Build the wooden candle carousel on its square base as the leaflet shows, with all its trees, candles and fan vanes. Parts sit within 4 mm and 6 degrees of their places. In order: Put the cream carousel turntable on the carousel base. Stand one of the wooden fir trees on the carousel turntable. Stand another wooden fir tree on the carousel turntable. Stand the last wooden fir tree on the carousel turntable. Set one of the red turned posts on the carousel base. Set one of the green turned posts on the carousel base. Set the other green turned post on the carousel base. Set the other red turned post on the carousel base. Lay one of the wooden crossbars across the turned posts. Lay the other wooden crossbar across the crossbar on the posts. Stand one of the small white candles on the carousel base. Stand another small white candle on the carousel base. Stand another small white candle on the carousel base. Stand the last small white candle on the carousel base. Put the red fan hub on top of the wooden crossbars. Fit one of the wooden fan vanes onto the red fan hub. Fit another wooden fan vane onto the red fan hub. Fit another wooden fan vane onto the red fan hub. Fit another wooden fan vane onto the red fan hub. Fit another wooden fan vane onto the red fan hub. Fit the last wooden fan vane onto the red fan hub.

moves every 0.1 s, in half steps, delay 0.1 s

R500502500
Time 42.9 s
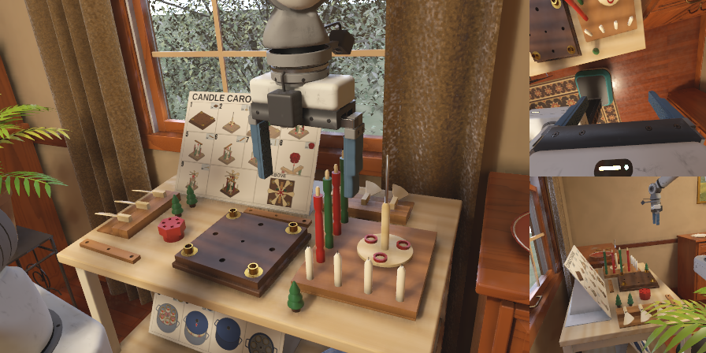C525 R508559369501600500581500442110e420471361

B504500500
B513500500
B522500500
B524500500
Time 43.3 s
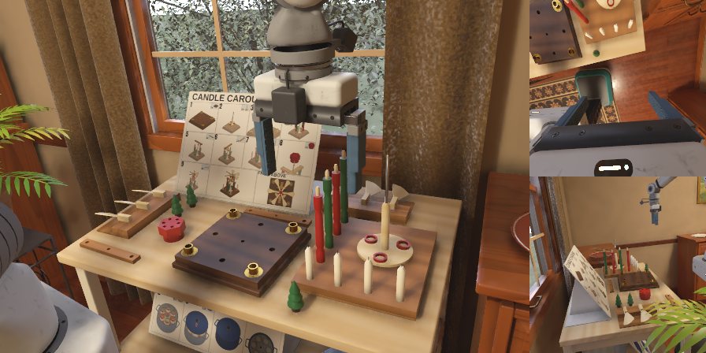C525 R510559371501600500581500441110e422471364

B519500500
hold
hold
R499502498500500500460
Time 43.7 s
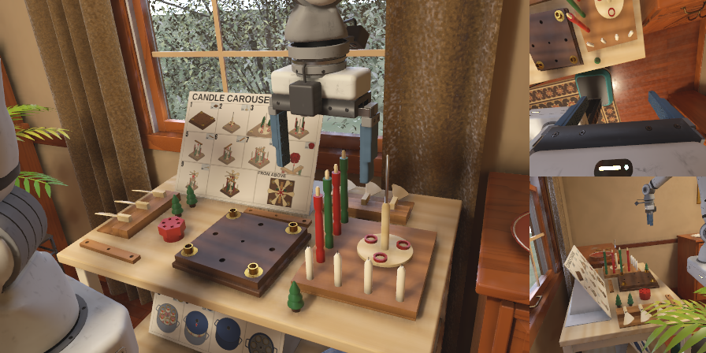C525 R514559377500600500581500442110e426471370

R511508517500498500460
R522512536500498500460
R535518556500496500500
R548526574500494500460
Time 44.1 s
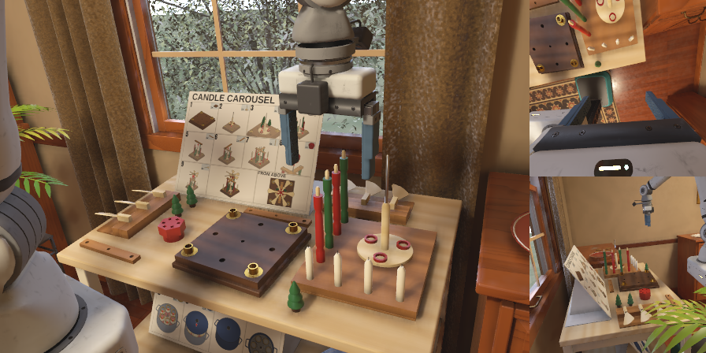C525 R518560382500600500582500442096e429472371

R562532591500494500460
R567534599502492499460
R567536602502492499462
R567536602502492499500
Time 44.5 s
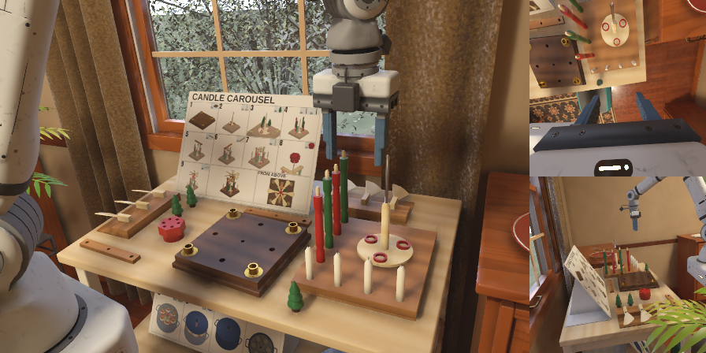C525 R531567402500600500585500447060e444477378

R566534598502492499500
R562530591502494499500
R552526576500494500500
R541522561
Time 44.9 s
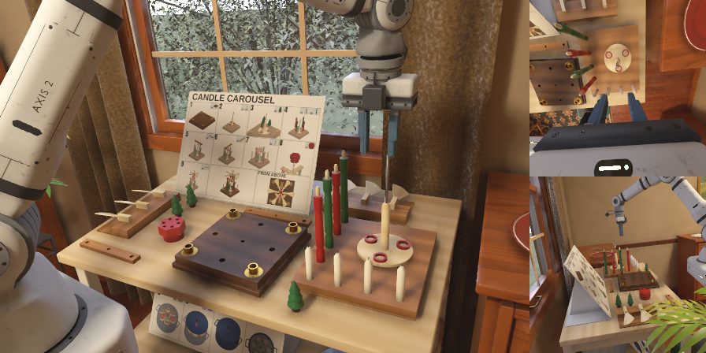C525 R545573423500600500587500452035e460488389

R528514541502498499500
R515508526502498499500
R506504513
R503504505
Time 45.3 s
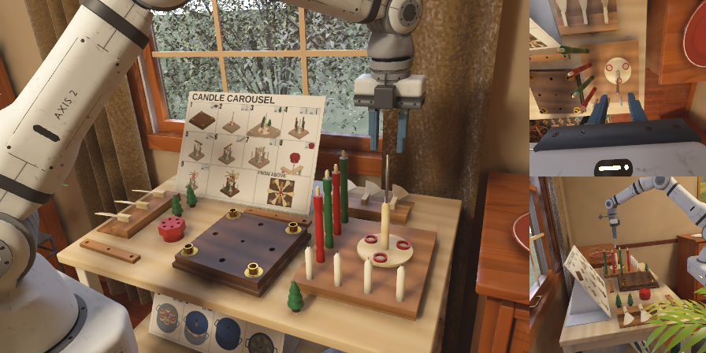C525 R550576431500600500588500453035e468496395

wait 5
R497502499
hold
hold
R499502498
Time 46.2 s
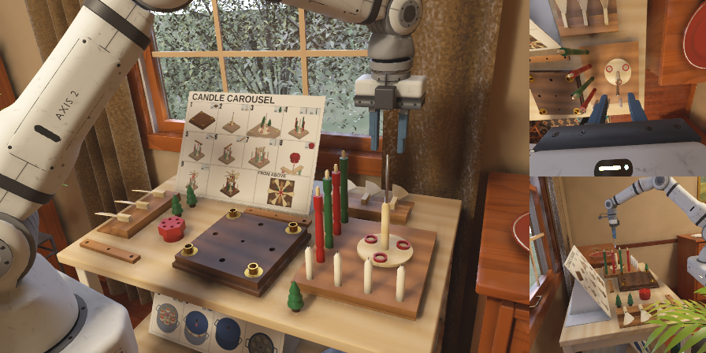C525 R550577432500600500588500453035e468496396

hold
R499504498
R501518502
R502534503500498500500
R501550504
R498558501
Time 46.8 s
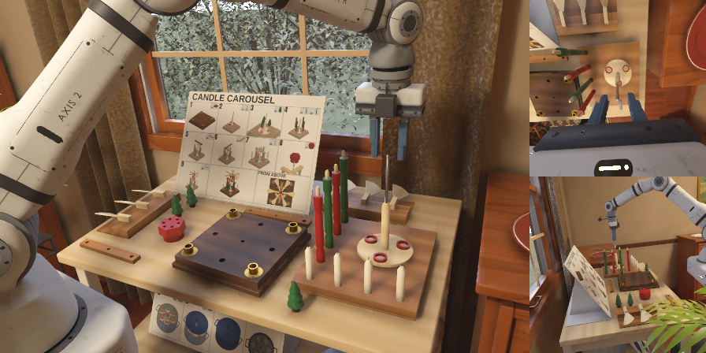C525 R551581432500600500589500454035e469497396

R500554500
R499548498
R499536498
R499522498
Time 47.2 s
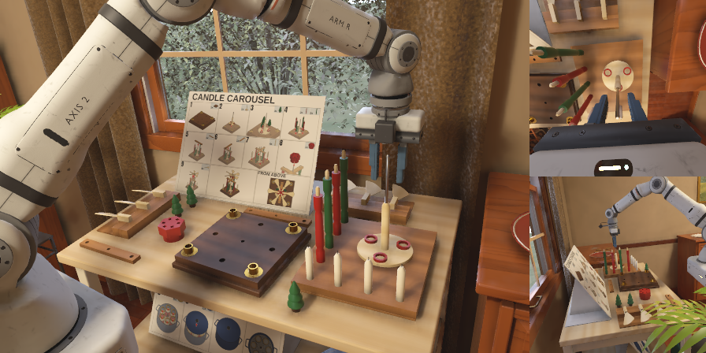C525 R551593432500600500589500454035e472501397

R497512499
hold
hold
R500500500500500500465
hold
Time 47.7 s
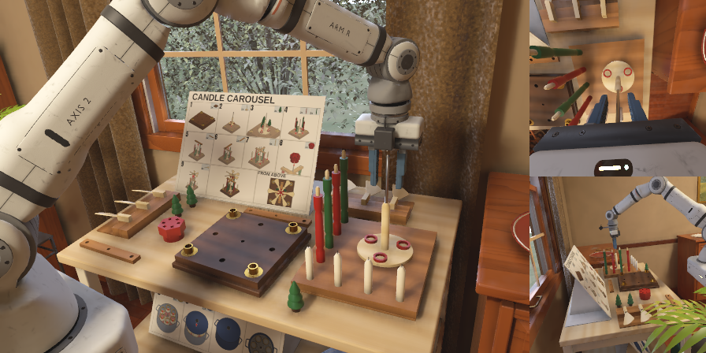C525 R551595432500600500589500454035e472501398

hold
hold
hold
hold
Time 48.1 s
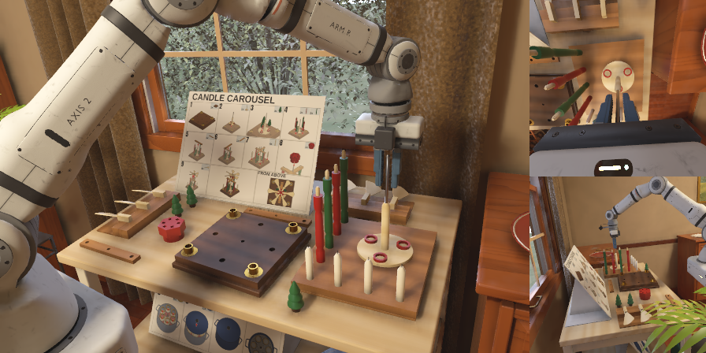C525 R551594432500600500589500454013e472501398

hold
hold
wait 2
R499492498
R499482498
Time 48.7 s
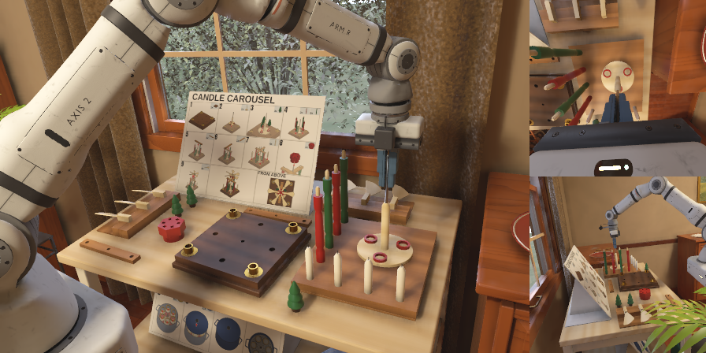C525 R551594432500600500589500454005e472501398

R500470500
R500458500
R500436500
R497414499
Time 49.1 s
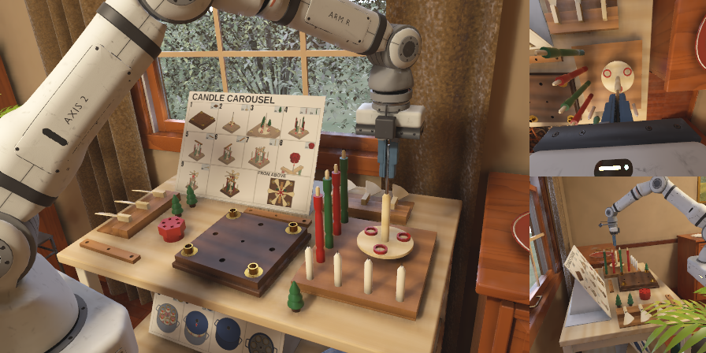C525 R551588432500600500589500454005e471500397

R497396499500502500500
R497386499
R488386501500502500500
R476392504
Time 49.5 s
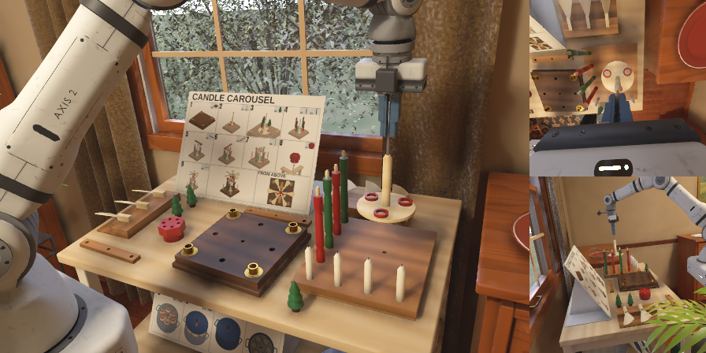C525 R551566432500600500588500453005e467495395

R455406509500502500500
R437422514500502500500
R415440517500502500500
R395458520500502500500
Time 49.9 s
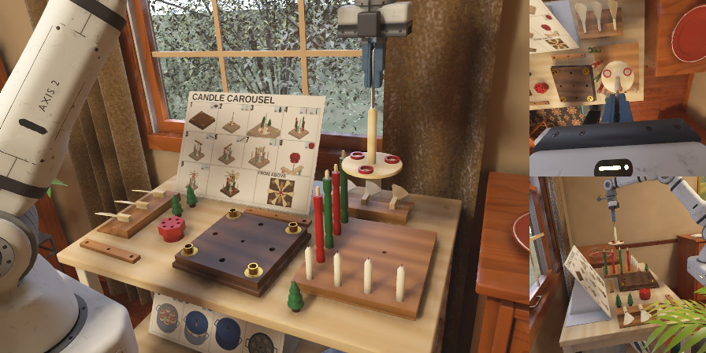C525 R542545434500600500588500452005e458488394

R385480522500504500500
R385502522
R392530522
R401554521499502503500
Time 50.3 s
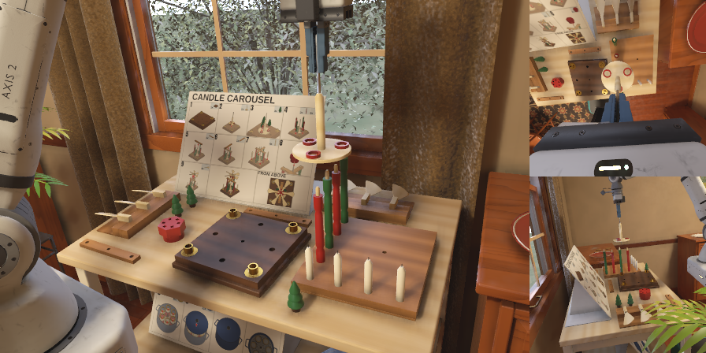C525 R518540439501600500587499450005e439477390

R409574518498504501500
R417586517
R421590515501502502500
R425590514501502502500
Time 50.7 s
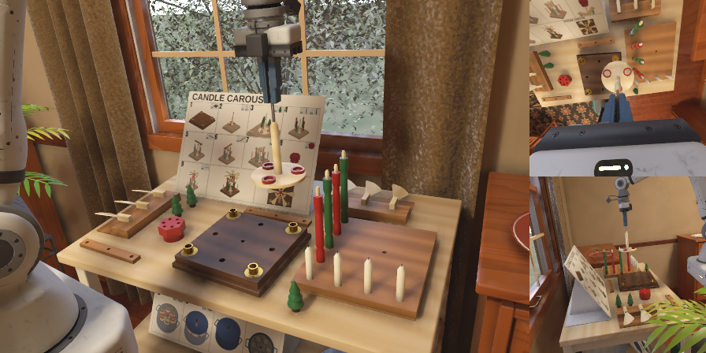C525 R498555443500600499586499449005e428473387

R430586514500502500500
R436578512500502500500
R448566509
R463556506
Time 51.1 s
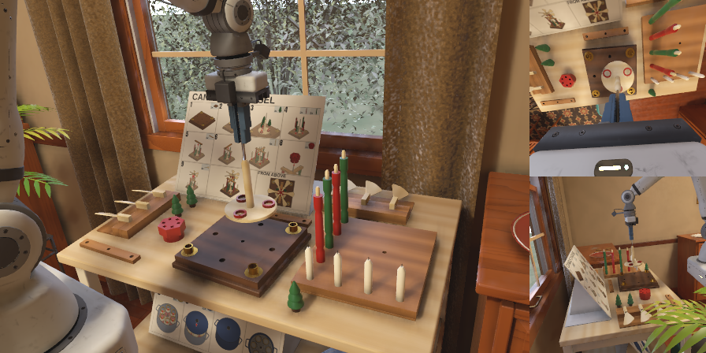C525 R483574447500600500585499447005e425473388

R479540505
R491526501
R497514499
R499508498
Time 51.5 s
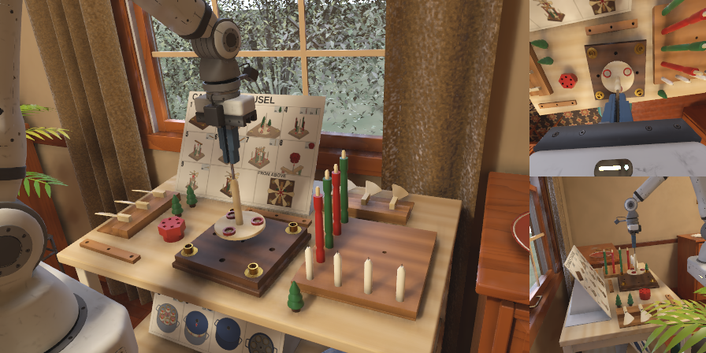C525 R477583448500600500585500447005e425474391

hold
hold
R499502498
hold
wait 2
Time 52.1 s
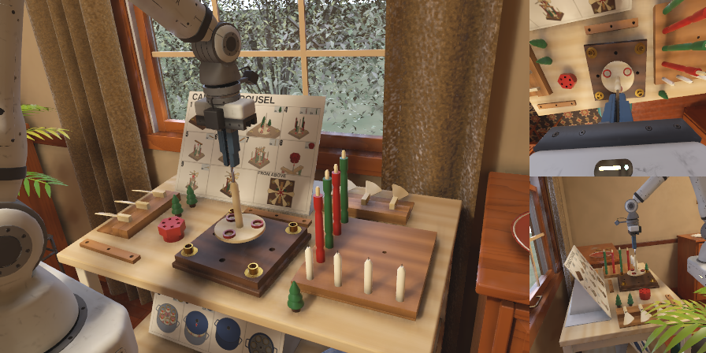C525 R477584448500600500585500447005e426474391

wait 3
R499504503
R501510504
R501516504
R500520500
R499522498
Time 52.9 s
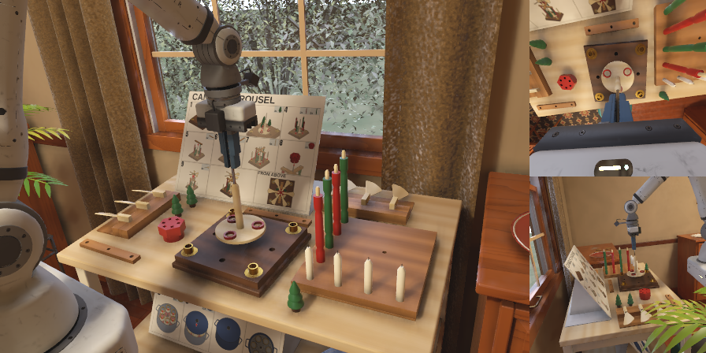C525 R478586448500600500585500447005e427474393

R499522498
R498522501
R500520500500502500500
R499512498
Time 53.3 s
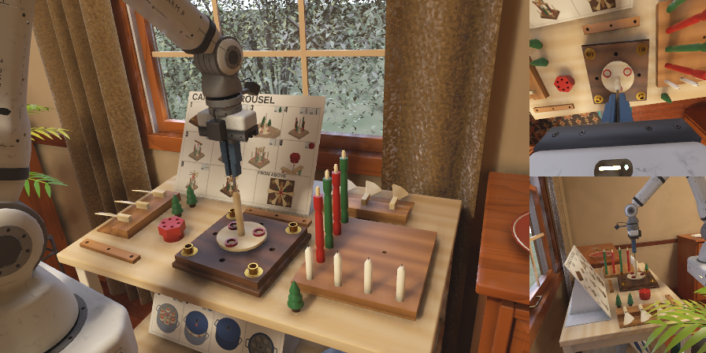C525 R478590448500600500585500447005e428475394

R499504498
hold
hold
R500502500500500500519
hold
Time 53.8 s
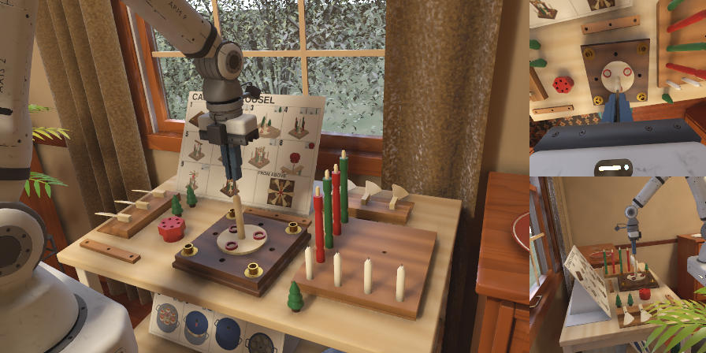C525 R478592448500600500584500446005e429476395

hold
hold
hold
hold
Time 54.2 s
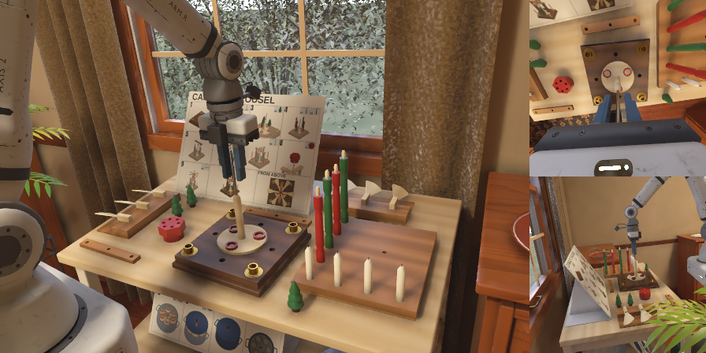C525 R478592448500600500584500446024e429476395

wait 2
R500490500
R500470500
R497450499
R497438499
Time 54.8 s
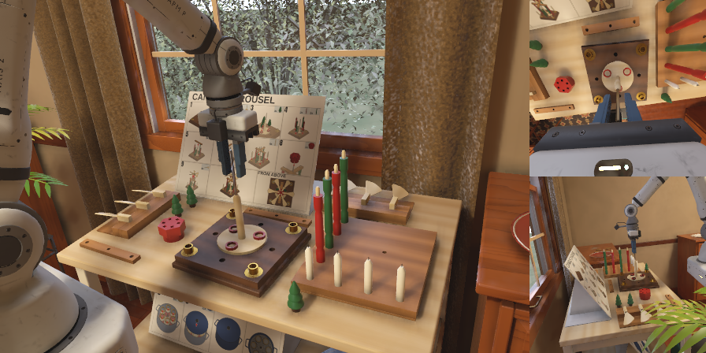C525 R478589448500600500584500446024e428475394

R501440494502498499500
R507454488502496499500
R514470474505492497528
R523486455509486496500
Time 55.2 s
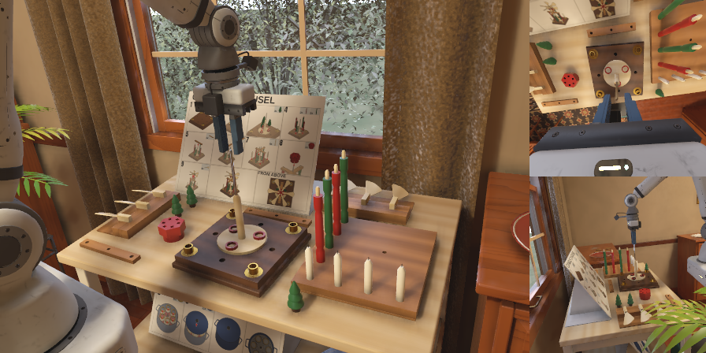C525 R478576447501600501585500448024e423472388

R528504442511480495500
R533522439513478494500
R533544442517476496500
R533566442518474498500
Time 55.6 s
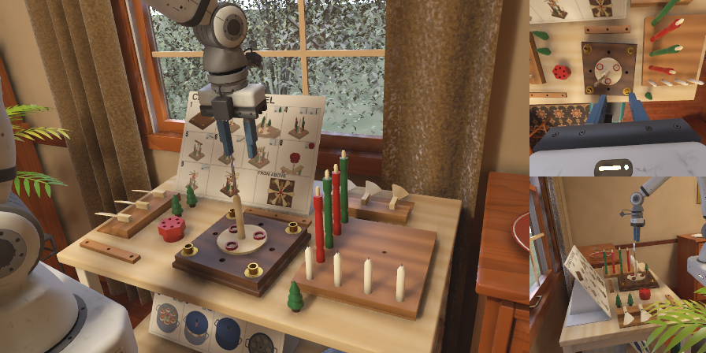C525 R484576436504599509592500460044e420471381

R532580440519470497500
R532586437521468495500
R531586435521468495500
R533586434521468495500
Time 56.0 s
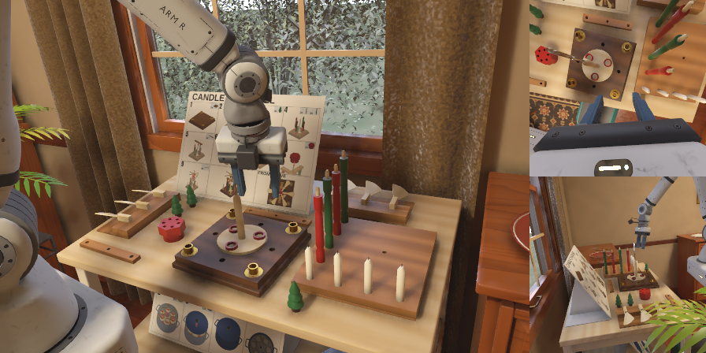C525 R492592423502597525598503481052e429473380

R531584438519470497500
R528576445519472497500
R524564453517476496500
R519554460512480497500
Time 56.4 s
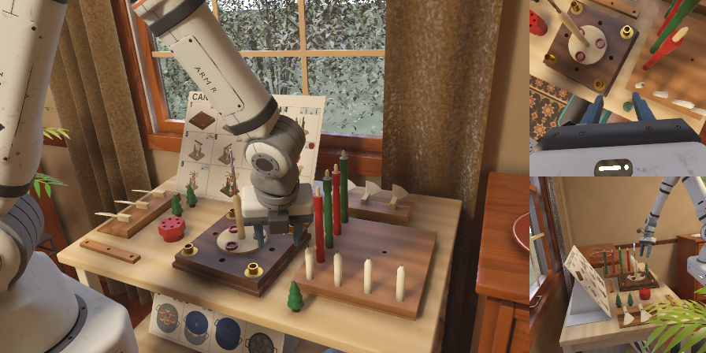C525 R499610410497592540600502503052e450480377

R513542469509484499500
R508528480506490498500
R504516488503494498500
R501508494
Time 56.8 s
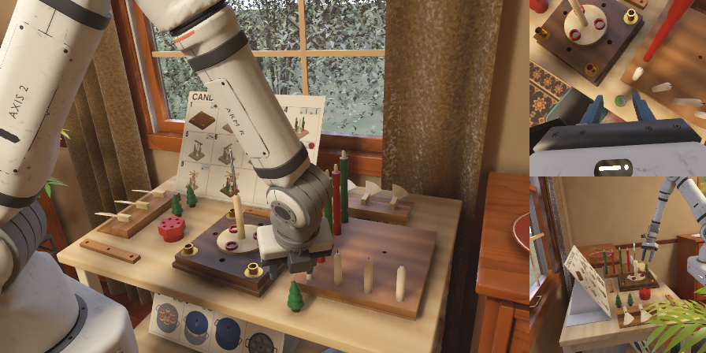C525 R502619403493589546599500515052e462487372

hold
R500502500500500500500
hold
hold
R501518502
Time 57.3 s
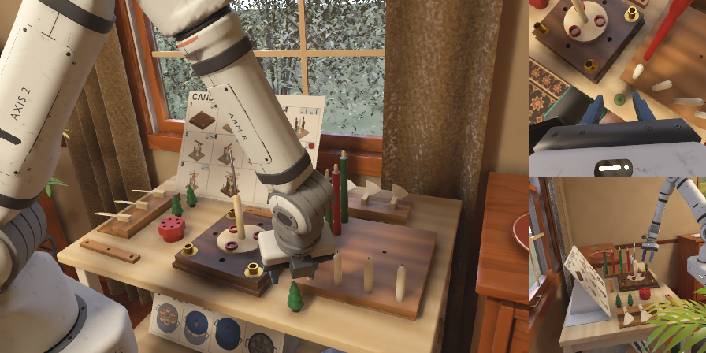C525 R503620402493588546599500516052e463487372

R503534505
R504548502
R500554500
R499552498
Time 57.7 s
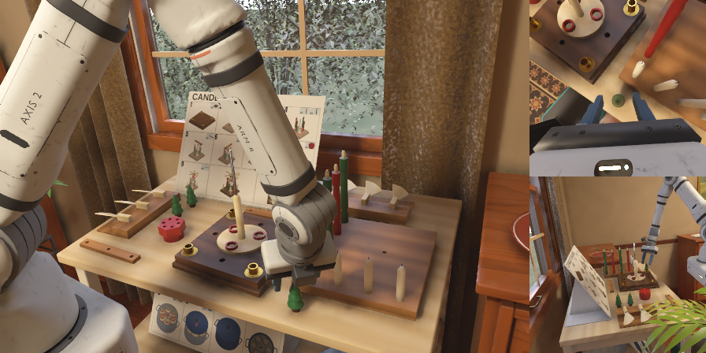C525 R503626403492588546599500516052e468491372

R500544500
R498532501
R497522499
R499512498
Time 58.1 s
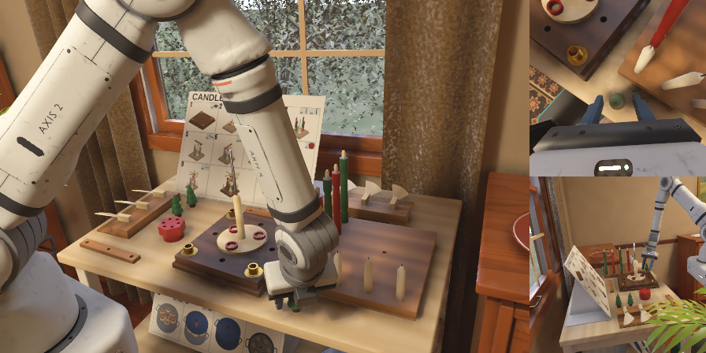C525 R503635403492588546599500516052e475498373

hold
hold
R498500501500500500470
hold
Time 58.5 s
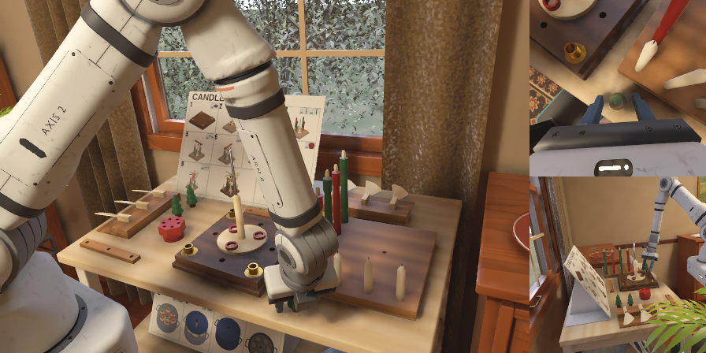C525 R503636402493588546599500516052e476498373

hold
R499502498
hold
hold
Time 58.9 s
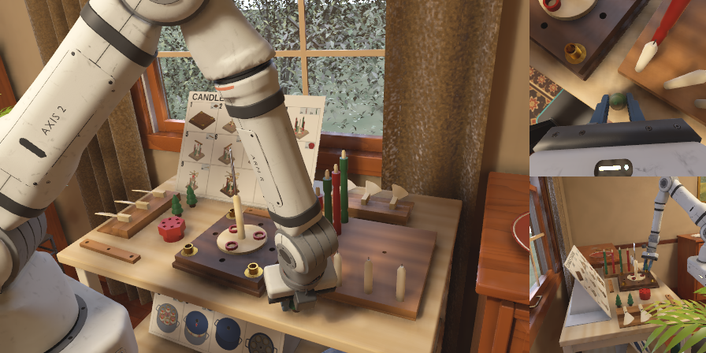C525 R503636402492588546599500516030e476498373

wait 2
R500498500
R498492501
R493478507
R485462517
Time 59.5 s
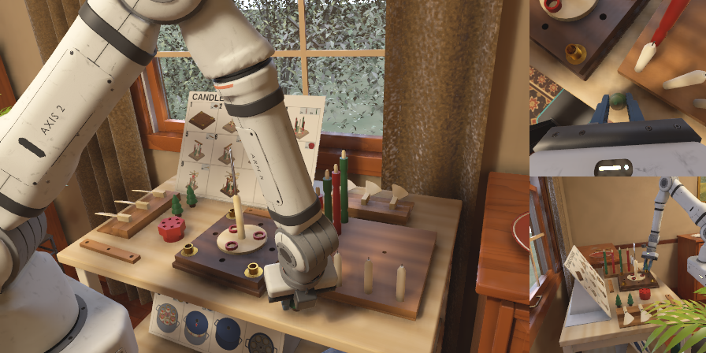C525 R503635403492588546599500516029e475498373

R470450535500498500500
R458444552
R447438565500496500500
R441438574
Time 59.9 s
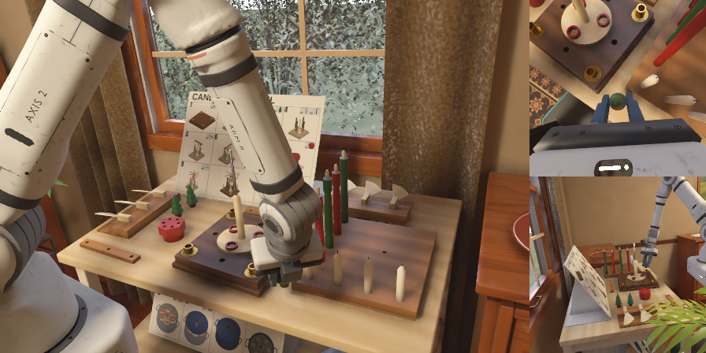C525 R497625410492588546599500517029e464489377

R434454581502496499500
R432476585503496501500
R436498580501496502500
R443512570
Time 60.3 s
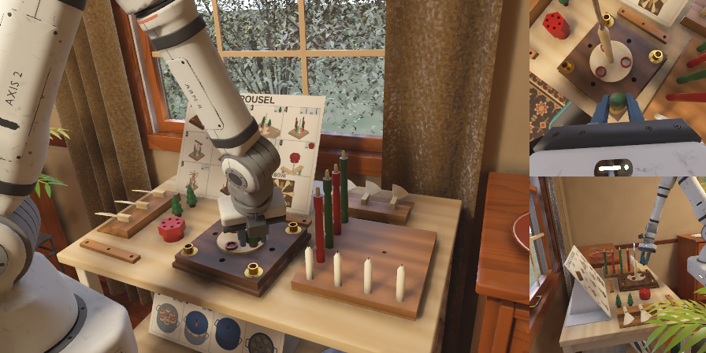C525 R483615427492588546598499520029e449481385

R455518555
R468520538502498499500
R483522521
R494522509
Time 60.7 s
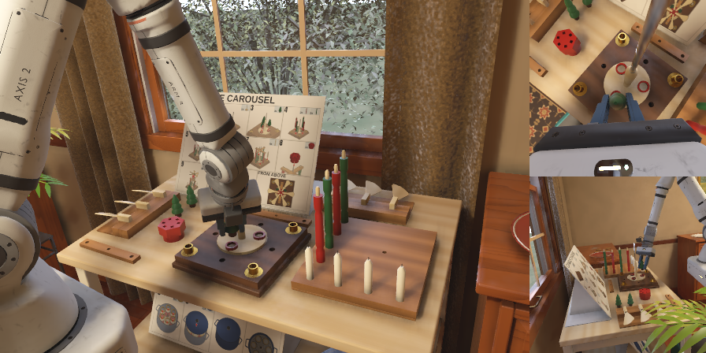C525 R473617440491588546598499521029e447482393

R497516502
R498508501
hold
R500504500
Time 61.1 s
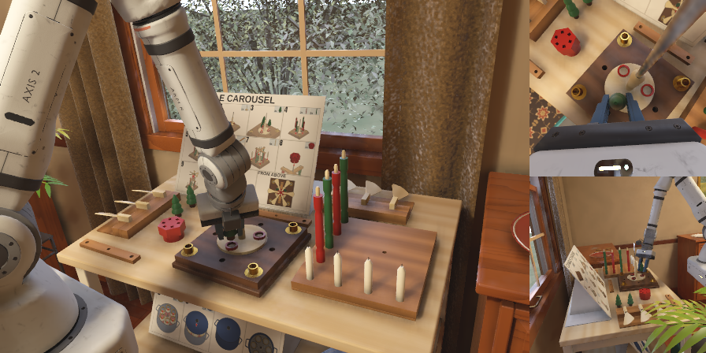C525 R473620441491588546598499522029e449483396

hold
hold
hold
R497506499499500503500
R497512499501500504500
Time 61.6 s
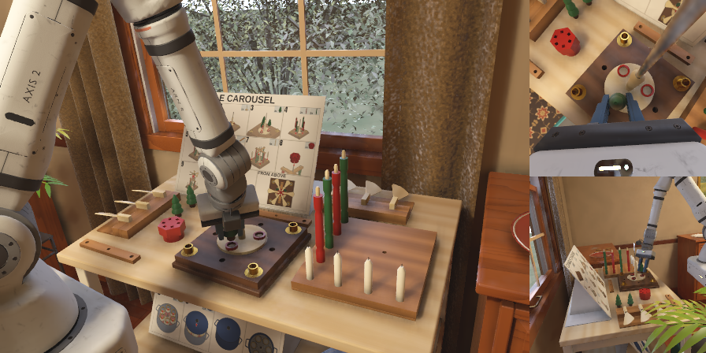C525 R473621441491588546598499522029e449483396

R499518498501500504500
R499520498
R499520498
R497520499
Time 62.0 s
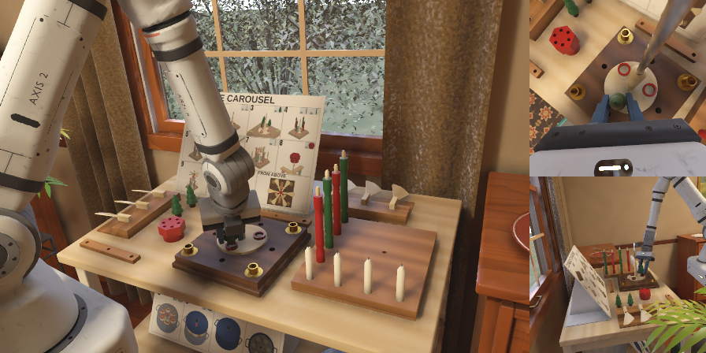C525 R472624441488588546598502522029e452486397

hold
R500506500
hold
hold
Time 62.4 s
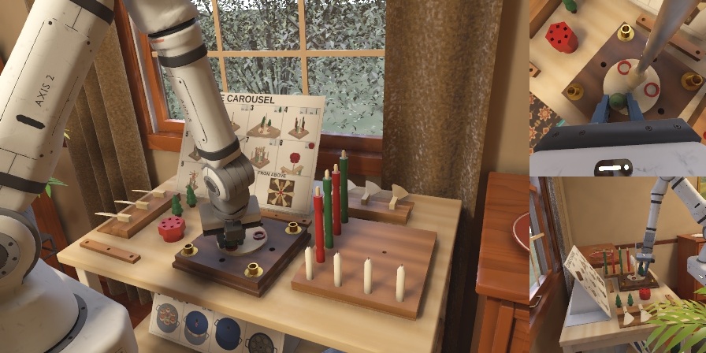C525 R472626441488588546598502522029e454487399

R500504500500500500514
R499502498
hold
hold
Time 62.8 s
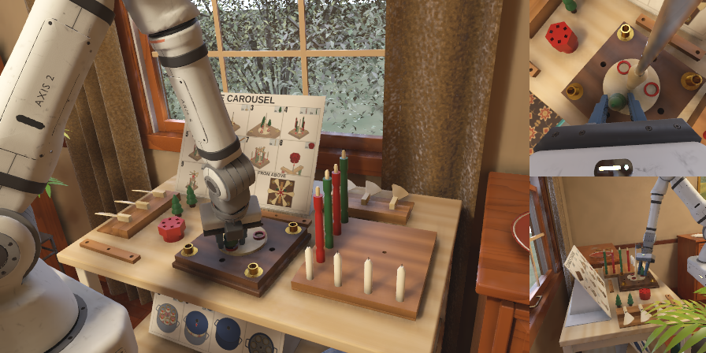C525 R472626441488588546598502522038e454487398

hold
hold
R499498498
R500482490
R503464479
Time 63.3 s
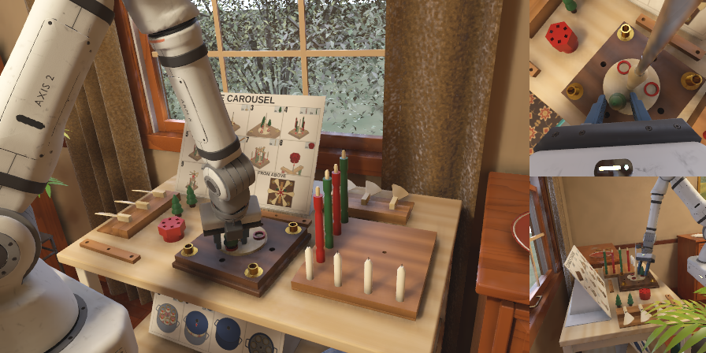C525 R472625441488588546598502522043e454487398

R506448469
R509436467500500500509
R506426474500506500500
R505418482500514500500
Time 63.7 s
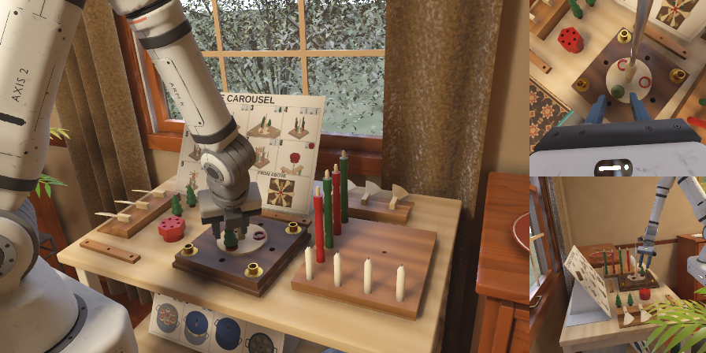C525 R474614435488588546598502522043e445480389

R503404491499520498500
R502392499500526500500
R495392511500532500500
R488404525500536500500
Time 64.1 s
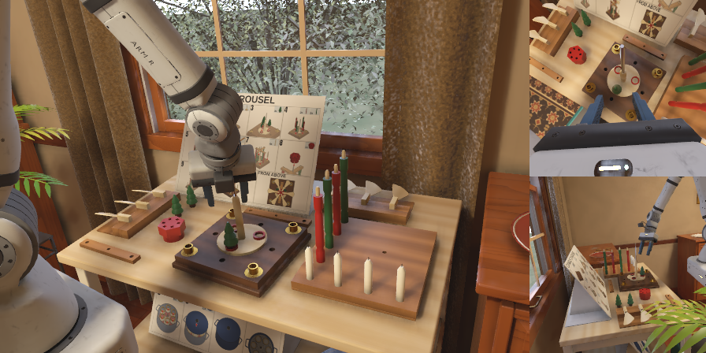C525 R475593433496588547600501507052e424471378

R476424543500538500500
R464444558500538500500
R458466567500536500500
R458482570500534500500
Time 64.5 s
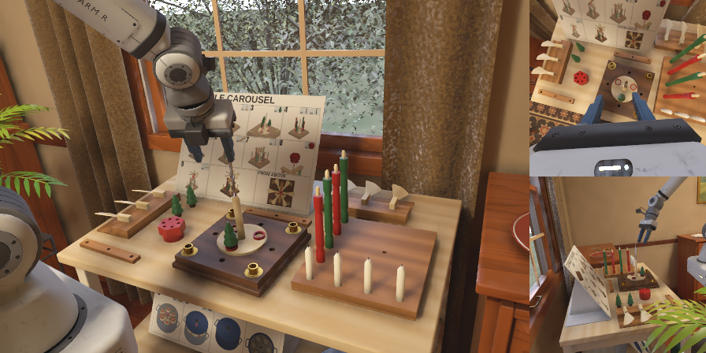C525 R470575441509588546598500479052e406469369

R457492568501534502500
R459504564501532502500
R461512560500532500500
R461516560500530500500
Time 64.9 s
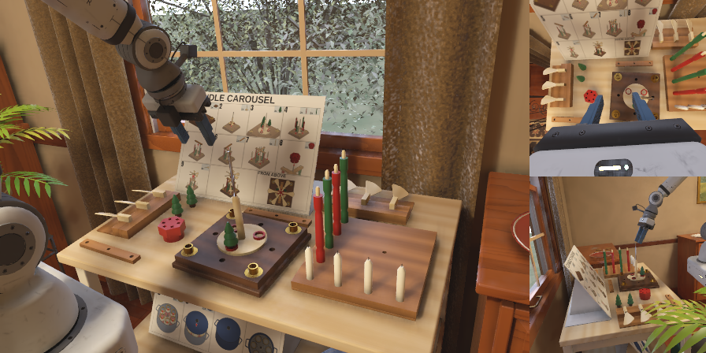C525 R460573456521588542590500456052e405469369

R462526557503532501500
R464538553503532501500
R464546551500532500500
R465562552500536500500
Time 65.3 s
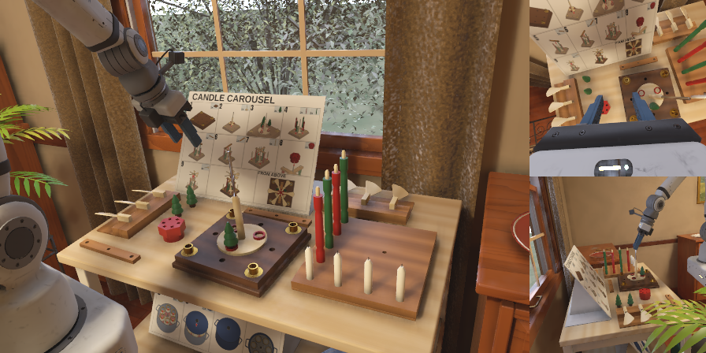C525 R452578469530588537577500436052e409469379

R464578553500540500500
R462588557501542502500
R460594558503544501500
R458594555502544499500
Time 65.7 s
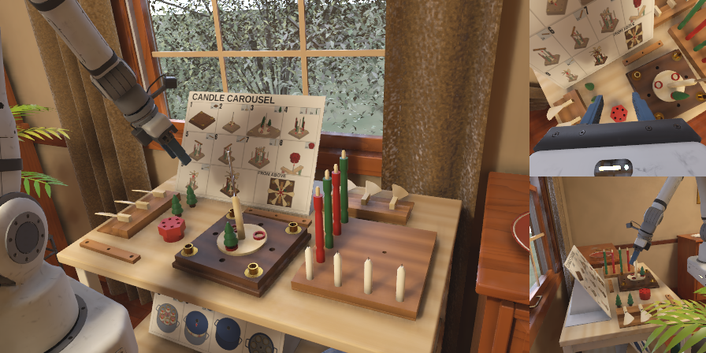C525 R444593481539588526556500417052e411475403

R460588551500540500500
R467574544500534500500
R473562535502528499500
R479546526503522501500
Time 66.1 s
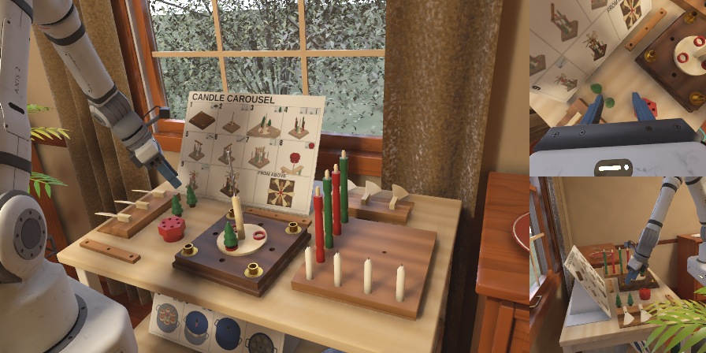C525 R436612492545588513529500404052e407488427

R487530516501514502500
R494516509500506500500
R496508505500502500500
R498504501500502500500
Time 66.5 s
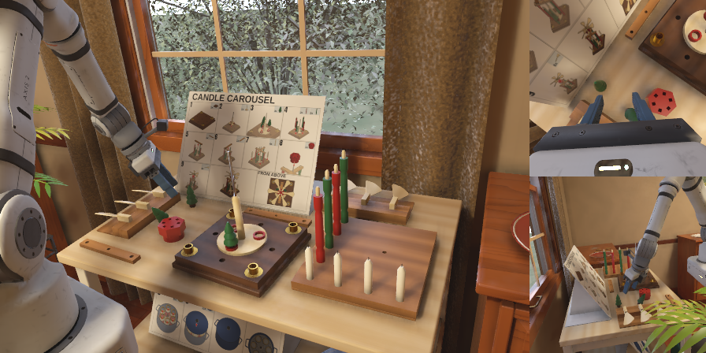C525 R433619497547588508517500401052e405495435

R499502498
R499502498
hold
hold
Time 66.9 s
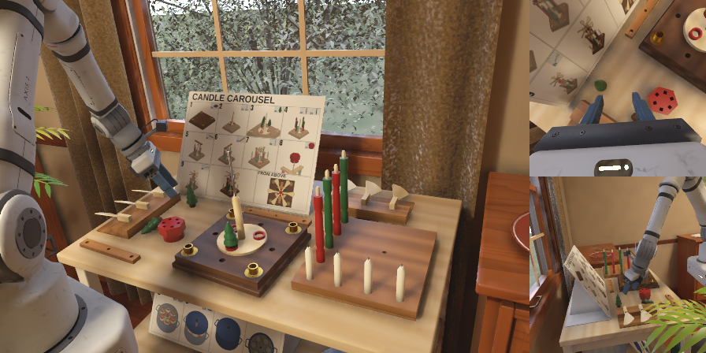C525 R433619497547588508516500401052e405495436

R495502496498488508478
R488502489494474516500
R483500482490464524500
R479498480487458531500
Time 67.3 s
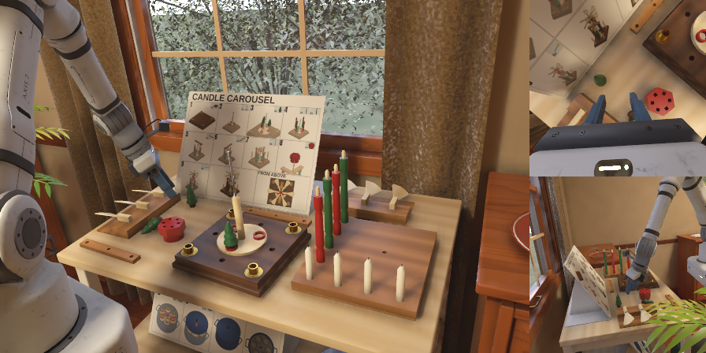C525 R431620495538592510529499404039e406493434

R477500477485454532500
R477498477484452530500
R477498477483454528500
R481498479482458527500
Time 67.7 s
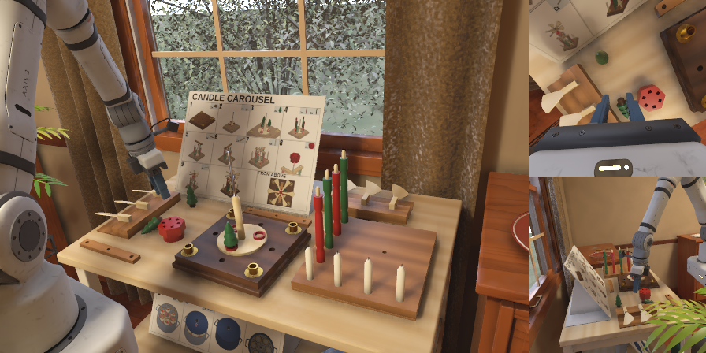C525 R426619490513599508560499420030e411489429

R486500483486468519500
R491502490491480511500
R493500493494490506500
R498500497497494502500
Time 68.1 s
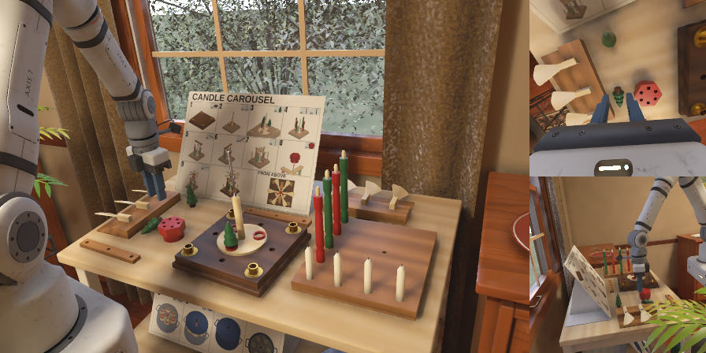C525 R424618487500600501575500434030e414489428

hold
hold
R499502498
hold
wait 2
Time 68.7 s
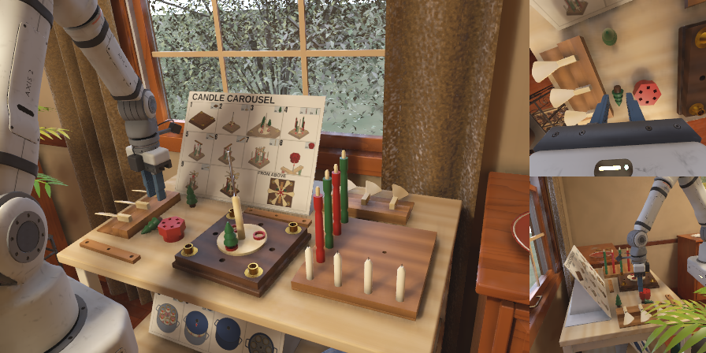C525 R424618487500600500576500435030e414490428

R500520500
R498538501
R498550501498500501500
R497554499
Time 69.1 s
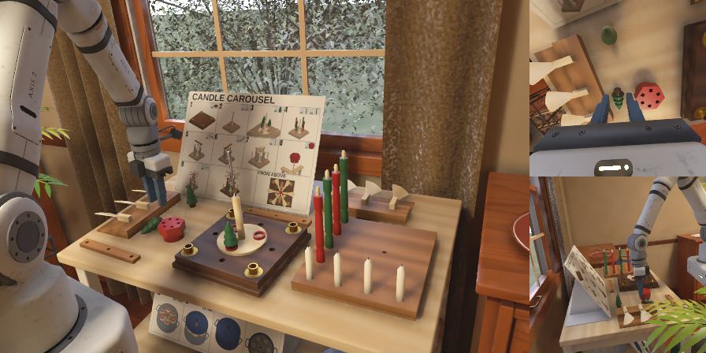C525 R424623487500600499576500435030e415492431

R499554498
R499548498
R500536500
R500524500
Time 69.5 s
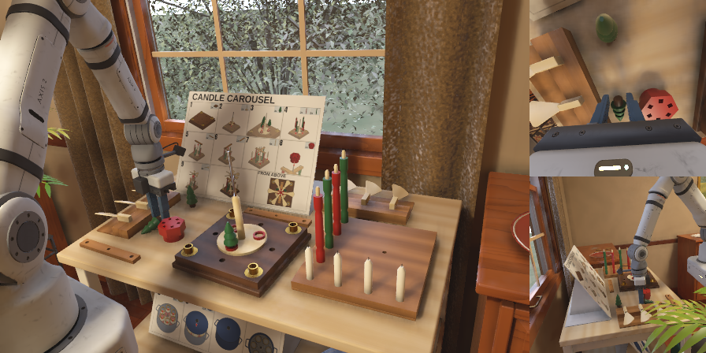C525 R424634487499600499576500435030e416498438

R500512500
hold
hold
R499500498500500500480
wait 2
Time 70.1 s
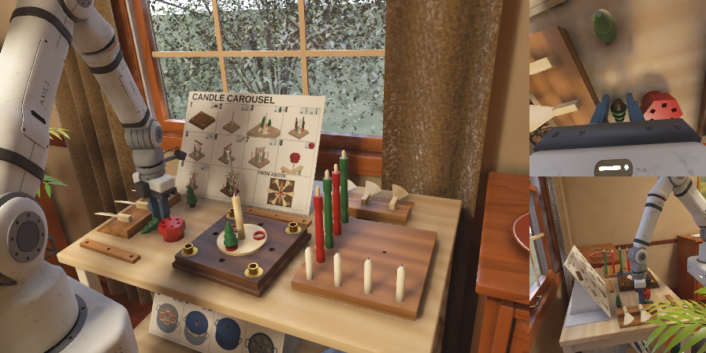C525 R424636487499600499576500435030e416500440

hold
hold
hold
hold
hold
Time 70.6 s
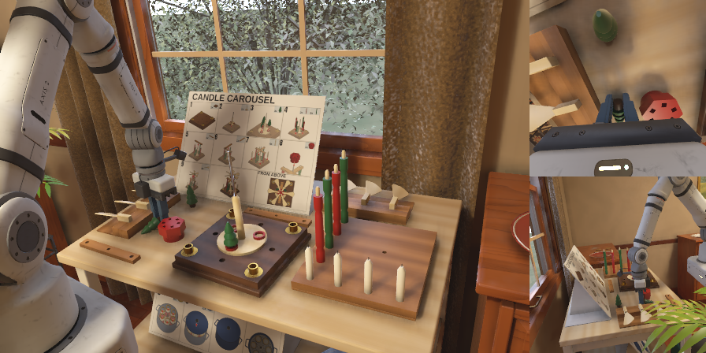C525 R424636487499600499576500435017e416500439

R500502500500500500493
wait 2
R499482498
R499460498
R500450500
R500454500500496500500
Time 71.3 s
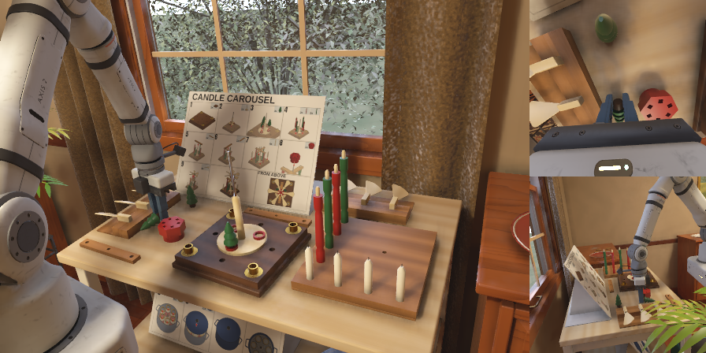C525 R424632487499600499576500435017e416497437

R501468504500480500500
R502482506500464500500
R504490509500454500500
R507494510500448500500
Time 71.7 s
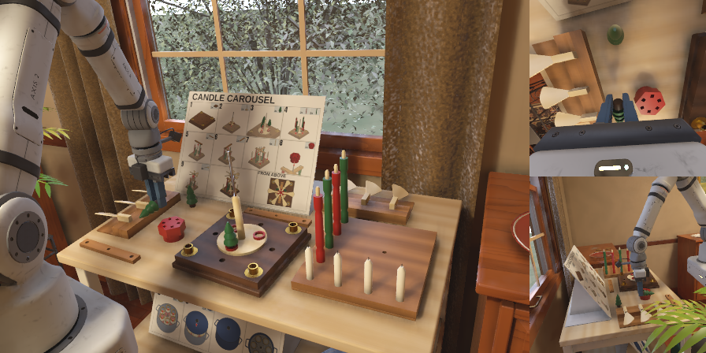C525 R424624488499600499585500447017e415493433

R507496510500444500500
R504496509500442500500
R504496509500444500500
R504496509500444500500
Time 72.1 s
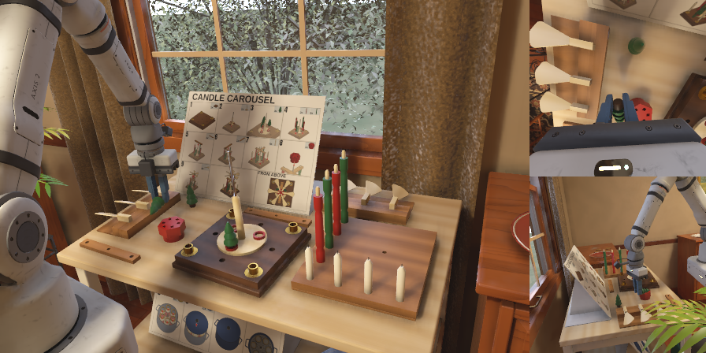C525 R425622490500600499599500486017e415493433

R505496511500444500500
R507496510500444500500
R506496508500442500500
R503500508500442500500
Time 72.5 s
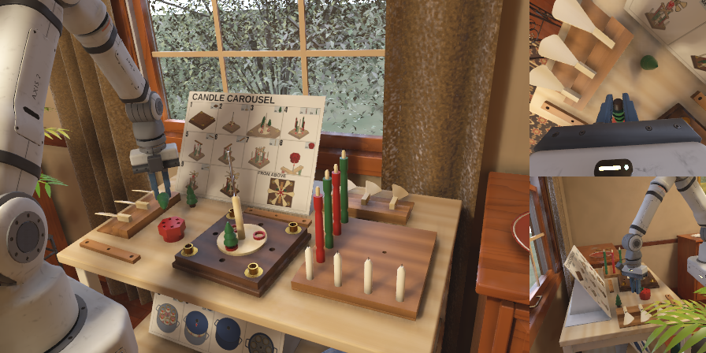C525 R427621492500600499596500528017e416493433

R502504506500444500500
R503508505500444500500
R502512503500444500500
R500518500500444500500
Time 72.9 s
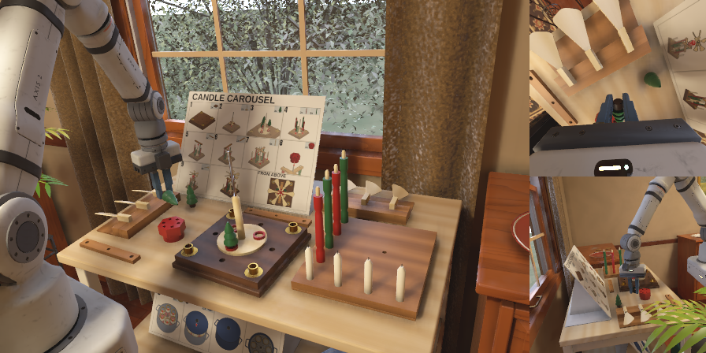C525 R427621494501600499575500566017e416494434

R499520498500444500500
R499520498500444500500
R500522500500448500500
R498524501500456500500
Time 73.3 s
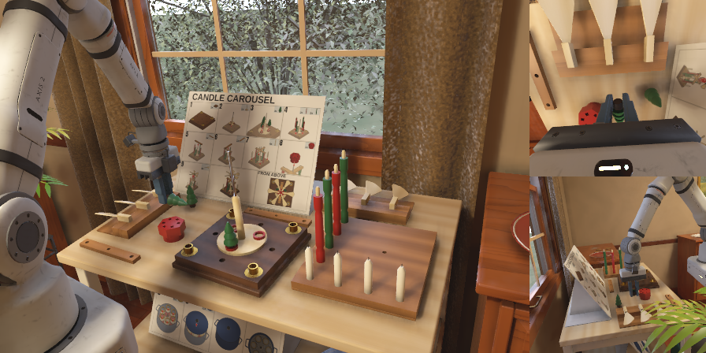C525 R428625494502600499541500591017e416496436

R500526500500474500500
R500522500502488499500
R499514498
R499508498500498500500
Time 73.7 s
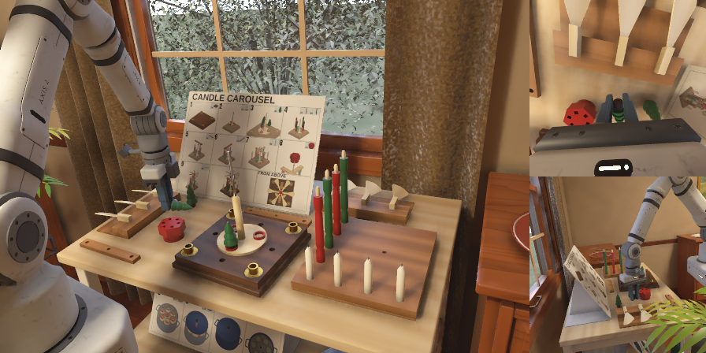C525 R428630494502600500519500598017e417499439

R500506500
R500504500
hold
hold
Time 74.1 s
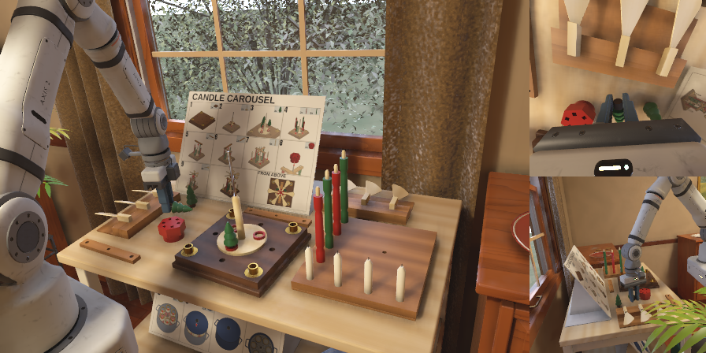C525 R428631494502600500518500598017e417499439

hold
R500514500
R500526500
R500528500
R499518498
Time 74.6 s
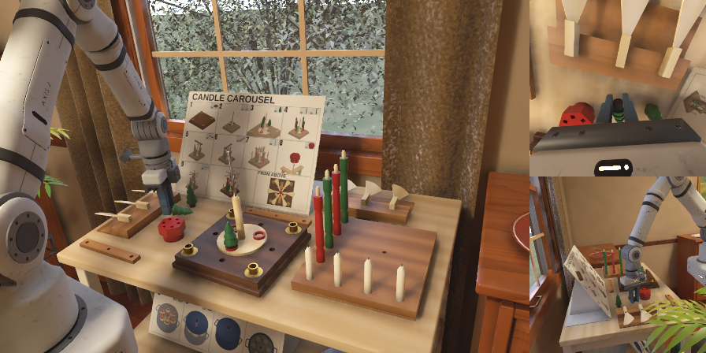C525 R428634494502600500518500598017e417501441

R499510498
hold
hold
hold
hold
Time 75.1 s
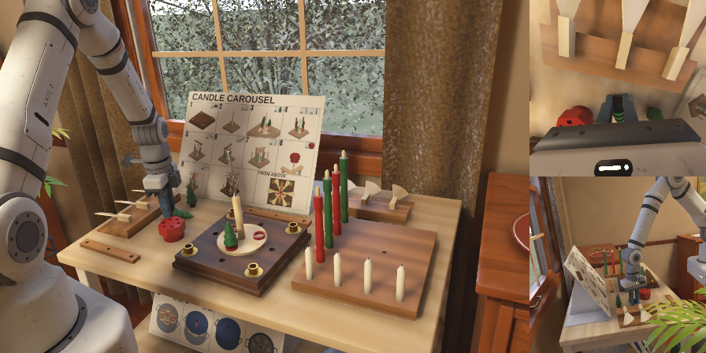C525 R428636494502600500518500598017e417502442

R500504500499500498510
hold
hold
hold
hold
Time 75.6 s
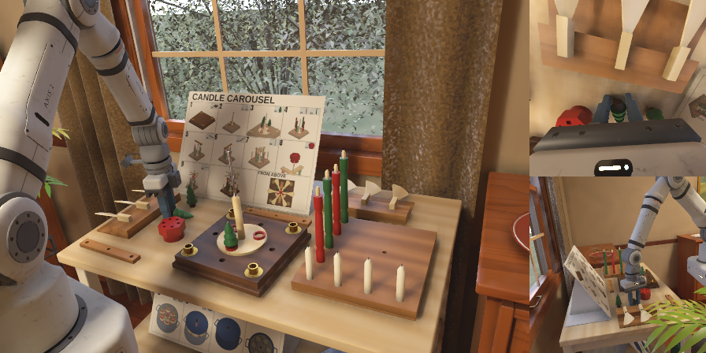C525 R428636494503600499518500598027e417503442

hold
R499494498
R499482498
R497470499
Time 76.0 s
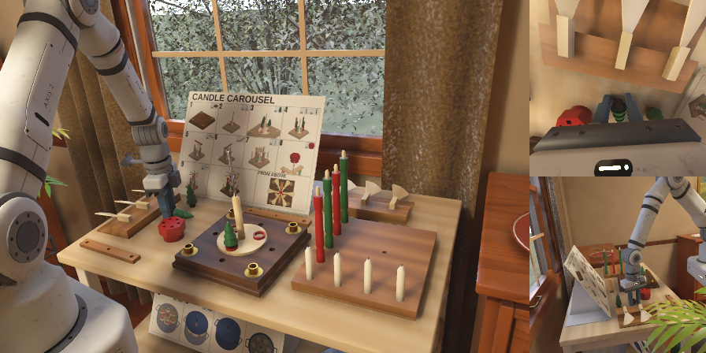C525 R428636494503600499518500598027e417502442

R497462499
R499462498498506501525
R501470497497518502500
R502480499493534504500
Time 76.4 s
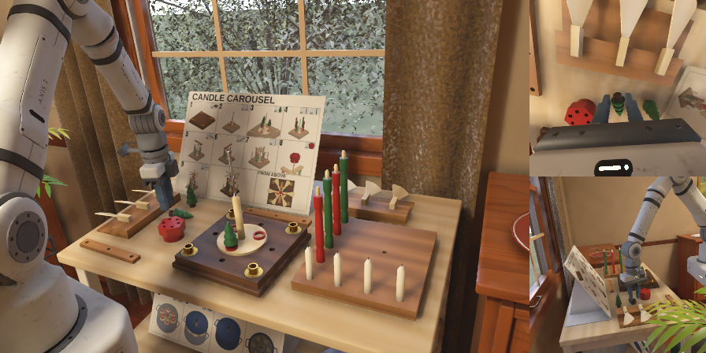C525 R427628494502600499520501598027e416498438

R502490496487548506500
R502496496484554508500
R501496494484558508500
R501494494486558507500
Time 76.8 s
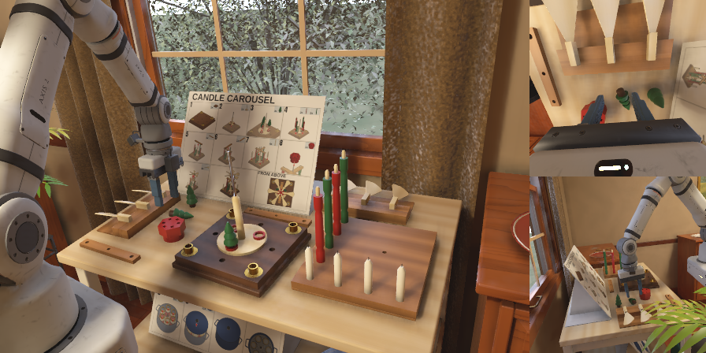C525 R428625493496600491550510586052e418498438

R501494497486558507500
R501496497486558507500
R501496497484558508500
R501494497484558508500
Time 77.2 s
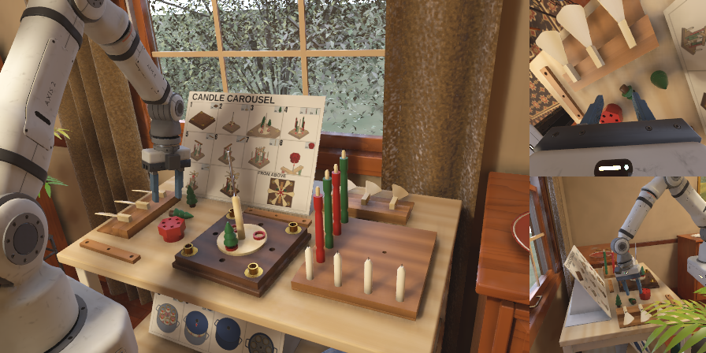C525 R428623493485598484581522554052e422500439

R501492497484556508500
R501494497482556510500
R499494498481556511500
R500494500481556511500
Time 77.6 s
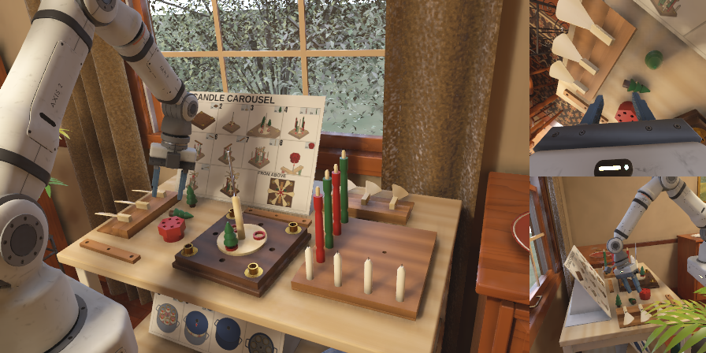C525 R428621492470594482594532511052e426502440

R500492500478554510500
R501492497476554511500
R499494498477554513500
R500492500476554514500
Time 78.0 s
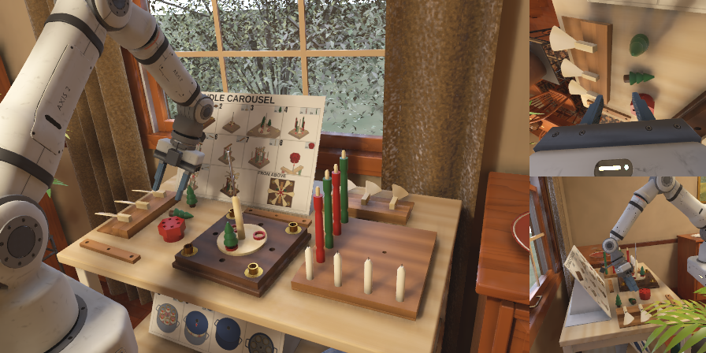C525 R429619492455588482586538467052e431504440

R500492500475552512500
R500492500474552515500
R500492500472552516500
R503492501472550516500
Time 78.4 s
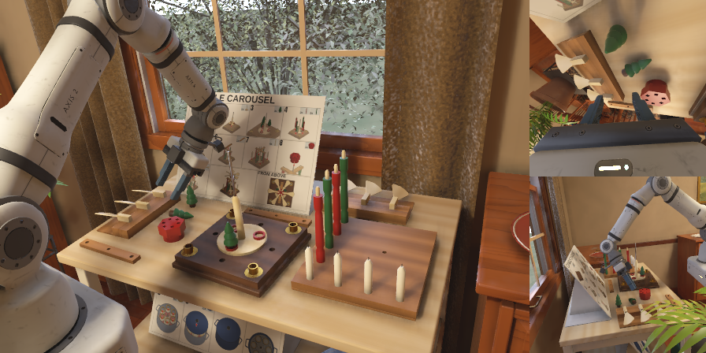C525 R429617492440579488561535429052e437506439

R501490502472550516500
R501490502473550518500
R501492502473550518500
R503492505472550516500
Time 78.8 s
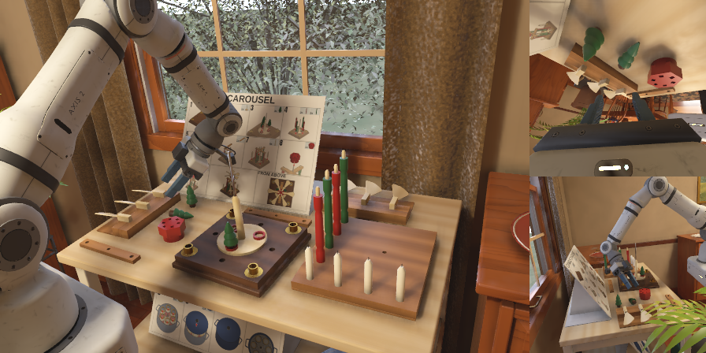C525 R429615493427569498525523406052e442508438

R503492505474546515500
R502494503478538515500
R501496502485526510500
R500498500492516506500
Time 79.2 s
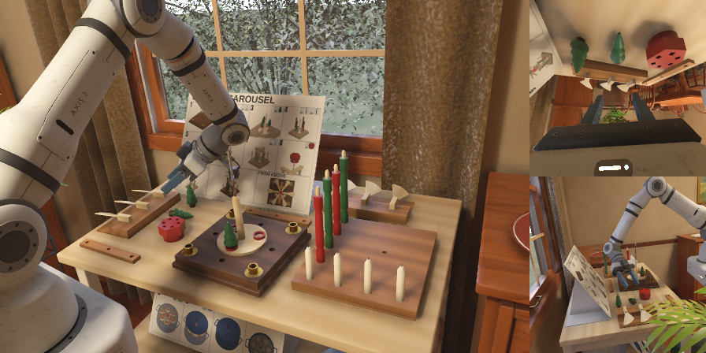C525 R430613494421561511489505401052e445507436

hold
R500502500500502500500
hold
hold
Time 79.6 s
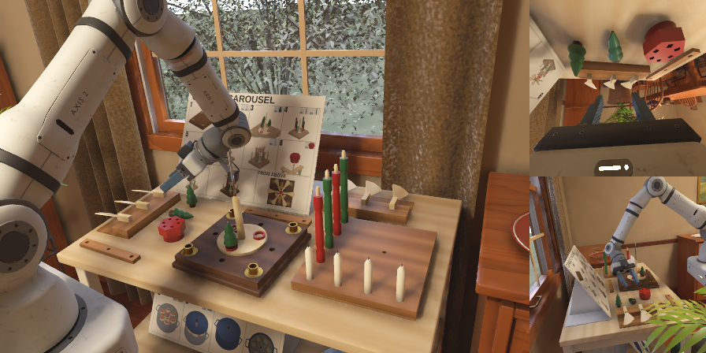C525 R430613494421559515482501402052e446507435

R499502498500500500500
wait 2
R499516498
R498534497499500503500
R499546498
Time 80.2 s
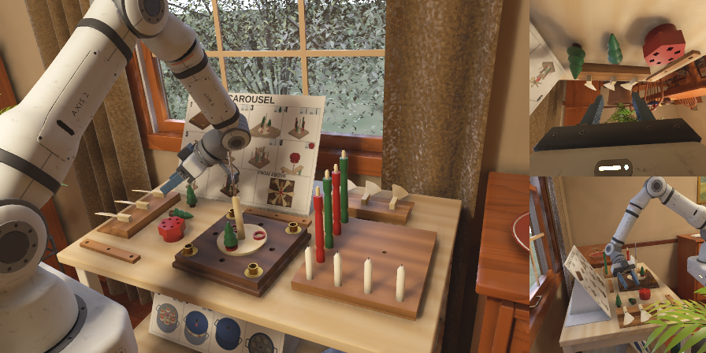C525 R430615493421559515482500402052e446508436

R499552498
R499556498
R499560498
R499554498
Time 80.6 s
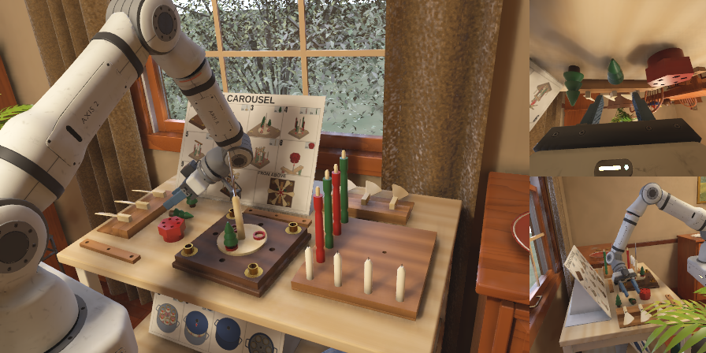C525 R430626493420558515482500402052e449515440

R499544498
R499534498
R500524500
R500512500
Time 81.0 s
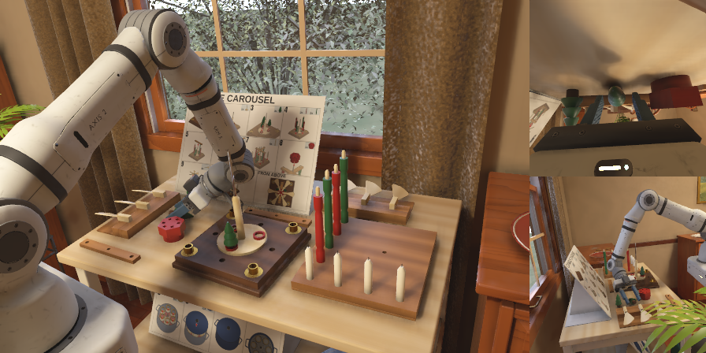C525 R430635493420558515482500402052e451522443

hold
hold
R499502498500500500470
hold
hold
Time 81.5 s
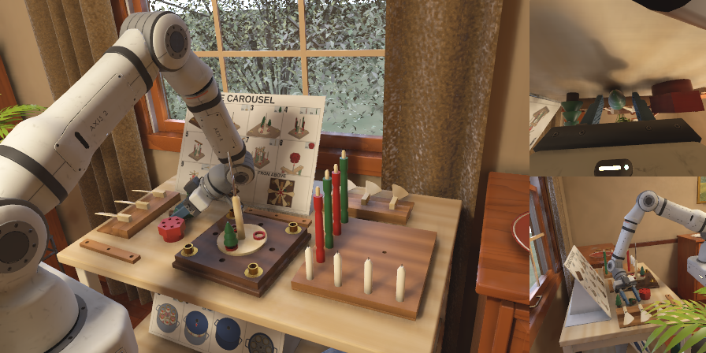C525 R430636493420558515482500402051e452523444

R500500500
hold
hold
hold
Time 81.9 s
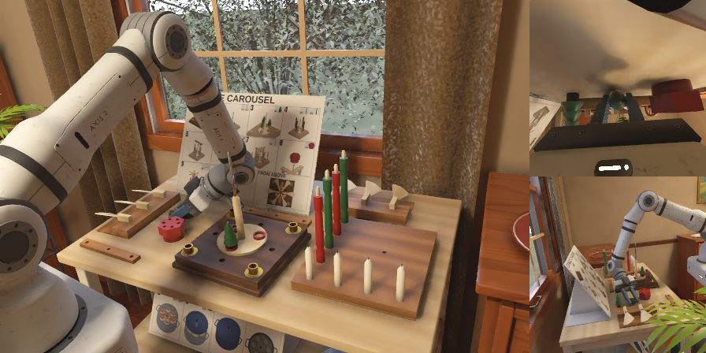C525 R430636493420558515482500402029e452523444

hold
R497498499500500500504
R499490498
R501472497489496495500
R503458493476494490500
R507456488464492483500
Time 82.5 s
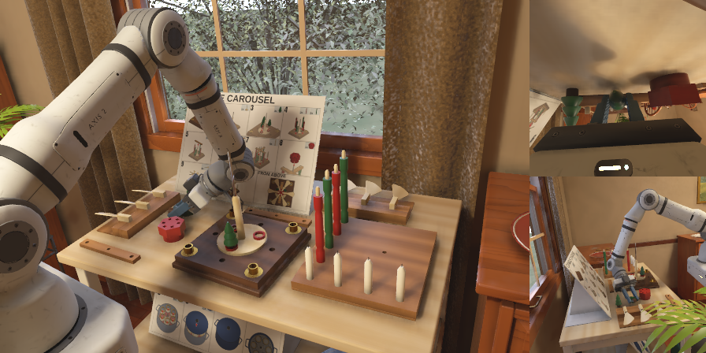C525 R430632493420559512483497402029e451521443

R514462478456492474500
R528476469457492464500
R537490463459494458500
R541496458461494456500
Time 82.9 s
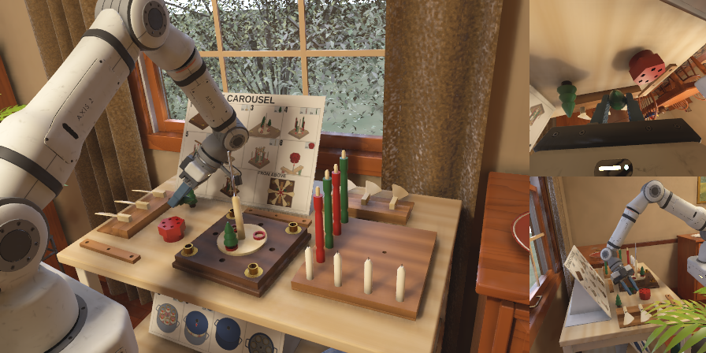C525 R434624488433573489484471405029e444513441

R543498456463494455500
R546496457465496451500
R549494455468496449500
R551494454473496446500
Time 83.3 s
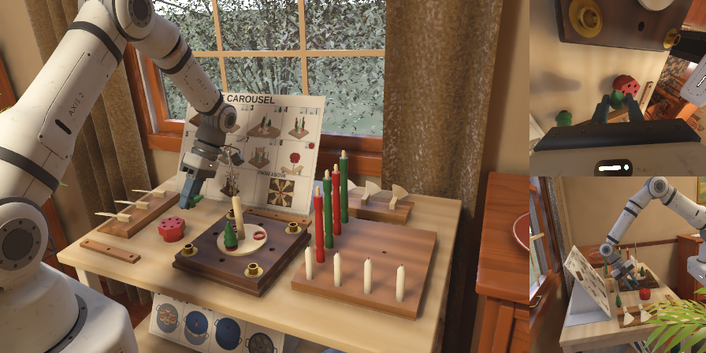C525 R443623479461585465474453416029e438509441

R551492454479496444500
R552492455488496443500
R553492457494496441500
R552490460501494441500
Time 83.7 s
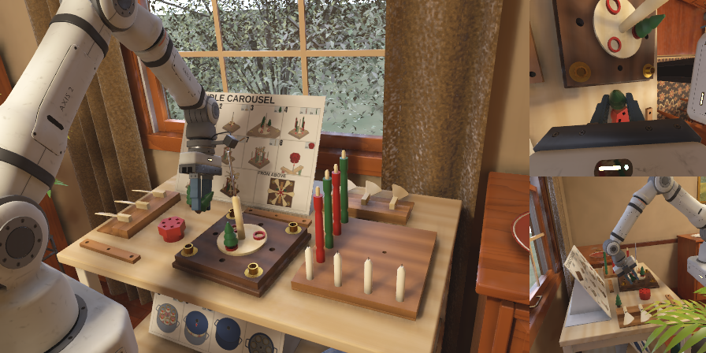C525 R455621470497587451456455422029e432504439

R552490463509492441500
R551490461514492442500
R549490465514492445500
R540494470512492453500
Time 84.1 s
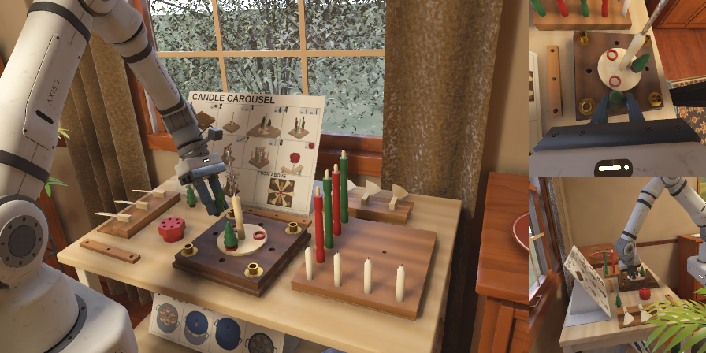C525 R466618461537582456445482419029e427497434

R530500477510494462500
R519508485506496477500
R507516493502498489500
R502516496
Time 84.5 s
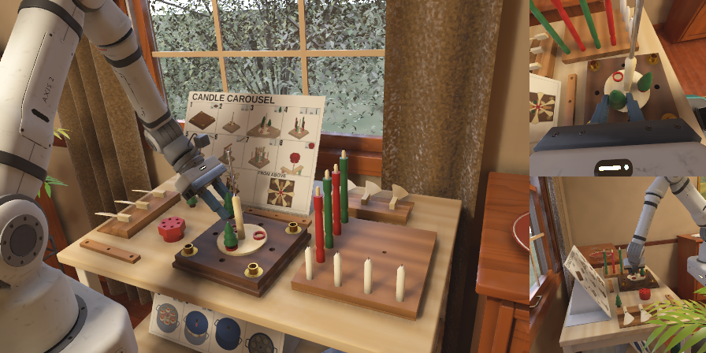C525 R473618457560572464446503416029e425496434

hold
R501504497
hold
hold
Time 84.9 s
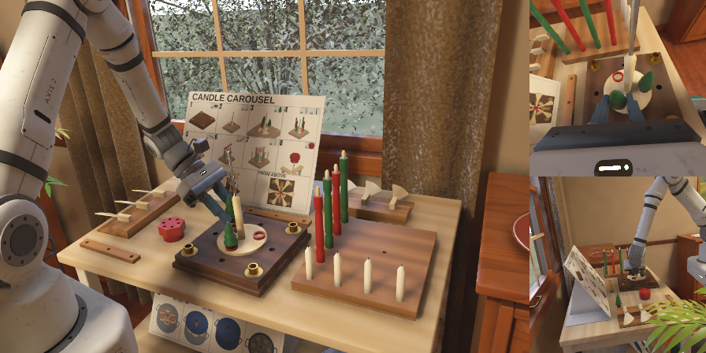C525 R474620456561571464446504416029e425497435

hold
R499502498
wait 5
R499506496503500498500
R502510492507500496500
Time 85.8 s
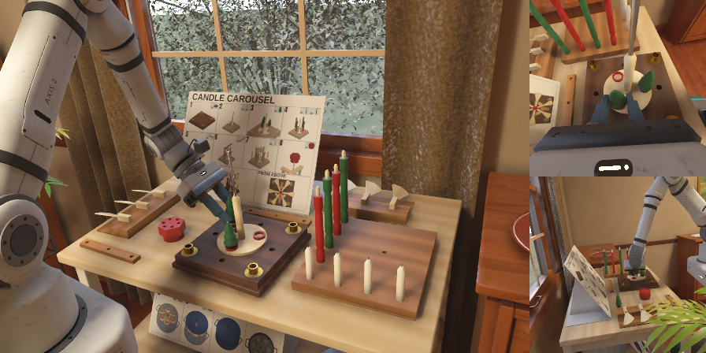C525 R474620456561571464446504416029e425497435

R501516494
R502520499
R500520500
R500518500
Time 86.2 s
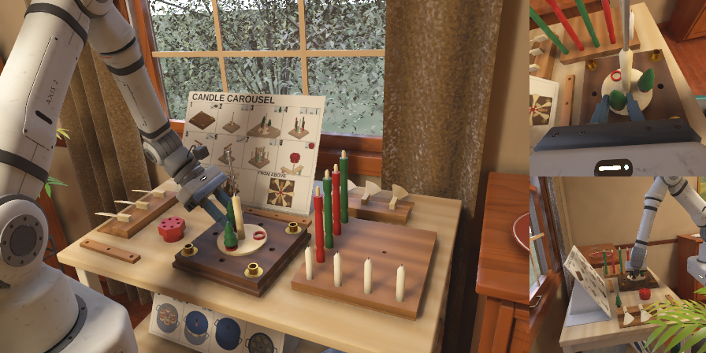C525 R474623455562570466446508416029e426499437

hold
R500506500
hold
hold
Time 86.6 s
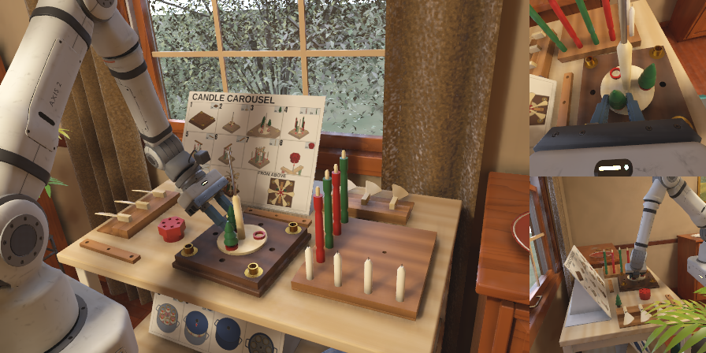C525 R474625455562570466446508416029e426500438

R500502500500500500514
hold
hold
R499502498
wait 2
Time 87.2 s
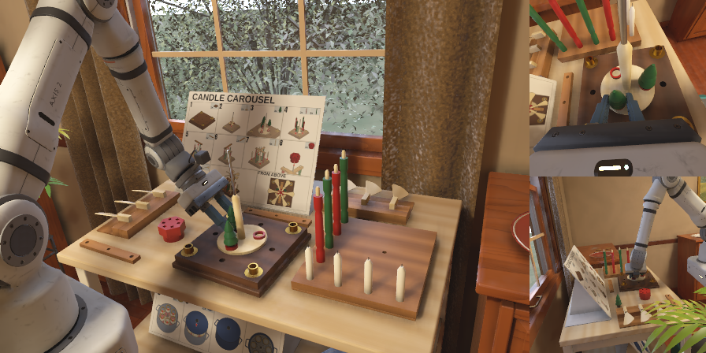C525 R474625455562570466446508416031e426500438

hold
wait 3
R498500501
R491492504
R481480508
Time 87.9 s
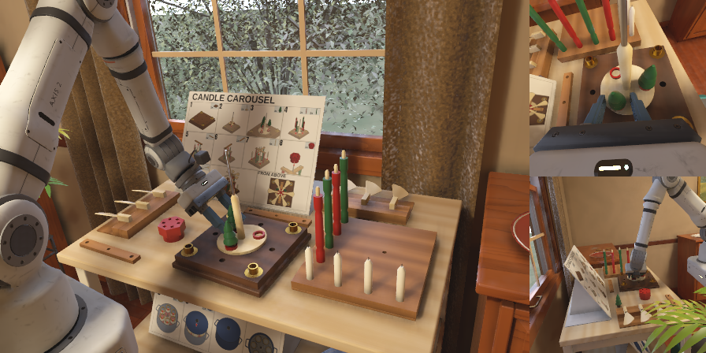C525 R474625455562570466446508416043e426500438

R471470515
R465464519
R463460520
R465462519499500503500
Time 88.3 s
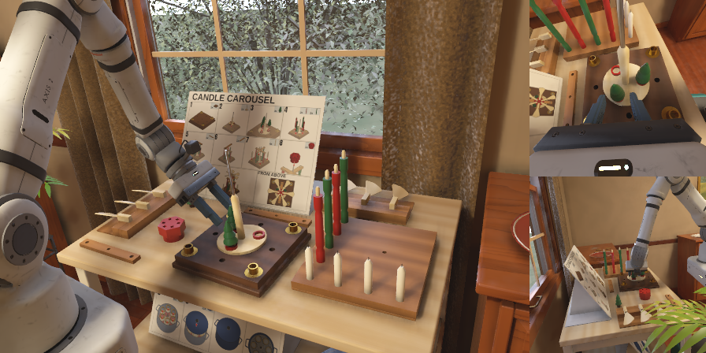C525 R469619458562571466446508416043e421497435

R466472525501504512500
R465486534501508523509
R467502544502510539500
R467514551505512550500
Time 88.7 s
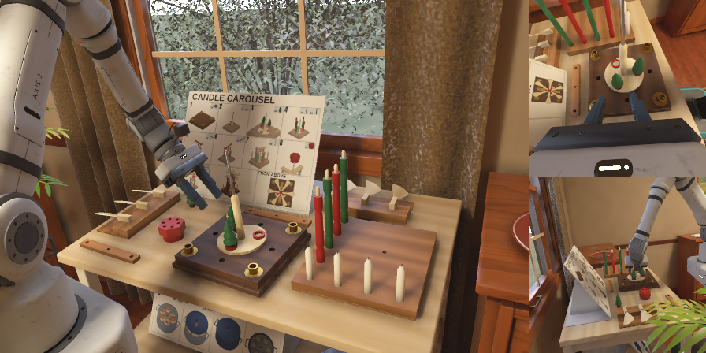C525 R461612464555576465443503418046e418493432

R468520556506514556500
R465520560510514558500
R466518564518512558500
R465516567525508555500
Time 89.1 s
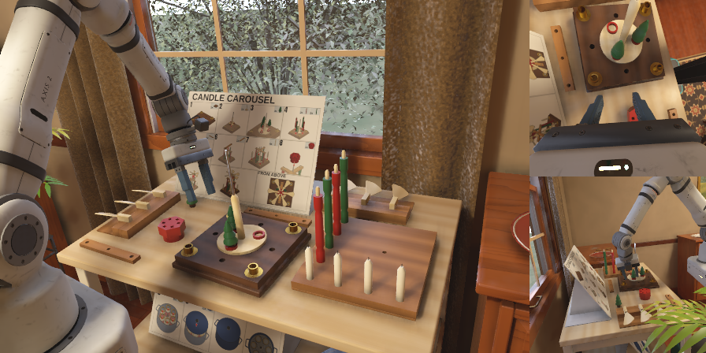C525 R453615476518592466439483423052e424496434

R467516568534506550500
R467514568540506545500
R471512568547506541500
R473510567551506536500
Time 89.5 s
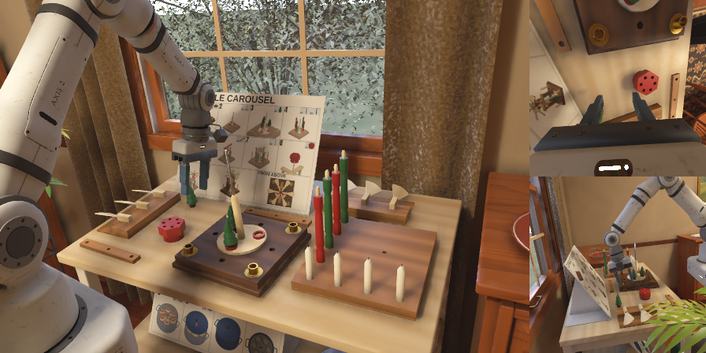C525 R446618491480597488443479421052e432499435

R477508562549506530500
R479508555546506525500
R486506541535506520500
R492504524523504513500
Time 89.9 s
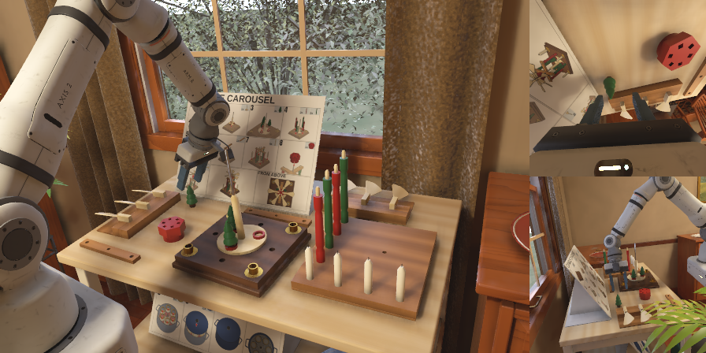C525 R441619505459588523443494418052e437501434

R493504512513502508500
hold
R498502501503500501500
hold
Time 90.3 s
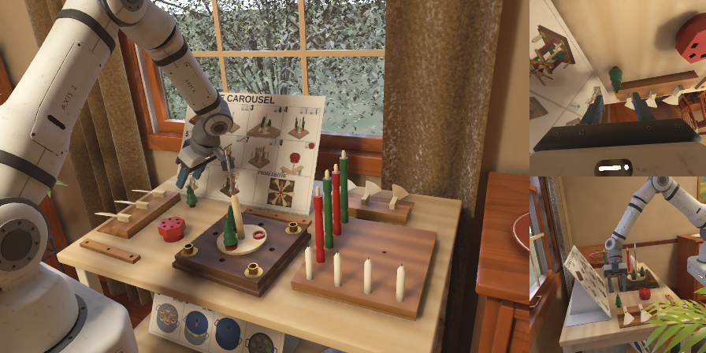C525 R440619509454582533442500419052e439502435

hold
R498516501
R498534504
R499548503
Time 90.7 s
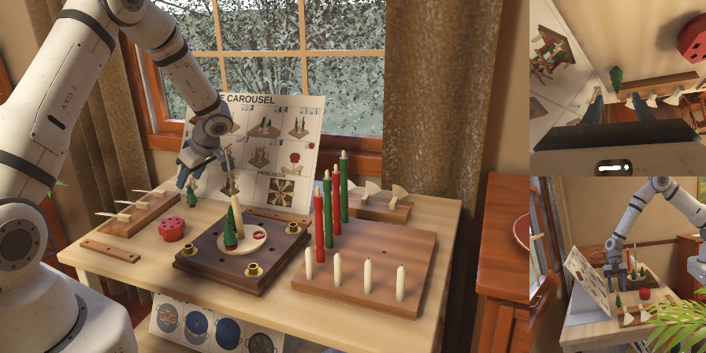C525 R440620509454582534442500419052e439503435

R500554500
R499550498
R499544498
R499532498
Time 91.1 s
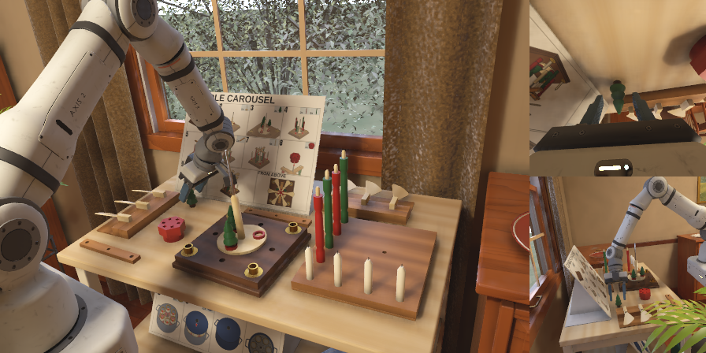C525 R440631510453582533442500419052e441510440

R499522498
hold
hold
hold
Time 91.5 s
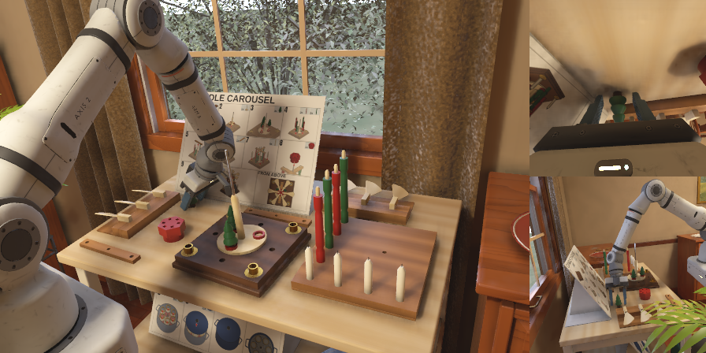C525 R439636509454582534442500419052e442513442

R500502500500500500470
hold
hold
hold
hold
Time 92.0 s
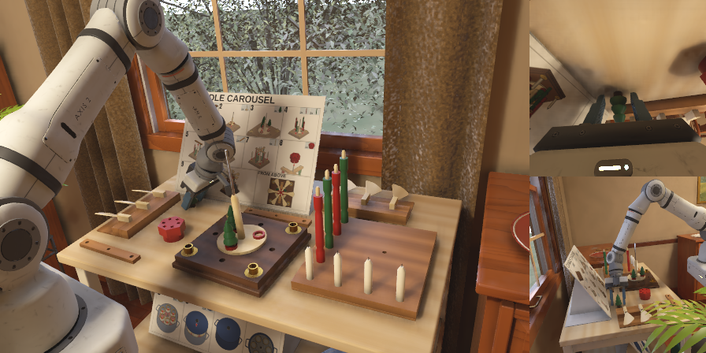C525 R440636509454582534442500419041e442513442

hold
hold
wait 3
R499498498
R497490499
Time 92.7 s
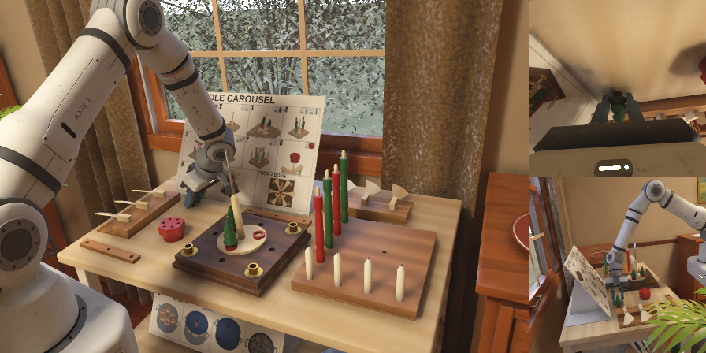C525 R440636509454582534442500419029e442513442

R497470499500498500500
R501452497500494500500
R508452490500490500500
R518462483500486500500
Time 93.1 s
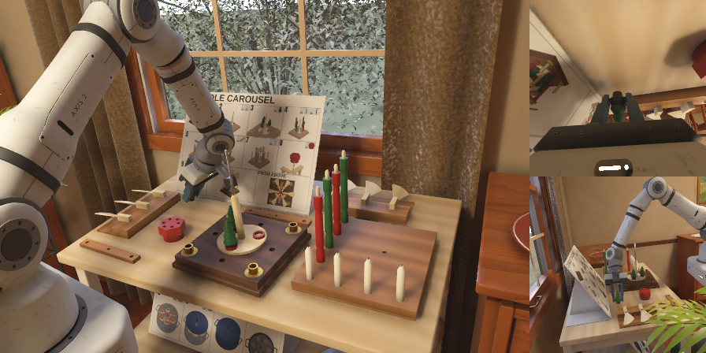C525 R439629509453582533443500418029e441509440

R538476470500482500500
R560486452500478500500
R578490437500472500500
R592492426501468497500
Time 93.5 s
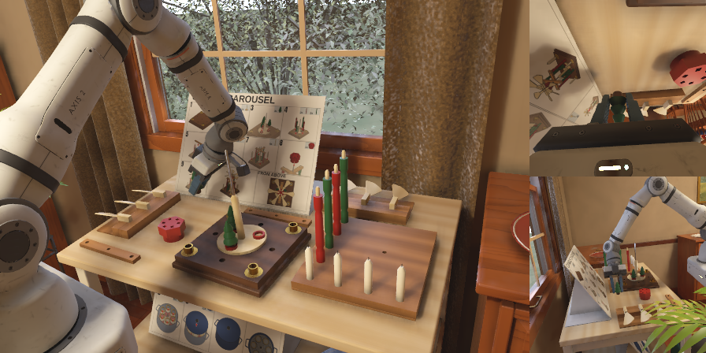C525 R448623503449582527455501411029e445506435

R599490421501466497500
R600490420499464498500
R599490418499464498500
R593490413499464498500
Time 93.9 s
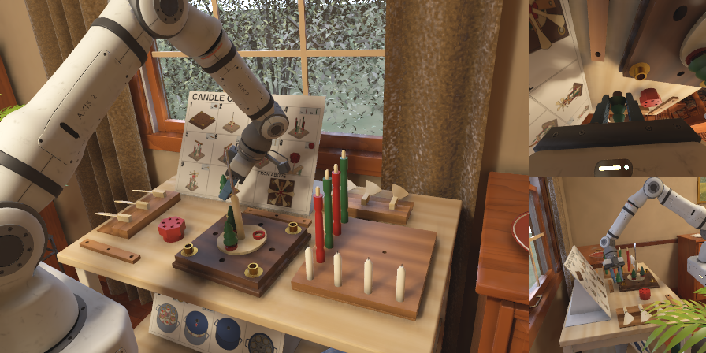C525 R469620486445583514478502402029e457508428

R575490404501464497500
R551492398501464497500
R525492398499468498500
R509494407499472498500
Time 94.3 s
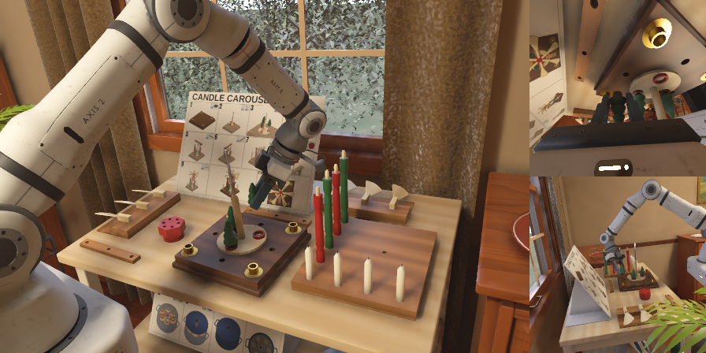C525 R485618466445583500505503400029e465508420

R502498424500478500500
R499506445500484500500
R499514469
R498518487
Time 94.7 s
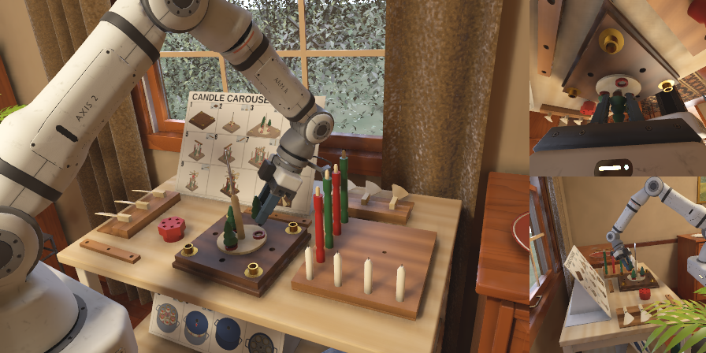C525 R487617449446584491521503402029e466504414

R499514496500498500500
R499508498
hold
hold
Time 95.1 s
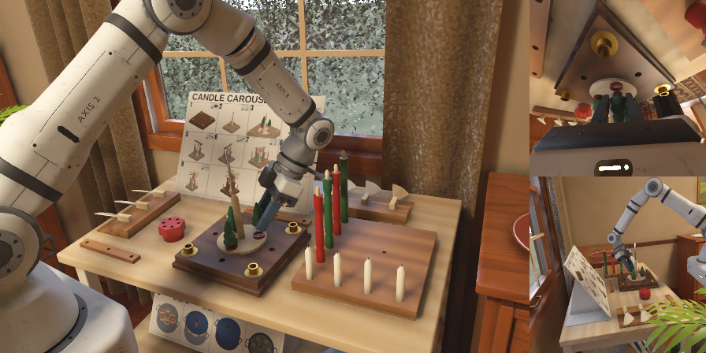C525 R487620447446584489523502403029e467505415

R500502500
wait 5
R496508501497500495500
R492516503494500494500
R494520502495500496500
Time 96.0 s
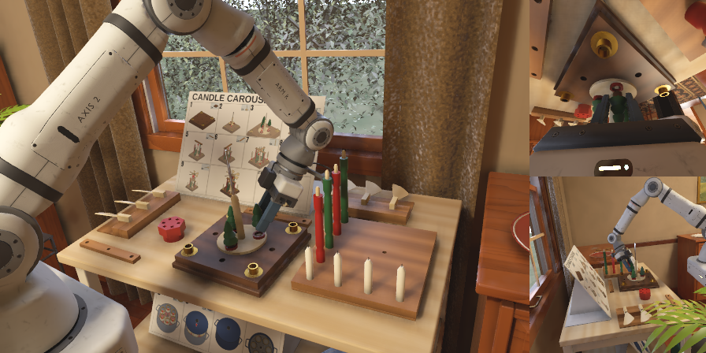C525 R487621447447584489523501403029e466505415

R497520499
R499520498
R500518500
R500512500
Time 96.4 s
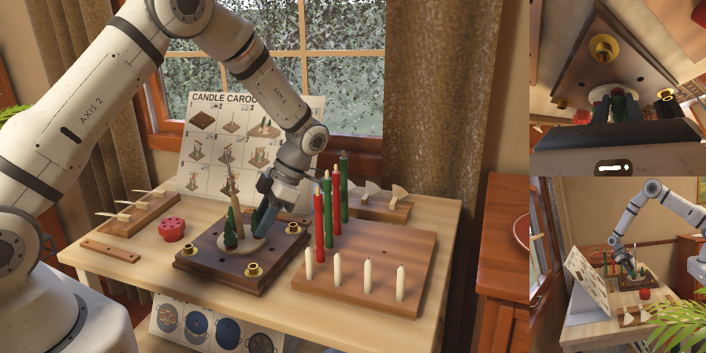C525 R486625447449585487523499403029e467507417

hold
hold
R497504499500500500514
R497502499
hold
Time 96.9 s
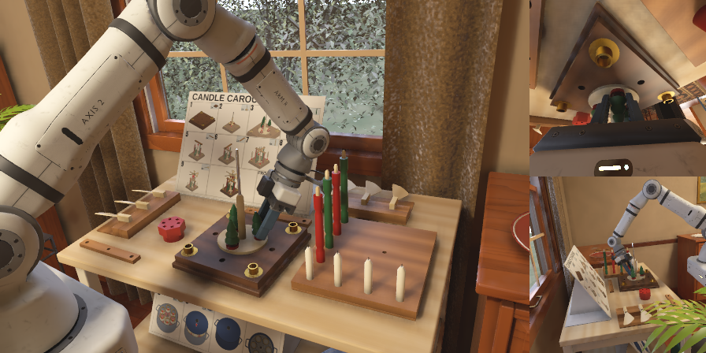C525 R486626448449585487523499403029e467508417

R500498500
R512482504
R523462506
R534446508
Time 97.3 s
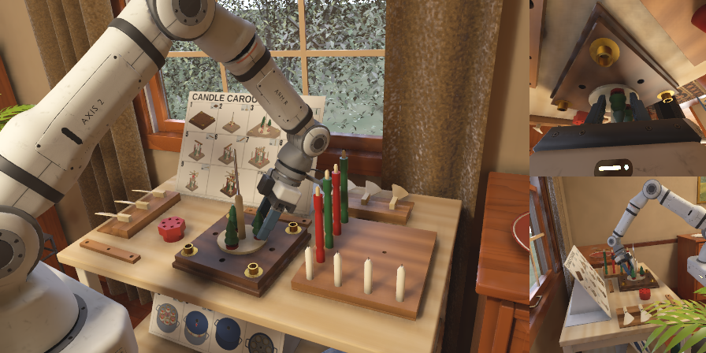C525 R487624448449585487523499403043e467508417

R540438509501500497495
R546434507502500492500
R551432507504498485500
R562426506508496476500
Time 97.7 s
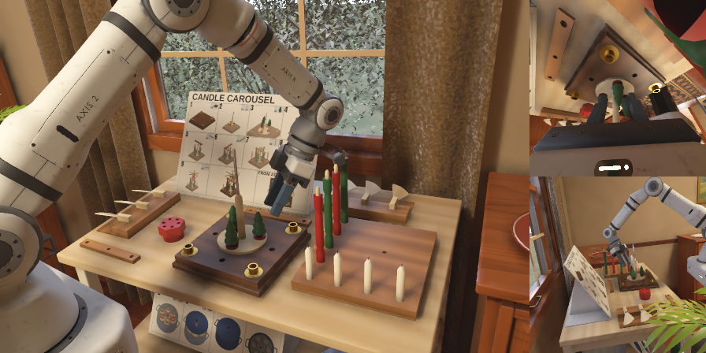C525 R496611450451586487523499403038e466504414

R571422505509494467500
R570422503509494467500
R565430504510496469500
R561448505509496470500
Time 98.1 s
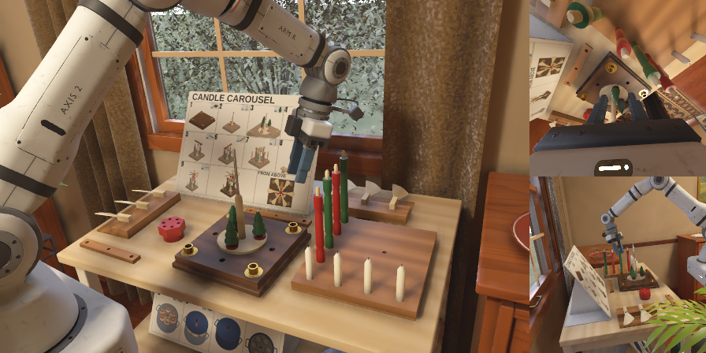C525 R511593451471595492526500404038e460496408

R558468504508496473500
R555490506508496476500
R551508504507498478500
R538516503504498485500
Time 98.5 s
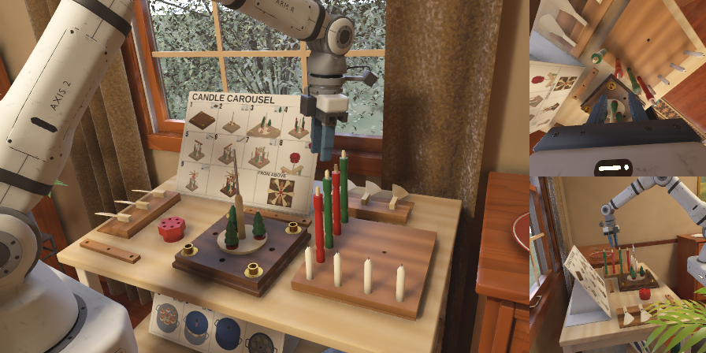C525 R524585452491600498529500404038e458493405

R523516502503498491500
R510512500
R503506501501500497500
hold
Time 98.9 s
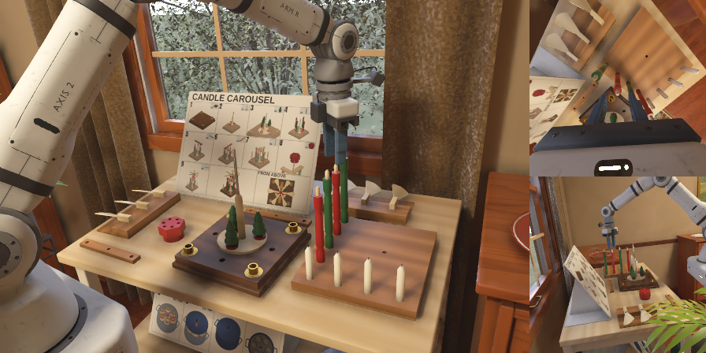C525 R530588453499600500530501405038e459494405

hold
R499502498
hold
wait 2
R500520500
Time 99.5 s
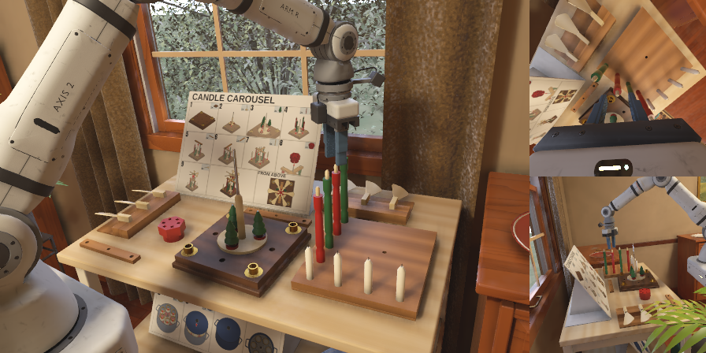C525 R530588453500600500530500405038e459494405

R503542501
R503556501
R500556500
R499542498
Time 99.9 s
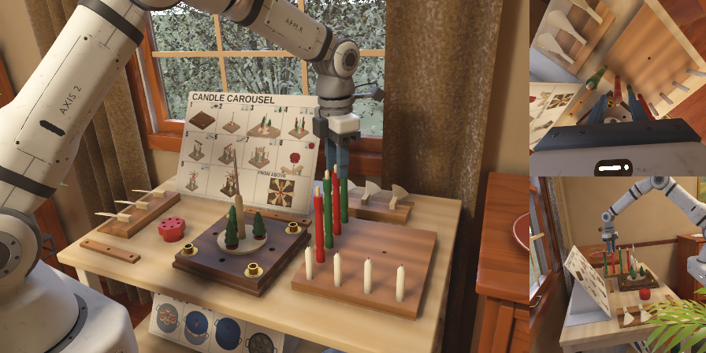C525 R530597453500600500530500405038e462496407

R499528498
R499514498
hold
hold
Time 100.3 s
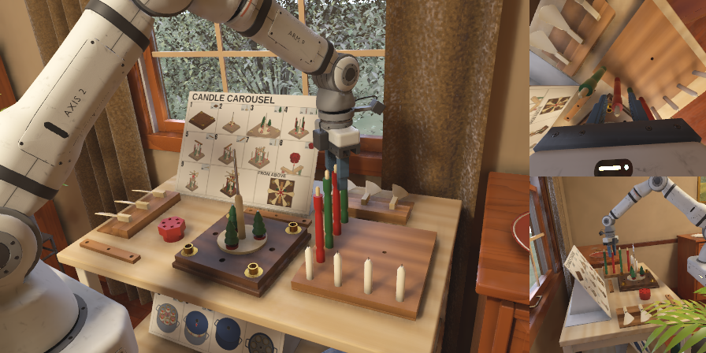C525 R530602453500600500530500405038e464498408

R498500501500500500472
hold
R500502500
hold
hold
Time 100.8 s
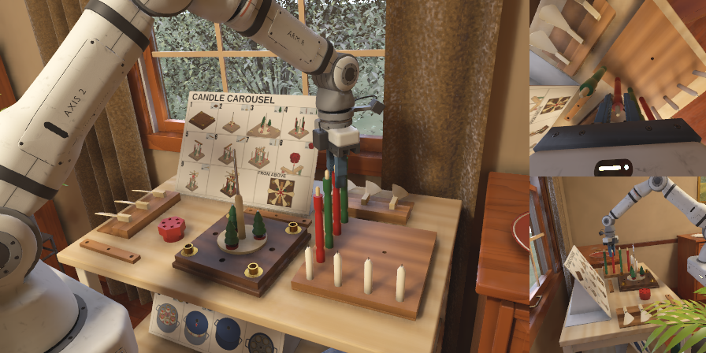C525 R530602453500600500530500405017e464499408

hold
R499502498501500497493
hold
R500502500500500500500
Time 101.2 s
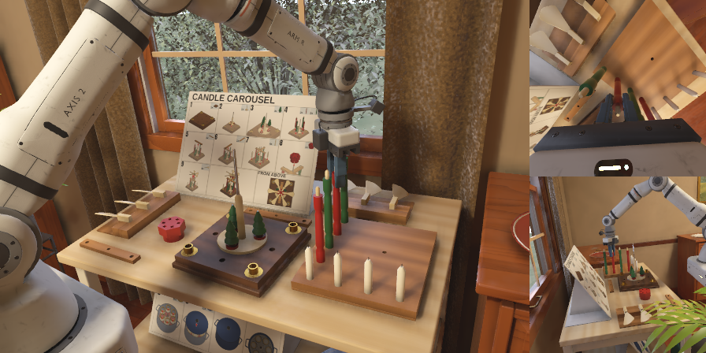C525 R530602453500600500530500405017e464498408

R500502500
hold
hold
hold
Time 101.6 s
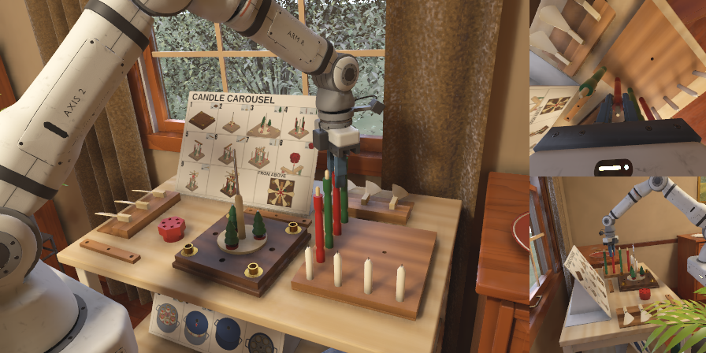C525 R530602453500600500530500405017e464498408

R500476500
R497450499
R488444493
R476454490500502500500
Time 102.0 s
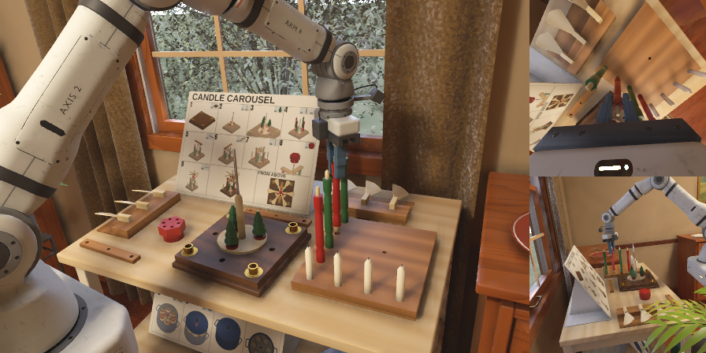C525 R530595453500600500530500405017e462496407

R457454483
R441452477500504500500
R433452473
R430460472500504500500
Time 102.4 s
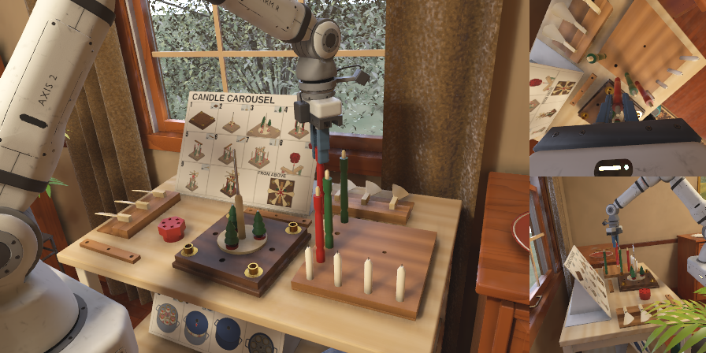C525 R520585449501600501528500404017e453488402

R430482472498506501500
R429504470498506501500
R429524470
R430534472500504500500
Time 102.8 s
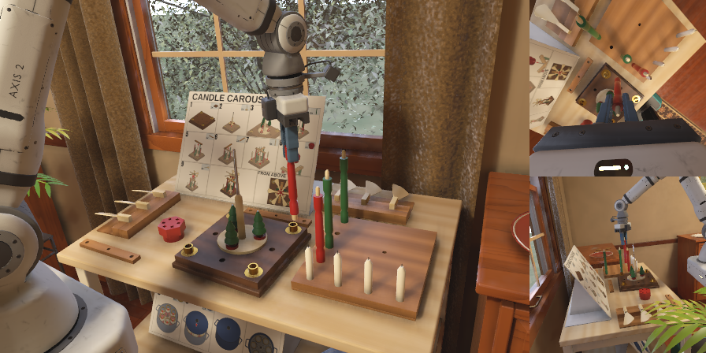C525 R505582443501600500524500403017e441479395

R441536477
R457534483
R476530490
R489524495500502500500
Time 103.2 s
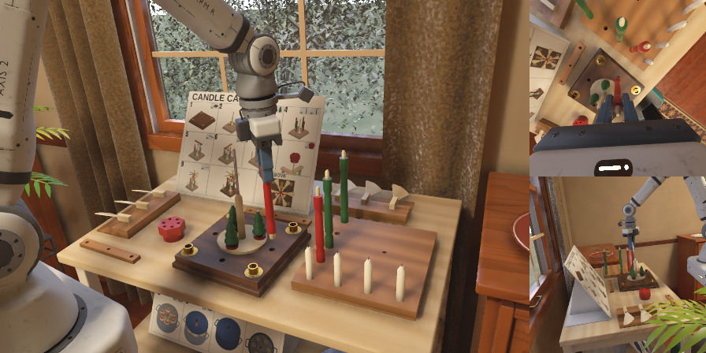C525 R494590438501600500523500403017e435476392

R497514499
R500508500
hold
hold
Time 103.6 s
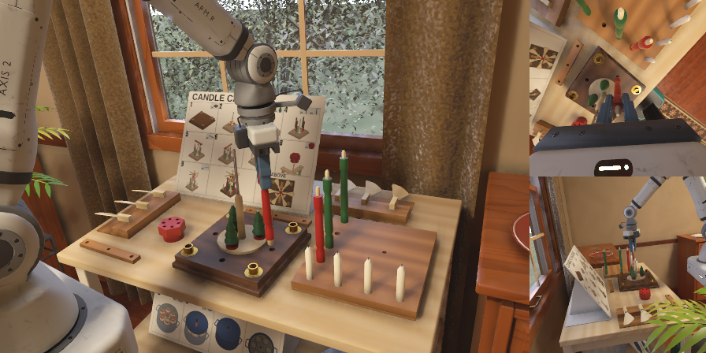C525 R493592438501600500522500402017e436477393

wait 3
R502506499501500502500
R504510499
R503514501
R500518500
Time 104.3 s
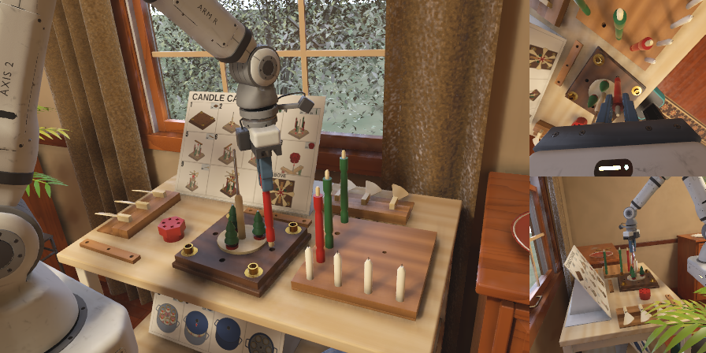C525 R494593438500600501522501402017e437477393

R497522499
R499522498
R500520500
R499518498
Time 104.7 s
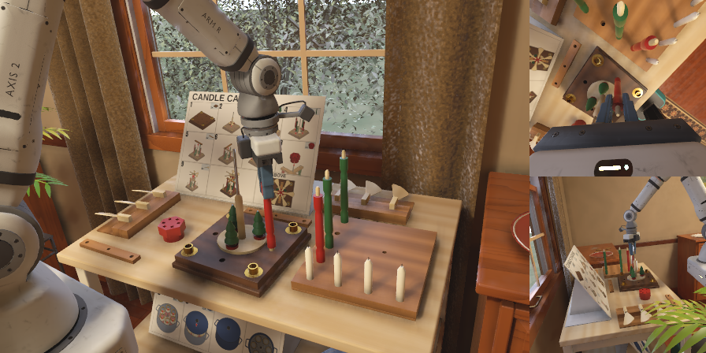C525 R494598438500600501522501402017e439478395

hold
hold
R498504501
hold
hold
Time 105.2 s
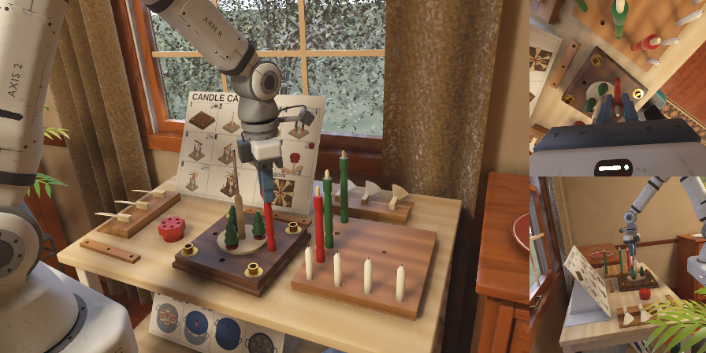C525 R494599438500600501522501402017e440479395

hold
R500502500501500502514
hold
R499502498500500500500
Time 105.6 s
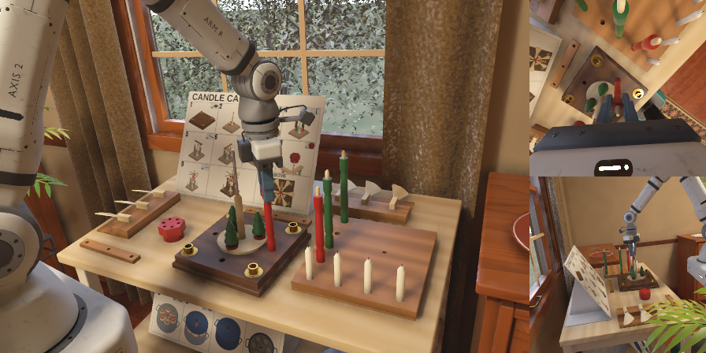C525 R494599438500600501522501402021e440479395

R497498499
R498486501
R500472500
R499458498
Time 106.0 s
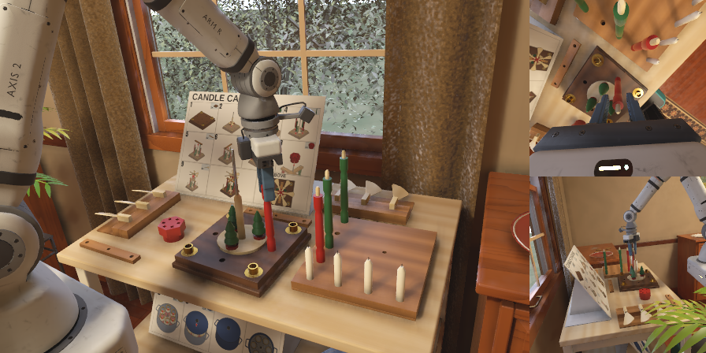C525 R494597438500600500522500402031e439479395

R502450499
R510458500
R521472503500498500507
R541486504500496500500
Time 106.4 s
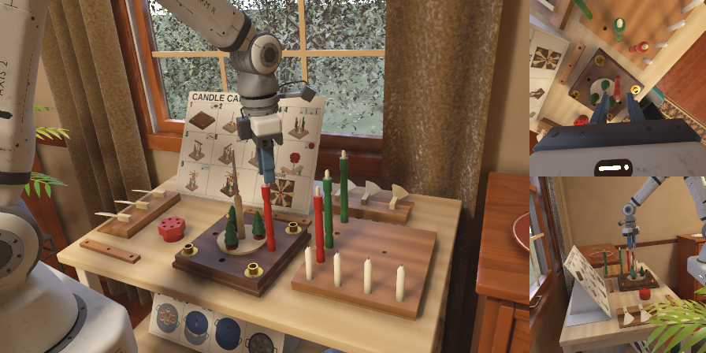C525 R495587438500600501522501402031e435476392

R561496505500494500500
R579500507500494500500
R588502508500494500500
R579502507499494498500
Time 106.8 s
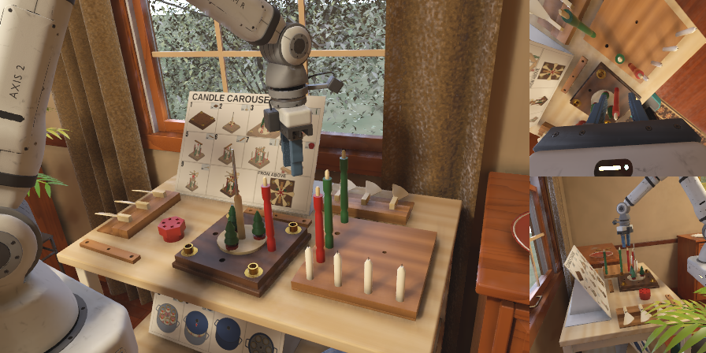C525 R510586439500600501526501403038e442480394

R564502505499494498500
R542500505
R527502504
R513502501
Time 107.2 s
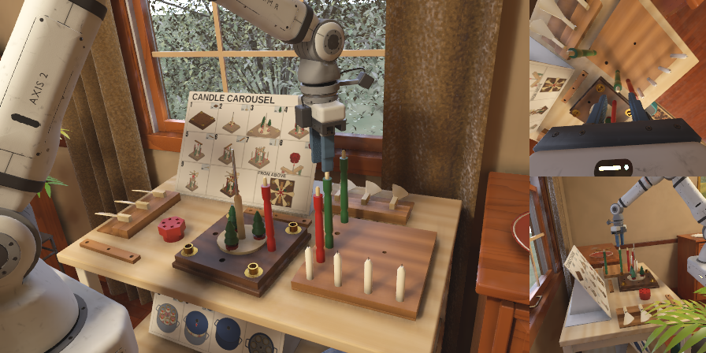C525 R522586441500600500529500404038e452485397

R506500501
R502500499500498500500
hold
hold
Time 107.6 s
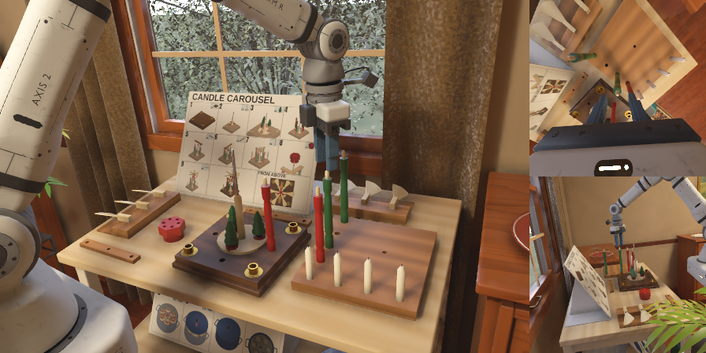C525 R524586441500600500530500405038e453486398

hold
R500522500
R503544501
R503556501
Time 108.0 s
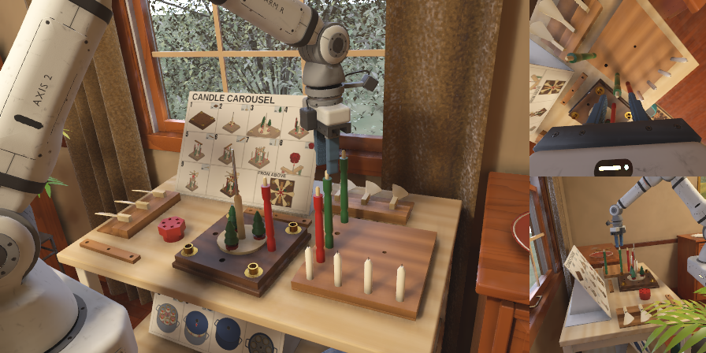C525 R524589441500600500530500405038e454487398

R500556500
R498544501
R500528500
R499514498
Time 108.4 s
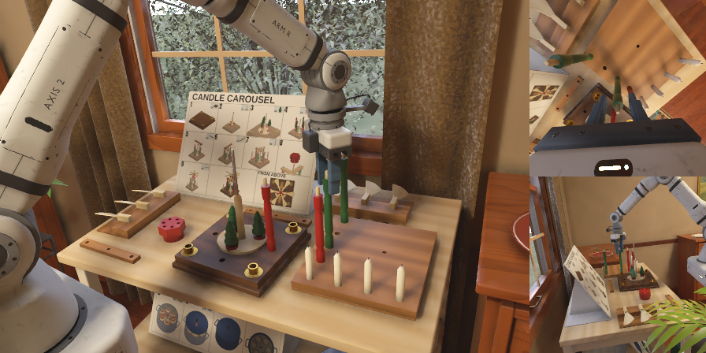C525 R524599441500600500530500405038e458490401

hold
hold
R500502500502500499471
hold
hold
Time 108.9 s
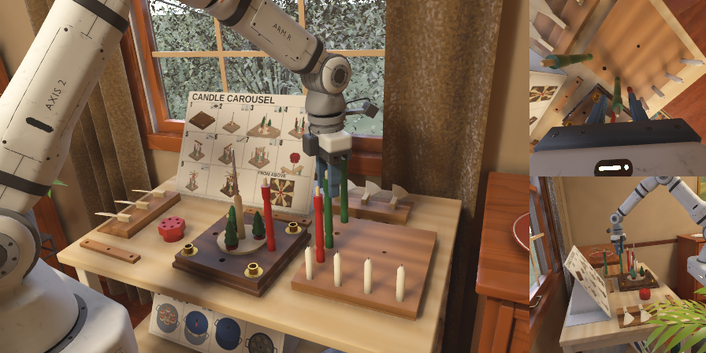C525 R524600441500600500530500405038e458491401

hold
hold
hold
hold
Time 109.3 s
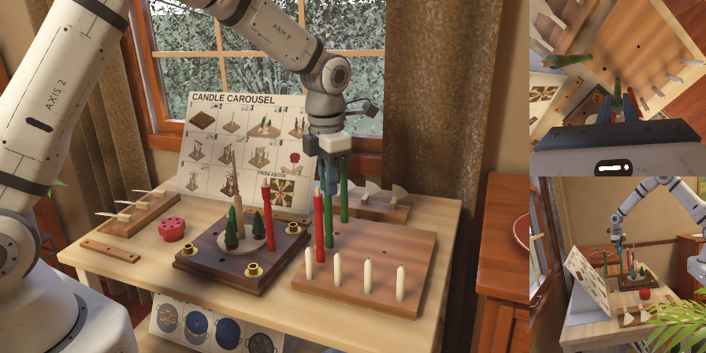C525 R524600441500600501530500405017e458491401

hold
R497492499
R497480499
R500470500
R498464501
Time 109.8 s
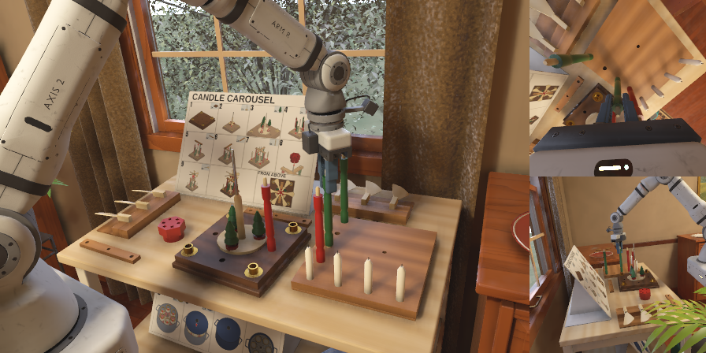C525 R524598441500600501530500405017e457490400

R489462505
R477462513500502500500
R456462525498504501500
R438462537498504501500
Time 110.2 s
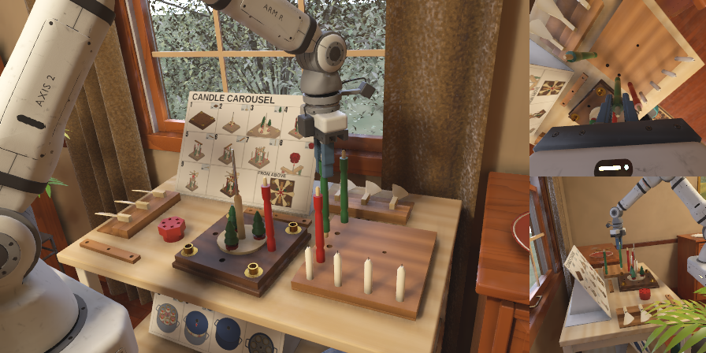C525 R522589443500600501530501404017e453487399

R425458546500504500500
R418456550502504499500
R422464545501504502500
R430478540501504502500
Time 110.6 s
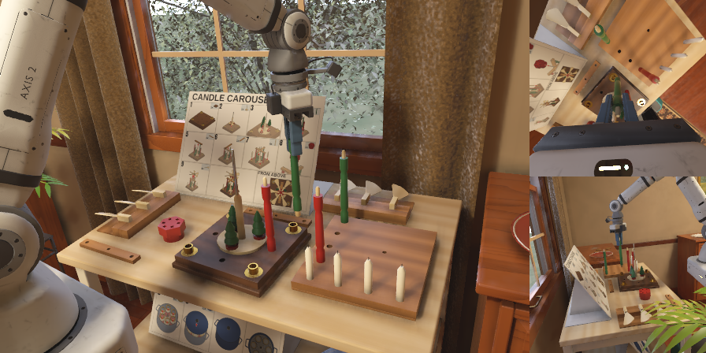C525 R507580452501600500526500404017e442481399

R438506537501504502500
R444528535501504502500
R454544529500504500500
R466548521
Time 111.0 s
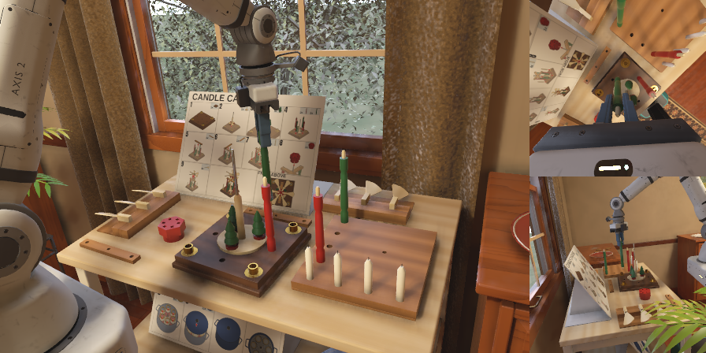C525 R493580461500600501524501403017e436480401

R478540510
R491528504
R498518501
R500508500
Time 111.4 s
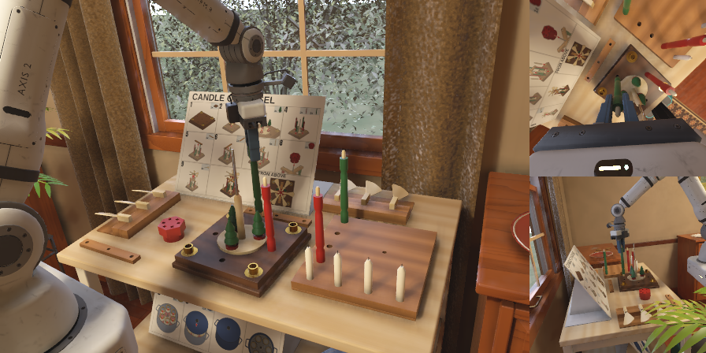C525 R488588464500600501523501403017e436481404

hold
R499502498
hold
hold
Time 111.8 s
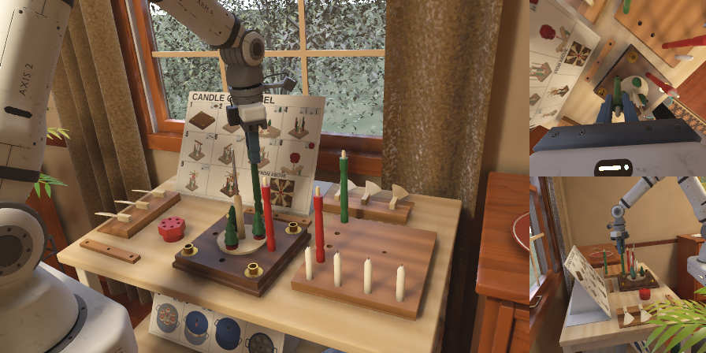C525 R488589464500600501523501403017e436481405

hold
R498506501
R498512501
R497516499
R499520498
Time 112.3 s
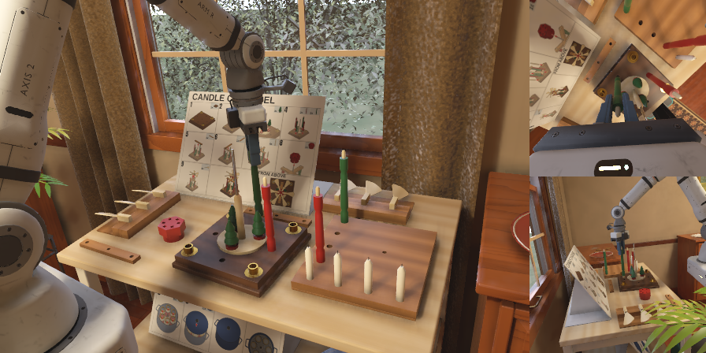C525 R488591464500600501523501403017e437482405

R499522498
R500522500
R498520501
R497516499
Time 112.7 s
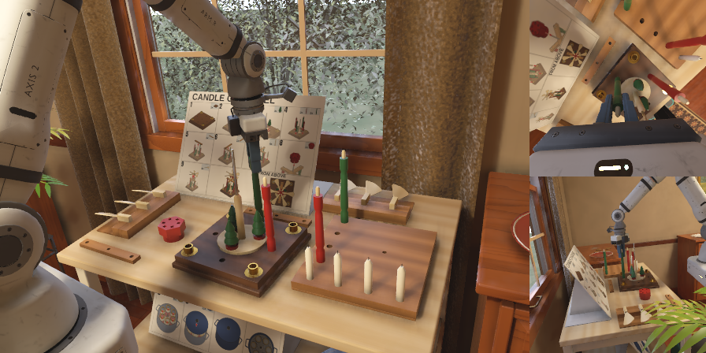C525 R488595464500600501523501403017e438483407

R497510499
R499506498
hold
hold
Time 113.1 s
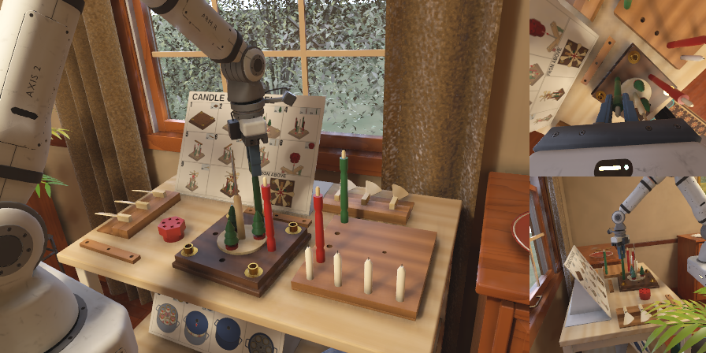C525 R488597464500600501523501403017e439483408

hold
R498502501500502500514
R500502500
R500502500500500500500
hold
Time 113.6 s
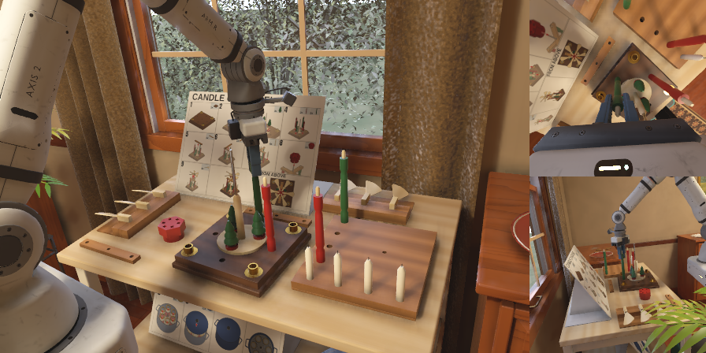C525 R488597464500600501522501402023e439483408

hold
hold
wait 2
R499492498
R499478498
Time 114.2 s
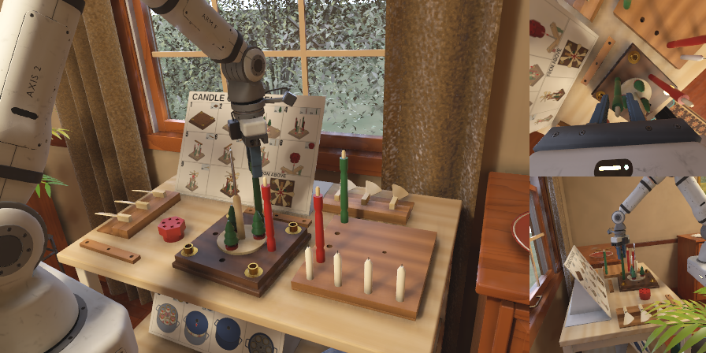C525 R488597464500600501522501402031e439483408

R500464500
R498452501
R504454499
R514464500
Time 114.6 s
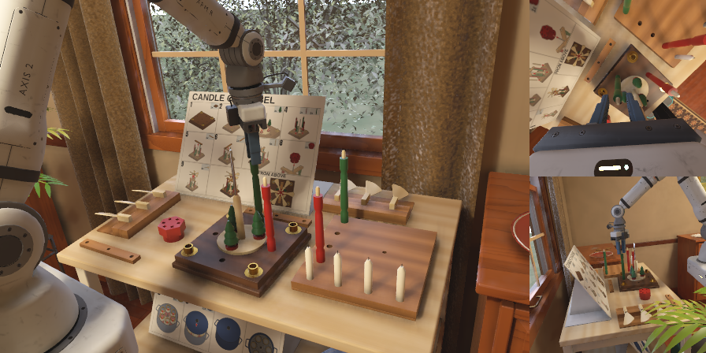C525 R488588464500600501522501402031e436481405

R533480499498498501507
R559496501500496500500
R588506501500496500500
R608508499500496500500
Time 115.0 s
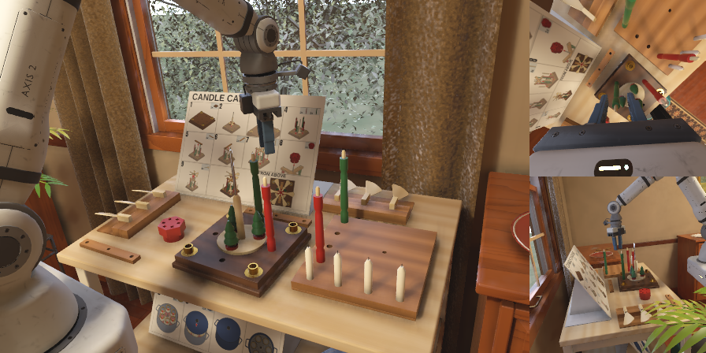C525 R498584464500600501524501403038e439482404

R616508501500494500500
R615506502500494500500
R602506501499494498500
R585506501
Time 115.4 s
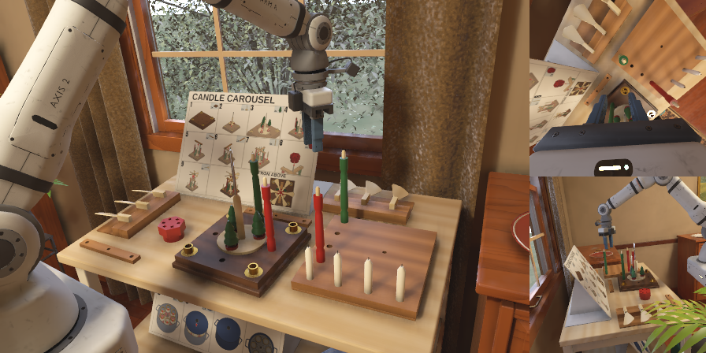C525 R523585464499600500528500404038e454492409

R562504499502498499500
R540504499502498499500
R523502499
R510502500
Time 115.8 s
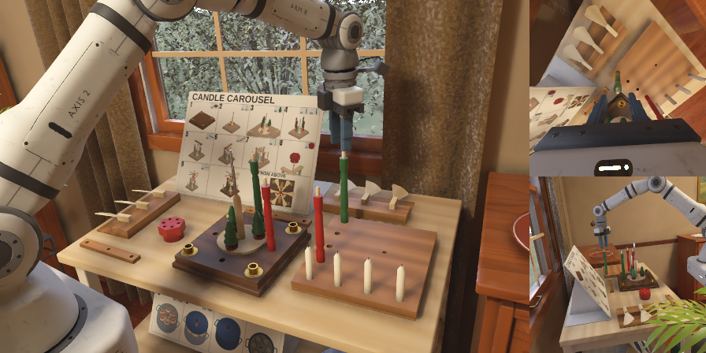C525 R535586464500600500530500405038e463500411

hold
hold
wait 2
R501520502
R504542502
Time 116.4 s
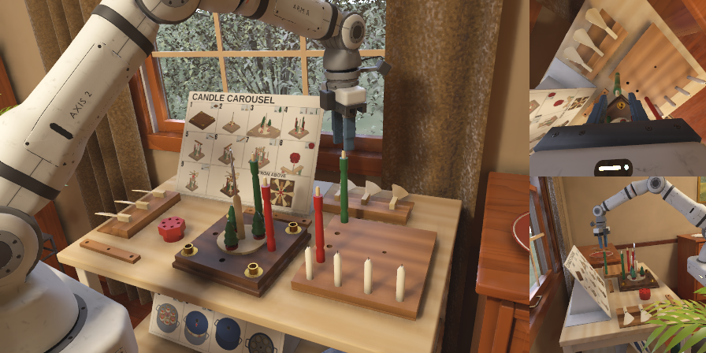C525 R536586464500600500530500405038e464501412

R503556501
R500554500
R497542499
R497530499
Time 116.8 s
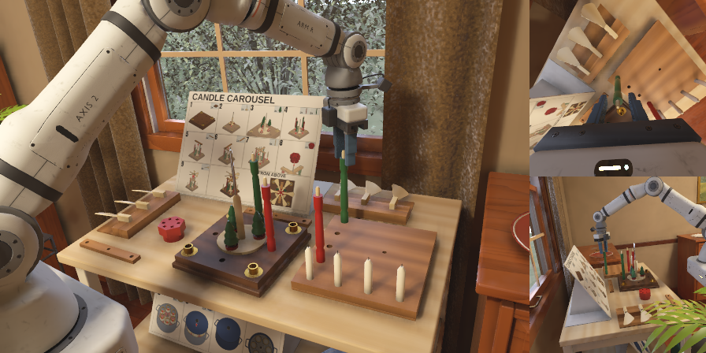C525 R537596465500600500530500405038e467505414

R500514500
hold
hold
R499502498500500500471
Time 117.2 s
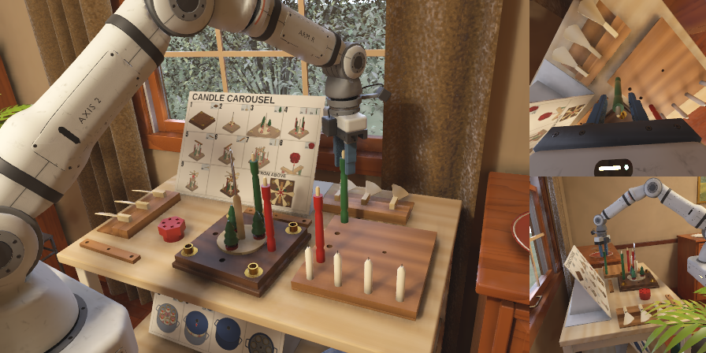C525 R537600465500600500530500405038e467506414

hold
hold
hold
hold
hold
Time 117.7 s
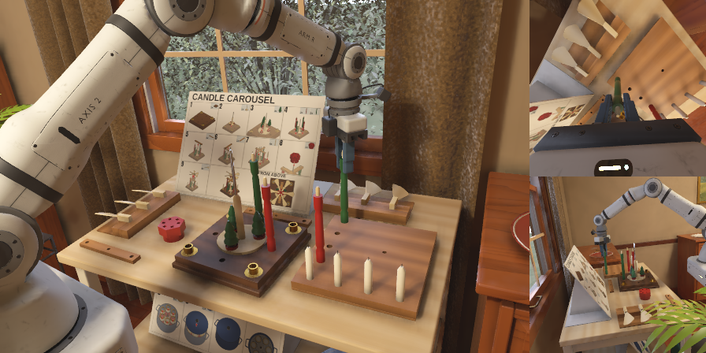C525 R537600465500600500530500405017e467506414

hold
hold
R499490498
R499480498
R500468500
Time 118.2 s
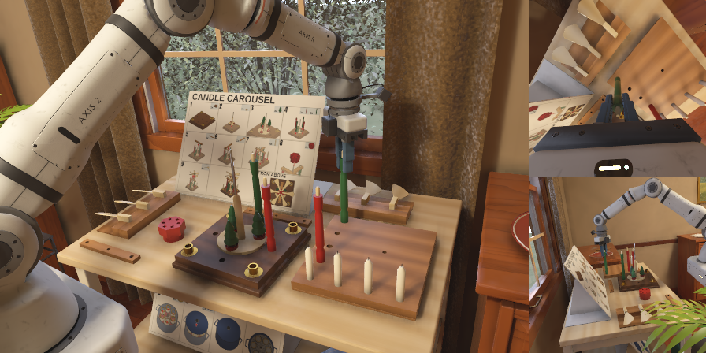C525 R537599465500600500530500405017e467506414

R498460501
R497454499
R495456496
R484470487
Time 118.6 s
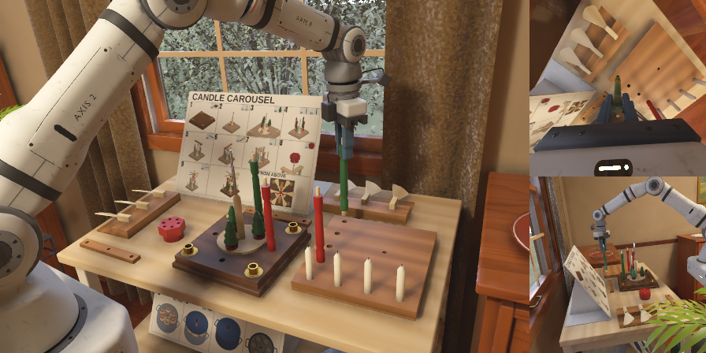C525 R536591465500600500530500405017e465503413

R470486474
R450496459500502500500
R434498445
R418500432500504500500
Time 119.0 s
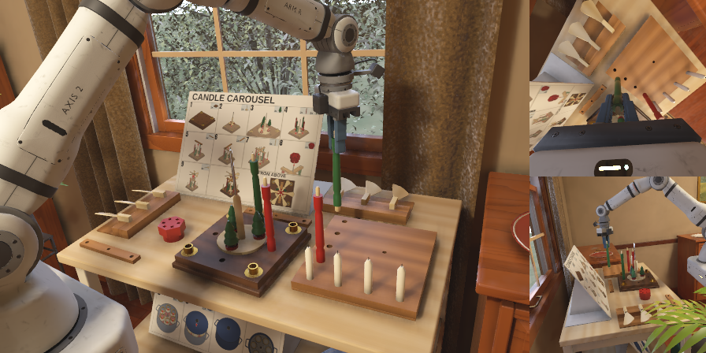C525 R530586460500600501529500404017e460496408

R410500423
R405500420499504503500
R403500421499504503500
R402500424498504501500
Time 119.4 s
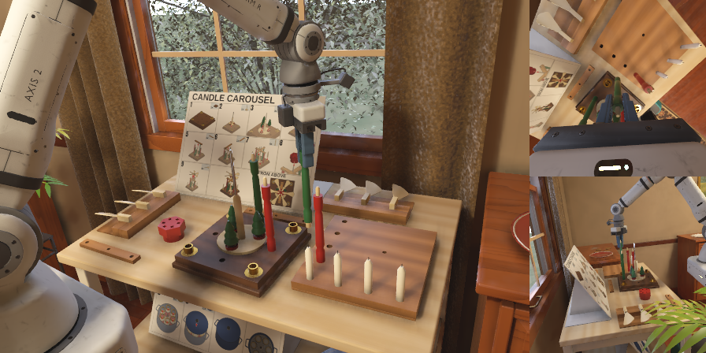C525 R511586444500600501527501404017e445482397

R401500432498504501500
R398502456
R396502478498504501500
R402502498
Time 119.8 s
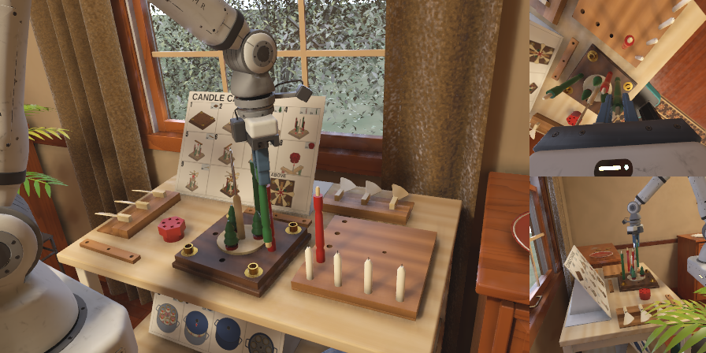C525 R490586430500600501524501403017e429473386

R414502512501502502500
R434504516501502502500
R453508512
R473514506
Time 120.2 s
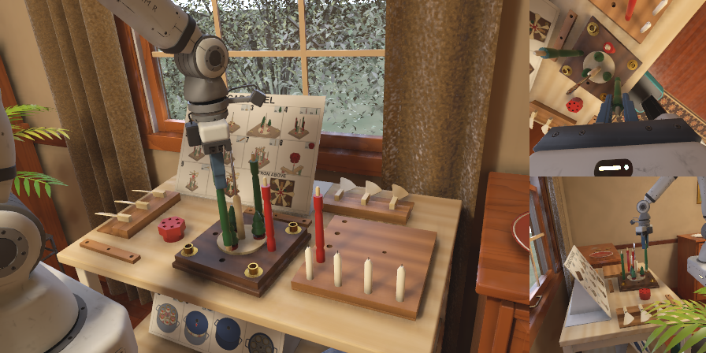C525 R471587431500600500522500402017e419471381

R488518503
R497516502
hold
R499504498
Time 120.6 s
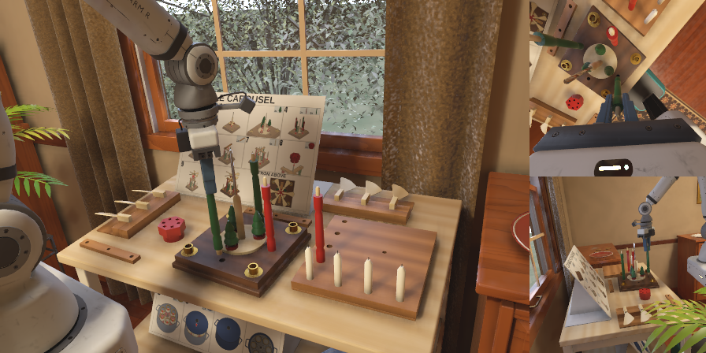C525 R467590432500600501522501402017e419471382

hold
hold
hold
hold
R502506499
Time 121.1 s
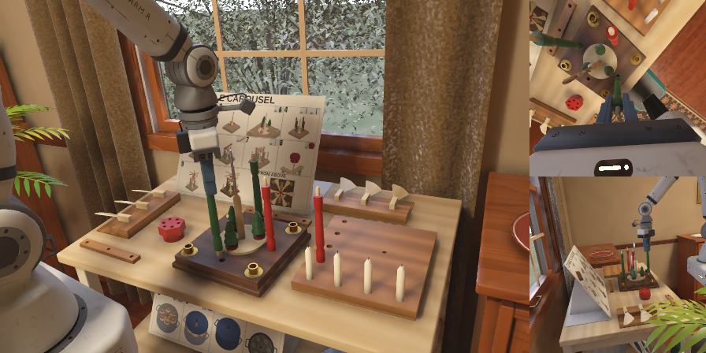C525 R467590432500600501522501402017e419471382

R504510499
R503516501
R500520500
R500522500
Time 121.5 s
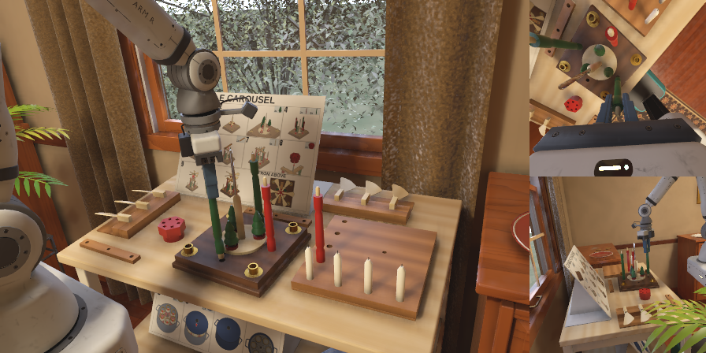C525 R468592432499600501522501402017e420471384

R499520498
R499520498
R500518500
hold
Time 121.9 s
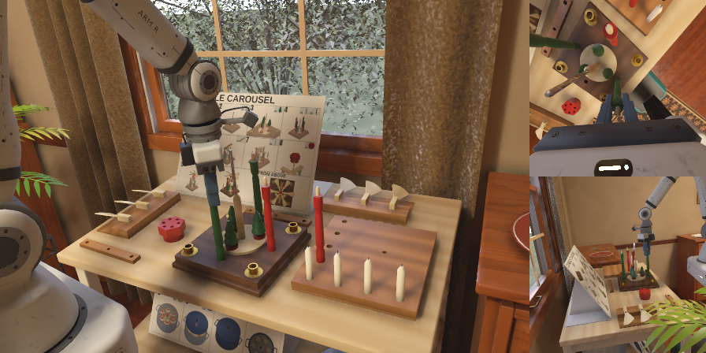C525 R468596432500600501522501402017e422472386

R498504501
hold
hold
R500504500
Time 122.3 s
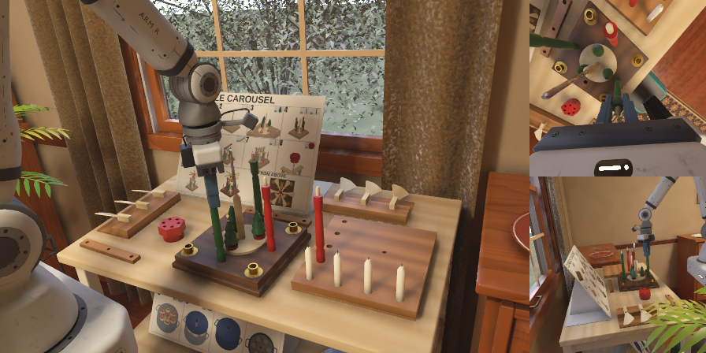C525 R468597432500600500522500402017e423472387

hold
R500504500500500500514
hold
hold
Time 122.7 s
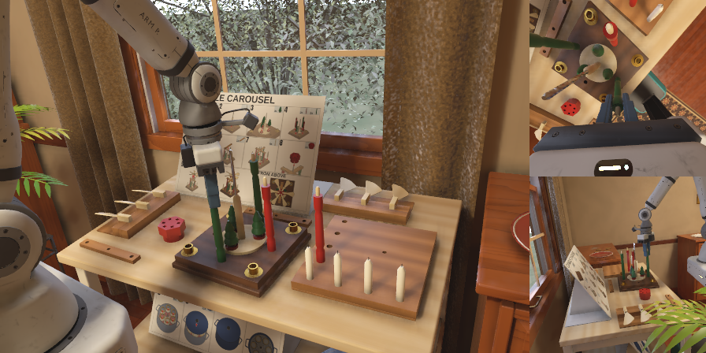C525 R468597432500600500522500402018e423472387

R500502500
hold
hold
R497498499
R497486499
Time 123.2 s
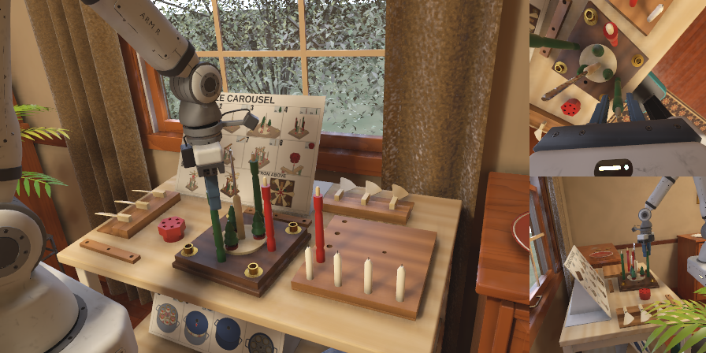C525 R468597432500600500522500402031e423472387

R499472498
R500458500
R502452499500502500500
R509458499500504500500
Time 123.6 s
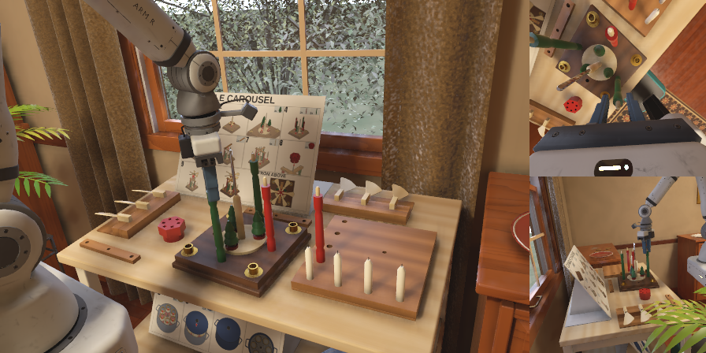C525 R468591432500600500522500402031e420471383

R521472498500508500507
R539490498500516500500
R560500496500524500500
R583506494500532500500
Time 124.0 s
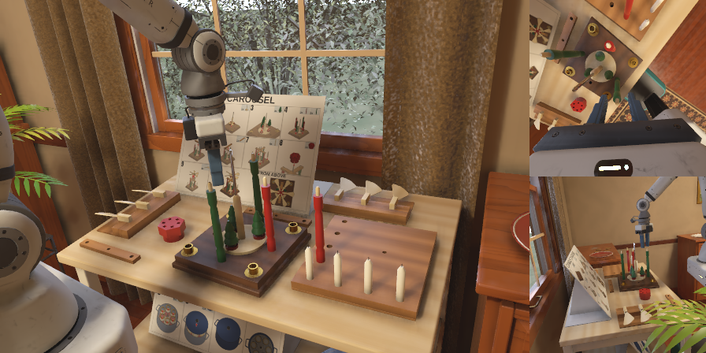C525 R473584432500600501515501401038e419471381

R602508494499540498500
R611508493499544498500
R609508494500544500500
R599506493500540500500
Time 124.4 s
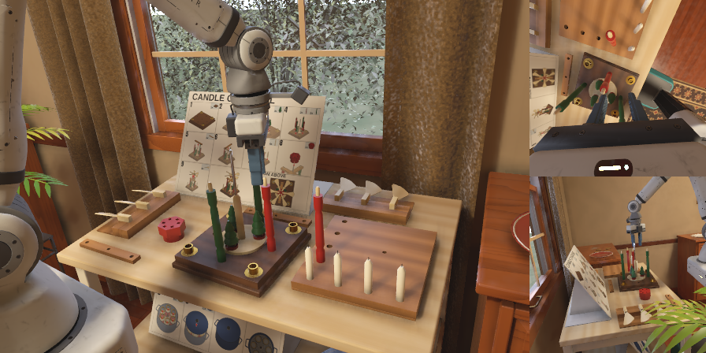C525 R494585431500600500487500401038e431474387

R585506493499534498500
R567506496499526498500
R551506497501520497500
R531512499501514497500
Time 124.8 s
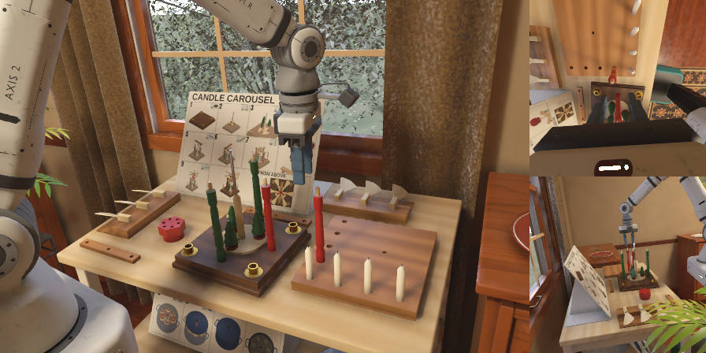C525 R513586429499600500462500408038e444480391

R513514498500510500500
R504510499
R502506499
hold
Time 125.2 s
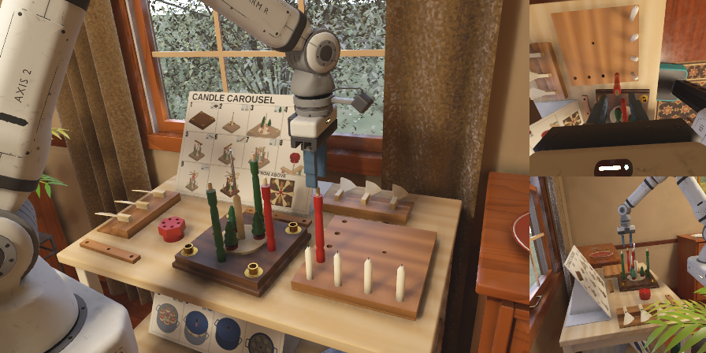C525 R518588429499600500454500411038e448482391

hold
R500502500499502498500
hold
R497502499500500500500
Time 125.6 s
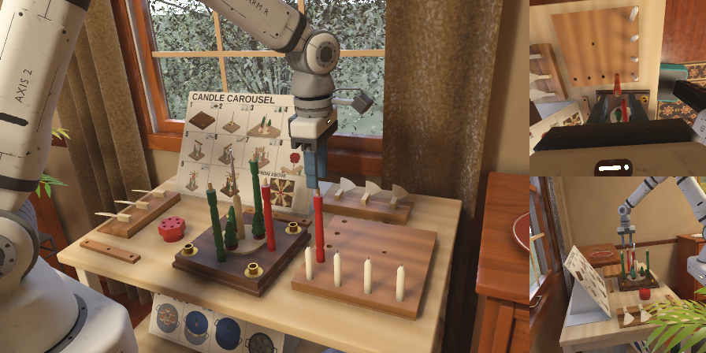C525 R518588429500600500453500412038e448482392

hold
R500506500
R503522501
R503540501
R502554499
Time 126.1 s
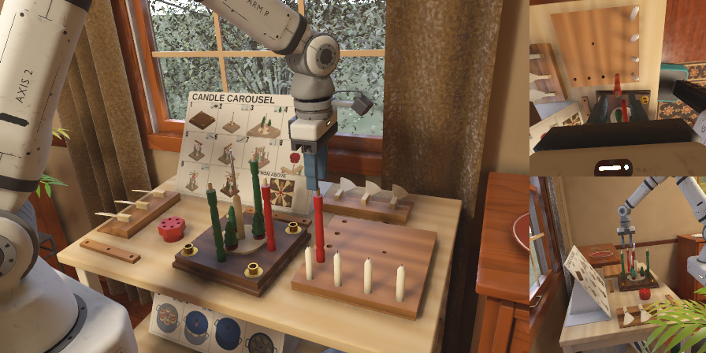C525 R518590429500600500454500411038e449482392

R499556498
R497544499
R498530501
R500514500
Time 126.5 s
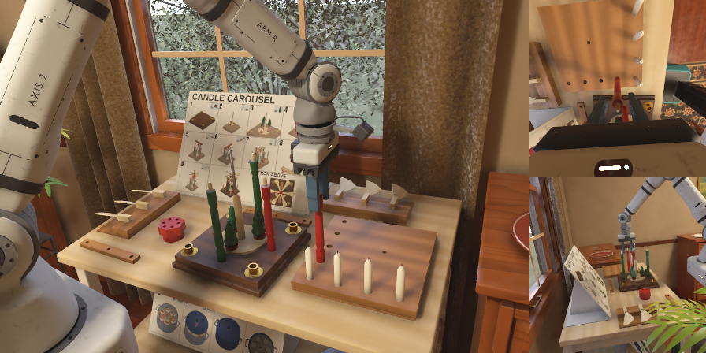C525 R518601429500600500454500411038e454486395

hold
R499502498
R499502498500500500471
hold
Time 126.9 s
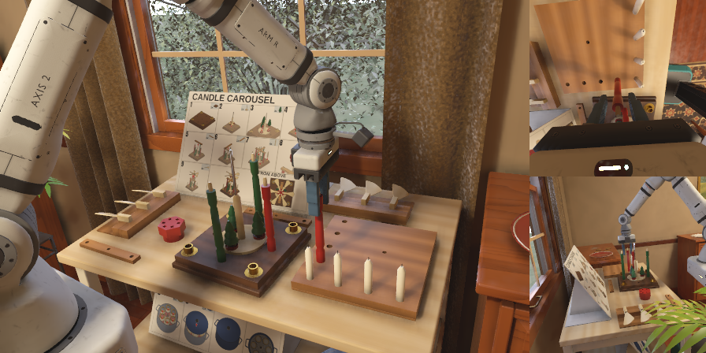C525 R518603429500600500454500411038e455486395

hold
hold
hold
hold
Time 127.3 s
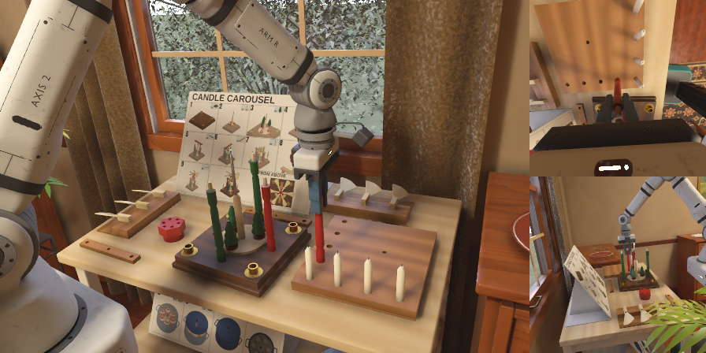C525 R518603429500600500454500411017e455486395

hold
hold
R498492501
R498480501
R499470498
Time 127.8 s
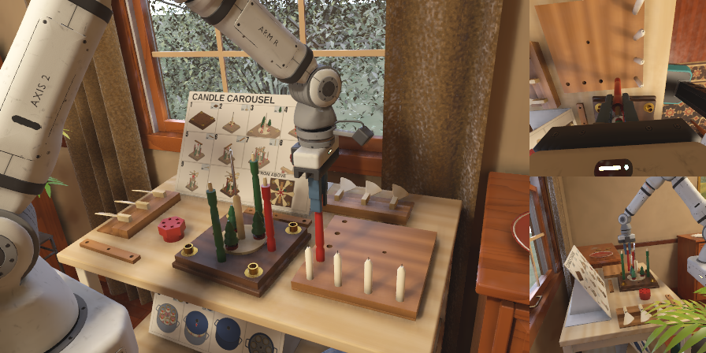C525 R518601429500600500454500411017e454486395

R498466501
R494466509
R486468522
R473470542
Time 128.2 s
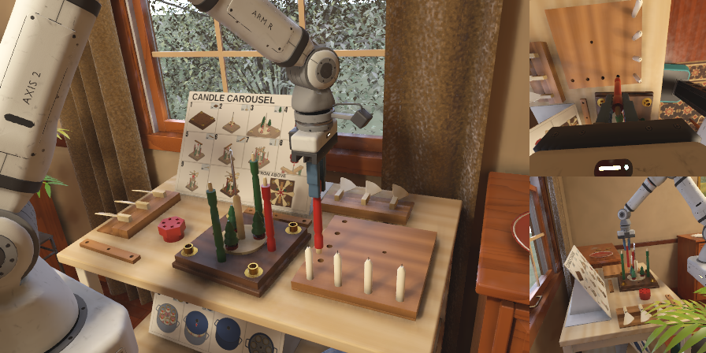C525 R517594431500600500454500411017e451484394

R462472562500502500500
R454470582502504499500
R445466593
R441464598501502502500
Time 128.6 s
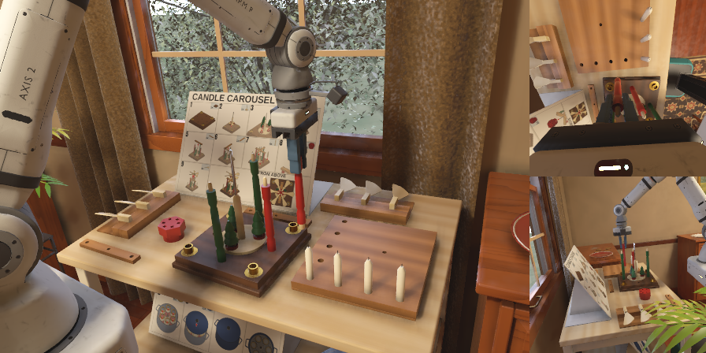C525 R509587446501600500452500412017e445482397

R442464600501504502500
R445466593
R448470584500502500500
R452474564500502500500
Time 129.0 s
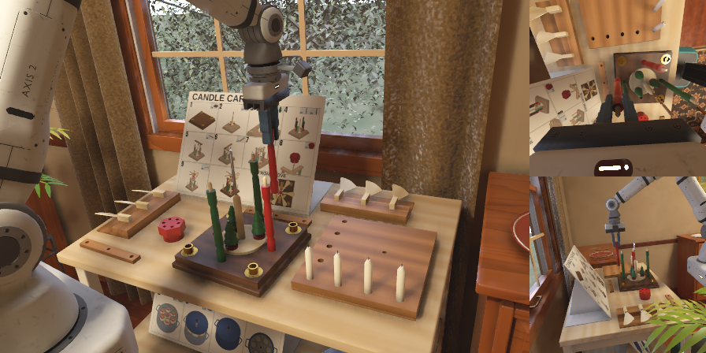C525 R496579467500600500450500413017e439482404

R454478543503502501500
R450480512503502501500
R440484483500502500500
R427484460500504500500
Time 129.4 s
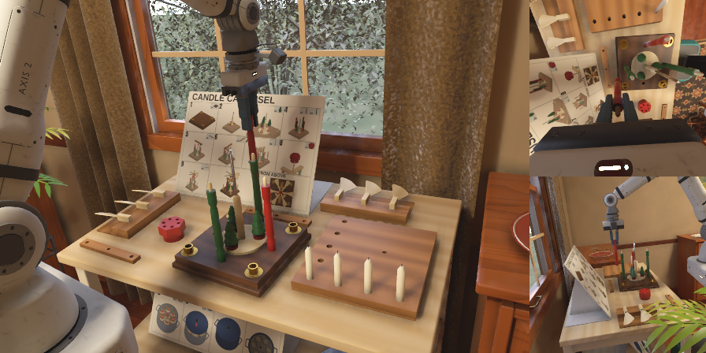C525 R485574473500600501449501414017e434481406

R418482447
R423484443500502500500
R433492451
R449508464499502503500
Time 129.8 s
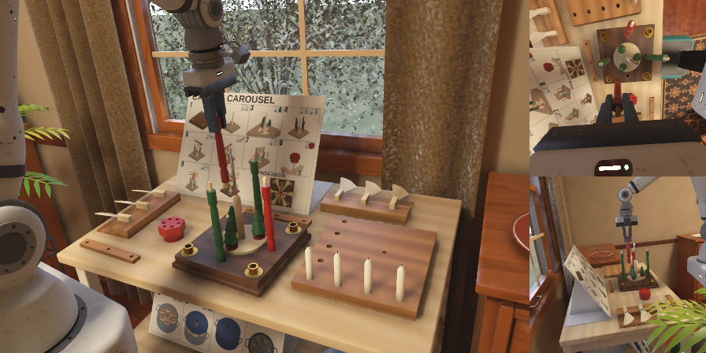C525 R469570463501600501447502415017e422474394

R464528476
R480554485
R491572494
R497576499
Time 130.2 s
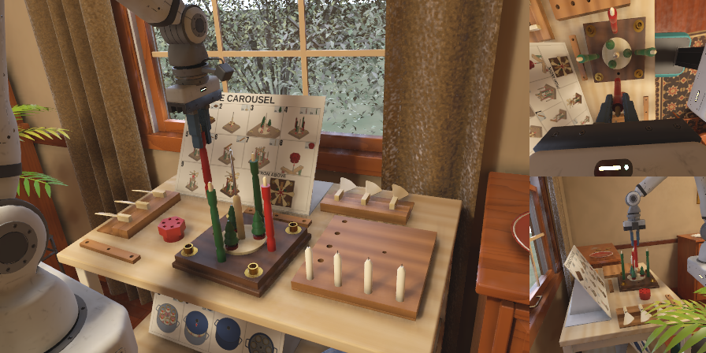C525 R462578458500600501446501416017e419472390

R500568500
R499548498
R499530498
R500516500
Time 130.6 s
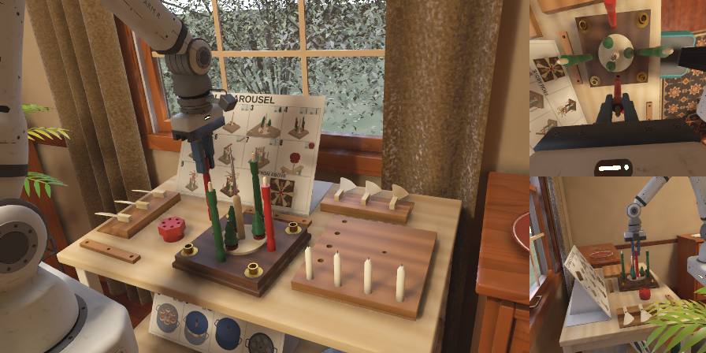C525 R462591458500600501446500416017e423475397

R500508500
R499504498
hold
hold
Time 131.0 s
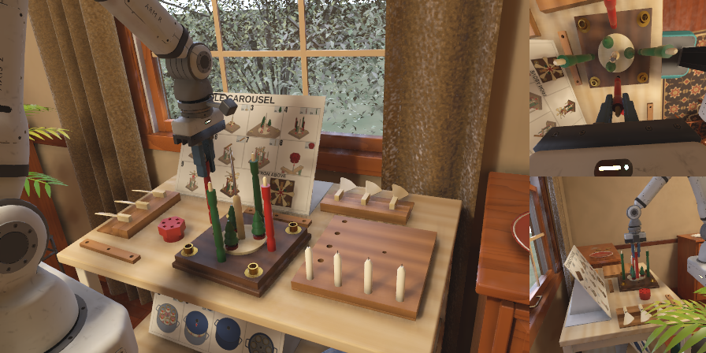C525 R462592458500600501446501416017e424475398

R500502500
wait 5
R496506498499500498500
R495512496
R496518498
R499520498
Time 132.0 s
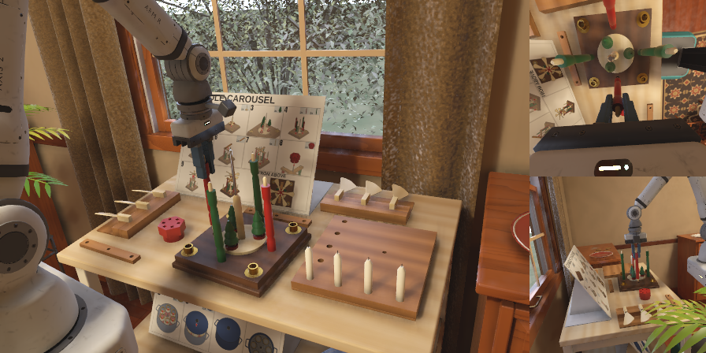C525 R462593458500600501447501415017e424475398

R500520500
R500520500
R500520500
R500518500
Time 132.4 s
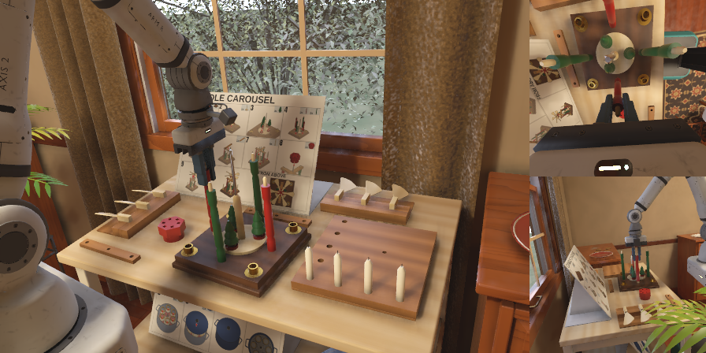C525 R462597458500600501447501416017e425476400

hold
R499504498
hold
hold
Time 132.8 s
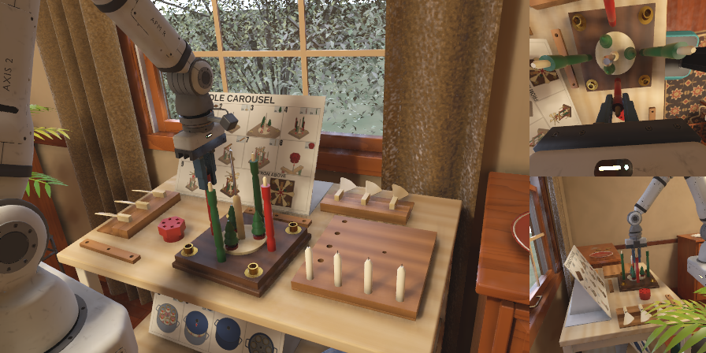C525 R462600458500600501447501416017e426477402

R499502498499500498514
hold
R500502500500500500500
R500500500
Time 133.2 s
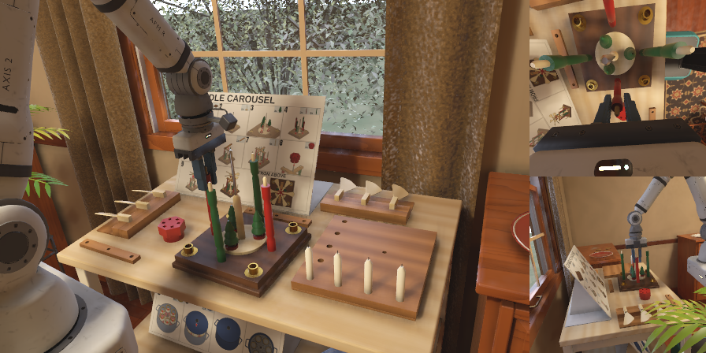C525 R462600458501600500446501416026e426477401

R500488500
R497472499
R497456499
R500448500500500500506
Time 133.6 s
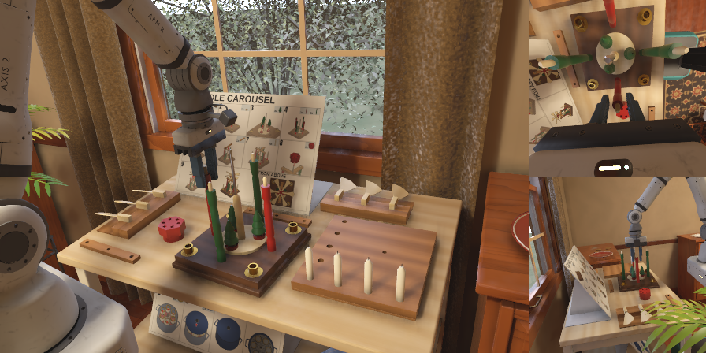C525 R462596458501600501446501416031e425476400

R511450505
R525458512
R550460524
R573460533500498500500
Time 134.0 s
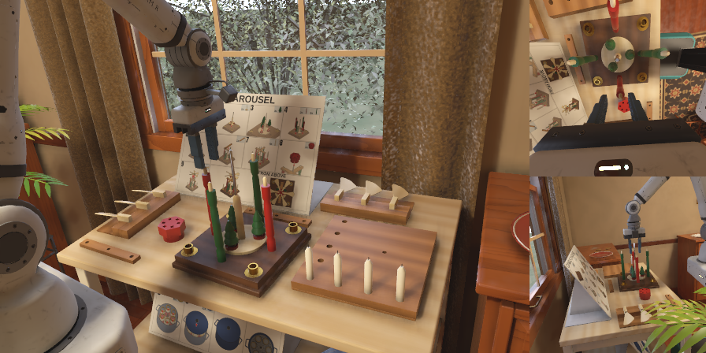C525 R464585459501600501446501416037e422474395

R591466542500496500500
R603480546
R607508548500498500500
R603538546500498500500
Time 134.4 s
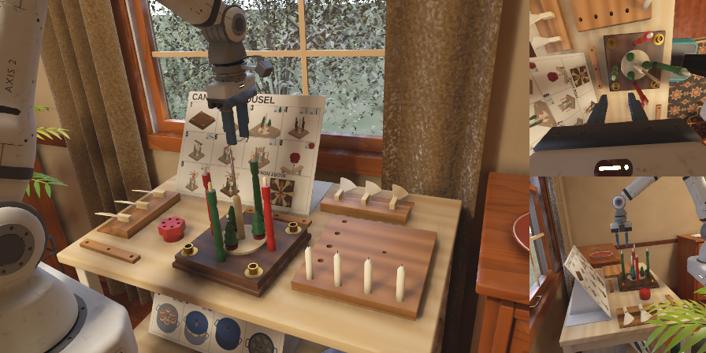C525 R483578468500600501448501415037e432479402

R587564540499498498500
R567584532499496498500
R540602519
R520616508502498499500
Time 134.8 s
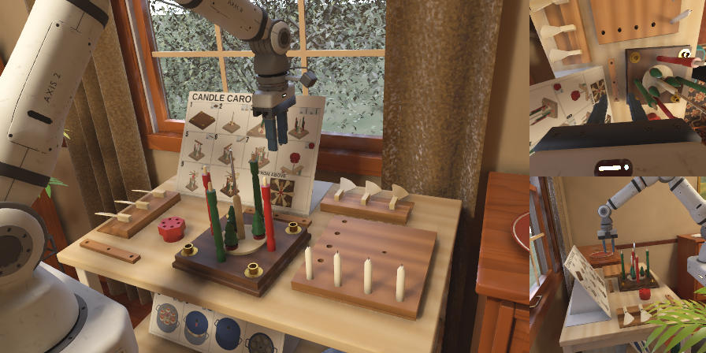C525 R503590476500600499450499414037e447491415

R507622503
R498618501
R497600499502498499500
R497578499
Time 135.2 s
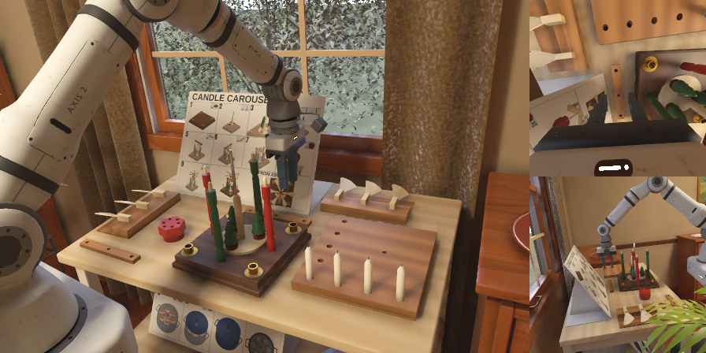C525 R506615478500600500451500413037e455502423

R499554498
R497534499
R497518499
R499508498
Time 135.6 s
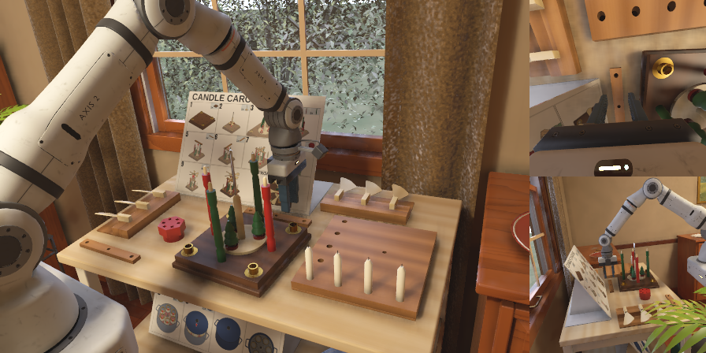C525 R506628478500600500451500413037e459508427

hold
hold
hold
R500516500
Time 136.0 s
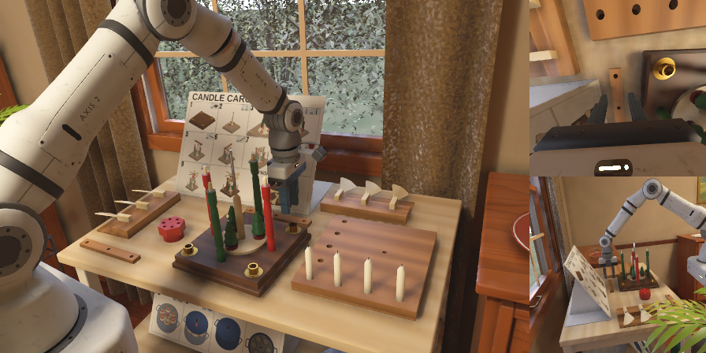C525 R506629478500600500451500413037e459509427

R502532499
R502538499
R502534499
R500528500
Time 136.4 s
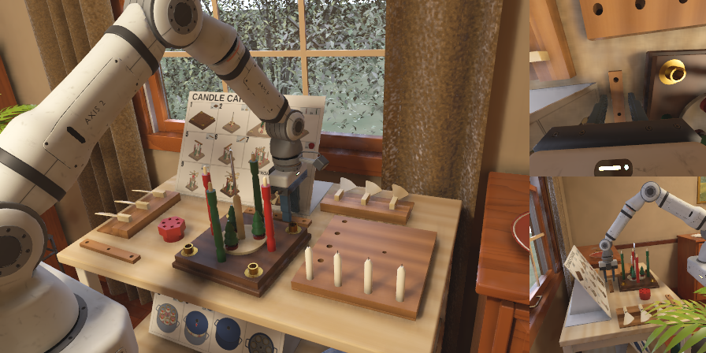C525 R506635478500600500451500413037e460512428

R500520500
R499512498
hold
hold
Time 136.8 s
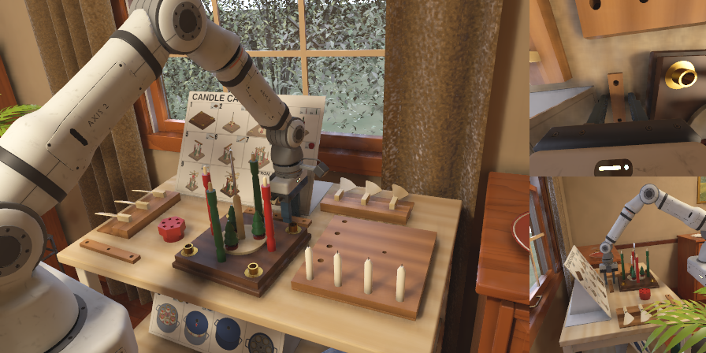C525 R506638478500600501451501413037e462514430

R500502500500500500478
hold
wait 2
R497502499
hold
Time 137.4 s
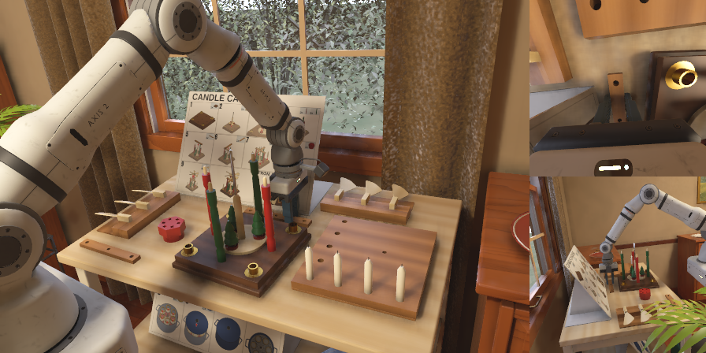C525 R506638478500600501451501413023e462514430

hold
hold
R500498500
R500492500
R500470500
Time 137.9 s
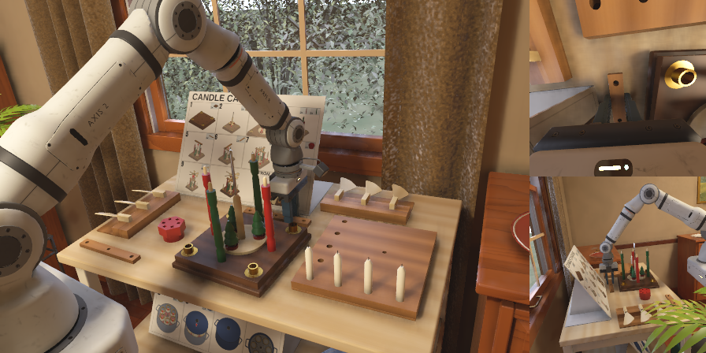C525 R506638478500600500451501413023e462514430

R499446498
R499420498500502500500
R499402498
R499388498
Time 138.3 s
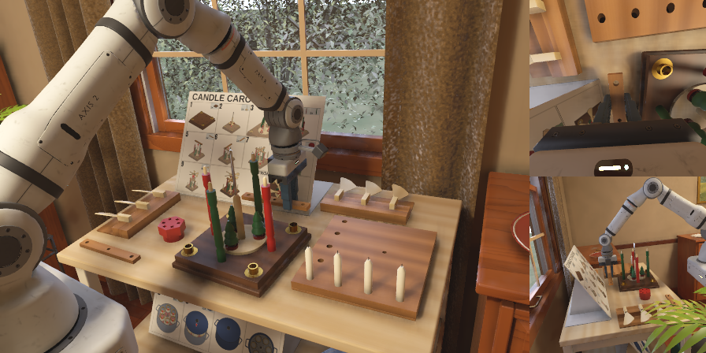C525 R506624478500600501451501413023e458508426

R497380495500502500500
R492380484
R484384472500504500500
R476394458
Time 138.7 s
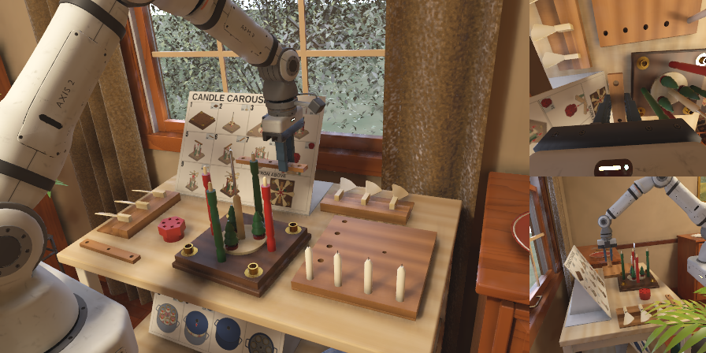C525 R505598475501600501450501414023e451495417

R469406444498502501500
R463426431498502501500
R460444426500504500500
R462460434
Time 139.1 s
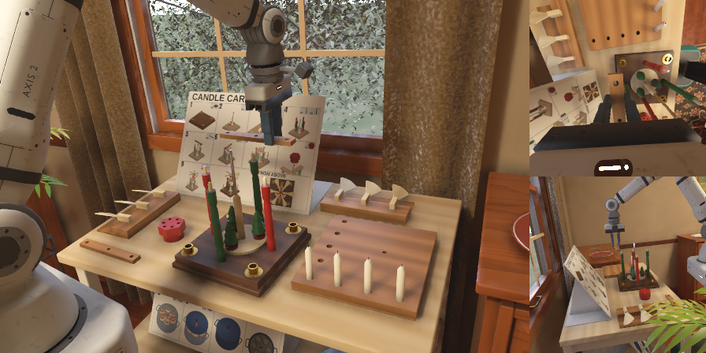C525 R498579462501600501448501415023e440482404

R467472445
R479484461
R489490476
R494496487
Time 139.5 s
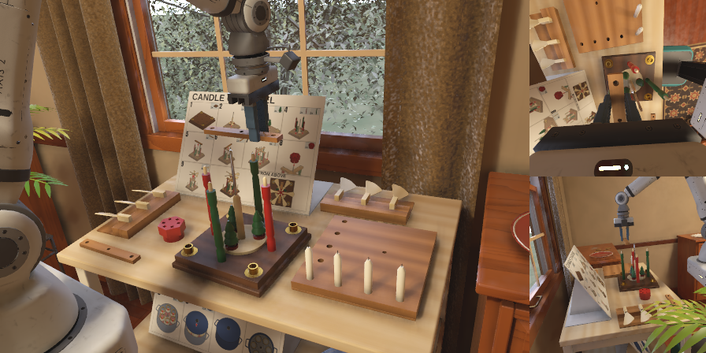C525 R492573452501600501447502415023e431476394

R497498495
hold
R499502498
hold
hold
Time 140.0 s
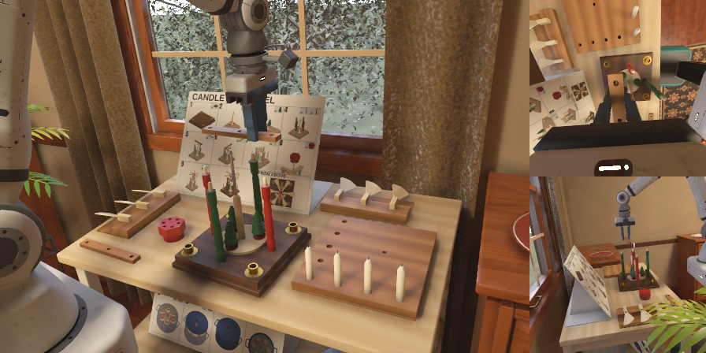C525 R491572451501600501447501415023e430475392

hold
R492502488500502500500
R484504477
R479506469
R479506469
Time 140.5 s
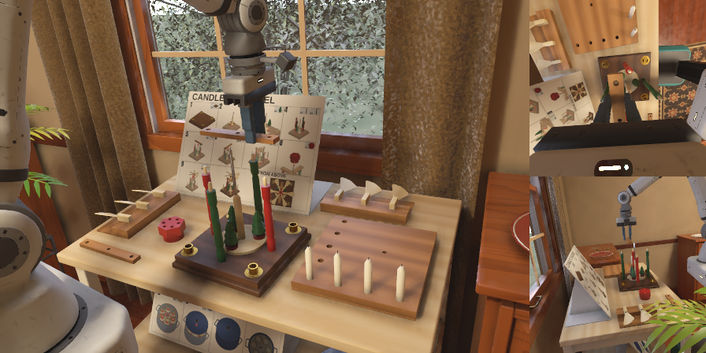C525 R490572448501600501446501416023e428474390

R484506472498500501500
R488504479
R493510490
R498516497
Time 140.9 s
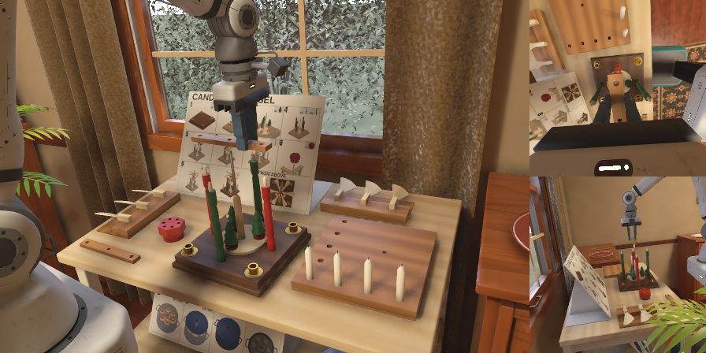C525 R486573442500600500446501416023e425473387

R500520500
R500520500
R497516499
R497514499
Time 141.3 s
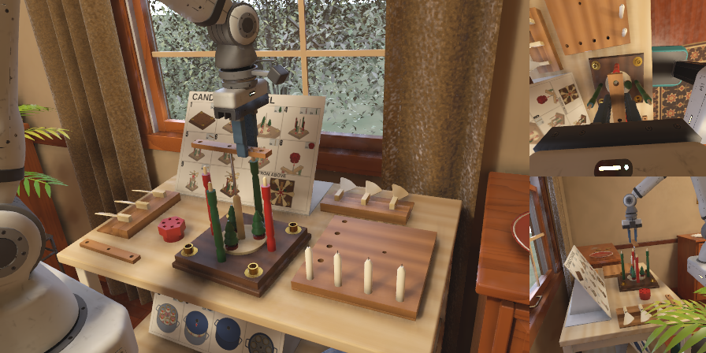C525 R486577442500600500446500416023e426473388

R500510500
hold
hold
hold
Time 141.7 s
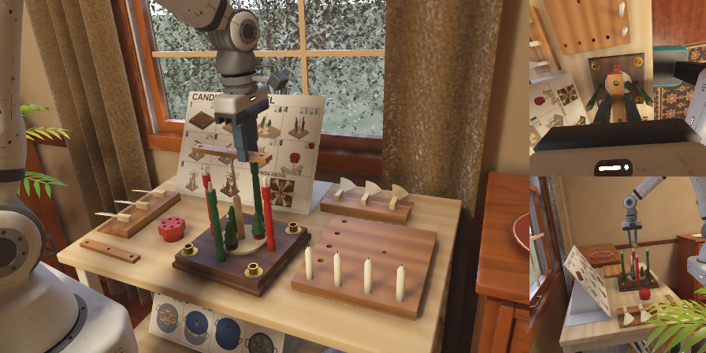C525 R486579442500600500446500416023e427473389

hold
R499516498
R500528500
R500532500
R500528500
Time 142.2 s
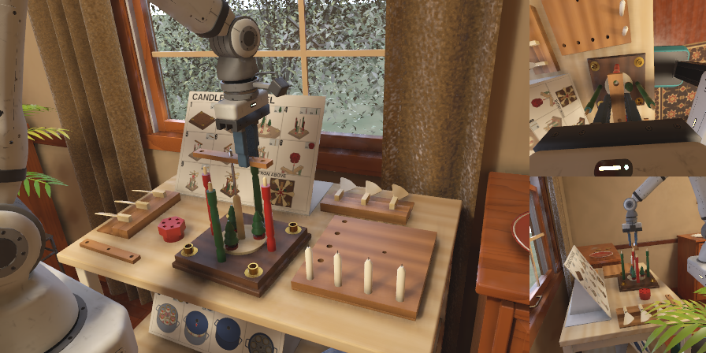C525 R486582442500600500446501416023e428474390

R499526498
R499524498
R500524500
R500524500
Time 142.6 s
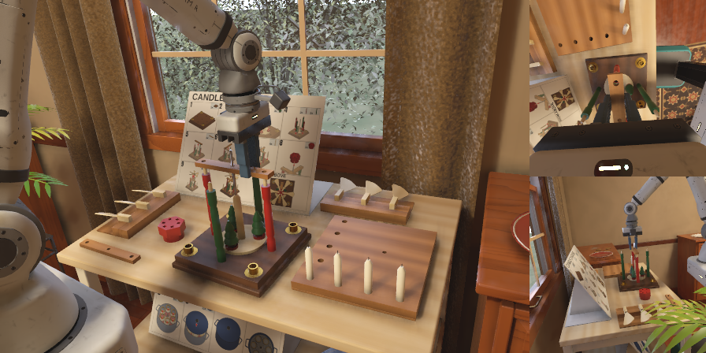C525 R487588442500600500446501416023e430475392

R500522500
R497520499
R497512499
R500506500
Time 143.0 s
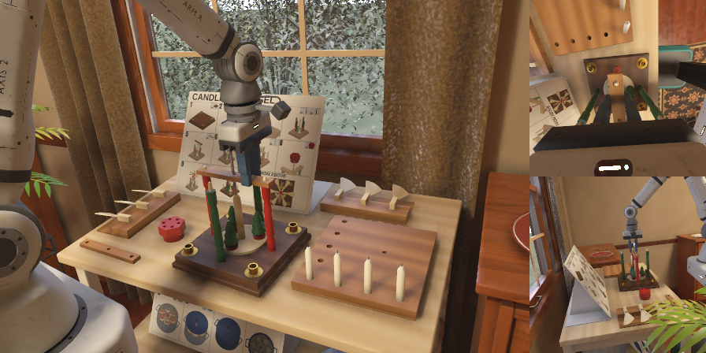C525 R486592442500600500446500416023e432476393

hold
hold
hold
R499502498500498500514
hold
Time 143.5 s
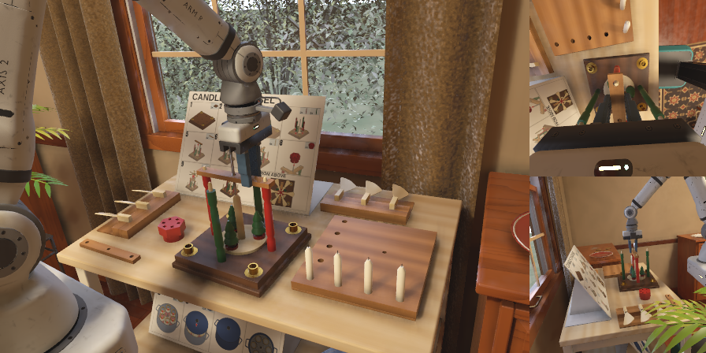C525 R487592442500600500446501416023e433476394

hold
hold
hold
hold
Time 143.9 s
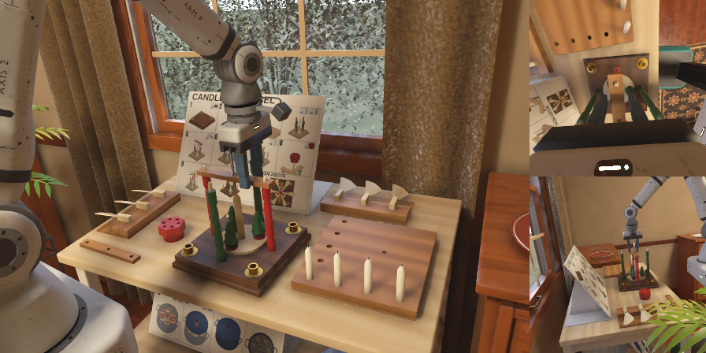C525 R487592442500600500447501415037e433476394

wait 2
R498488501
R498466501
R497446499
R496434498
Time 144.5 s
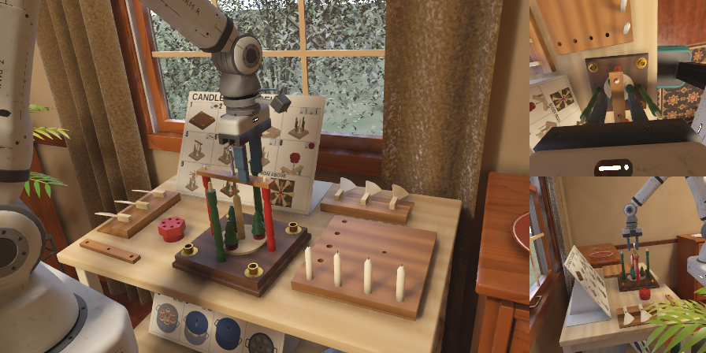C525 R486587442500600500447501415037e431475392

R485436503
R464448507
R440454514
R417452520
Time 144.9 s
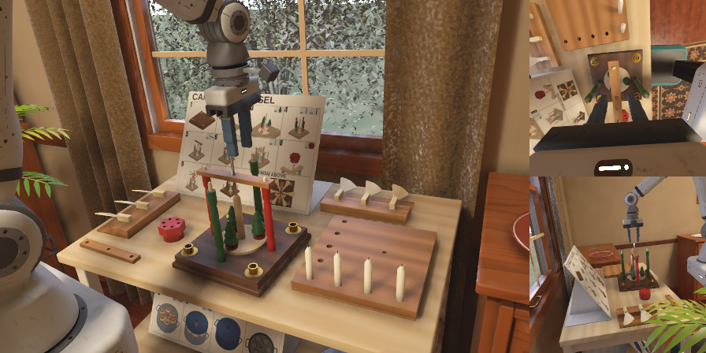C525 R481574444501600501447501415037e424472387

R404462522
R401482521
R402514523500498500500
R402548523
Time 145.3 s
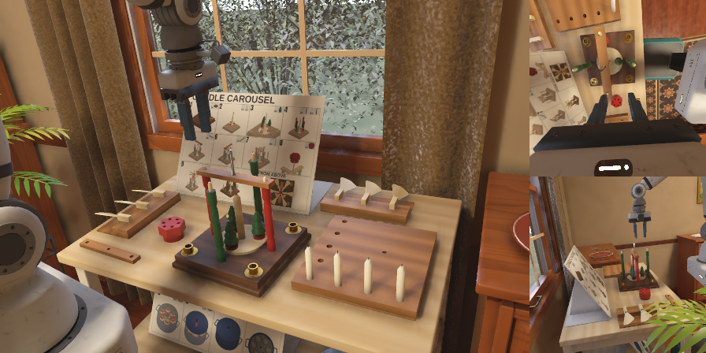C525 R461567448501600500447501415037e413470380

R402572523
R405584523
R405590523501498502500
R404590522
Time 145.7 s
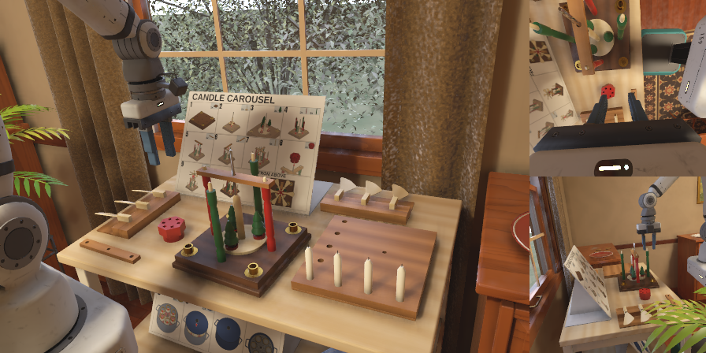C525 R440583453501600500448501415037e411470383

R404590522
R404590522
R404592522
R404592522501498502500
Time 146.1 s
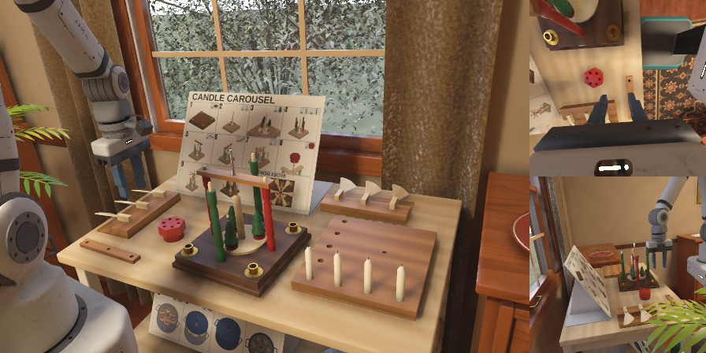C525 R419601458501600500448501414037e410473396

R406588522
R412584521
R422574517
R434562516
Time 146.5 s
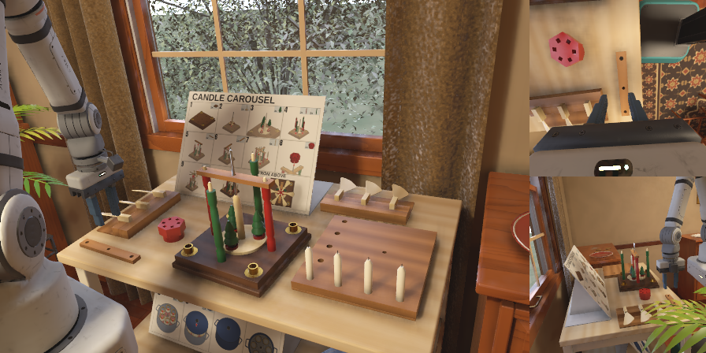C525 R399619463501600500449500414037e403480415

R450548512
R468534507
R481520503
R491510501500498500500
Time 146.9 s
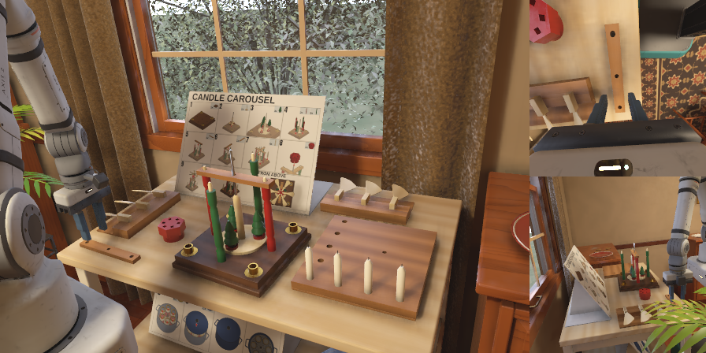C525 R390628465500600500449501414037e396487425

R496506501
hold
hold
hold
R500516500
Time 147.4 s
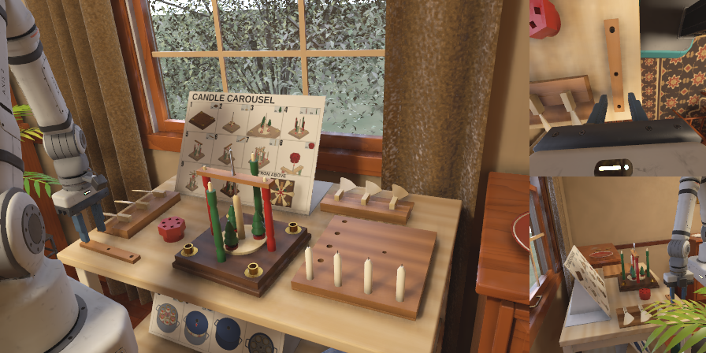C525 R389629465501600500450500413037e395488426

R500530500
R498536501
R499534498
R499528498
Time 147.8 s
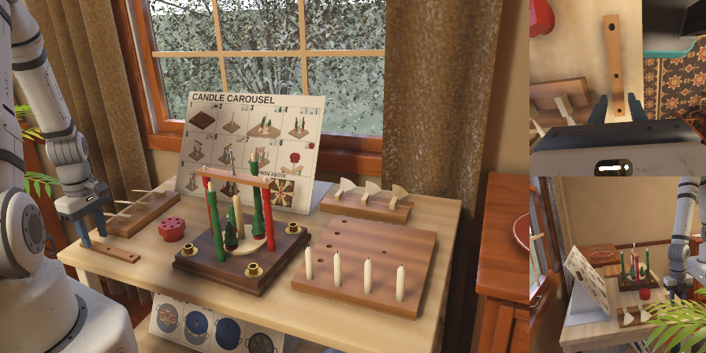C525 R389634466501600500450500413037e394491430

R500520500
R500512500
hold
hold
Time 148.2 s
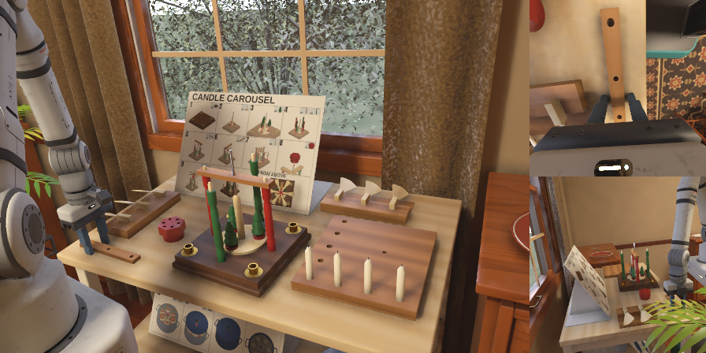C525 R389638466501600500450500413037e394494433

R499502498500502500478
hold
hold
hold
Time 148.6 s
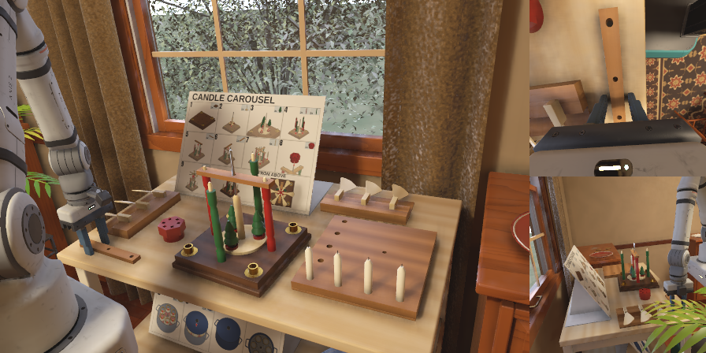C525 R389638465501600500449500414036e394494433

hold
hold
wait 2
R500498500
R500490500500498500500
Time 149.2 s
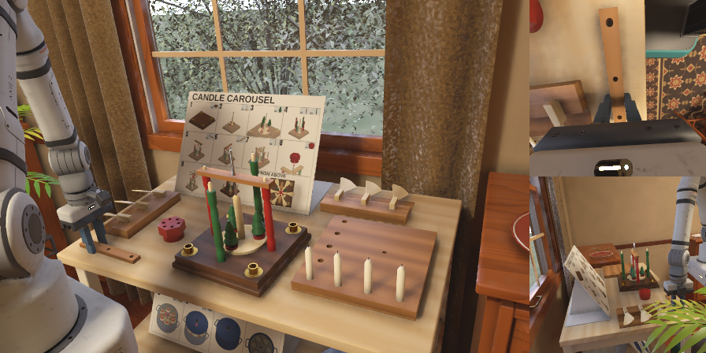C525 R389638465501600500449500414023e394494433

R509472499500492500500
R523454494500484500500
R544434490500470500500
R561422487500456500500
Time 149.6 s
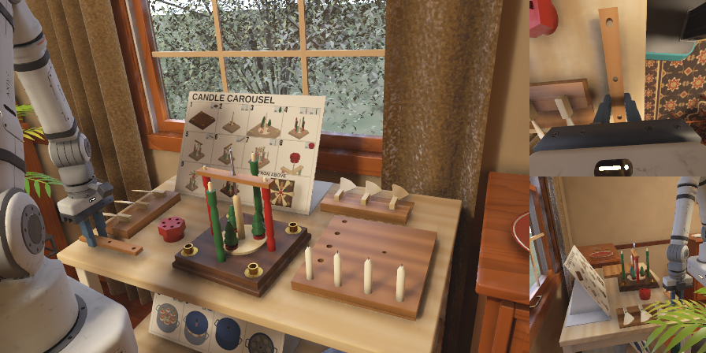C525 R391632465500600500455500411023e396489428

R574412484500446500500
R580406482499442498500
R583404483499442498500
R584406482499442498500
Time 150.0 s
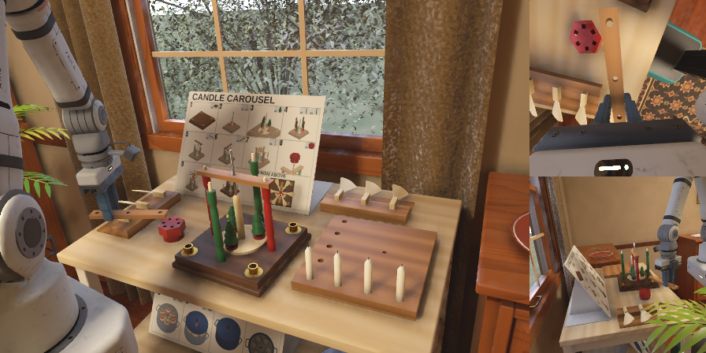C525 R407613462500600501491501400023e405478410

R589410481499440498500
R594416482499440498500
R600424481499440498500
R605430480499440498500
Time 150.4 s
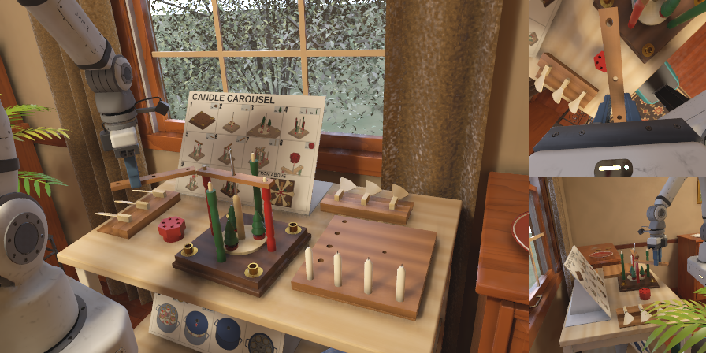C525 R426593458500600501536501407023e410472391

R604438478499444498500
R599446479499448498500
R585458483499456498500
R569468487499464498500
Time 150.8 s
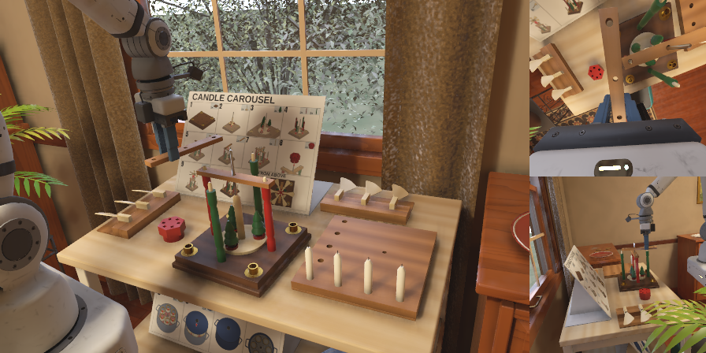C525 R448578453500600501571501430023e412470383

R548478492499476498500
R528488495501486497500
R515496497501492497500
R506498498
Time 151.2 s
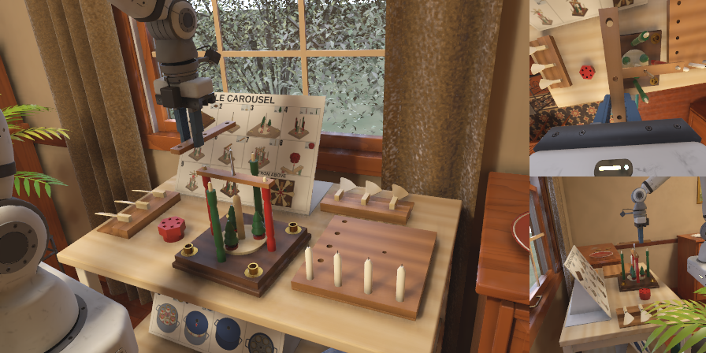C525 R459573451500600501584500445023e414470383

R502500499
hold
hold
R500502500
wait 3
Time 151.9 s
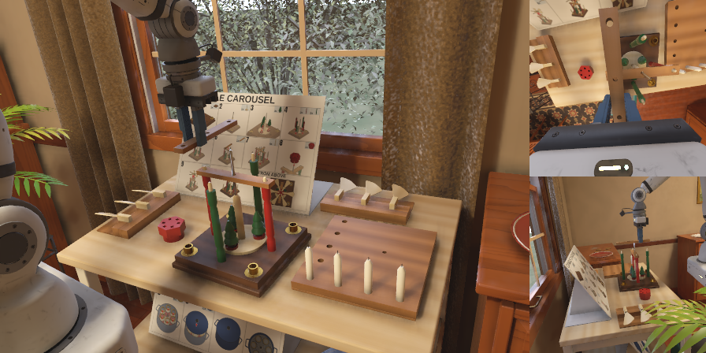C525 R460572451501600501584500446023e414470382

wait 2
R514502485
R530504470
R540504459
R543506456498500501500
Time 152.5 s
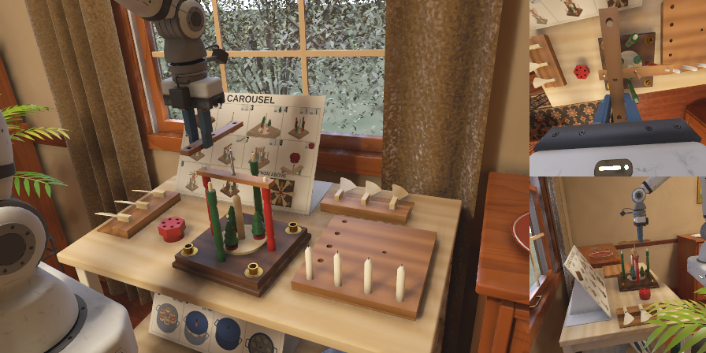C525 R465573446501600501584500446023e415470382

R536506464
R526506475
R513510487
R502516496
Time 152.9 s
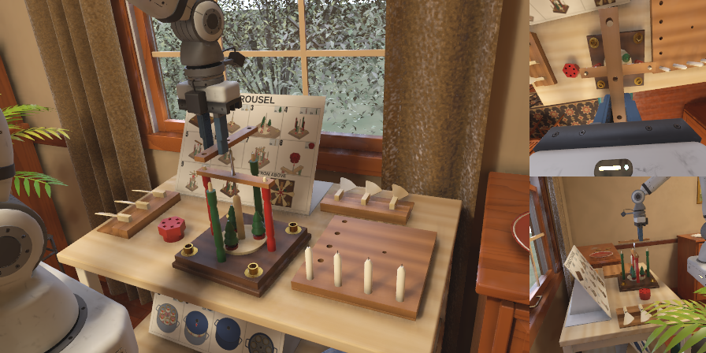C525 R472574440500600501584500446023e416470381

R499518498
R499518498
R500516500
R500514500
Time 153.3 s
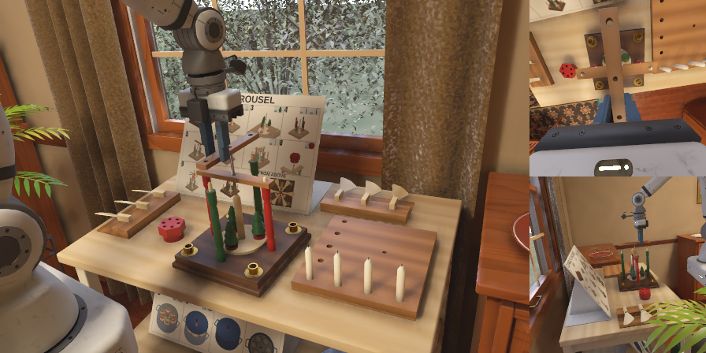C525 R472577439500600501584500446023e418470382

R497510499
R497506499
hold
R500502500
hold
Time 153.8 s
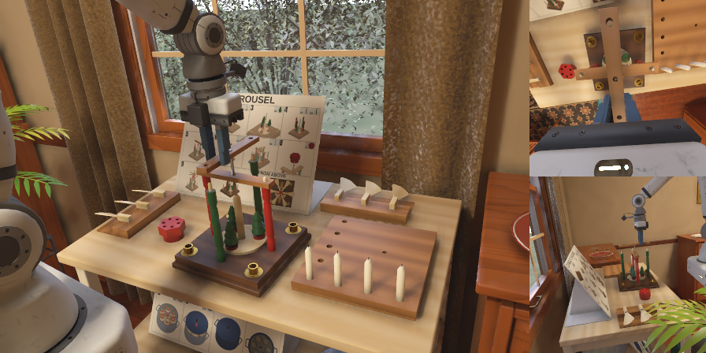C525 R472579440500600501584500446023e418471383

hold
R500510500
R500518500502500499500
R500520500
R499516498
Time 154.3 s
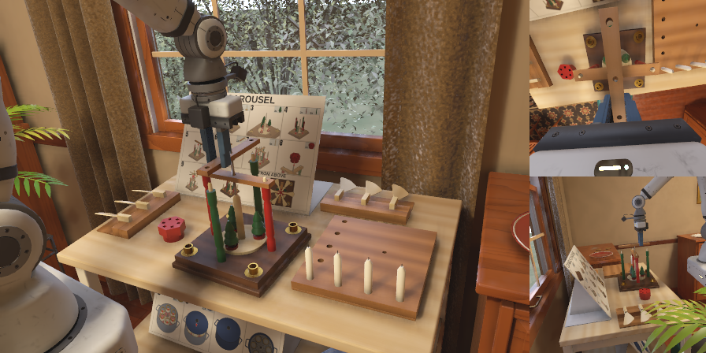C525 R472581440500600501584500446023e419471383

R500518500
R500522500
R499524498
R499524498
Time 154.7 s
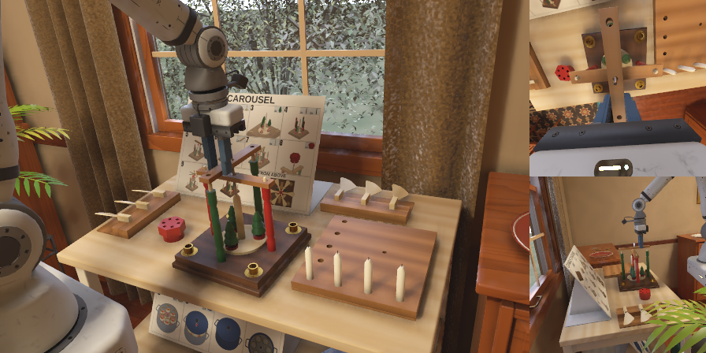C525 R472584440501600501584500446023e421471385

R500524500
R500520500
R499512498
hold
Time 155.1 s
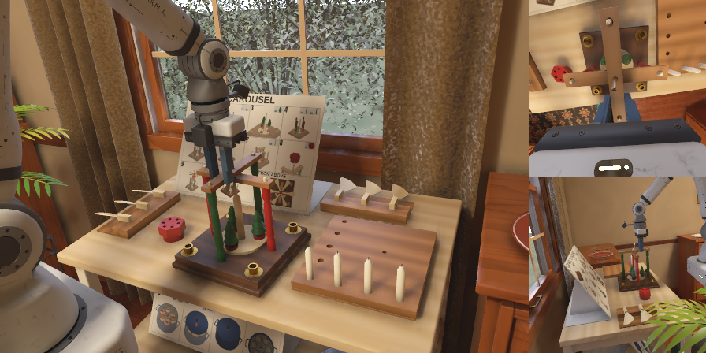C525 R472589440501600501584500446023e423472387

hold
R500502500500500500514
hold
hold
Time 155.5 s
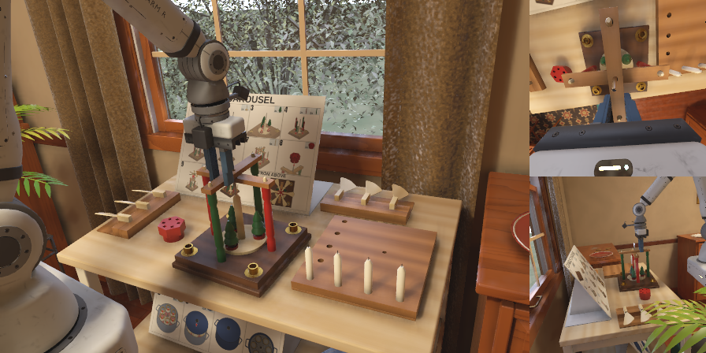C525 R472590439501600501584500446026e423472387

hold
hold
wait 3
R500488500
R499466498
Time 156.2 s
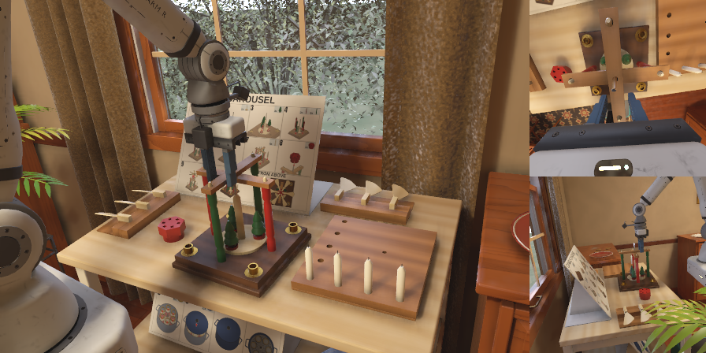C525 R472589439501600501584500446037e423472387

R504458495
R515466490498504501500
R536478478497510502500
R559482465493514504500
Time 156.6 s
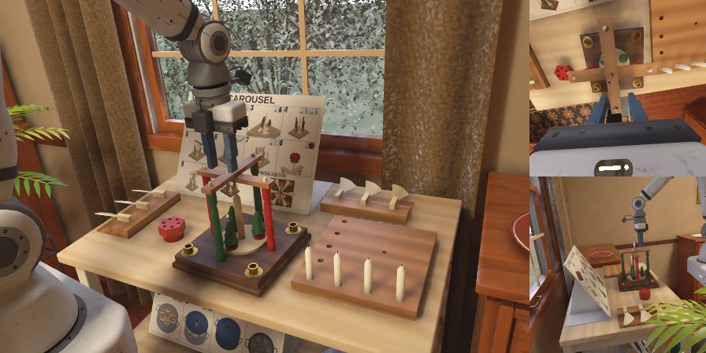C525 R475581438500600501583500444037e420471384

R576490451493518507500
R587506443491522508500
R590530444490526507500
R587558446488526508500
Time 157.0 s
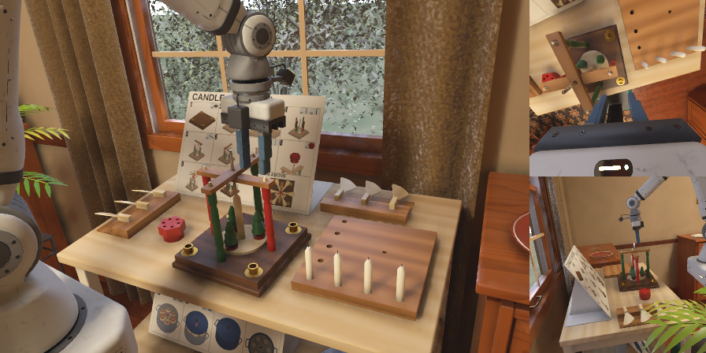C525 R492580427494600496574501433037e428473385

R577580450490524509500
R564594459491524508500
R543594471493520504500
R523586484495516503500
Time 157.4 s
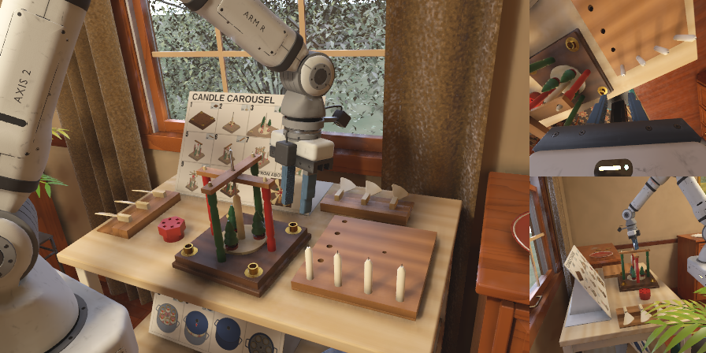C525 R508597417486599491560501420037e449482390

R510566493495512503500
R502546496497506502500
R499526498
R497514499500502500500
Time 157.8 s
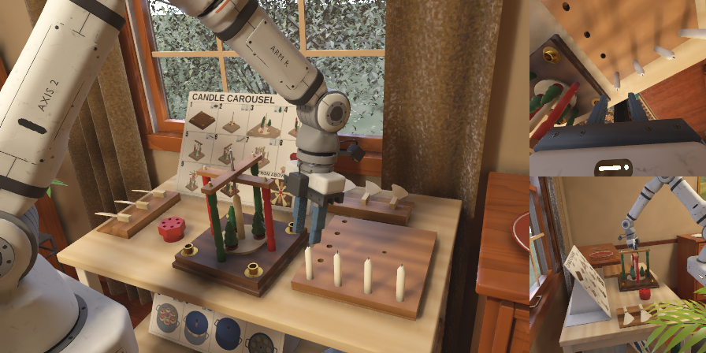C525 R510610416482598489554500416037e459489394

hold
hold
R500502500
hold
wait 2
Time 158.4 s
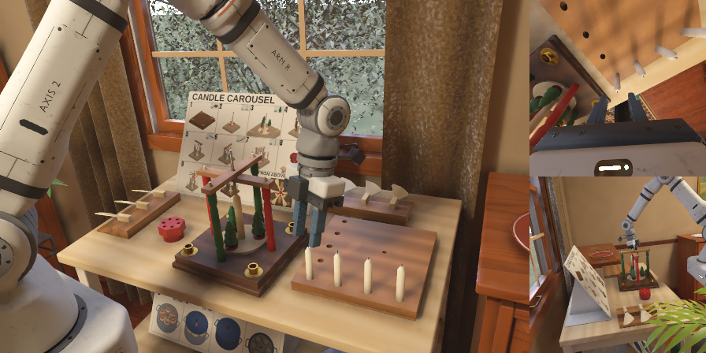C525 R510611416482598489554500416037e460490394

R500522500
R503544501
R504558502
R501558502
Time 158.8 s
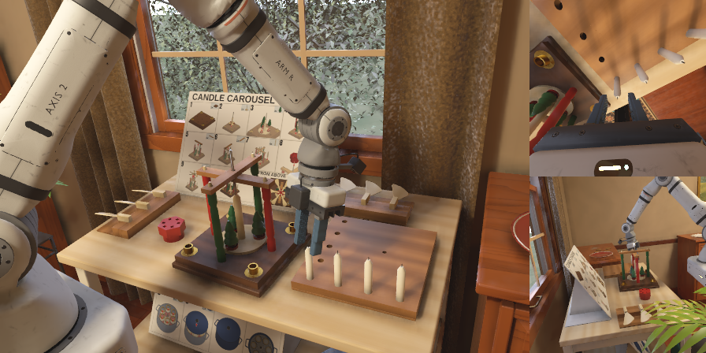C525 R511617416482598489554500416037e463492395

R497546499
R499532498
R499516498
hold
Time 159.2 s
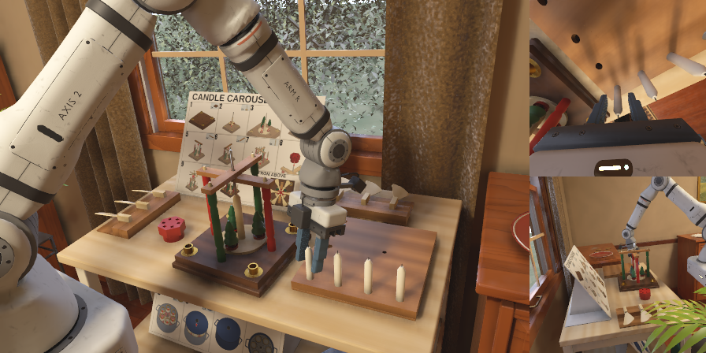C525 R511626416482598489554500416037e468497398

hold
R500500500500500500470
R500502500
hold
hold
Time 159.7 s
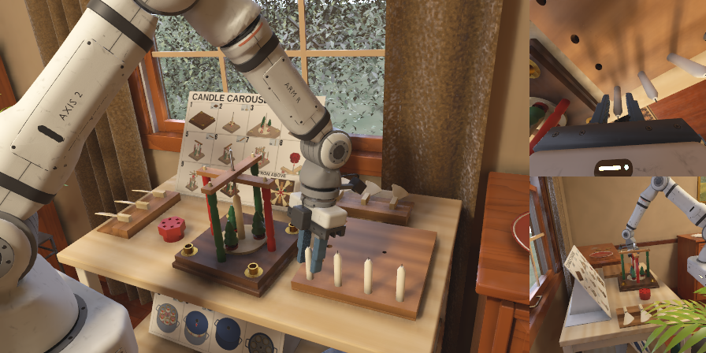C525 R511626416482598489554500416025e468498398

hold
hold
hold
hold
R500492500
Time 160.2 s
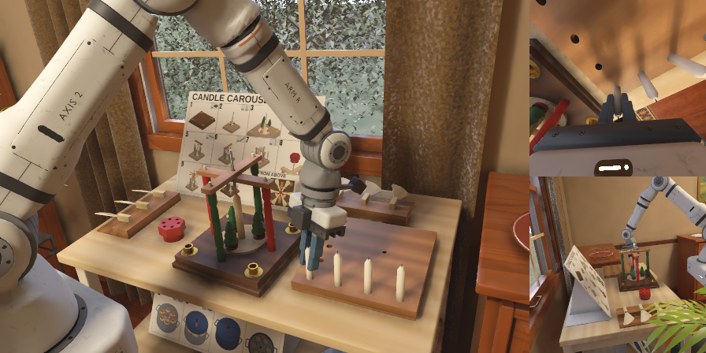C525 R511626416482598489554500416013e468498398

R500480500
R499470498
R498464501
R497456514
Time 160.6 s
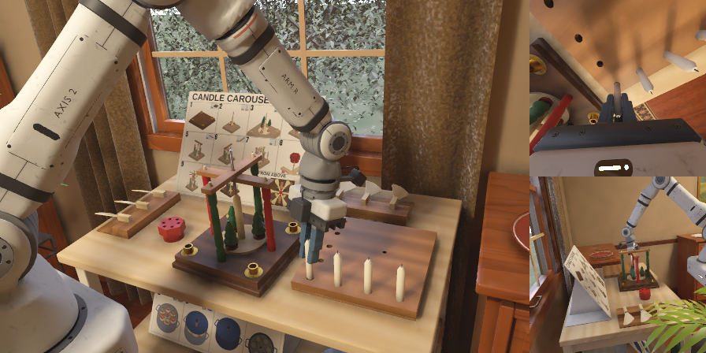C525 R511621416482598489554500416013e466495397

R495450528500502500500
R491442552500504500500
R489438570500504500500
R488448583500504500500
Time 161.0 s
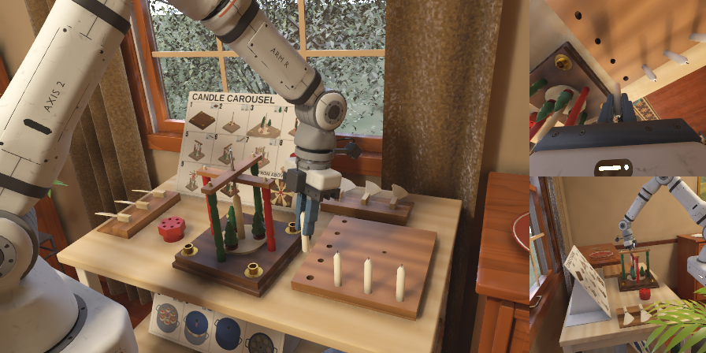C525 R510609425482598489552500415013e460491397

R486466587503506501500
R487494588503506501500
R487516588500504500500
R488530576500504500500
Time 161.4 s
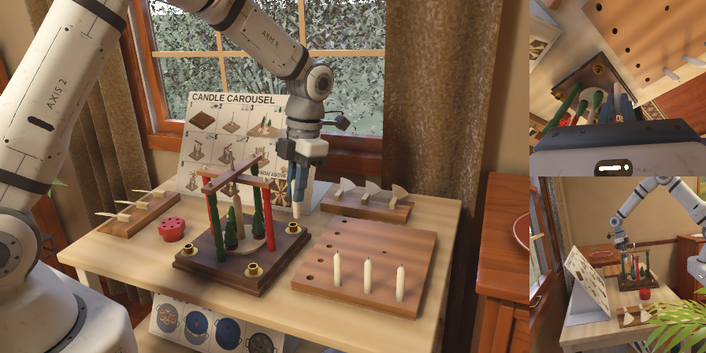C525 R507603444482598490549500413013e456491404

R490532557
R494528531503502501500
R498524511
R499518503
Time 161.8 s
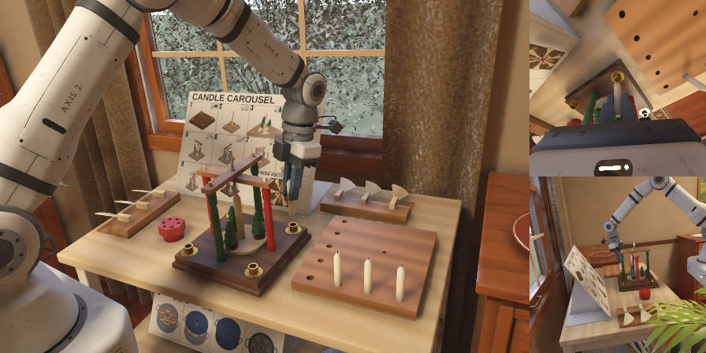C525 R505609454482598491547501412013e458497412

R500510500
hold
R499502498
hold
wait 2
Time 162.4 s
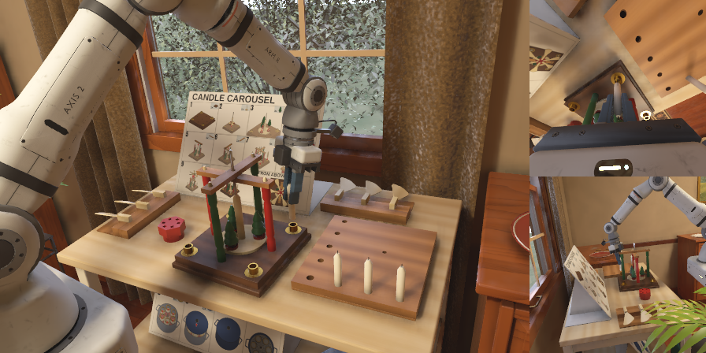C525 R505611455481598491547501412013e459498413

R499504498499500498500
R498508497497500499500
R498514497
R499520498
R499522498
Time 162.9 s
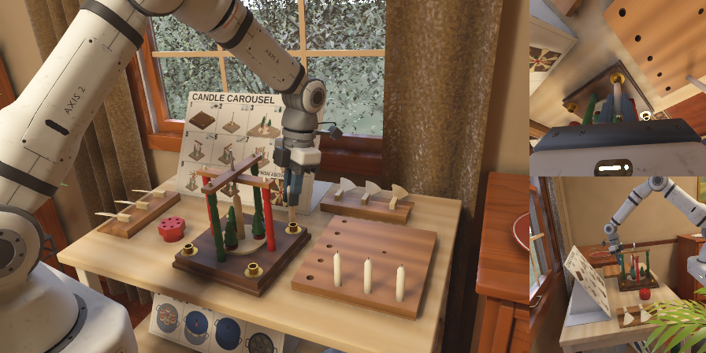C525 R505613454482598490547500412013e460499414

R499520498
R500518500
R499516498
R499510498
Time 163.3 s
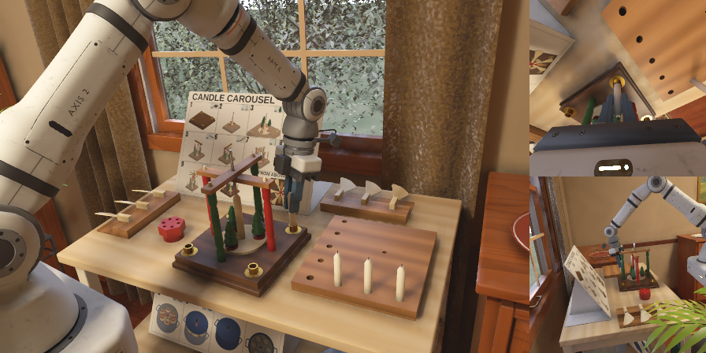C525 R505617454482598490547500412013e461501415

hold
hold
R500502500500500500514
hold
hold
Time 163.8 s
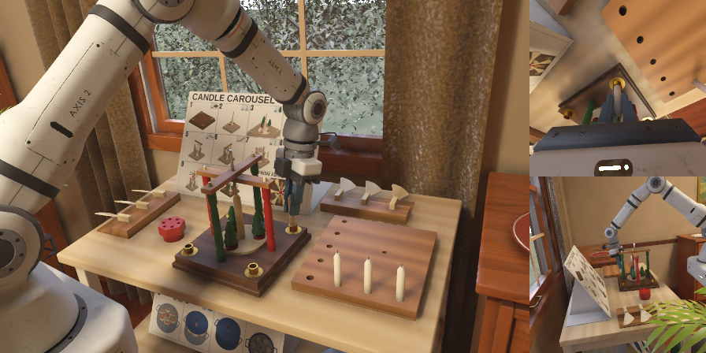C525 R505618454482598490547500412013e462501415

R499498498
R501484502
R504470502
R508456504
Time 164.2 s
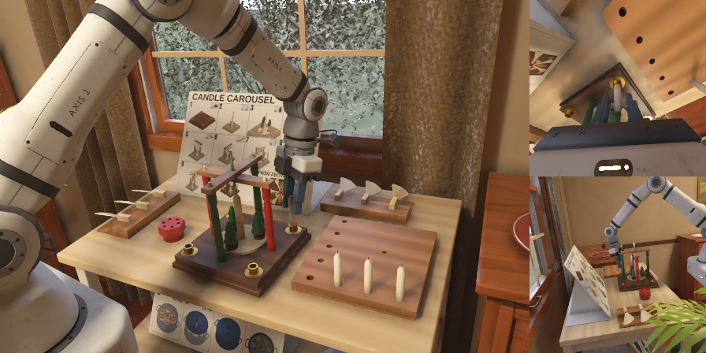C525 R506615454482598490547500412027e461501415

R509448503
R511452495501502497500
R512462482501502497509
R515470461502504496500
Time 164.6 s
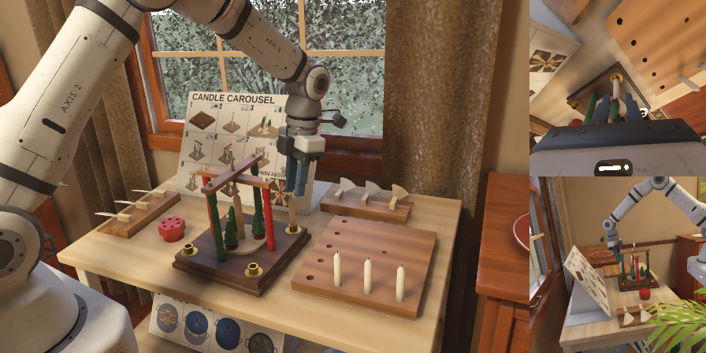C525 R508605454483598491546500411027e458497412

R520474443503506493500
R525476423504508492500
R529482408505510489500
R530500402505512489500
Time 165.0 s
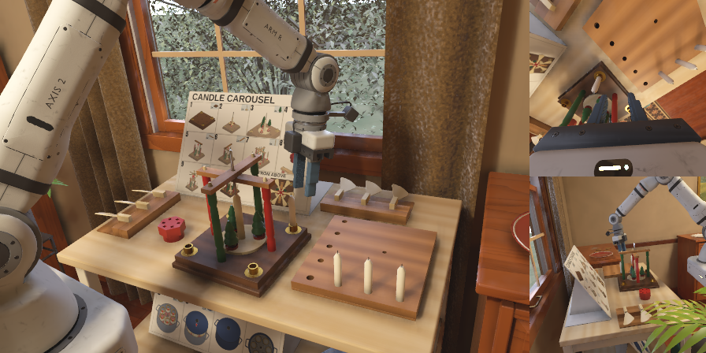C525 R513599440487599494542500409036e456491403

R530518405505512489500
R529536415504510488500
R526546424502508489500
R519544439502506492500
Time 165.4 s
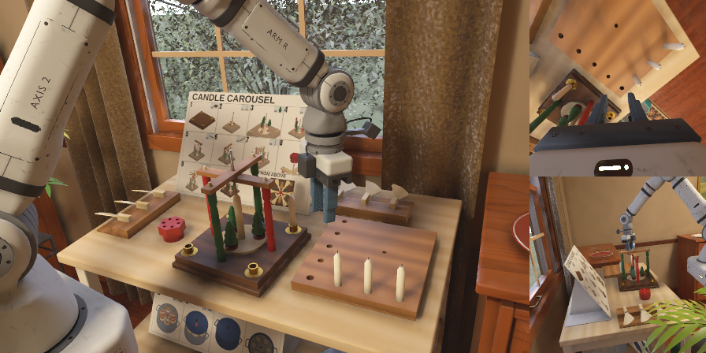C525 R520604420495600499534500406036e457487393

R515534451503506493500
R511524466
R505516479501502497500
R503508491
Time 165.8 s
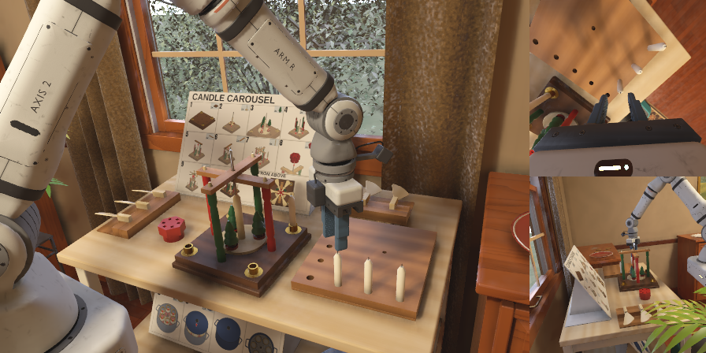C525 R523610411499600500531501405036e460488388

R501504494
hold
hold
hold
R503522501
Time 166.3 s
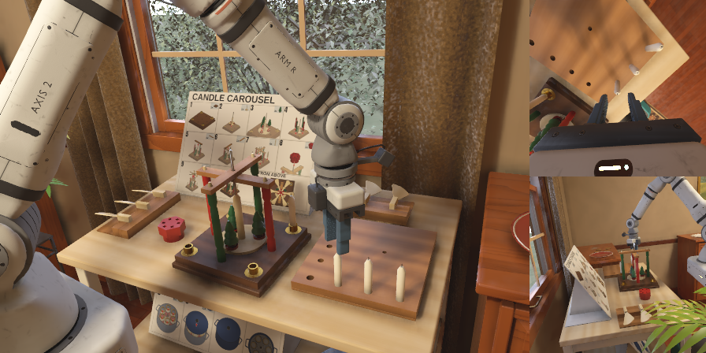C525 R523611410500600500530500405036e461488388

R506544498
R504558499
R502558499
R497546499
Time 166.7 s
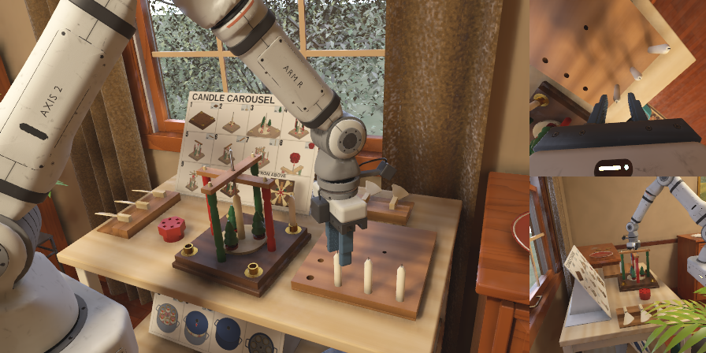C525 R524619410500600500530500405036e466492389

R497530499
R500516500
R500506500
hold
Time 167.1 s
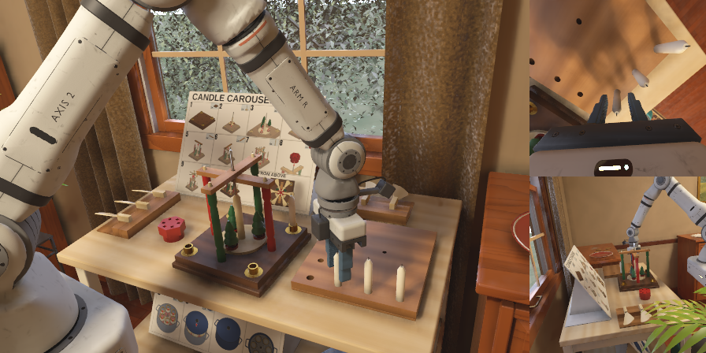C525 R524626410500600500530500405036e469496391

R499500498500502500471
hold
hold
hold
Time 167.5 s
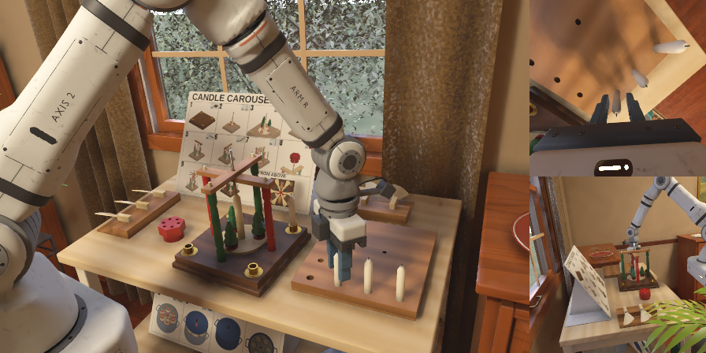C525 R524626410500600500530500404026e469496391

hold
hold
hold
hold
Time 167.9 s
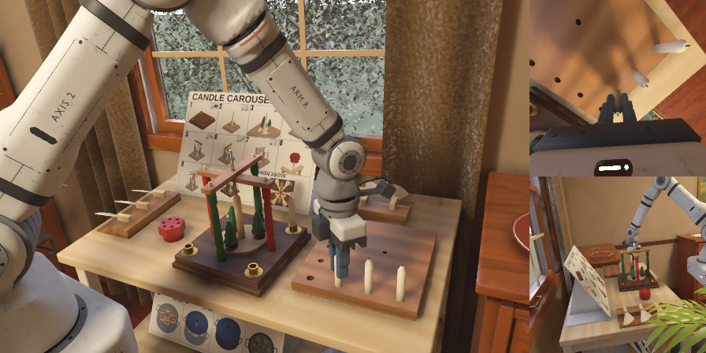C525 R524626410500600500530500404013e469496391

R500492500
R500482500
R500470500
R499460498
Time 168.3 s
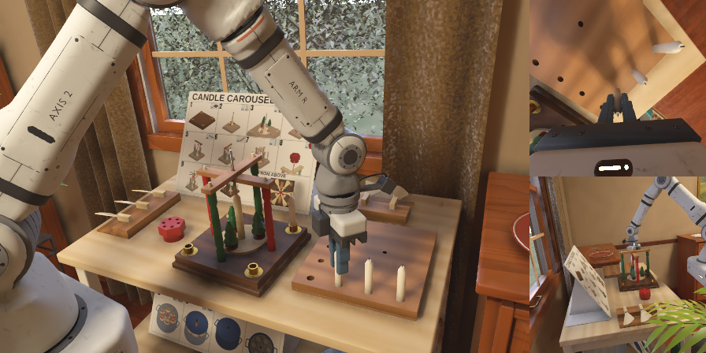C525 R524623410499600500530500404013e468495390

R497438499
R496420501
R486416505
R472424512
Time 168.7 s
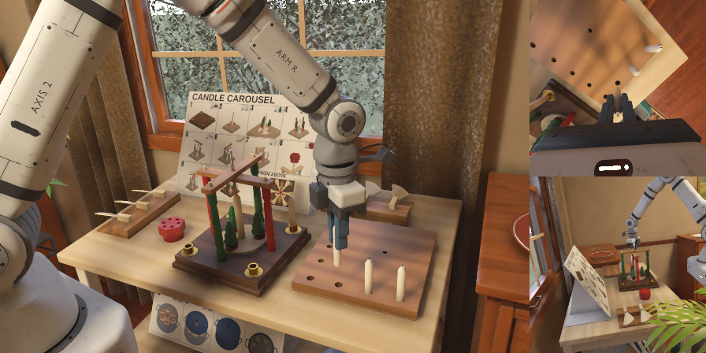C525 R524608410500600500530500404013e461488388

R448430523500502500500
R426432530
R413432535500502500500
R409430537500502500500
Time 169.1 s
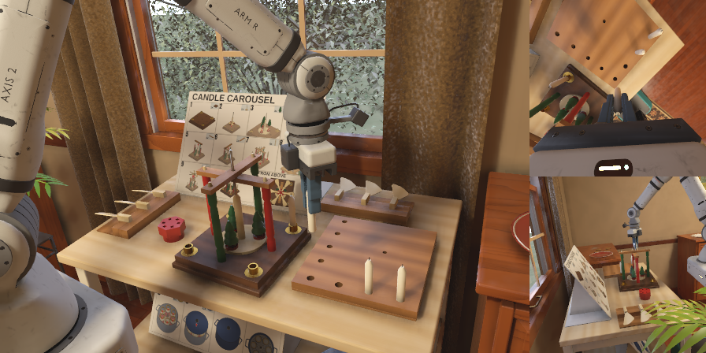C525 R511592415501600500529500404013e446479386

R406428539
R406426539501502502500
R406428539501504502500
R408430538
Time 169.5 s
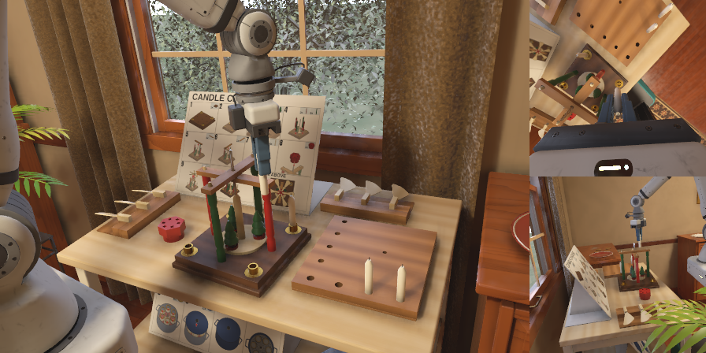C525 R491576424501600501527500404013e425472381

R415436535
R425444532498502501500
R439462527
R448484523501502502500
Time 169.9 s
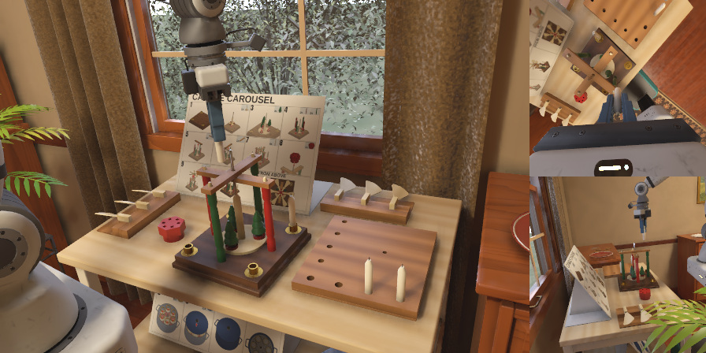C525 R473562431501600500525499403013e411469374

R456518520
R461548517
R461578517500502500500
R457598519
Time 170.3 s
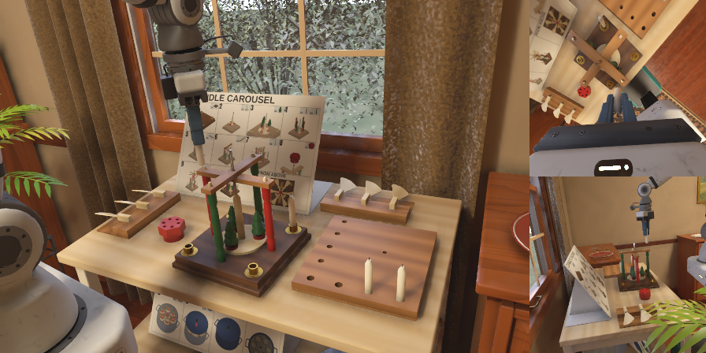C525 R464568435501600500524500403013e408469372

R453610520
R453612520502502499500
R456606517
R461596514501502502500
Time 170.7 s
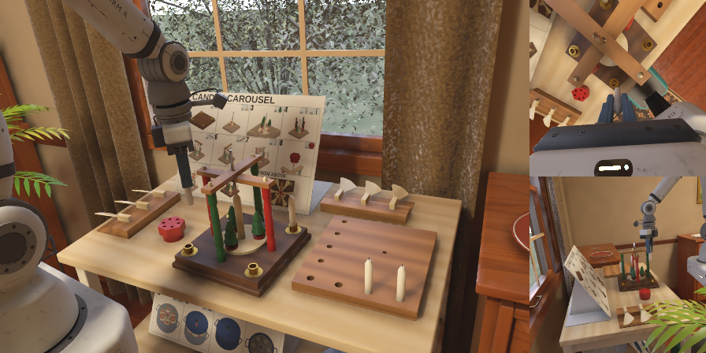C525 R454592440501600500523500403013e414470382

R473582511
R486570505
R496550501502500499500
R499530498
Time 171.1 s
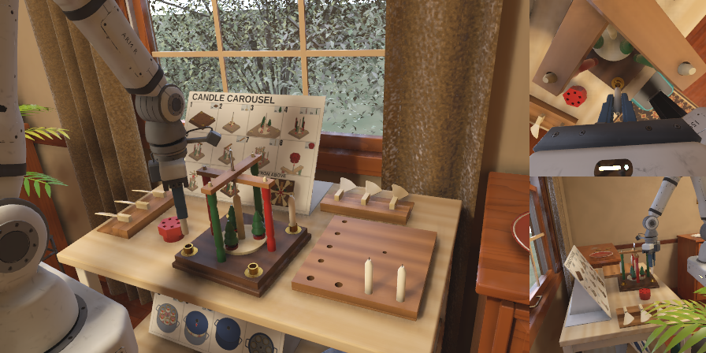C525 R449608442500600500522500402013e421474395

R499516498
R500508500
R500504500
hold
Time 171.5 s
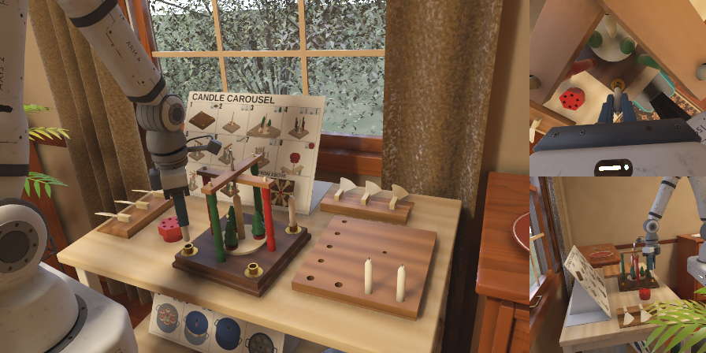C525 R449611442501600501522500402013e423475399

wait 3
R500506500
R500512500499500503500
R500516500
R499518498
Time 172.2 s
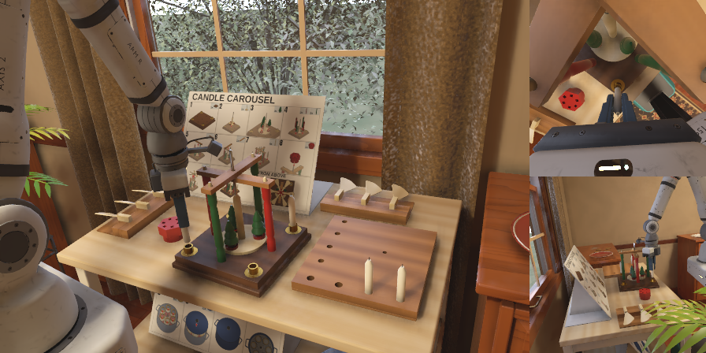C525 R449612442500600500522500402013e424476400

R499520498
R499522498
R500520500
R500516500
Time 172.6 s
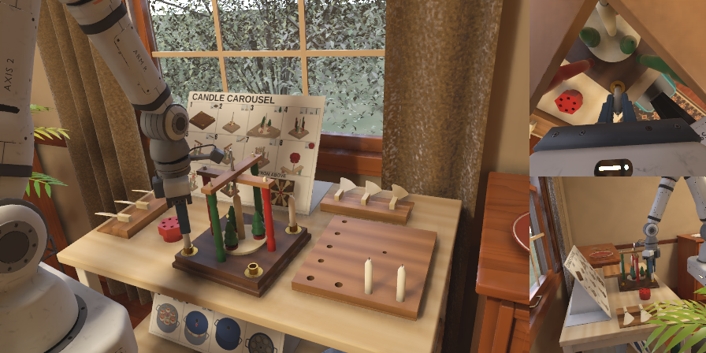C525 R450616442500600500522500402013e426478403

R498510501
hold
hold
R499502498
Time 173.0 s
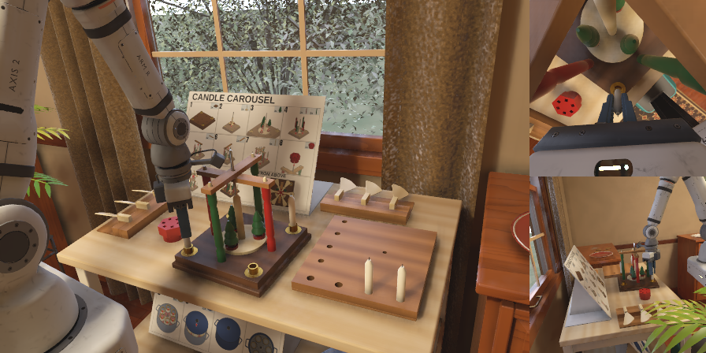C525 R450618442500600500522500402013e427478405

hold
hold
R500502500500500500514
hold
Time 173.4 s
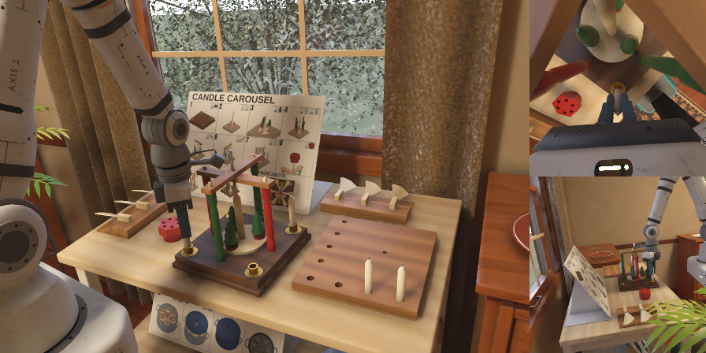C525 R450618442500600500522500402013e427478405

hold
hold
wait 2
R498494501
R498480501
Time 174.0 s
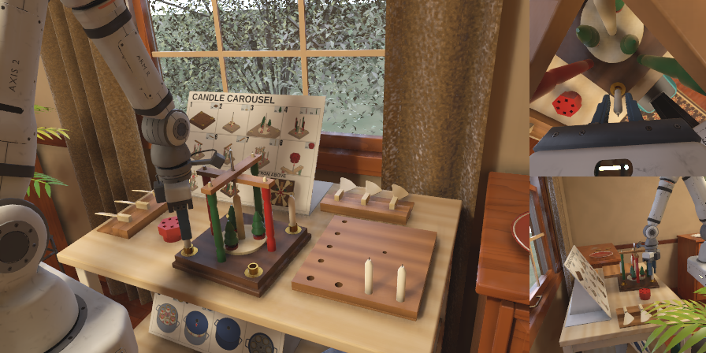C525 R450618442500600500522500402027e427478405

R499464498
R501450497
R499432498500504500509
R497416499499508503500
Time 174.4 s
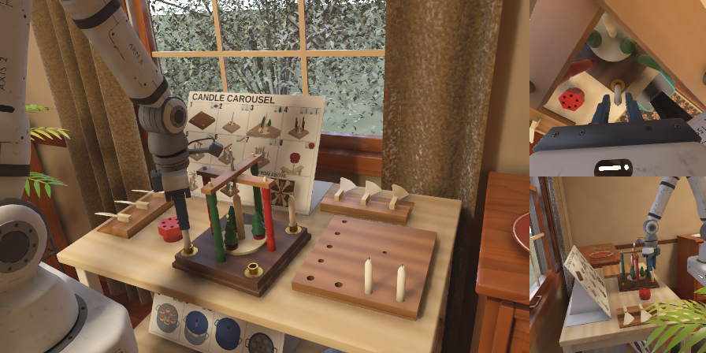C525 R450611442500600500522501402027e423475398

R501410497497512507500
R508412494498516508500
R524424489500518510500
R543442478498520511500
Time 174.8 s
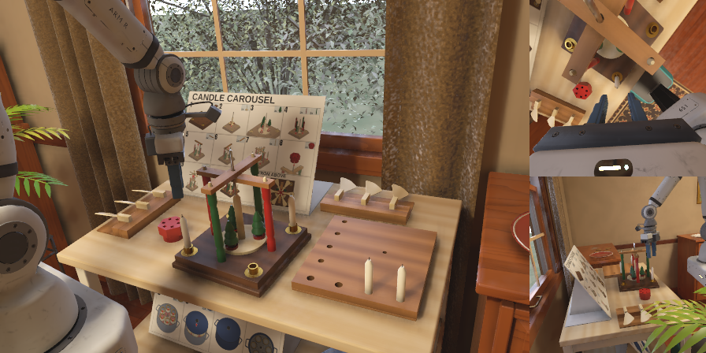C525 R450591441496600500513501401036e415471384

R568462469499524513500
R591478460500528514500
R604498454500530514500
R607520452503530515500
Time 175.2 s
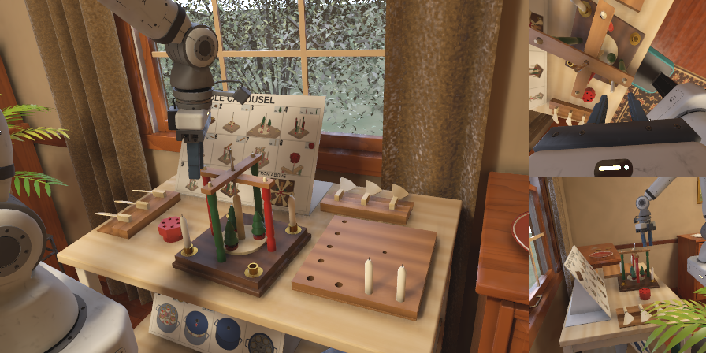C525 R464581435486599502495501400036e418470381

R607538452505530514500
R606550453505530514500
R604556454505530514500
R603558457506530513500
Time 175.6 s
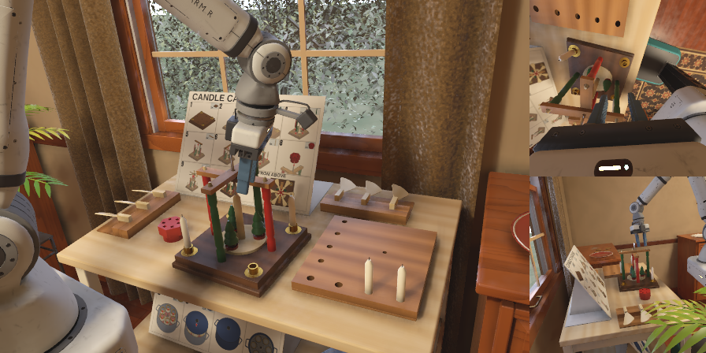C525 R488587424476597509473502404036e436475385

R603556457506530513500
R602556455506530513500
R601556456505528511500
R596552459505528511500
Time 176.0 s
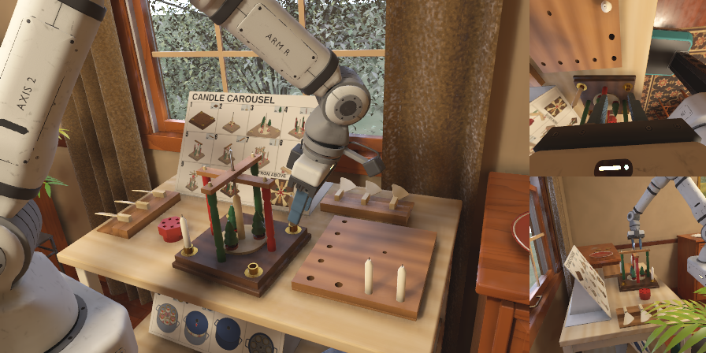C525 R510599415469593520452503413036e459486383

R583546466504524509500
R570538472503520508500
R551528480503516505500
R532520486502510503500
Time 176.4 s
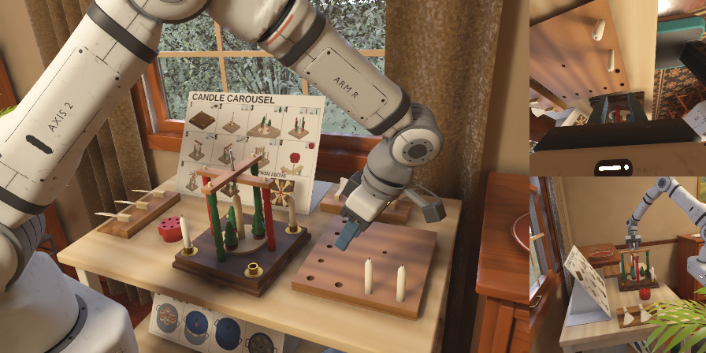C525 R529608407466589529437501423036e476500379

R518512490501506502500
R509506496
hold
hold
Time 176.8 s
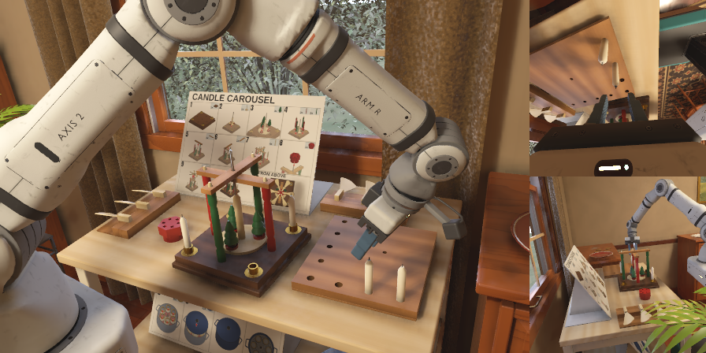C525 R534610405466588532432500426036e480504377

hold
hold
R502524499
R503546498
R503558501
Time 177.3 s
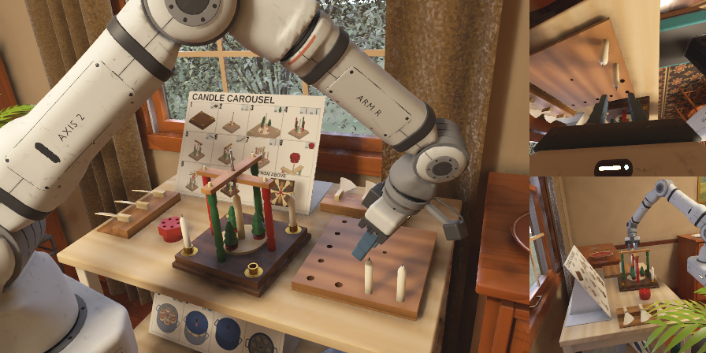C525 R534612405466588532432500426036e481505377

R500558500
R500546500
R500530500
R499514498
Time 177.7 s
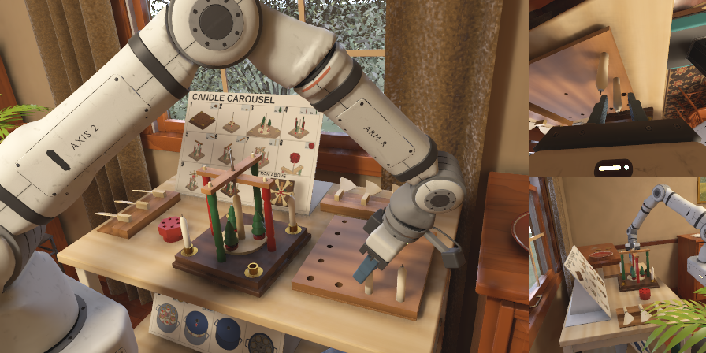C525 R535624405465588532432500426036e486511378

hold
hold
R498502501500500500471
R498502501
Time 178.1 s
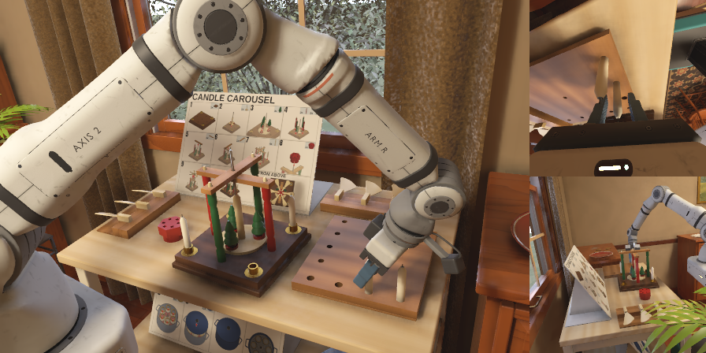C525 R535625405466588532432500426036e487512378

hold
hold
hold
hold
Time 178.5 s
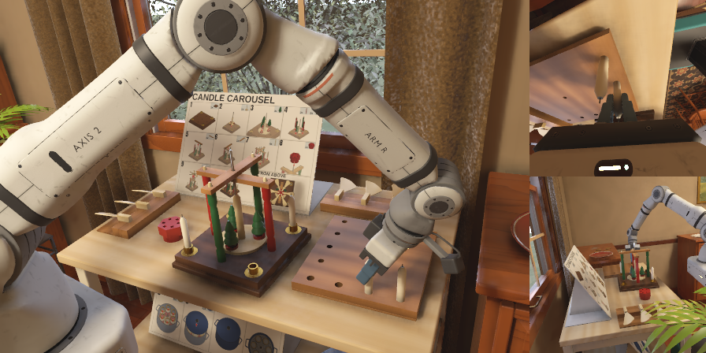C525 R535625405466588532432500426013e487512378

hold
hold
R500490500
R500478500
R499468498
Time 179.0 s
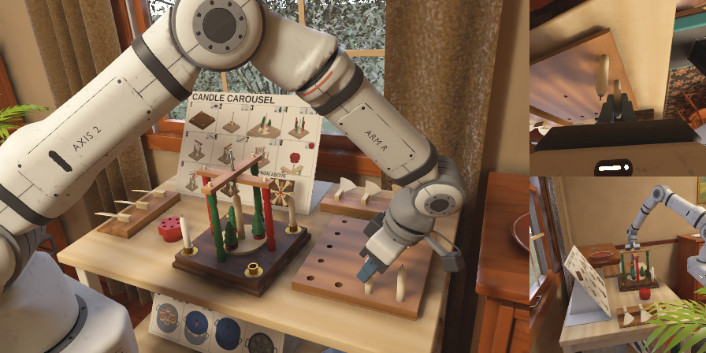C525 R535624405466588532432500426013e486512378

R499460498
R497454499
R494456502
R482468505500502500500
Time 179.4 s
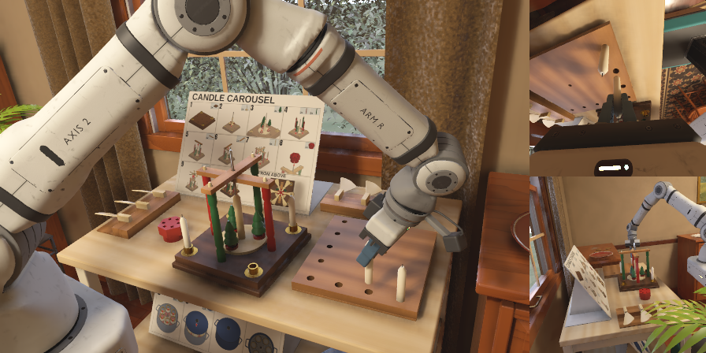C525 R535614405466588532432501426013e483507377

R465484509
R440492519500502500500
R419494526500504500500
R400492531500504500500
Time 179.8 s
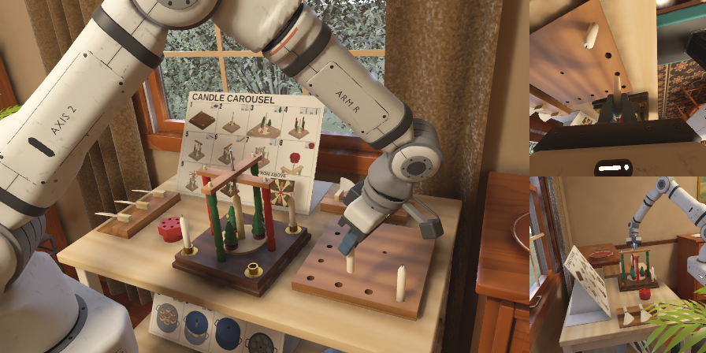C525 R525611408466588533431501428013e477500378

R390490533501504502500
R388492535501504502500
R393492534500506500500
R404492529
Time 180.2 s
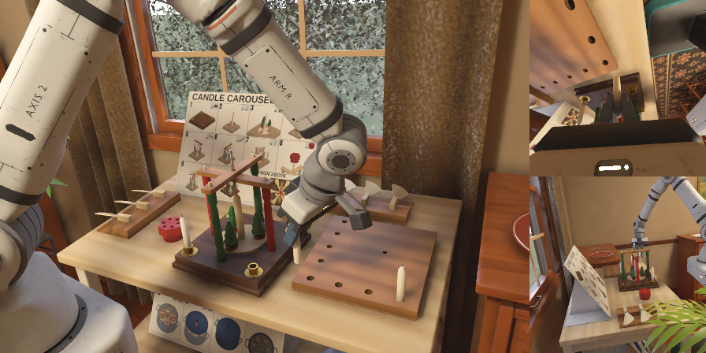C525 R501609415468588534428501430013e463489381

R418494524501504502500
R437500518
R456506513
R476514507
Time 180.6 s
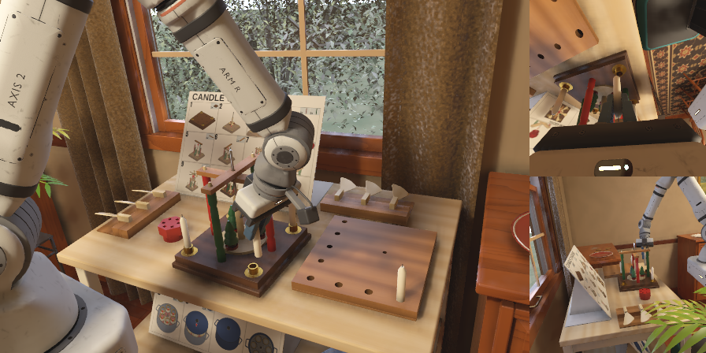C525 R485608420468588535427501432013e452482383

R489518502500500500500
R498514501
R498508501
hold
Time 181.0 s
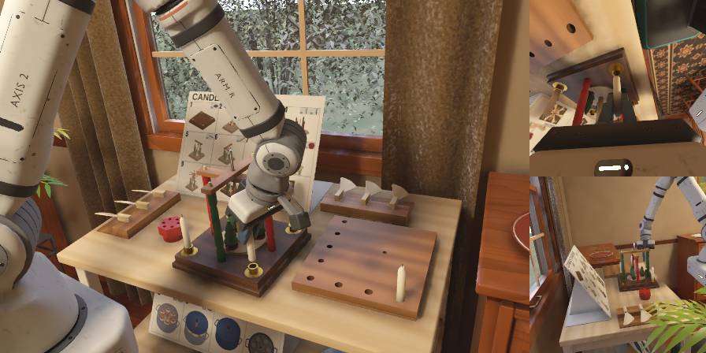C525 R483611421468588535427501432013e453483384

hold
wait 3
R499506498
R499510498
R500516500
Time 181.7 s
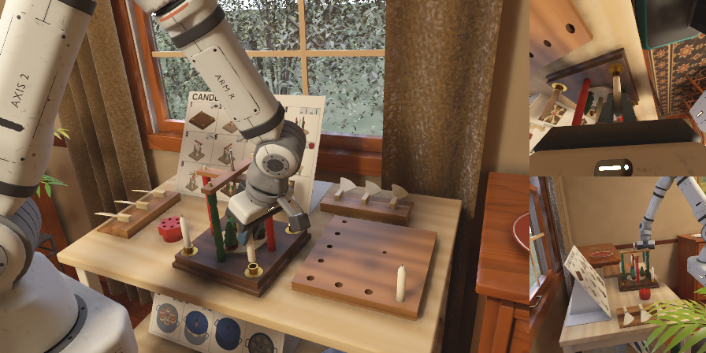C525 R483611421468588535427501432013e453483384

R500520500
R500522500
R499520498
R499518498
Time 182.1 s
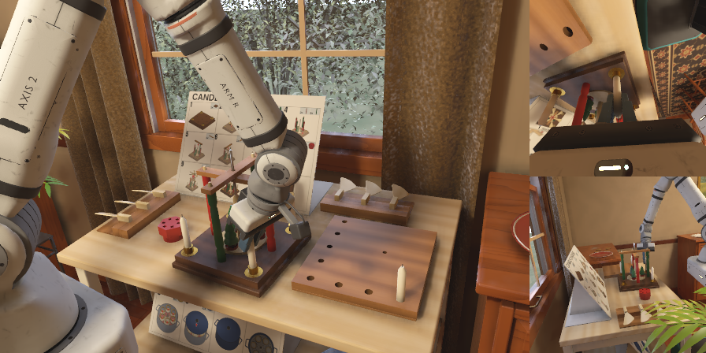C525 R483615421468588535427501432013e456485385

R500516500
R500512500
hold
hold
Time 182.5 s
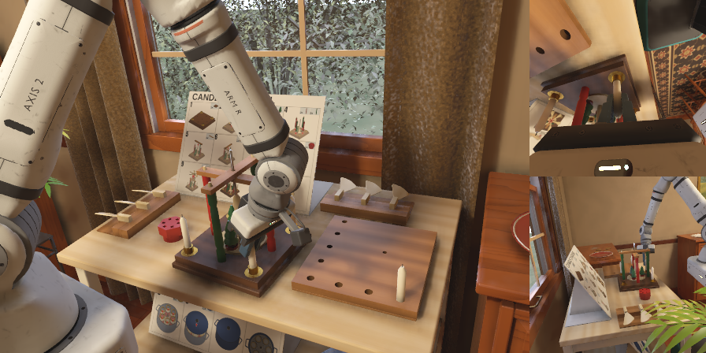C525 R483618421468588535427501432013e458486386

R499502498500500500514
hold
hold
R500502500
R500502500
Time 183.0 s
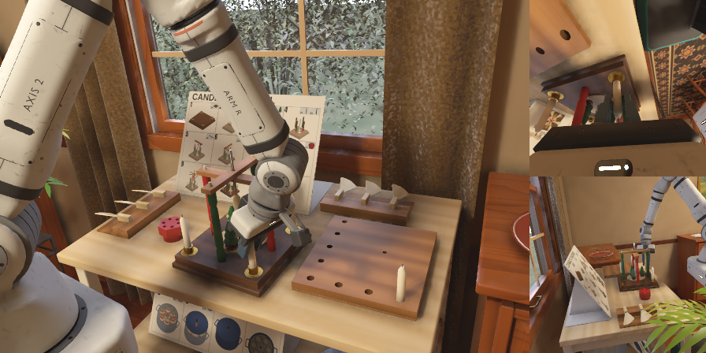C525 R483618421468588535427501432026e458486386

hold
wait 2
R502500499
R506486494
R510468486
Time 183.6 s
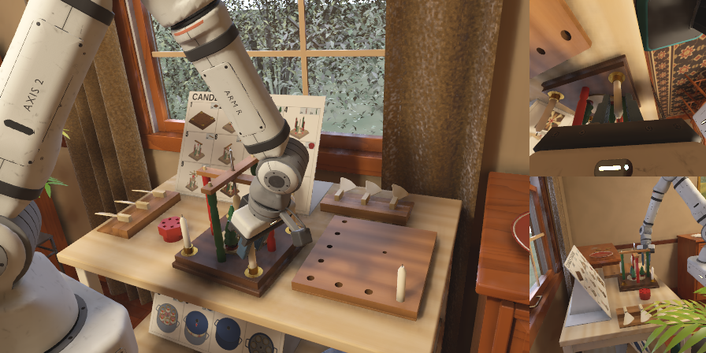C525 R483617421468588535427500432027e458486386

R515452480
R520446477499502498509
R529458478496502498500
R539476479494502494500
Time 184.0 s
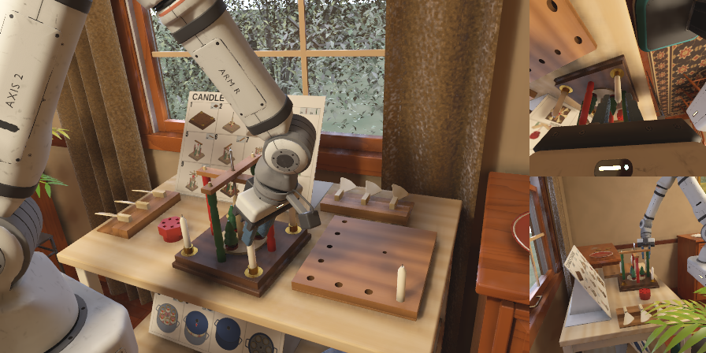C525 R487607416469589535426501433031e452482382

R562494477487504487500
R586504473479506483500
R607510466473508477500
R623514460469510475500
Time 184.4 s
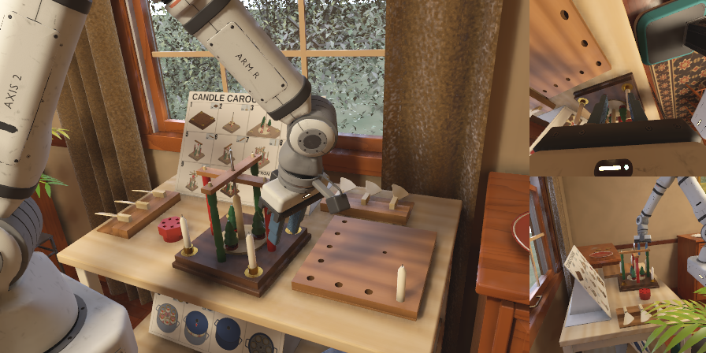C525 R503605411479595525424500435036e453482381

R629512459466512475500
R630510460466510475500
R620510463469508475500
R605508466471508479500
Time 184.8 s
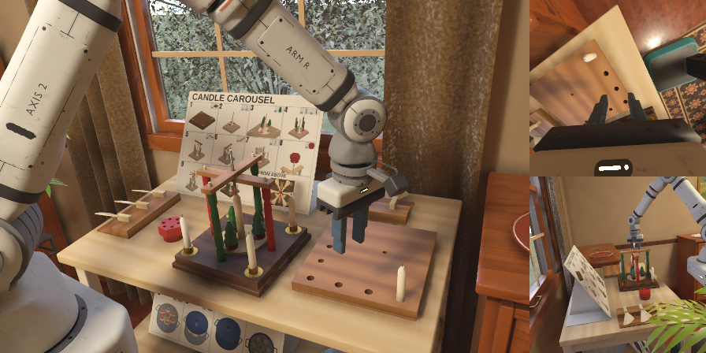C525 R531607402498600502419499441036e462488383

R583508473476508482500
R561510480483506485500
R535514488488504489500
R515518494491502494500
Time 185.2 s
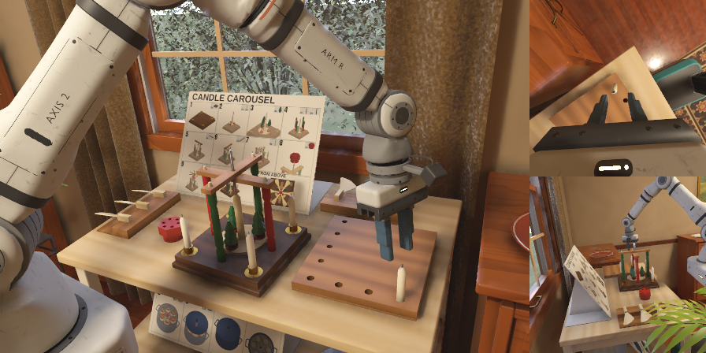C525 R547609397509599486416500446036e470495385

R506516498495500496500
hold
R499504498
hold
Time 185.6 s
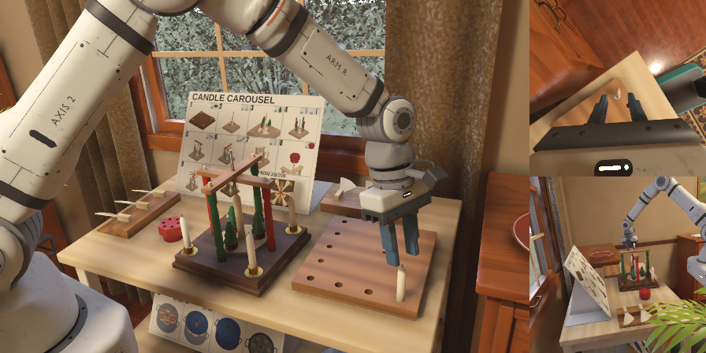C525 R549611396511598483416500446036e472497387

hold
R502524496
R506544494
R505558497
R500558500
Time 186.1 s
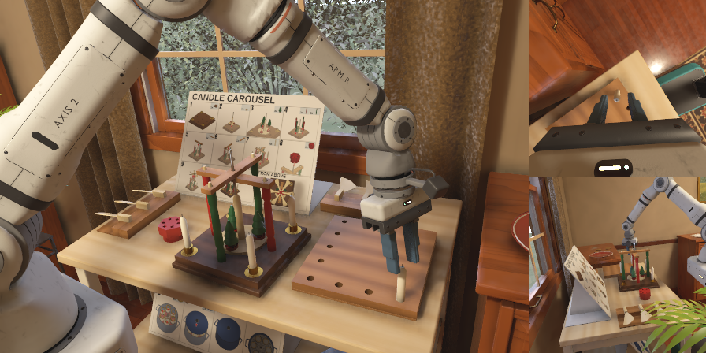C525 R549616396511598483416500446036e474499387

R497546499
R500530500
R500516500
hold
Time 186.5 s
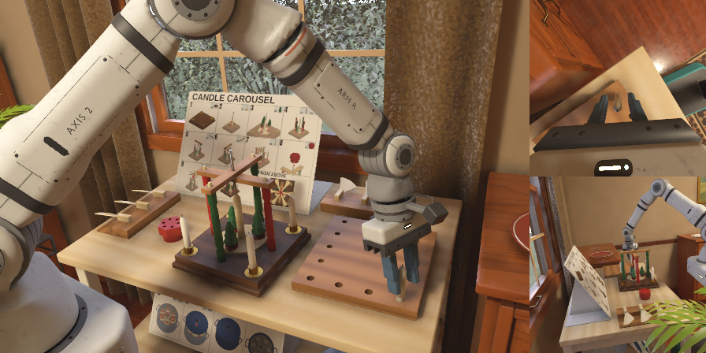C525 R550625396511598483416500446036e479504388

hold
R499500498500500500472
hold
hold
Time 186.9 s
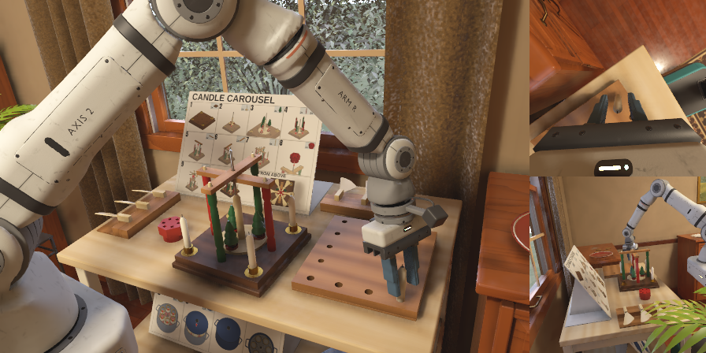C525 R550626396511598483416500446034e479505388

hold
hold
hold
hold
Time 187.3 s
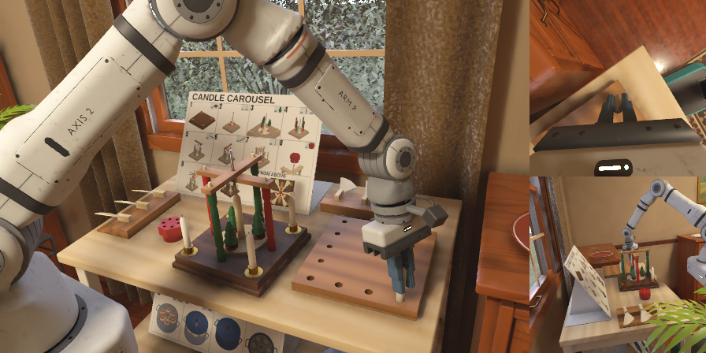C525 R550626396511598483416500446013e479505388

R498502501500500500494
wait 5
R499492498
R499480498
R499468498
R498464501
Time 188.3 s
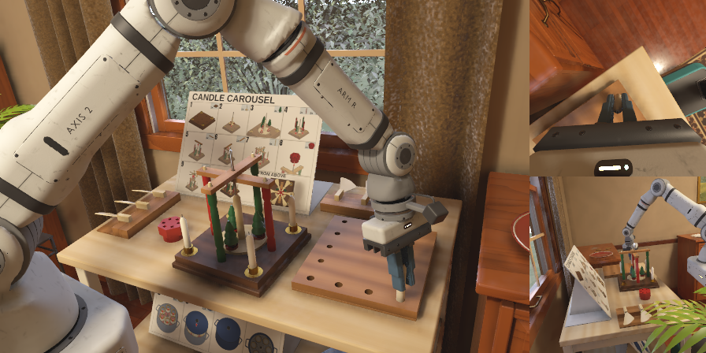C525 R550624396511598483416500446013e478503388

R495466511
R490472524
R478480546500502500500
R468486570
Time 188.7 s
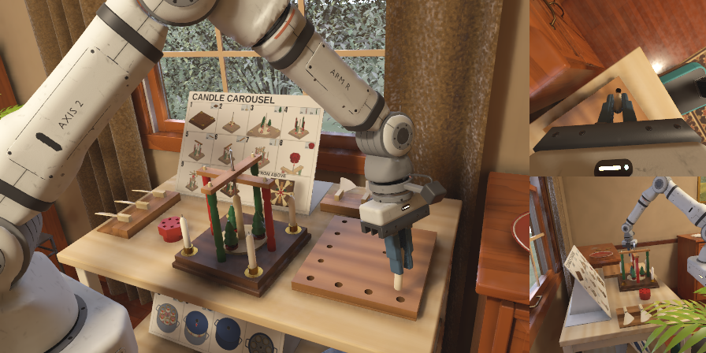C525 R548616398511598483416500446013e474500388

R458488591500502500500
R452486607500502500500
R448484612500502500500
R447484615500502500500
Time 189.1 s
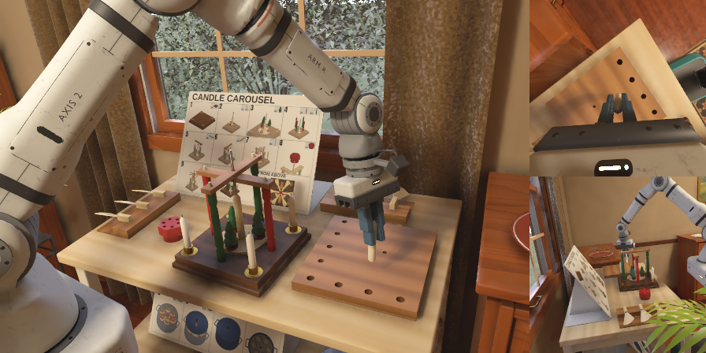C525 R540613417511598483415500448013e468497397

R447484615500502500500
R447484615500502500500
R447484615500502500500
R446486613
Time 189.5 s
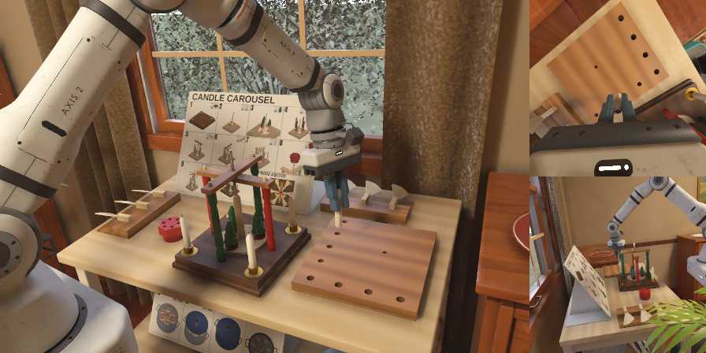C525 R528609443511598482414500449013e461497409

R449486610503502501500
R451486603503504501500
R451488584
R443490562
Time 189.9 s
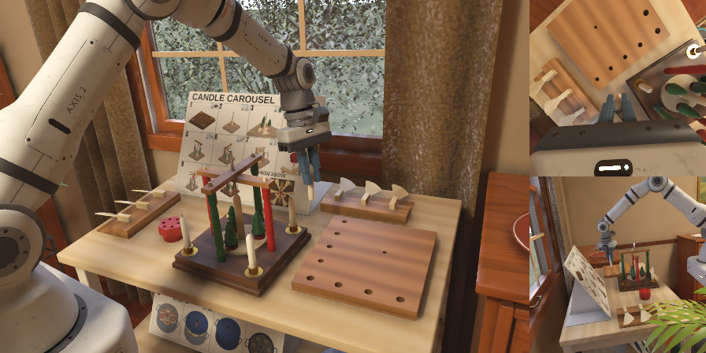C525 R517605467511598482413500451013e456500420

R427490535500502500500
R410490513
R393488502
R385488498500502500500
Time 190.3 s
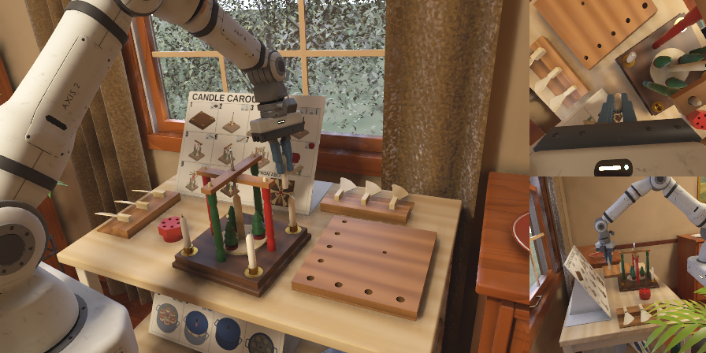C525 R502603476511598482412501452013e447497424

R394490497
R410494496
R433502497501502502500
R453514498
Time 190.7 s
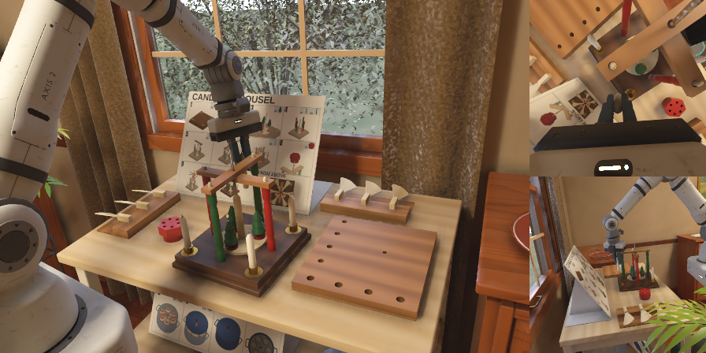C525 R479601475511598482412501453013e435490421

R473534499
R487548499
R497544499
R500528500
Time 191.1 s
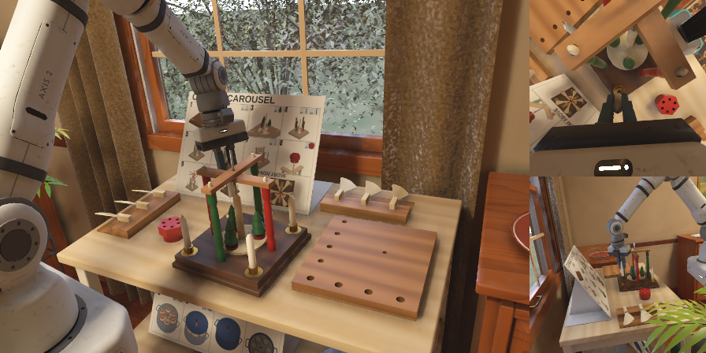C525 R472607475510598482411501454013e433490423

R499516498
R500510500
hold
hold
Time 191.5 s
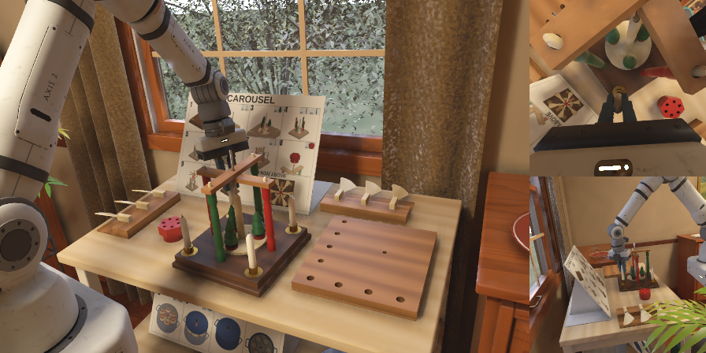C525 R472611475510598482411501454013e434492425

hold
R499502498
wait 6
R499506498
R496510498497500499500
R496514498
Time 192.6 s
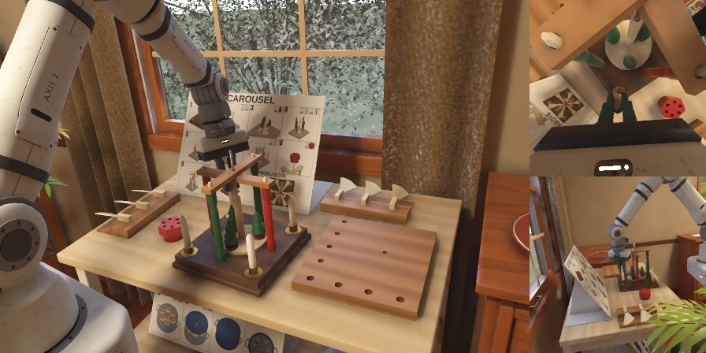C525 R472612475510598482411501453013e434492425

R499518498
R499522498
R499522498
R499518498
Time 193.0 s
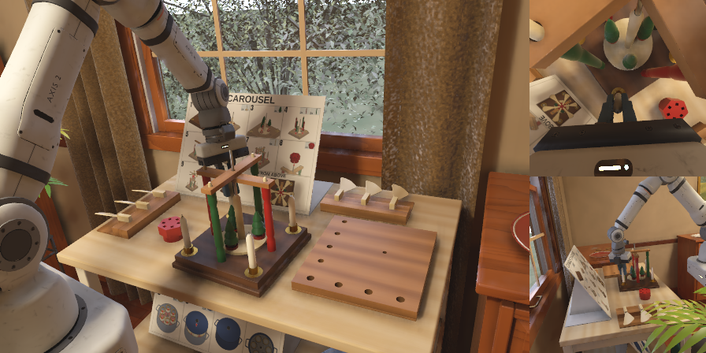C525 R472615475510598481411500454013e435494427

R500516500
R499512498
hold
hold
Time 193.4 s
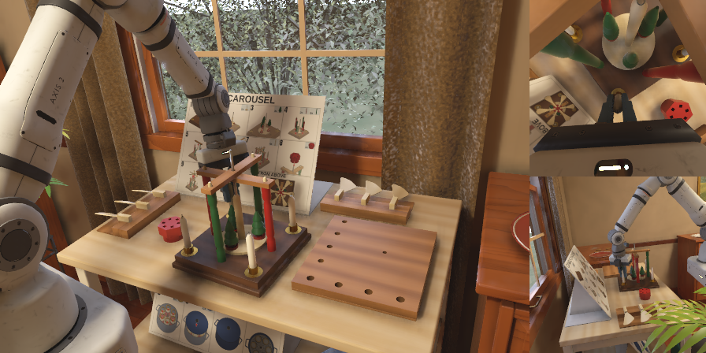C525 R472618475510598481411500454013e436495429

R500502500500500500514
hold
hold
R499500498
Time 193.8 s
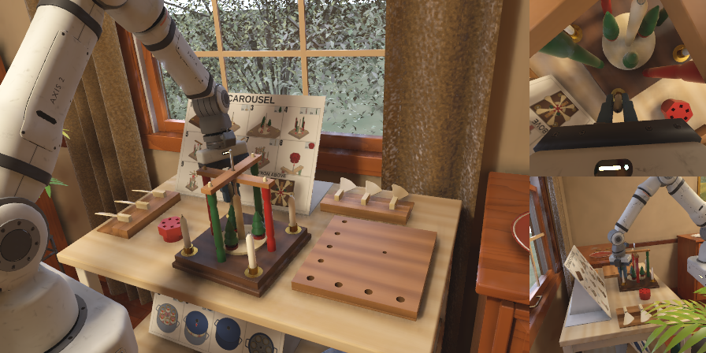C525 R472618475510598481411500454020e436495429

hold
hold
R498500501
R497486502
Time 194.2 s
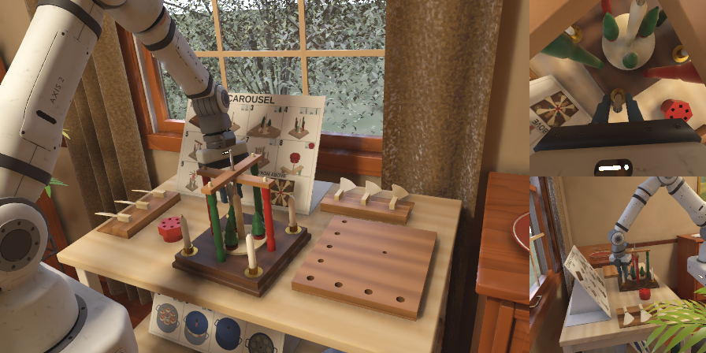C525 R472618475510598481411500454027e436495428

R496470505
R494456509
R492446510500500500540
R484446508503498501540
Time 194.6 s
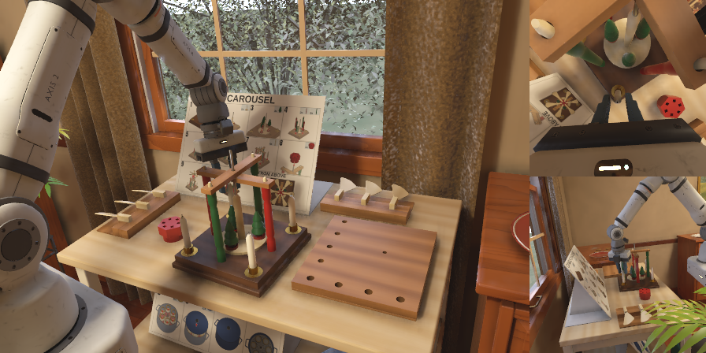C525 R471610476510598481411500453027e434493426

R472452502504494502540
R461462495505490504540
R451474492505486504540
R448498491506486506533
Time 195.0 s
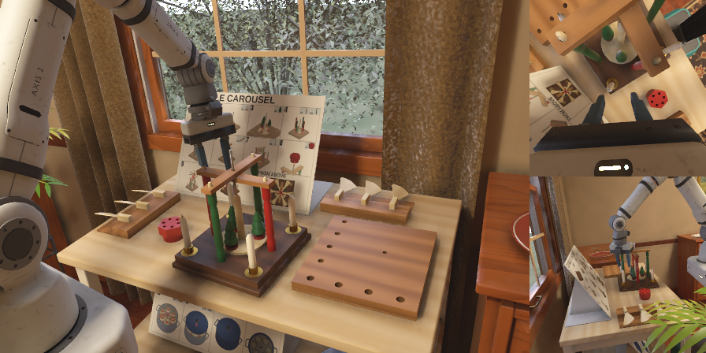C525 R464600476509598485414501449051e429487420

R446522491506486506500
R438550491507482507500
R430566489510480508500
R429572488510480508500
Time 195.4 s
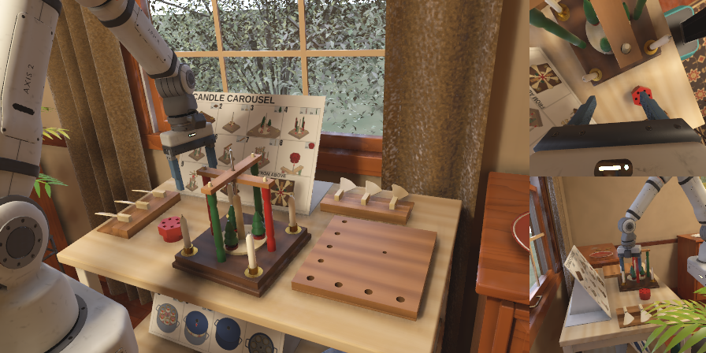C525 R451607475507599491421500438079e424484418

R432568488508480509500
R441558491507484507500
R454546493506488506500
R468532492505490504500
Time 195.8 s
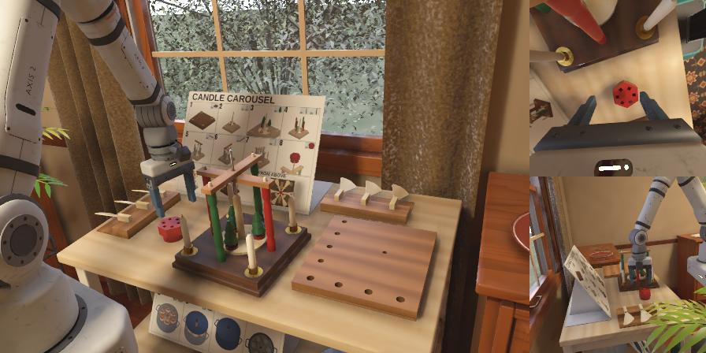C525 R438621473502600498431500428079e421486422

R481522496503494505500
R489512498502498503500
R494506499
hold
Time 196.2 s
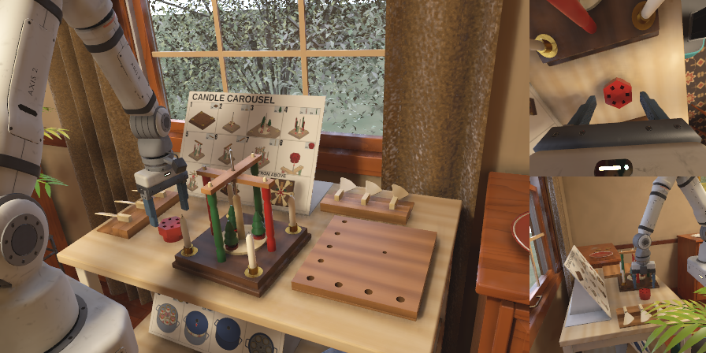C525 R434624472500600500433500425079e421488425

hold
hold
R498518501500498500500
R497532499
R497540499
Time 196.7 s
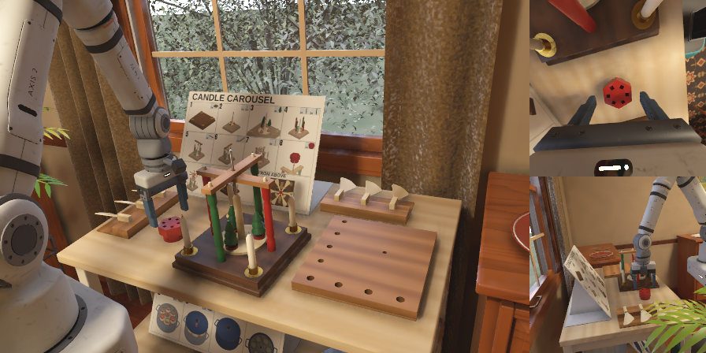C525 R434626472500600500434500425079e421489426

R500540500
R500532500
R500522500
R499512498
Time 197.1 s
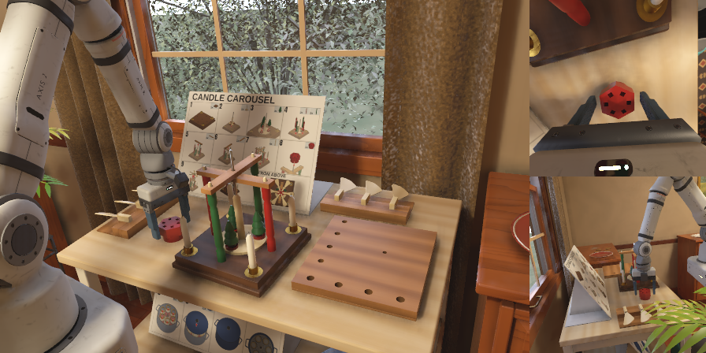C525 R434634472500600500434500425079e422493431

hold
hold
R499502498500500500467
hold
hold
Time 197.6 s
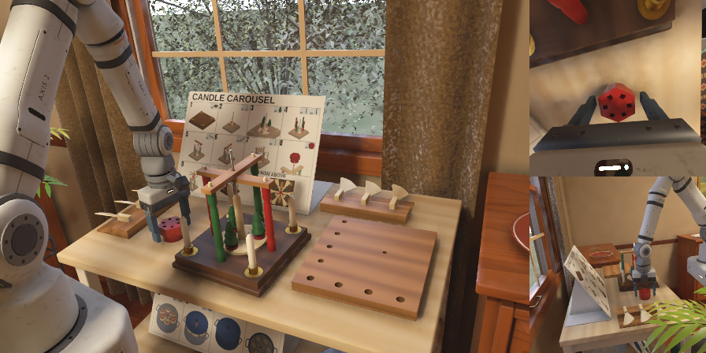C525 R434635472500600500434500425079e422494432

hold
hold
hold
hold
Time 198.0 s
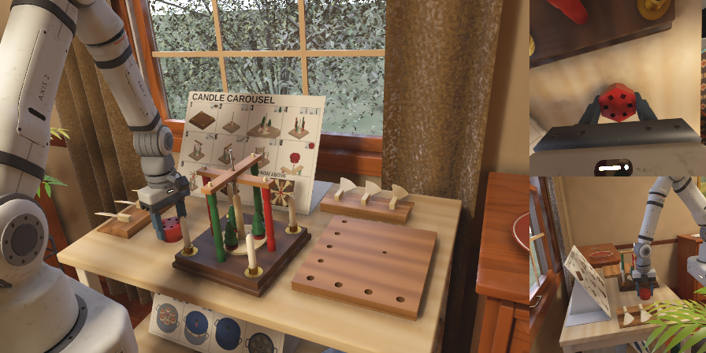C525 R434635472500600500434500425056e422494432

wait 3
R500496500
R500490500
R498470501500502500500
R498446501500504500500
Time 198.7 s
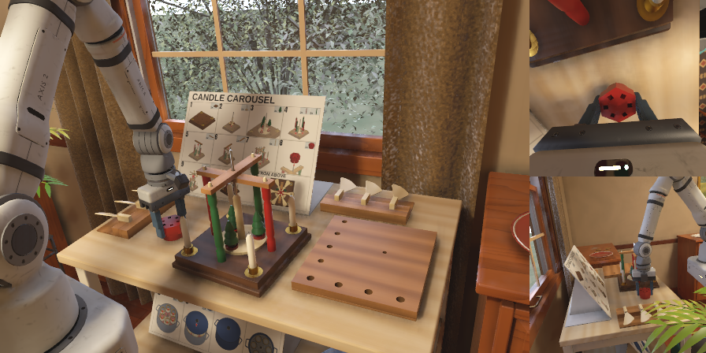C525 R434633472500600500434500425055e422493431

R499416498500506500500
R501396497500508500500
R506384494500510500500
R515382490499512498500
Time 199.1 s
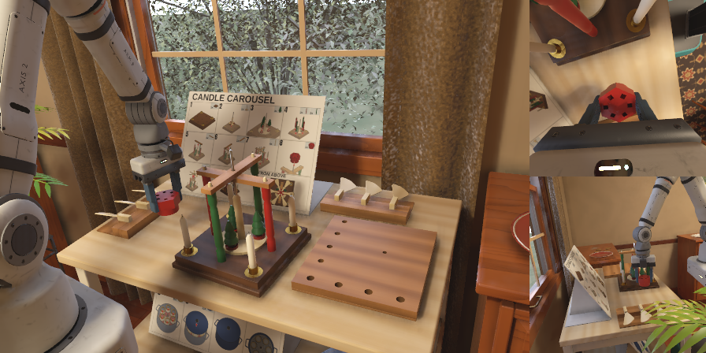C525 R434613472500600501430500428055e419484419

R530384480499512498500
R545390470500512500500
R559400462498514501500
R569408456497514499500
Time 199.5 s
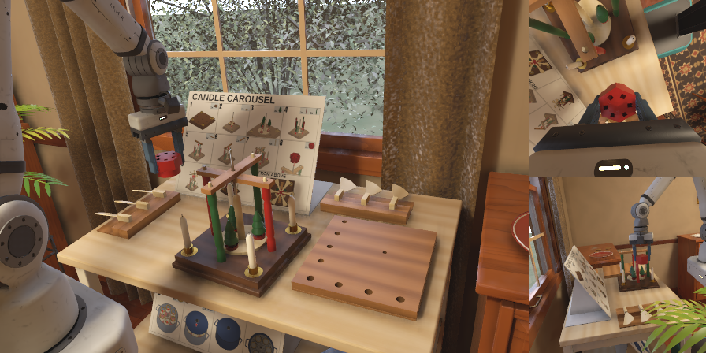C525 R442588467500600501424501435055e416474399

R577418450499514498500
R581426445499516498500
R588442441499516498500
R592460440499514498500
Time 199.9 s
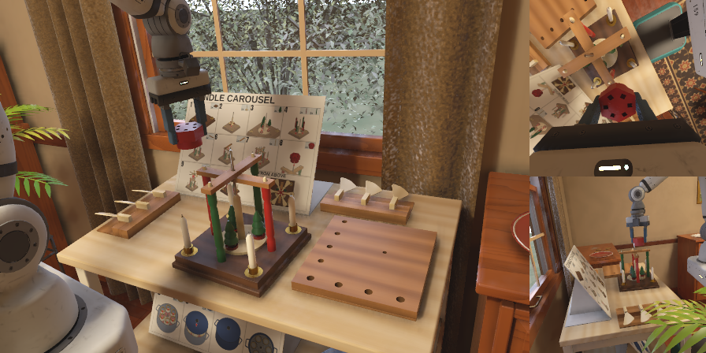C525 R458570455500600501417501445055e415471386

R586476445500512500500
R576486451497510499500
R559496462497508499500
R543504474499506498500
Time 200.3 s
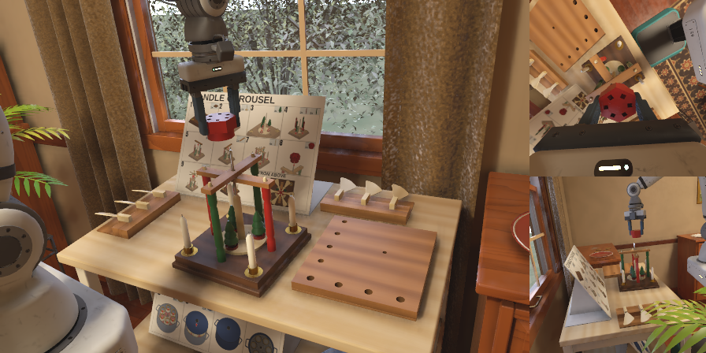C525 R476564444500600500412500452055e417470382

R523514484
R510518493
R503516498
R502510499
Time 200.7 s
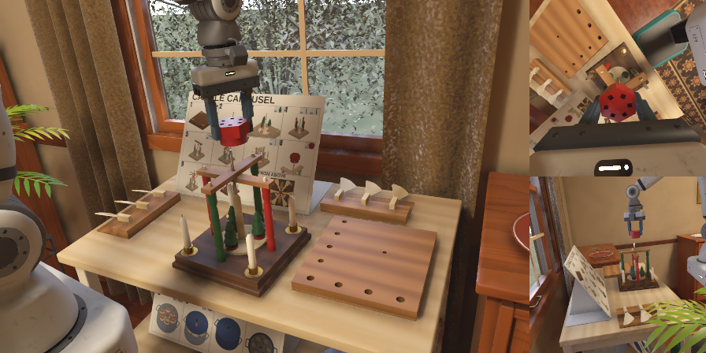C525 R481567441501600500411501454055e419471382

R499506498
hold
hold
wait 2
R493508514
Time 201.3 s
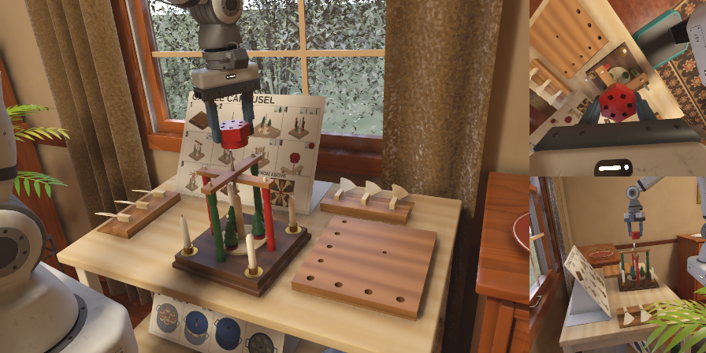C525 R481567441501600500411501454055e419471382

R486516529501500502500
R484516533
R486514526
R490516514
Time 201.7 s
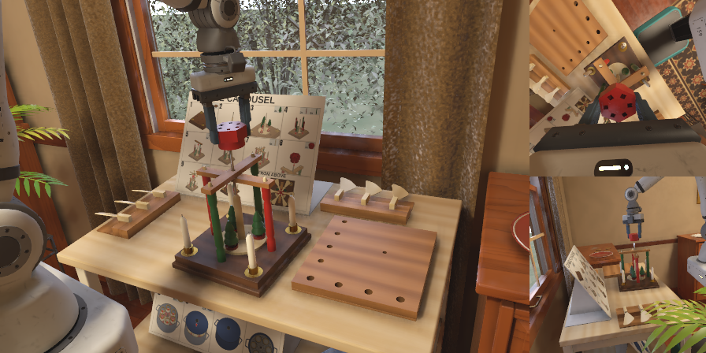C525 R478570446500600500411500454055e421471385

R496520505
R500522500
R499522498
R500520500
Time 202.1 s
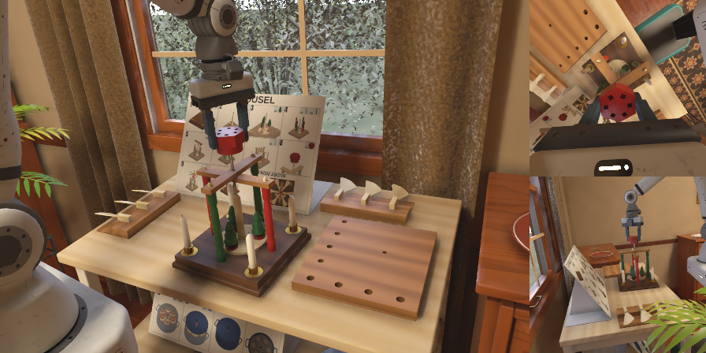C525 R477573448500600500411500454055e422472387

R500518500
R499512498
hold
hold
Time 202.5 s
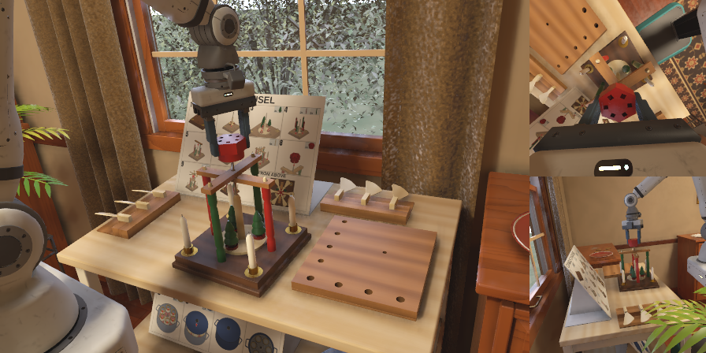C525 R478577448500600500411500454055e423473388

R500504500
hold
hold
R500502500500500500513
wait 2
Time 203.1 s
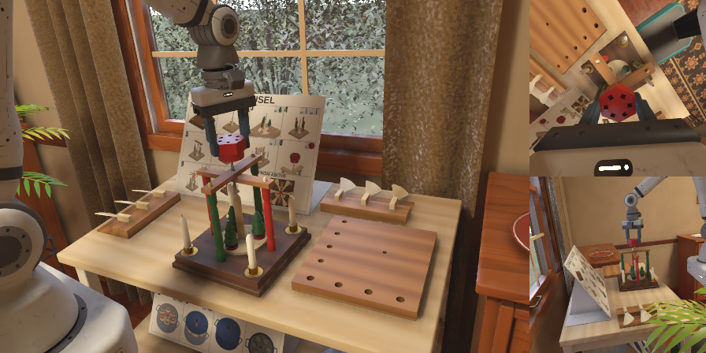C525 R478577448500600500411500454055e423473388

R499496498
R497474499
R497450499500498500465
R499440498499490498500
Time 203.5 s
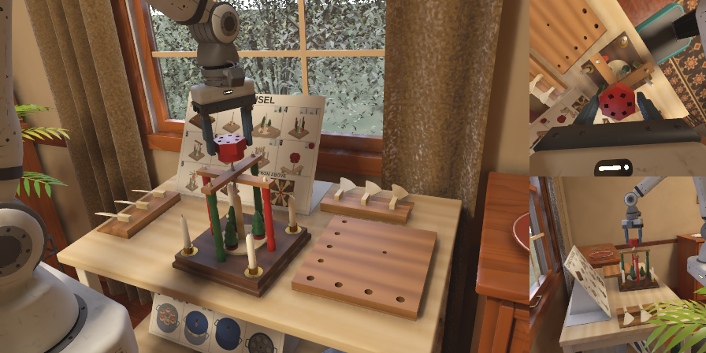C525 R478574448500600500411500454068e422472387

R503442501496482498500
R513458508496476498500
R527478515495472496500
R545500527494462494500
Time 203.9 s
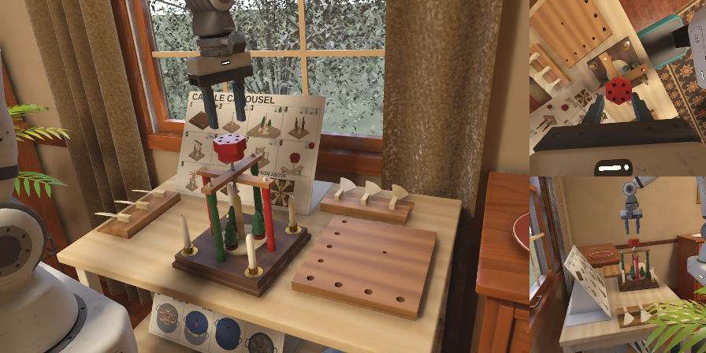C525 R479562448502600499418501443044e420471385

R561516541493452493500
R567530546493448490500
R567544546497444488500
R564556544500442486500
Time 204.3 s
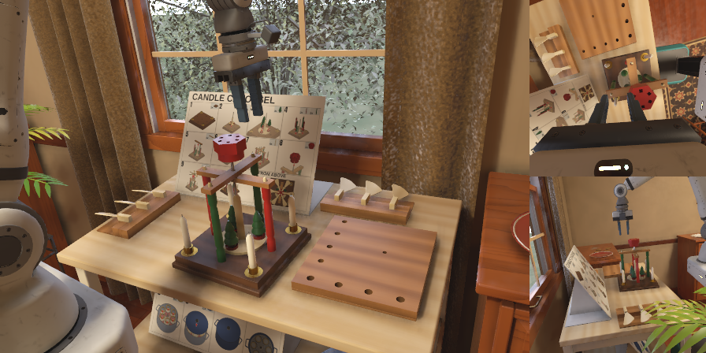C525 R491564456508600495441501419033e428475394

R560566542503442483500
R557572541504442485500
R556574540504442485500
R556574540506442484500
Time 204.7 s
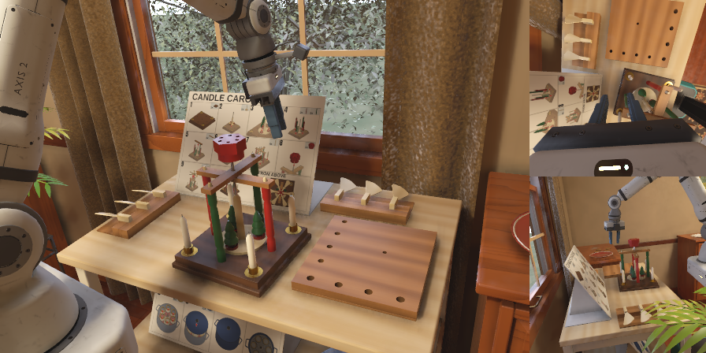C525 R504578466519598502481506402033e437481403

R554572541506442484500
R552572542506442484500
R552572542504442485500
R554572541505442487500
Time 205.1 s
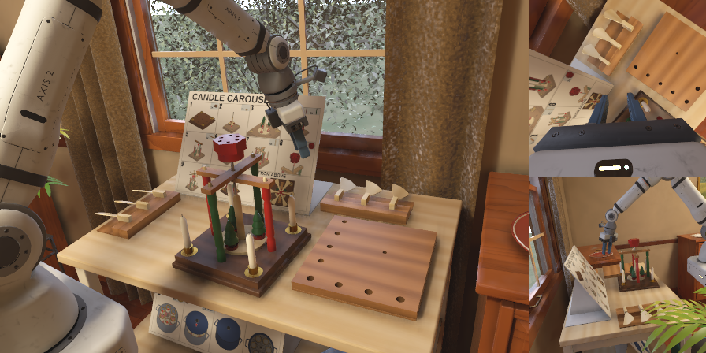C525 R516593475527595515526508404033e446488410

R552572542507442486500
R552572542506444484500
R550570541504444485500
R545562535505450487500
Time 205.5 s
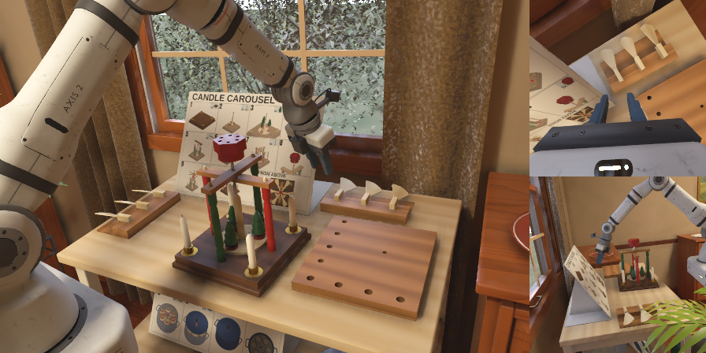C525 R528609484527592530565506424033e458500417

R539552529507458488500
R526536521503470491500
R515524514501482494500
R507512507502490496500
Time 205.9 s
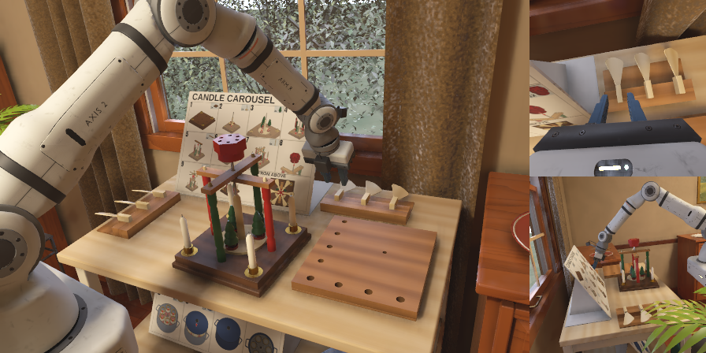C525 R537620491523589540586501448033e467511421

R503506501
R500502500502498499500
hold
hold
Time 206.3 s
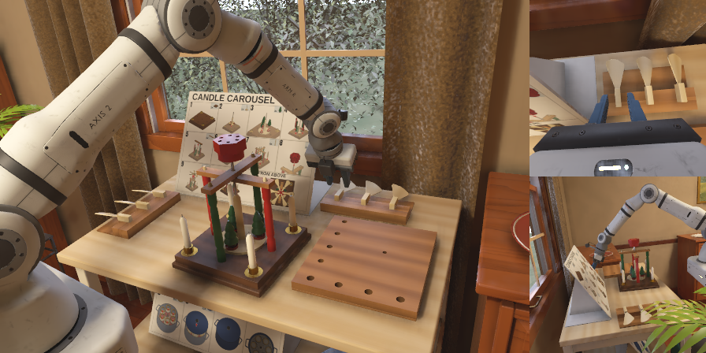C525 R538621492522588542588500453033e469513421

hold
R499512503
R502526506
R501532504
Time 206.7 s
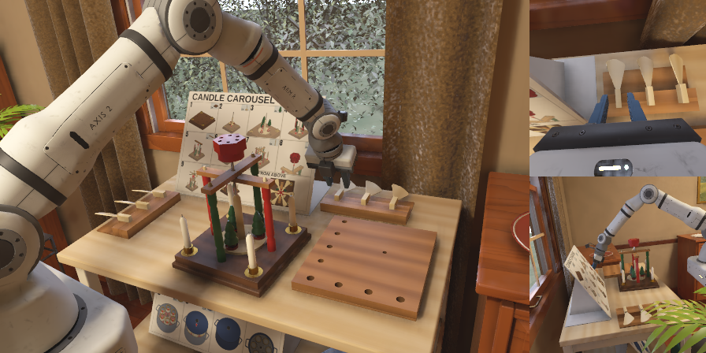C525 R538623493522588542588500453033e469514422

R500530500
R499524498502500499500
R500520500
hold
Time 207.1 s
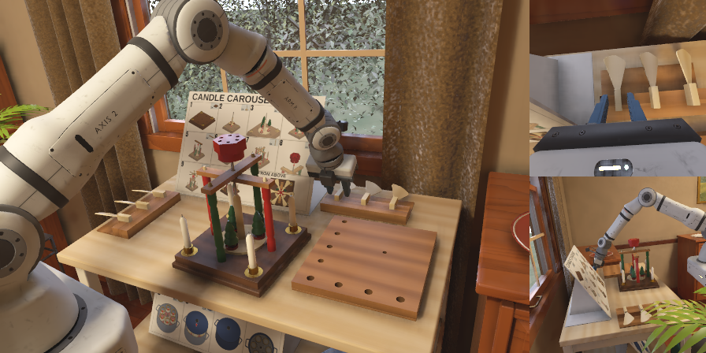C525 R538629493523588542588500453033e471517423

hold
R499500498500500500473
hold
hold
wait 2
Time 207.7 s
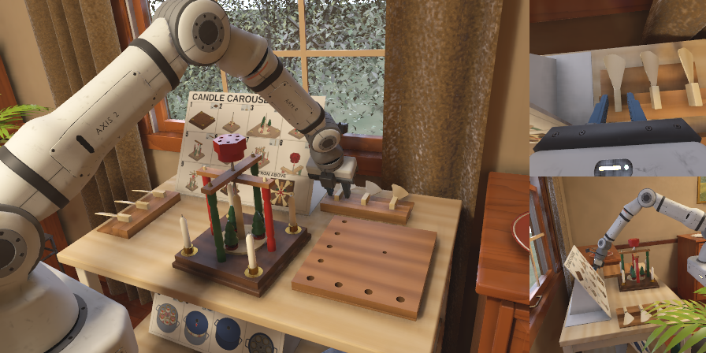C525 R538630493523588542588500453033e471518423

hold
hold
hold
hold
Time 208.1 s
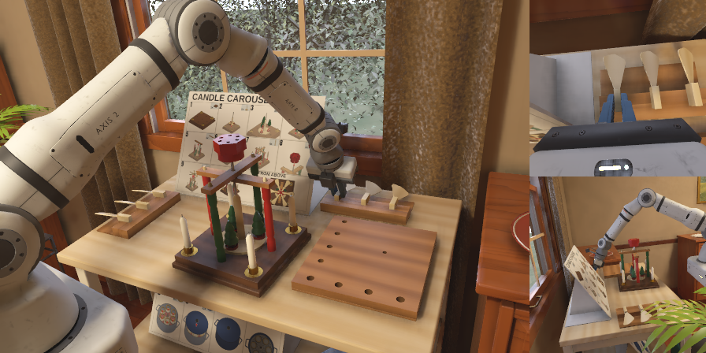C525 R538630493523588542588500453011e471518423

hold
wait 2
R497490499
R499476498
R499462498
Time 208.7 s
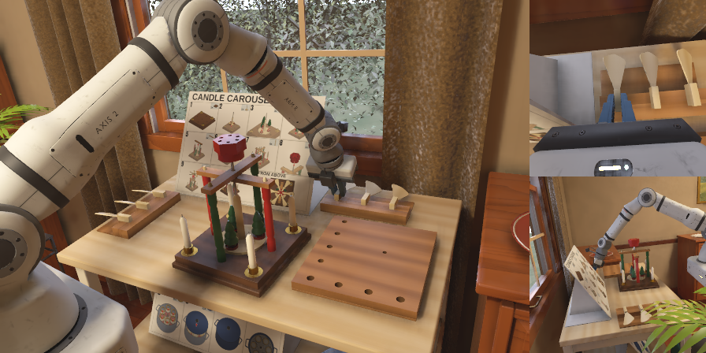C525 R538628493523588542588500453011e471518423

R498456497
R495454489500498500500
R490452475500494500500
R486448454500492500500
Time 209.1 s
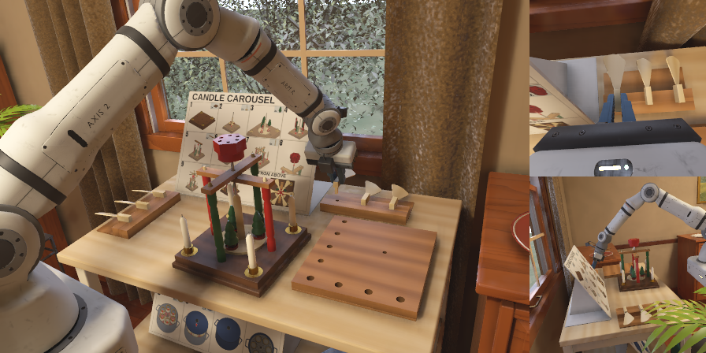C525 R537618491522588543589500454011e468512421

R478444432500490500500
R467434423501488502500
R455424422501486502500
R439418435500484500500
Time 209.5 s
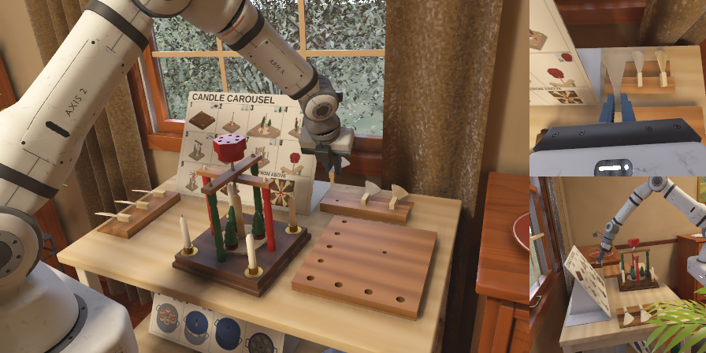C525 R532604477519587545592500461011e462499410

R428414450500484500500
R418414464500484500500
R413416472500484500500
R411416476501484502500
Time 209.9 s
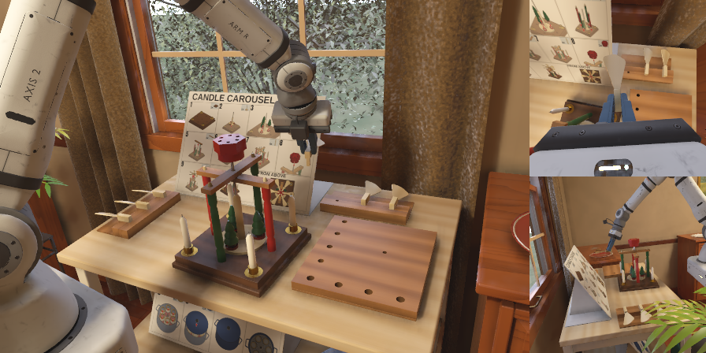C525 R516586467514587547596499472011e447483397

R411416476501486502500
R413416474500486500500
R413418474500484500500
R418424478501486502500
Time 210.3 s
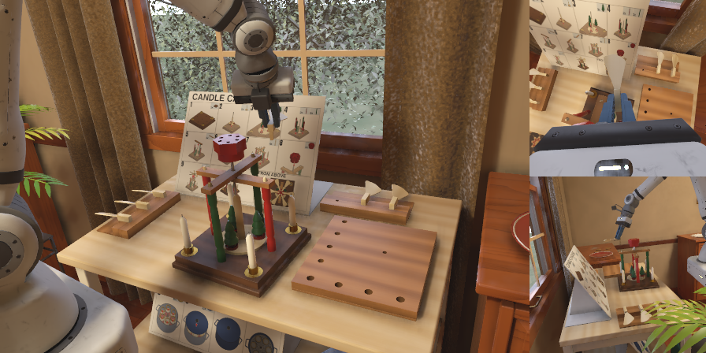C525 R497567461509587549598499483011e428473386

R427432482501488502500
R441444484500490500500
R452458486500490500500
R466478492
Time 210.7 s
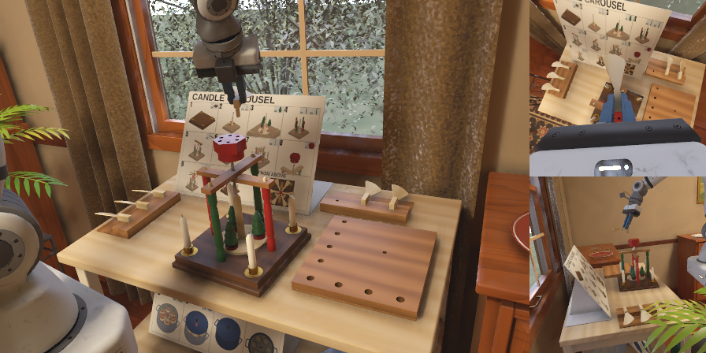C525 R482553457505586550600499491011e413469375

R477498494500494500500
R488524496
R494542499500496500500
R498540501
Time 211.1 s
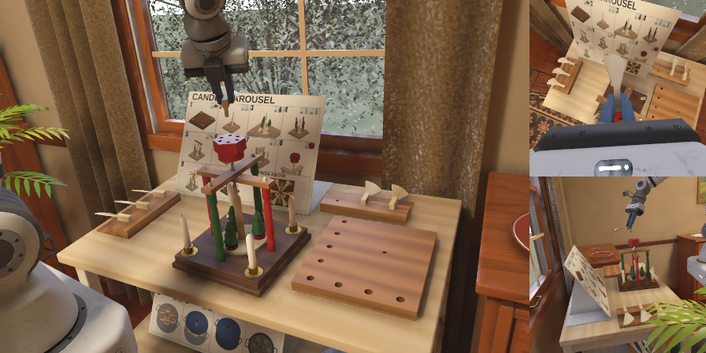C525 R478554456503586550600499495011e409469372

R500528500
R499516498
R499510498
hold
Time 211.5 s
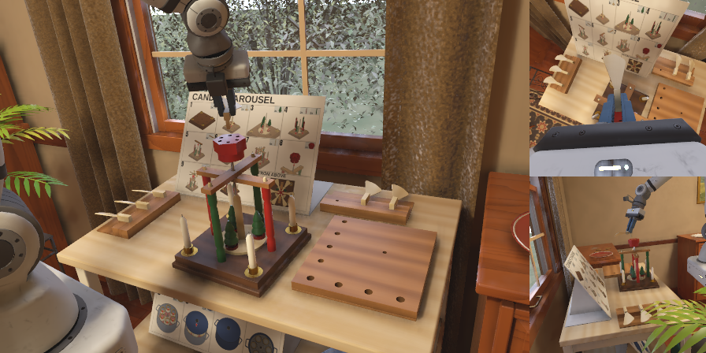C525 R478560456503586550600499496011e411469374

hold
hold
R500502500
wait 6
R498504504501498502500
R498508508
R499516506
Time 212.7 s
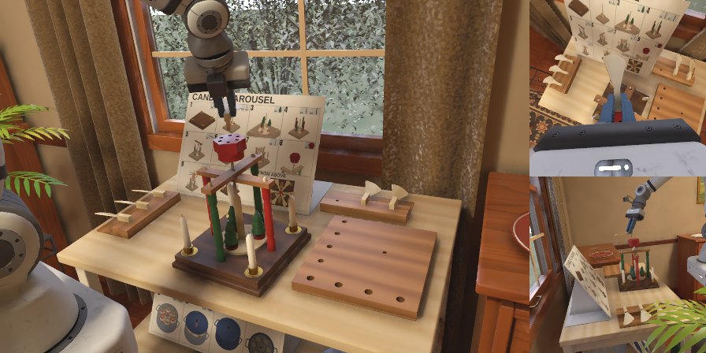C525 R478560456502586551600500496011e412469374

R500522500
R499524498
R500526500
R498524501
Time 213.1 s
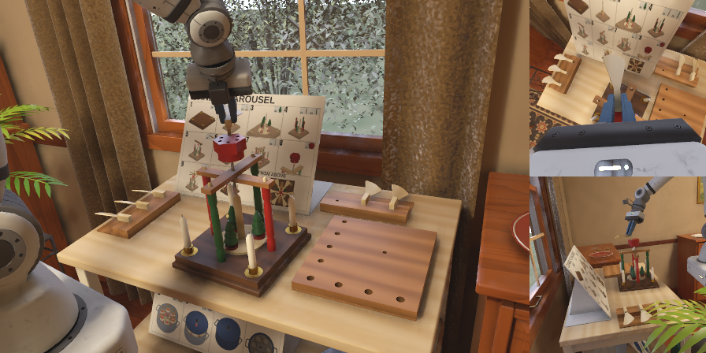C525 R478564457502586551600500497011e414469376

R497520499
R499512498
hold
hold
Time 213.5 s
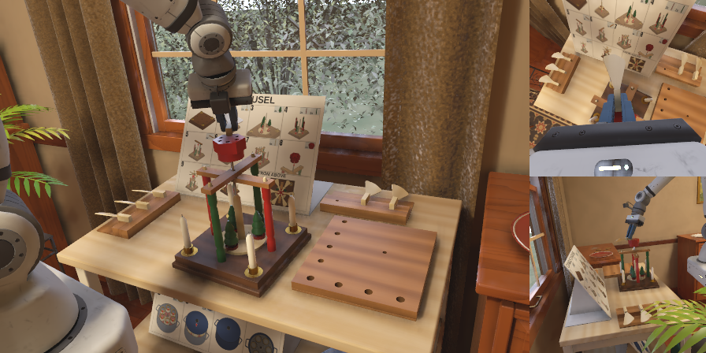C525 R478568457502586551600500497011e416470377

hold
R500502500500500500511
hold
hold
hold
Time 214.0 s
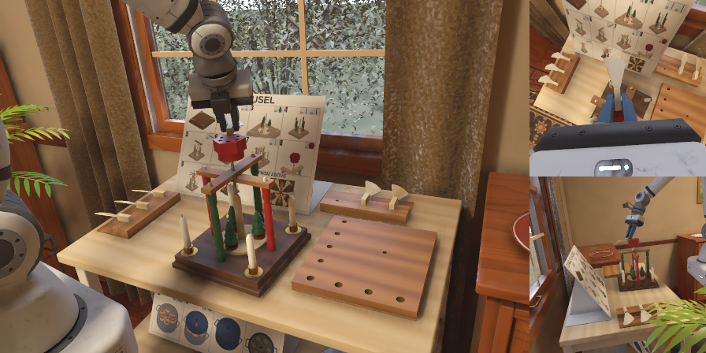C525 R478568457502586551600500497019e416470377

hold
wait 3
R498496497
R498486489
R499478484
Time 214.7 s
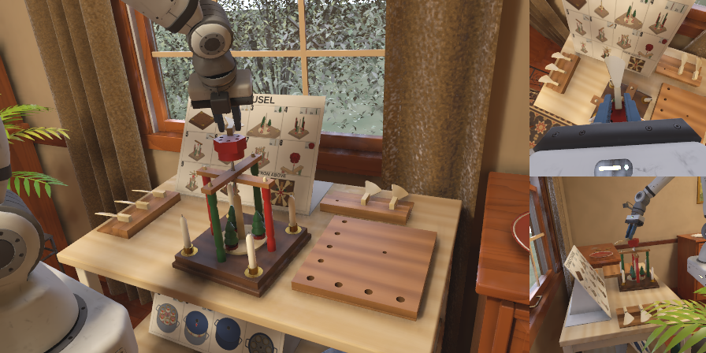C525 R478567457502586551600500497022e415470377

R499474484
R495478489498498501512
R486486497497496499500
R472494512496492498500
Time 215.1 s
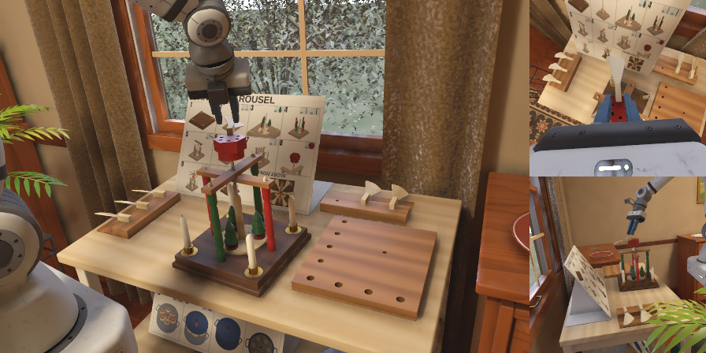C525 R477562454501586550600500497022e412469374

R453502527493484500500
R435508544490478500500
R418512558486472497500
R406516564483468497500
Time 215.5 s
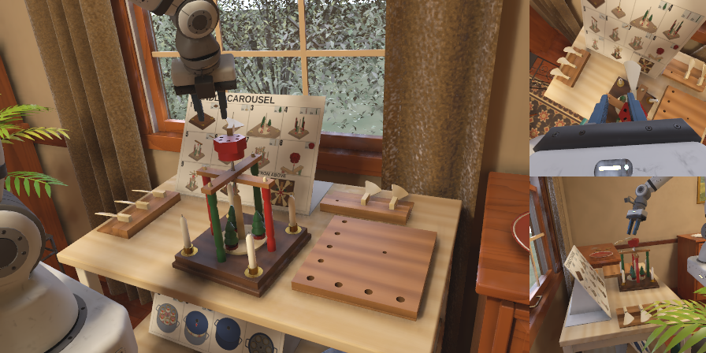C525 R468562460497589546600500508034e411469374

R402524566482464495500
R404538565484464494500
R409554562484464494500
R417570556484462491500
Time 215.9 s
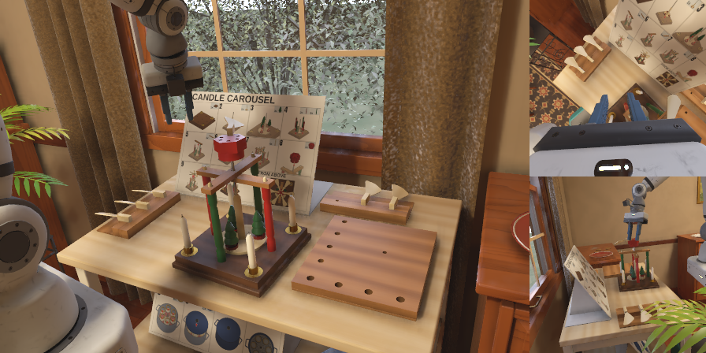C525 R447567474491594532594498533034e413470383

R427586549486462490500
R434596545486464490500
R439600541486466490500
R442602539488466489500
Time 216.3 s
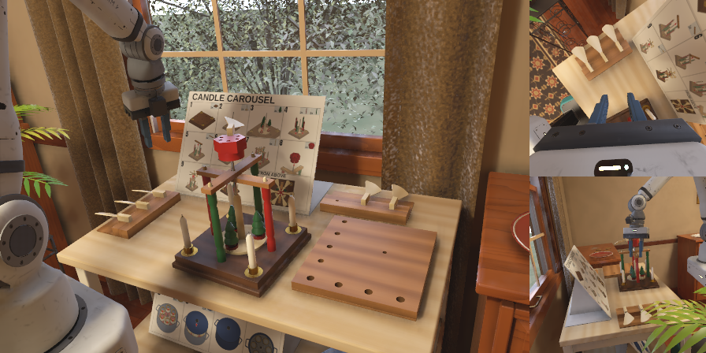C525 R431584485491598518581497558034e414475402

R444602538488466489500
R445596537489468488500
R448590537491470490500
R455580533492472491500
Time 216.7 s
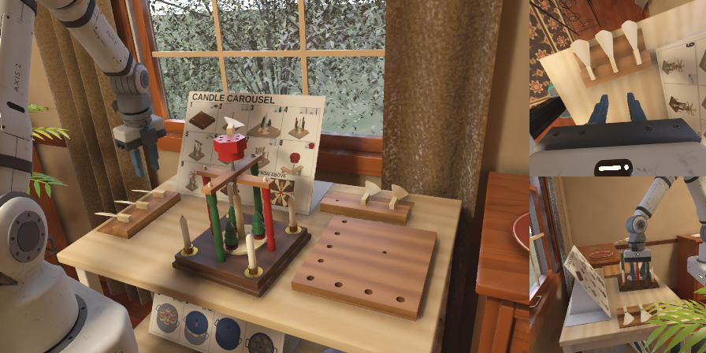C525 R419606494497600506564497577034e411485423

R464566525493478493500
R473548518494484494500
R483532511495490496500
R490520507499494498500
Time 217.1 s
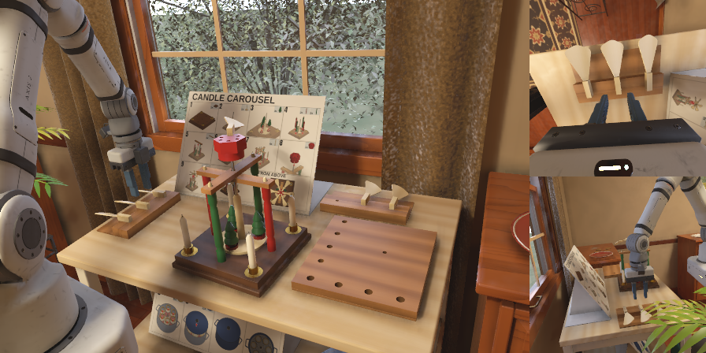C525 R410620500502600499549499587034e407495436

R494510502
R497504499
R498502501500500500500
hold
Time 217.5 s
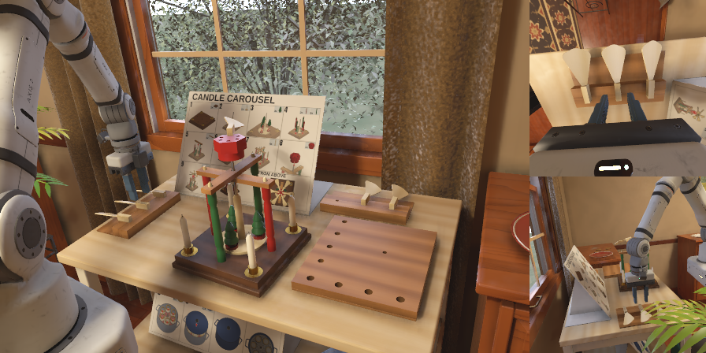C525 R409623501503600499547500588034e406497438

hold
hold
R498514501
R498526501
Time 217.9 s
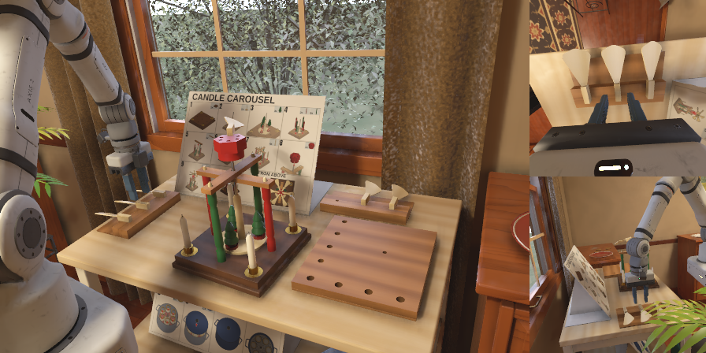C525 R409623501503600499547500588034e406498438

R498532501
R498532501
R497526499501500502500
R499518498
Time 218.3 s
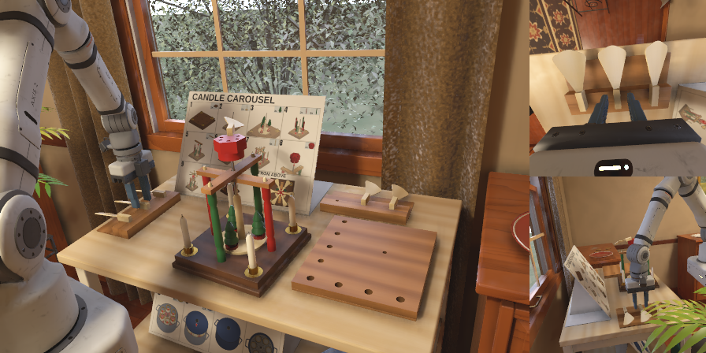C525 R409630501503600499547500588034e406501442

hold
R500504500
R498502501500500500473
hold
hold
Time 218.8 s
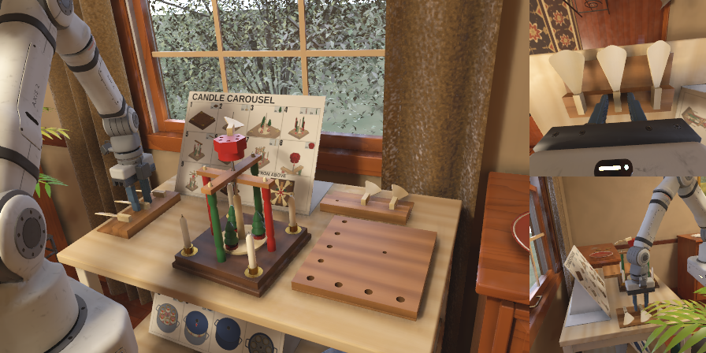C525 R409631501502600499547500588034e406502443

hold
hold
hold
hold
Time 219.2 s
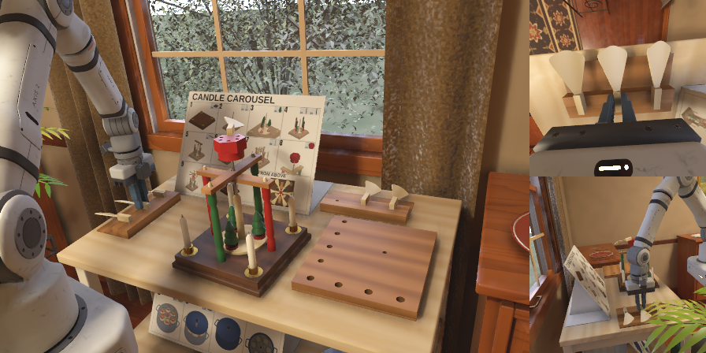C525 R408631501502600499547500588011e406502443

hold
R500502500500500500496
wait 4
R499490498
R499476498
R499464498
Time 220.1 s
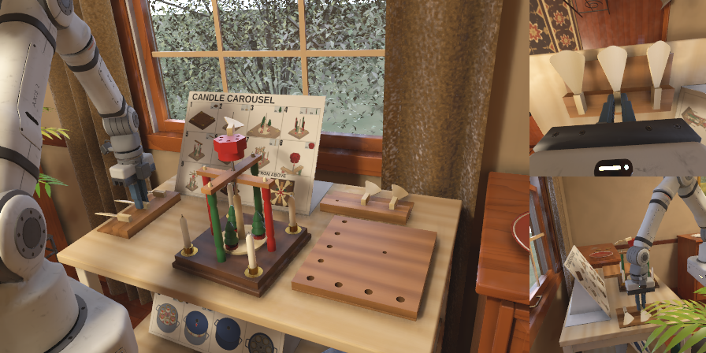C525 R409630501502600499547500588011e406502442

R500452500
R500430500
R499408498
R499390498
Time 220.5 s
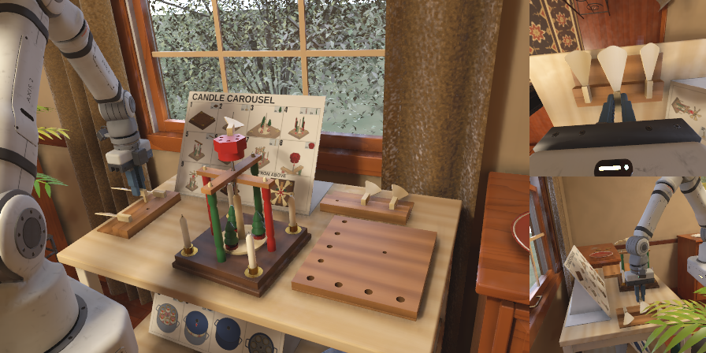C525 R409619501502600499547500588011e406496436

R500382500
R507392493
R517406486
R538422470
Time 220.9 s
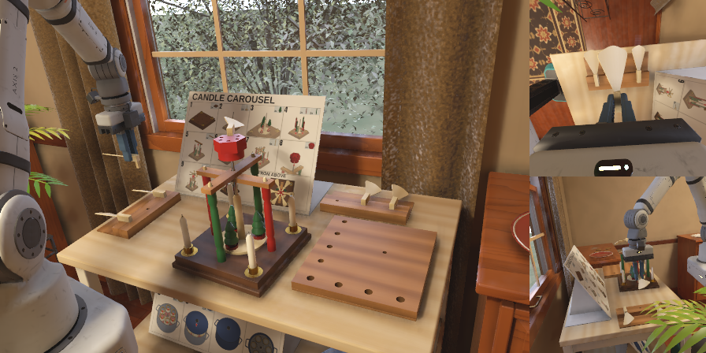C525 R409594501502600499547500588011e406486424

R558430454500502500500
R572430442500504500500
R578426437500504500500
R582426435498504501500
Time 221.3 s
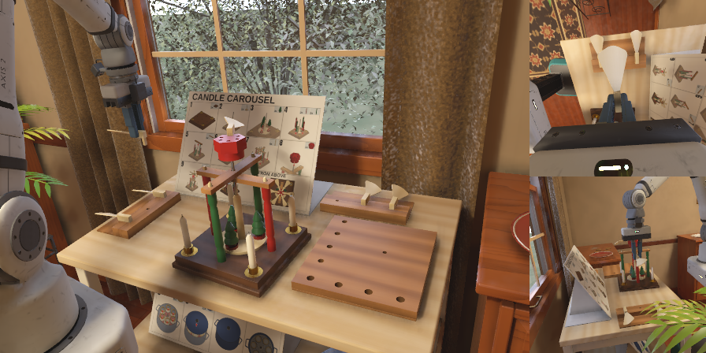C525 R421577492502600500548499588011e409478410

R585430433
R590446430500502500500
R592462426500504500500
R595476423500504500500
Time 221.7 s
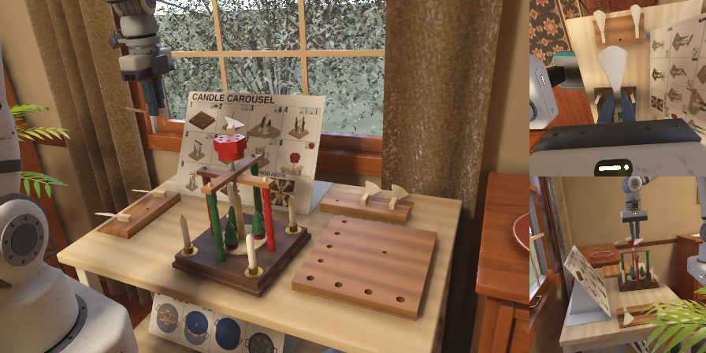C525 R439562477501600500550500587011e413472394

R598488424500504500500
R591494431
R576496441500502500500
R558500454
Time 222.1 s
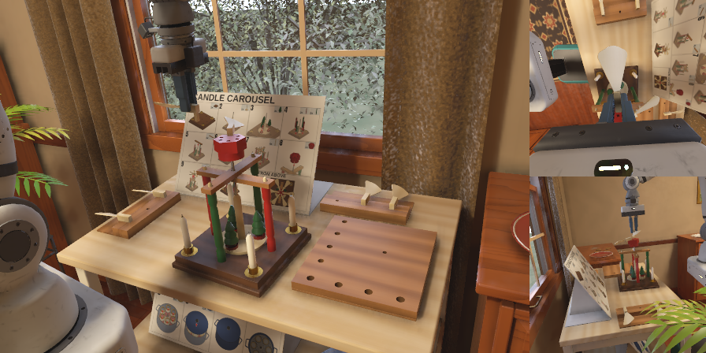C525 R460558461500600501552500585011e415471385

R543506466
R525514480
R512520492
R503516498500502500500
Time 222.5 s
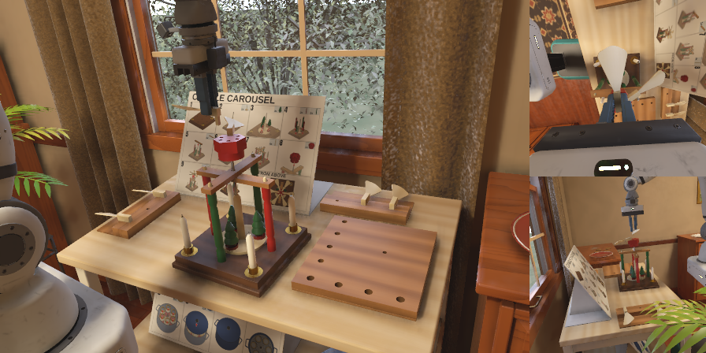C525 R470559453500600501553500585011e416471383

R499510498
hold
hold
R500502500
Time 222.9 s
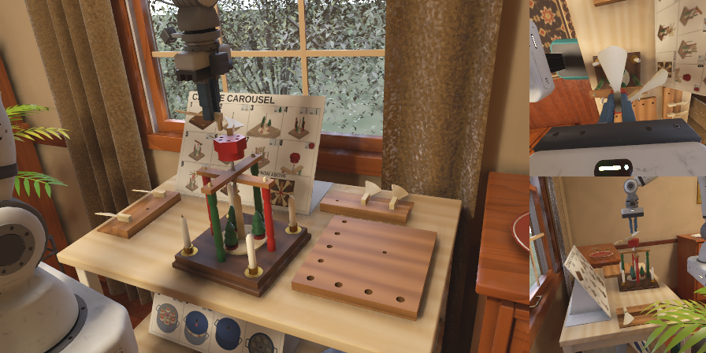C525 R470561453500600501554500584011e417471384

hold
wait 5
R498508504492498498500
R497514507483498497500
R499518506
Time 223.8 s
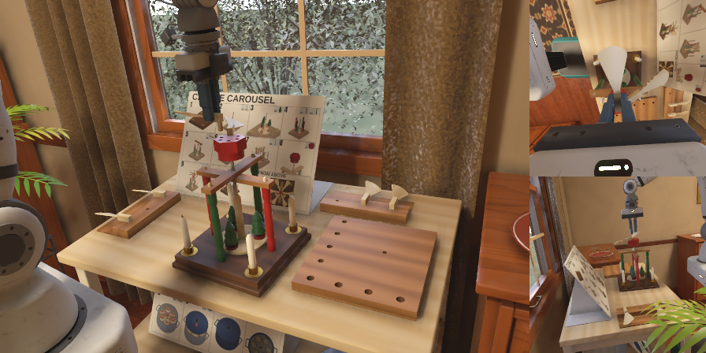C525 R470562453500600496553503585011e418471385

R500522500
R499524496
R499524498
R497522499
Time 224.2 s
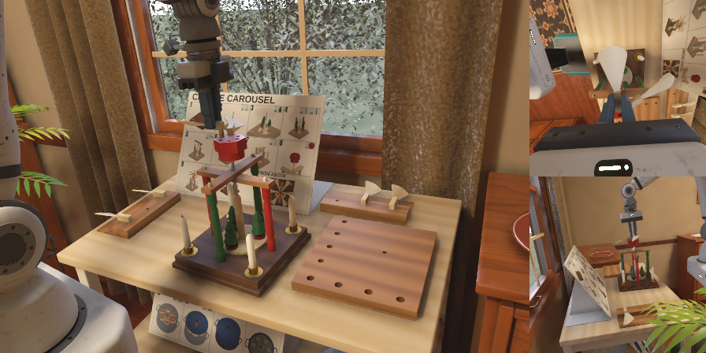C525 R470566454501600493553505585011e419472389

R499520498
R499512498
R499506498
hold
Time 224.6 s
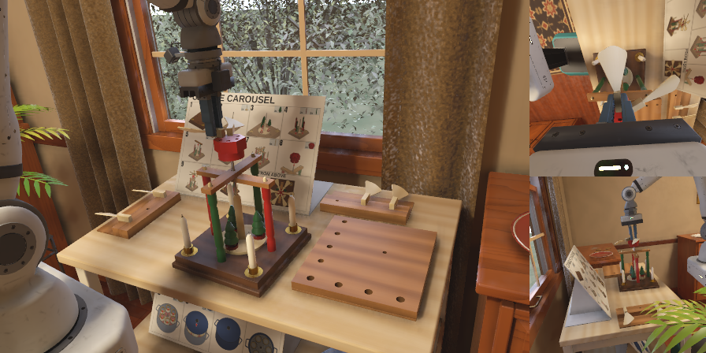C525 R470569454501600493553505585011e420472390

hold
hold
R500502500500498500511
hold
R499502498
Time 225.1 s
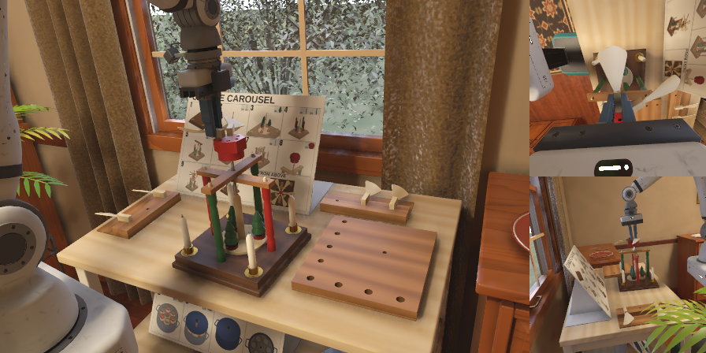C525 R470569453501600493552505585014e420472390

hold
hold
hold
R498498501
R498480501
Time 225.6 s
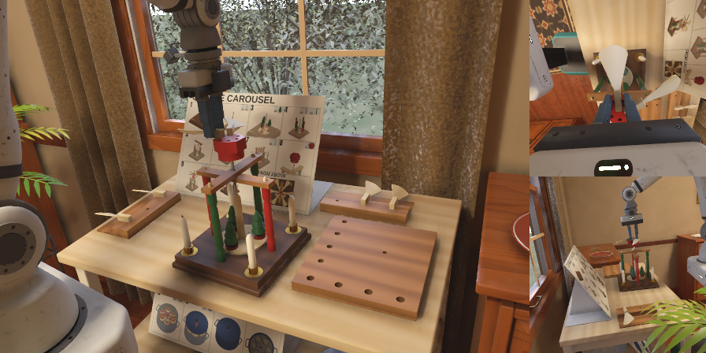C525 R470569453501600493552505585022e420472389

R498460504500500500512
R487458509
R473464513
R454462521
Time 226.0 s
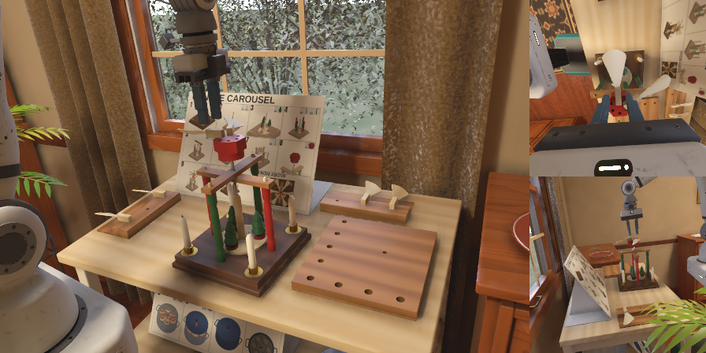C525 R468562455501600493552505585033e418472388

R437458528
R429472531502498499500
R429494531
R433526529
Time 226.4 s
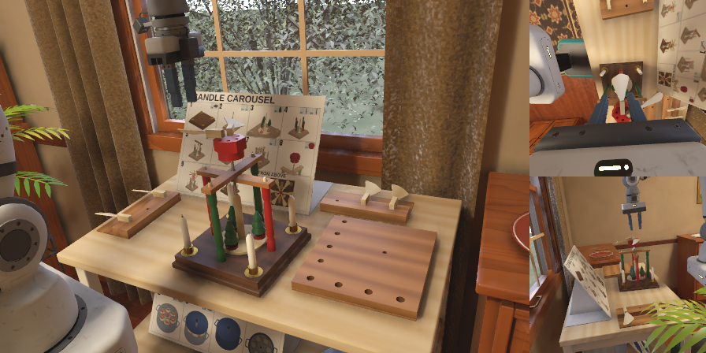C525 R455554461502600494551504586034e414471385

R435556529503498501500
R434582530
R431594530502498499500
R429600531502498499500
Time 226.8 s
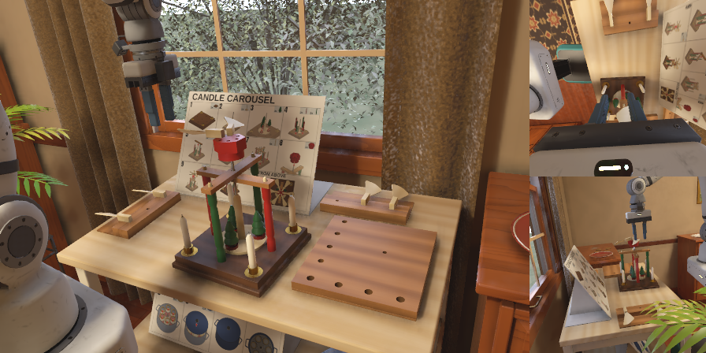C525 R440568468502600495551503586034e412471389

R430602533503498501500
R430602533503498501500
R429602531503498501500
R428600532503496501500
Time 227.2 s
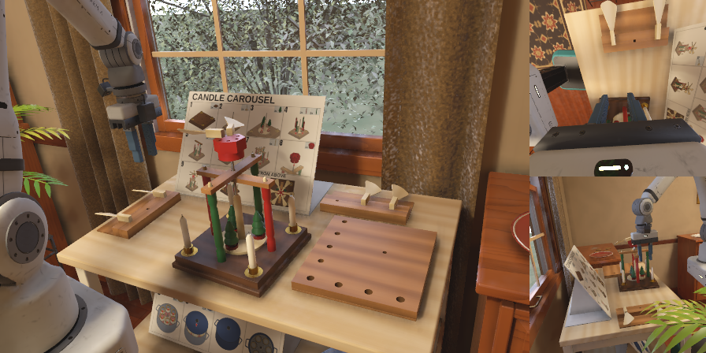C525 R425589475503600496549502587034e411475403

R429600531
R434596530503498501500
R440590529504498499500
R448576523
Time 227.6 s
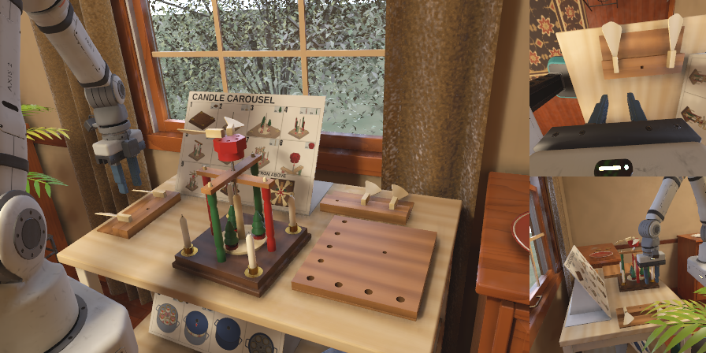C525 R410610482503600497547501588034e407483419

R457560519
R471540515
R482526510
R491514504
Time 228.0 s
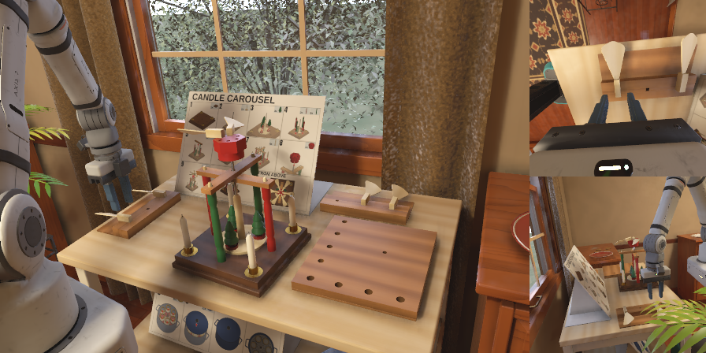C525 R402622486504600498547500588034e402490430

R496508501
hold
hold
hold
R497514499501498502500
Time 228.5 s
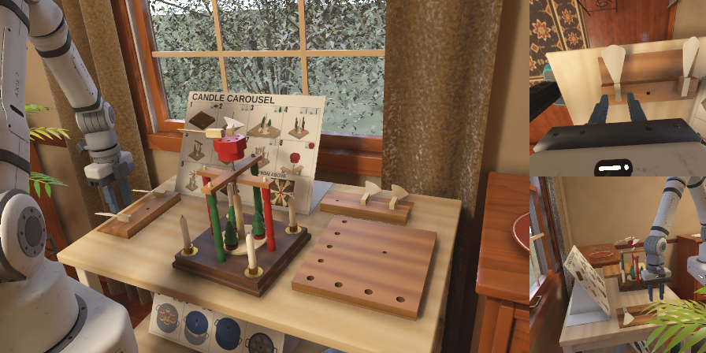C525 R401623486503600498547500588034e402491431

R496526501
R498532501
R498532501
R500526500
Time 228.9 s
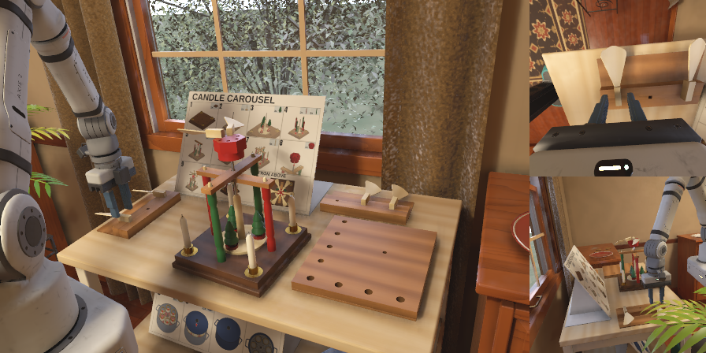C525 R401627486503600499546500589034e401493434

R500518500
R499510498
hold
hold
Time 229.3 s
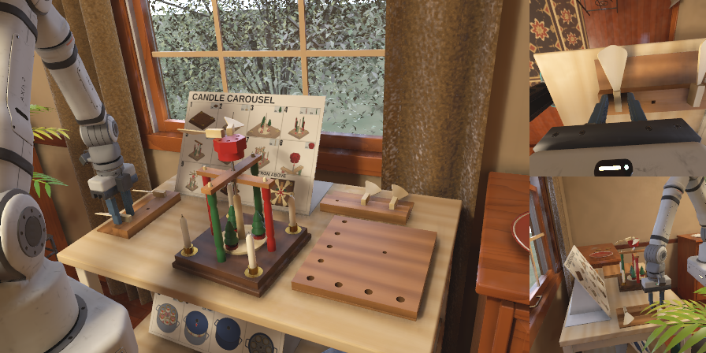C525 R401631486503600499546500589034e401496436

R500502500500500500472
hold
hold
hold
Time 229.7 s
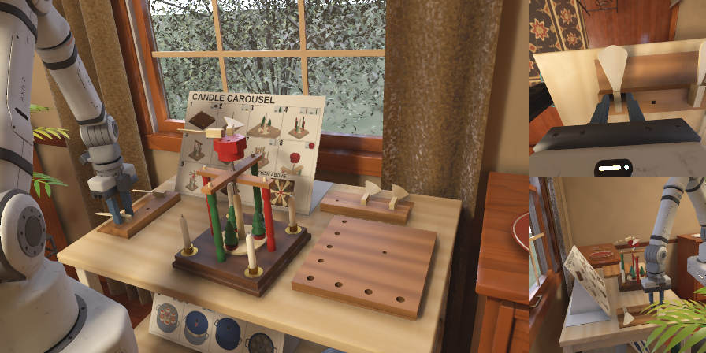C525 R401631486503600499546500589025e401496437

hold
hold
hold
hold
R499490498
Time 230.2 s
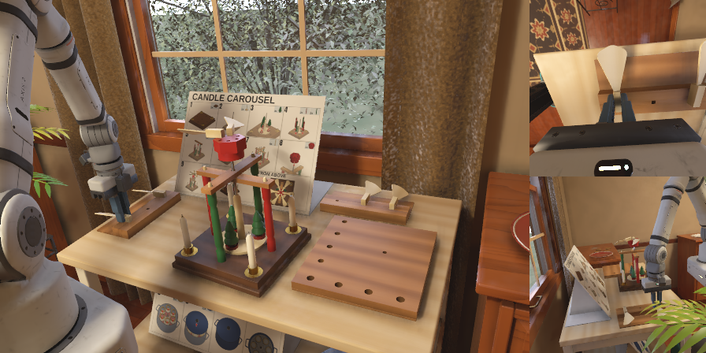C525 R401631486503600499546500589011e401496437

R499476498
R499464498
R502456499
R509454492500496500500
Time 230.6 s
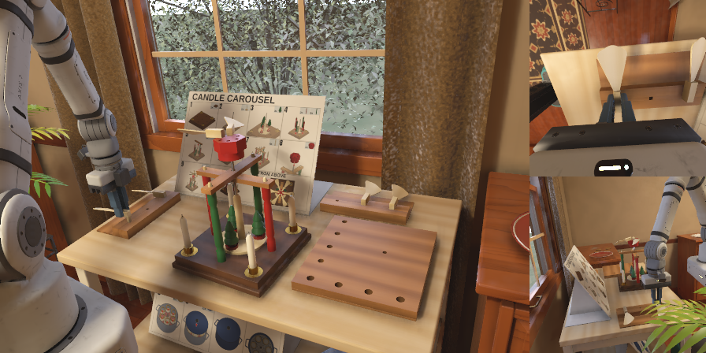C525 R401626486503600499546500589011e401493433

R517454482500492500500
R533450466498486501500
R548444453498478501500
R561438440499472503500
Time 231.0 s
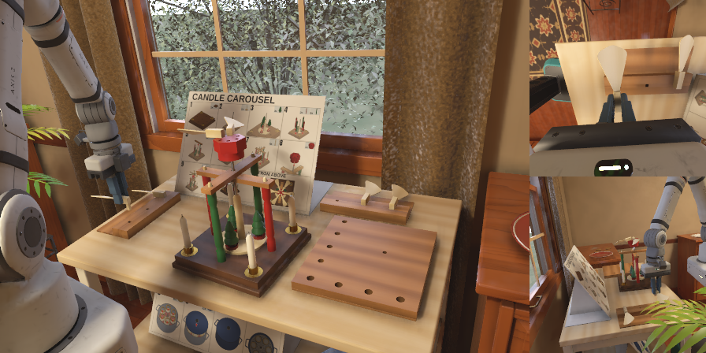C525 R405615482502600499541500591011e404486424

R566432434498470504500
R568428430497468502500
R569428431497468499500
R568428430498468501500
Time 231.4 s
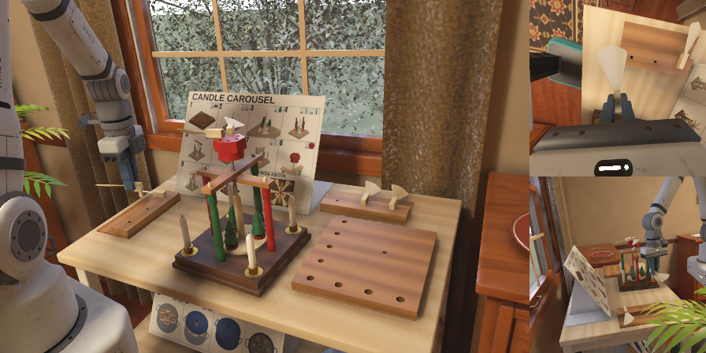C525 R419600468500600498519501598011e410476405

R568428430497468502500
R569428431497468502500
R572428435496468501500
R578428447497466499500
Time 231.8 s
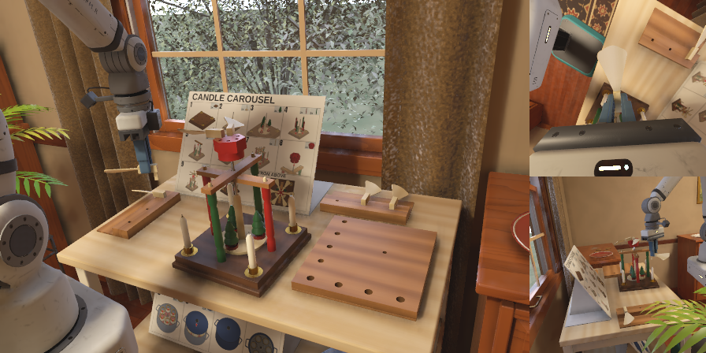C525 R434584453499600498495502600011e410470385

R584428460498466501500
R591434477497468502500
R592440493496470501500
R580450504497474499500
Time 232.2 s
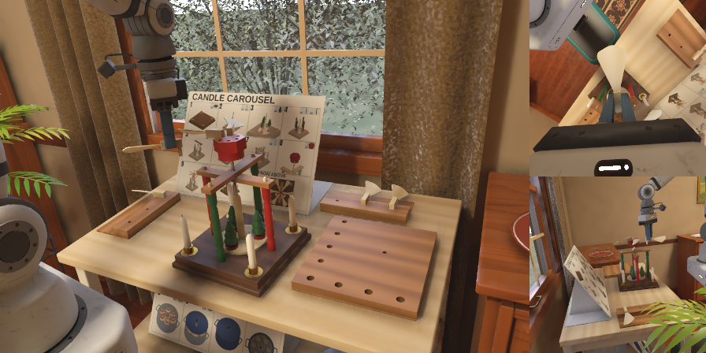C525 R452568444498600496470503595011e409469376

R567460506497480499500
R549474505497486499500
R537488504499490498500
R519504504500494500500
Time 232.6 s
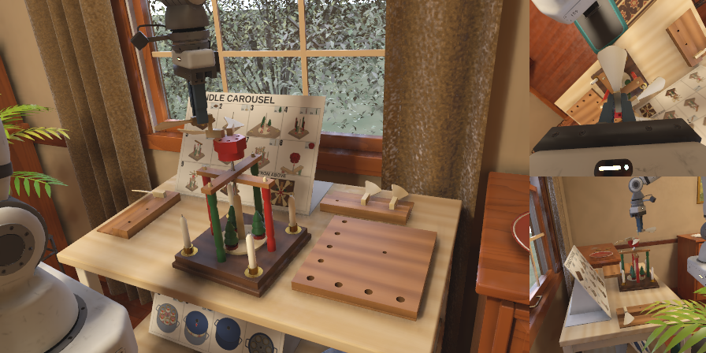C525 R467559444499600494456505589011e414470380

R507514500500496500500
R503514501
R500508500
hold
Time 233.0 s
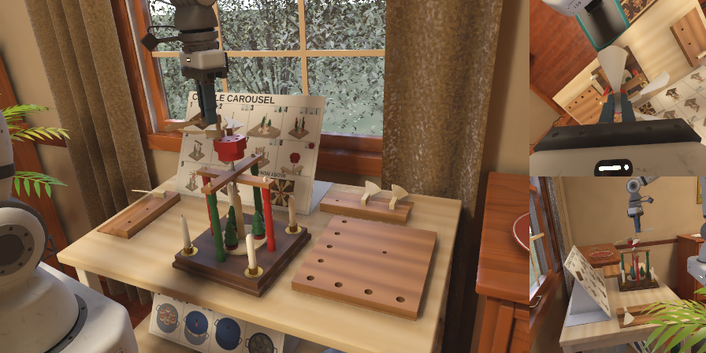C525 R470560445499600494452505588011e415470381

hold
hold
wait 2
R498506501500502500500
R498512501499502498500
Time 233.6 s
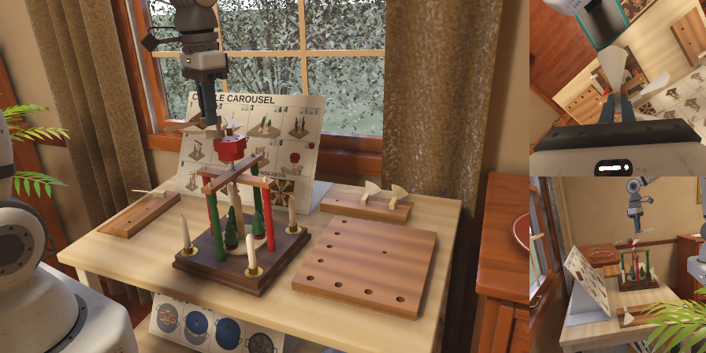C525 R470561445499600494453505588011e415470381

R498518501
R499522498
R501524497
R501524497
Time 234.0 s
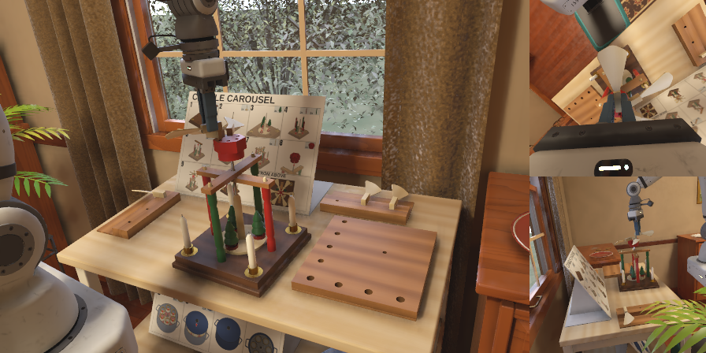C525 R470565445500600493453506588011e416470383

R499522498
R499518498
R499512498
hold
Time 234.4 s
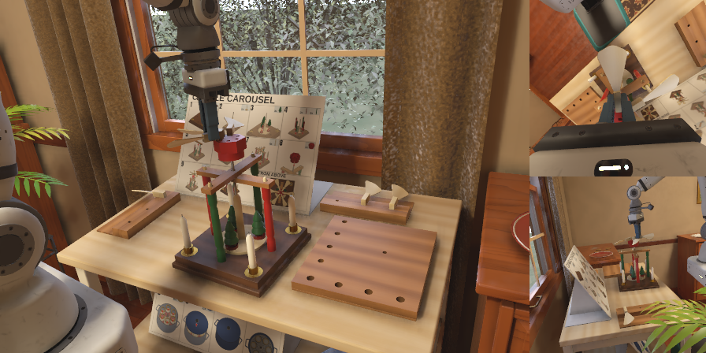C525 R470569445500600493453506588011e417471384

R499504498
hold
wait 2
R500502500500500500511
hold
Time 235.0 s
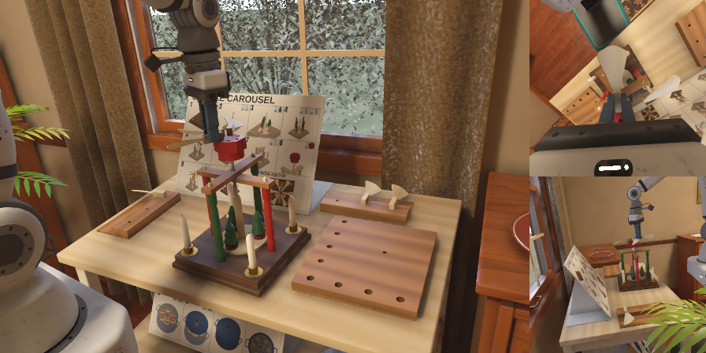C525 R470569445500600493453506588011e417471384

R499504498
R497502499
R498492501
R498482501
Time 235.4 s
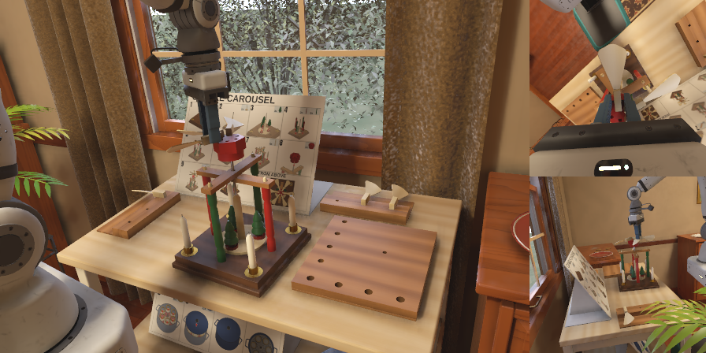C525 R470569445500600493453506588022e417471384

R500476500
R501474502500502500512
R510478508500508500500
R522486512501516502500
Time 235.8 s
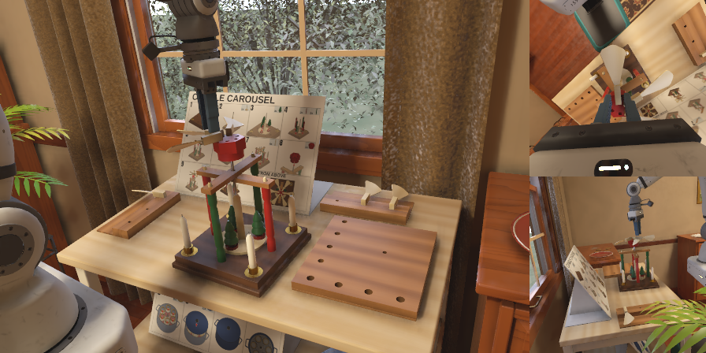C525 R470563445500600493454506589022e416470383

R543496521501530502500
R563504530499544503500
R578508537501554504500
R583510541502558503500
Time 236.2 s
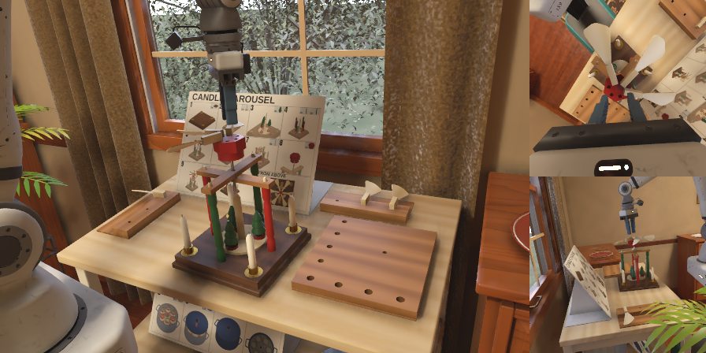C525 R481562451496600494479505598034e423472388

R582512539502558503500
R582516539502560503500
R581524537504560502500
R575532536504560502500
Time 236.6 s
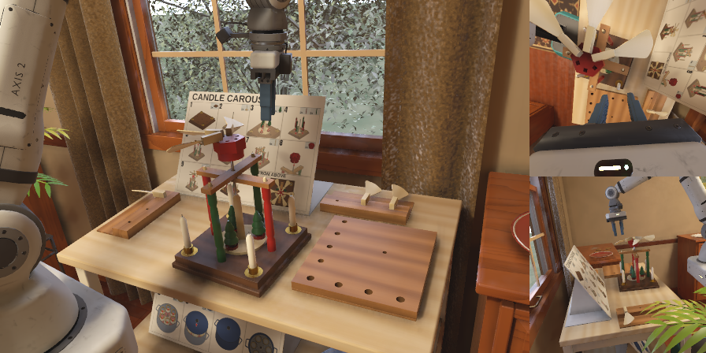C525 R499565459491600499524503597034e437479399

R571540534503560501500
R567548532503560501500
R565556531504560499500
R561562529506558498500
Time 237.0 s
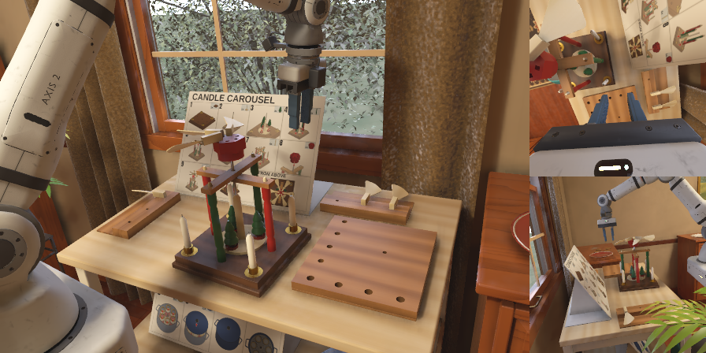C525 R515574467490599505565502576034e451489407

R557570527506558498500
R555576528504560499500
R555578528504560499500
R554578526506560498500
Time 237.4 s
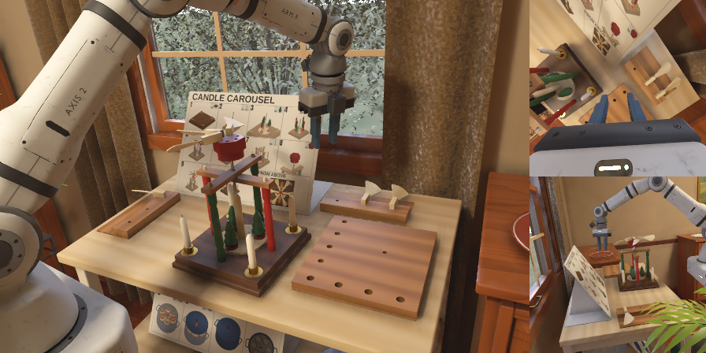C525 R528589473494599512592501540034e461499412

R555578524506560498500
R556576525506560498500
R556578525506560498500
R555576524505558497500
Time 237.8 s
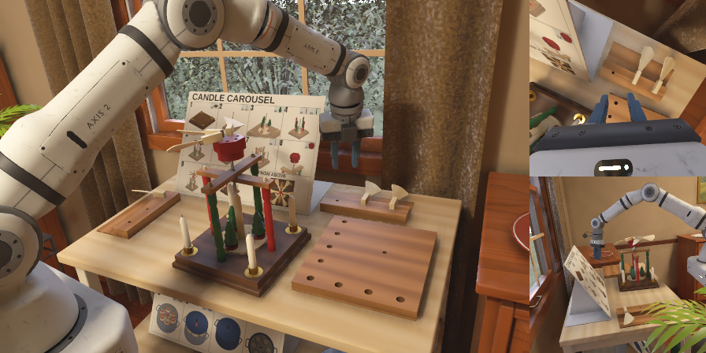C525 R541606479501598517600500496034e470511417

R549568522503552498500
R542558520504544499500
R529542514503532498500
R516526506503520498500
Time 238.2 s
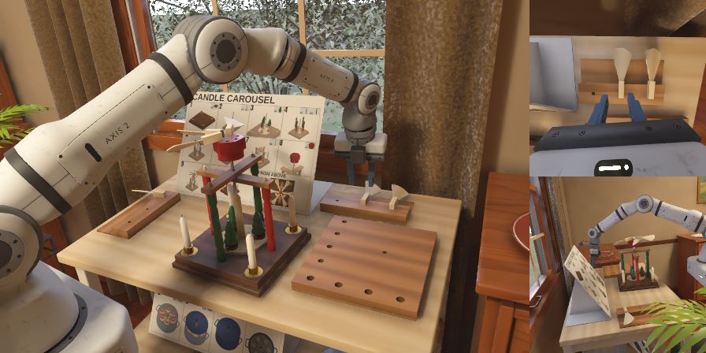C525 R551620483508598518592500460034e477525422

R508512504502510499500
R504506499500504500500
R501502502500502500500
R500500500
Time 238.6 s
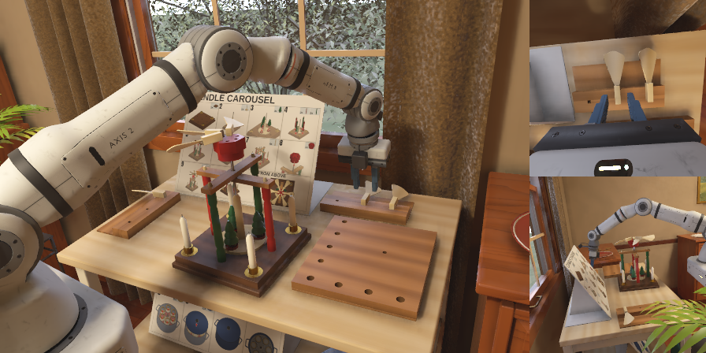C525 R553622484509598518588500453034e479529423

hold
R499502498
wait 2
R498512501502500499500
R499526503
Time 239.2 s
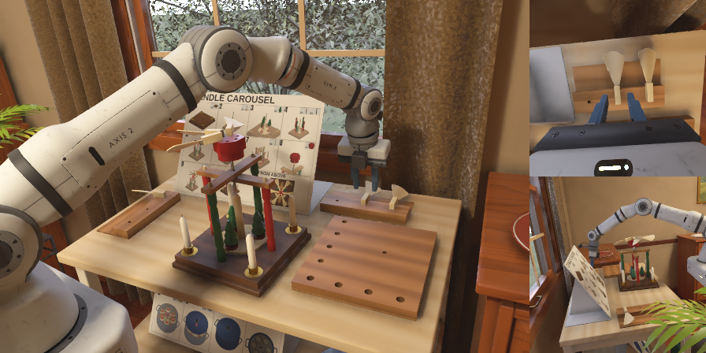C525 R553622484510598518588500453034e479529423

R499532503502500499500
R499530503
R499526498
R500518500
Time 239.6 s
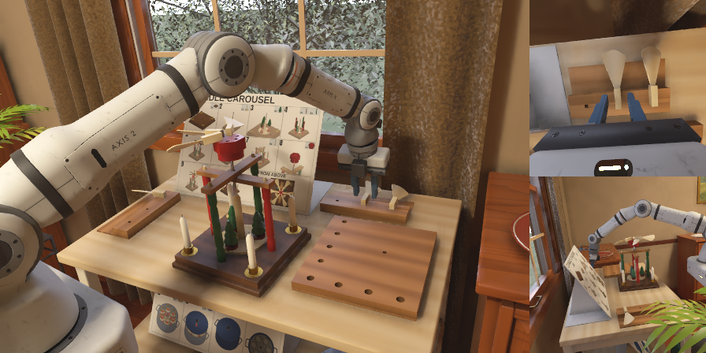C525 R553628485510598519588500453034e479532424

hold
hold
R499502498500500500473
R499502498
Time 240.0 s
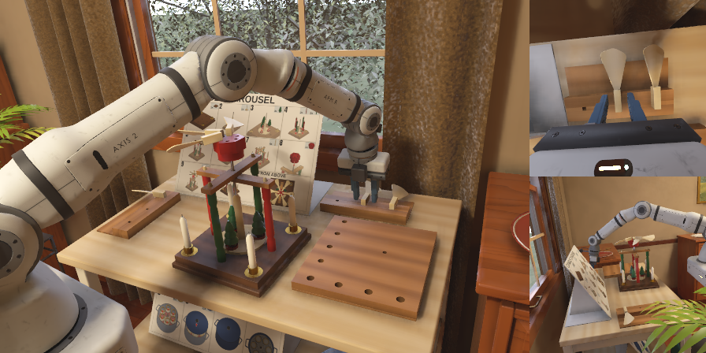C525 R553630485510598520588500453034e480533424

hold
hold
hold
hold
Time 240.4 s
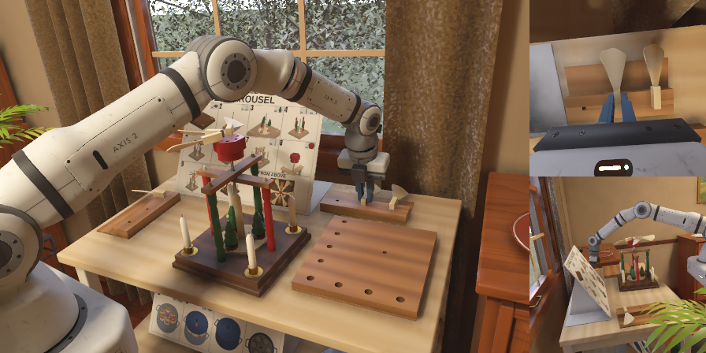C525 R553630485510598519588500453011e480533424

hold
R499502498500500500496
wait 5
R500490500
R500476500
R500460500
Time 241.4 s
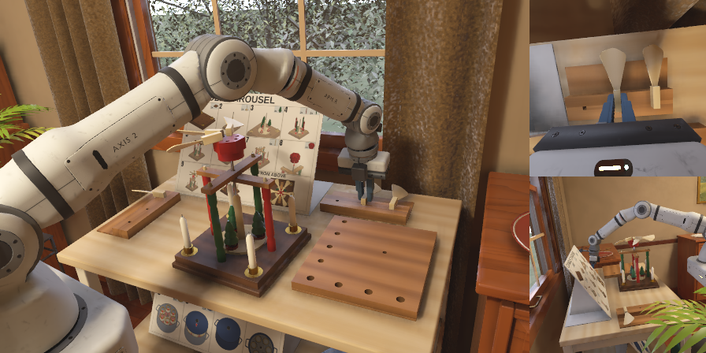C525 R553629485510598519588500453011e480533424

R499450498
R499430498500502500500
R500408500500506500500
R500388500500510500500
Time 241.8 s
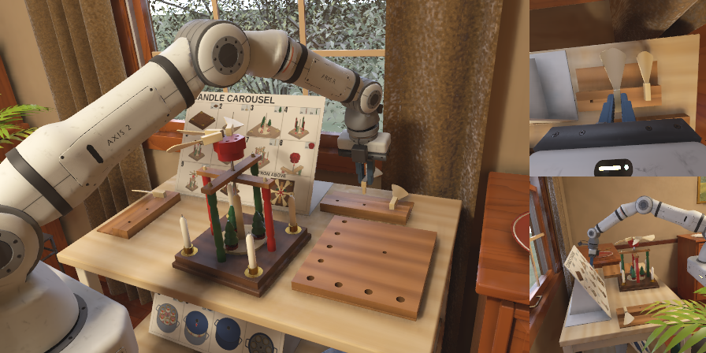C525 R553616485510598519588500452011e478527422

R499378498499512498500
R499374498499514498500
R500374500499514498500
R498376497497512499500
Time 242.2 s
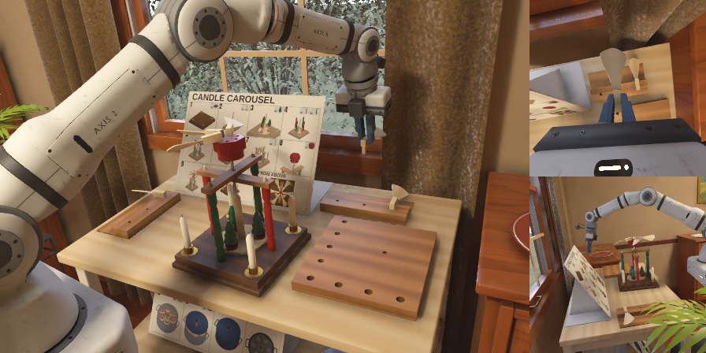C525 R553588485513597518583499444011e473516419

R494380494498512501500
R478398488500514500500
R459418479499516498500
R434442470499516498500
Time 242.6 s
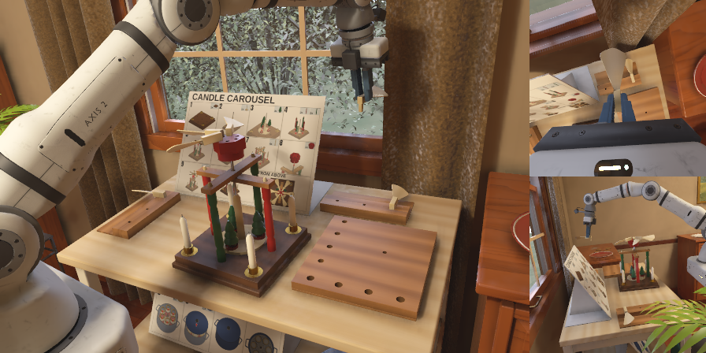C525 R550564483515598516576498435011e468509417

R413462460499516498500
R397482451497518499500
R387494446497518499500
R382500447497518499500
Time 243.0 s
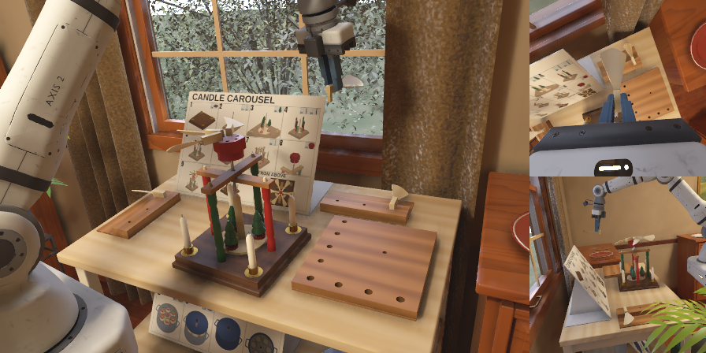C525 R530557474519597513567497426011e452490408

R381500445497518499500
R384502446496518501500
R388502448496518501500
R398502453498516501500
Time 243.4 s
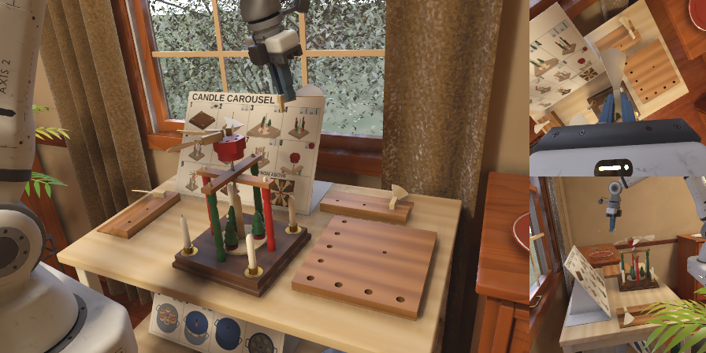C525 R505557462521597508556495417011e432476395

R412502458498514501500
R431504469498510501500
R452510479498508501500
R472516487
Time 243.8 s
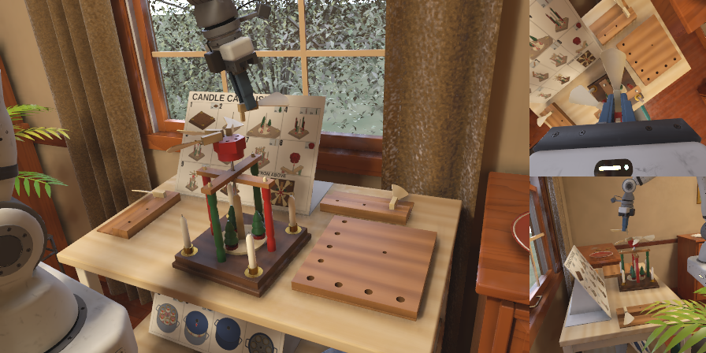C525 R487557454522597506548494413011e419471385

R487518495
R496516498
R500510500
hold
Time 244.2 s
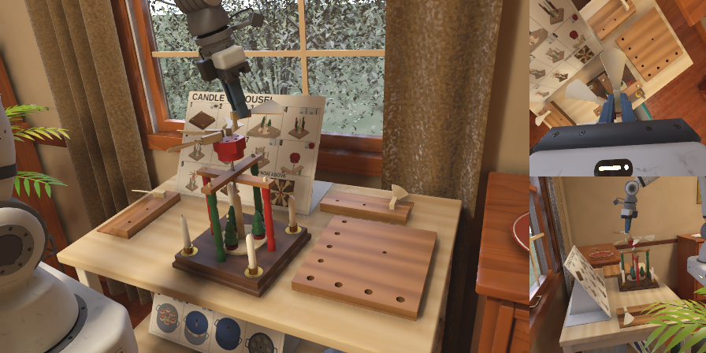C525 R485561453522598505547494412011e417471383

hold
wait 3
R497506502502502496500
R496510505503502493500
R497514502504500495500
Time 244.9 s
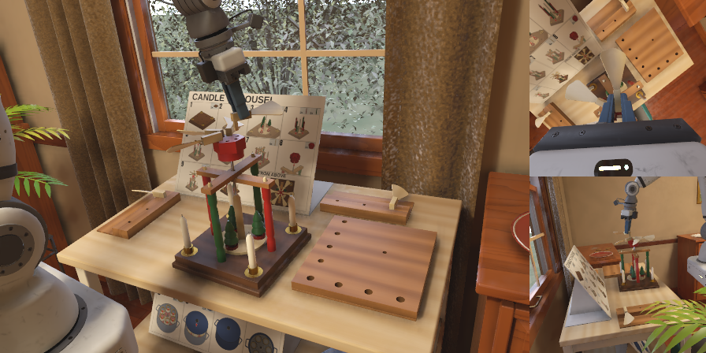C525 R485561453523597506546494412011e417471383

R499520498
R502524496500500500500
R501526497
R499524498
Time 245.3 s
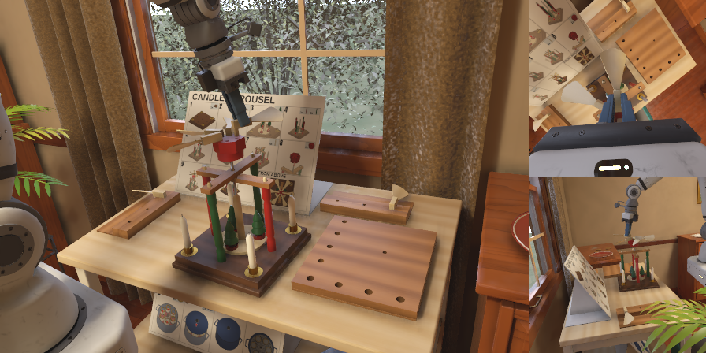C525 R485566453525597507546494412011e417471384

R499518498
R499512498
hold
hold
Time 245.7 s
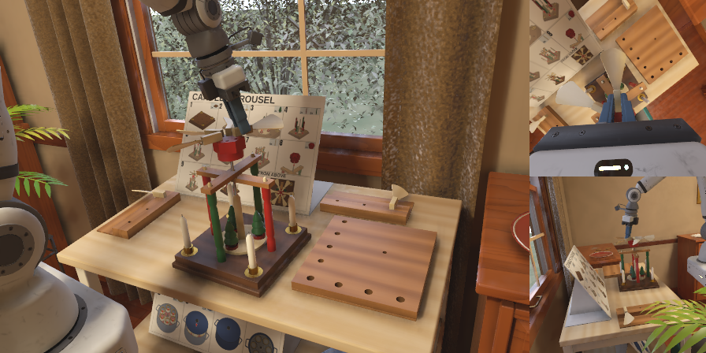C525 R485569453525597506546494412011e418471385

hold
R500502500500500500511
hold
R497502499
R497502499
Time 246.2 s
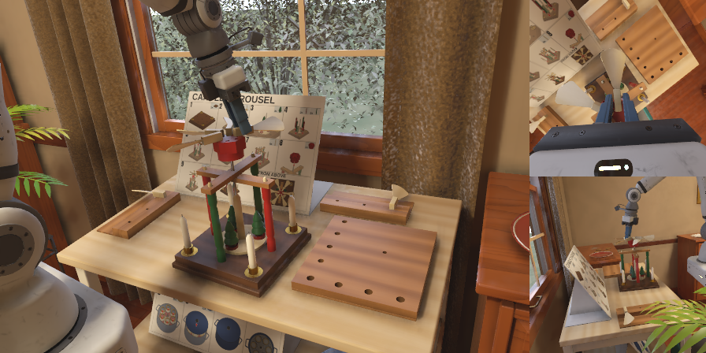C525 R485569453525597506546494412022e418471385

hold
R500502500
R497490499
R491468497
R495458496500500500512
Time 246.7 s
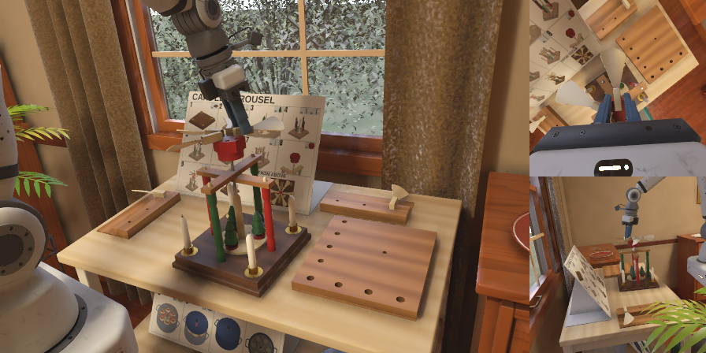C525 R485568453525597506546494412022e418471385

R507464500500498500500
R530470509500494500500
R551468514501492502500
R568468519501490502500
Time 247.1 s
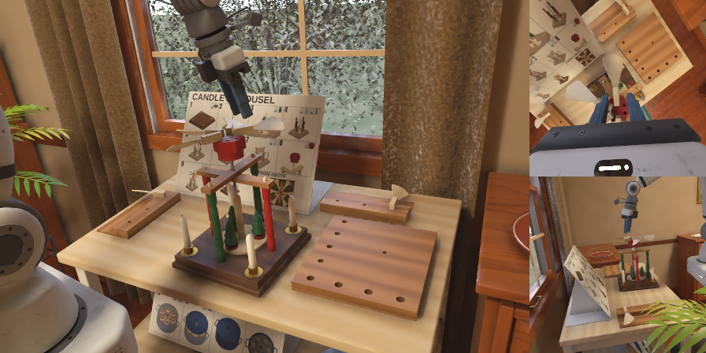C525 R487559453525597507548494413034e417471383

R581472523501486502500
R583492523501484502500
R579518521500486500500
R575546522500486500500
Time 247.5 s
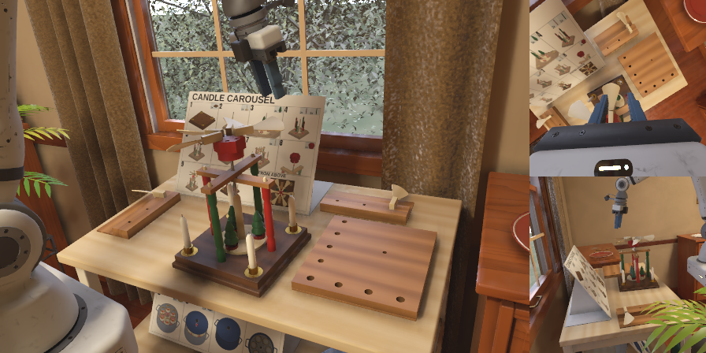C525 R503554458522597510557496418034e426473390

R575570522501484502500
R577586521501482502500
R577592521501482502500
R578594522500484500500
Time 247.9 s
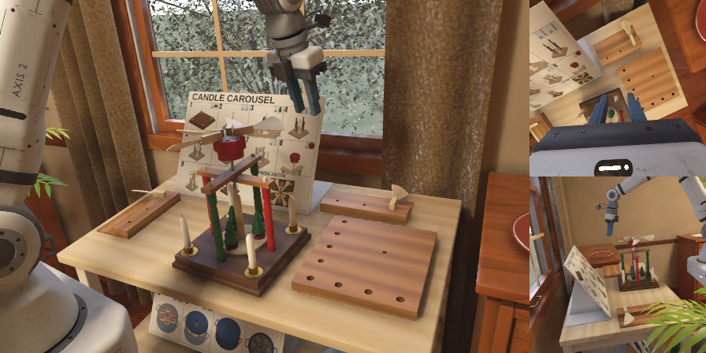C525 R520567463519597512566497425034e442481399

R578594522500484500500
R577592521503484501500
R577592521503484501500
R578592522501482502500
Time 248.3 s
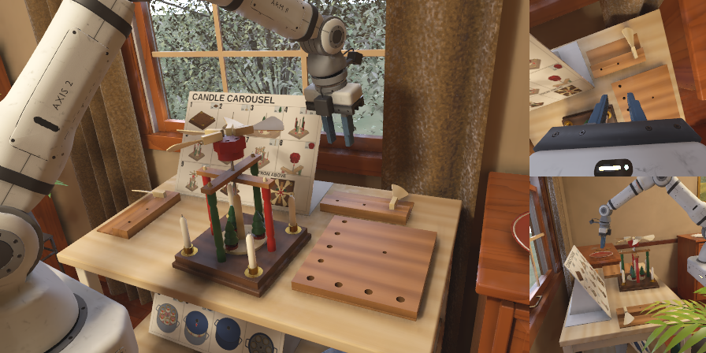C525 R537587468516598515575498434034e459495408

R578594522501482502500
R575590522502484499500
R568582519502486499500
R560572517501488502500
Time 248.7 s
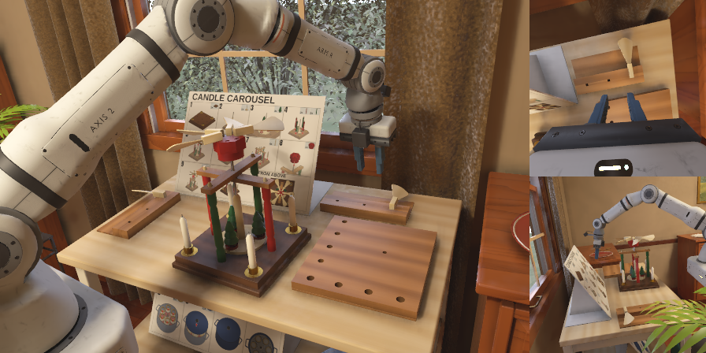C525 R555607472512598517583499445034e475516415

R551560514501490502500
R536544510502492499500
R522528507501494497500
R512516504
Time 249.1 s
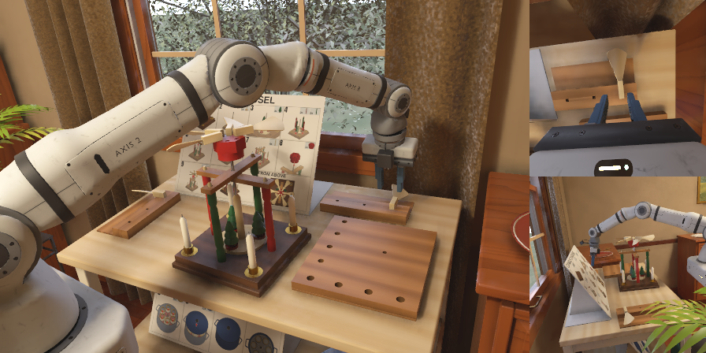C525 R566620476510598518587500451034e485535418

R507510503
R503504501500500500500
hold
hold
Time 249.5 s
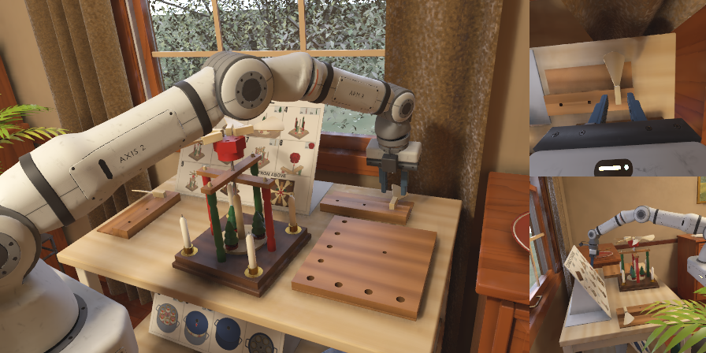C525 R568622476510598518588500453034e486539419

hold
hold
R500512500
R501526502503498501500
R501532502
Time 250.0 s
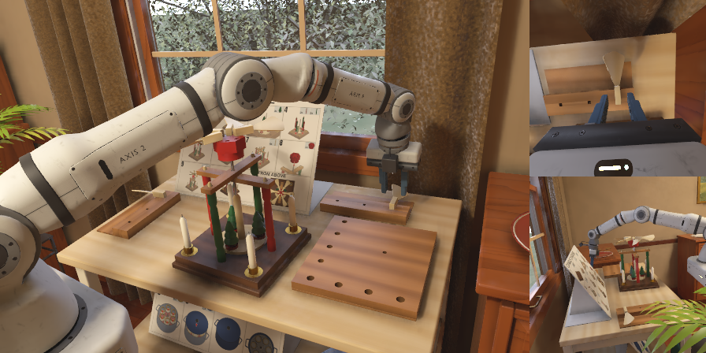C525 R568623476510598518588500453034e486540419

R501528502
R500524500
R500518500
R500508500
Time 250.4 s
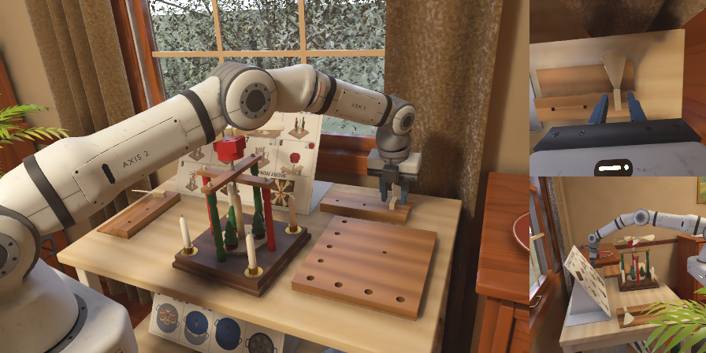C525 R568629477510598519589501453034e487544419

hold
R497502499500500500472
hold
hold
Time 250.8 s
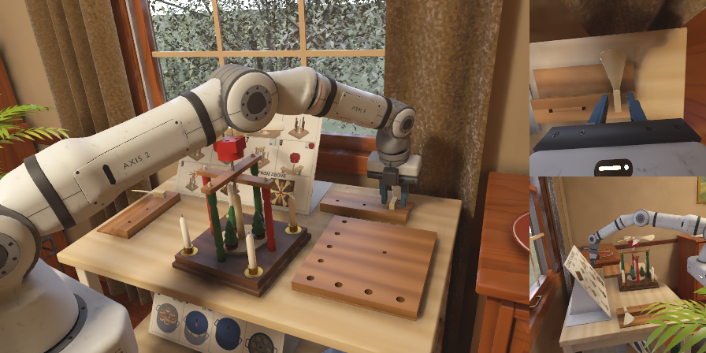C525 R568630477510598519589501453032e487545419

hold
hold
hold
hold
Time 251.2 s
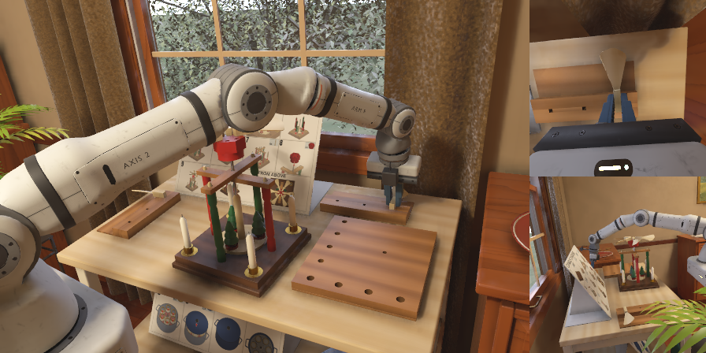C525 R568630477510598519589501453011e487545419

hold
R500488500
R500476500
R499462498
R499452498500502500500
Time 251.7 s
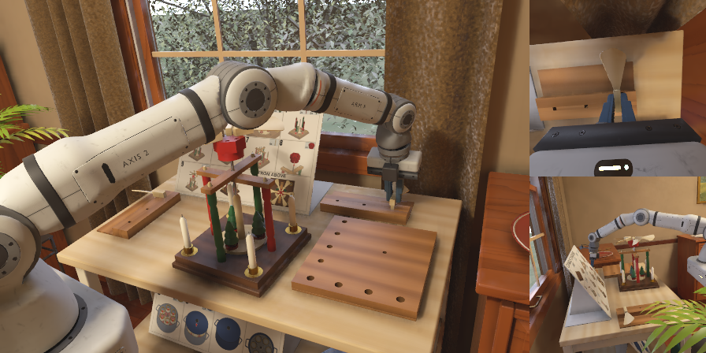C525 R568627477510598519589501453011e487543419

R499430498500508500500
R500410500499516498500
R499392498501524497500
R497382495502530499500
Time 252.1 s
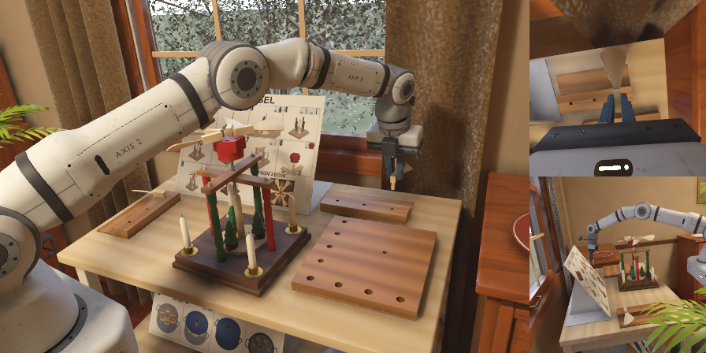C525 R568610477512598518584500446011e485535418

R485386488500536500500
R469398480499540498500
R448414465501542497500
R428428450501544497500
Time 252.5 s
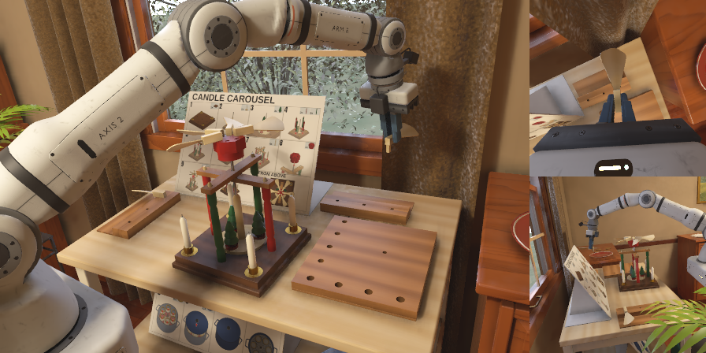C525 R564586474518597515566499425011e478519415

R411444440499544498500
R403454435499546498500
R400460435499546498500
R399460433497546499500
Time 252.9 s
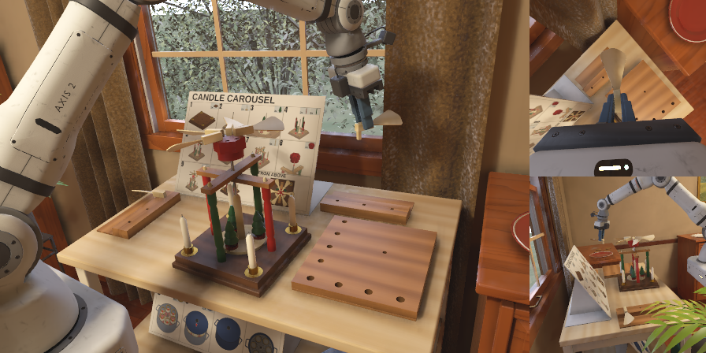C525 R544574460524597508536499407011e460494406

R399462433497546499500
R399462436499548498500
R395460441499548498500
R392460450497548499500
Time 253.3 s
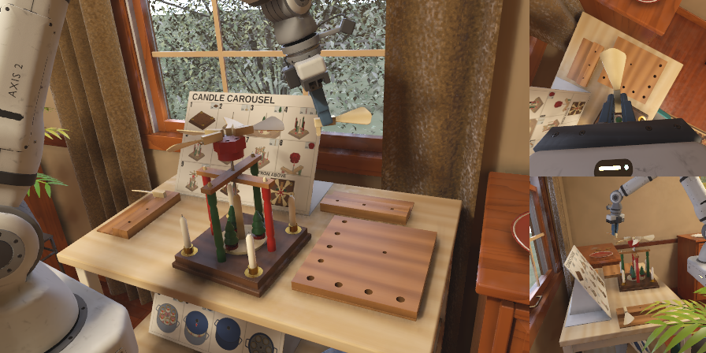C525 R522565446527596499501498400011e440479395

R389462471497548499500
R389464493497546499500
R400470510497540499500
R416478516497534499500
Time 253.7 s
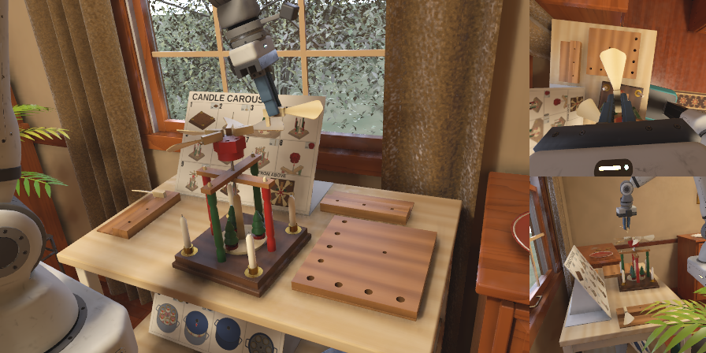C525 R498557441526596488467498406011e423472386

R435484515498526501500
R453492512498520501500
R471510507500516500500
R486528505500512500500
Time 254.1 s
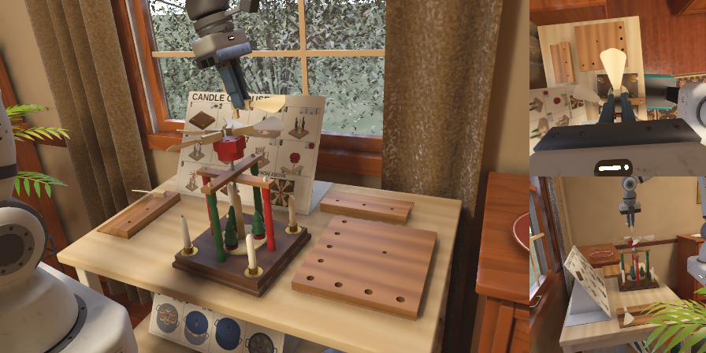C525 R486554444524595483450497414011e417471384

R495532503
R498526501
R499516498
R500510500
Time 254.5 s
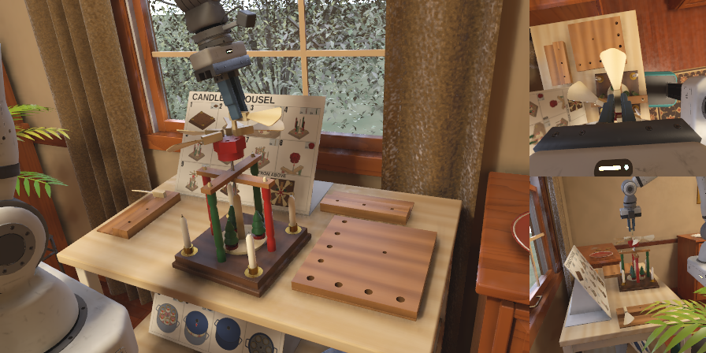C525 R485559444523596482447497415011e418471386

hold
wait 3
R499502498
hold
hold
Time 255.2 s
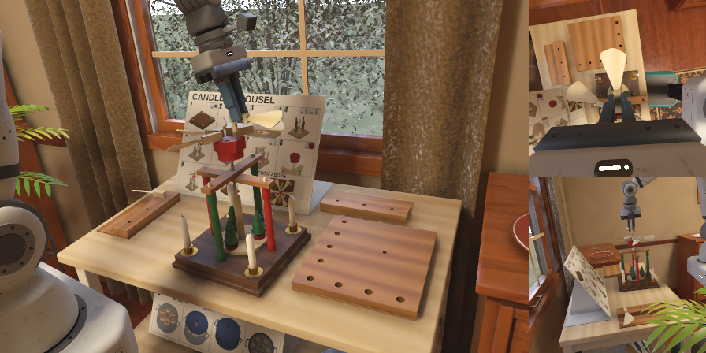C525 R485560444523596482447497415011e419471386

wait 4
R498506501
R498510504497500499500
R498516504
R498522501
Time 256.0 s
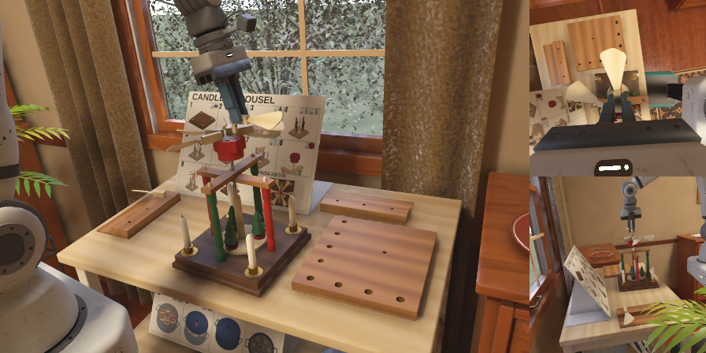C525 R485561445523595481447496415011e419472387

R501524497
R499524496
R499522498
R499520498
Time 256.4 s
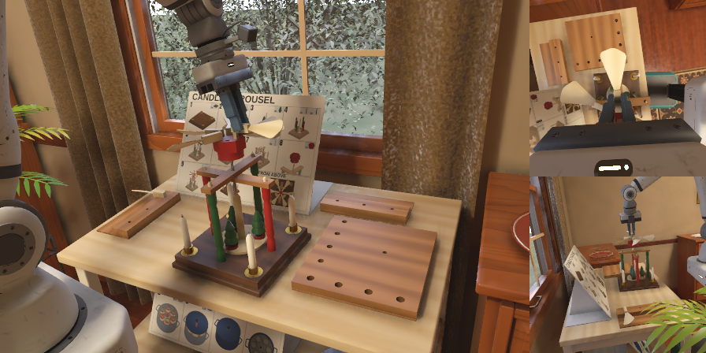C525 R485566445523595480447496415011e420472389

R499514498
hold
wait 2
R500502500500500500511
hold
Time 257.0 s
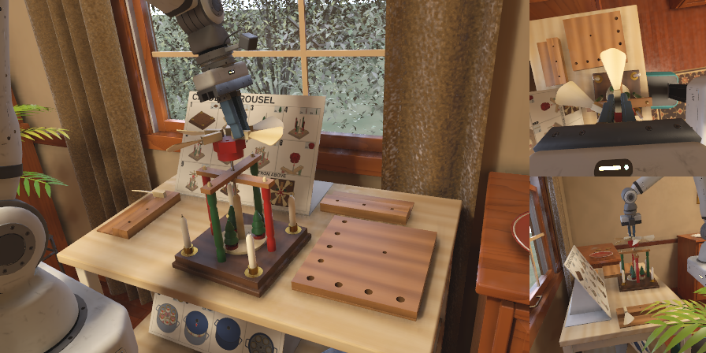C525 R485568444523595481447496415011e421472389

hold
hold
R497502499
hold
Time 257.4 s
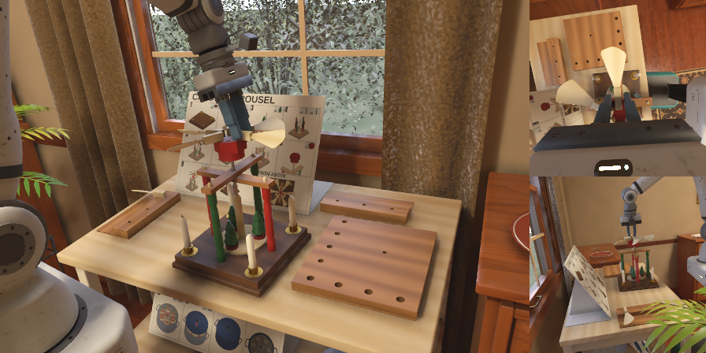C525 R485568445523595481447496416022e421472390

R498496501
R497488502
R495480503
R493474504
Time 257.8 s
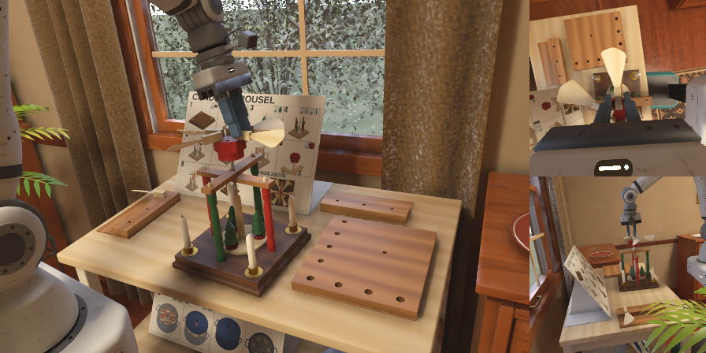C525 R484567445523595481447496415022e420472389

R488476511500500500512
R481482518
R468492531501500502500
R453502549502498503500
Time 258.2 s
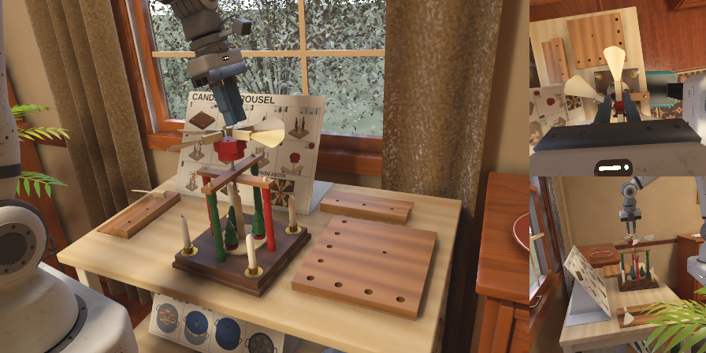C525 R482562447523595480447496415022e419472388

R437508567505498504500
R421510583506498506500
R413516590506498508500
R412526591506498508500
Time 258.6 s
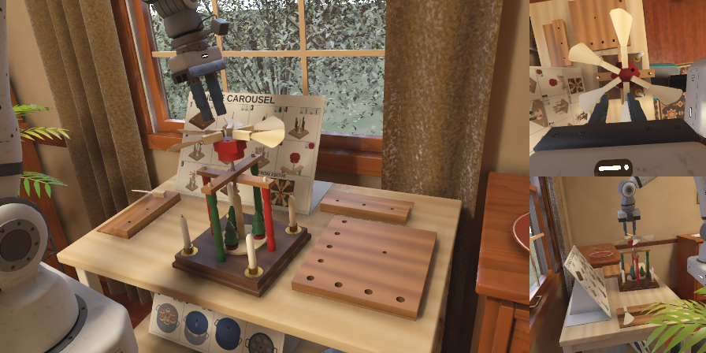C525 R469562461521596484448497415034e417473394

R413540590507498507500
R418554586507498507500
R426568579507498507500
R431584573507498507500
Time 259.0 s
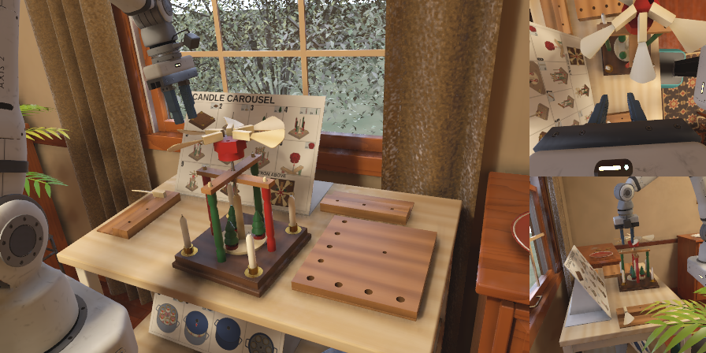C525 R450570481516598488449497414034e416477406

R436594565506498508500
R440600562506498508500
R444602560507496507500
R444602560507496507500
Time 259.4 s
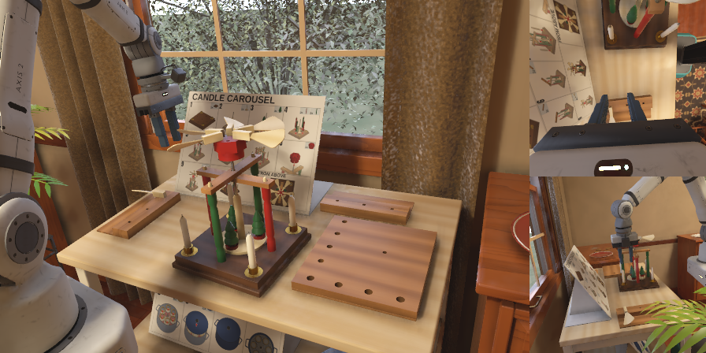C525 R436589496511599491451498413034e415485422

R444600557507498507500
R448596555506498506500
R456584549506498506500
R462570540506500506500
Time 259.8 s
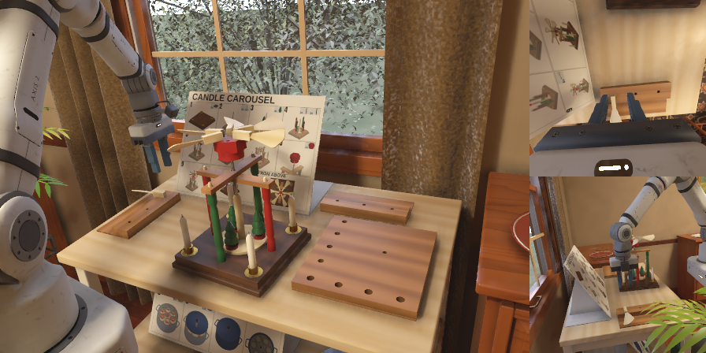C525 R424610508507600495453499412034e412497437

R471552529505500504500
R482534520
R491520511
R496510505501500502500
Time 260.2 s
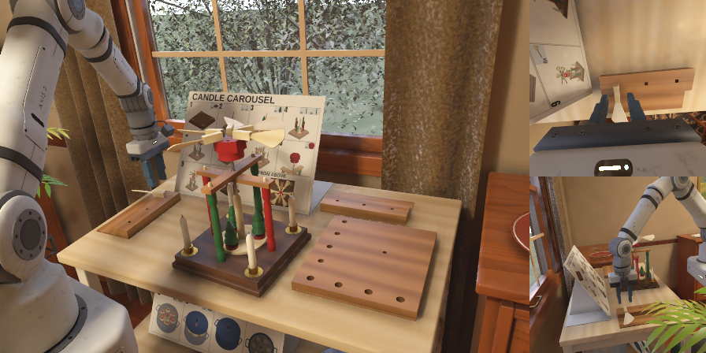C525 R417622515504600498453500412034e410505445

R498506501
hold
hold
hold
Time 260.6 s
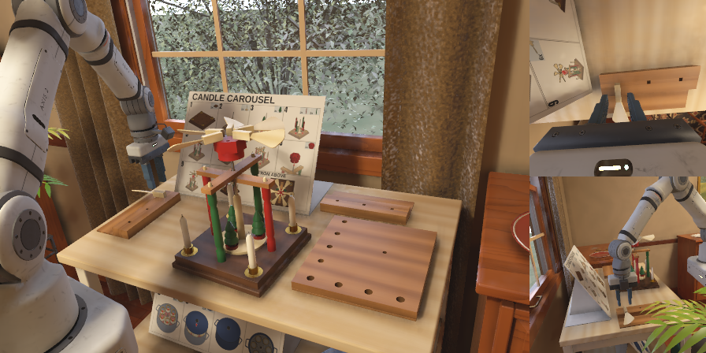C525 R417623516503600498453500412034e410506446

R497514499
R497526499503498501500
R497534499
R499532498
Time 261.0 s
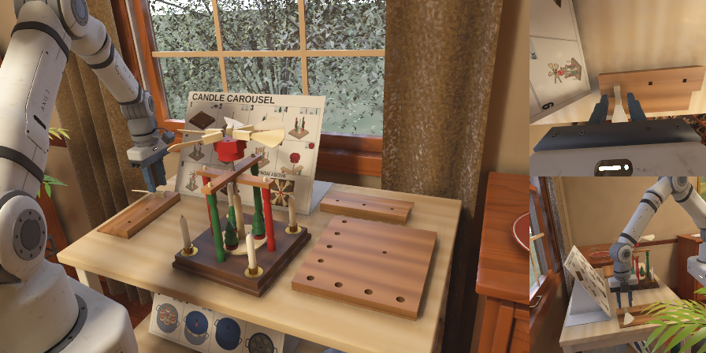C525 R417626516503600499454501411034e410507447

R500526500
R500518500
R500510500
hold
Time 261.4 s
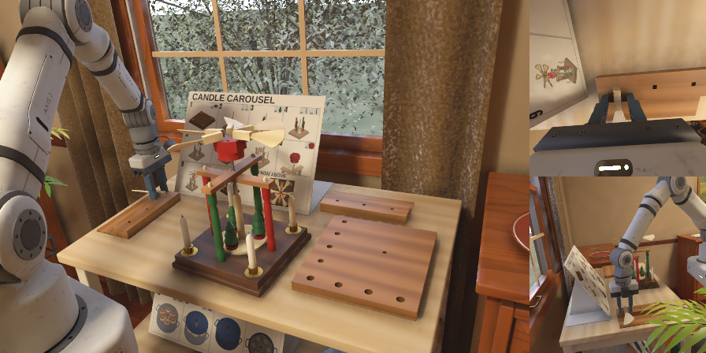C525 R417631516503600500454501411034e410510449

hold
R499500498500500500473
hold
hold
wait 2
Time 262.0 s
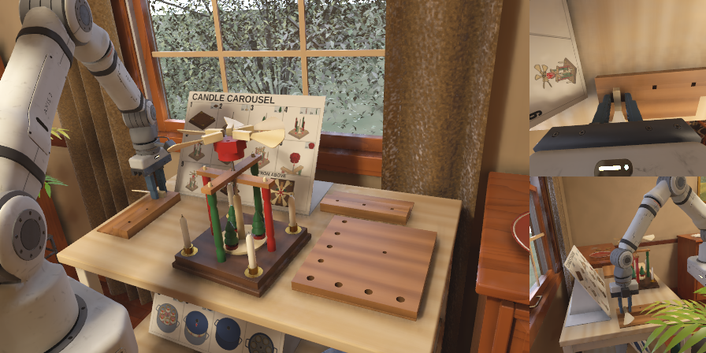C525 R417631516503600500454501411021e410510449

R500502500
hold
R500502500500500500496
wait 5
R499490498
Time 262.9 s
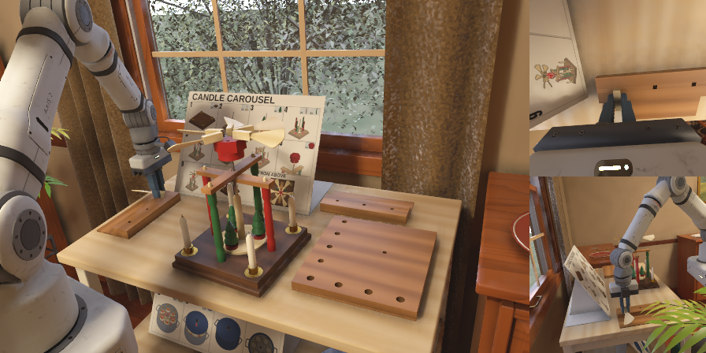C525 R417631516503600500454501411011e410510449

R499478498
R500464500
R499454498500498500500
R505446489500490500500
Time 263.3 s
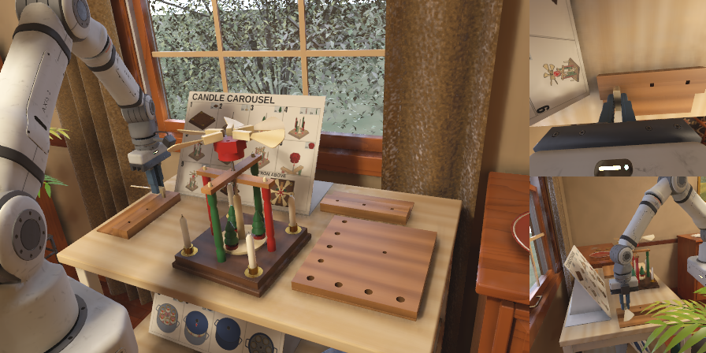C525 R417627516503600500454501411011e410507447

R512440478498480501500
R521428464498466501500
R529418454497454502500
R532410444498448504500
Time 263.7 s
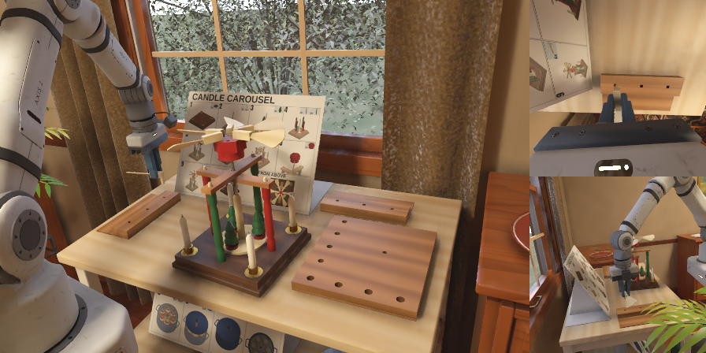C525 R420613512503600500468501405011e411498439

R535408440498444504500
R535406440497442502500
R535406440497444502500
R535408440497444502500
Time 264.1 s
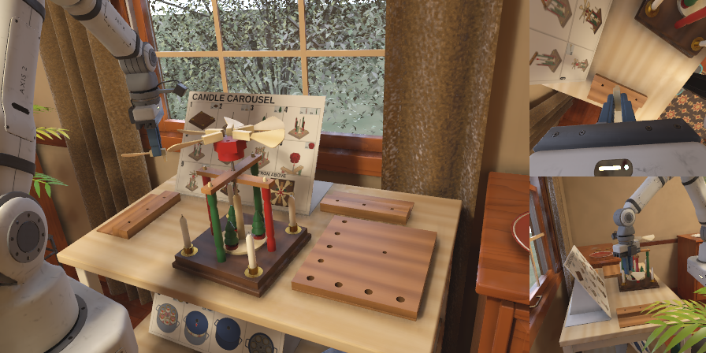C525 R427592499501600500509500400011e414485422

R536408439497444502500
R538412438497444502500
R540420434497442502500
R543432428497442502500
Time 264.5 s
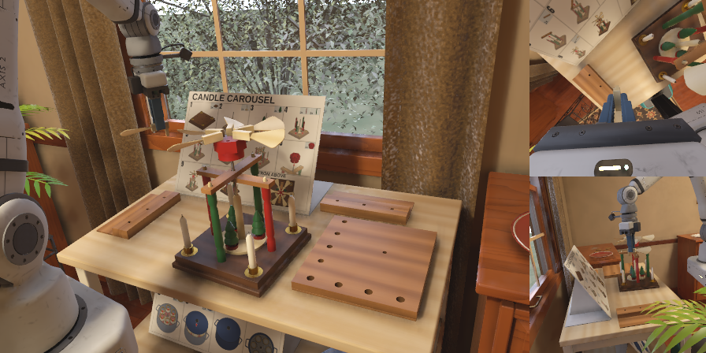C525 R435572486500600498550499413011e414476405

R548442421497444502500
R552454416496444501500
R556466411496444501500
R557476409496444501500
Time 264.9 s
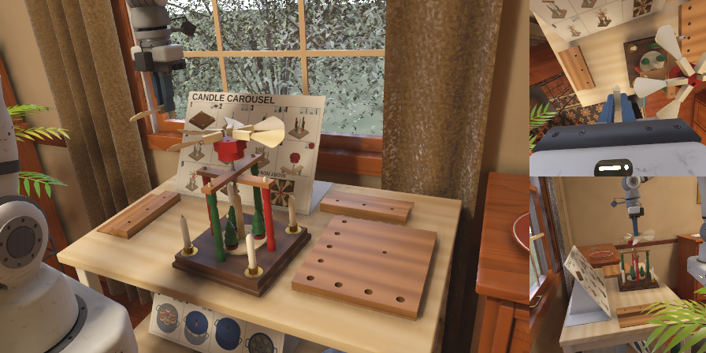C525 R446559469499600497582499442011e413471390

R557482409496446501500
R552488416494452499500
R544492429494460499500
R535498448497470499500
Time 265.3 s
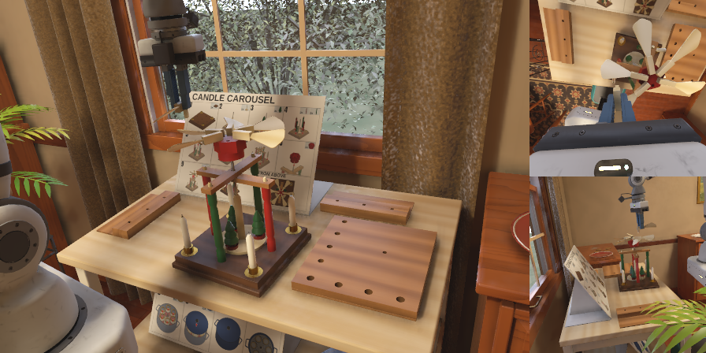C525 R457554450501600494598498479011e410469378

R525504462497480499500
R513512479497488499500
R504518492
R502516499500498500500
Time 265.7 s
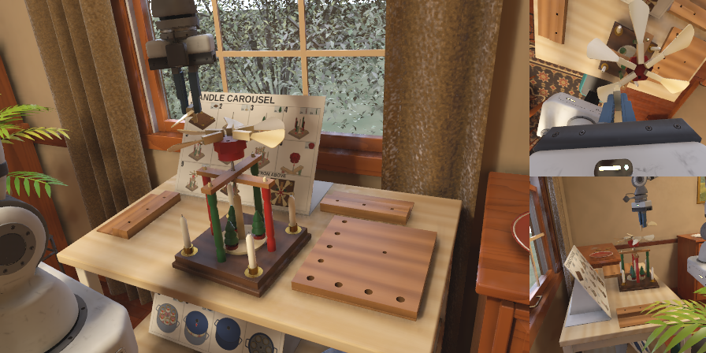C525 R463554441502600493600498495011e409469374

R502508499
R499504498
hold
hold
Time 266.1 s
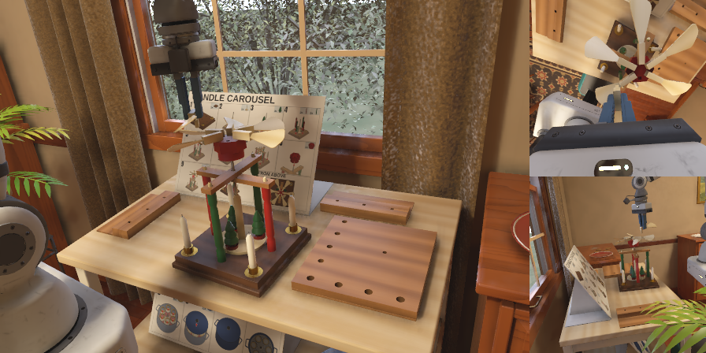C525 R463556441502600493600498496011e410469375

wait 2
R514502500
R532504500503500501500
R546506500
R550506500
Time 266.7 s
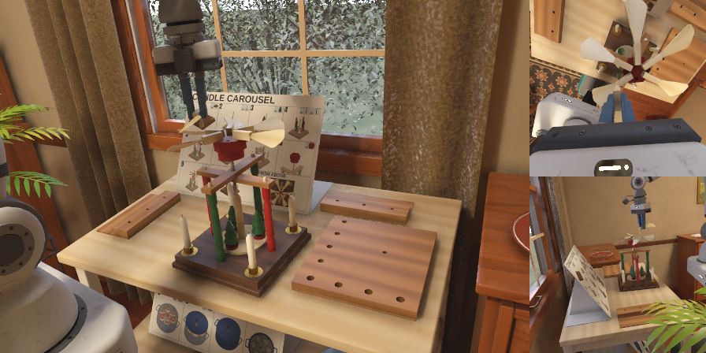C525 R467557441502600493600498496011e411469376

R543512500502500499500
R532518500
R516522499
R506524498
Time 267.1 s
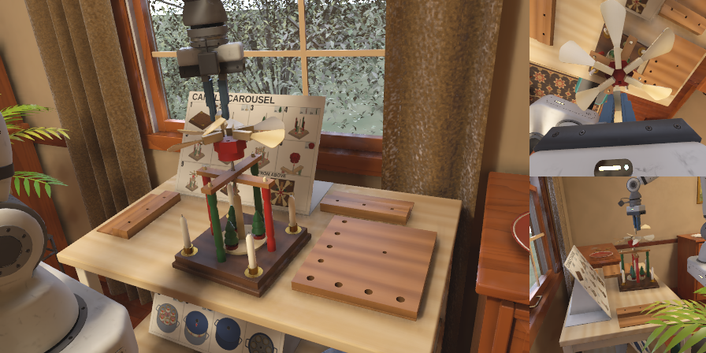C525 R476559441502600495600498496011e416470380

R501526497
R499524498
R499524498
R499524498
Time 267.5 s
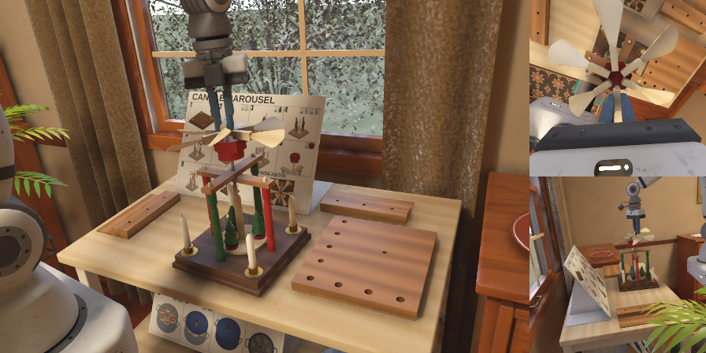C525 R477564441502600494600498496011e417470382

R499524498
R499520498
R499512498
hold
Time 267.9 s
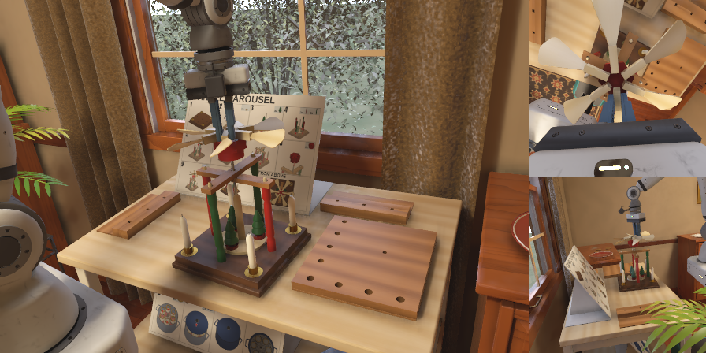C525 R477568441502600494600498496011e418471383

hold
R499504498507500503500
R499504496514502503500
R501502494513502501500
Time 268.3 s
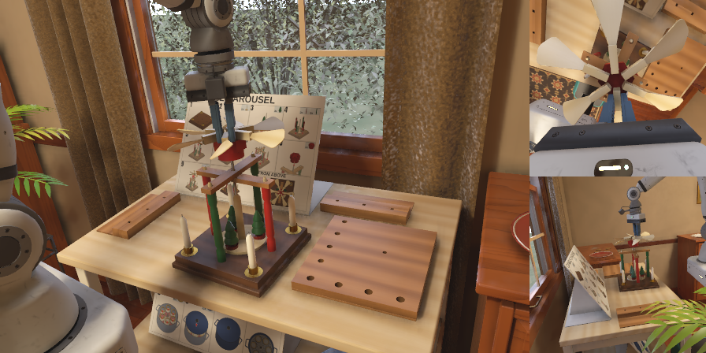C525 R477569441501600496600499496011e418471382

R499502496510500500500
R499502498508500502500
hold
hold
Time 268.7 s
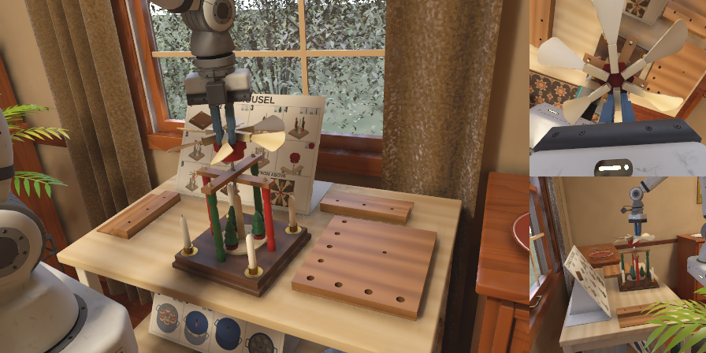C525 R477569440500600505600500496011e417470380

hold
R497502499500500500511
R499502498
hold
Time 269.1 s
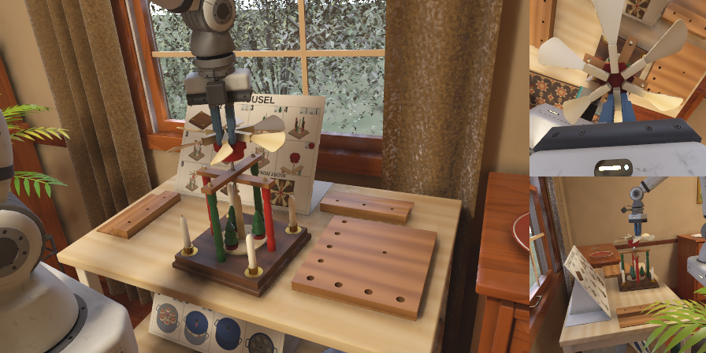C525 R477569440500600505600500495016e417470380

hold
hold
hold
R498498501
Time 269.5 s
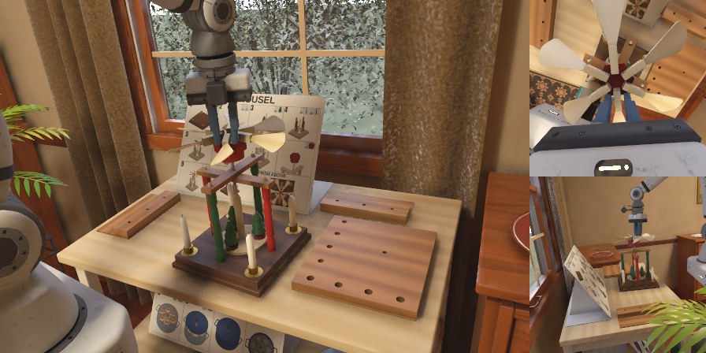C525 R477569440500600505600500495022e417470380

R499478498
R499454496500500500540
R498436497500500500540
R499426498500500500540
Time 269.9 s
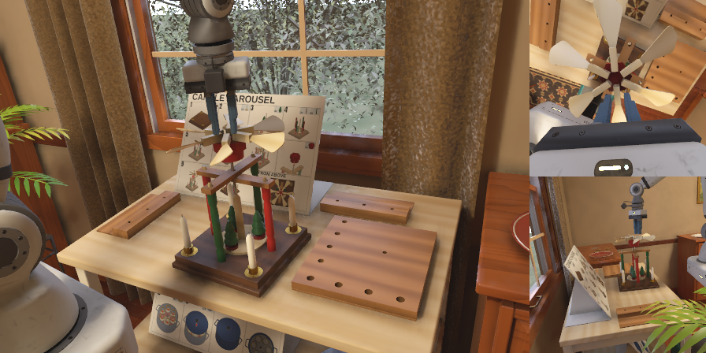C525 R477562439500600505600500495022e415470378

R500424500500500500540
R500424500500500500540
R499430498498500501540
R500442500500500500540
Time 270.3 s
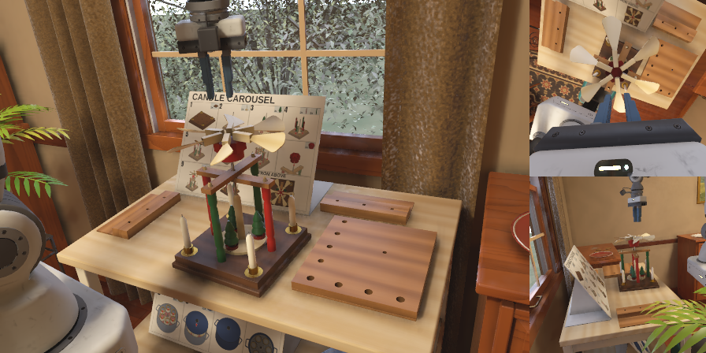C525 R477545439500600505600500495023e411469374

R500460500500500500540
R499474498500500500533
R498488501
R498496501
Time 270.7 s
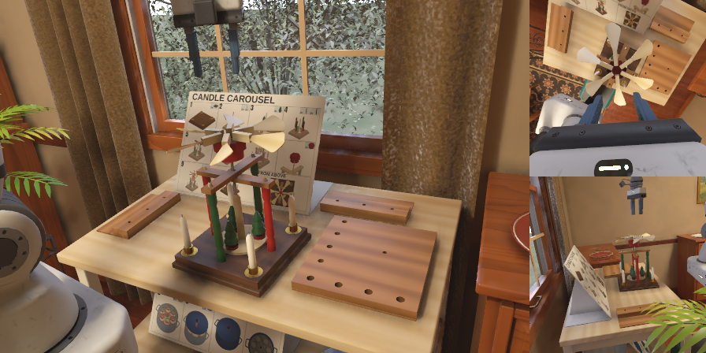C525 R477537439500600505600500495059e410469373

hold
hold
hold
hold
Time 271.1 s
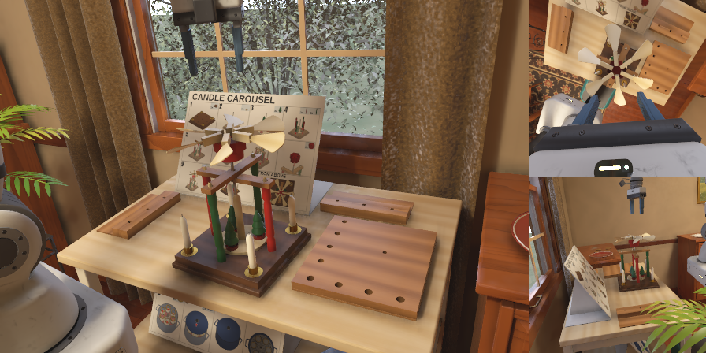C525 R477536439500600505600500495070e410469373

hold
hold
hold
hold
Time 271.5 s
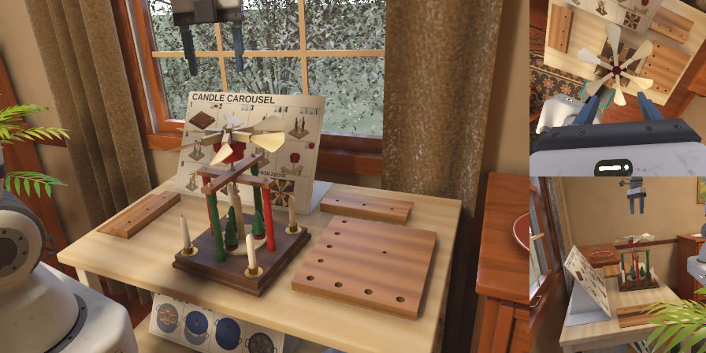C525 R477536439500600505600500495070e410469373

done
